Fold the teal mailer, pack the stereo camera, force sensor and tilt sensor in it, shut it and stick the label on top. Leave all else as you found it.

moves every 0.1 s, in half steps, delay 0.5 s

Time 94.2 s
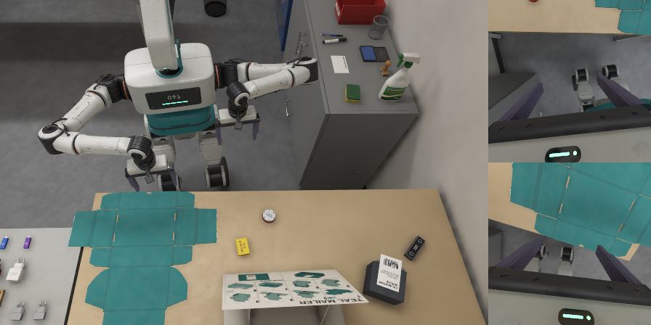C559 R427789392500600500402500481128e354733407 L503776437500600500402500481128e565721477

hold
B496500497
B485500488
B471501477
B458501467
R498498504 B449502459
B443502455
L500500500 B442502453
B444502455
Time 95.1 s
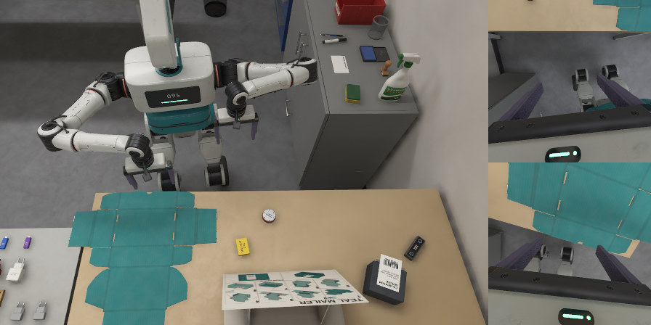C559 R424789396500600500401500484128e353733411 L501777440500600500401500484128e564721478

R499500499 L499500499 B450502460
B460502468
B472501477
R503502497 B486500488
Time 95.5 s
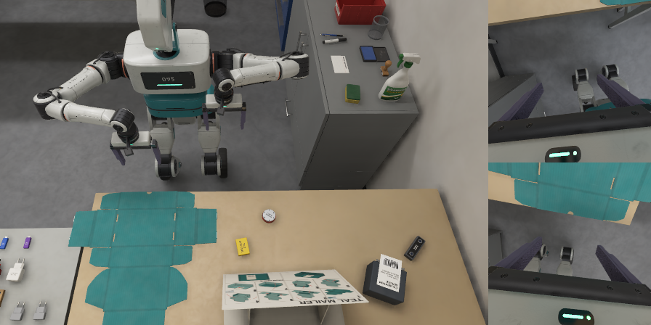C559 R409789418500600500400500495128e339733443 L491776453500600500400500495128e558721484

R503502497 L501502499 B501500492
R502502496 B515500483
B528499466
R496502498 B539498450
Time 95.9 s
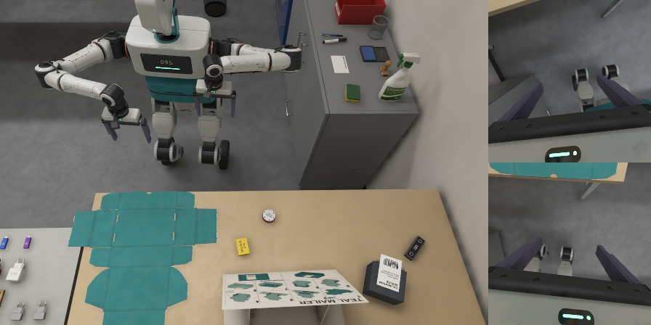C559 R396788445500600500400500507128e330733477 L481776469500600500400500507128e552721491

L496500496 B546498440
B549497436
B548497437
B543497442
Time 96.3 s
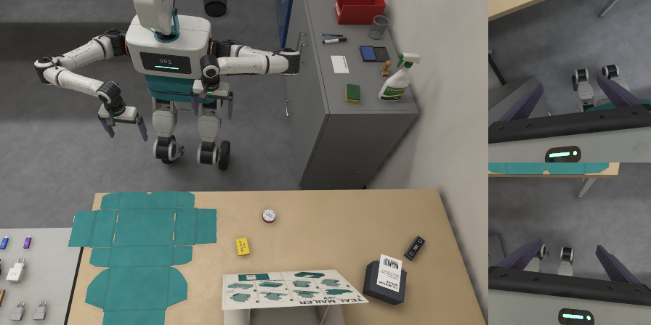C559 R391788446500600500401500513128e327733483 L477776466500600500401500513128e549721487

B535498453
B523499469
L503500503 B510500486
R504498502 L506498503 B504500503
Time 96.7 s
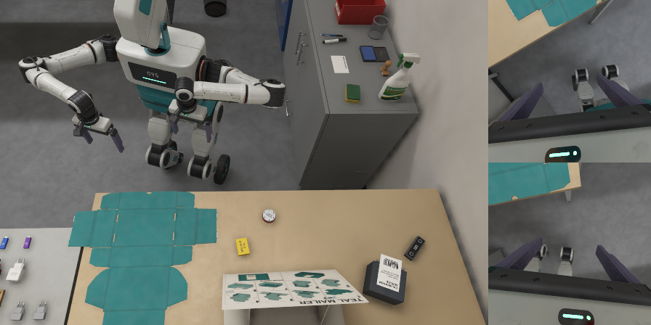C559 R368789436500600500405500531128e313733483 L456776438500600500405500531128e533721449

B508500519
B516501534
R500502494 L500502497 B524501547
B529501557
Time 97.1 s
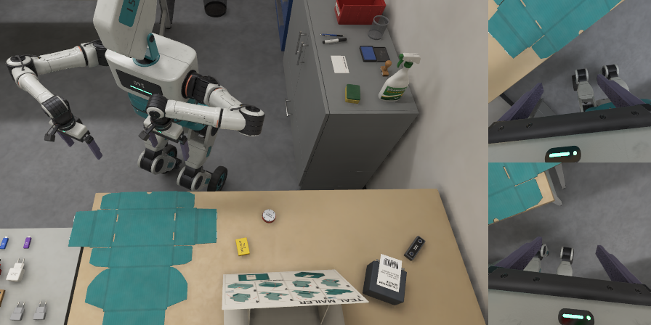C559 R351789431500600500410500543128e301733486 L439777423500600500410500543128e514721419

B533502564
B535502569
L501502499 B535502570
B533502567
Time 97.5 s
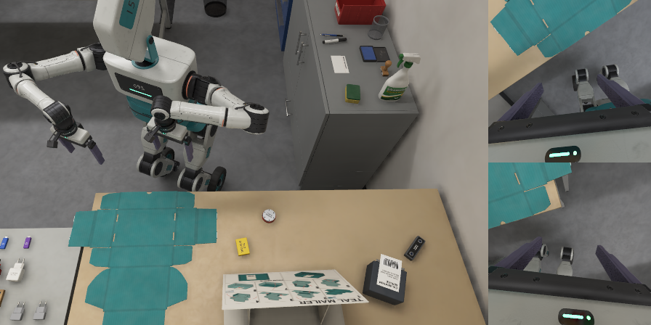C559 R356789422500600500407500536128e302733476 L444776420500600500407500536128e517721420

B531502561
B526502552
B520501541
B513500527
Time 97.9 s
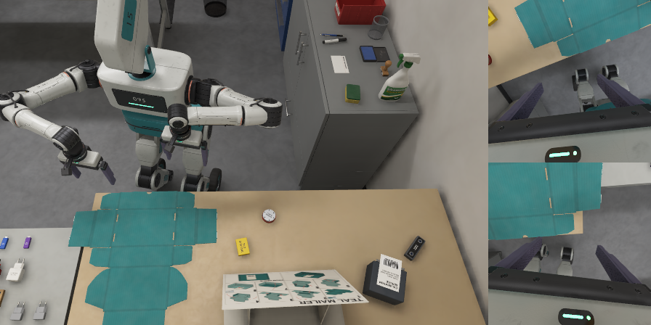C559 R372789396500600500401500516128e307733440 L458776413500600500401500516128e529721427

L499498501 B506500512
R496500501 L497498500
hold
hold
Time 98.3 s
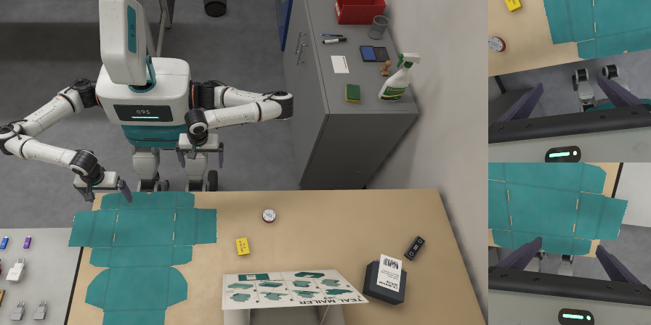C559 R388789378500600500400500500128e319732406 L470777408500600500400500500128e539721436

hold
R502510514497484506460 L464520468501500510460
R505520531493470513460 L430540437502502520460
R505526534491466514460 L420548424504502521460
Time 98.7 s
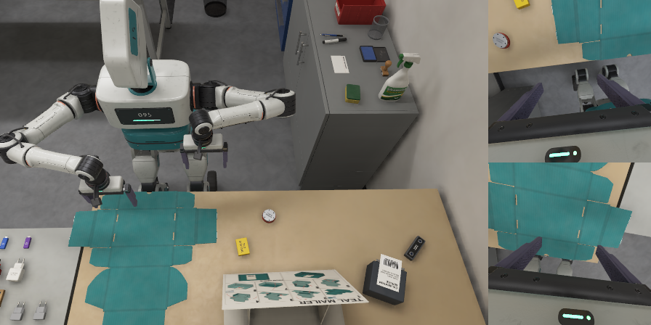C559 R393789373500600500400500495128e323733398 L474776408500600500400500495128e542721439

R505524534491466511500 L417546424502502523460e462514439
R506524536491464511500 L416544425501502524460e459516442
R507524534491464514460 L417546424499502523460
R506526533491466514462 L419546422499500523460
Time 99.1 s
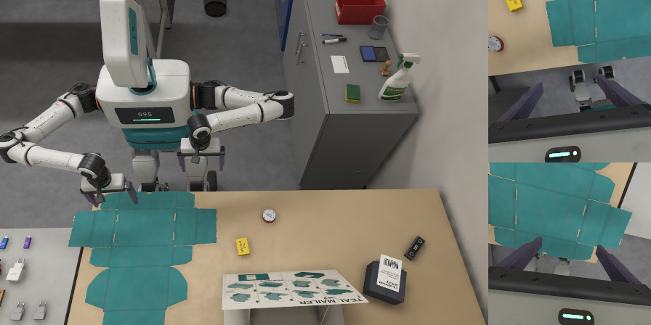C559 R393789375498600499400498490128e323733398 L471778405497600500400497495128e540721436

R505526534493466513500 L417546424501500524460
R505524534493466513500 L417546424501502524469
R506524536493466513500 L417546424501502524500e449544452
R506524536493464513500 L417546424499500523500
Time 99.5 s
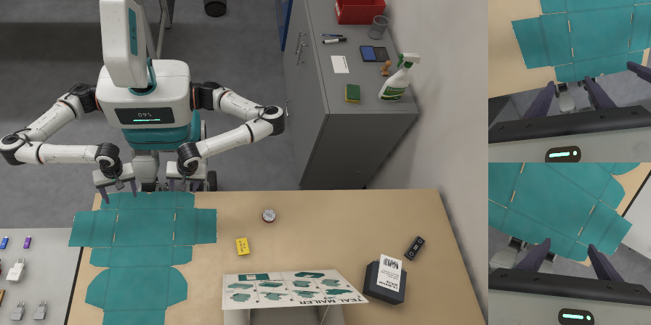C559 R394796383489599489409485461088e326733396 L450789387479598504402479497060e532725422

R505524534493464513500 L422552428499500523500
R505524534493466513500 L431570450499500517500
R507524534493466513500e548494493 L447584473
R508528531493470513500e550482494 L472566488497498503500
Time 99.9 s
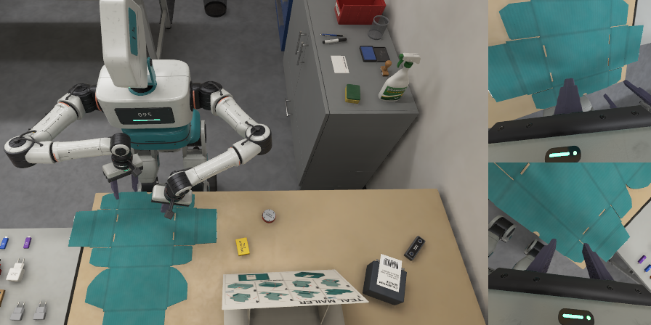C559 R396801391483596478424473440052e332733394 L432800370463593507407463497000e521734409

R509532527494476508500e555480500 L492540494497498503500
R514542517497484506500e545500496 L500528497
R514546506e536520494 L500524500
R508532500 L500524500
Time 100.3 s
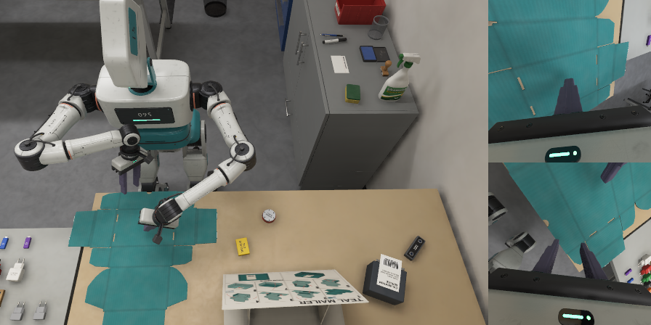C559 R397807399481593467446462425050e340733392 L416814358451587509413451497000e508745400

R504512499 L501522501
L500522511
L501522524
L499522537
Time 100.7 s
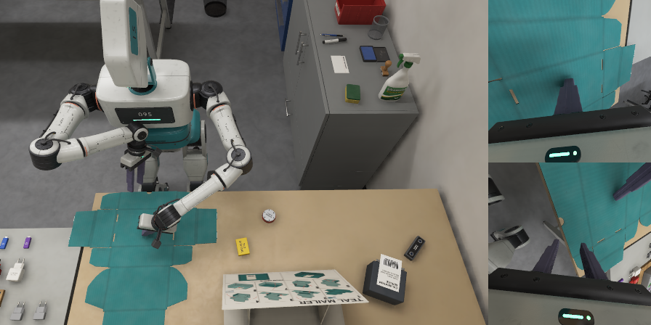C559 R399814403481590460461456419050e352730390 L414821357449586507414450497000e505751399

L499522540
L499522531
hold
L501522513
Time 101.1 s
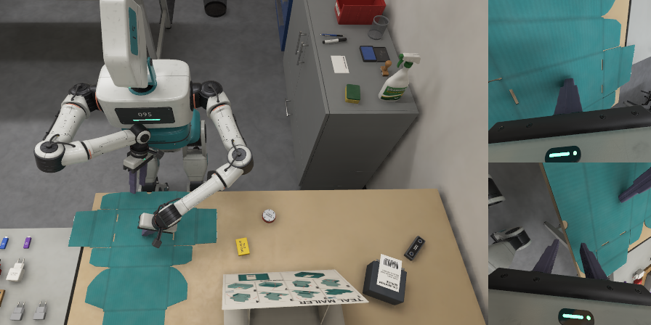C559 R400818404481590461461456419050e355733390 L414821357449586506414449498000e506751399

hold
R499502499
R494518497500498500500 L501526513
R490534493500494500500 L501530513
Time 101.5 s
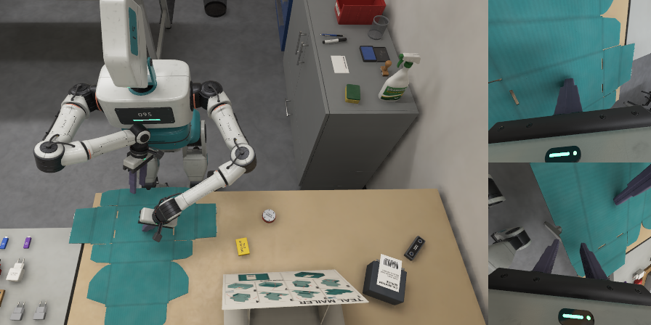C559 R400818404481590461461456419050e354733390 L413821362449586505414449498000e509750400

R493524487
R499506484
R502492484
R500482489
R500472486
R501464483500502497500
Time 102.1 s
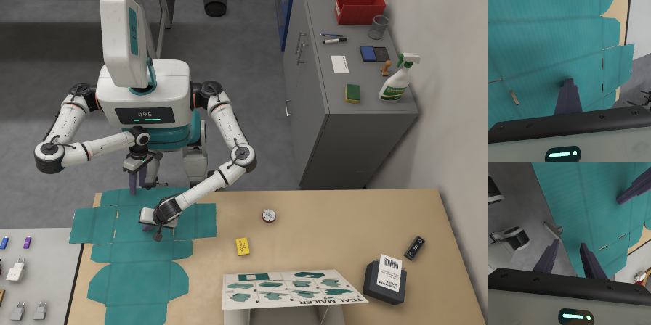C559 R399821403482590460463456418050e354735389 L413821362448586505414448498000e509751401

R501458472505502490500
R503458462510500485500
R503460448515500478500
R506464437518502472500
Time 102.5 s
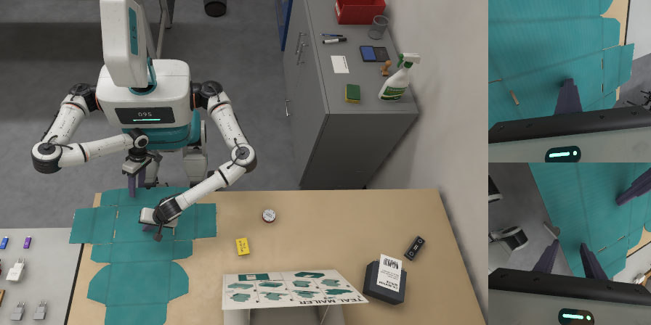C559 R399821401482590461464457417051e351734390 L413821362448586505414448498000e509751401

R505474429515502472500
R505486427512500475500
R502498426509498475500
R502510426506500478500
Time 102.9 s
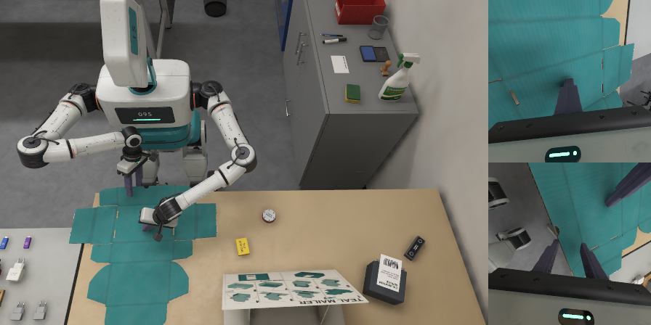C559 R399813399486593465462463415051e340730392 L413821362448585504414448498000e509751401

R502524432503502486500
R502534441
R501540455497500497500
R501542466
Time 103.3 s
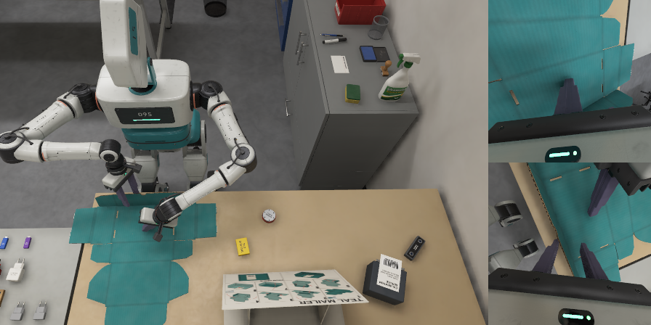C559 R400807384507598479457484411050e321734399 L413821362448585505414448498000e509751401

R501544472
R499548473e510510493
R498550477e512510492 Le492504494
R499550479
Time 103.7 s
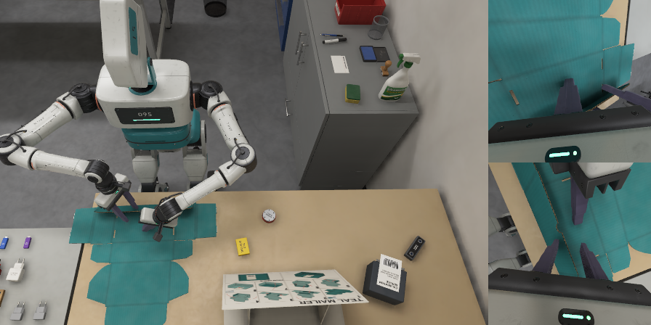C559 R401811371518597484456493410050e316741400 L413821362448585505414448498000e509751401

R498548480494506505500
hold
hold
hold
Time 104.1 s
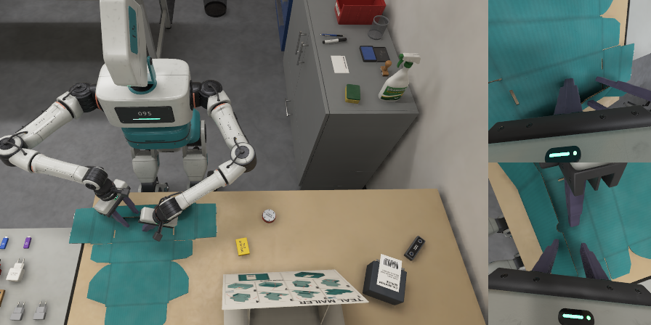C559 R401814369521597485458495409051e315743400 L413821362449586504414449498000e509751401

hold
hold
hold
hold
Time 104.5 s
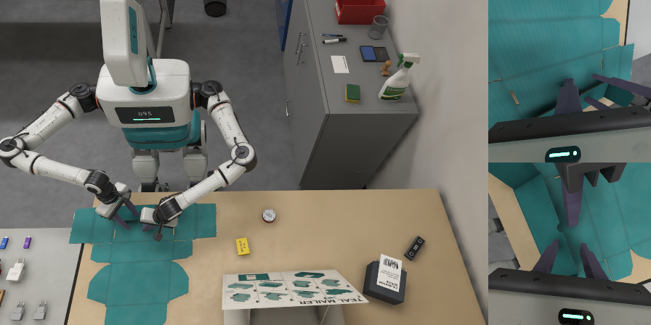C559 R401817367520597486457496410051e316744399 L413821362448586504414448498000e509750400

hold
hold
hold
hold
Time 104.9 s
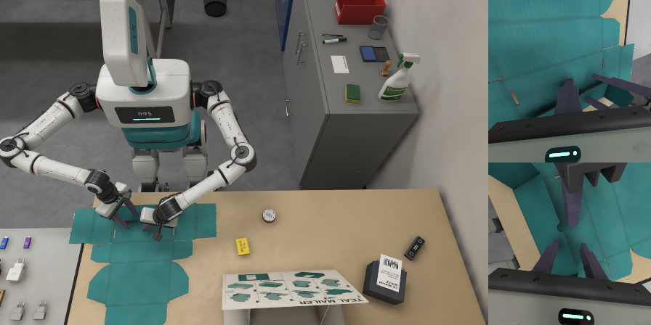C559 R401817367520597485457495410051e317744399 L413821362448586504414448498000e509750400

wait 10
R500526489
R499506496
R497480506
R498460527
R497450549494502503500 L502526511
R497462564494502511500 L502512511
R497474566494502520500 L505488511506498495500
R498466551495500515500 L524448511509474480500
R496452531500506506492 L544412508509448469540
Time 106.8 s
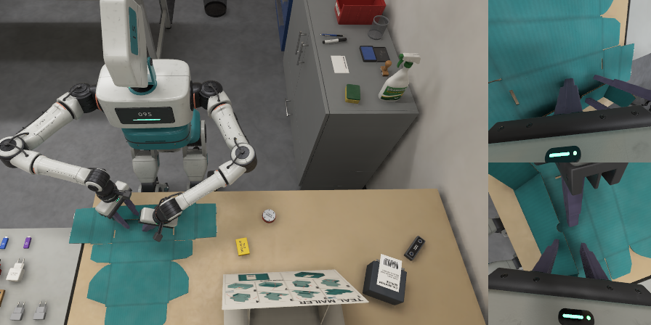C559 R401815368519597484456494410050e316743400 L413821362448585505414448498000e509750400

R487462515507536493500e491474511 L552422523512432469540e506392524
R480482505515566486500 L550450538513422476540
R477490499517580484500 L548470545515416481540
R476490498516584485500 L546482552515412483523
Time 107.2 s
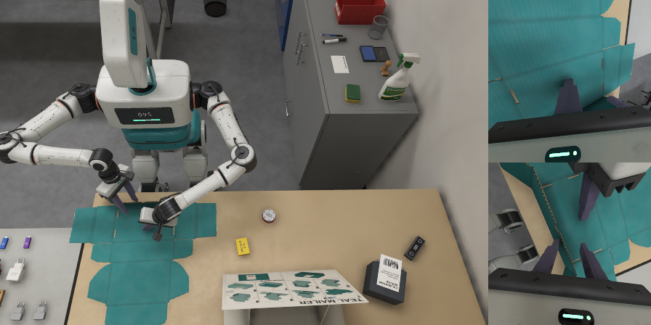C559 R400806381511597480456487411050e318736400 L414820363450586506413450496000e509749400

R477490499516584485500 L544486555513412485500e498436530
R477488499516582485500 L545486554515412486500e491438528
R477490499516582485500 L546484555515412486500
R477494502515584486500e472494523 L545486557513412485500
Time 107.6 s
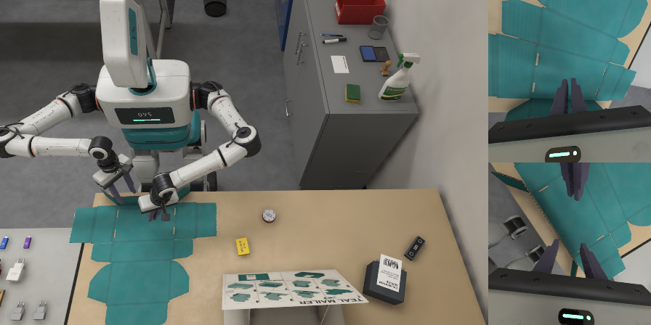C559 R398798385509598480440490421050e317731402 L423805367467594495415468457008e511727405

R476500506512584492500 L546490555513410485500
R473504509507584499500 L548496554515410486500
R473508512506586503500 L549510552515412486500e490472518
R473510512506586503500 L548520548512420486500
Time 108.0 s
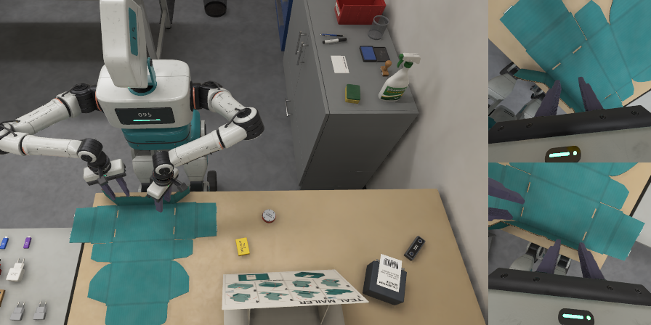C559 R393795385511599487402508481042e311731406 L434800379487598488466484407042e511713412

R471512513506586503500e504482504 L529516531507450490500
R471510513504586504500e506482503 L510506510
R473510515505586506500e507488499
R473510515505586506500e504492499
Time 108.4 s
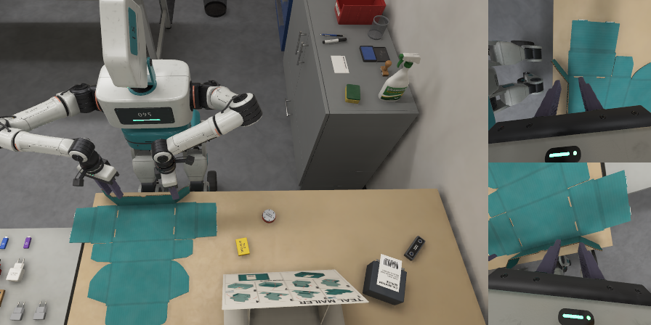C559 R387795386510599489412514544042e307729409 L445797392504600495532494405042e509704418

R473510515504586504500e501494501
R473512515504586504500e497496503
R471510513506586503500e496496507
R473510512504580504500
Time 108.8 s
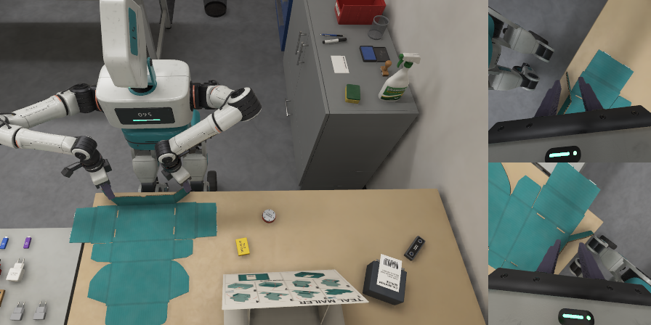C559 R381797389500599489458510590042e307726410 L452800398511599504566496425042e508701420

R484506509503550503500
hold
R500500500
hold
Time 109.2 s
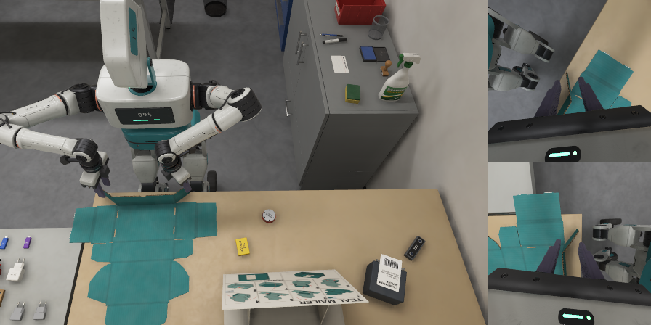C559 R375799393491600497522505597042e308725411 L452800398511599504565496424042e508701419

R500504500500502500500 L500504500500498500500
R504526504503508500500 L498526504503490500500
R507546507506514500484 L498546507506486500484
R504550504 L500550506504490502500
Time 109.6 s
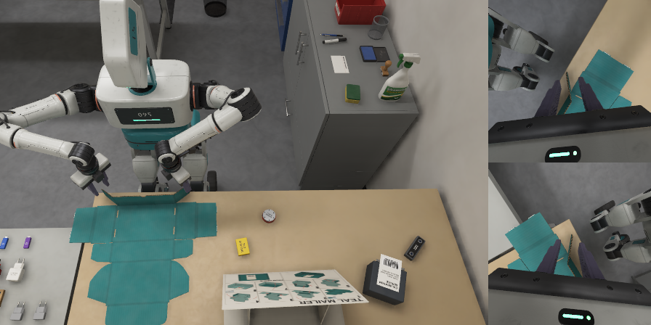C559 R371800394489599503558504582042e306725412 L452800398511599504565496424042e508701419

R501540504501504499460 L501540504501496501460
R498522504500500500471 L501522504500500500460
R497508503 L503508503500500500462
hold
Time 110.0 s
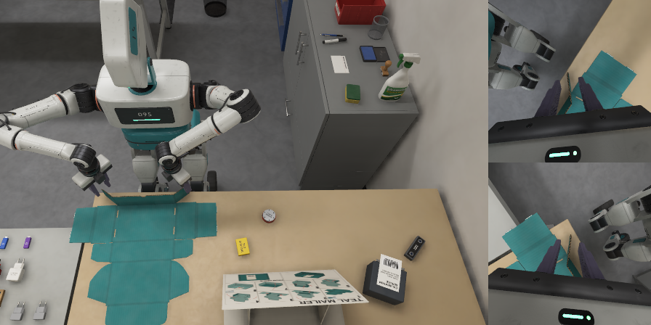C559 R372804395489599505561503579042e307726411 L452804399511599506569497427042e508702418

R496504498500496500500 L504500499500504500500
R490504493501476499500 L512500492501524501500
R486504483501452499500 L520498484501546501500
R487504471501434501500e496502504 L525498474503566500500e524514502
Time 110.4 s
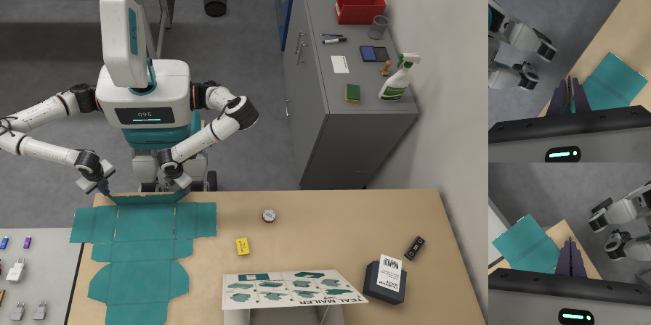C559 R372811396489599506563502577002e307729409 L452811400510599508571498429006e506705415

R490504463501420501500e497502503 L525500465504580502500e527516502
R497504459501410499500e497506500 L520500460503588503500e528520501
R504504455501406499500e497508500 L513500455503592503500e527522499
R514506457503404497500e500508497 L504498455503594503500
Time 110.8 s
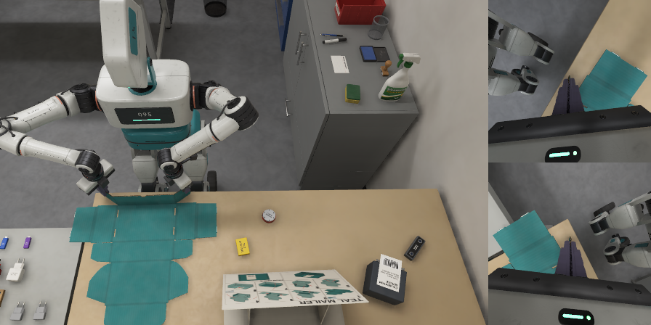C559 R371810394487599505552503585002e308729409 L453811399512599505561496421002e506706414

R521506458503404497500 L497500456503596503500
R531506463500402497500 L487500457500596503500
R538504467500402497500 L480500464500596503500
R545504475501404499500 L473498468500596503500e507516496
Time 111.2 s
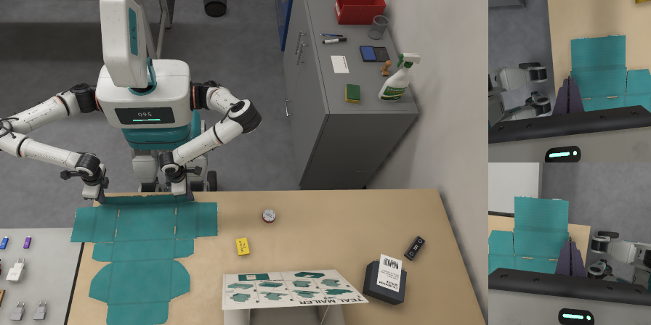C559 R370810386484599497493502600002e309729408 L457811391516599498503498400002e509708414

R547504480501404499500e514504489 L467500474500596503500e503512494
R551504490500402500500e514502489 L459500483499596501500
R552504500500402500500e516506488 L459498492499594501500
R553504510503404500500e517510486 L459498500499594501500
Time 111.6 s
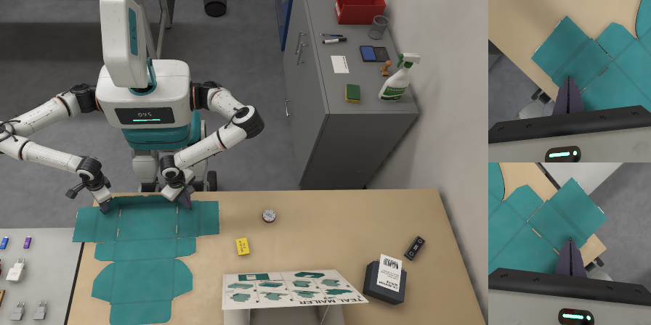C559 R375810377490599489428500569002e311731406 L455811382512599491436500423002e511713412

R552504517501404501500e517508486 L457498507499594501500
R547504527501404501500 L457498516499594501500
R541506532501406501500 L460498524499594501500
R533506535503410503500 L464498529500588500500
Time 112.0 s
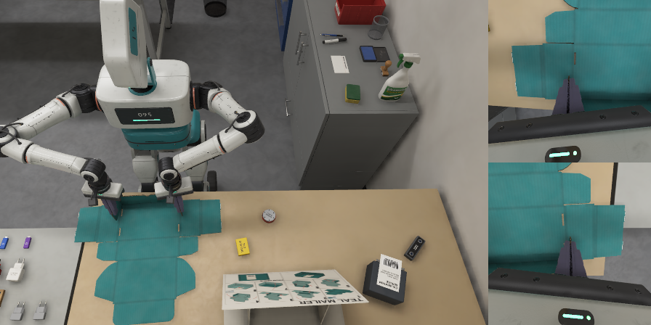C559 R386810374500599485400500502002e314732403 L447811377502599486401500486002e512717410

R524506538501418504500 L471496527499580499500e493510493
R516506534501432504500 L478496526499566499500e492504494
R510506529501450504500 L484496524499548499500e493502496
R505506517501472504500 L491498514500526497500
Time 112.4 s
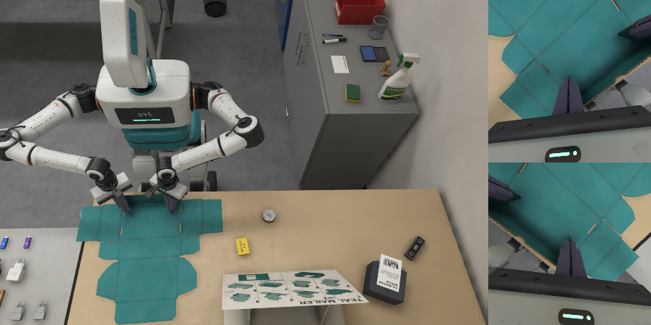C559 R397810378510599489424500435002e317734401 L438811380492599489417499556002e512721408

hold
L496498498500504497500
R501506504501500504500 L497498497500498497500
R496506490501530504500 L503498483500468497500
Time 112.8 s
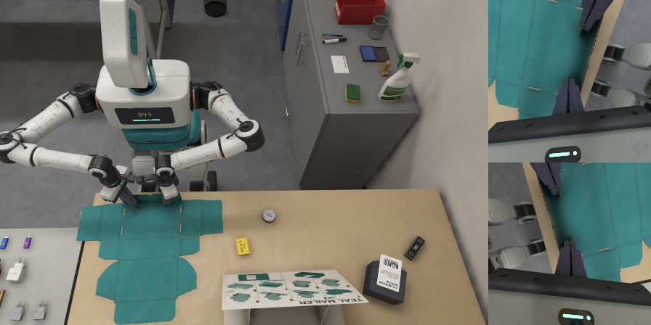C559 R401810385516599495471500404002e317736400 L433811386486599494460500592002e513725407

R488506473501566504500 L512498469500436497500
R479506463503590503500 L525498465501414499500e491476505
R469506464503600503500 L534498466500402497500
R460506469501602504500e500486503 L540496473500398497500
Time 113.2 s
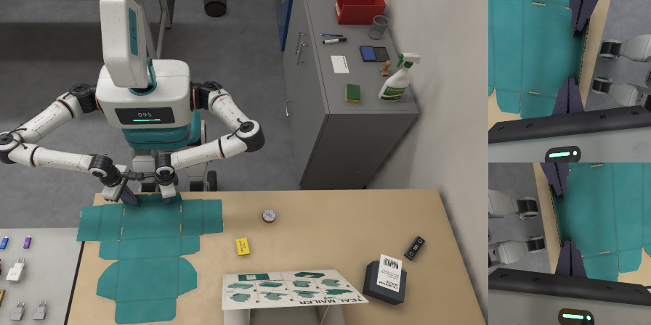C559 R401810385515599496476500403002e317737400 L433811387486599495465500594002e513726407

R455504476500600503500e497484506 L544496480499400499500
R457504486497592503500e493486507 L543496490494408500500
R462502495493576501524e491490508 L538496497492422500524
R476502498496546501500 L523496501493452501500
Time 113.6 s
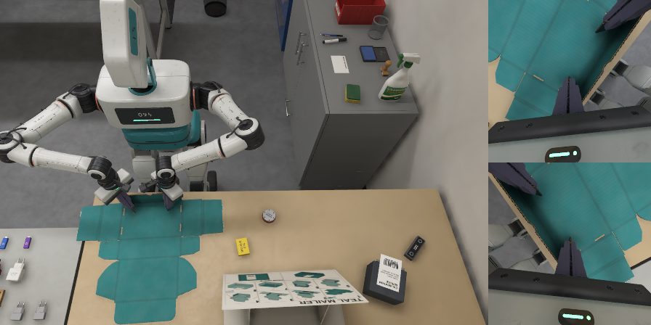C559 R399810380512599492438501421002e317736400 L436811382489599491431499572002e513723408

hold
L503500500500496500500
hold
hold
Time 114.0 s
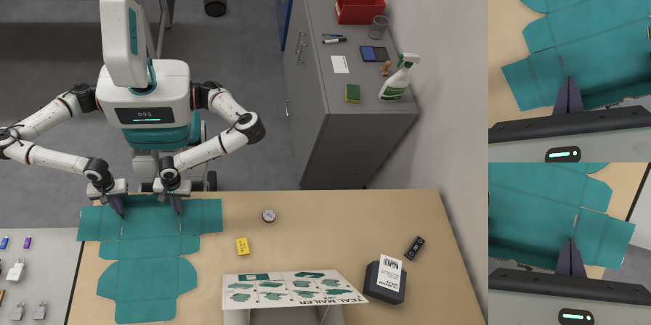C559 R390810375503599486401501483002e316733402 L445811378499599486400500507002e513718410

R499494499 L501494499
R499464496 L503464494
R496436487501500499474 L505436487500500500474
R482448473504498499500 L519450474506502500500
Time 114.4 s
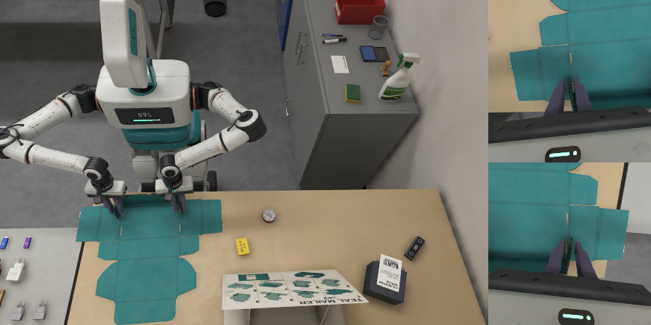C559 R387811375499599484400500504026e315732402 L448810378502599483401500486026e514717411

R469478455508496500500 L535480459508504500500
R459506439511494500500 L548506446511506500500
R454520433513494502500 L556520439511506500500
R450524432513494502500 L557526438511506500500e506528489
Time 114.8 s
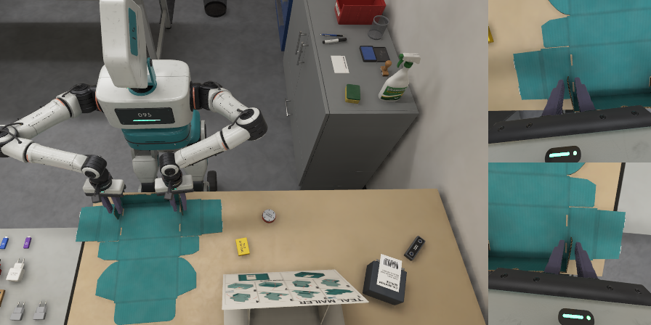C559 R387805374500599483400500503026e315731403 L449805377502599483401500486026e514716412

R451528433510494502500 L556528439511506500500
R458538438507494502500 L548536443510506502500
R468548442506496500500 L538548447506504500500
R480562450503498500500e523524481 L525562454501502499500
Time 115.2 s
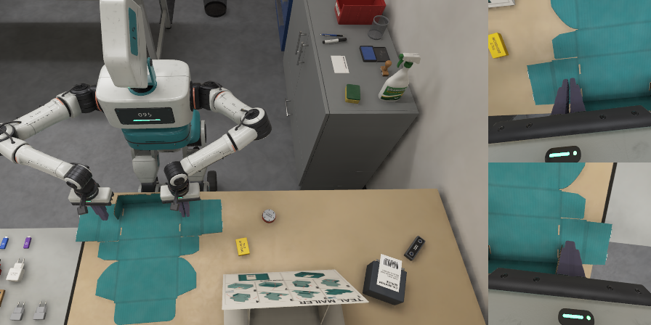C559 R379801363501600491400501500000e313731404 L457801367501600491401500490000e518718414

R490568460 L514568462
R498546477 L506546478
R499516493 L502514493500500500500
hold
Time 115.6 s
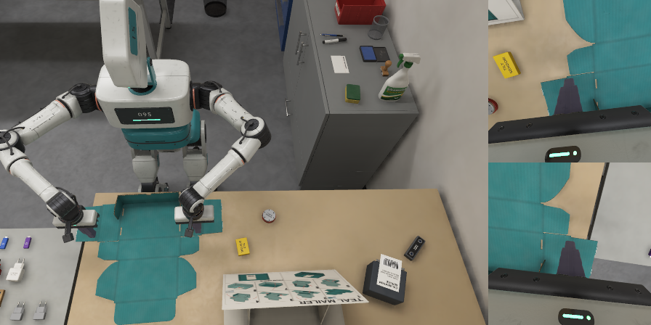C559 R370807351500600499400500496000e314736402 L467808356499600499400499494000e518725410

L500500500
R501500499
R506500495500498500500 L504500502499498499500
R510502490500496500500 L507502504500496500500
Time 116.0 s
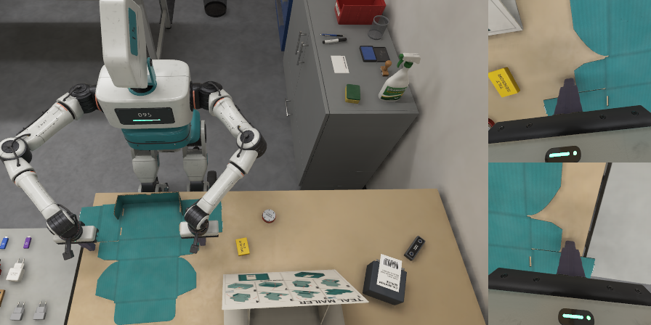C559 R367820342500600501400500495000e319742398 L471820348500600501400500495000e515733405

R507512493 L506512503
R506522497 L499522501
R508518500 L492516500
R511506500 L489506500
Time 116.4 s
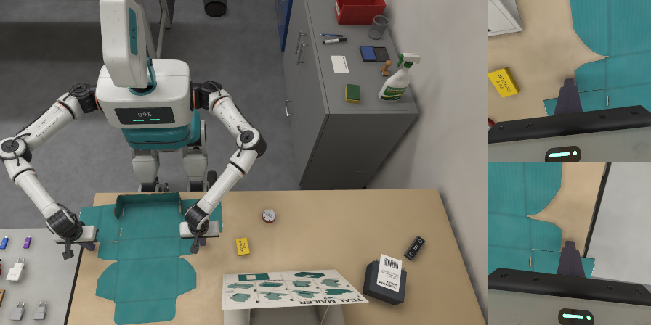C559 R367820342500600500400500495000e319742398 L471820347500600501400500495000e515733405

R517506501 L487506498500500500500
R518504502 L489506500
R516498502
R511492500
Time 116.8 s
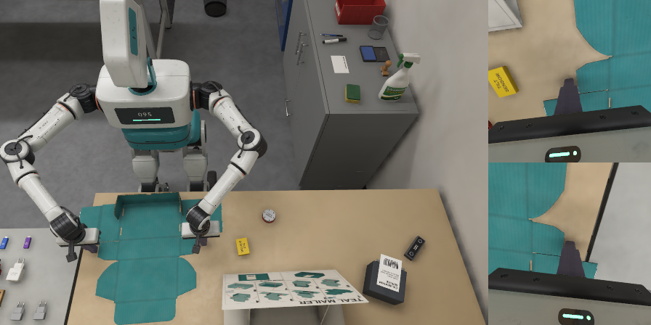C559 R369822341500600500400500493000e321743397 L472823348500600501400500493000e515734406

R511480500500498494500 L492506500
R517472501500498489500
R527464502500500486500
R538456503501500483500
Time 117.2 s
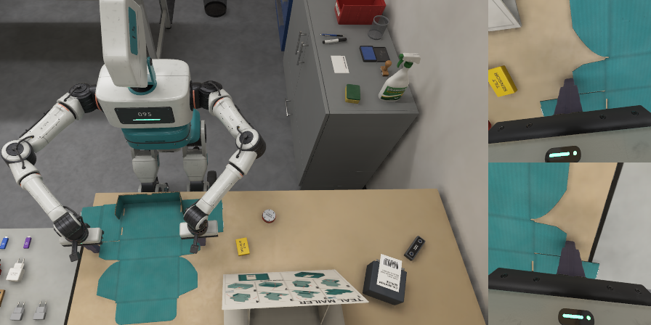C559 R371822341499600500400499493000e322743396 L471823348501600500400501492000e514734405

R561456503502500482500
R579462505502500482500
R593486509503498480500
R586512507502498482500
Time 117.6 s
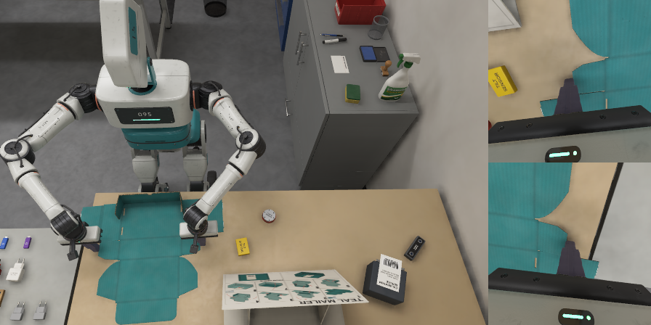C559 R372818341503600500400503493000e322742397 L471823348501600500400501492000e514734405

R568516502500500486500
R558528503500502489500
R547540503500502492500e517516492 L490506498
R535544503
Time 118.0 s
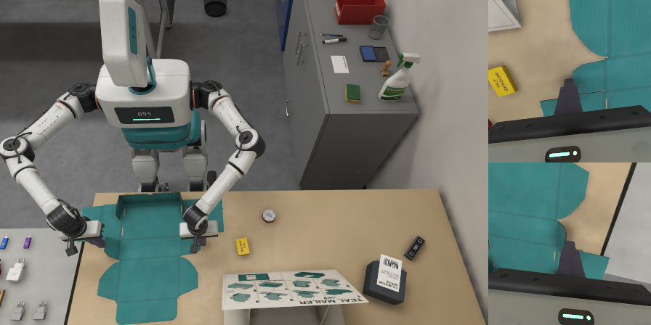C559 R384808342514599501401514493000e323739397 L471822348501600500400501492000e514734405

R523538501 L492506500
R513532499
R503522500
R500520500
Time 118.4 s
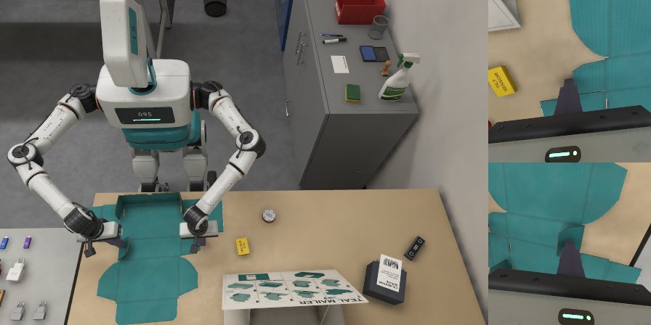C559 R399814343523597502403523493000e328743393 L471823348501600500400501492000e514734405

L486506500
L480506499e490496495
L480500499
L480492499
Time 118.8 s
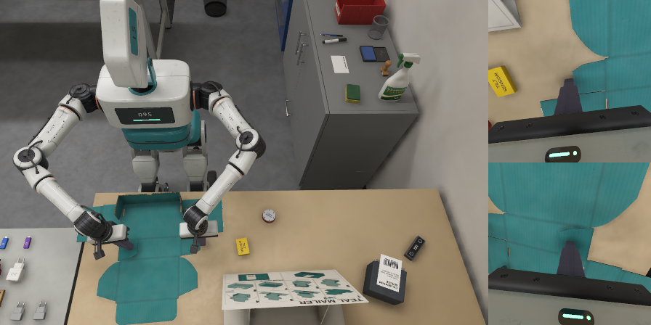C559 R403820343524597502403524494000e332746392 L471822348501600500400501492000e514734405

L479482498500502508500
L475472496500502514500
L466464496498500518500
L456458494498502518500
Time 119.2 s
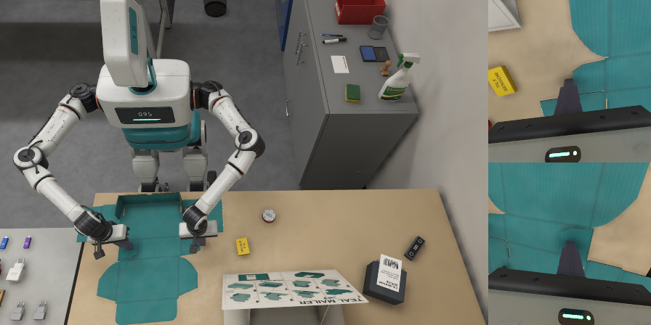C559 R403820343524597501403524494000e332747392 L471822348502600500400502492000e513734405

R507520504501498499500 L437456494498502518500
L417464493498502521500
L405488493498502521500
L421504492499500517500e475506485
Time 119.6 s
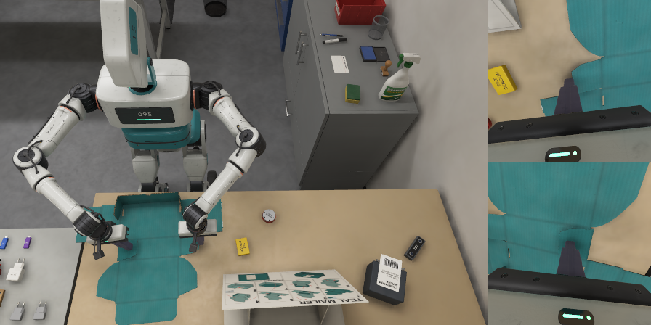C559 R402820343524597501403524494000e331746392 L469818348498600500400498492000e514733405

L432516492500500514500
L441530493498500513500
L453540494
L463544496
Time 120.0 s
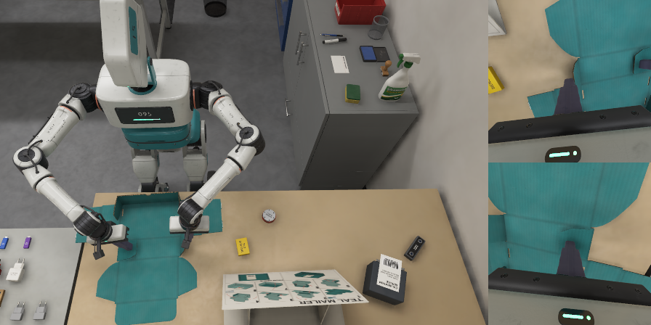C559 R402820343524597501403524493000e332746392 L456809347486599499401486493000e514731405

L476538498
R506518503 L490528498
R506512503 L497514497
R503504503 L500504497
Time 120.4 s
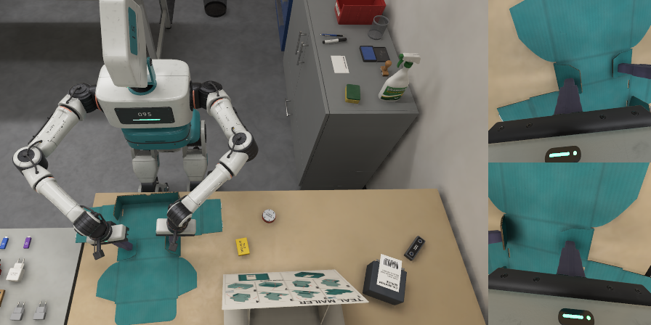C559 R402820343524597501403524493000e332746392 L443813346477597498403477493000e508734402

R497486503 L509488497
R486468502 L518468499
R465452497499500501500 L535452503500500497500
R446452496500500506500 L552452506500500494500
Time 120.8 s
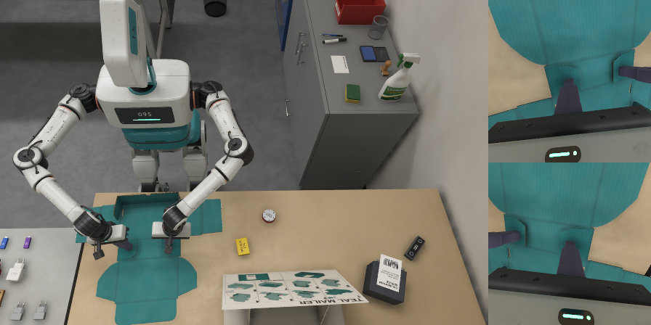C559 R402820343524597501403524493000e332746392 L438820346476597498403476493000e505738400

R437466494501500510500 L565466505502500490500
R437478494501500513538 L566478503503500486538e515478513
R459472492504500519500 L542472498509502483500e482474498
R488458490509500522500 L512458492512502481500
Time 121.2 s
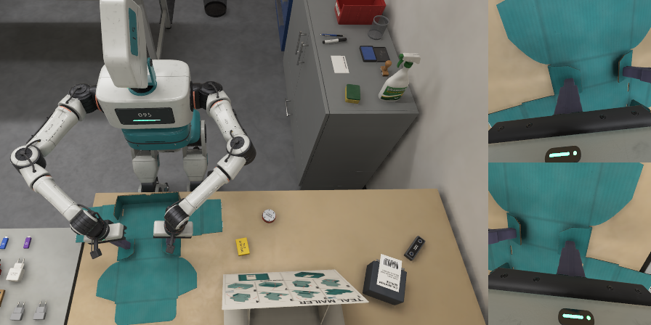C559 R401817343524597502403524493000e330745393 L440817345476597498403476493000e506736401

R514466495512498524500 L487466493516502479500
R525482501512498522500 L475482496515500481500
R518494502507500513500 L480494499507500487500
hold
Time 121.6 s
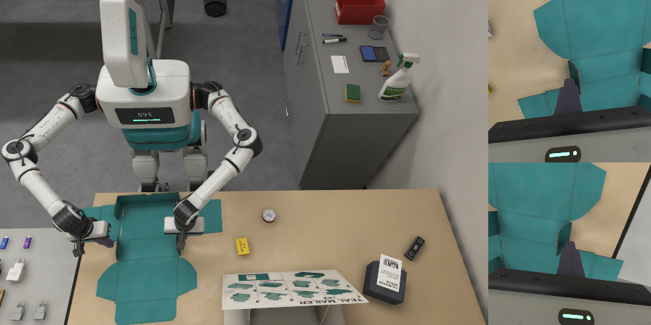C559 R388809342518598502402518493000e325740395 L453809346483599499402483492000e512731404

hold
L500502500500500500500
hold
R501504499 L500500500500500500504
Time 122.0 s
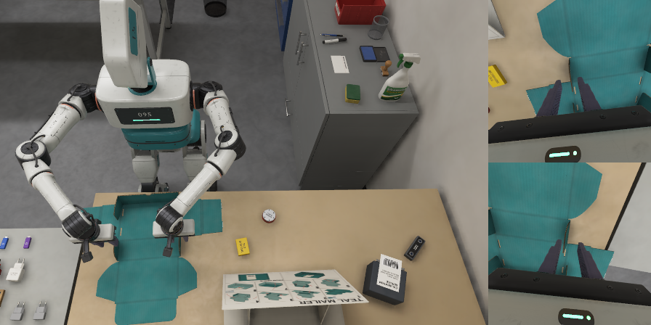C559 R390802341500599511400501493038e340735391 L451802345498599510400499493038e497728400

R503522494500498500500
R504542493500498500484 L500500500
R506550497
R506542500500500500462
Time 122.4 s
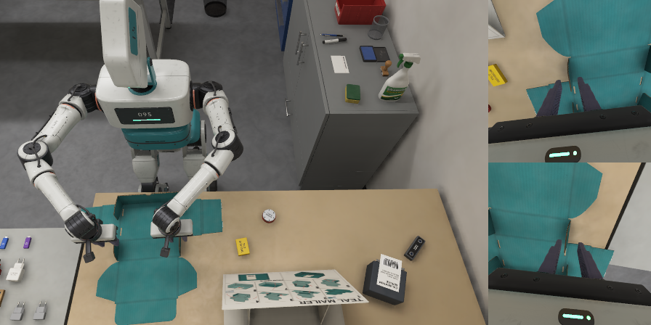C559 R390802341499599511400500493038e341735391 L451802345499599510400500493038e495728399

R503526503
hold
hold
R501506501497500500500 L500502500
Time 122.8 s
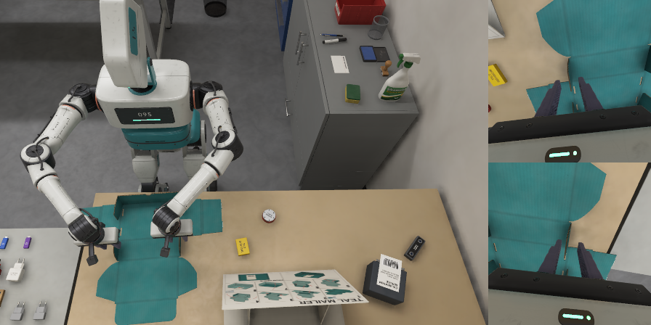C559 R391808340499599511400500492038e342738390 L451802345499599510400500493042e495728399

R501502504490500498500 L500506506503500500500
R500500506482500498500 L498512513
R498498510472500496500 L498514516503500500500
R498498513465500497500e436472525 L500514514504500502500
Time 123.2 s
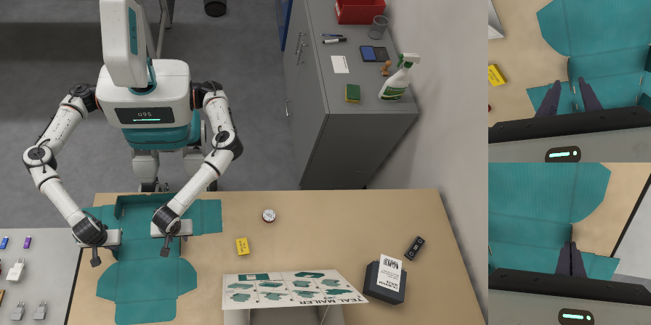C559 R391812340499599511400500492002e343740390 L451801345499599510400500493042e495728399

R500498514462500497500 L498514513504500502500
R498498516461500496500 L497514514503500500500
R498500516462498495500 L497514514504498499500
R497502517462498495500 L500514514506498500500
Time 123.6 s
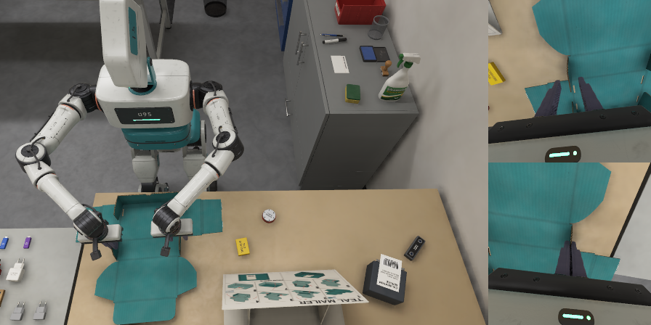C559 R391811341499600501400499492002e338739391 L451803347499599512400500493042e496728399

R498504518463500496500 L500516514
R498504518463500496500 L498514513503500500480
R497506520465500497500 L496508507503500500500
R498506518468500498500 L494502503503500500460
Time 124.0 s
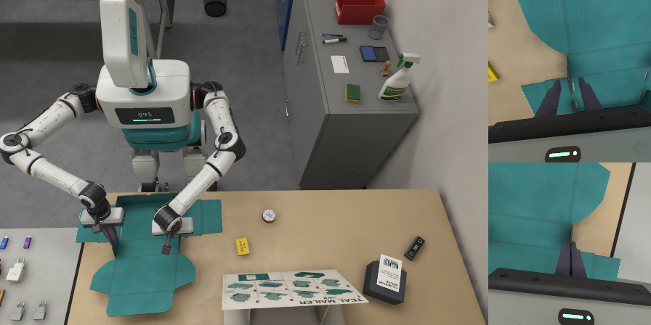C559 R391809344501597475400499493002e325733397 L450806350499599514400500493042e497729399

R500506514482498498500 L496500501500500500460
L497500500500500500464
R500506503503500500500
R500506503501500501528
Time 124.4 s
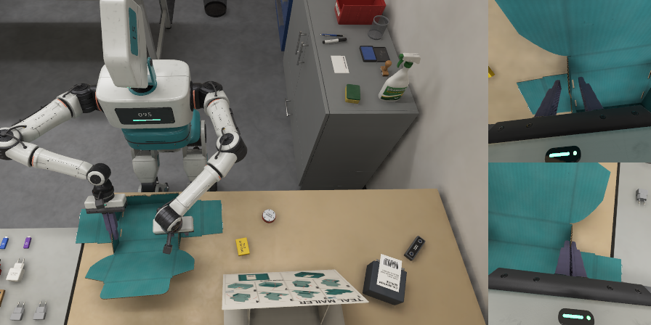C559 R391808348504585447400500492002e317732401 L450809353499599517400500492042e498731399

L501500499
hold
hold
hold
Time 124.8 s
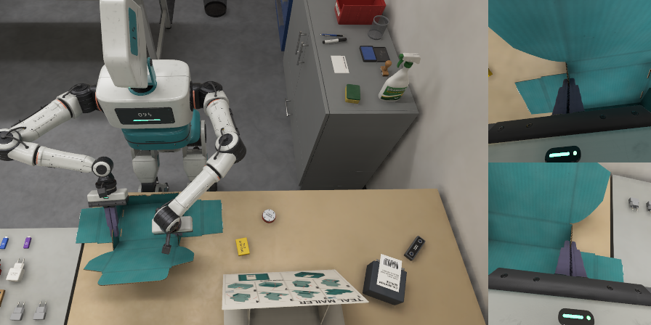C559 R390808350505575434400500492002e315735402 L449809354499598518400500492002e498731399

hold
R500494503 L500502500494500500500
R496462523 L498502504484500498500
R492432544501500499470 L500500508475500496500
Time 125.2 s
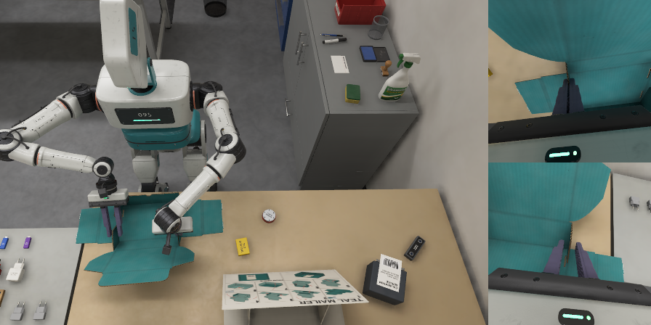C559 R390809350505575434400500492027e316735401 L449809354498598518400500491002e497731399

R476438545508500500500 L501502513468500498500e543460528
R457462533518502502500 L501504516465502497500
R437488521528502504500 L499504517463500496500
R423508512537500504500 L498506518462500495500
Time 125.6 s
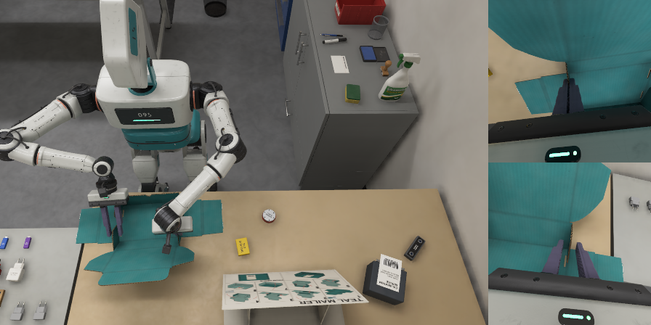C559 R390808351505575434400499492030e316735401 L449809354499598518400500491002e498731399

R418514509538500503500 L498506516462500495500
R416518510537500504500 L498508516463500496500
R419530513537500504500e471514530 L500510514465500495500
R419542516539500504500e482512519 L500510514468500495500
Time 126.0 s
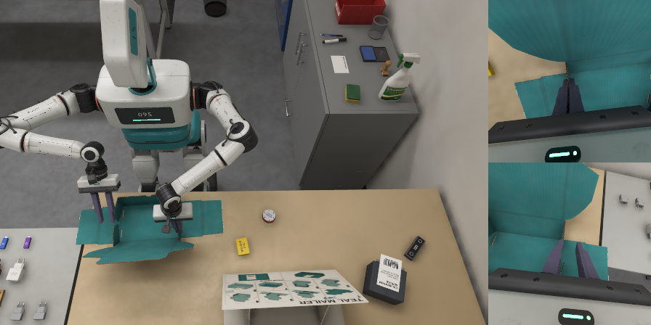C559 R383796360505581441400500492024e309728409 L449810357501600491400500492002e507723405

R419550519538500505500 L501506510475500496500
R423560520535500505500 L500506506482502498500
R434572515528502504500 L499508501490500498500
R452574510518502502500 L499510501496500498500
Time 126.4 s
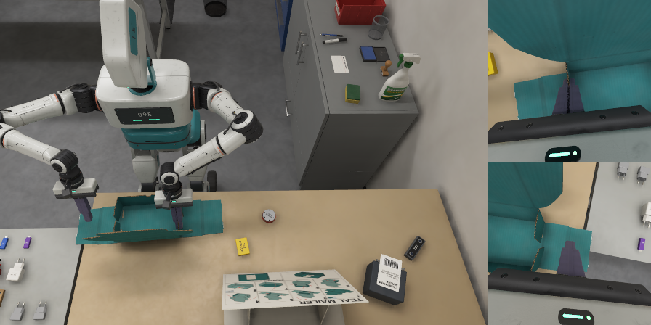C559 R367798362503593463400500492000e297731419 L449811360503594465400500491002e510717409

R474548505508500503500 L500506500
hold
hold
hold
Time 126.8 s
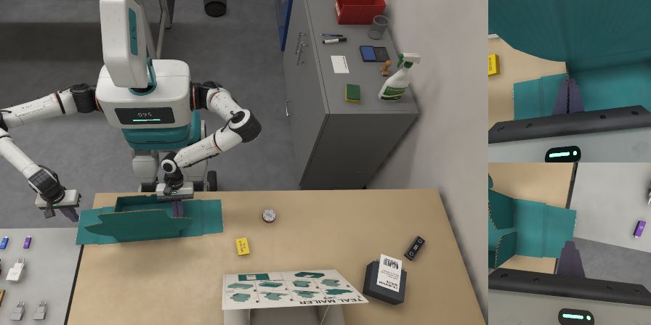C559 R348811367501600494400501492000e294735422 L449812363504584447400500492002e509715409

R500500492
R503502486500498500500
R505512490
R504522496
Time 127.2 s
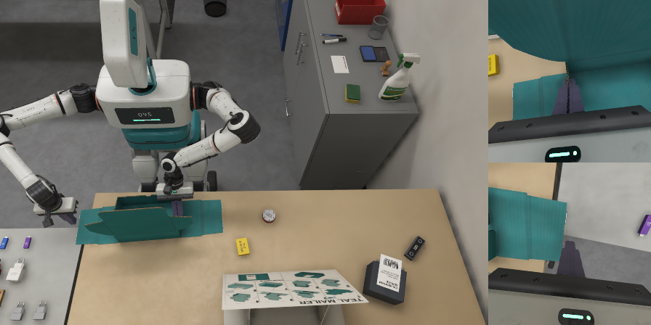C559 R343820368500600501400500492000e293739422 L449813363504584445400500492002e508716409

R506518500
R510506502
R516506502
R521504502500500497500
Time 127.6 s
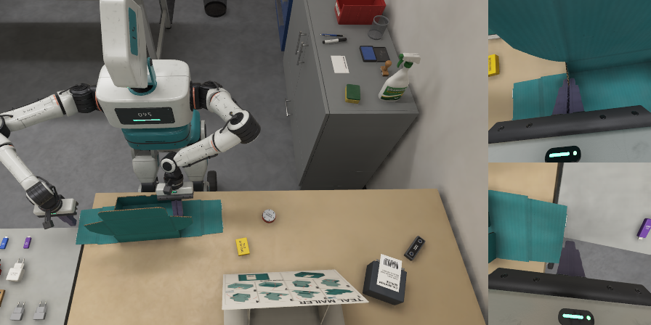C559 R344820366500600500400500491000e294739421 L449813363504584445400500492002e508716409

R516496502502500493500
R508486500502498487500
R507476499501500477500
R510472499502500468500
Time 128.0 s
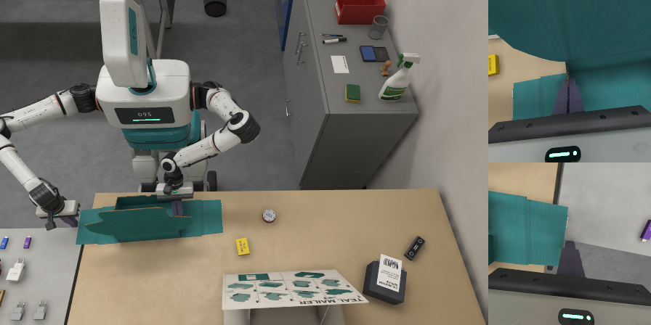C559 R344822366499600500400499492000e295740420 L448813363504583445400500492002e508716409

R510468499504500463500
R513464499503500462500
R520460501503500462500
R525456501503500465500e488500522
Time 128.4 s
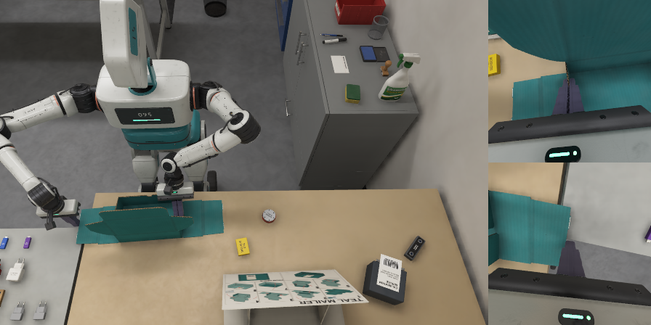C559 R346821366505600501401505491000e295740420 L449813362505583445400500491002e508716409

R533456500502500470500
R537462501501500477500
R538492503501500483500
R535524505502500487500
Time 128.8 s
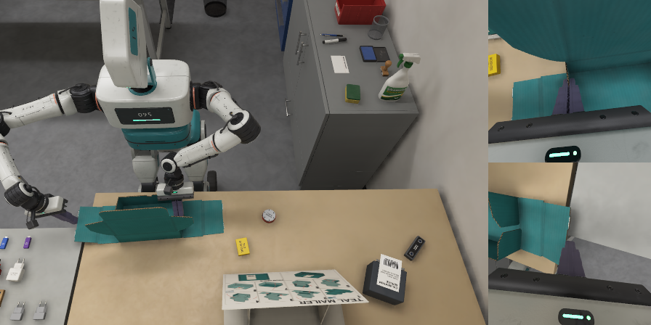C559 R348815367528596503404528492000e289743428 L449813362505583445400500491002e508716409

R528536504
R524526502499500496500
R530486502499500490500
R534452504501500483540
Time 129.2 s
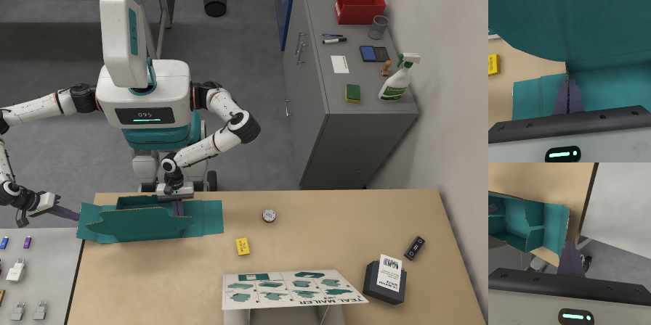C559 R355806367549587504413549492000e288743431 L449813362505583445400500491002e508716409

R523460501502500487540
R508486500502500496540
R501498499501500499540
R501498499499500499540
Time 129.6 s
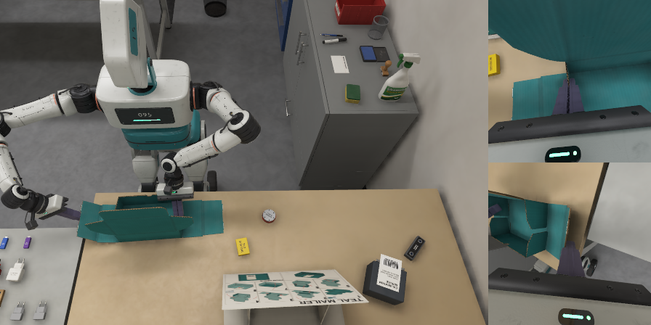C559 R360811367553585505416553493000e288745429 L449813362505583445400500491002e508716409

R503500500499500499536
hold
R500502500
R506500500500500497500
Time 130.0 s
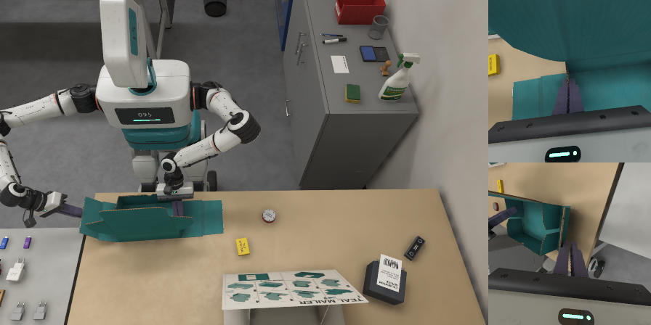C559 R364804368559580505420560493017e288745430 L449813363505583445400500491002e508716409

R534488504496504487500
R566476506492510474500
R583480507491512473500e495506510
R589488507492510477503e500500500
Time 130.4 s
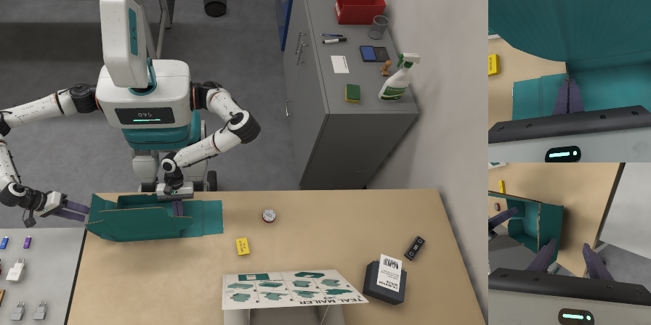C559 R365804368560580505421560493063e288745430 L449813363505583445400500491002e508716409

R582494508493508490500 Le496496498
R568500508493506504500
R548506504492506518500
R531516501492506529500
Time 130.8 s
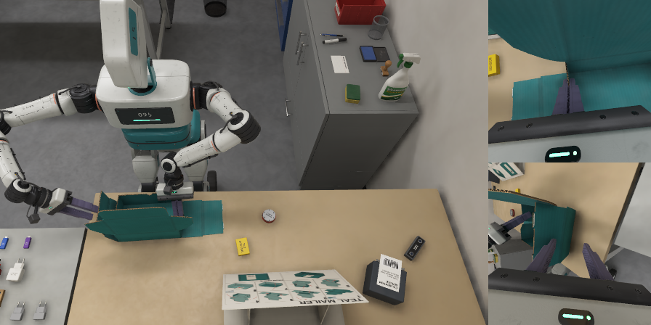C559 R375801369570571499429570494064e287746432 L449813363505583445400500492002e508716409

R518522499489506535500
R508526500488506536493
R503528500489506535500
R500530500489504532486
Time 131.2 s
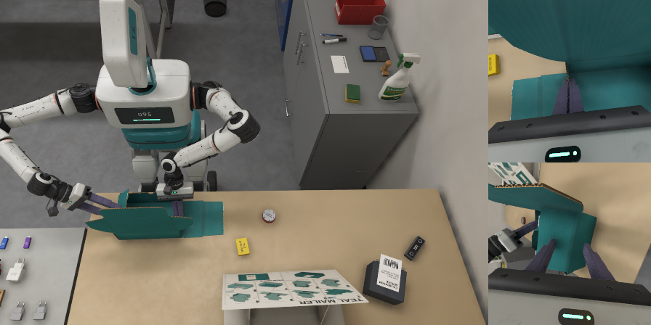C559 R391800370572569491430571494066e288744429 L449813363505584445400500491002e508715409

R497530500489504532500
R494530500491504531492
R493530498492502532494
R493532498495500532496
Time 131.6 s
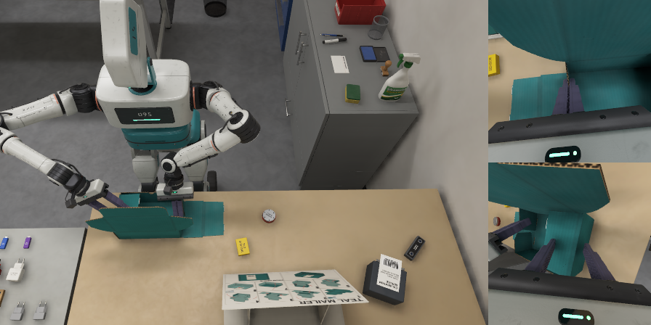C559 R395805371551584482414551492066e295736421 L449813363505584445400500492002e508715409

R493528496498500530500
R494524497499500528493
R494518500499500525500
R493512498498500521488
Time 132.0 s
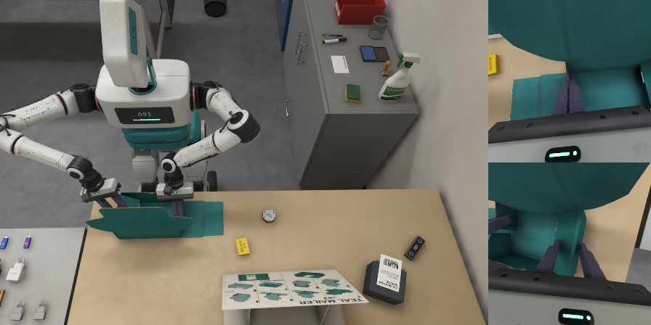C559 R394810371530592473405529492045e304729413 L449813363505584445400500491002e508715409

R487508498498500513500
R484506498500500506491
R483504497500500503492
R480506499
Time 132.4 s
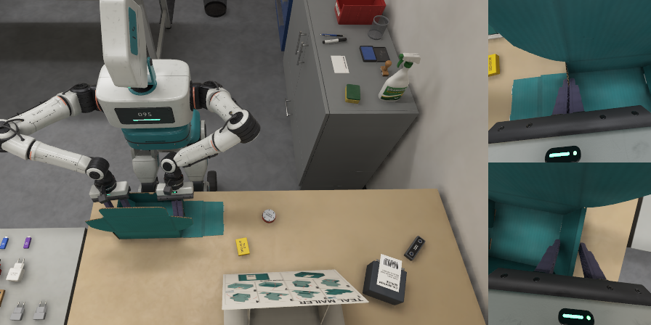C559 R393816370509595472401507491039e317725404 L449813363504584445400500492002e508715409

R483506499
R487506501501500504490
R490506501501500504481
hold
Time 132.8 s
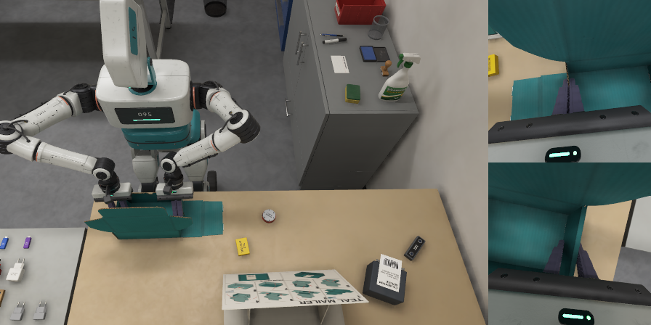C559 R391817370502596471400500491027e322724401 L448813363504584445400500493002e508715409

hold
hold
hold
R500508503
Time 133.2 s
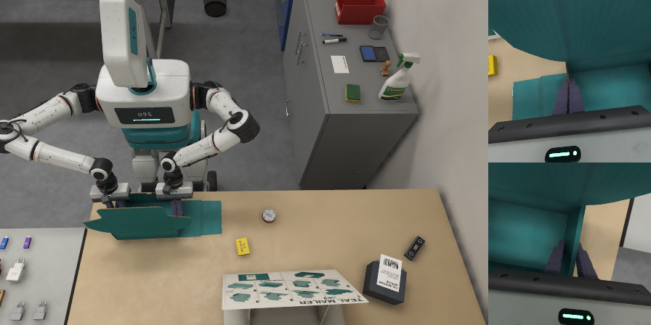C559 R390817370503596471400500491027e320724402 L448813363503584445400500494002e508715409

R500508503502498493500
R500508503502498487497
R500508503502496496505
R500508503500496503500
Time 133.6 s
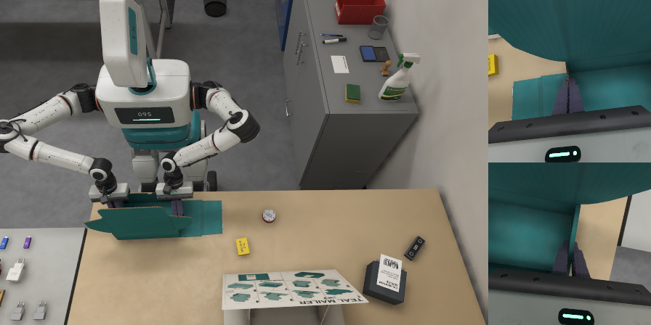C559 R389816370502596471400499492009e319724402 L448813363504584446400500493002e508715409

R500516503500496503500
R500522503500496503500
R500528503
R500532503e510508493
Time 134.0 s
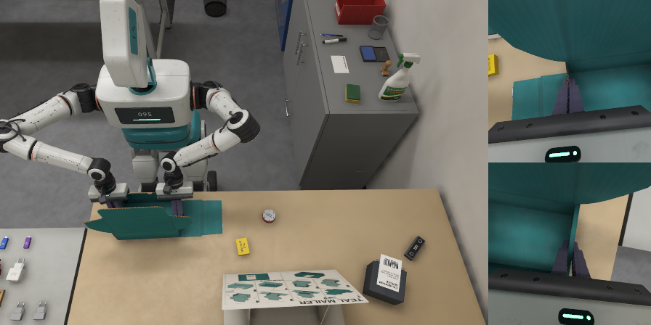C559 R389816370504596471400502493009e318725403 L448813363504584446400500493002e508715409

R498532504
hold
R498524504
R498518504
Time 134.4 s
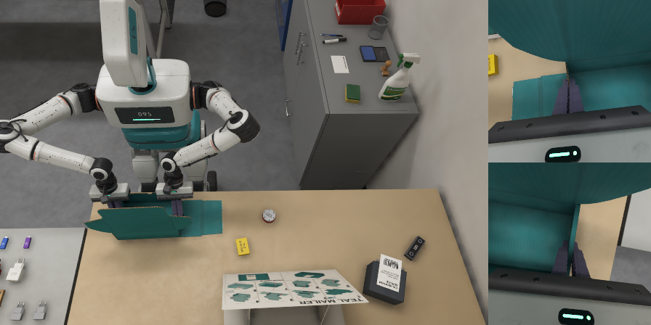C559 R389817370501595470400499493009e320724402 L448813363504584446400500493002e508715409

R498518504504496502500
hold
hold
L500502497500500500500
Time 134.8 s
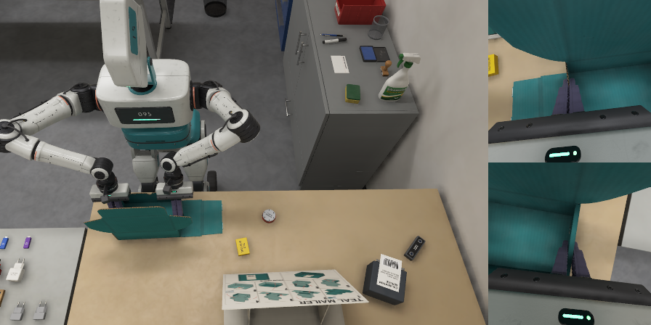C559 R389817369501595469400499493009e320724402 L448813363504584445400500493002e508715409

hold
hold
hold
L500502497500500500524
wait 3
L500500500
L500472511501498499500
L501434527501498499474
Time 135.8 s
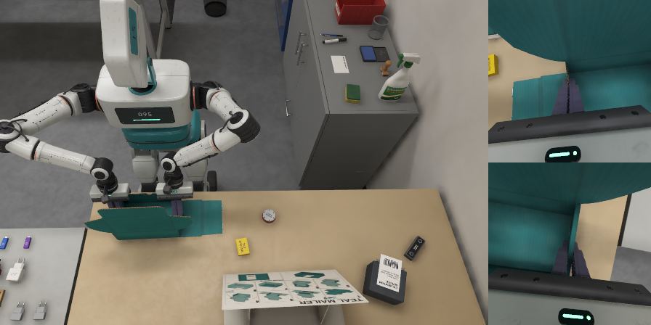C559 R389817369501595469400499493009e320724402 L448813363504584445400500493002e508715409

L512428536506500500500
L526444533513500502500
L546468531523500501500
L563490529531502501500
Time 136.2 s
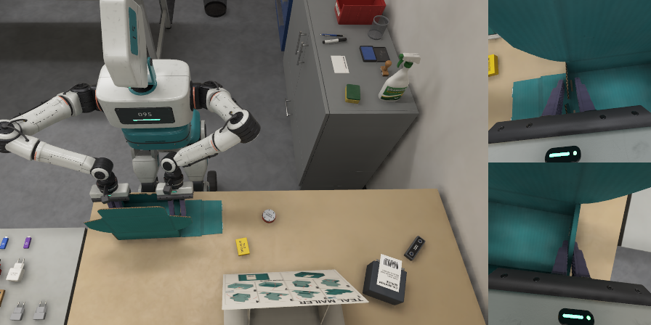C559 R389817369501595469400499493009e320724402 L448813363504584445400500493026e508715409

L573504525535502503500e568522546
L579514522535502503500e561528542
L582526517532502502500
L586540510531500501500e549556520
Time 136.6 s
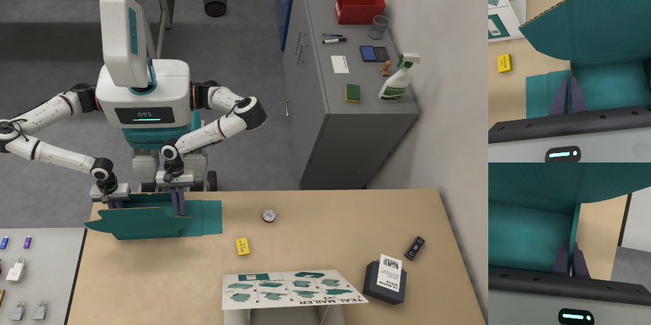C559 R389817369501595469400499493009e320724402 L450800369504585448400500492009e514708418

L589548507530500500500e543562514
L588550506528500501500e534556512
L575562504523500501500e525556506
L554580502513500499500
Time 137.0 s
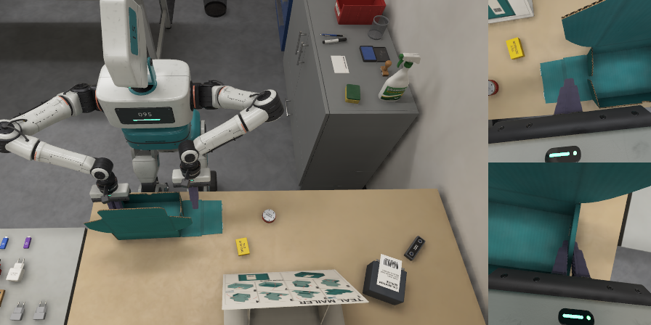C559 R389817369501595469400499493009e320724402 L464798375502595468400500494000e529712428

L530562500
L510524499
hold
hold
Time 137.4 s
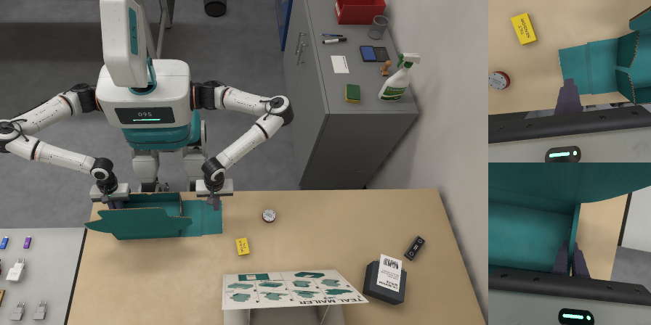C559 R389817369501595469400499493009e320724402 L486808378500600494400499494000e539725432

hold
hold
hold
L499502496
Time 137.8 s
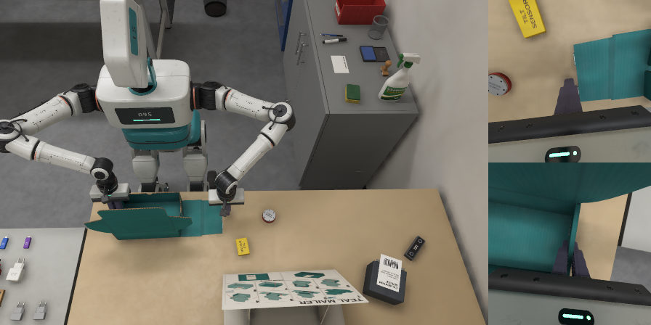C559 R389817369501595469400499493009e320724402 L494820378500600500400500494000e542732432

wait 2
R500516503
hold
L500504500
L500516500
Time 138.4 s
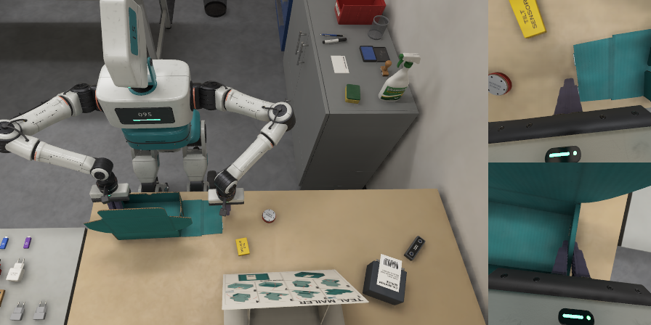C559 R389817370501595469400499493009e320724402 L493820378500600500400500494000e542732432

L499522501
L492516500
L487506498
L482506498501500501500
L482504498
L486496500500500506500
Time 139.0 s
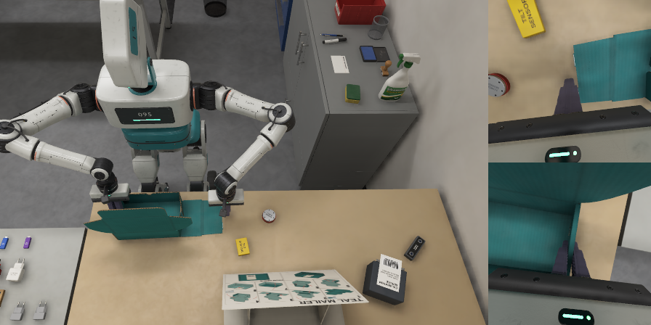C559 R389817370501595469400499493009e320724402 L493821378500600500400500494000e542733432

L493486498500500514500
L493478498499500525500
L492472497497500535500
L489468497496500537500
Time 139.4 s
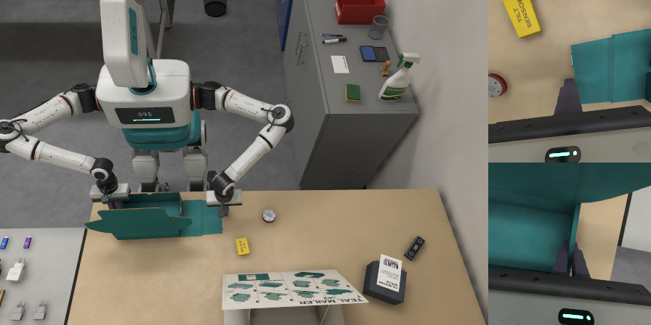C559 R389817370501595469400499493009e320724402 L492822378501600500400501494000e541733430

L485464495496500537500
L479460495497500538500
L473458495497500535500
L466458496496500528500
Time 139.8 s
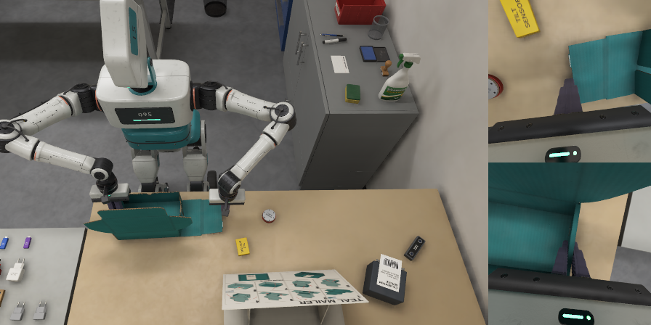C559 R389817370501595469400499493009e320724402 L491819379488599500401488494000e543734434

L462468495498500521500
L462500495498500516500e497496494
L465530495500500511500e497500491
R501516504 L470536495e498508489
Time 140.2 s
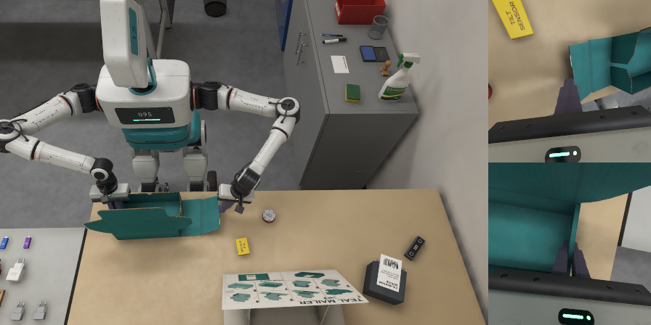C559 R389817370501595469400499493009e320724402 L488811378461592498408461495000e549739444

L470530498501500504500e498510489
L469478496498500513500
L468450498499500517540
L480464497500500511540
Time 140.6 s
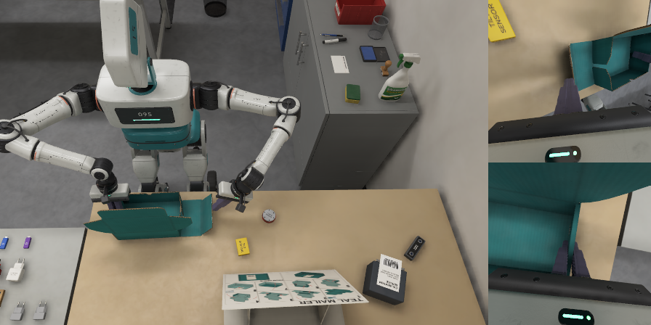C559 R389817369501595469400499493009e320724402 L481807378448586497415448495000e550740446

L494490497500500503540
L500500497499498501540
L499500499499498501540
L499502499500500500530
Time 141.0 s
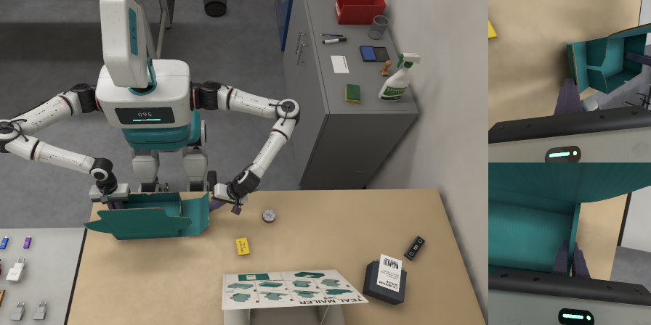C559 R389817369501595469400499493009e320724402 L475809377444583497418444495000e549741444

hold
hold
L490498498498498504500
L459486494492494515500
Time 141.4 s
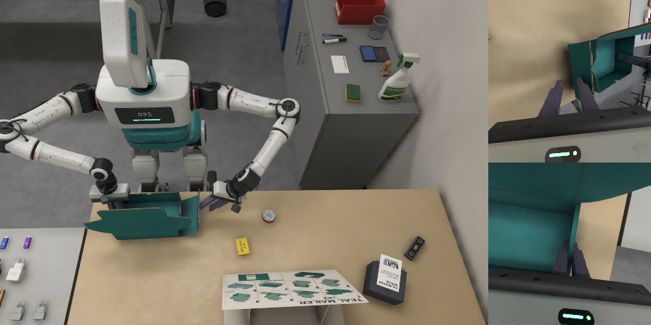C559 R389817369501595469400499493009e320724402 L473804377440580497420440495034e550741445

L428478494488490525500
L414484493488490525500e501502501
L411490493490490518503
L420496493491492505500
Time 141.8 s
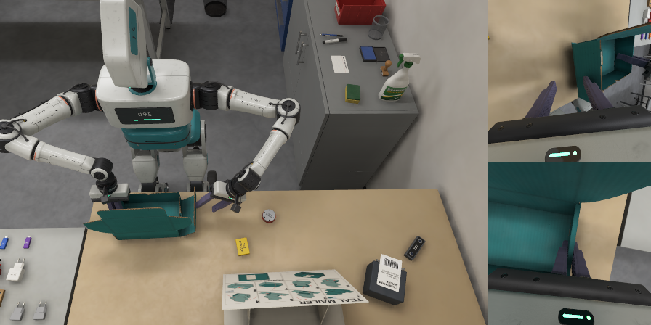C559 R389817369501595469400499493009e320724402 L472804377440580496421439496064e550741445

L435504495495494491500
L456512497496494479500
L473516498495494469500
L484524498495496463500e454432448
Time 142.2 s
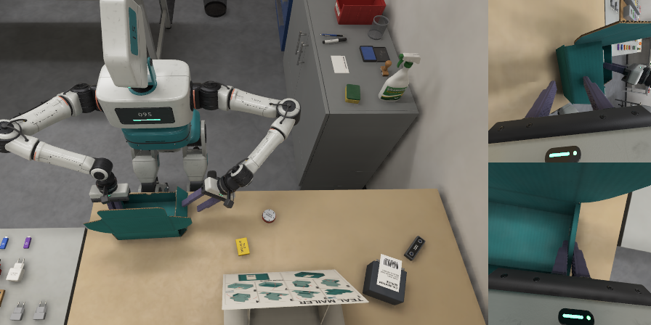C559 R389817369501595469400499493009e320724402 L457800376428568485432427496064e550743446

L493528498495496463493e451436450
L499528499495496463500e449452452
L501528499495496466485e452470455
L503528497494496467500e450474456
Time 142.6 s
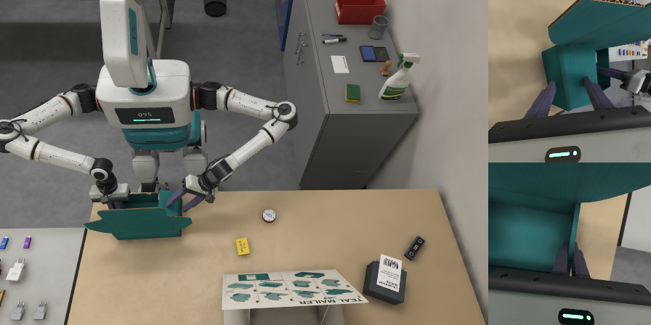C559 R389817369501595469400499493009e320724402 L444801376436573478426433495067e546737437

L506528497495496469481e442470456
L506528497498498469500
L504530499501500469495
L506530500504500469500
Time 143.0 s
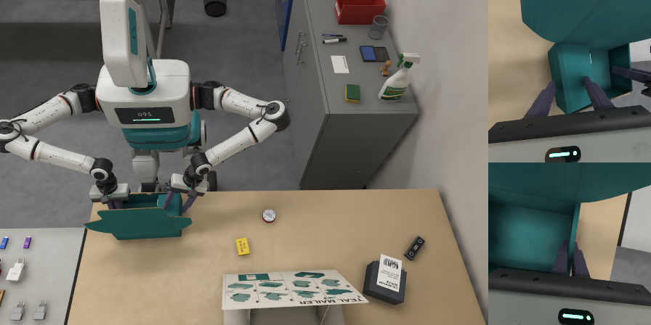C559 R389817369501595469400499493009e320724402 L442807376459587473410456495067e535724427

L504526499504500472497
L506518500504500477500
L508512500503500483494
L513508499500500489500
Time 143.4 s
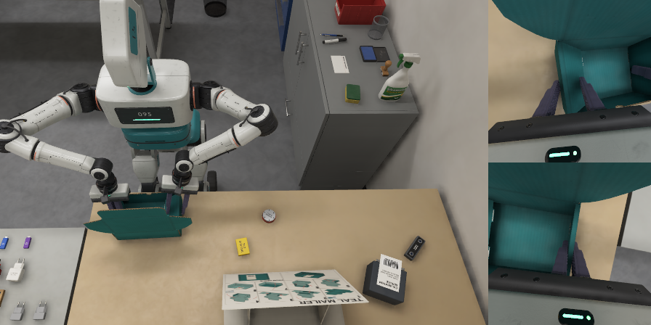C559 R389817369501595469400499493009e320724402 L443811376478593469403475495047e523718417

L516508499500500494493
L517506501
L521508499500500497490
L517508501502498496490
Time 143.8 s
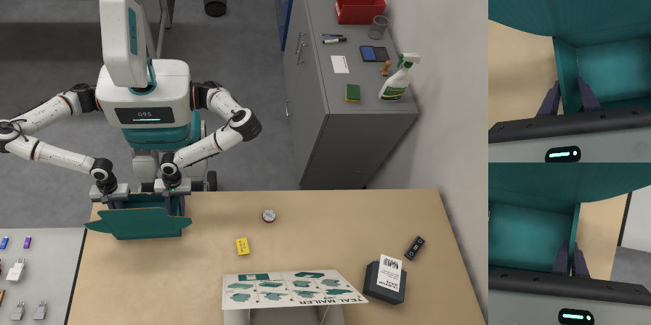C559 R389817369501595469400499493009e320724402 L444816376500596471400498494033e509715410

L513510499500500494490
L513510499502500493490
L510510499502500493491
L507510499500500494493
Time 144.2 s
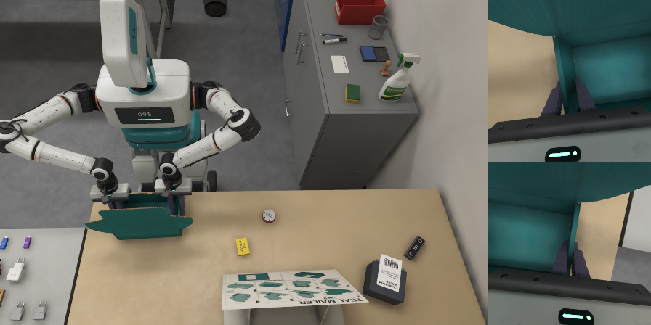C559 R389817370502595470400499492009e320724402 L446817376501596471400500494025e508715409

hold
hold
hold
L501510499500500503497
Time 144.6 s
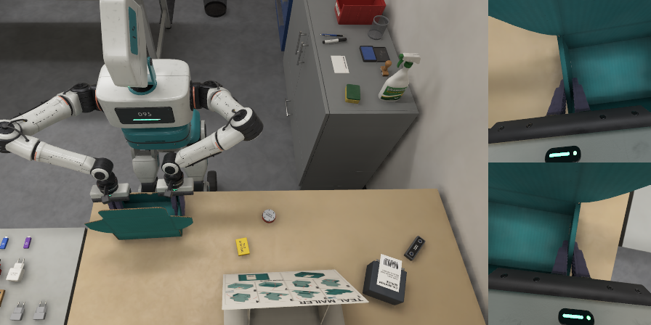C559 R389817370501595470400499492009e320724402 L448816376501596471400499494012e510715410

L501508499500500511500
hold
L501510499501500499505
L500514497502502496500
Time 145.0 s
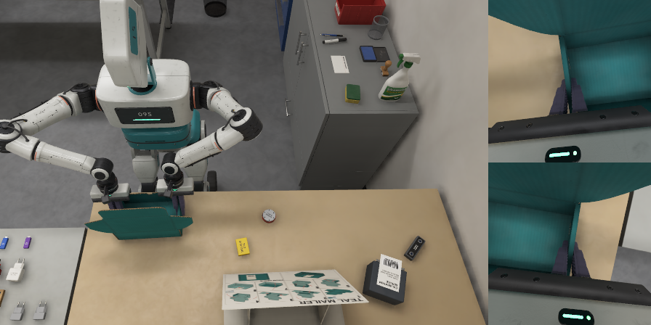C559 R389817370501595470400499492009e320724402 L448816376503596471400501494009e510714410

L501522499502502496500
L501528499e485506490
L501532499
L501534499
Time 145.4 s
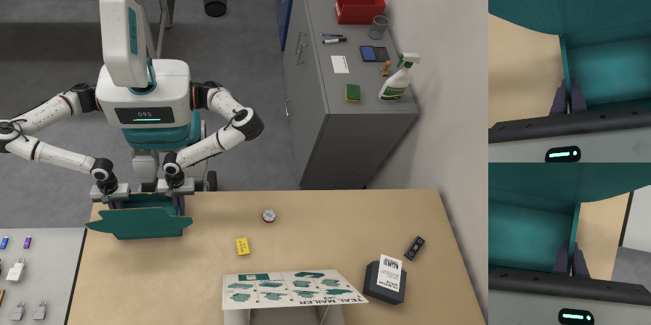C559 R389817370501595470400499492009e320724402 L448817376501596471400499494009e511715411

hold
L501526499
L501518499
L501516499
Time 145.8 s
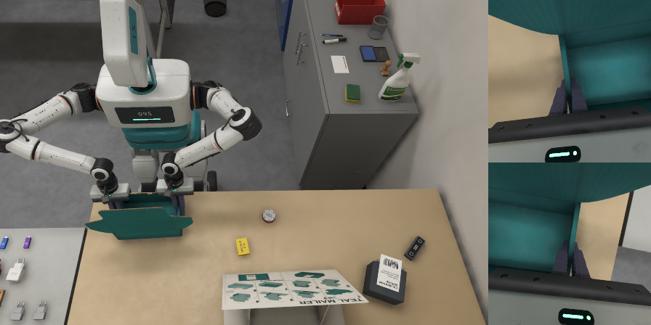C559 R389817370501595470400499492009e321724402 L448817376503595470400501494010e509714410

hold
hold
R500502497500500500500 L500502497500500500500
hold
hold
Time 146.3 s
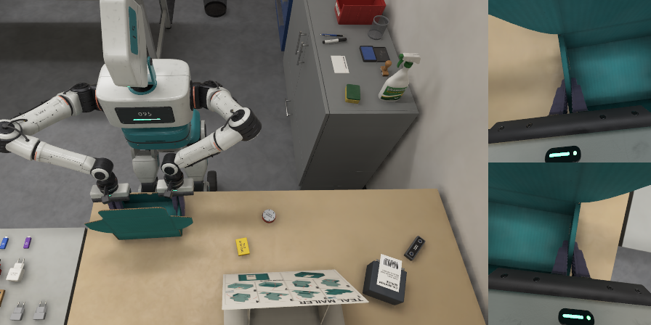C559 R389817370501595470400499492009e320724402 L448818376503595470400501494009e509714410

hold
hold
R500500500500500500500 L500500500
hold
hold
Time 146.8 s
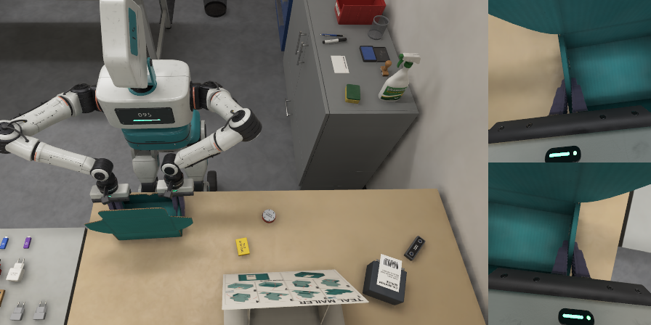C559 R389817369501595470400499493009e320724402 L448818376503595470400501494009e509714410

hold
R500500500500500500517 L500500500500500500517
hold
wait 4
R500494503501498501500 L500494503501500499500
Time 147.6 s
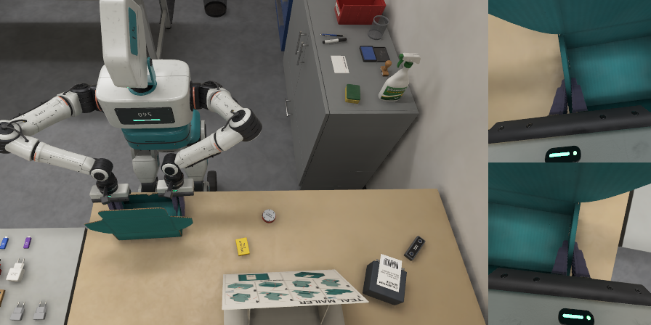C559 R389817369502595470400500493009e320724402 L448817376502595470400501494010e509714410

R498472516503496503500 L500472514
R496450525 L498450521501500499500
R496446525 L498446521
R498450518 L498450516
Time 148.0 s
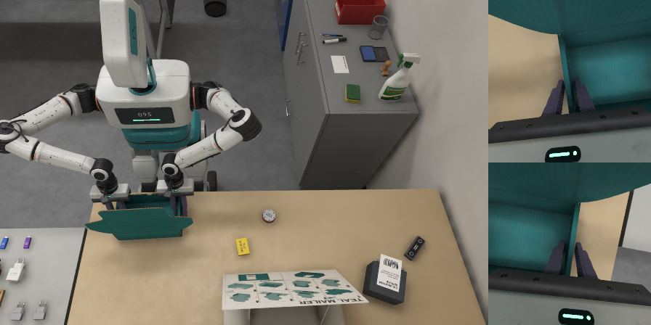C559 R389817369502595470400499493026e320724402 L448817376503595470400501494026e509714410

R500452514 L500452514
R501450513 L500448514
R501446510507502499500 L498444510507500502500e509480524
R504446496513506499524 L499436501513502502524
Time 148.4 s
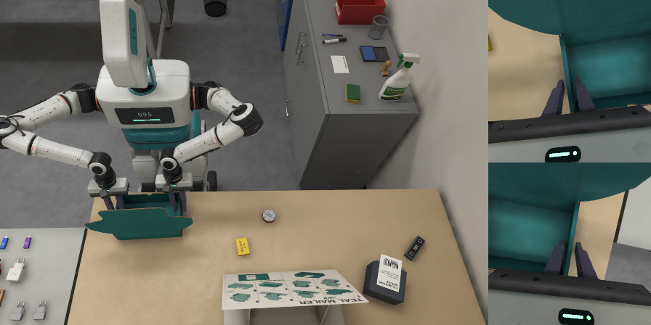C559 R389811372501596471400498491026e319721404 L448811378503596471400501494026e510711413

R519458465517506501500e530486488 L500424486517502503500
R528474451517506501500e543492476 L501428477517502503500
R518490469510504499500 L499458484
L499490496503500500500
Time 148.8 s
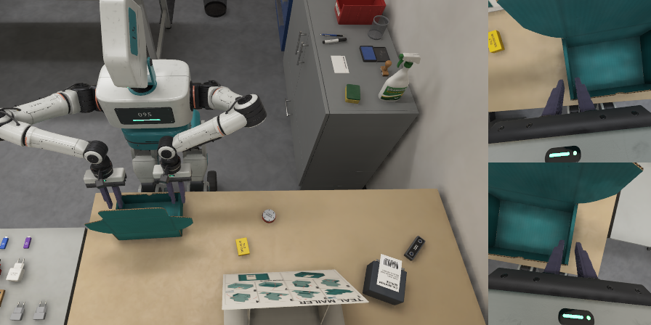C559 R389798376501596471400498491026e317716408 L448798382503596472400502494026e513706418

hold
R501500499
hold
L500500500
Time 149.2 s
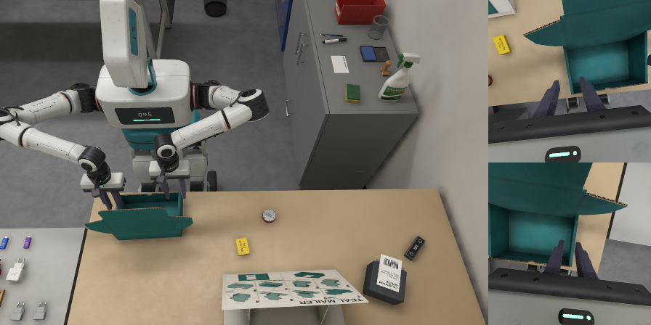C559 R393790369501599483400500496037e322713407 L448783379500598483400500495050e515704421

hold
hold
hold
B496500505
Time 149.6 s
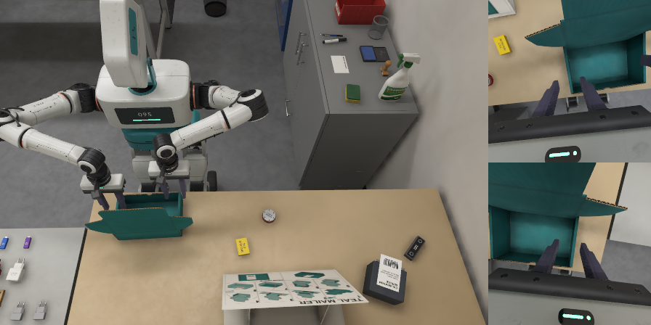C559 R393790369501599483400500496050e322713406 L447783379501599483400500495050e515704421

B486500517
B473499533
L503498506 B461498547
B451498557
R501500501 L501498501 B446497564
B443496568
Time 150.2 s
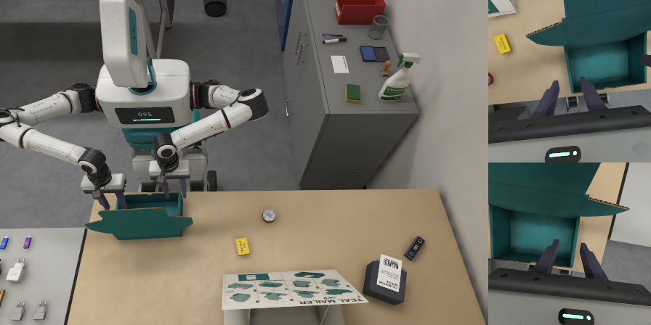C559 R394790370501599483400500494050e323713406 L449783380501599483400500494050e515704422

L500500500 B444496568
B447497564
B454498557
B463498546
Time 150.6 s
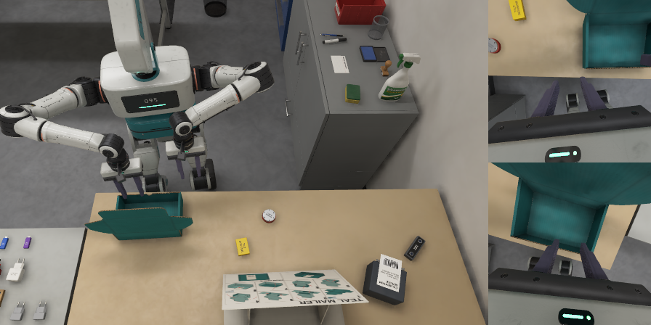C559 R407790383503599483402500482050e332713410 L460783401503599484402500482050e520704452

B474499532
L499502496 B486500517
R500502497 L499502496 B498500506
R499502496 B508500507
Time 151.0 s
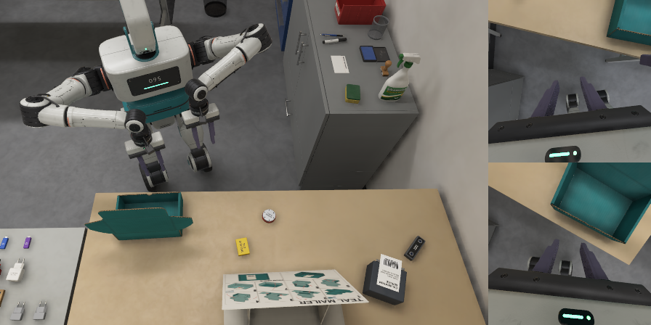C559 R425790411507599484408500460050e345713419 L473783440507599484409500460050e521704499

B516500515
B523500525
R503500500 B529501533
R503500500 B536502541
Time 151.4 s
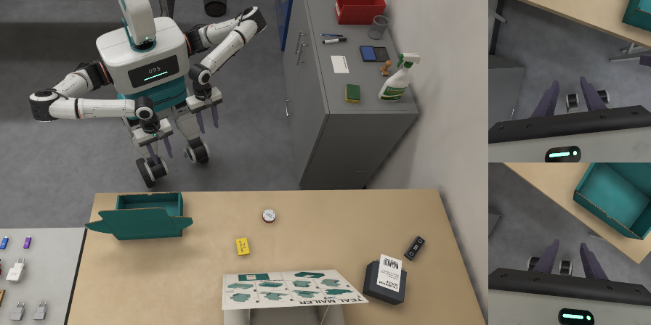C559 R430790423508598485412500452050e351713424 L475783455508598485412500452050e517704522

L503500500 B542502548
B548502554
B553503560
B558504565
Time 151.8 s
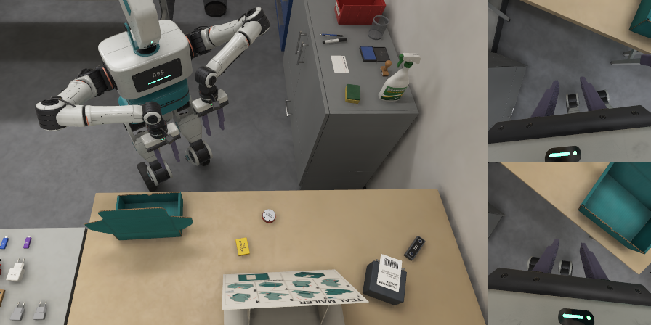C559 R440790417510598485415500447050e358713416 L483783452509599485415500447050e520704521

L501502501 B562504569
B565504572
R501500501 B567505575
R501500501500498500500 B568505577
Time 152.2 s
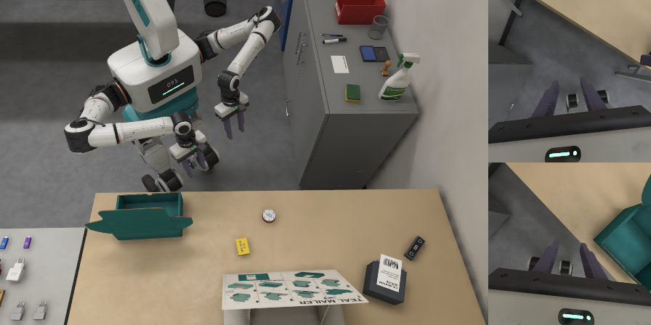C559 R464790409511598487423500437050e385713396 L502783449511599487423500436050e530704523

L501500501 B569505578
B569505577
B568505576
B566505574
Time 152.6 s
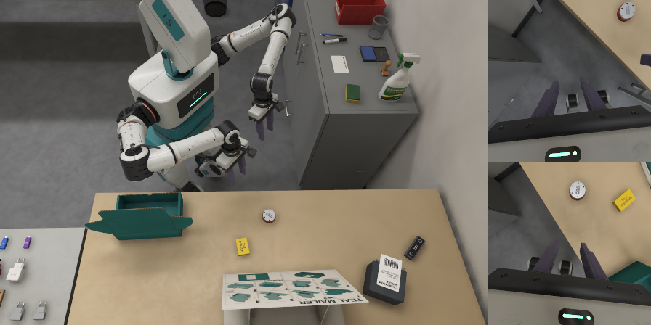C559 R505790402514599490438500422050e431713373 L533783450513599489438500421050e545704528

B563504571
B560503567
B555503562
B550503556
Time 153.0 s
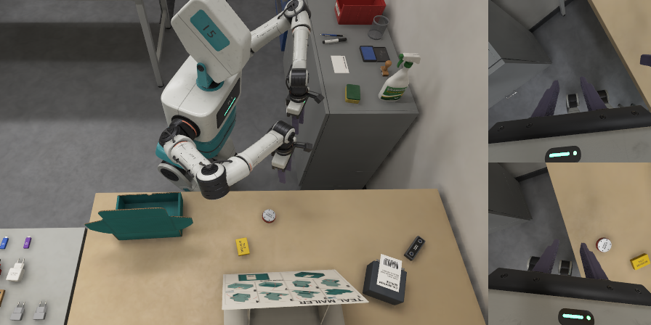C559 R556790407516599494462500408050e486714359 L571783460516599493461500408050e560704538

B545502550
B539501544
R499500499 B532501536
L499498499 B525501528
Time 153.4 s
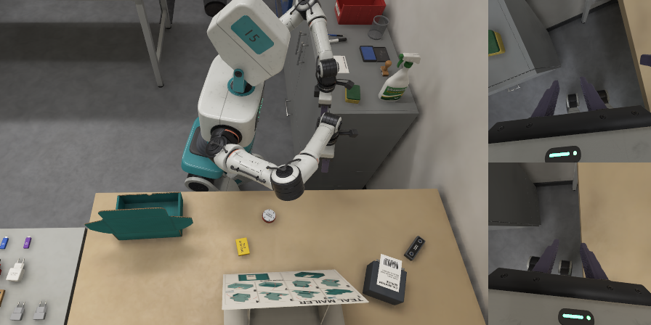C559 R596790420517599497483500401050e539714359 L598783476517599497482500402050e571704549

B518500520
B511500512
R497500497500502500500 L499500499
R499498499 L499500499
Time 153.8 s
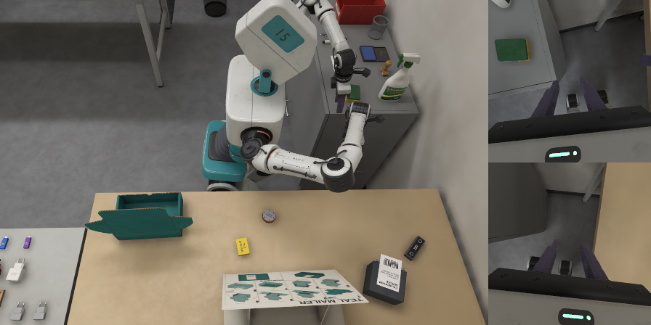C559 R621790434517599500498500400050e576714366 L615783490517599499497500400050e578704559

hold
hold
hold
hold
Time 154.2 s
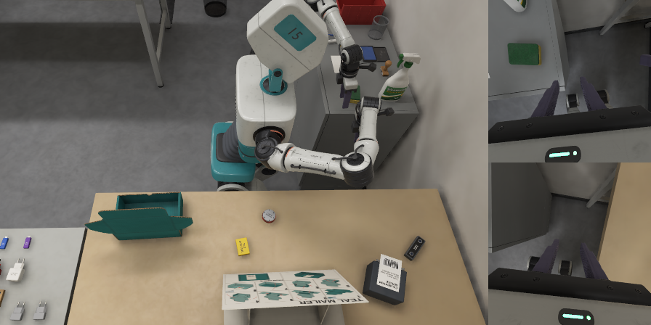C559 R630790440517599501503500400050e591714370 L621783495517599500503500400050e580704563

R512488472500504500500
R527480441499508499500
R541484412500514497500
R550496395499522496500
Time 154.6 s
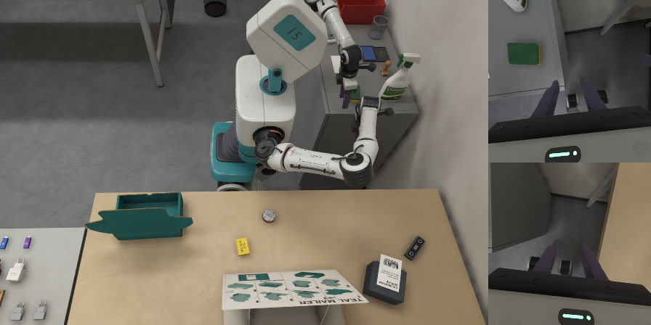C559 R629790440517599500502500400050e591713370 L620783495517599500502500400050e580704563

R554504388496526496500e470516454
R554506388497528494500e473514462
R556508390497532494500e477516467
R556512390497534494540e484518474
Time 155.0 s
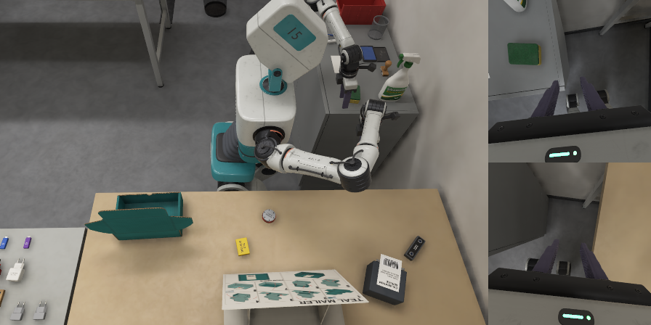C559 R632788434517598500499500400050e589714366 L621783495517599500502500400050e580704563

R556514390496534493540e488518478
R553516390496532493540e492518483
R554518391496532493540e496514490
R556520390496532493540
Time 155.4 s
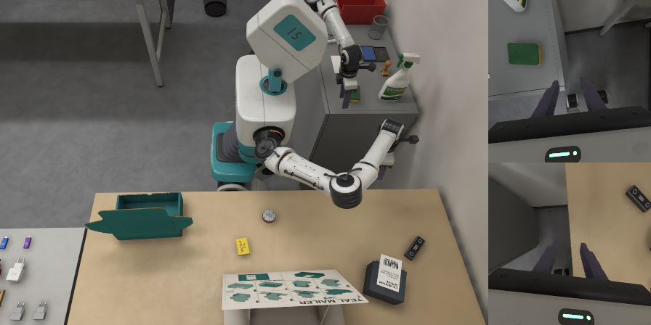C559 R645788407520598495477499403050e582718355 L621783495517599500502500400050e580704563

R556524393497530494540
R554530394497526494538
R554538397496520496500
R552548407496514496500
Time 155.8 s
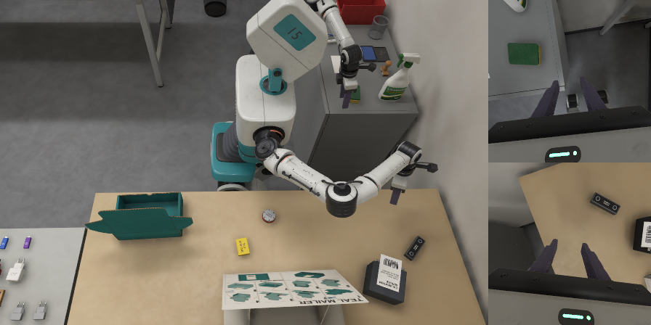C559 R657791382522597487453499412067e579723350 L621783495517599500502500400050e580704563

R539554433499508496500
R524552461
R513530485
hold
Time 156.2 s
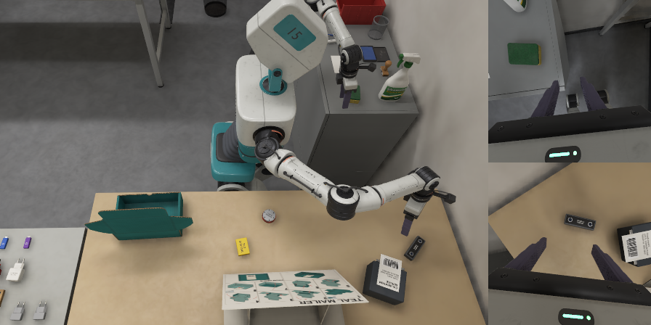C559 R669797357522596481435500424118e581727350 L621783495517599500502500400050e580704563

R503500503
hold
R501506499
R504522496
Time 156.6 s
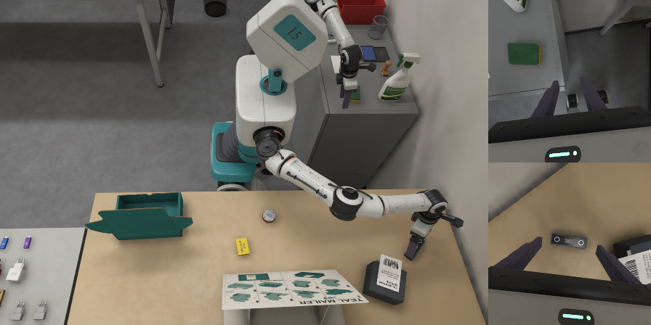C559 R675808344522595479431500427128e586734352 L621783495517599500502500400050e580704563

R509540495
R509546495500502500500
R506542495
R504532496
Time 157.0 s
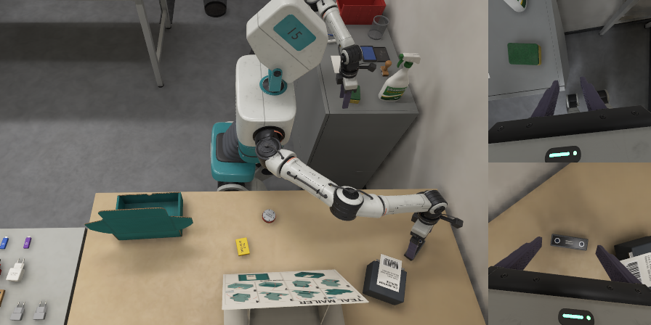C559 R676809344523595479432500427128e586735352 L621783495517599500502500400050e580704563

R504520499
R503508500
R500502500
hold
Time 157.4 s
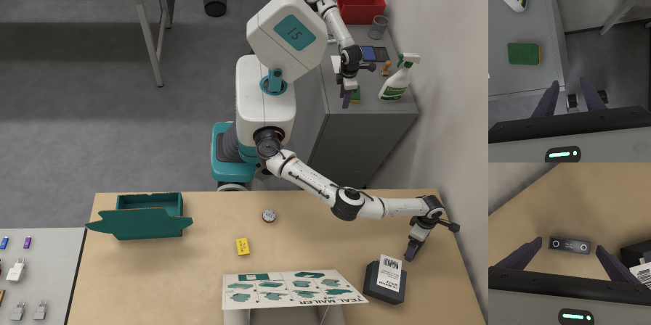C559 R677816343522595479431500428128e588739353 L621783495517599500502500400050e580704563

R499500499500500500470
R500500500
hold
hold
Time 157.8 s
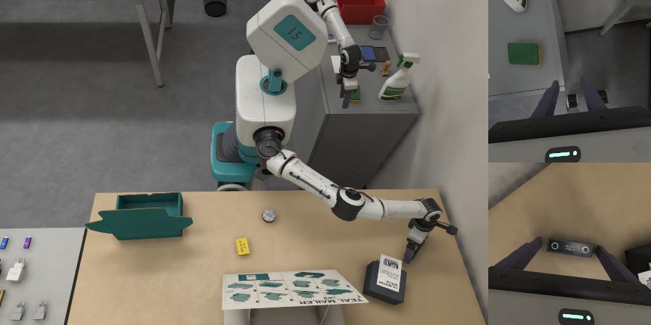C559 R678821343522595479431500428128e590741354 L621783495517599500502500400050e580704563

hold
hold
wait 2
R500494500500500500494
R500482500
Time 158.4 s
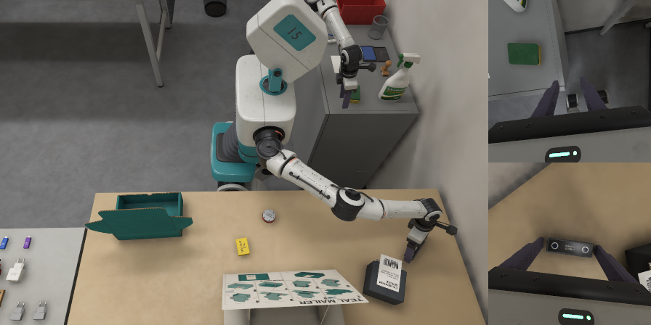C559 R678821342522595479431500428120e589741354 L621783495517599500502500400050e580704563

R500464500
R500448500e496472501
R500454500
R500476500
hold
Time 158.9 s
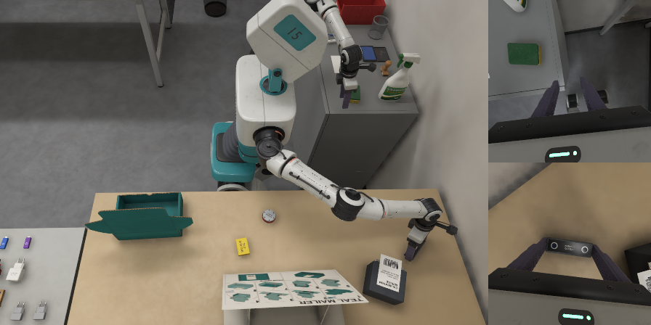C559 R678821343522595479431500428103e589741354 L621783495517599500502500400050e580704563

hold
hold
R488478522500496500500 L498484521
R476458547500490500500 L497472544
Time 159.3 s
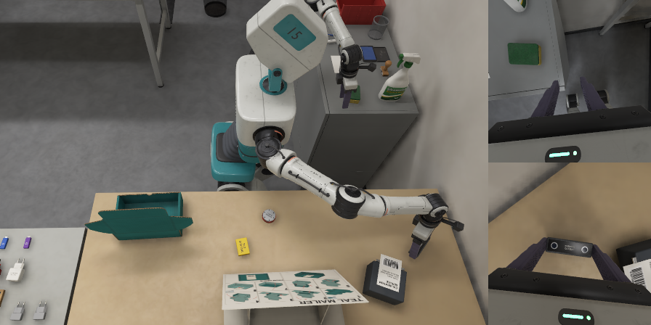C559 R678811343522595479431500428103e588736354 L621783495517599500502500400050e580704563

R462446571500484500500 L495480571
R456448588500478500500 L496496592
R452452598500472503500 L498506600e448532571
R449454600500468503500 L498512600e446534565
R449458600501464501500 L498516600e447542561
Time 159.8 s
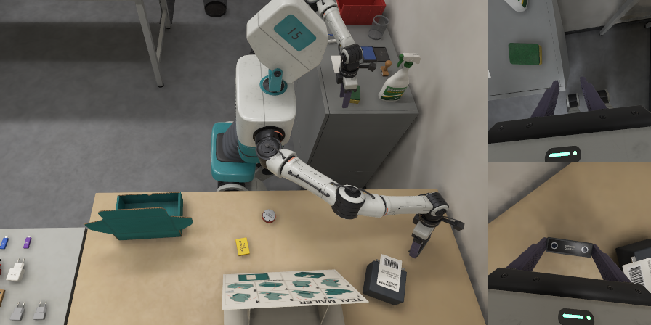C559 R677809344523595479432500427103e587735353 L621781496517599501502500400050e579704564

R450458599501464501500 L499516592
R450458602501464501500e490474504 L500512555
R450460602501464501500e495472510 L499504517
R452462600501466501500e501476513
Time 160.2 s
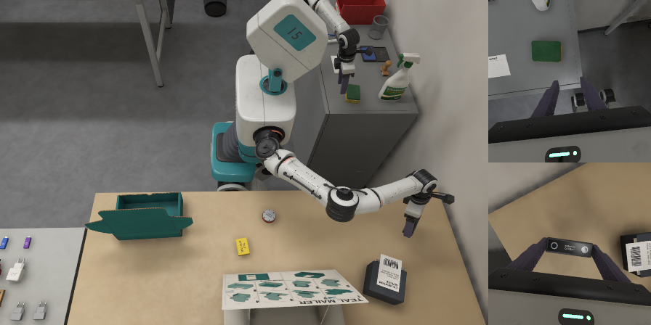C559 R670799360526595482442500418103e580728349 L620779512517599500502499400050e569710579

R450462602501468501500e508478517
R450460602500470503500e512472524
R450460602501474501500e513466532
R450462602501482501500e516462540
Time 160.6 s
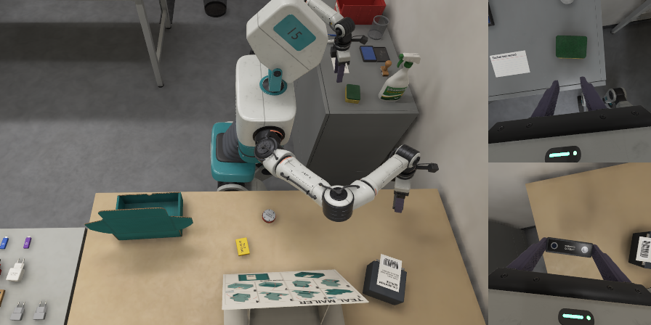C559 R657788385530595490469500405103e576723348 L620783533517599499502499400050e559718591

R453464593501492501500e518462546
R471480557
R491494520501498501500
hold
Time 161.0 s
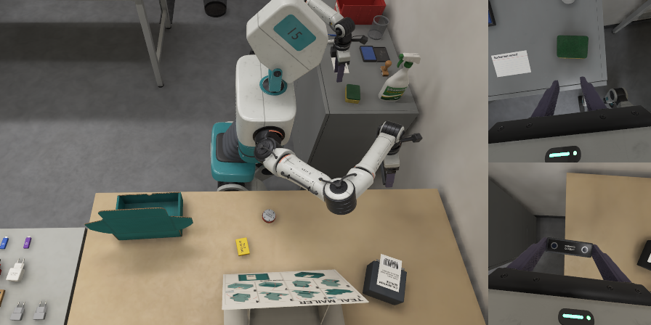C559 R648781405532595497491499400103e577717351 L620782533517599500502500400050e560718590

hold
hold
hold
L499500501
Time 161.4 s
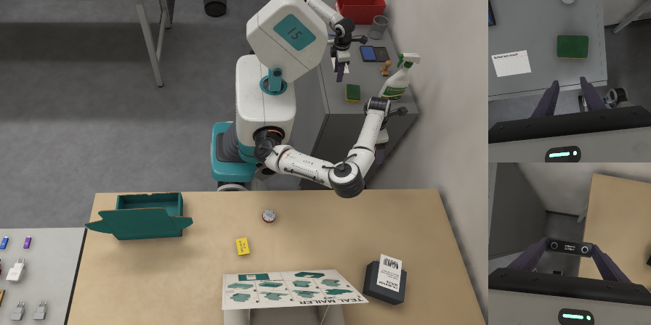C559 R638773425531595500502499400103e581710360 L620782533517599500502500400050e560718590

hold
hold
hold
B498500498
B493500492
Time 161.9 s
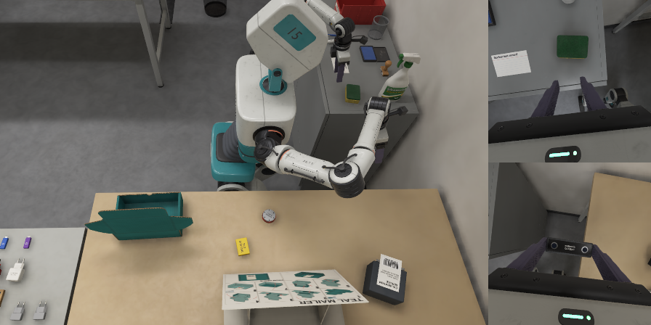C559 R637773426531595501503500400103e581710360 L620783533517599500502500400050e560718590

B486500483
B479501474
R497498497 L499498499 B472501465
B466501458
B460501451
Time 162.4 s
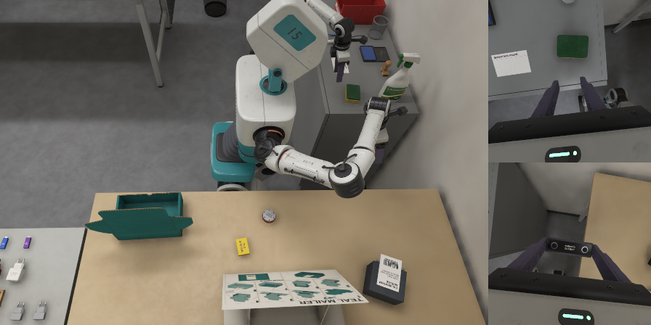C559 R637773426531595501502500400103e580710360 L620783533517599500502500400050e559718590

L499500499 B455502444
B450503437
B446504432
R497498500 L500498500 B442504428
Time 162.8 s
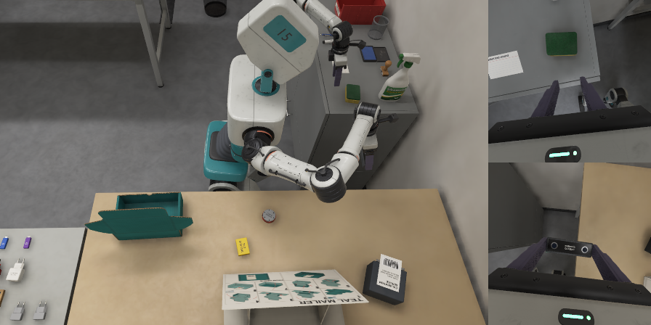C559 R625773417530595498495500400103e563710355 L616783525517599499495500400050e560718587

B439504425
B438504423
B437505421
B437505421
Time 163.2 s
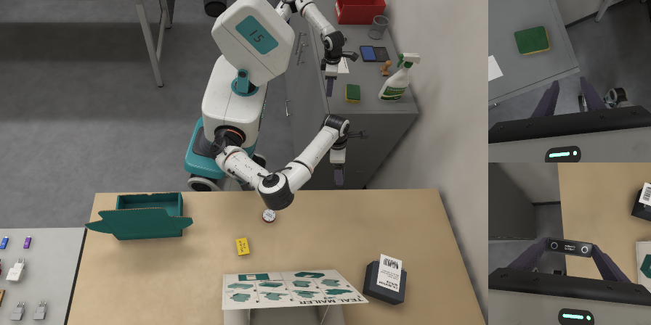C559 R595773400530595493478500403103e523710350 L605783508516599496478500403050e561718579

R500500500499502501500 L499500501499502499500 B437505421
R500500500 B438505423
B440504425
B443503429
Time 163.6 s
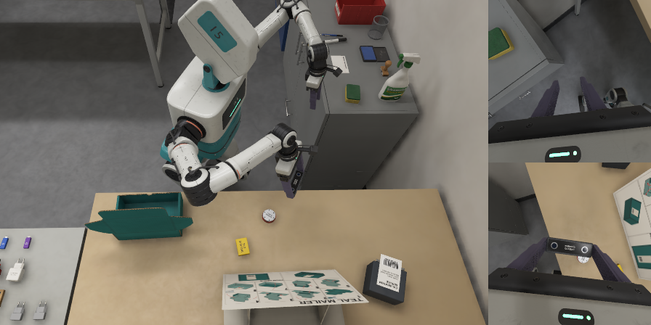C559 R551772386528595487456500410103e470710354 L585782490515599493456500410050e559718568

B447503433
B451503439
B456503445
R503500500 B461502452
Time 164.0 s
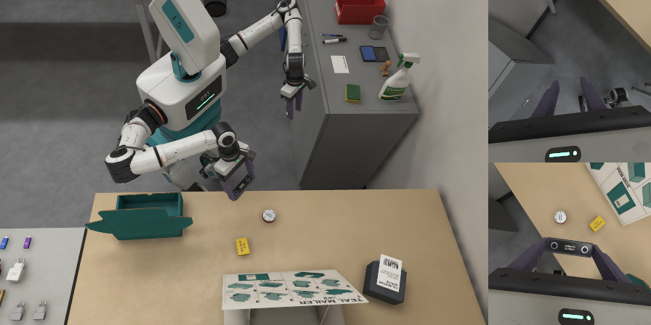C559 R502773383523595480435500424103e416710372 L561782475513598489435500424050e554718558

R503500500 L503502500 B467501459
R503500500500500500500 B474500467
B481500475
L500500500500498500500 B487500484
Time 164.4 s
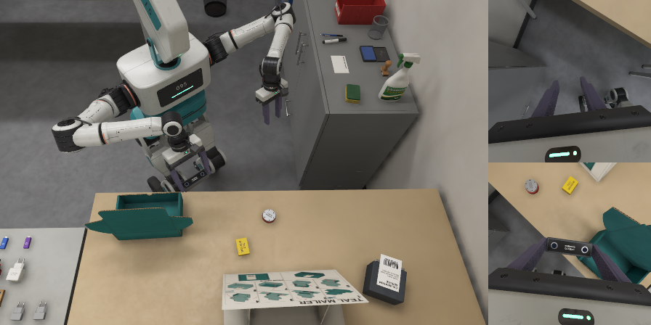C559 R461773390518595475420500440103e375710397 L538782468511598486420500440050e549718550

R503500500 L501500501 B494500493
B503500493
B511500482
R499502496 B519500467
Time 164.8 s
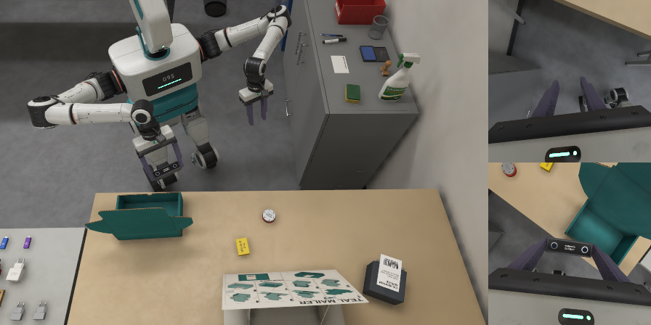C559 R437772399515595473413500450103e352710417 L523782466509598485413500451050e544718546

B527499453
L499502496 B533498443
L499502496 B537498435
B539498431
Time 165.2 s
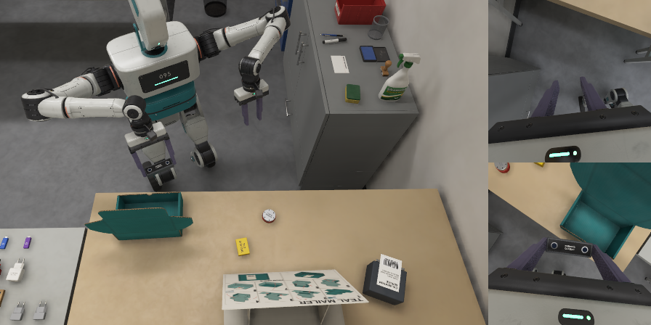C559 R432772402514595472412500453103e347710422 L519782466509598484412500453050e544718544

R499500501 B539497431
B537497434
B534498440
B529499450
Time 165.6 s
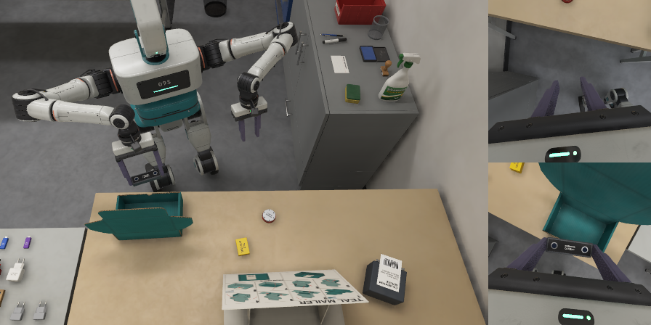C559 R419772390510595471406500466103e338710422 L515782441506598483406500465050e550718516

B521499462
R501498501 B513499476
L501498504 B505500490
R503498500
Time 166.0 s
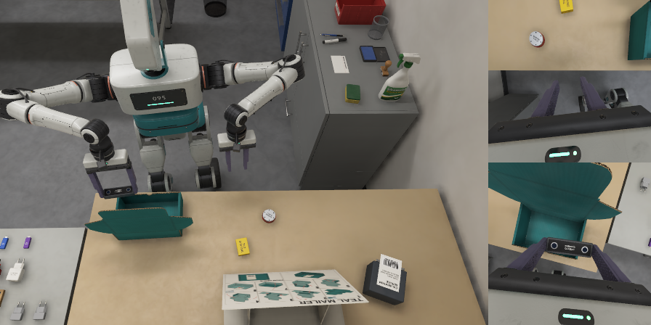C559 R397773375504595470401500487103e324710424 L501783405503598483401500486050e551718472

hold
hold
hold
hold
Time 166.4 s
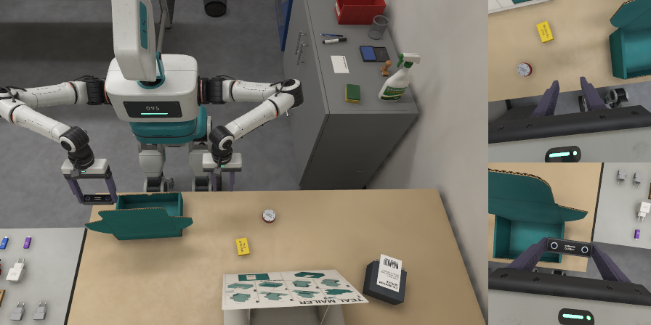C559 R382773369500595469400500499103e317710427 L490783386501599483400500498050e548718446

hold
R528506512
R556514524
R578520534500498500500
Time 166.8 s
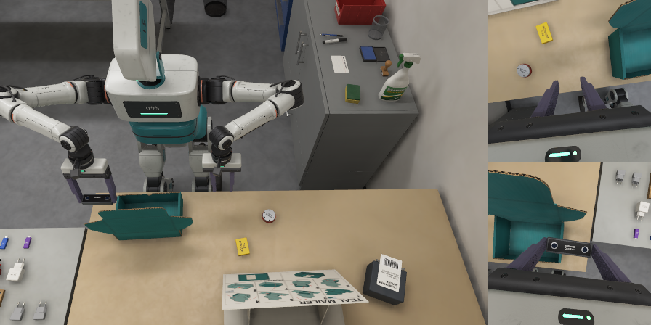C559 R383773369500595469400500499103e317710427 L490782386500598482400500498050e548718446

R589526540500496500500e562480472
R591538538500494500500e567482470
R585550535e568494467
R571570523500496497500e562510464
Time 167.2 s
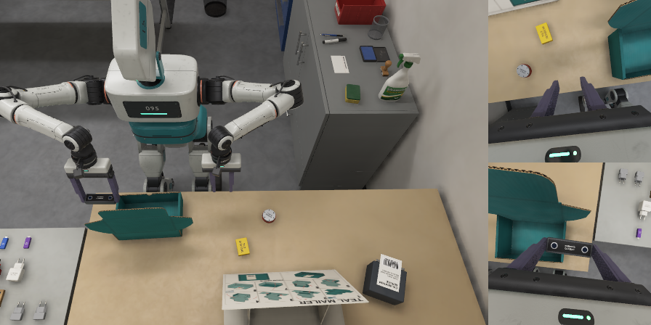C559 R387774371500595469400500499103e318710426 L490782386500598482400500498050e548718446

R556586513500494497500e552524462
R537598504e542534463
R521602494e534542466
R509594489e525544471
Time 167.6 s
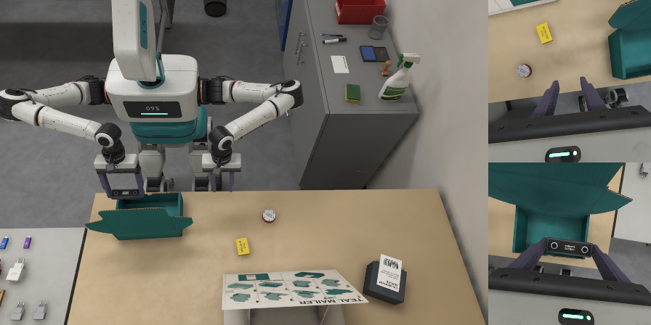C559 R406781379500595469400499496103e332706419 L490782386500598482400500498050e548718446

R503580489e516540476
R502560490e513532482
R500544492e510522488
R499528496
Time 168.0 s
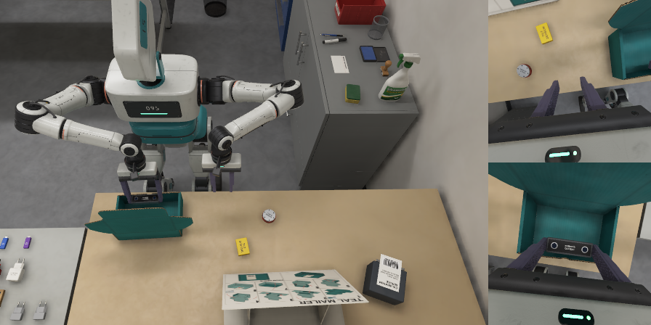C559 R417801381501595469400500494103e345710410 L490783386500598482400500498050e548718446

R499516499500498500511
R499506499
hold
hold
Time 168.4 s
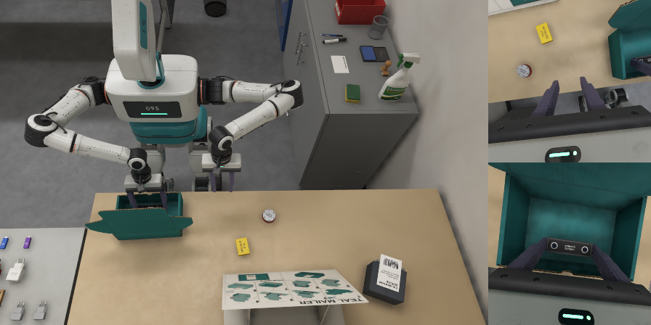C559 R418817379502595469400500494103e350719405 L490782386500598482400500498050e548718446

R500502500
hold
hold
hold
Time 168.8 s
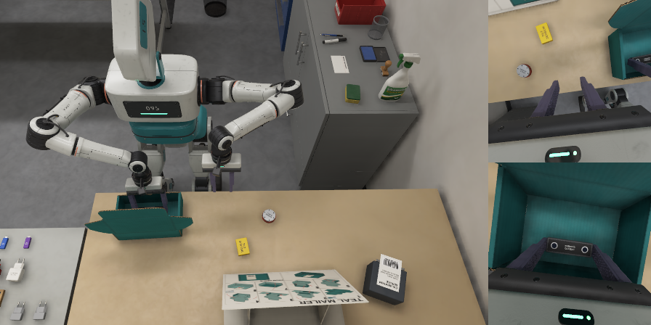C559 R418820378502595469400500493103e350721404 L490782386500598482400500498050e548718446

R500466506 L523492498499496499500
R498430510 L550486494497492500500
R493402513 L574500491494486500500
R480392511 L588520486493478498532
R455400499503502500500 L591532483492474497500
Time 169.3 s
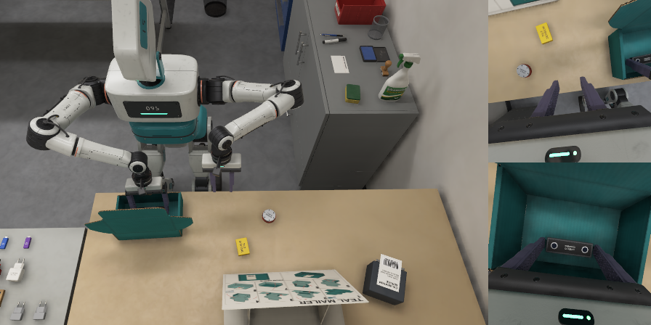C559 R418820378502595469400500493114e350721404 L490782386500598482400500498050e548718446

R428416485506502500500e426476544 L591538483492472497500
R407444472507502502500 L588544483492472497500
R395472461507504502500 L585550483492472497500
R390494456508504500500 L577560483493474496500
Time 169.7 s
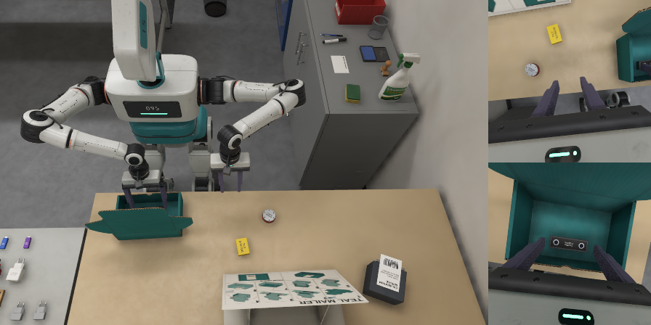C559 R417807380502595469400500493114e346714408 L500781385502598480400500492050e552723451

R388508454510504502500e434532529 L564568484493480496500
R388516454508504503500e445530527 L544568486494488497500
R391520454506504503500e453532523 L527560488497494500500e503522500
R393522453506504503500e461532520 L510534493
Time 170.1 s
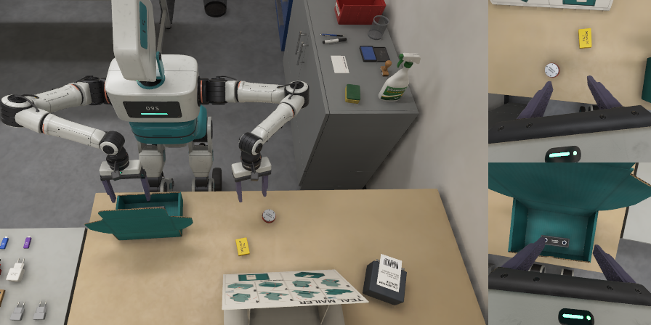C559 R403788377502596472400500494114e330710417 L520790381507597475404500472082e558733459

R393522453507502502500e468528519 L501512499
R391520454
R397516457
R437508474
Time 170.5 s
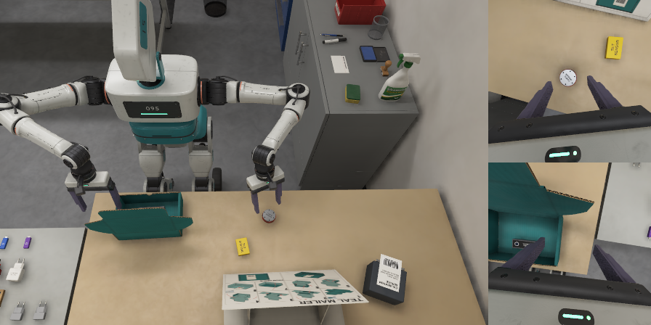C559 R381789369502597478400501496114e315717424 L533802378513595473409500458082e560740463

R482502492
hold
hold
hold
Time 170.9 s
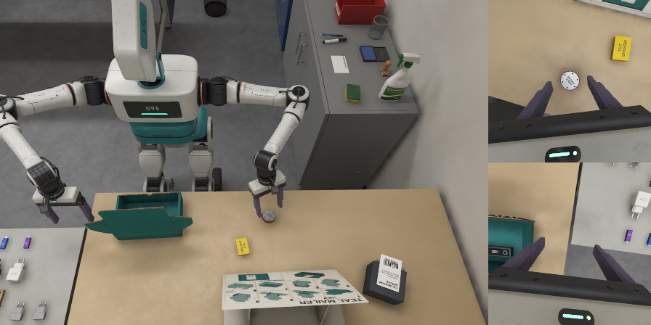C559 R357793359501599483400501498114e307724428 L536809376513595472410500457082e560743463

hold
hold
R501498499
hold
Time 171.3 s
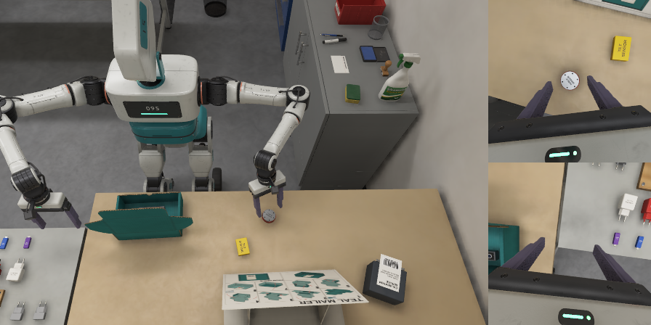C559 R346795355501598483400500498114e305726429 L536809376513595472410500457082e560743463

hold
hold
L502522496
L504544493
L504548493
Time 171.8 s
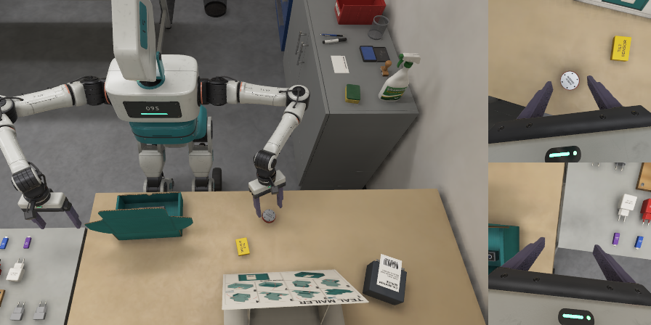C559 R346795354500598482400500498114e305726429 L536809376513595472410500457082e560743463

L503540494
L502530496
L501520499
L501510499
hold
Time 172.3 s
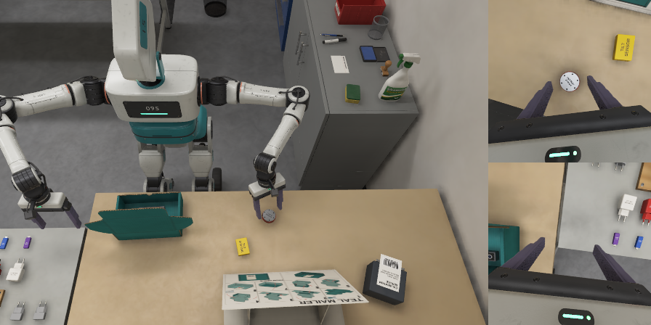C559 R346795354500598482400500498114e305726429 L536814376513595472410500457082e560743462

L500500500
L499500501500500500468
hold
L500500500
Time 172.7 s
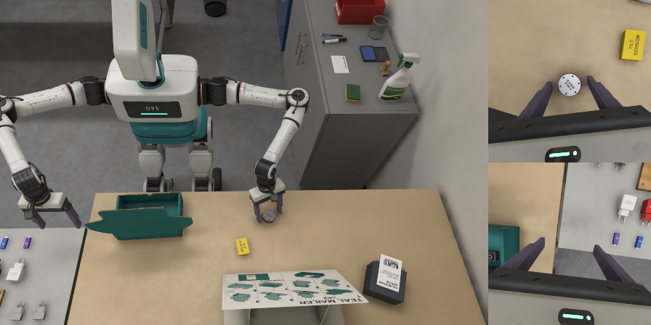C559 R346795354500598482400500498114e305726429 L536821375513595472410500457082e560744460

hold
hold
hold
L500498500500500500495
L500488500
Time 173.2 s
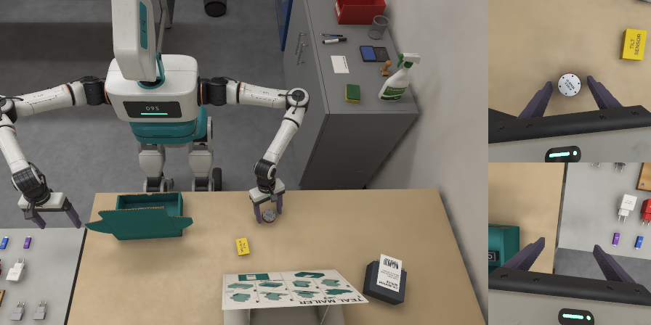C559 R346795354500598482400500498114e305726429 L536821375513595472410500457076e560744460

L500472500
L500456500
L500448500
L500464500
hold
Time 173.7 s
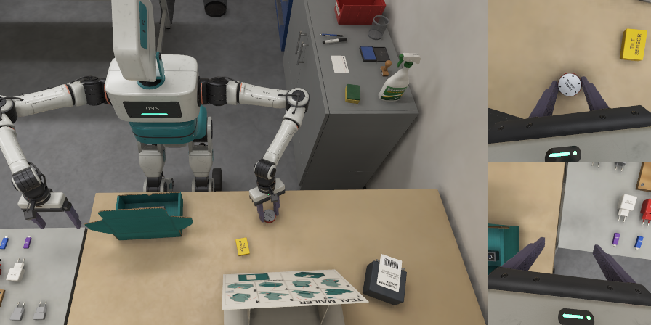C559 R346795354500598482400500498114e305726429 L536821375513595472410500457055e560744460

hold
hold
L484472498
L468444498
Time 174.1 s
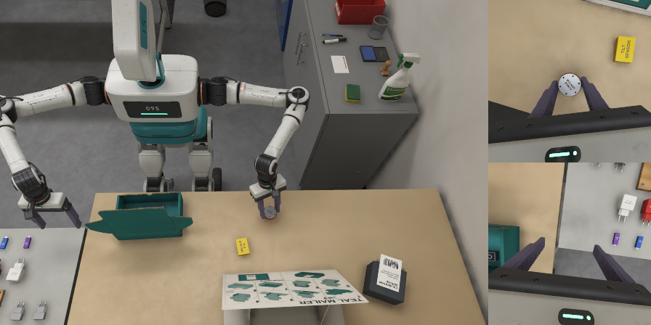C559 R346795354500598482400500498114e305726429 L536812375513595472410500457055e560743461

L439432497500504500500
L417438496500510500500
L401448494500512500500
L394460495500514500500
L391468495500516500500e465450442
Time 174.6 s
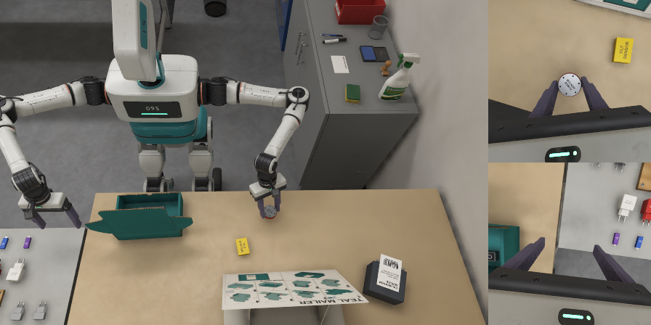C559 R346795354500598482400500498114e305726429 L535809375513595472410500457055e560742461

L390474494500516500500
L390478494501516501500
L388484495501516501500
L387486494499516501500
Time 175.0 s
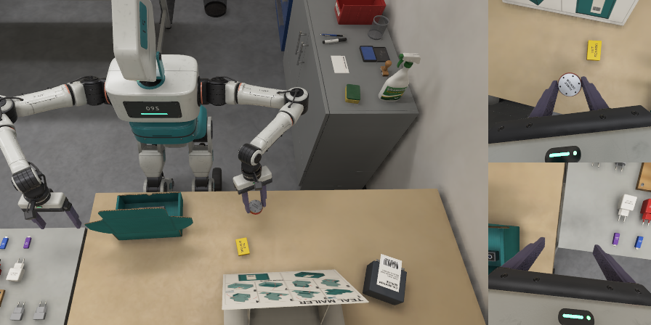C559 R346795354500598482400500498114e305726429 L518795374512595471407500462055e556735453

L387490494499516501500e437466441
L387494494500516503500e430470443
L387498491500514503500e425478444
L387508491500512500500e420486444
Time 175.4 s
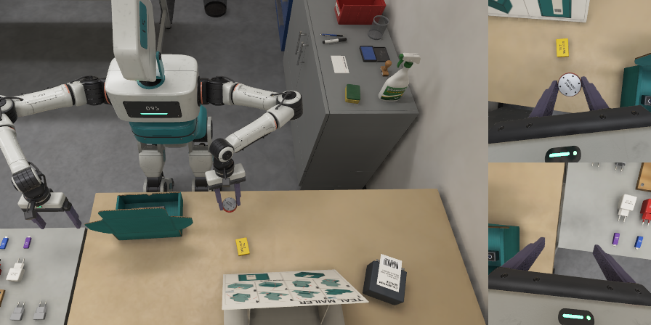C559 R346795354500598482400500498114e305726429 L497790373510595470404501472055e547725439

L389516489499510501500e414492446
L394532487499508501500e414502452
L403546484
L421570483
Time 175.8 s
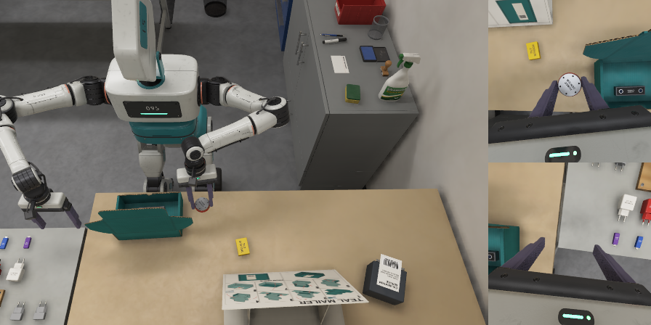C559 R346795354500598482400500498114e305726429 L468787372505595469401501485055e532718425

R500500500 L444586481
L471588484
L491580484
L500562489
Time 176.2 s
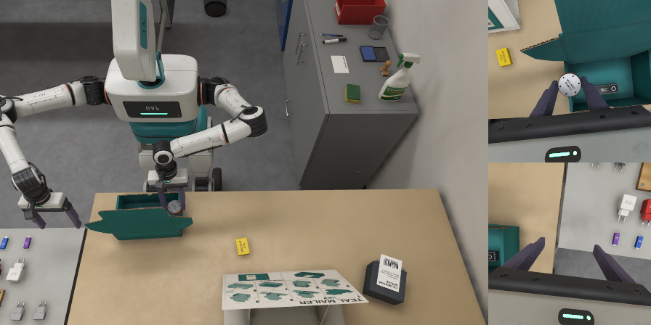C559 R346795354500598482400500498114e305726429 L444791370503595470400501493055e513716413

L503544492
L503528494
L503518497500500500512
hold
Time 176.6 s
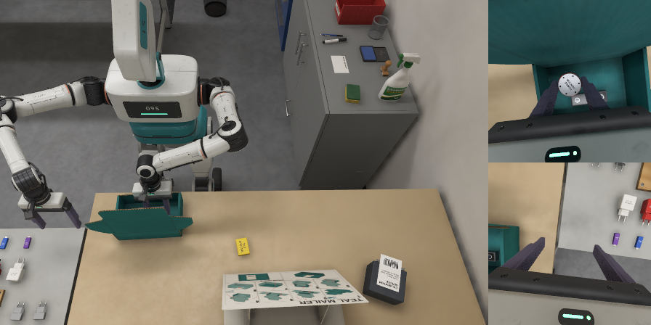C559 R346795354500598482400500498114e305726429 L430808366503595469400501493055e499724405

L500500500
hold
hold
L500500500
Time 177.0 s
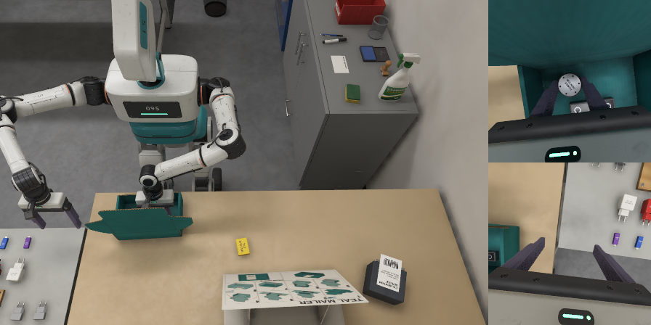C559 R346795354500598482400500498114e305726429 L430819364502595469400500493055e497731403

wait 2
L500468506
L502432511e511456514
L519410520
L540408528
L573428528500498500500
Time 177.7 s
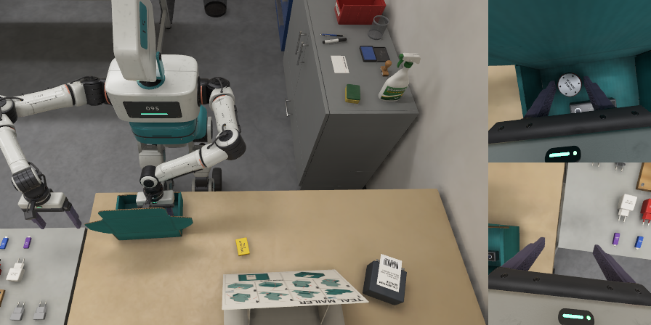C559 R346795354500598482400500498114e305726429 L430820364502595469400500493067e497731403

L600452521501496499500
L614474511503494500500
L617488499503494500504e596506555
L619496487501494499500e585512555
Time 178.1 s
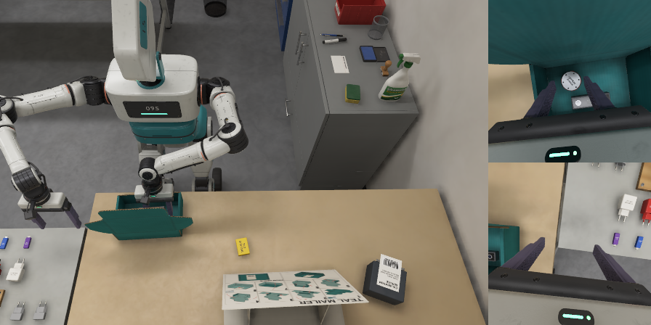C559 R346795354500598482400500498114e305726429 L431810366502595469400500493067e501723406

L617500475500492497500e573520552
L613506465501492499500e559524546
L610508457501494499500
L608512448499494499500
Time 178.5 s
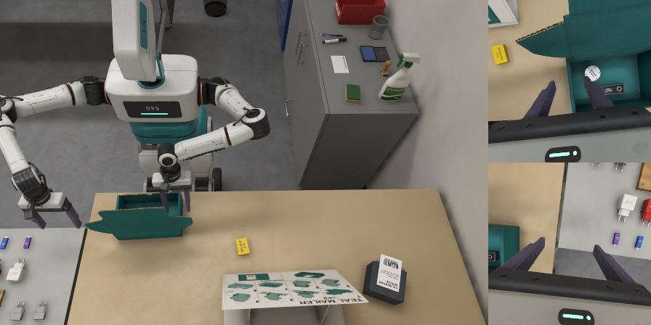C559 R346795354500598482400500498114e305726429 L452796371502595469400500491067e521719416

L604518441499492499500
L595528435
L583538436499496499500
L560546449
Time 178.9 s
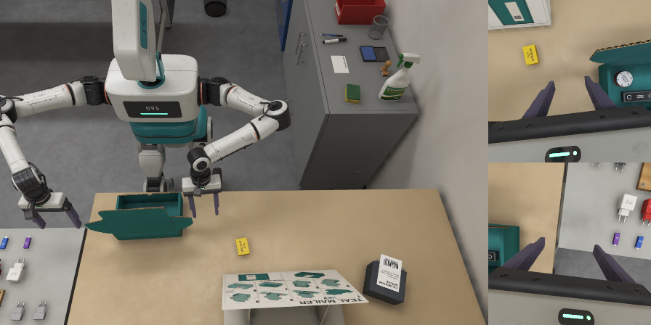C559 R346795354500598482400500498114e305726429 L478795366504595470401499486071e537723427

L534548468
L512532483e493504490
Le496496496
L499498499500500500500
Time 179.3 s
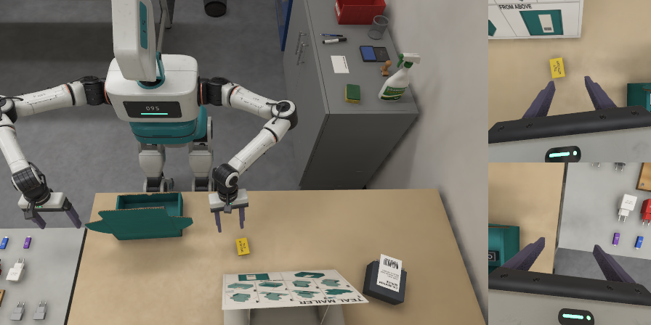C559 R346795354500598482400500498114e305726429 L500800353505595470402500482071e544730431

hold
hold
L500522497
L502544496
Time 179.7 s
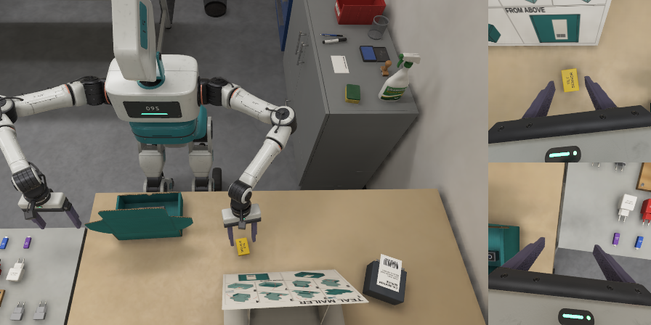C559 R346795354500598482400500498114e305726429 L509808345506595470402500481071e543733429

L503550494
L502542493
L500530494
L500520497
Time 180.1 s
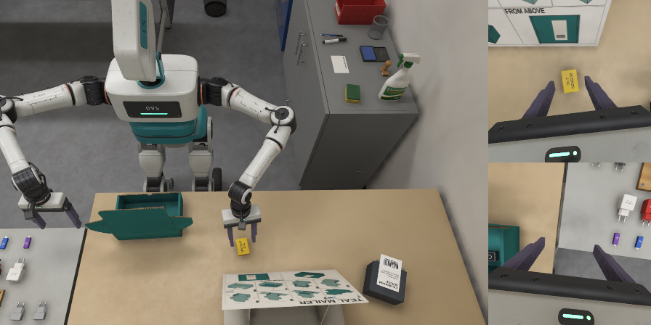C559 R346795354500598482400500498114e305726429 L509809345506595470402500481071e543733429

hold
L500502500
L500500500500500500468
hold
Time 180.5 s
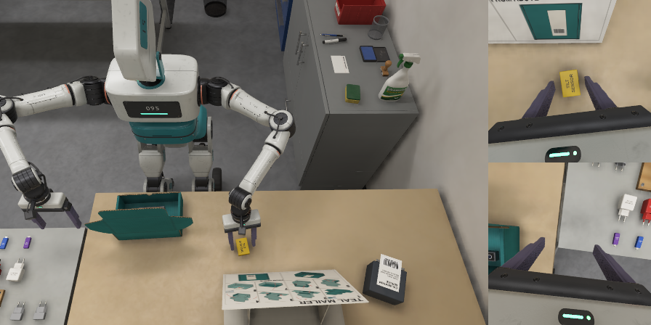C559 R346795354500598482400500498114e305726429 L510818343506595470402500481071e542737427

hold
hold
hold
hold
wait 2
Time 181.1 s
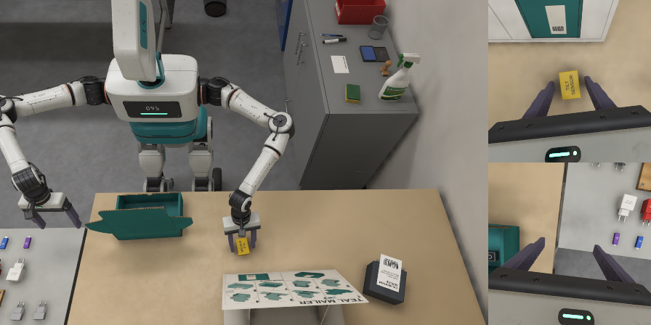C559 R346795354500598482400500498114e305726429 L510821343506595470402500481071e542738426

L500498500500500500494
L500488500
L500474500
L500456500
L500448500
L500466500
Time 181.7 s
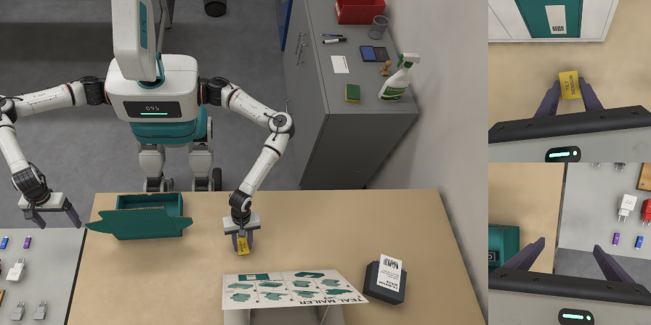C559 R346795354500598482400500498114e305726429 L510821343506595470402500481043e542738426

L500488500
hold
hold
L485474514
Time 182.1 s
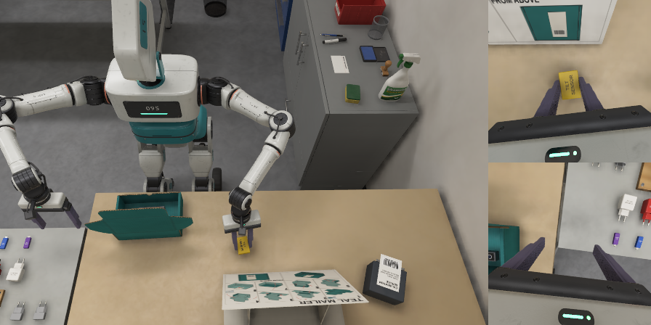C559 R346795354500598482400500498114e305726429 L510815343506595470402500481043e542736427

L468446530e502470514
L445440552500502500500
L423452570501504499500
L410466574501506499500
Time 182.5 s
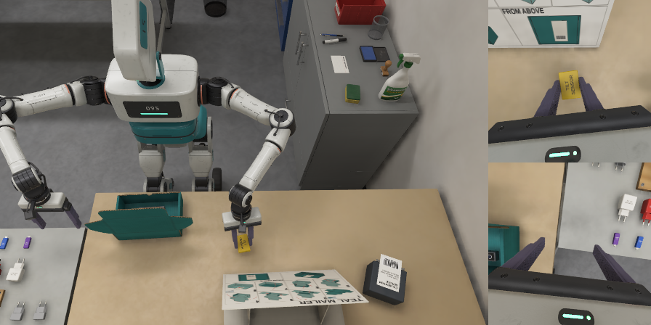C559 R346795354500598482400500498114e305726429 L510811343506595470402500481043e542735428

L402474571
L393480565501506501500e468468478
L388484556501506501500
L384488546501506501500
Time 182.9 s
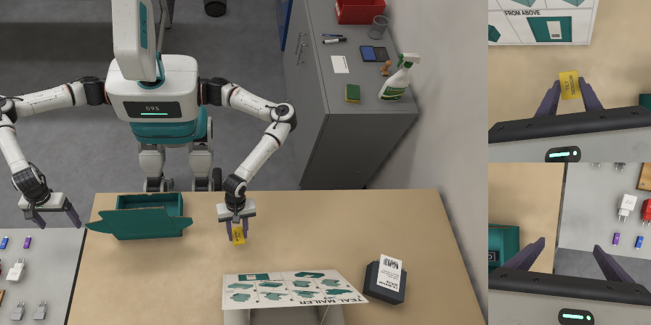C559 R346795354500598483400500498114e305726429 L505803348506595469402500481043e543730431

L380490533501506501500
L378494522501506501500e411470446
L375498510501506501500e400474449
L374502498500506500500
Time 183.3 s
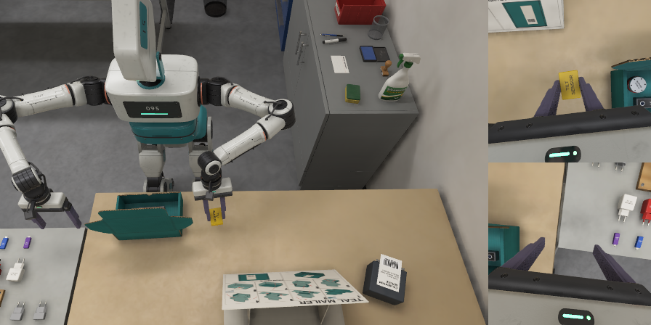C559 R346795354500598482400500498114e305726429 L481795365505595469401500485043e539724429

L376508488499506501500
L379518479
L383530472
L396550466
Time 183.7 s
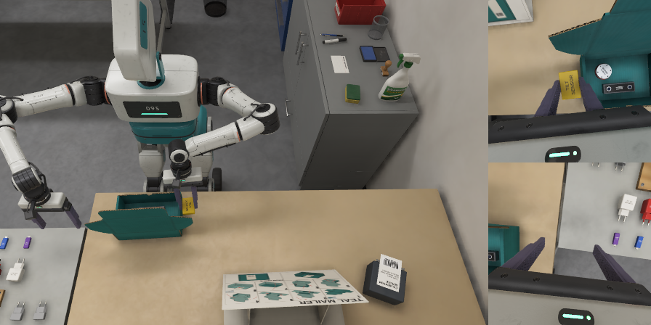C559 R346795354500598482400500498114e305726429 L458793373504595469401501489043e523717418

L413568463
L447576470e440544485
L477574478499502501500
L496562484
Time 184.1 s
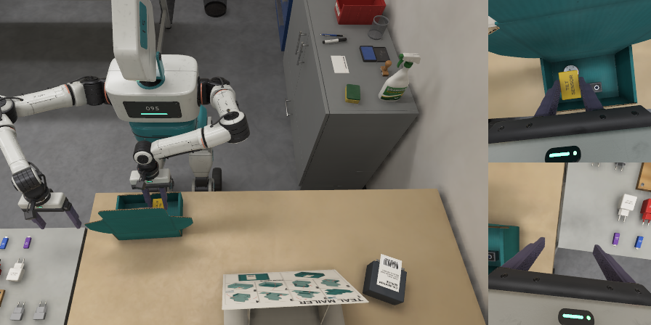C559 R346795354500598482400500498114e305726429 L427795371503595469400501493043e497717408

L502546490
L502528493
L502516496500500500511
L501508499
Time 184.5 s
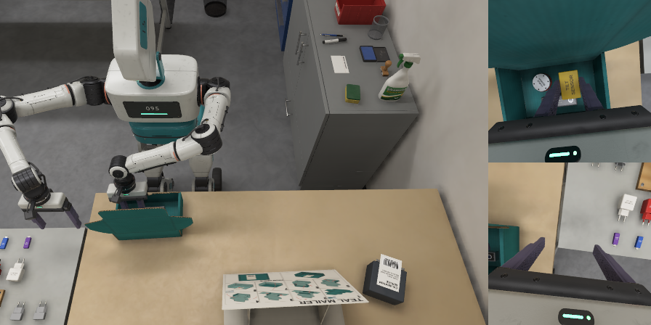C559 R346795354500598482400500498114e305726429 L409807366503595470400501493043e477726403

hold
hold
hold
hold
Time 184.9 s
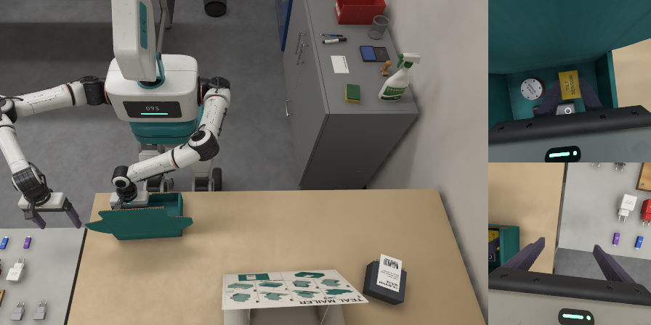C559 R346795354500598482400500498114e305726429 L408819363502595469400500493043e475732402

hold
hold
R500496500503508500500 L500480503
R501494499507516499500 L500460506
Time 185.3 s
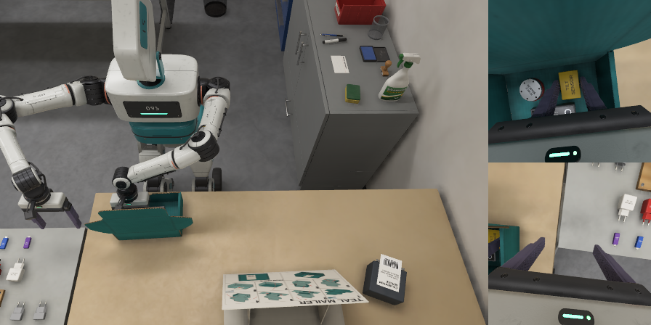C559 R346795354500598482400500498114e305726429 L408820363502595469400500493054e475733402

R503490497509522497500 L503446509
R503492494511528498500 L505440514
R504492493514532498500 L516442523
R507492493514534498500 L527450529
R509492495514536498500 L537458534
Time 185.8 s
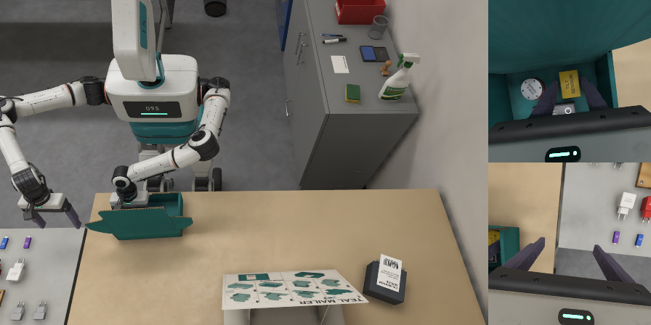C559 R346794354500599484400500502114e305726429 L408817363502595469400500493054e476732402

R509494495514538498500e532492476 L544466538501496501500
R509494495514538498500e533492477 L548472540507482504500
R510494496516540496500e530498477 L550476538514468506500
R510496496517542495500e530502477 L551480537521454508500
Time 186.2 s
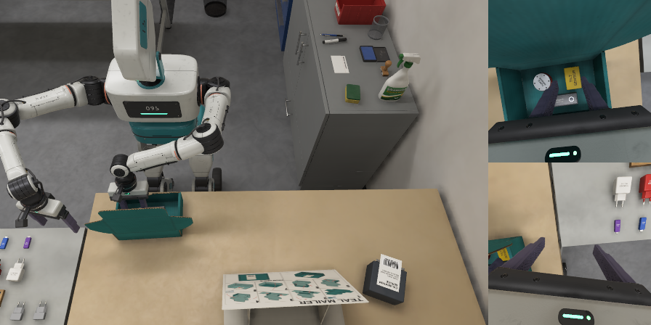C559 R346793353499600492402501521114e310724424 L410806366502595469400500493054e479724403

R510496496516544496500 L554482537524444511500
R511496498517544498500 L557484534526436514500e555496514
R511496498519544496500 L558482530529432514500e560498517
R510498499519546496500 L560482523529428514500e564506519
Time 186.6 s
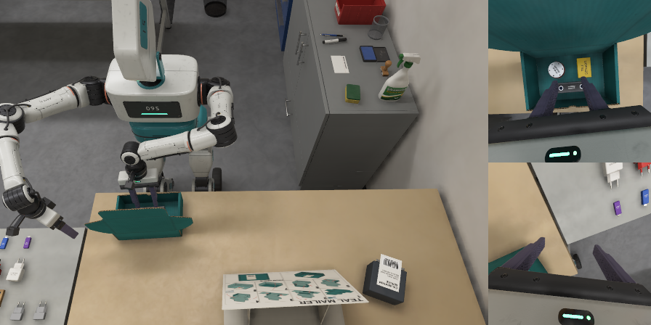C559 R349791352501600505414499552114e317723418 L421797375502596472401498484054e490718406

R510498499519546496500 L562484516531424515509e571512523
R510498499519546496500 L565484508532422517500
R511496498519546496460 L565484499533422515500
R513496499519546496460 L564486489533422515500
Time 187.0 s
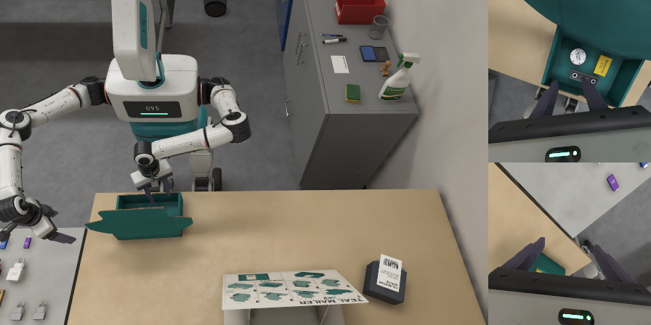C559 R351790351508598517437492577114e324724413 L433793383501600491418496442054e502717409

R511498500519546496460 L562486478532420517500
R510496499519546496500 L559488469531420515500e554520534
R510496499519546496464 L556490464531424515500e546518534
R511496498517546495500 L554490461529426516500e541518532
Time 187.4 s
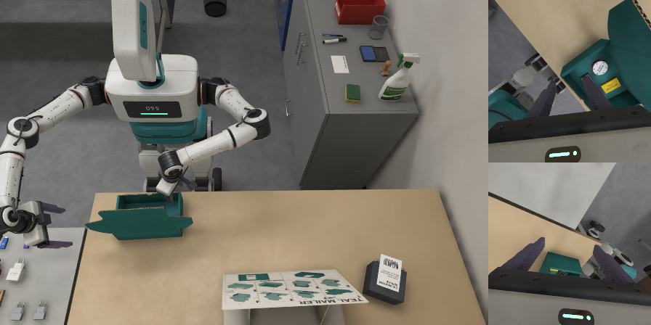C559 R353789351519595526468481593114e330727408 L447789386488598512464507407063e518719414

R511496498517544495500 L551494458528428515500e536522527
R509494495517544495500 L550494453526434514500e528520521
R507494493517542498500 L547496451525438512500
R503494492517540498500 L544498450522444509500
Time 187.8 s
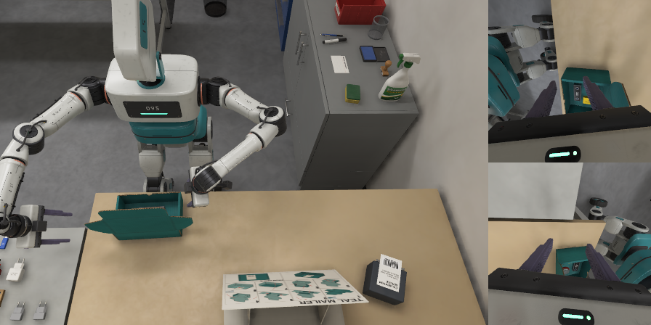C559 R356788351533590530501468595074e333731406 L460786380465591522522531407063e532725421

R502494490516540496500 L543500449520452509500
R499496490514538495500 L539500445511470506500
R499496487514536498500 L533504444504486502500
R505498479517544498500 L517506451
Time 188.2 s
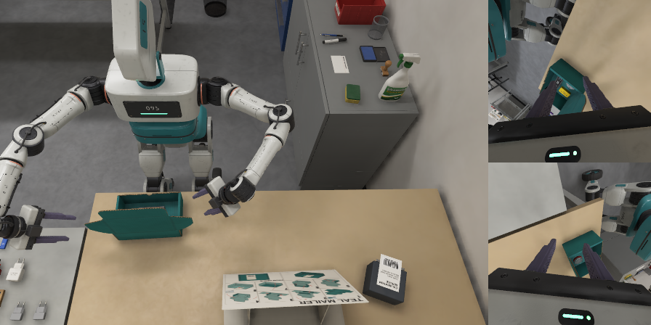C559 R358787350544585529528456586063e332734405 L470785372446582517556551435063e541729428

R509500472519548496500 L505510462
R506500480513532496500 L499506479
L499502493
hold
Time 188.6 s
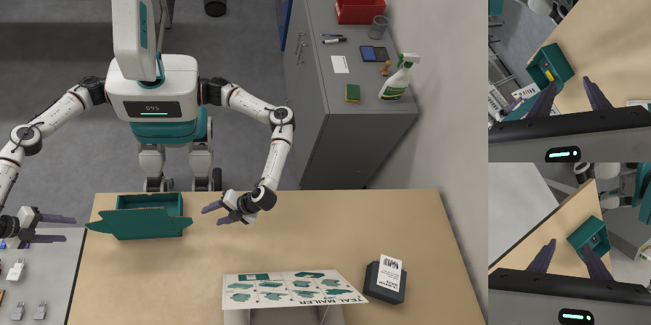C559 R358786348556580523553445564063e329735407 L481784359436576507571563467063e542732428

hold
hold
hold
hold
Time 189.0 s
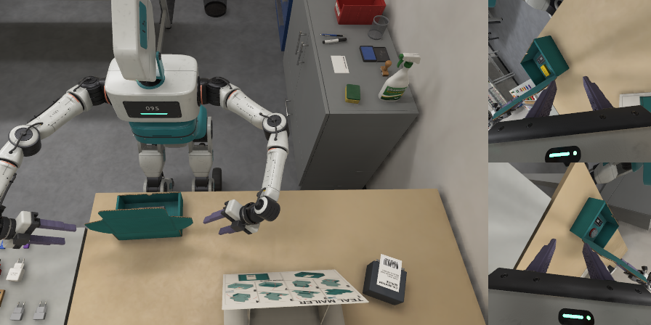C559 R360786343563576516566437542063e327737407 L482786352436576507571563468063e536734422

R499502501
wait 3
R521500502497500500500 L477500496497500500500
R542498504 L453500494
R542498504 L453498494497502500500
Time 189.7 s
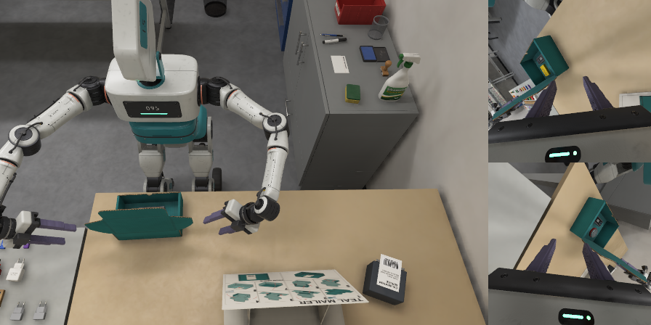C559 R360786343563576515566437542063e327737407 L482786352436577507571562467063e536734422

R534500504 L468500498
R521500511497502500500e480484516 L480502508e503490506
R508498520496502498500e465480527 L487500521497500500500
R506498533496500498500 L488498531494500500500
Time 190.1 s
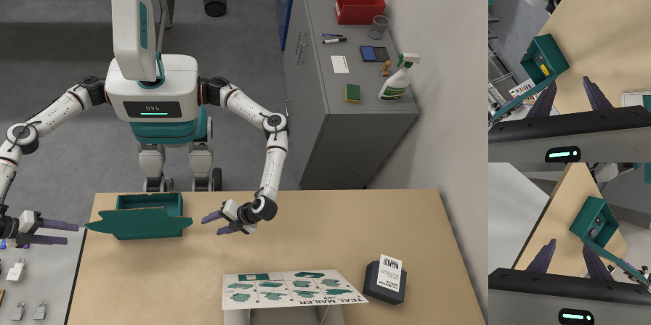C559 R363786344563577515566438543063e325736408 L479786351436577506571562467063e536734422

R510498537496498498500 L485500536496500501500
R517500542496498498500 L479500539496500501500
R523500542 L475500537
R524500535499500499500 L471500530
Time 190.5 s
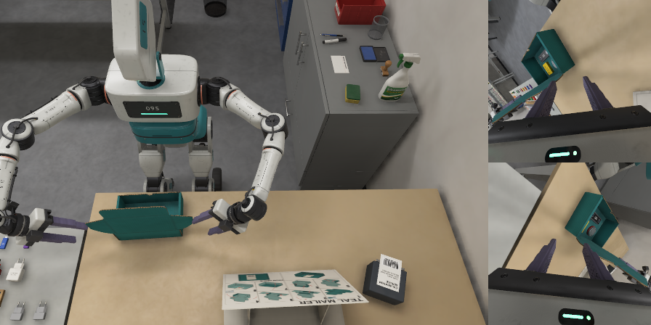C559 R369786345562577513566439543063e323733411 L472786352436577505571561465063e535732420

R523500528 L472502523
R525502523 L472502520
R528502521 L471504519
R528502518 L470504515
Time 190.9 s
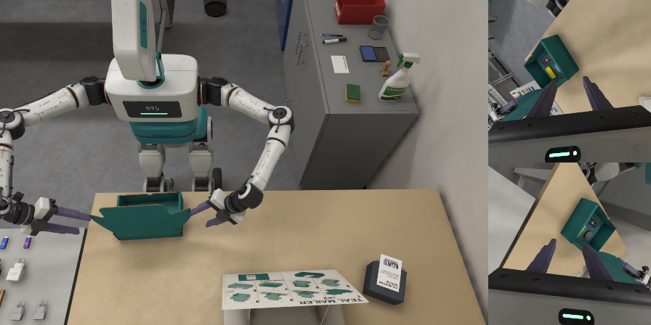C559 R370786354563577511566440545063e313730419 L469786360436577502571560463063e541731427

R528502515 L470504512500500500500
R527502511 L471502508
R527502505496496498500 L473502501497504500500
R524500491479474495500 L478500488479526501500
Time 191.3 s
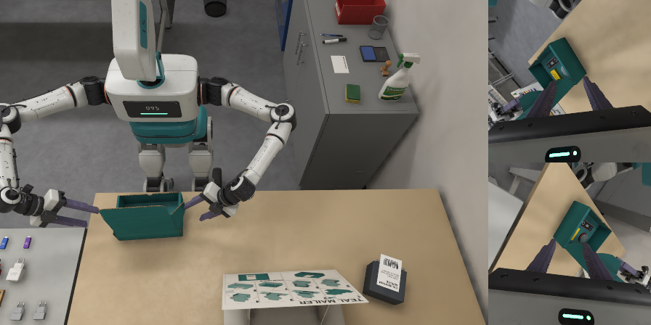C559 R375786359563577510566440546063e309729423 L464786365436577502571560463063e543731430

R522496479461450493500 L482498475458552502500
R519494474451440491500e522508477 L485494470449562501500e481508477
R518490475448438491500e520504481 L485490473446562501500
R519488479448438491500 L484486477446560501500
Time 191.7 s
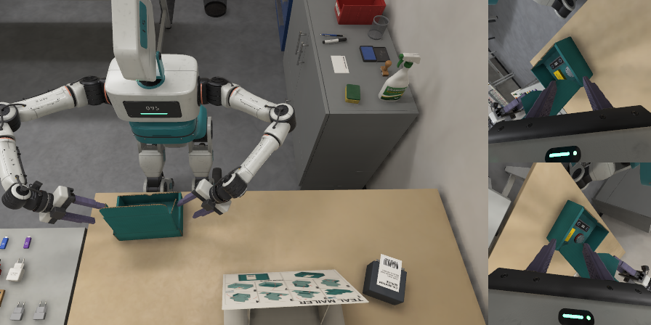C559 R381787363563577510566440546063e308729424 L458787368436577502571560463063e542730429

R522486482448438491500 L481484480449560501500
R522484488449438490500 L481484485449562501500
R520484492449438490500 L481484488448562503500
R519484496448438491500 L482484492448562503500
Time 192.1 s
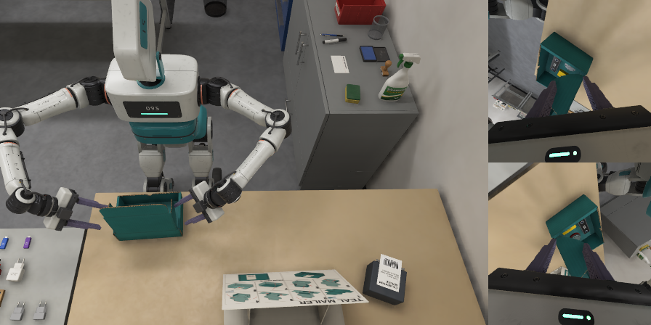C559 R386786359563577511543454578064e312730420 L454786363436577503552546428063e538732424

R517486501451444491490 L483488497452556501490e492504491
R510498507472474491500 L489498505470526503500e511504509
R502510511495506491484 L494510511491494508484e528506523
R507512507512522492500 L491510508510478510500e521512516
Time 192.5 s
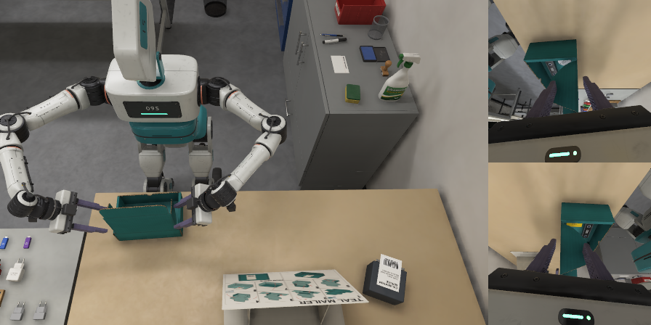C559 R391782355563577511491494599064e316733416 L449782359436577503503506400063e534734420

R518508502520526492491 L483504499519472512486e508508506
R523506498524528494500 L478506494522472509500
R524504497524528497486 L478506491522472506487
R526502492519524496500e507492496 L478504488518476508500
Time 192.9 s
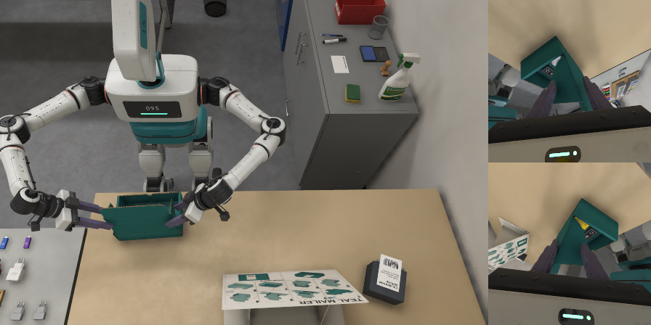C559 R393780355564576509462522590054e315735416 L447780359436576501473478406063e534736419

R527502488513518496490 L478502485513484507484
R523502484506510497485 L482500481506492503500
R516500485 L485500484
R510500490 L490500490
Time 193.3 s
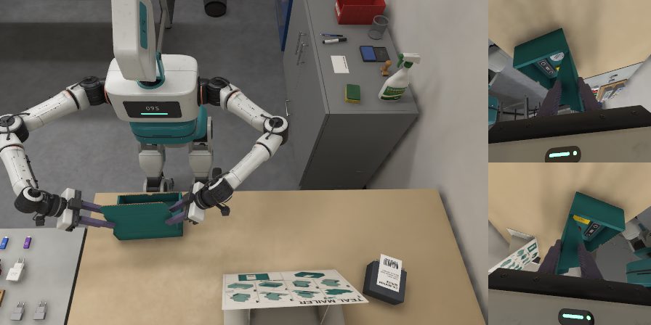C559 R397782356570571505483510598029e312736418 L443782359430572496495490401029e536737421

R504500496500500500500
R501500499
R500500500500500500519 L500500500500498500520
hold
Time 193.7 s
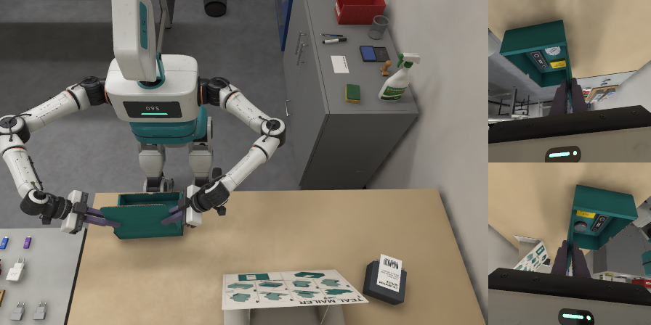C559 R401783353572570503494502600011e315735416 L439783355428570494506498400010e534737419

L501500499500500500500
hold
hold
hold
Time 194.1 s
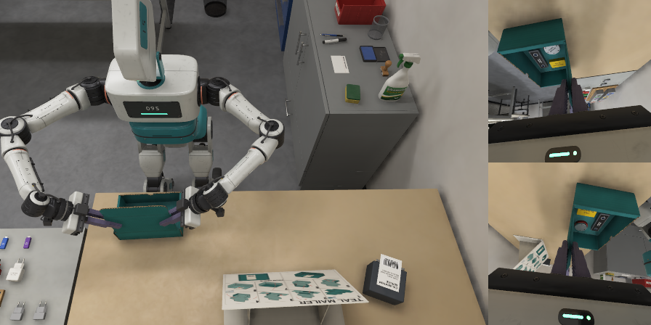C559 R402782352572570503494502600011e316735415 L438783355428570494506498400010e533737418

R497500500500500500507 L501500501500500500507
R487502507 L510502510
R475502515500500500513 L521500519500500500513
R466500516 L533500521
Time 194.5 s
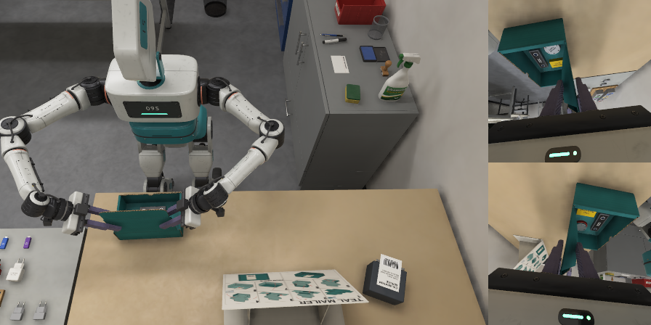C559 R402782352572569504493502600030e316735415 L438782355428570494506498400030e533737418

R460500513 L539500518
R460500507 L539500513
R460500502 L539500507
R449500498 L549502506500500500500
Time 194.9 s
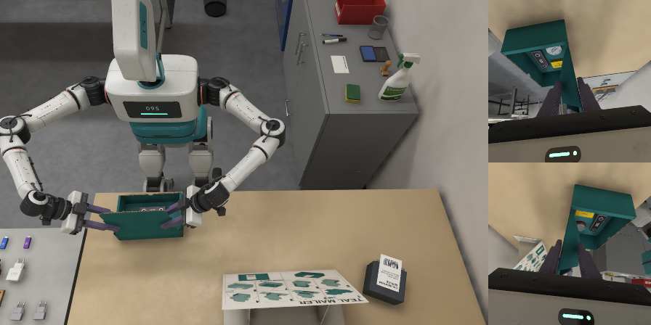C559 R401783353572569504493502600037e315736416 L439783356428569495506498400037e534737419

R444500495 L556502505e523500528
R462500497 L538500503
hold
hold
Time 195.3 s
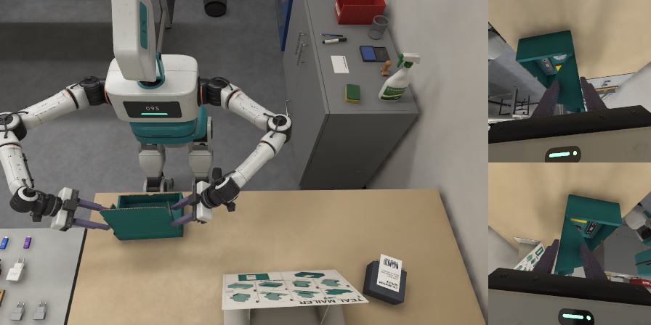C559 R393783356572569503493502600050e310737420 L447782359428569494506498400050e540738424

hold
R496470507500502506460 L503506489527478505520
R494440520498502510460e495460515 L508510476552454509500
R509420533497500517460 L509512472562448510500
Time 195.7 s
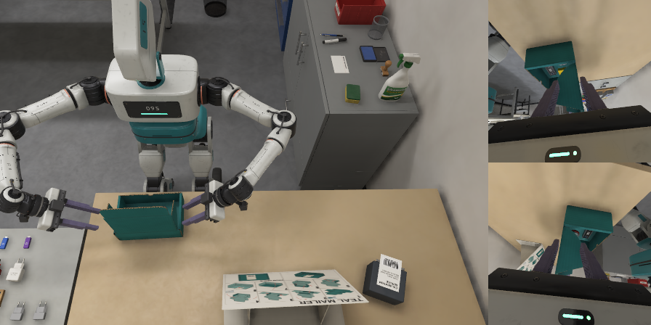C559 R383782356572569504493502600050e307738423 L457782360428569494506498400050e544739429

R528410542498500524500 L508510473562446510500
R548408543498500527460 L509512472562446510500
R560414537496500528500 L509510472561448509500
R571420523496500528500e573416481 L508512473561448509500
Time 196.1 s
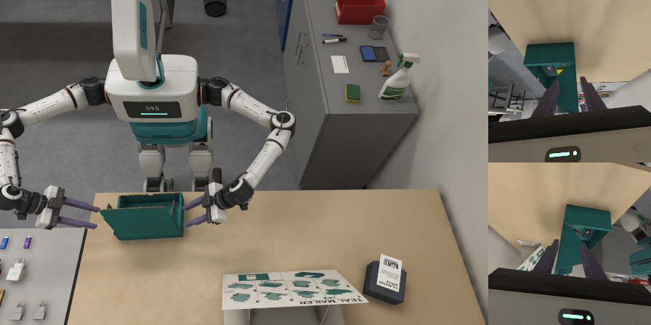C559 R382778357570571503494502600050e307737424 L458783358427568495518512402050e543739428

R580424507496500528500 L501512472556450510515
R587434487496500525500 L484516471545462516500
R587448467496502523500 L463522472530476521500
R582466450497502517500 L444524476518490522500
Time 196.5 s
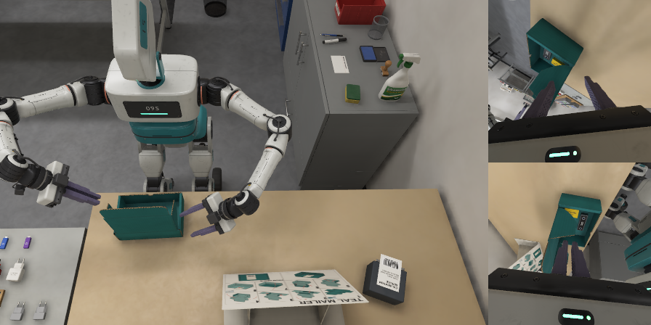C559 R388761364559581501494503600010e310723426 L460786353424565497547551429070e540739424

R575482443498500510500 L436522481509498522500
R560500449 L428520491508500520500
R541516464 L421522500509502519500e463530472
R520516481497500500500 L415522509518504516500
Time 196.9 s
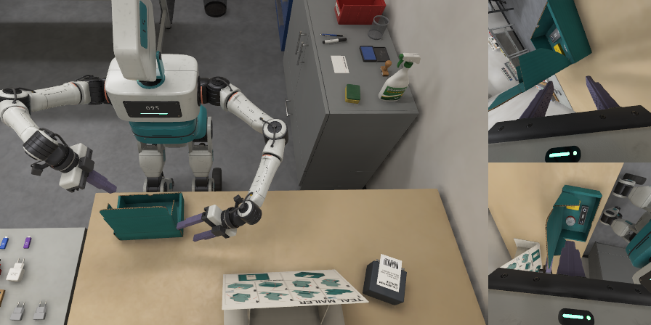C559 R408743365538593498494504600000e330706420 L458789346419558496558579479085e536741420

R506508492 L413520513527508511500
L437512512522506506500
L473506506510502502500
hold
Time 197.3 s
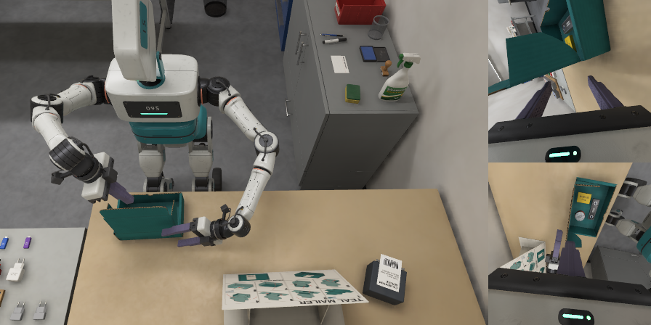C559 R423740354531595498494504600000e359704412 L443794343410545500544589488085e529749414

hold
R500502500 L499500501
R500514497497500500500 L500500508
R502528496 L500500514
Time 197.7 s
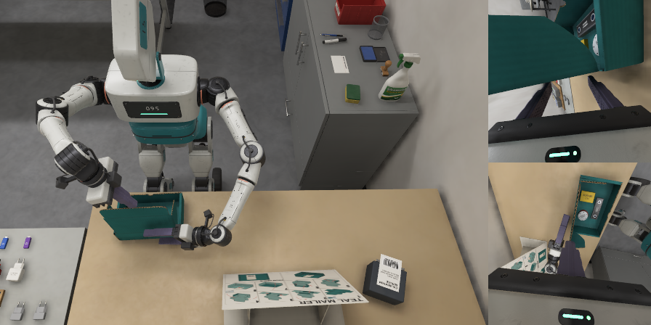C559 R424741352531595497494505600000e363705411 L427798346408537510538593501085e517755407

R500526500496500498500 L501500510
R498518504494500500500e470492506
R498510516494500500500e467484515 L498500504
R496510528492500500500e456484517 L500500506497502500500
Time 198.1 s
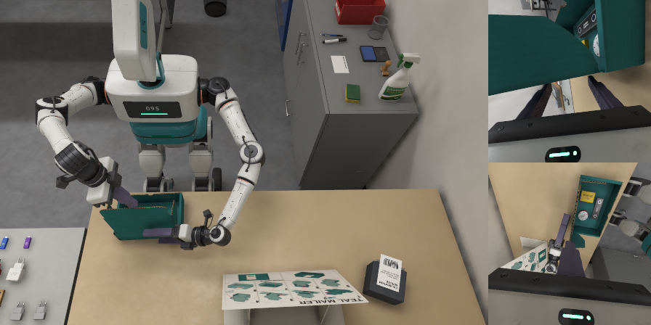C559 R424742352531595497494506600000e362705411 L427798346408537510538593501085e517755407

R496516539489500500500
R496522548486500500500 L500500500497502500500
R496532551484500501500 L499500501497502500500
R496542548484500501500 L500500500497502500500
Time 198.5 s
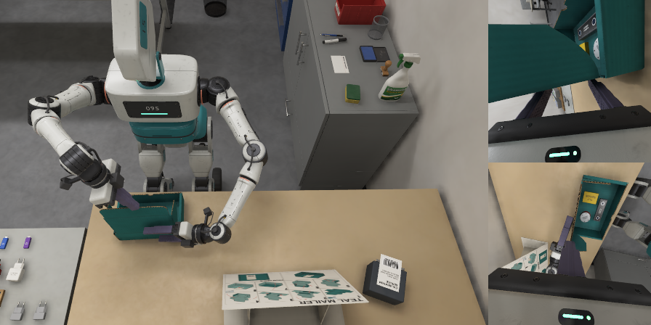C559 R424746353531595493494510599000e357705411 L427798348408537510538593501085e519755408

R496554539484500501500
R496560528484498501500
R498542513490498501500
R498516504 L500500500
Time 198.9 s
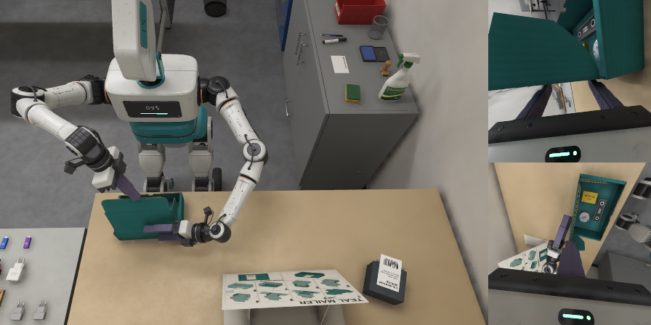C559 R424747361533593484494519598000e344701417 L427798349408538510538593499085e519755408

hold
hold
R498530507493502501500e493494510 L500502503499500501500
R498554518486502500500e485492517 L500500506496502501500
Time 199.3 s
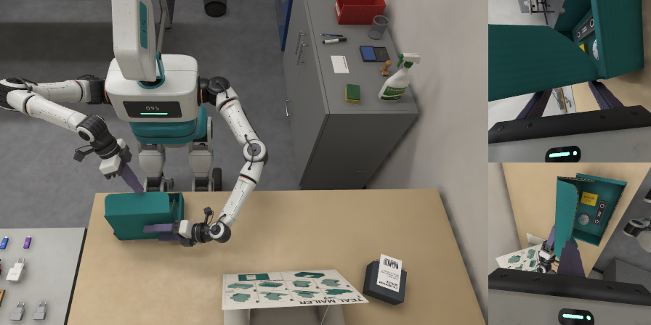C559 R423756371533589470494534594000e334699424 L427798349408538511538593497085e519755408

R498560521489500500500e487498509 L500500506493504501500
R498558518494500500500e494502503 L498500504490504501500
R498554527e497500503 L500500508480508502500
R496550542 L500498511470512503500
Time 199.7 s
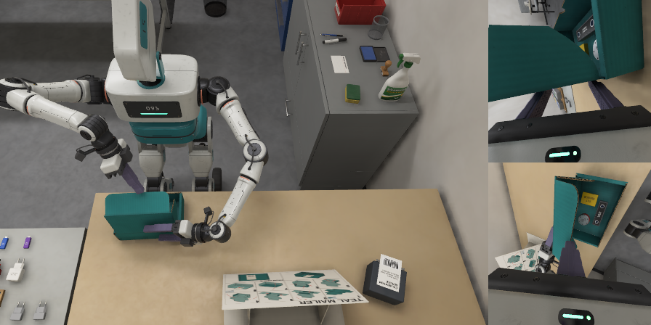C559 R423756371533589469494534594000e333699424 L427798349408538511538593497085e520755408

R496550548 L500498514465514503500
R496554545 L502500514463514505500
R496552539 L502500514466514505500
R496550531 L504502513469512502500
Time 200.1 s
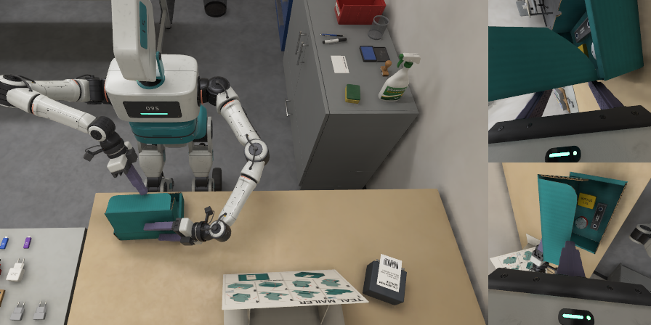C559 R423768375534586462495542590000e330698426 L427798350408537511537593492085e521755409

R498548521e516498491 L502502511472512502500
R498546513e519500488 L502504511473512503500
R500546506503500500500e516508482 L501504510473512503500
R500546503504500502500 L502506511473510503500
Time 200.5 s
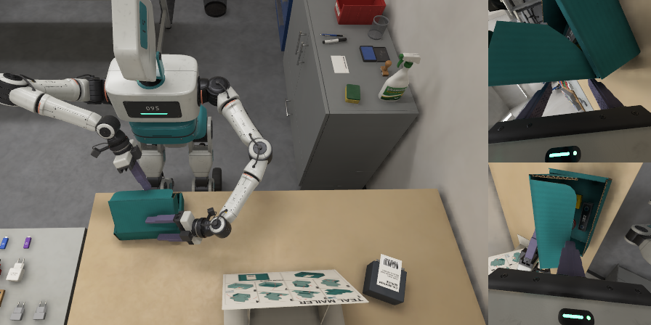C559 R422781386534586461495543590000e330698427 L427797353408537510531587461085e524756411

R500542500507500502500 L501506510476510503500
R500536500507500502500 L504506507477510502500
R500526500508500500500 L503504506480508502500
R500520500508500500500 L503504506486506502500
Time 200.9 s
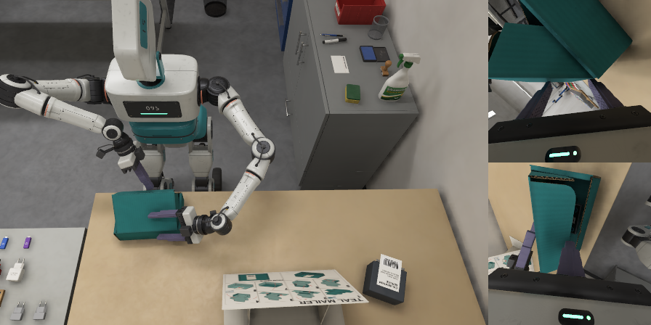C559 R422791391534586462495542591000e333698426 L428798356408538510524576440085e527758413

R500510506 L501504504489506500500
R498502510 L500504503489504500500
R500498514 L500504506489504502500
R499500523 L501508507487506501500
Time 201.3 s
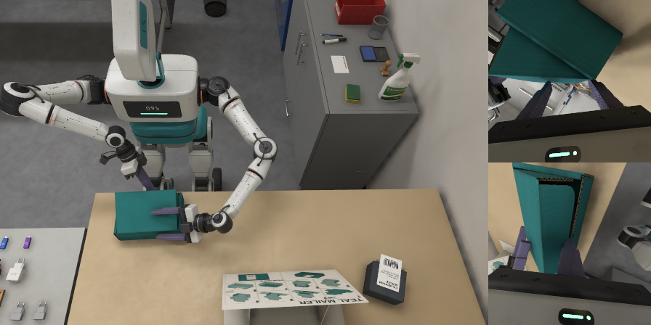C559 R422799391533588467494537593000e335701421 L429798358408538510518564425085e528760414

R499500528e505488509 L503510506486506500500
R498500530e507486510 L503508506484508501500
R498500518e504494504 L503510509483508499500
R500500506 L501512507480508499500
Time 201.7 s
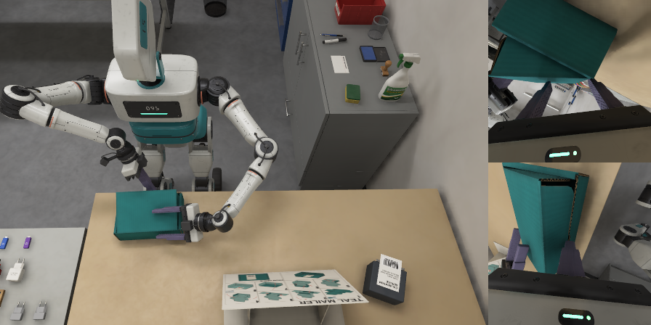C559 R422801392533589469494534594000e335703420 L429799358408537510515558420085e529760415

L501512507479508501500
L504516510479510501500
L504520510477512499500e503502503
L503514506476510501500
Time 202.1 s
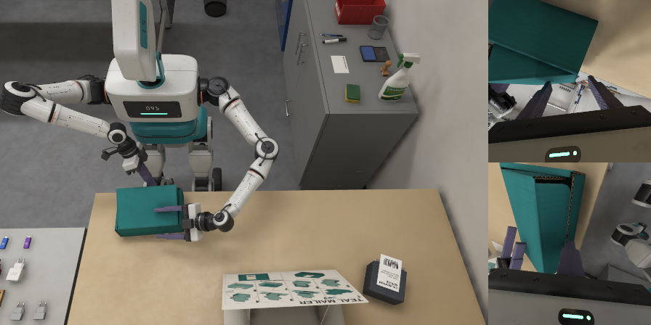C559 R421801398533589469494535594000e336701421 L429799359408537510510549413085e530762416

L504514507473510501500
L507518507473510501500
L504518504483508499500
hold
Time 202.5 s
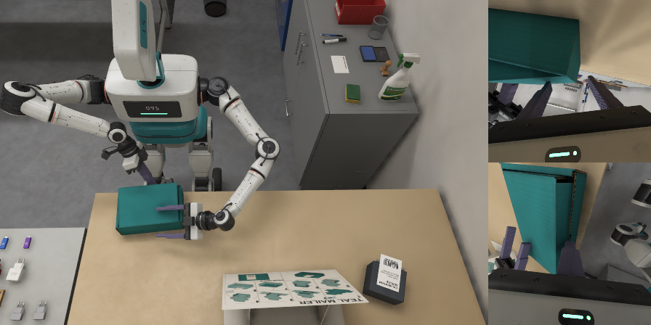C559 R421801399533589469494535594000e336700421 L430801361408537511503534406085e531764417

R502498496500500500500
L503510500
hold
hold
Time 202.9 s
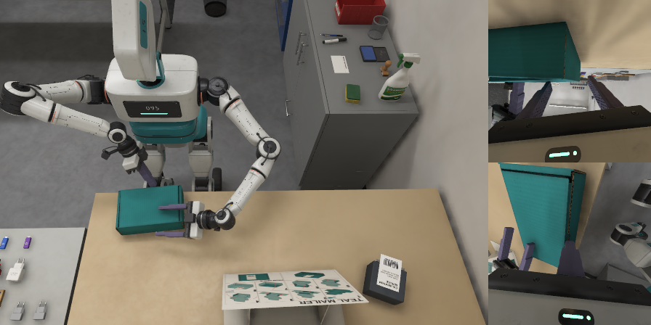C559 R421801399533589469494534594000e336701421 L430801362407536510496518402085e532765418

R470490500503496506500 L510496496492506491500
R441480495504492513500 L519480494485514487500
R423480476506482524500e439526516 L526466492475526479500
R415484456510472537500e459534497 L533460494467538474500
R410486445517466547500e495520486 L541464494460546466500
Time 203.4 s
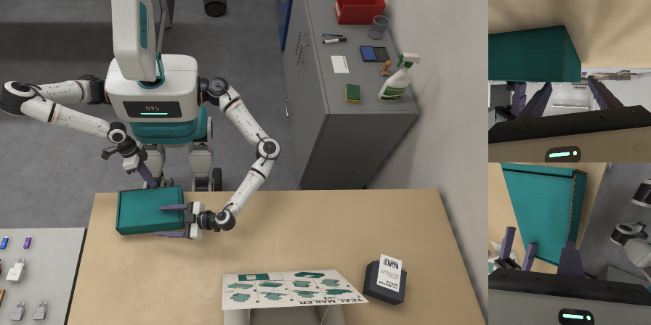C559 R421801399533589469494534594000e336701421 L430802362407536511494516401085e532765418

R409486438518460554500e529504475 L550468500453552462460
R409484435519456559500e553496466 L554474504449558457460
R407482433521454563500 L555478506448562456460
R407480433519452567500 L556480505448562456460
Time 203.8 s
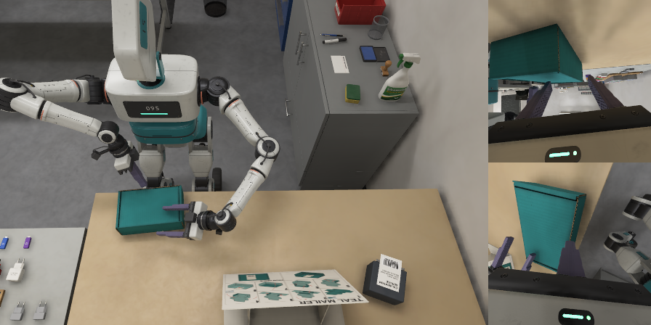C559 R410798397526593474484531594000e326703425 L434798361413546517484506401085e530760415

R409478432519450570500 L558484506448562456477
R409474432520448571500 L559484507449558457500
R412470432520448571524e579506476 L559486507450556459500e523452528
R413464431519448570500e567504484 L559486507456550462500e530460532
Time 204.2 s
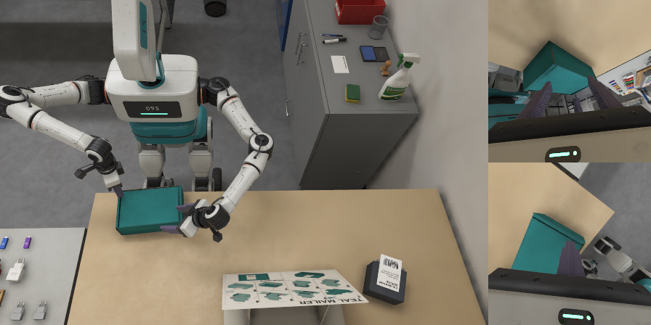C559 R393795385499599488454510588000e329705421 L443791361434571525452485414085e523745410

R414460432519448567500e551504490 L559486507461544468500e536474535
R417452432519450567500 L558486506474532478500e537486534
R423442433518452566500 L555488506489516488500
R431434436517454559500e503492506 L538492505497506494500
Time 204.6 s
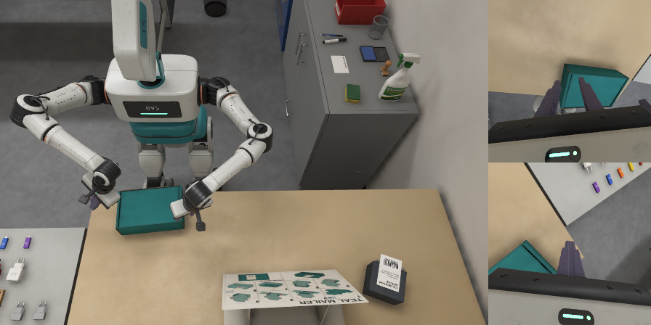C559 R370789369449586495429461559000e346707412 L458787362476597509410482460033e523732412

R438426437515456554500e471496508
R448414442514462550500e454494510 L500500500
R459408445511468541500e451488515
R470402448506480527500e463482521
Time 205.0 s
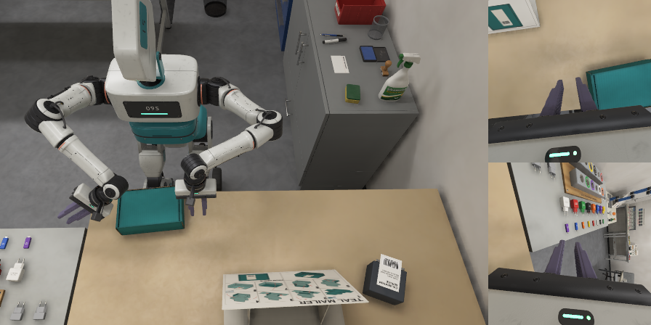C559 R351781355417553481444421524024e357707410 L471783363499599484400498496030e531726420

R479404451e467488517 L500500500
R488434467e474498508
R493476487
hold
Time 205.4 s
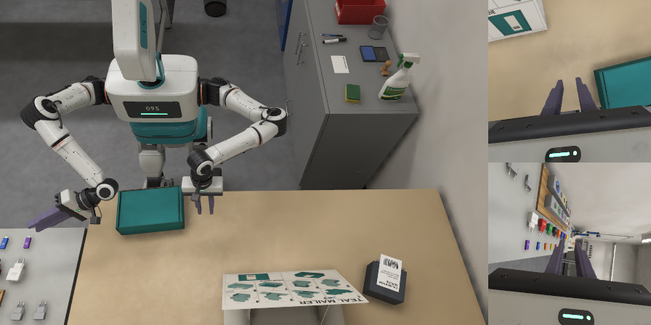C559 R336764342412521458477403498024e352706412 L475782364501598482400501499030e534726422

hold
hold
hold
B499500502
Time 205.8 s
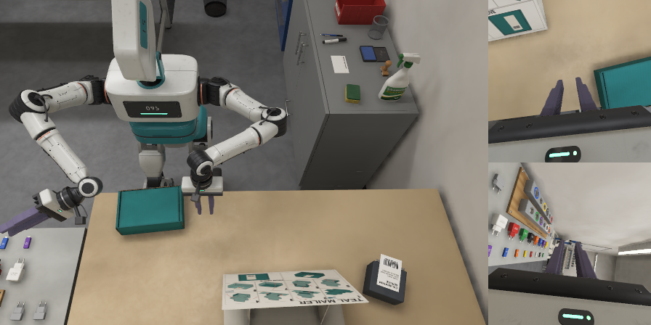C559 R331746332414513451489401494024e345703415 L476782364501598483400501499030e534726422

B497500510
B495500523
B492500536
R503498500500498500500 L504500502 B490499547
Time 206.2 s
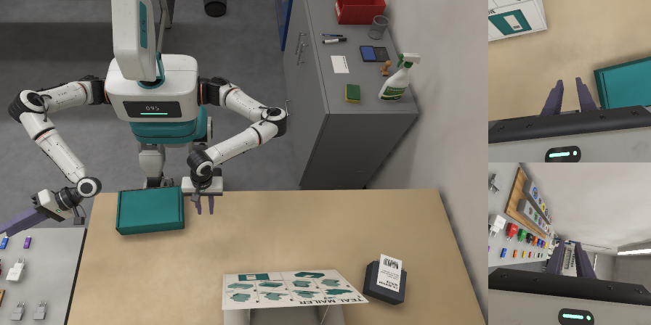C559 R331745332414512451489401494024e344703415 L476782364501598483400501499030e533726422

R503498500 B488499556
R503500500 B486499564
B484499570
L501500501499498501500 B484499573
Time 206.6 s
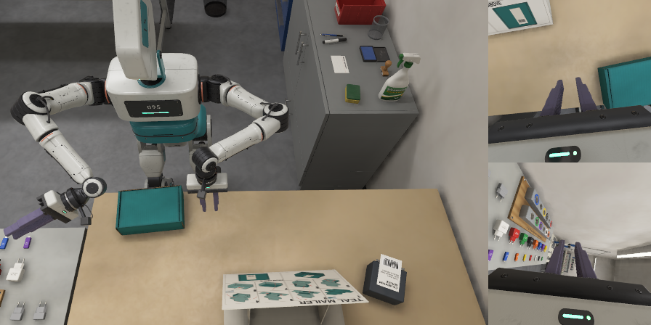C559 R339745329416512447490401494024e347703414 L481782368502598483400501494030e536726427

B484499573
L500500500500500500500 B485499571
B486499566
B487499559
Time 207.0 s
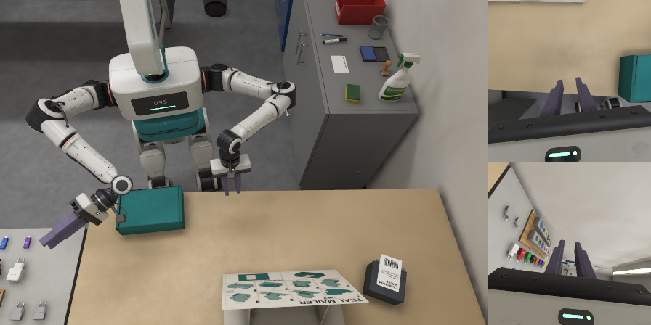C559 R369745322428512432491401492024e360703407 L502783387505598483403501476030e544726452

L499500499 B489500550
B491500540
R499500499 B494500528
R496500498 L499500499 B497500514
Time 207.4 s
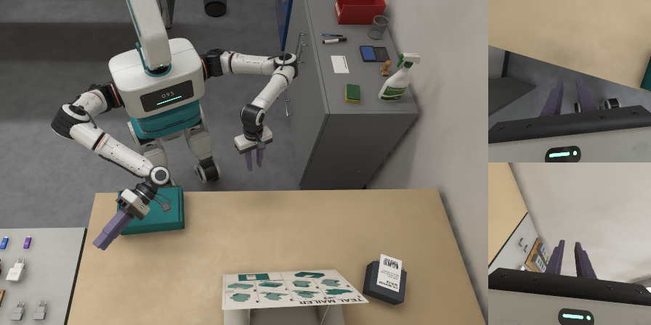C559 R407745321445512417493401490024e379703402 L522782414508598484411500454030e549726488

L497500497 B501500506
R497502497 B508500510
B517500521
R506502500 B525501533
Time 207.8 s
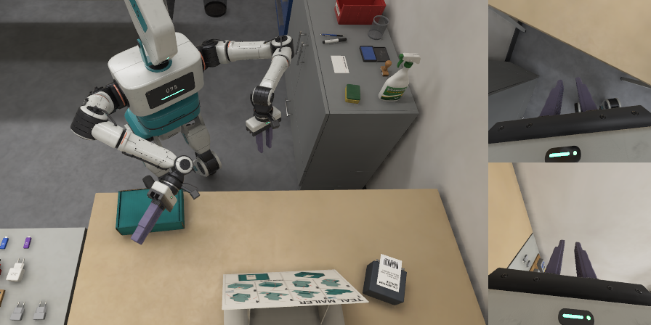C559 R431745325457512410495401489024e393703401 L531782434510598485419500442030e547726513

B533501544
R504500502 L504502502 B540502553
B545503561
L501502501 B550503567
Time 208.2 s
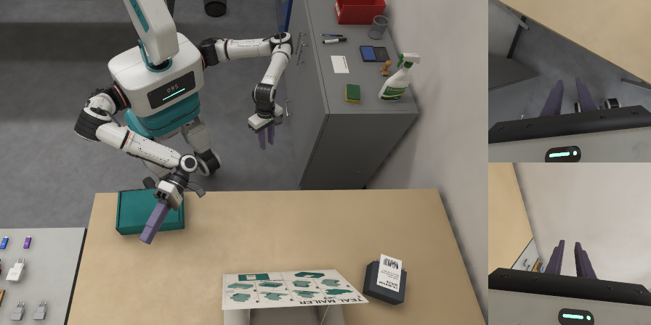C559 R435745324460512409495401489024e397703400 L533782436511598486420500440030e546726517

R503500500 B553503572
B556504575
R501500501 B557504576
L501500501 B556504575
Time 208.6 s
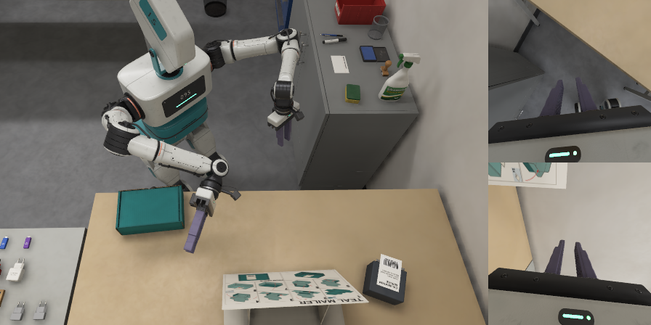C559 R474745317474512404496401488024e420703387 L554782442513598488430500428030e553726523

B554504573
B551504569
B547503563
B542502556
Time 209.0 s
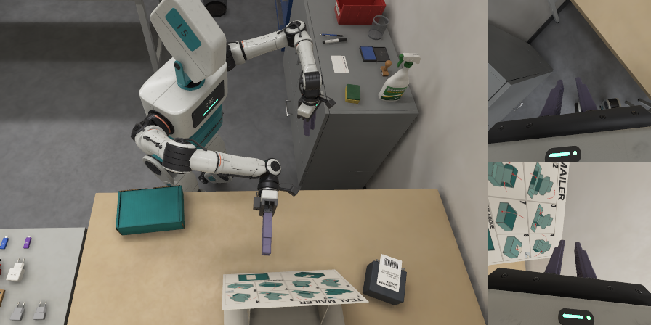C559 R532745316497512401499401488024e462703373 L581782456515598491448500414030e562726535

B535501547
B528501537
R496498498500500500500 L499498499 B520501527
B512500516
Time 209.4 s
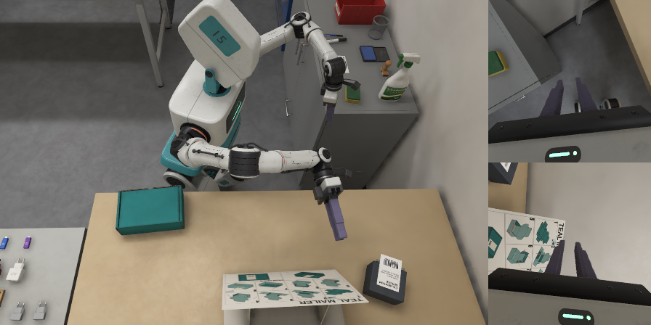C559 R582745327516512402502401488024e508703369 L602783474517598494466500406030e569726549

R496498496 L499498496
hold
hold
L500502503
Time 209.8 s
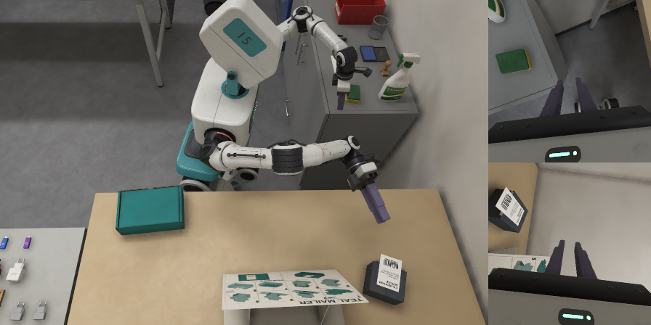C559 R617745342530512406504401488024e538703372 L616783490517598496481500402030e571726559

hold
hold
R510510502
R521526505
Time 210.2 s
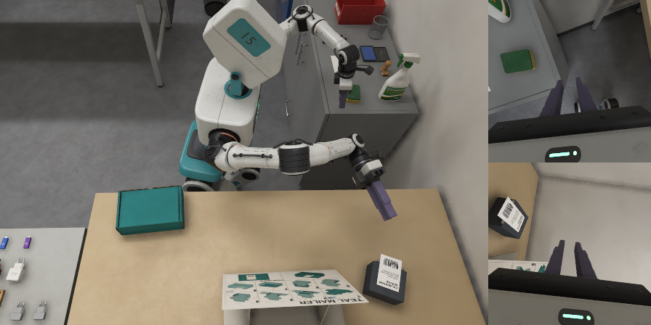C559 R623745344533512406504401488024e543703373 L618782492517598497483500401030e572726560

R530562505
R532596505e548568507
R532612505500498500500e548584499
R531614501e542582507
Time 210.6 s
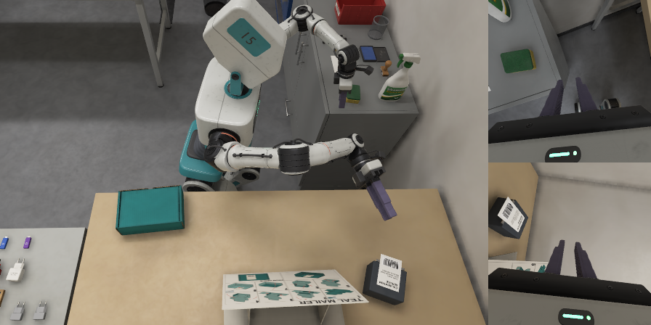C559 R623745344533512406504401488024e543703373 L618783492518598497484500401030e572726560

R531610495e537590504
R532604487e530592502
R526582475500498500500e516568499
R519552474
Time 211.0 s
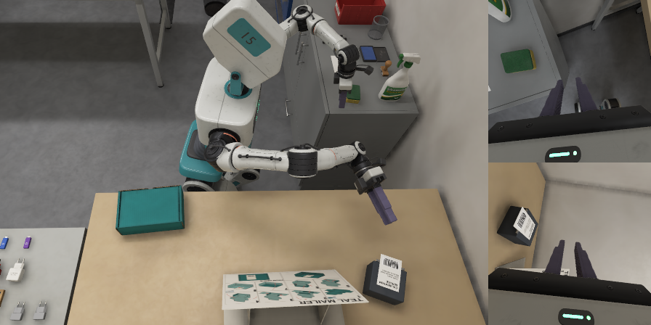C559 R630761345533512406504401488024e551712375 L618783492518598497484500401030e572726560

R512522483
hold
hold
hold
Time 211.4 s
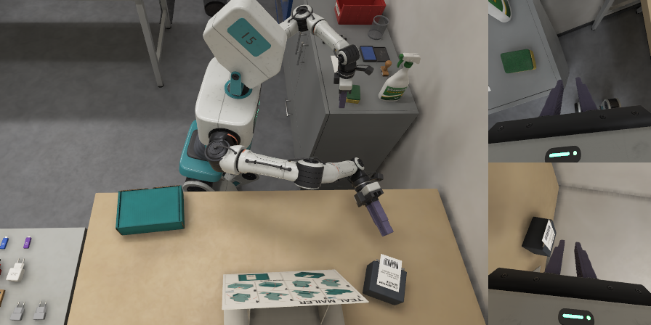C559 R636782344533512406504401488024e559733376 L618783492518598497484500401030e572726560

R500516500e499516493
R500534497e502538490
R503548489
R508550482
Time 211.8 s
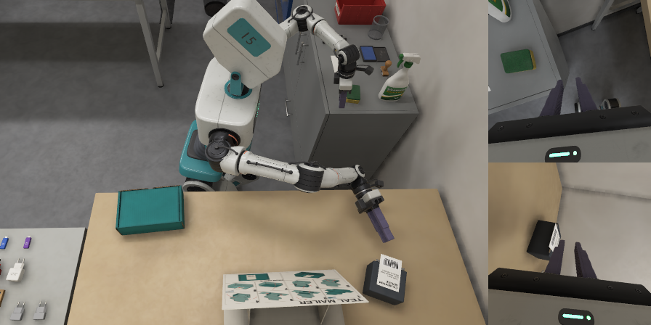C559 R639789340534512407504401489024e561739376 L618783492517598497484500401030e572726560

R512542472
R515530461
R514518459
R512508466
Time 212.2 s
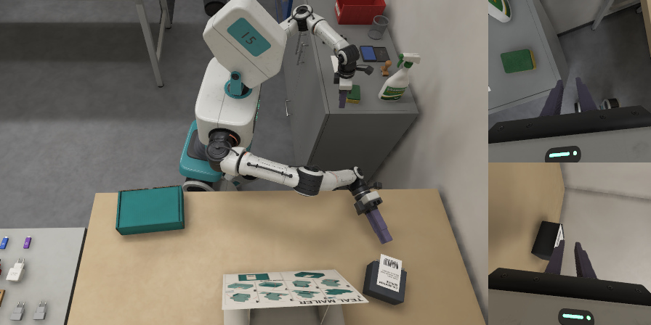C559 R639794340534512407504401488024e561742375 L618782492517598497484500401030e572726560

R509502475
R506502483
R503498492
R501496499
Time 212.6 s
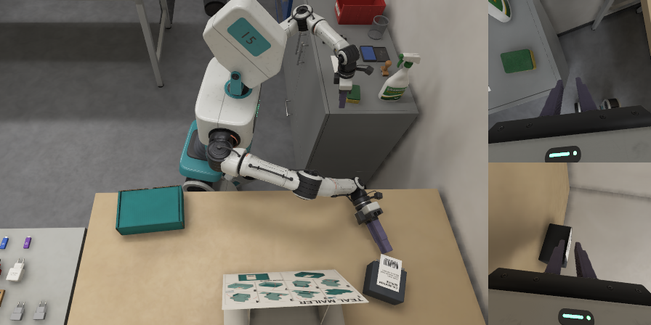C559 R642803333533512407504401489024e561750376 L618783492517598497484500401030e572726560

R500496500
hold
hold
R501500501500500500476
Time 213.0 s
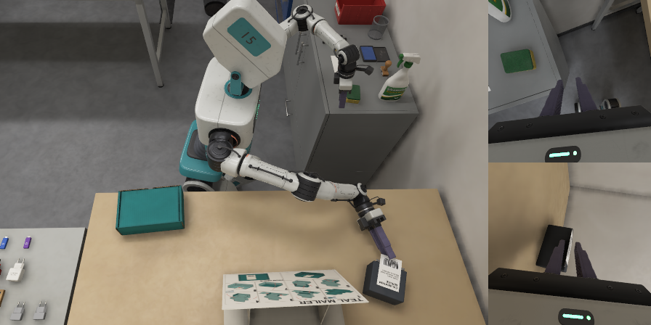C559 R643803328534512407504401489024e561753375 L618783492517598497484500401030e572726560

hold
hold
hold
hold
hold
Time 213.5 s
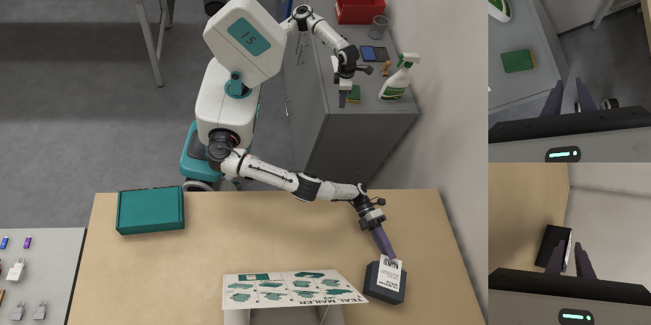C559 R643803327534512407504401489024e561752374 L618783492517598497484500401030e572726560

R500502500
R499492499
R499476496
R497458494
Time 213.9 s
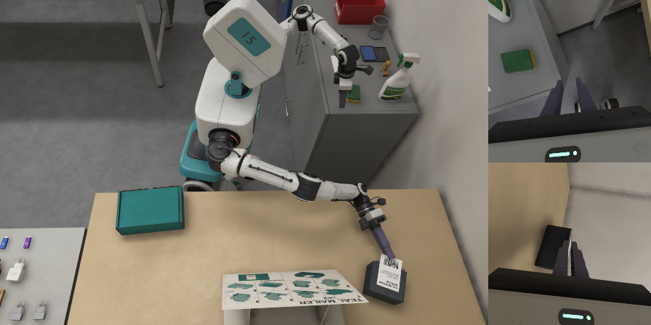C559 R643803328534512407504401489007e561752375 L618783492517598497484500401030e572726560

R499444496
R500426503
R504424510
R503452509
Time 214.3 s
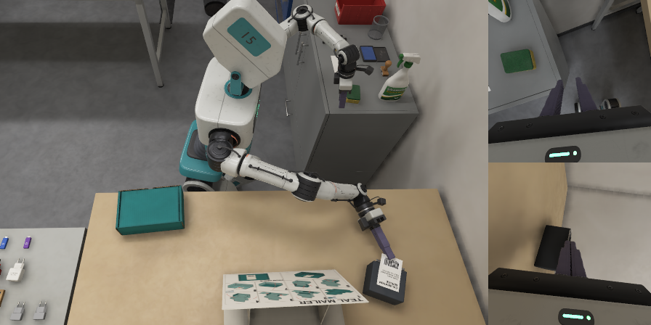C559 R643802328534511407502401489001e561752375 L618783492517598497484500401030e572726560

R500484503500500500500
hold
hold
R492474515
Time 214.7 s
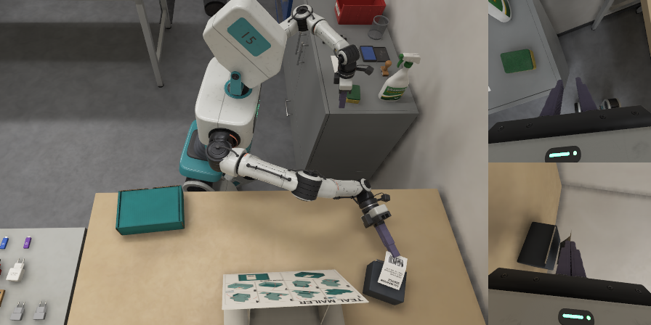C559 R643792327534512407504401489000e559742371 L618783492517598497484500401030e572726560

R481446532
R469420540
R465408541
R463400543
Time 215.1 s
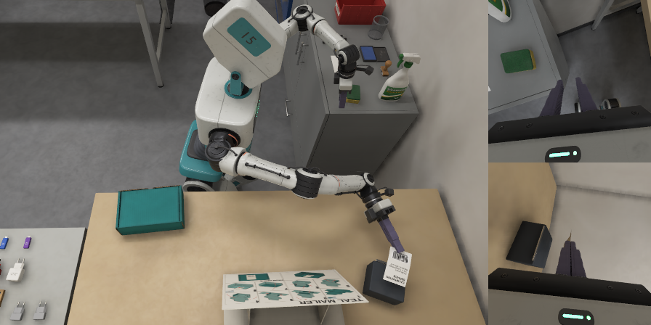C559 R643783328534512407504401488000e558738371 L618783492517598497484500401030e572726560

R460400543e470440495
R459400541
R461400540
R459400541
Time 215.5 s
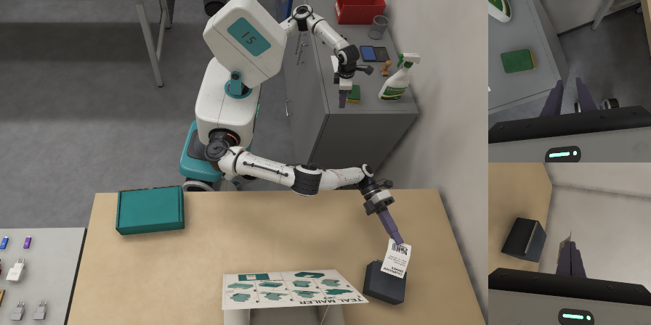C559 R640773334534512407504401489000e556729370 L618783492517598497484500401030e572726560

R461410540
R475444526
hold
hold
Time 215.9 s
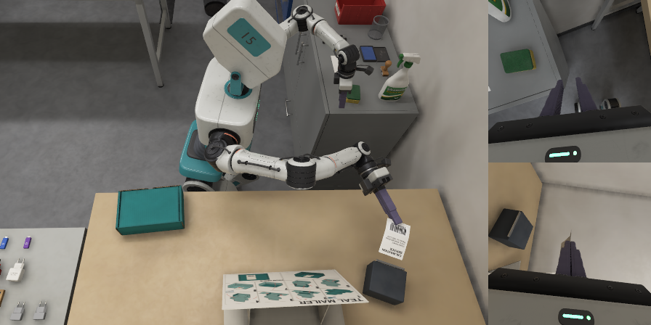C559 R632754343535512407504401488000e549715368 L618783492517598497484500401030e572726560

hold
hold
B499500497
B499500492
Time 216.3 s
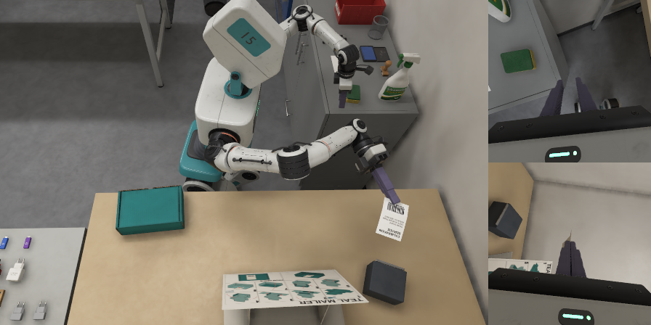C559 R623732352535512407504401488000e543704370 L618782492517598497484500401030e572726560

B499500486
B499500480
R500500500 B498500475
R499500499 B497500470
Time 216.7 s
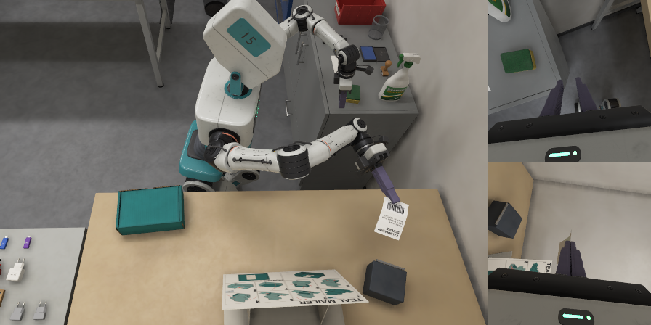C559 R623733352534512407504401488000e543705370 L618783492517598497484500401030e572726560

L500500497 B497500464
B497500459
R499500499 B496500454
B496500450
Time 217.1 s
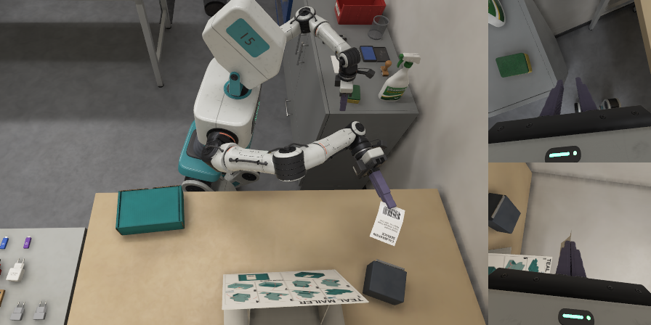C559 R618733346530512405504401488000e539705368 L619783487517598496480500402030e575726557

B495501446
B495501441
R500500500 B495500437
B495500434
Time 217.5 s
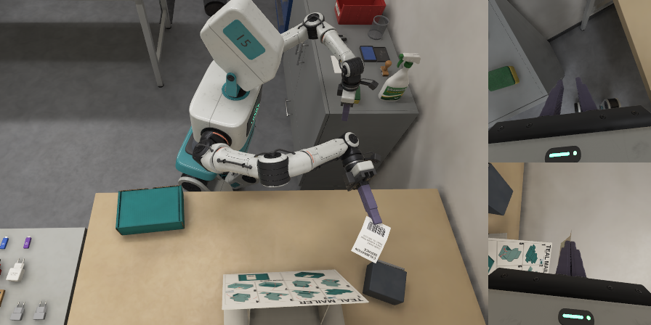C559 R606733335522512403502401488000e527705363 L619783475517598495471500404030e584726546

B494500430
B494500427
R497500500 L499498499 B494501425
B494501422
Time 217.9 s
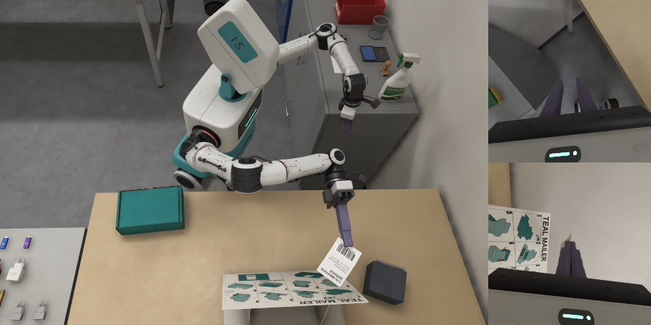C559 R581733318506512401500401488000e507704358 L617783454516598492456500410030e594726530

B494500420
B493500419
B493501418
R501498501500502500500 B493501417
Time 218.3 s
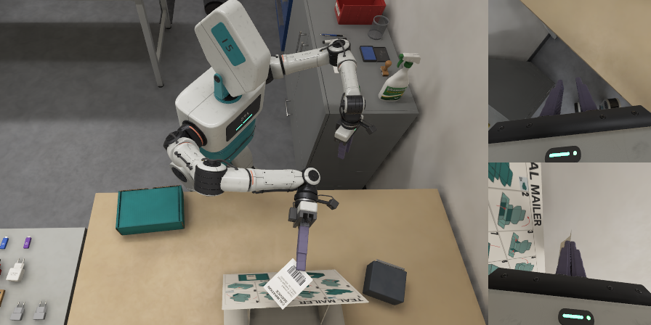C559 R541732300482512402498401488000e481704357 L608783423513598489436500424030e603726505

R501500501 B493500417
B493500417
B494501417
B494501418
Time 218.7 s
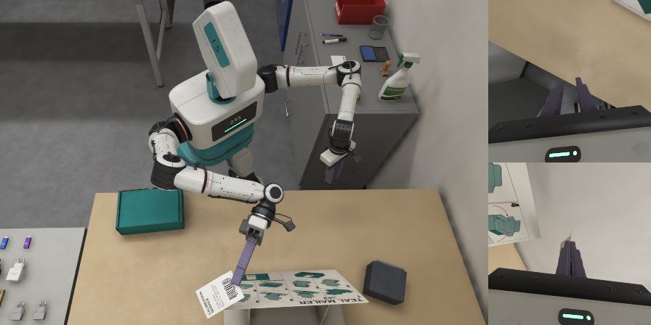C559 R502733292461512409495401489000e452704362 L594782399511598486421500439030e607726476

B493501419
B493500420
R499498501 B494500422
B494500425
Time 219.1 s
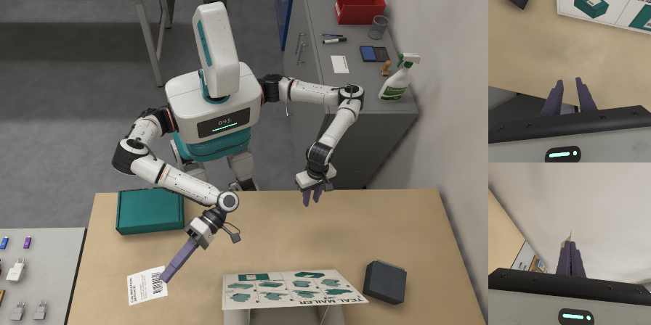C559 R454733295439512422492401490000e424705375 L571783374507598484408500461030e603726445

R501500499 B494501428
B494501431
B495500434
B495500437
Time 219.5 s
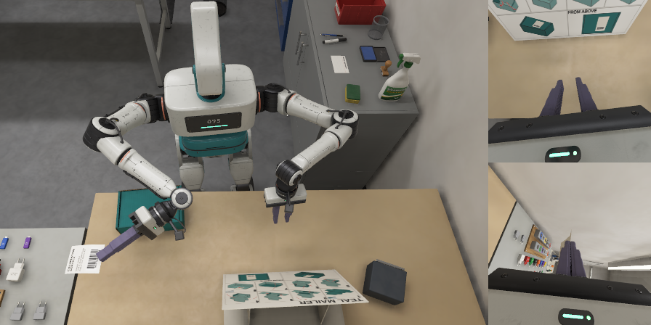C559 R404733312419512442490401493000e401705395 L539782355502598483401500489030e592726417

L500500500 B495500441
B496500445
B496500450
R501500499 B496500455
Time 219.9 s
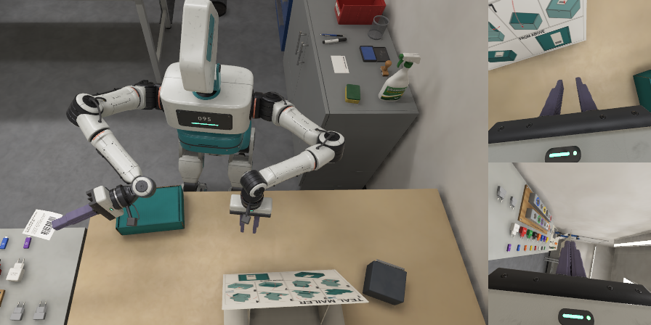C559 R370733335408512462489401496000e385704416 L510782347498598483401500512030e576726396

L503500500 B497500460
B497501465
B497501470
R501500499 B498500475
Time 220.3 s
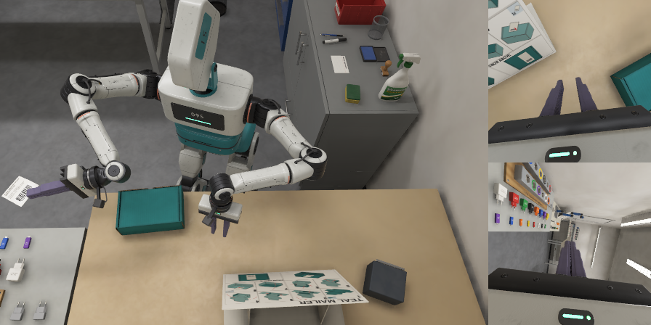C559 R346732359403512480488401498000e376704436 L486782345495598483405500530030e559726381

B499499480
B499500486
R503500497 L501500499 B499500492
R503498497500498500500 L503500500
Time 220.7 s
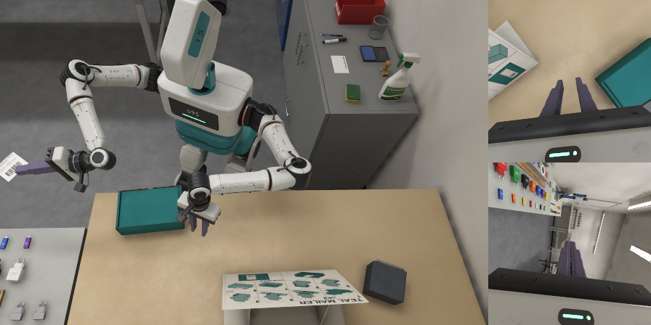C559 R332733378401512492488401499000e372704451 L469783346493598484409500542030e547726372

hold
R499500501
hold
hold
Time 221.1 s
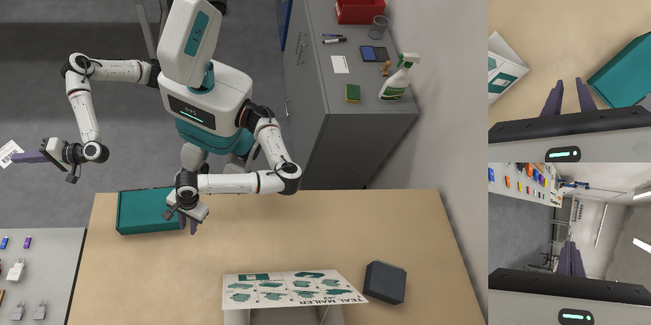C559 R326733388401512499488401500000e371705458 L461783347492598484412500548030e540726369

hold
R498508474499488499500 L494494500
R497516448494474497500 L490488501
R501524428492464494500 L480488502
R508526413493456493500 L472492502500496500500
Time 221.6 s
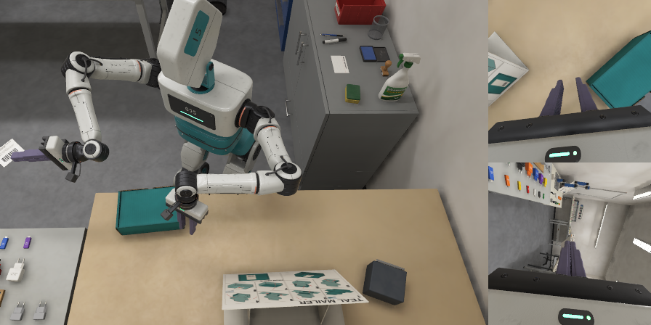C559 R326733389401512498488401500000e370704459 L461783348491598484412500548030e540726369

R518526409493452493500 L469498502501492499500
R527526412492450491500 L469502502504490499500
R537524416492450491500 L469502502504488499500
R546522421493452493500 L469504502503486500500
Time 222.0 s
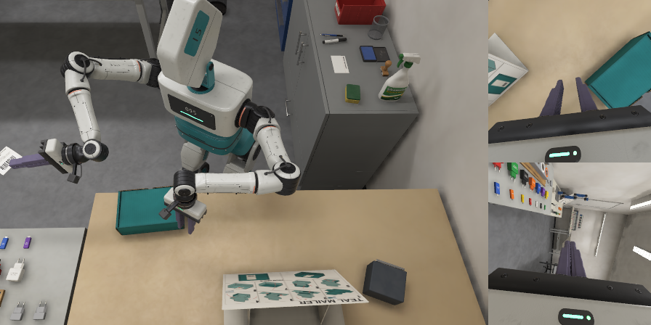C559 R326735381402514485486401501000e369705459 L459781348491598485412500548030e539726369

R557522430495452491500 L470506500503484500500
R564524437495450491500 L470506500506484500500
R570522446496450490500 L470504503506484500500
R576522453496450490500 L469504502504482499500
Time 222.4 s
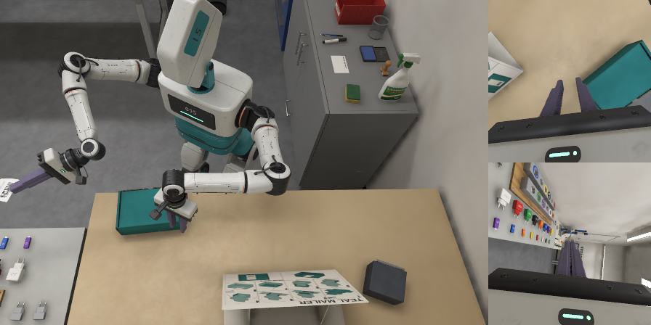C559 R329740364412517455480402501000e365708462 L453780348493599486410500544030e532724368

R582522462498452489500 L469506502504482499500
R584524473498452489500 L470508503506482500500
R590524484500452489500 L470506503506482500500
R592526493502452490500 L469506502504482499500
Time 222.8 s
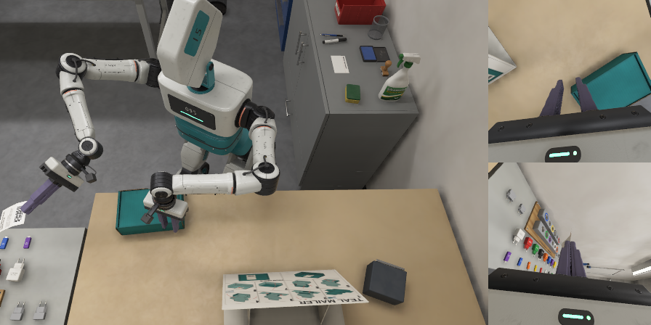C559 R343746346439520424474404496000e360712465 L445782349495599489405499531030e523724368

R593526506503452489500 L470508503503482500500
R591530516506452489500 L470508503503482500500
R593532528507452490500 L470506503506484500500
R589536537509452492500 L470506503506486500500
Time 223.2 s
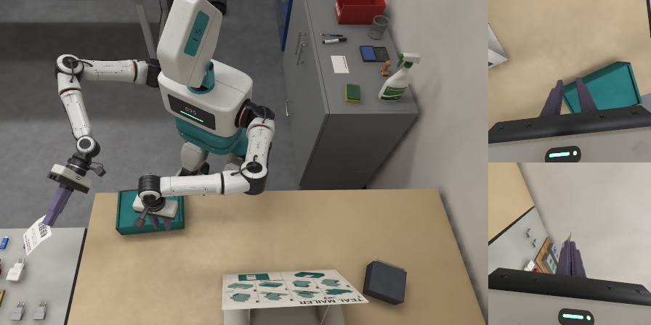C559 R358750339467522408469406489000e355717469 L439783349497600492402499519030e515725368

R583536548512452492500 L470508503503486500500
R580540559514454495500 L470508506503486500500
R576542572516454496500 L470508506503488500500
R570546580517454498500 L470510506503490500500
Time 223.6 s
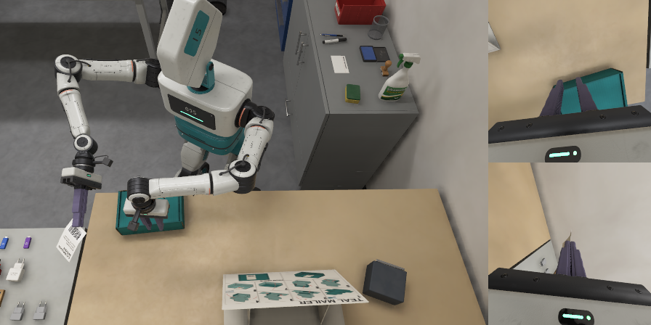C559 R381757340508526404468409473000e351721473 L432784350499600496400499503030e506725370

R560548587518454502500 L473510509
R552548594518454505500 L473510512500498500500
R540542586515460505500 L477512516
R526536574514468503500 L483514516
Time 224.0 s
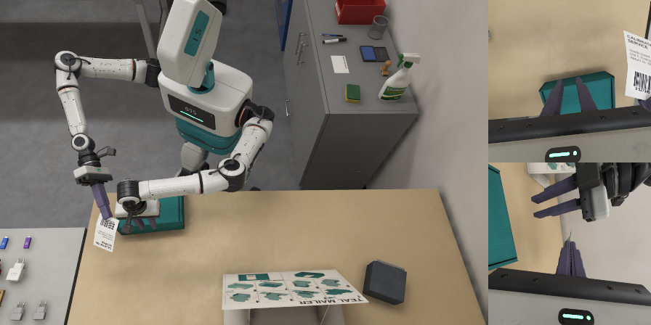C559 R398764350538532413475413457000e351720477 L426786351500600499400500494030e498727372

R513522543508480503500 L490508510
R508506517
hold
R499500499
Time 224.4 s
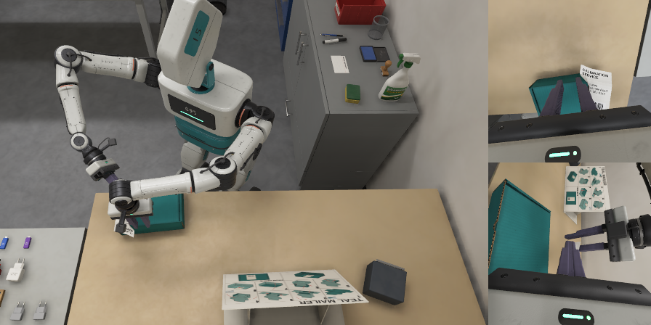C559 R411775369564542436493420440000e352715479 L420788353500600500401500489030e491729374

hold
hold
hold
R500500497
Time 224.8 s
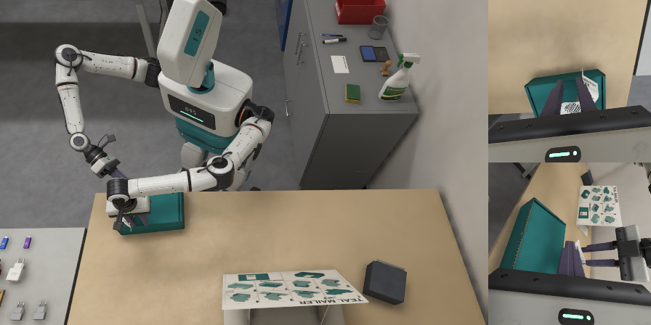C559 R415780379572547449505424436000e353714479 L417790355500600500401500489030e489729375

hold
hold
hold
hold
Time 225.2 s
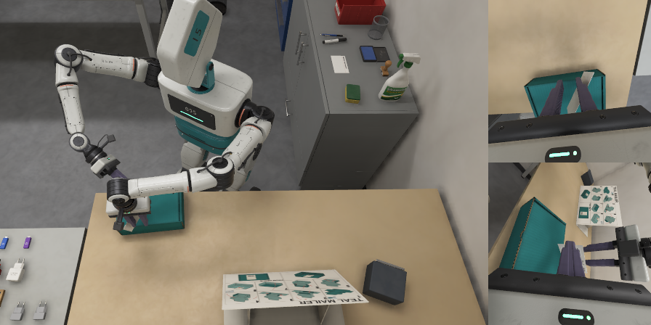C559 R415780379572547449505424435000e353714479 L417790355500600500401500489030e490729375

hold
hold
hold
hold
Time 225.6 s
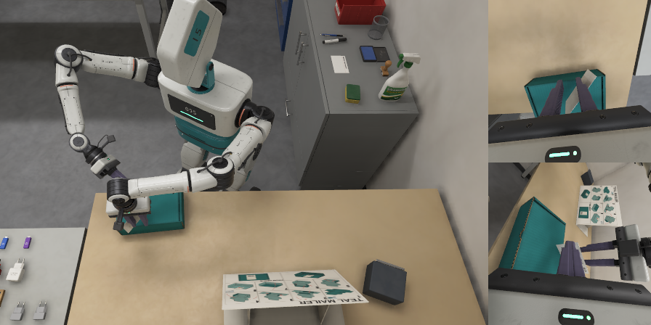C559 R415780379572547449505424435000e353714479 L417790355500600500401500489030e490729375

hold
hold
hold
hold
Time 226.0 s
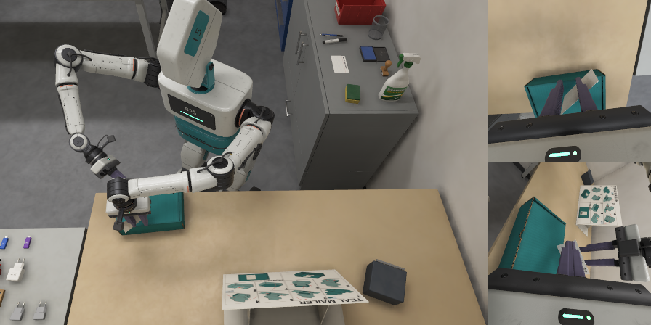C559 R415780379572547449505424435000e353714479 L417790355500600500401500489030e490729375

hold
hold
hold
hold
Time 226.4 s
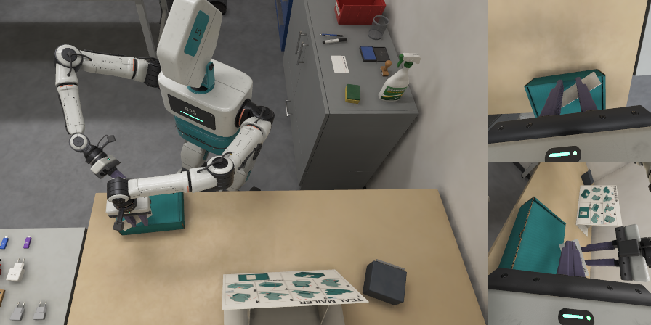C559 R415780379572547449505424435000e353714479 L417790355500600500401500489030e490729375

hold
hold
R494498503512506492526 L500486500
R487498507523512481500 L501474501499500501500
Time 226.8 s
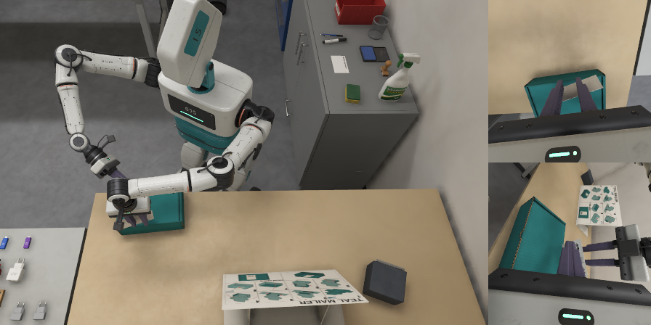C559 R415780379572547449505424435000e353714479 L417790355500600500401500489030e490729375

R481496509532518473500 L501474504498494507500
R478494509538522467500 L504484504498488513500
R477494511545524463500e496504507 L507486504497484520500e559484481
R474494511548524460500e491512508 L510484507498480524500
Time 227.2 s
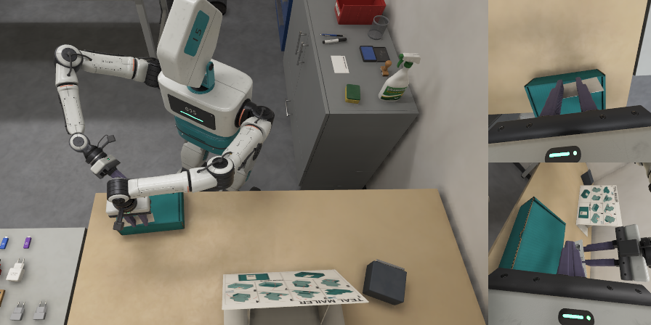C559 R415780379572547449505424435000e353714479 L417790355500600500401500489030e490729375

R476494512549524462500e488516511 L510482510499478528500
R477494511551524461500e488518511 L508480512502478531500
R478494509551522461500e490516510 L508480512505478531500
R480494511551522461500e493512507 L507482510508478531500
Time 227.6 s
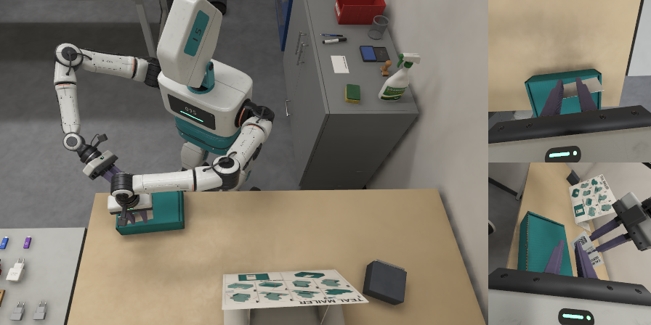C559 R411779381575544450482442421026e353713480 L418785356495600499401495484030e494727373

R481494509551522461500e493514507 L507484510510478531500
R486494508551520461500e493514504 L505488511512478530500
R487494507552518462500e494512503 L504488513515478530500
R487494507552518462500e494512503 L504488513519480532500
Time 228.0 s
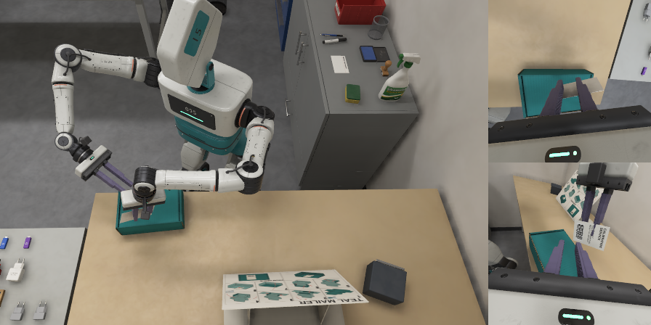C559 R405777383579538452451491413026e351717483 L420780358471596495410471467030e511725369

R490494507552518462500e494512503 L502492511520482533500
R491492505554516461500e496510501 L500494511522482532500
R494492505554516461500e496510498 L498496516524482532500
R494494503552514462500e497510500 L497498514526482533500
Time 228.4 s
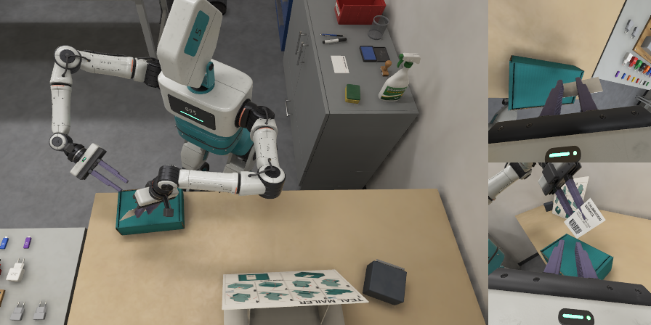C559 R401776386582532453443539428026e349719484 L421777361450587495426455450030e528728367

R496494504552514462500 L497500514529482533500
R498494504552512462500 L495500515530484532500
R500494503549510465500 L492502515533484532500
R499496501545510469500 L491506517534486534500
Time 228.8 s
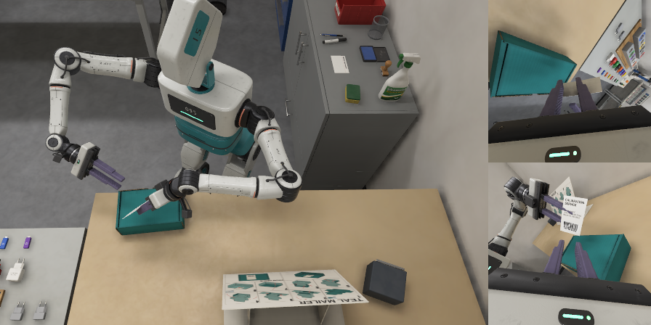C559 R399774387585526454454579460026e348722485 L422775364431572499448449432030e541734367

R499496501538508473500 L491508517536486532500
R500496503528504480500 L490506518537486534500
R499498501514502489500 L490508515536488532500
L490510515533490529500
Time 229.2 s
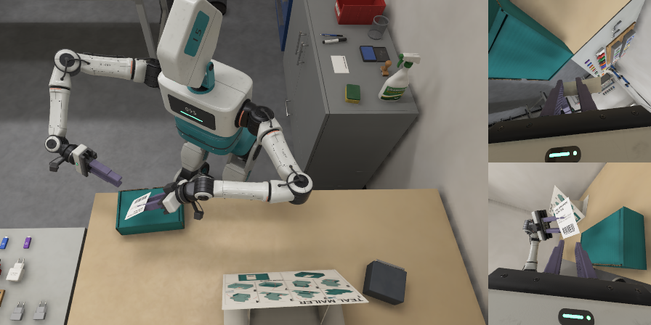C559 R398773388586520454475597494026e347723484 L421775367417555502468454417030e552743369

L490508515533492526500
L490508518532492525500e502594520
L491508514528492523500e499612531
L493508510526492522500e497610538
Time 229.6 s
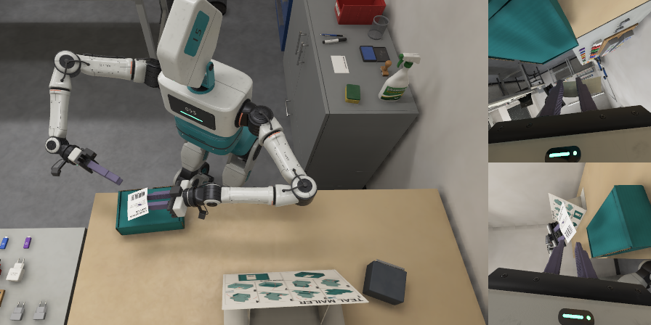C559 R398772388588515454497597525026e347725484 L419776371404529504489477403030e558752371

L496508504522494518500e496586537
L497504503512496510500e496548523
hold
L500500500
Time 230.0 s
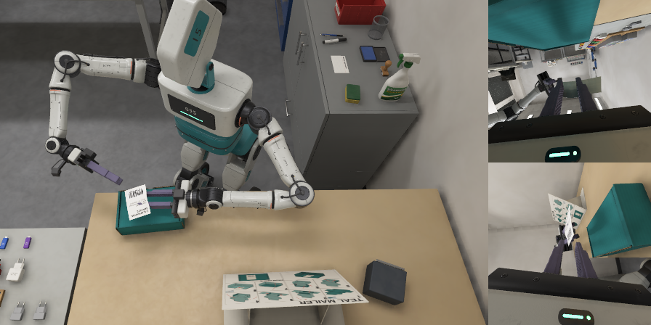C559 R398772388588515454497597525026e347725484 L417778374401511503497497400030e559766374

L500502500
hold
hold
R509510483489492500500e497530476
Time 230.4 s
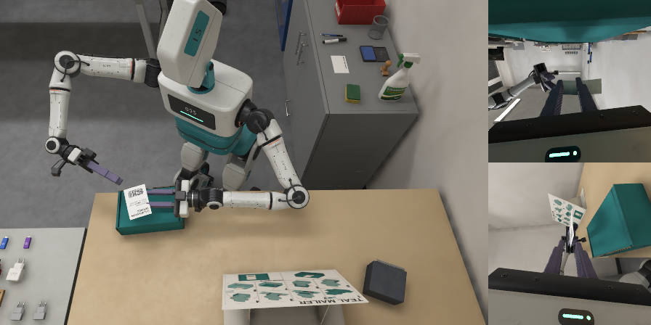C559 R398772388588515454497597525026e347725484 L416779376400498499501513401030e558784380

R521520470479486501500e496554455
R531520468483490499500
R537508479490494498500
R539502486494498500500
R533504485
R523502489
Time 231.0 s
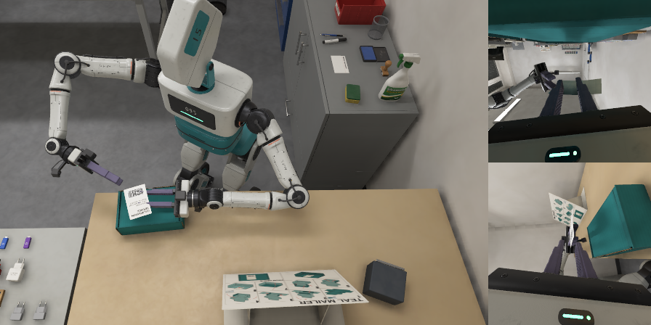C559 R399773387589513456496598522026e347727482 L416779376400498499501513401030e558784380

R514500495
R506500497
hold
hold
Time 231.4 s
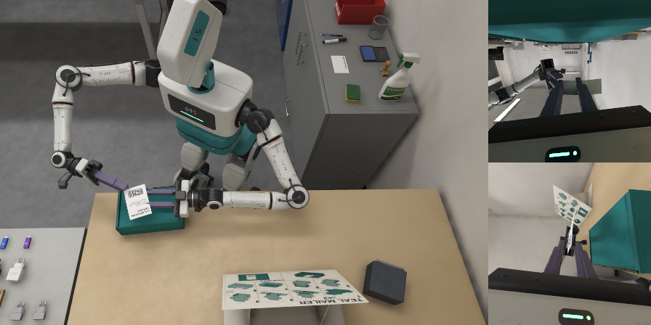C559 R406775381591509460496599512026e347733474 L416779376400498499501513401030e558784380

R500500500500500500474
hold
hold
hold
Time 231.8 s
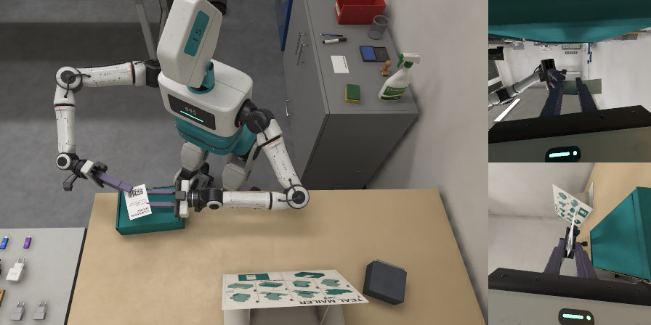C559 R410776380591509460496599512026e348733473 L415779376400498499501513401030e558784380

hold
hold
hold
hold
hold
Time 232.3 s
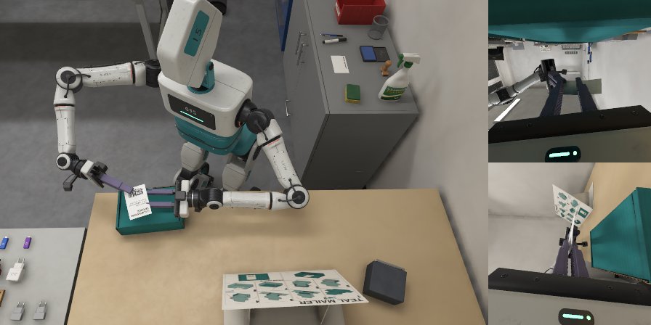C559 R410776380591509460496599512000e348733473 L416779376400498499501513401030e558784380

R500498500 L500502500
R500494500
R501490499 L500506500
R501486499 L500508500
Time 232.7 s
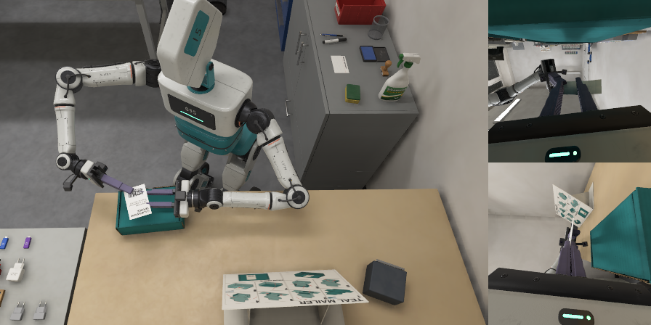C559 R410776380591509460496599512000e348733473 L416779376400498499501513401030e558784380

R500484497 L499510501
R500484497 L500508503
R501484499 L500508500
R501486499 L500506500
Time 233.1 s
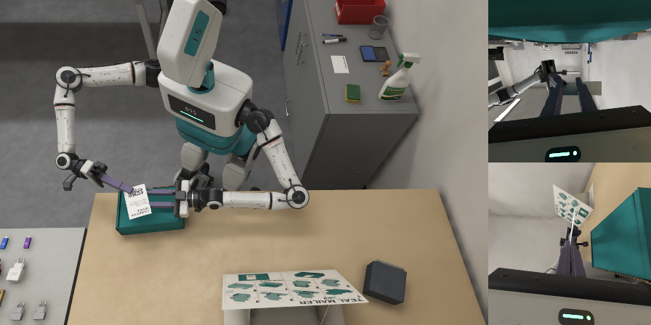C559 R410775380591509460496599512000e348733473 L415780376400498499500513401030e558784380

L500504500
R500498500
hold
L500500500
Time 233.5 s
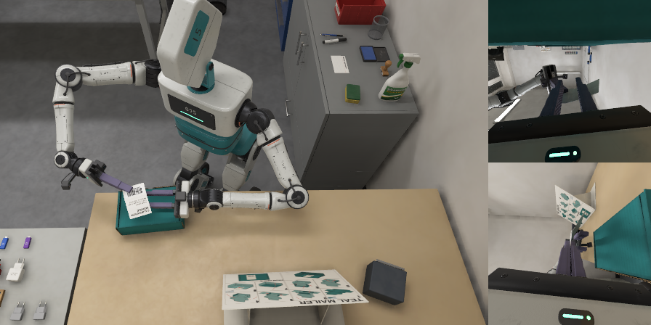C559 R410771379591509460496599512000e348731473 L415782376400498499501513401030e558785381

L504500502
L525502504
L549502506
L569500509
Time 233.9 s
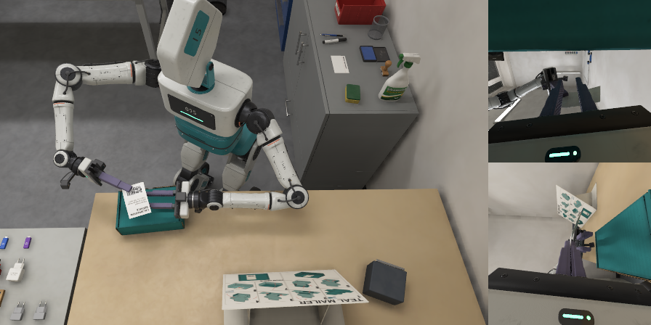C559 R410770379591509460496599512000e348730473 L415782376400498499500513401030e558785381

R500502500 L578498509
R501514504503504500500 L554498504495498494500
R503526509506510500500 L523496498488496487500
R501532510507512502500 L511496495481494480500
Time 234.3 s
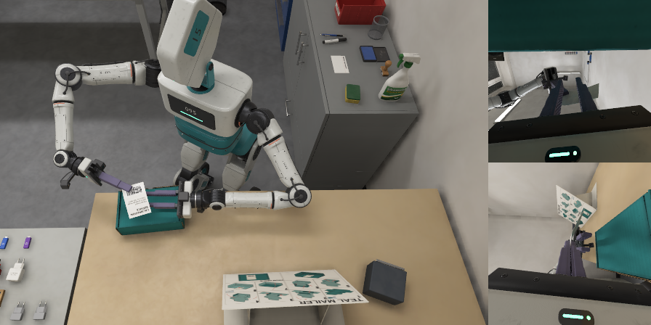C559 R410770379591509460496599512000e348730473 L419783376400498499501513401030e560784382

R503532509506512503500 L513496491475494474500e511502512
R503532509504512502500 L514494489474496469500
R503532509506512500500 L514494489473500465500
R501532510507510502500 L512496486471504464500
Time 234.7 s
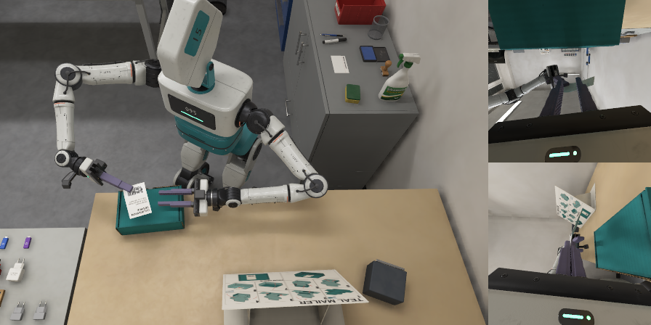C559 R411772380590510458496599514000e348731474 L433783377400501498502510401030e574772386

R503532509506510503500 L510498488474508464500
R501532507506512503500 L506498489476510462500
R503532509507510502500 L505500490474514461500
R501534507504506502500 L500502489474518461500
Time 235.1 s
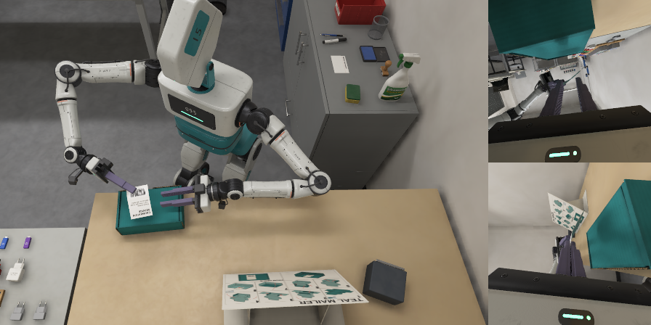C559 R411779382586512450497598518000e346732479 L435781375403521492506490401030e576771387

R500534503503502500500 L498504489476522462500
R497528506513500502500 L493506490477524461500
R500524511525500504500 L489508491477526461500
R501520510528500504500 L486508491479530460500
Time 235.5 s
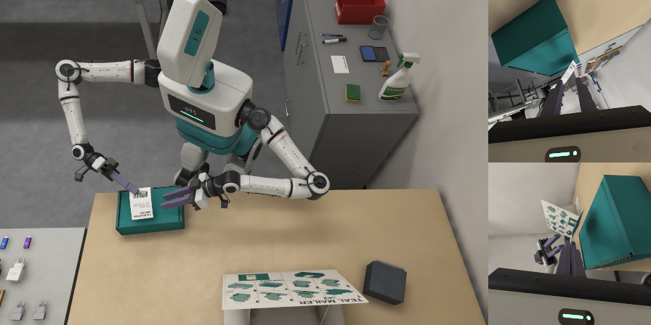C559 R412786384581516443497597523000e344735483 L437781372412546491494469405030e572764382

R498518504525500504500 L482510490480532461500
R497512500517500503500 L476514492481534463500
R500506500510500502500 L473516492483536461500
R501504501 L469516491484536463500
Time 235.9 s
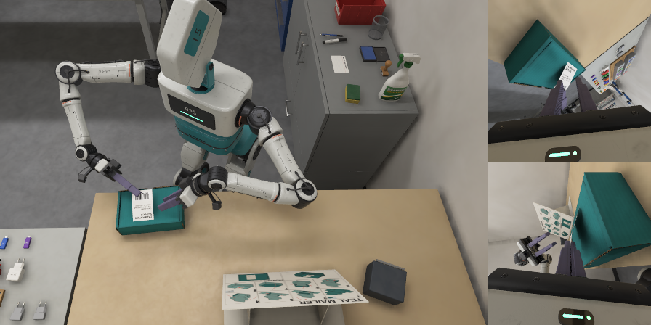C559 R411793385580521444496595531000e344736483 L436782370427568494467458416030e559761372

R500502500 L468518492486538464500
L465520492488538464500
L462520492488538464500
L463520493491538467500
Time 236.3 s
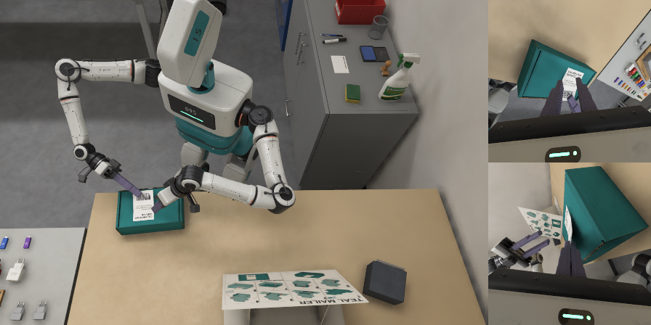C559 R411796386579532448495589546000e346729480 L432784368450586499435461435030e538755365

L466518493494534470500
L470516495497528476500
L476512495498520483500
L487506495497510491500
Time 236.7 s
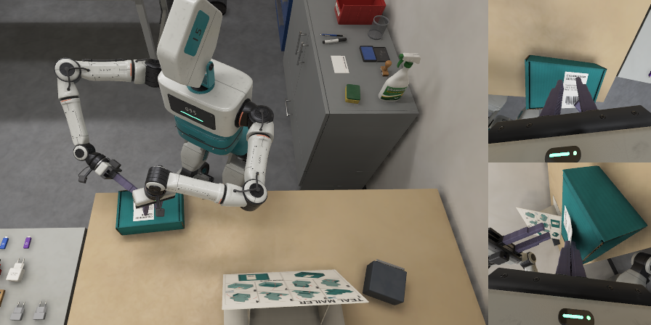C559 R411797386579532448495588547000e347729479 L425788366473596501412476458030e515748364

hold
hold
hold
hold
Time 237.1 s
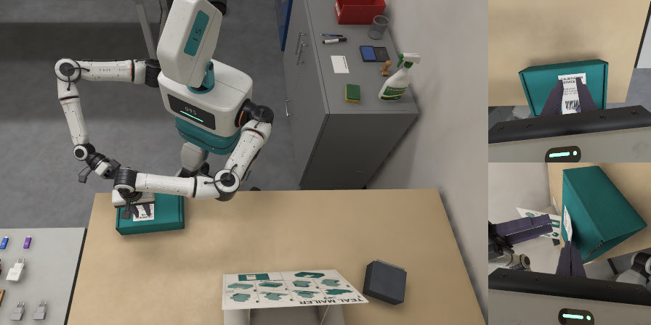C559 R411797386579532448495588547000e347729479 L418792365496600501401497484030e493742370

L497502500
hold
L499502499500502500500
hold
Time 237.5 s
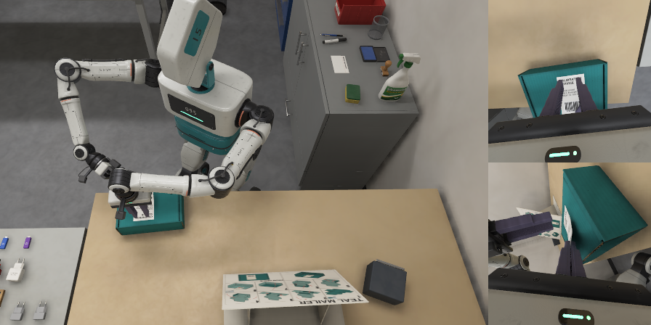C559 R411797386579532448495588547000e347729479 L416793365500600500401500489030e489742373

L500500500
hold
L498510507
L498528518
L498540518
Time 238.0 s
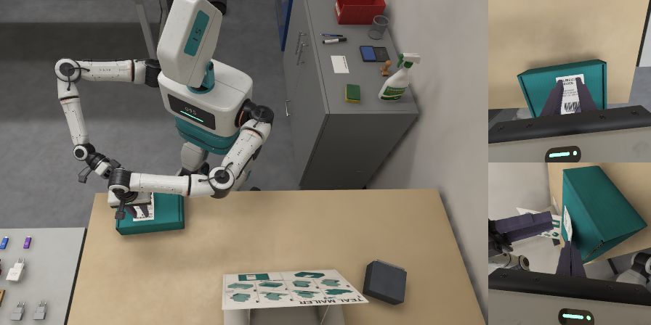C559 R411797386579532448495588547000e347729479 L416793365500600500401500489030e489742373

L500538508
L501532501
L500526500
R500500500500500500514 L500516500
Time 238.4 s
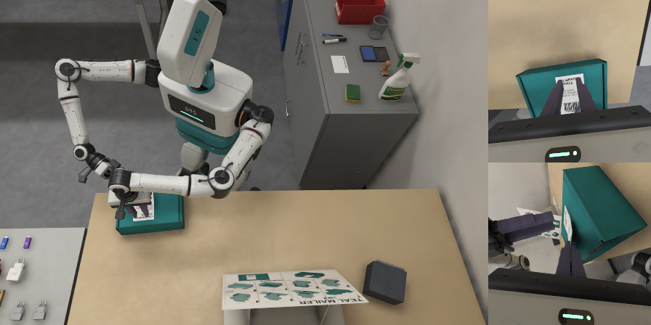C559 R411797386579532448495588547000e347729479 L416795366500600500401500489030e489742373

L500516500
hold
hold
hold
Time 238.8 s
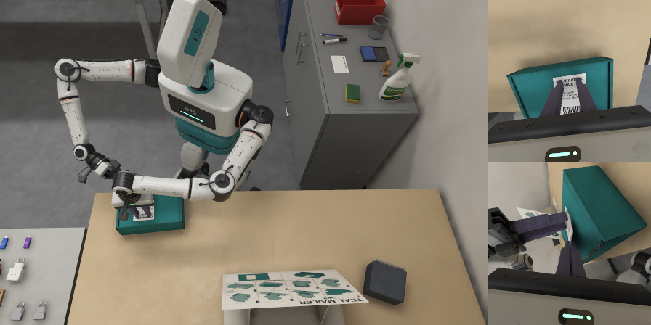C559 R411797386579532448495588547000e347729479 L416802368500600500401500489030e490747372

hold
R494498503
R486492508
R477488513
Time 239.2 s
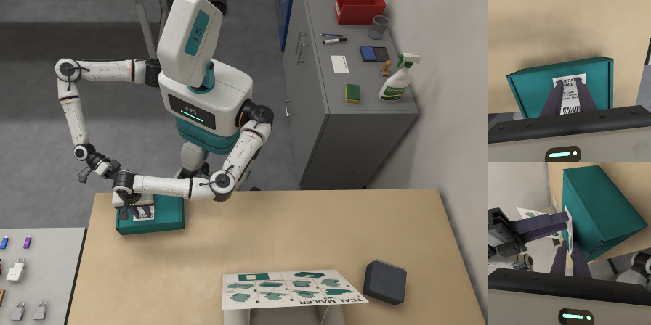C559 R412797386579532448495588547014e347729479 L416802368500600499401500490030e490747372

R471488516e492502532
R470486517e490508536
R465484519e492506538
R465488500499506501500e495502527 L500504506
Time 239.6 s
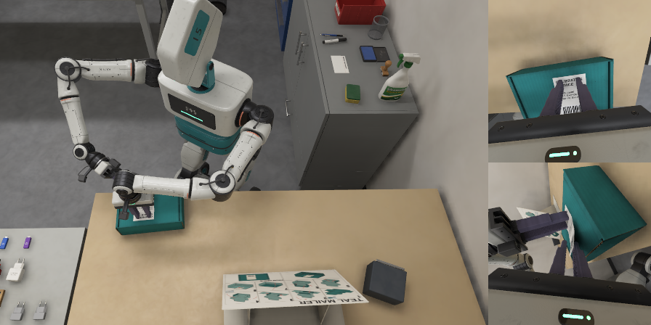C559 R411796387579532448494588547014e347729480 L416802368500600499401500490030e490747372

R461496471497514506500e498500510 L498488516
R458498449495522510500 L496482531
R454498445497526511500 L493486545
R448496445497526511500 L496506542
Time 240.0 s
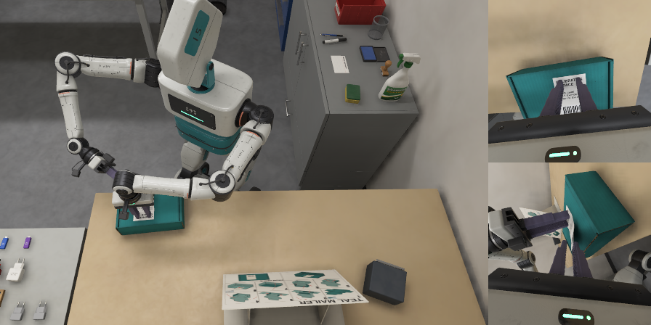C559 R405793391579532448495588547014e345728486 L416802368500600499401500490030e490747372

R444494446494526511500 L496526523
R445494450494528511500 L500528506
R441494454497528511500
R443492460498526510540 L498504507
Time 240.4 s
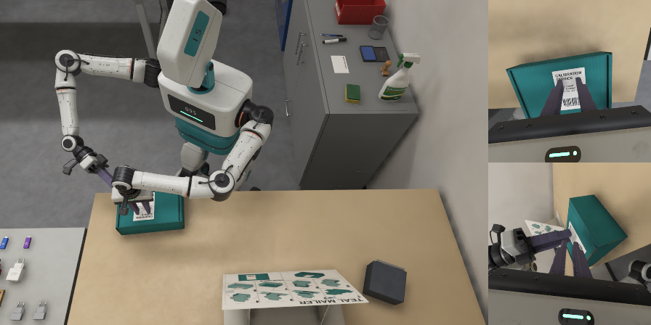C559 R396792384570535438496589545014e345729490 L415800372500600500401500489030e489746372

R449492466498524507540 L498486518
R465494478497516506540 L496478534
R485496492497506503540 L494486544
R496498498500502500535 L496508539
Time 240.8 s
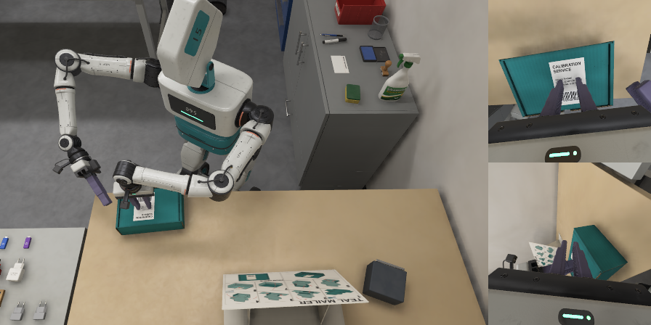C559 R383790373553538424497590543014e345728489 L415803377500600499401500489030e489747372

R500500500 L496528523
L498530507
hold
L501504501
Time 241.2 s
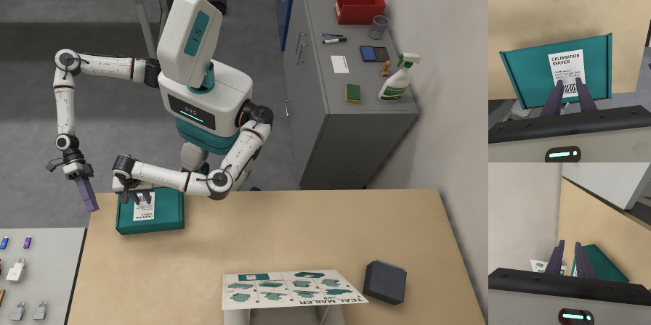C559 R374789367540539417498591542035e345728489 L414800382500600500401500489030e488746373

L501484501
L501452501503500500530
L500418500e496436507
R500500500 L504408496500500500500e505414509
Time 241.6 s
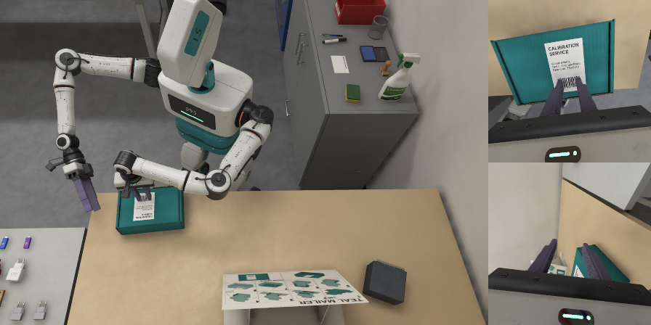C559 R374789367539539417499591542060e345728489 L414803386500600499401500489030e486748373

L515412486e518416508
L519438485e518444505
L510472493e508476503
hold
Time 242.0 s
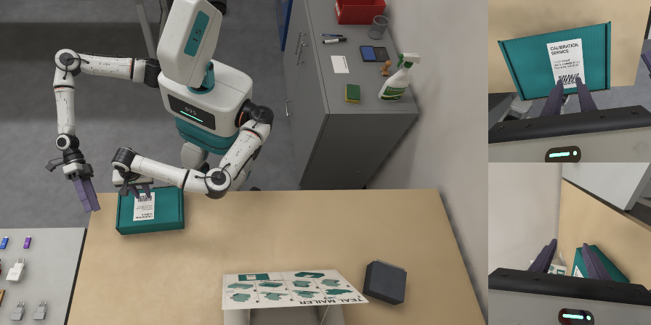C559 R374789367539539417499591542060e345728490 L414796387500600500401500489030e486745374

hold
hold
hold
hold
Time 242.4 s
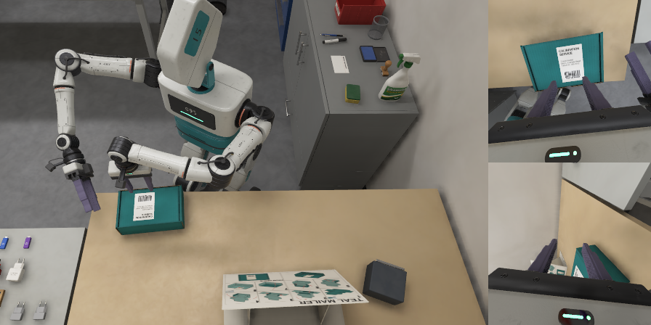C559 R374789367539539417499591542060e345728490 L416780384500600500401500489060e489729375

hold
hold
hold
hold
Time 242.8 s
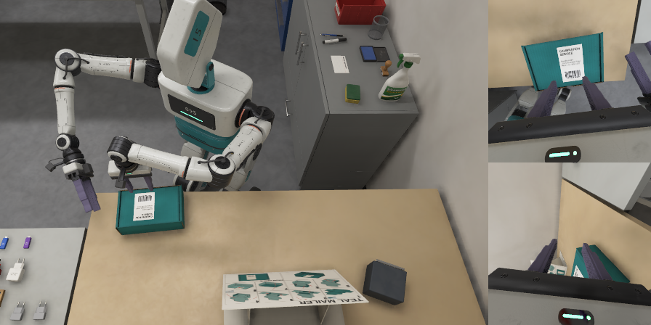C559 R374789367539539417499591542060e345728490 L416780384500600500401500489060e489728375

hold
hold
hold
hold
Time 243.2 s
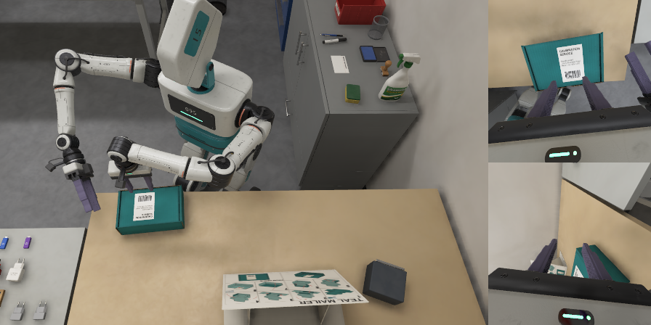C559 R374789367539539417499591542060e345728490 L416780384500600500401500489060e489728375

done
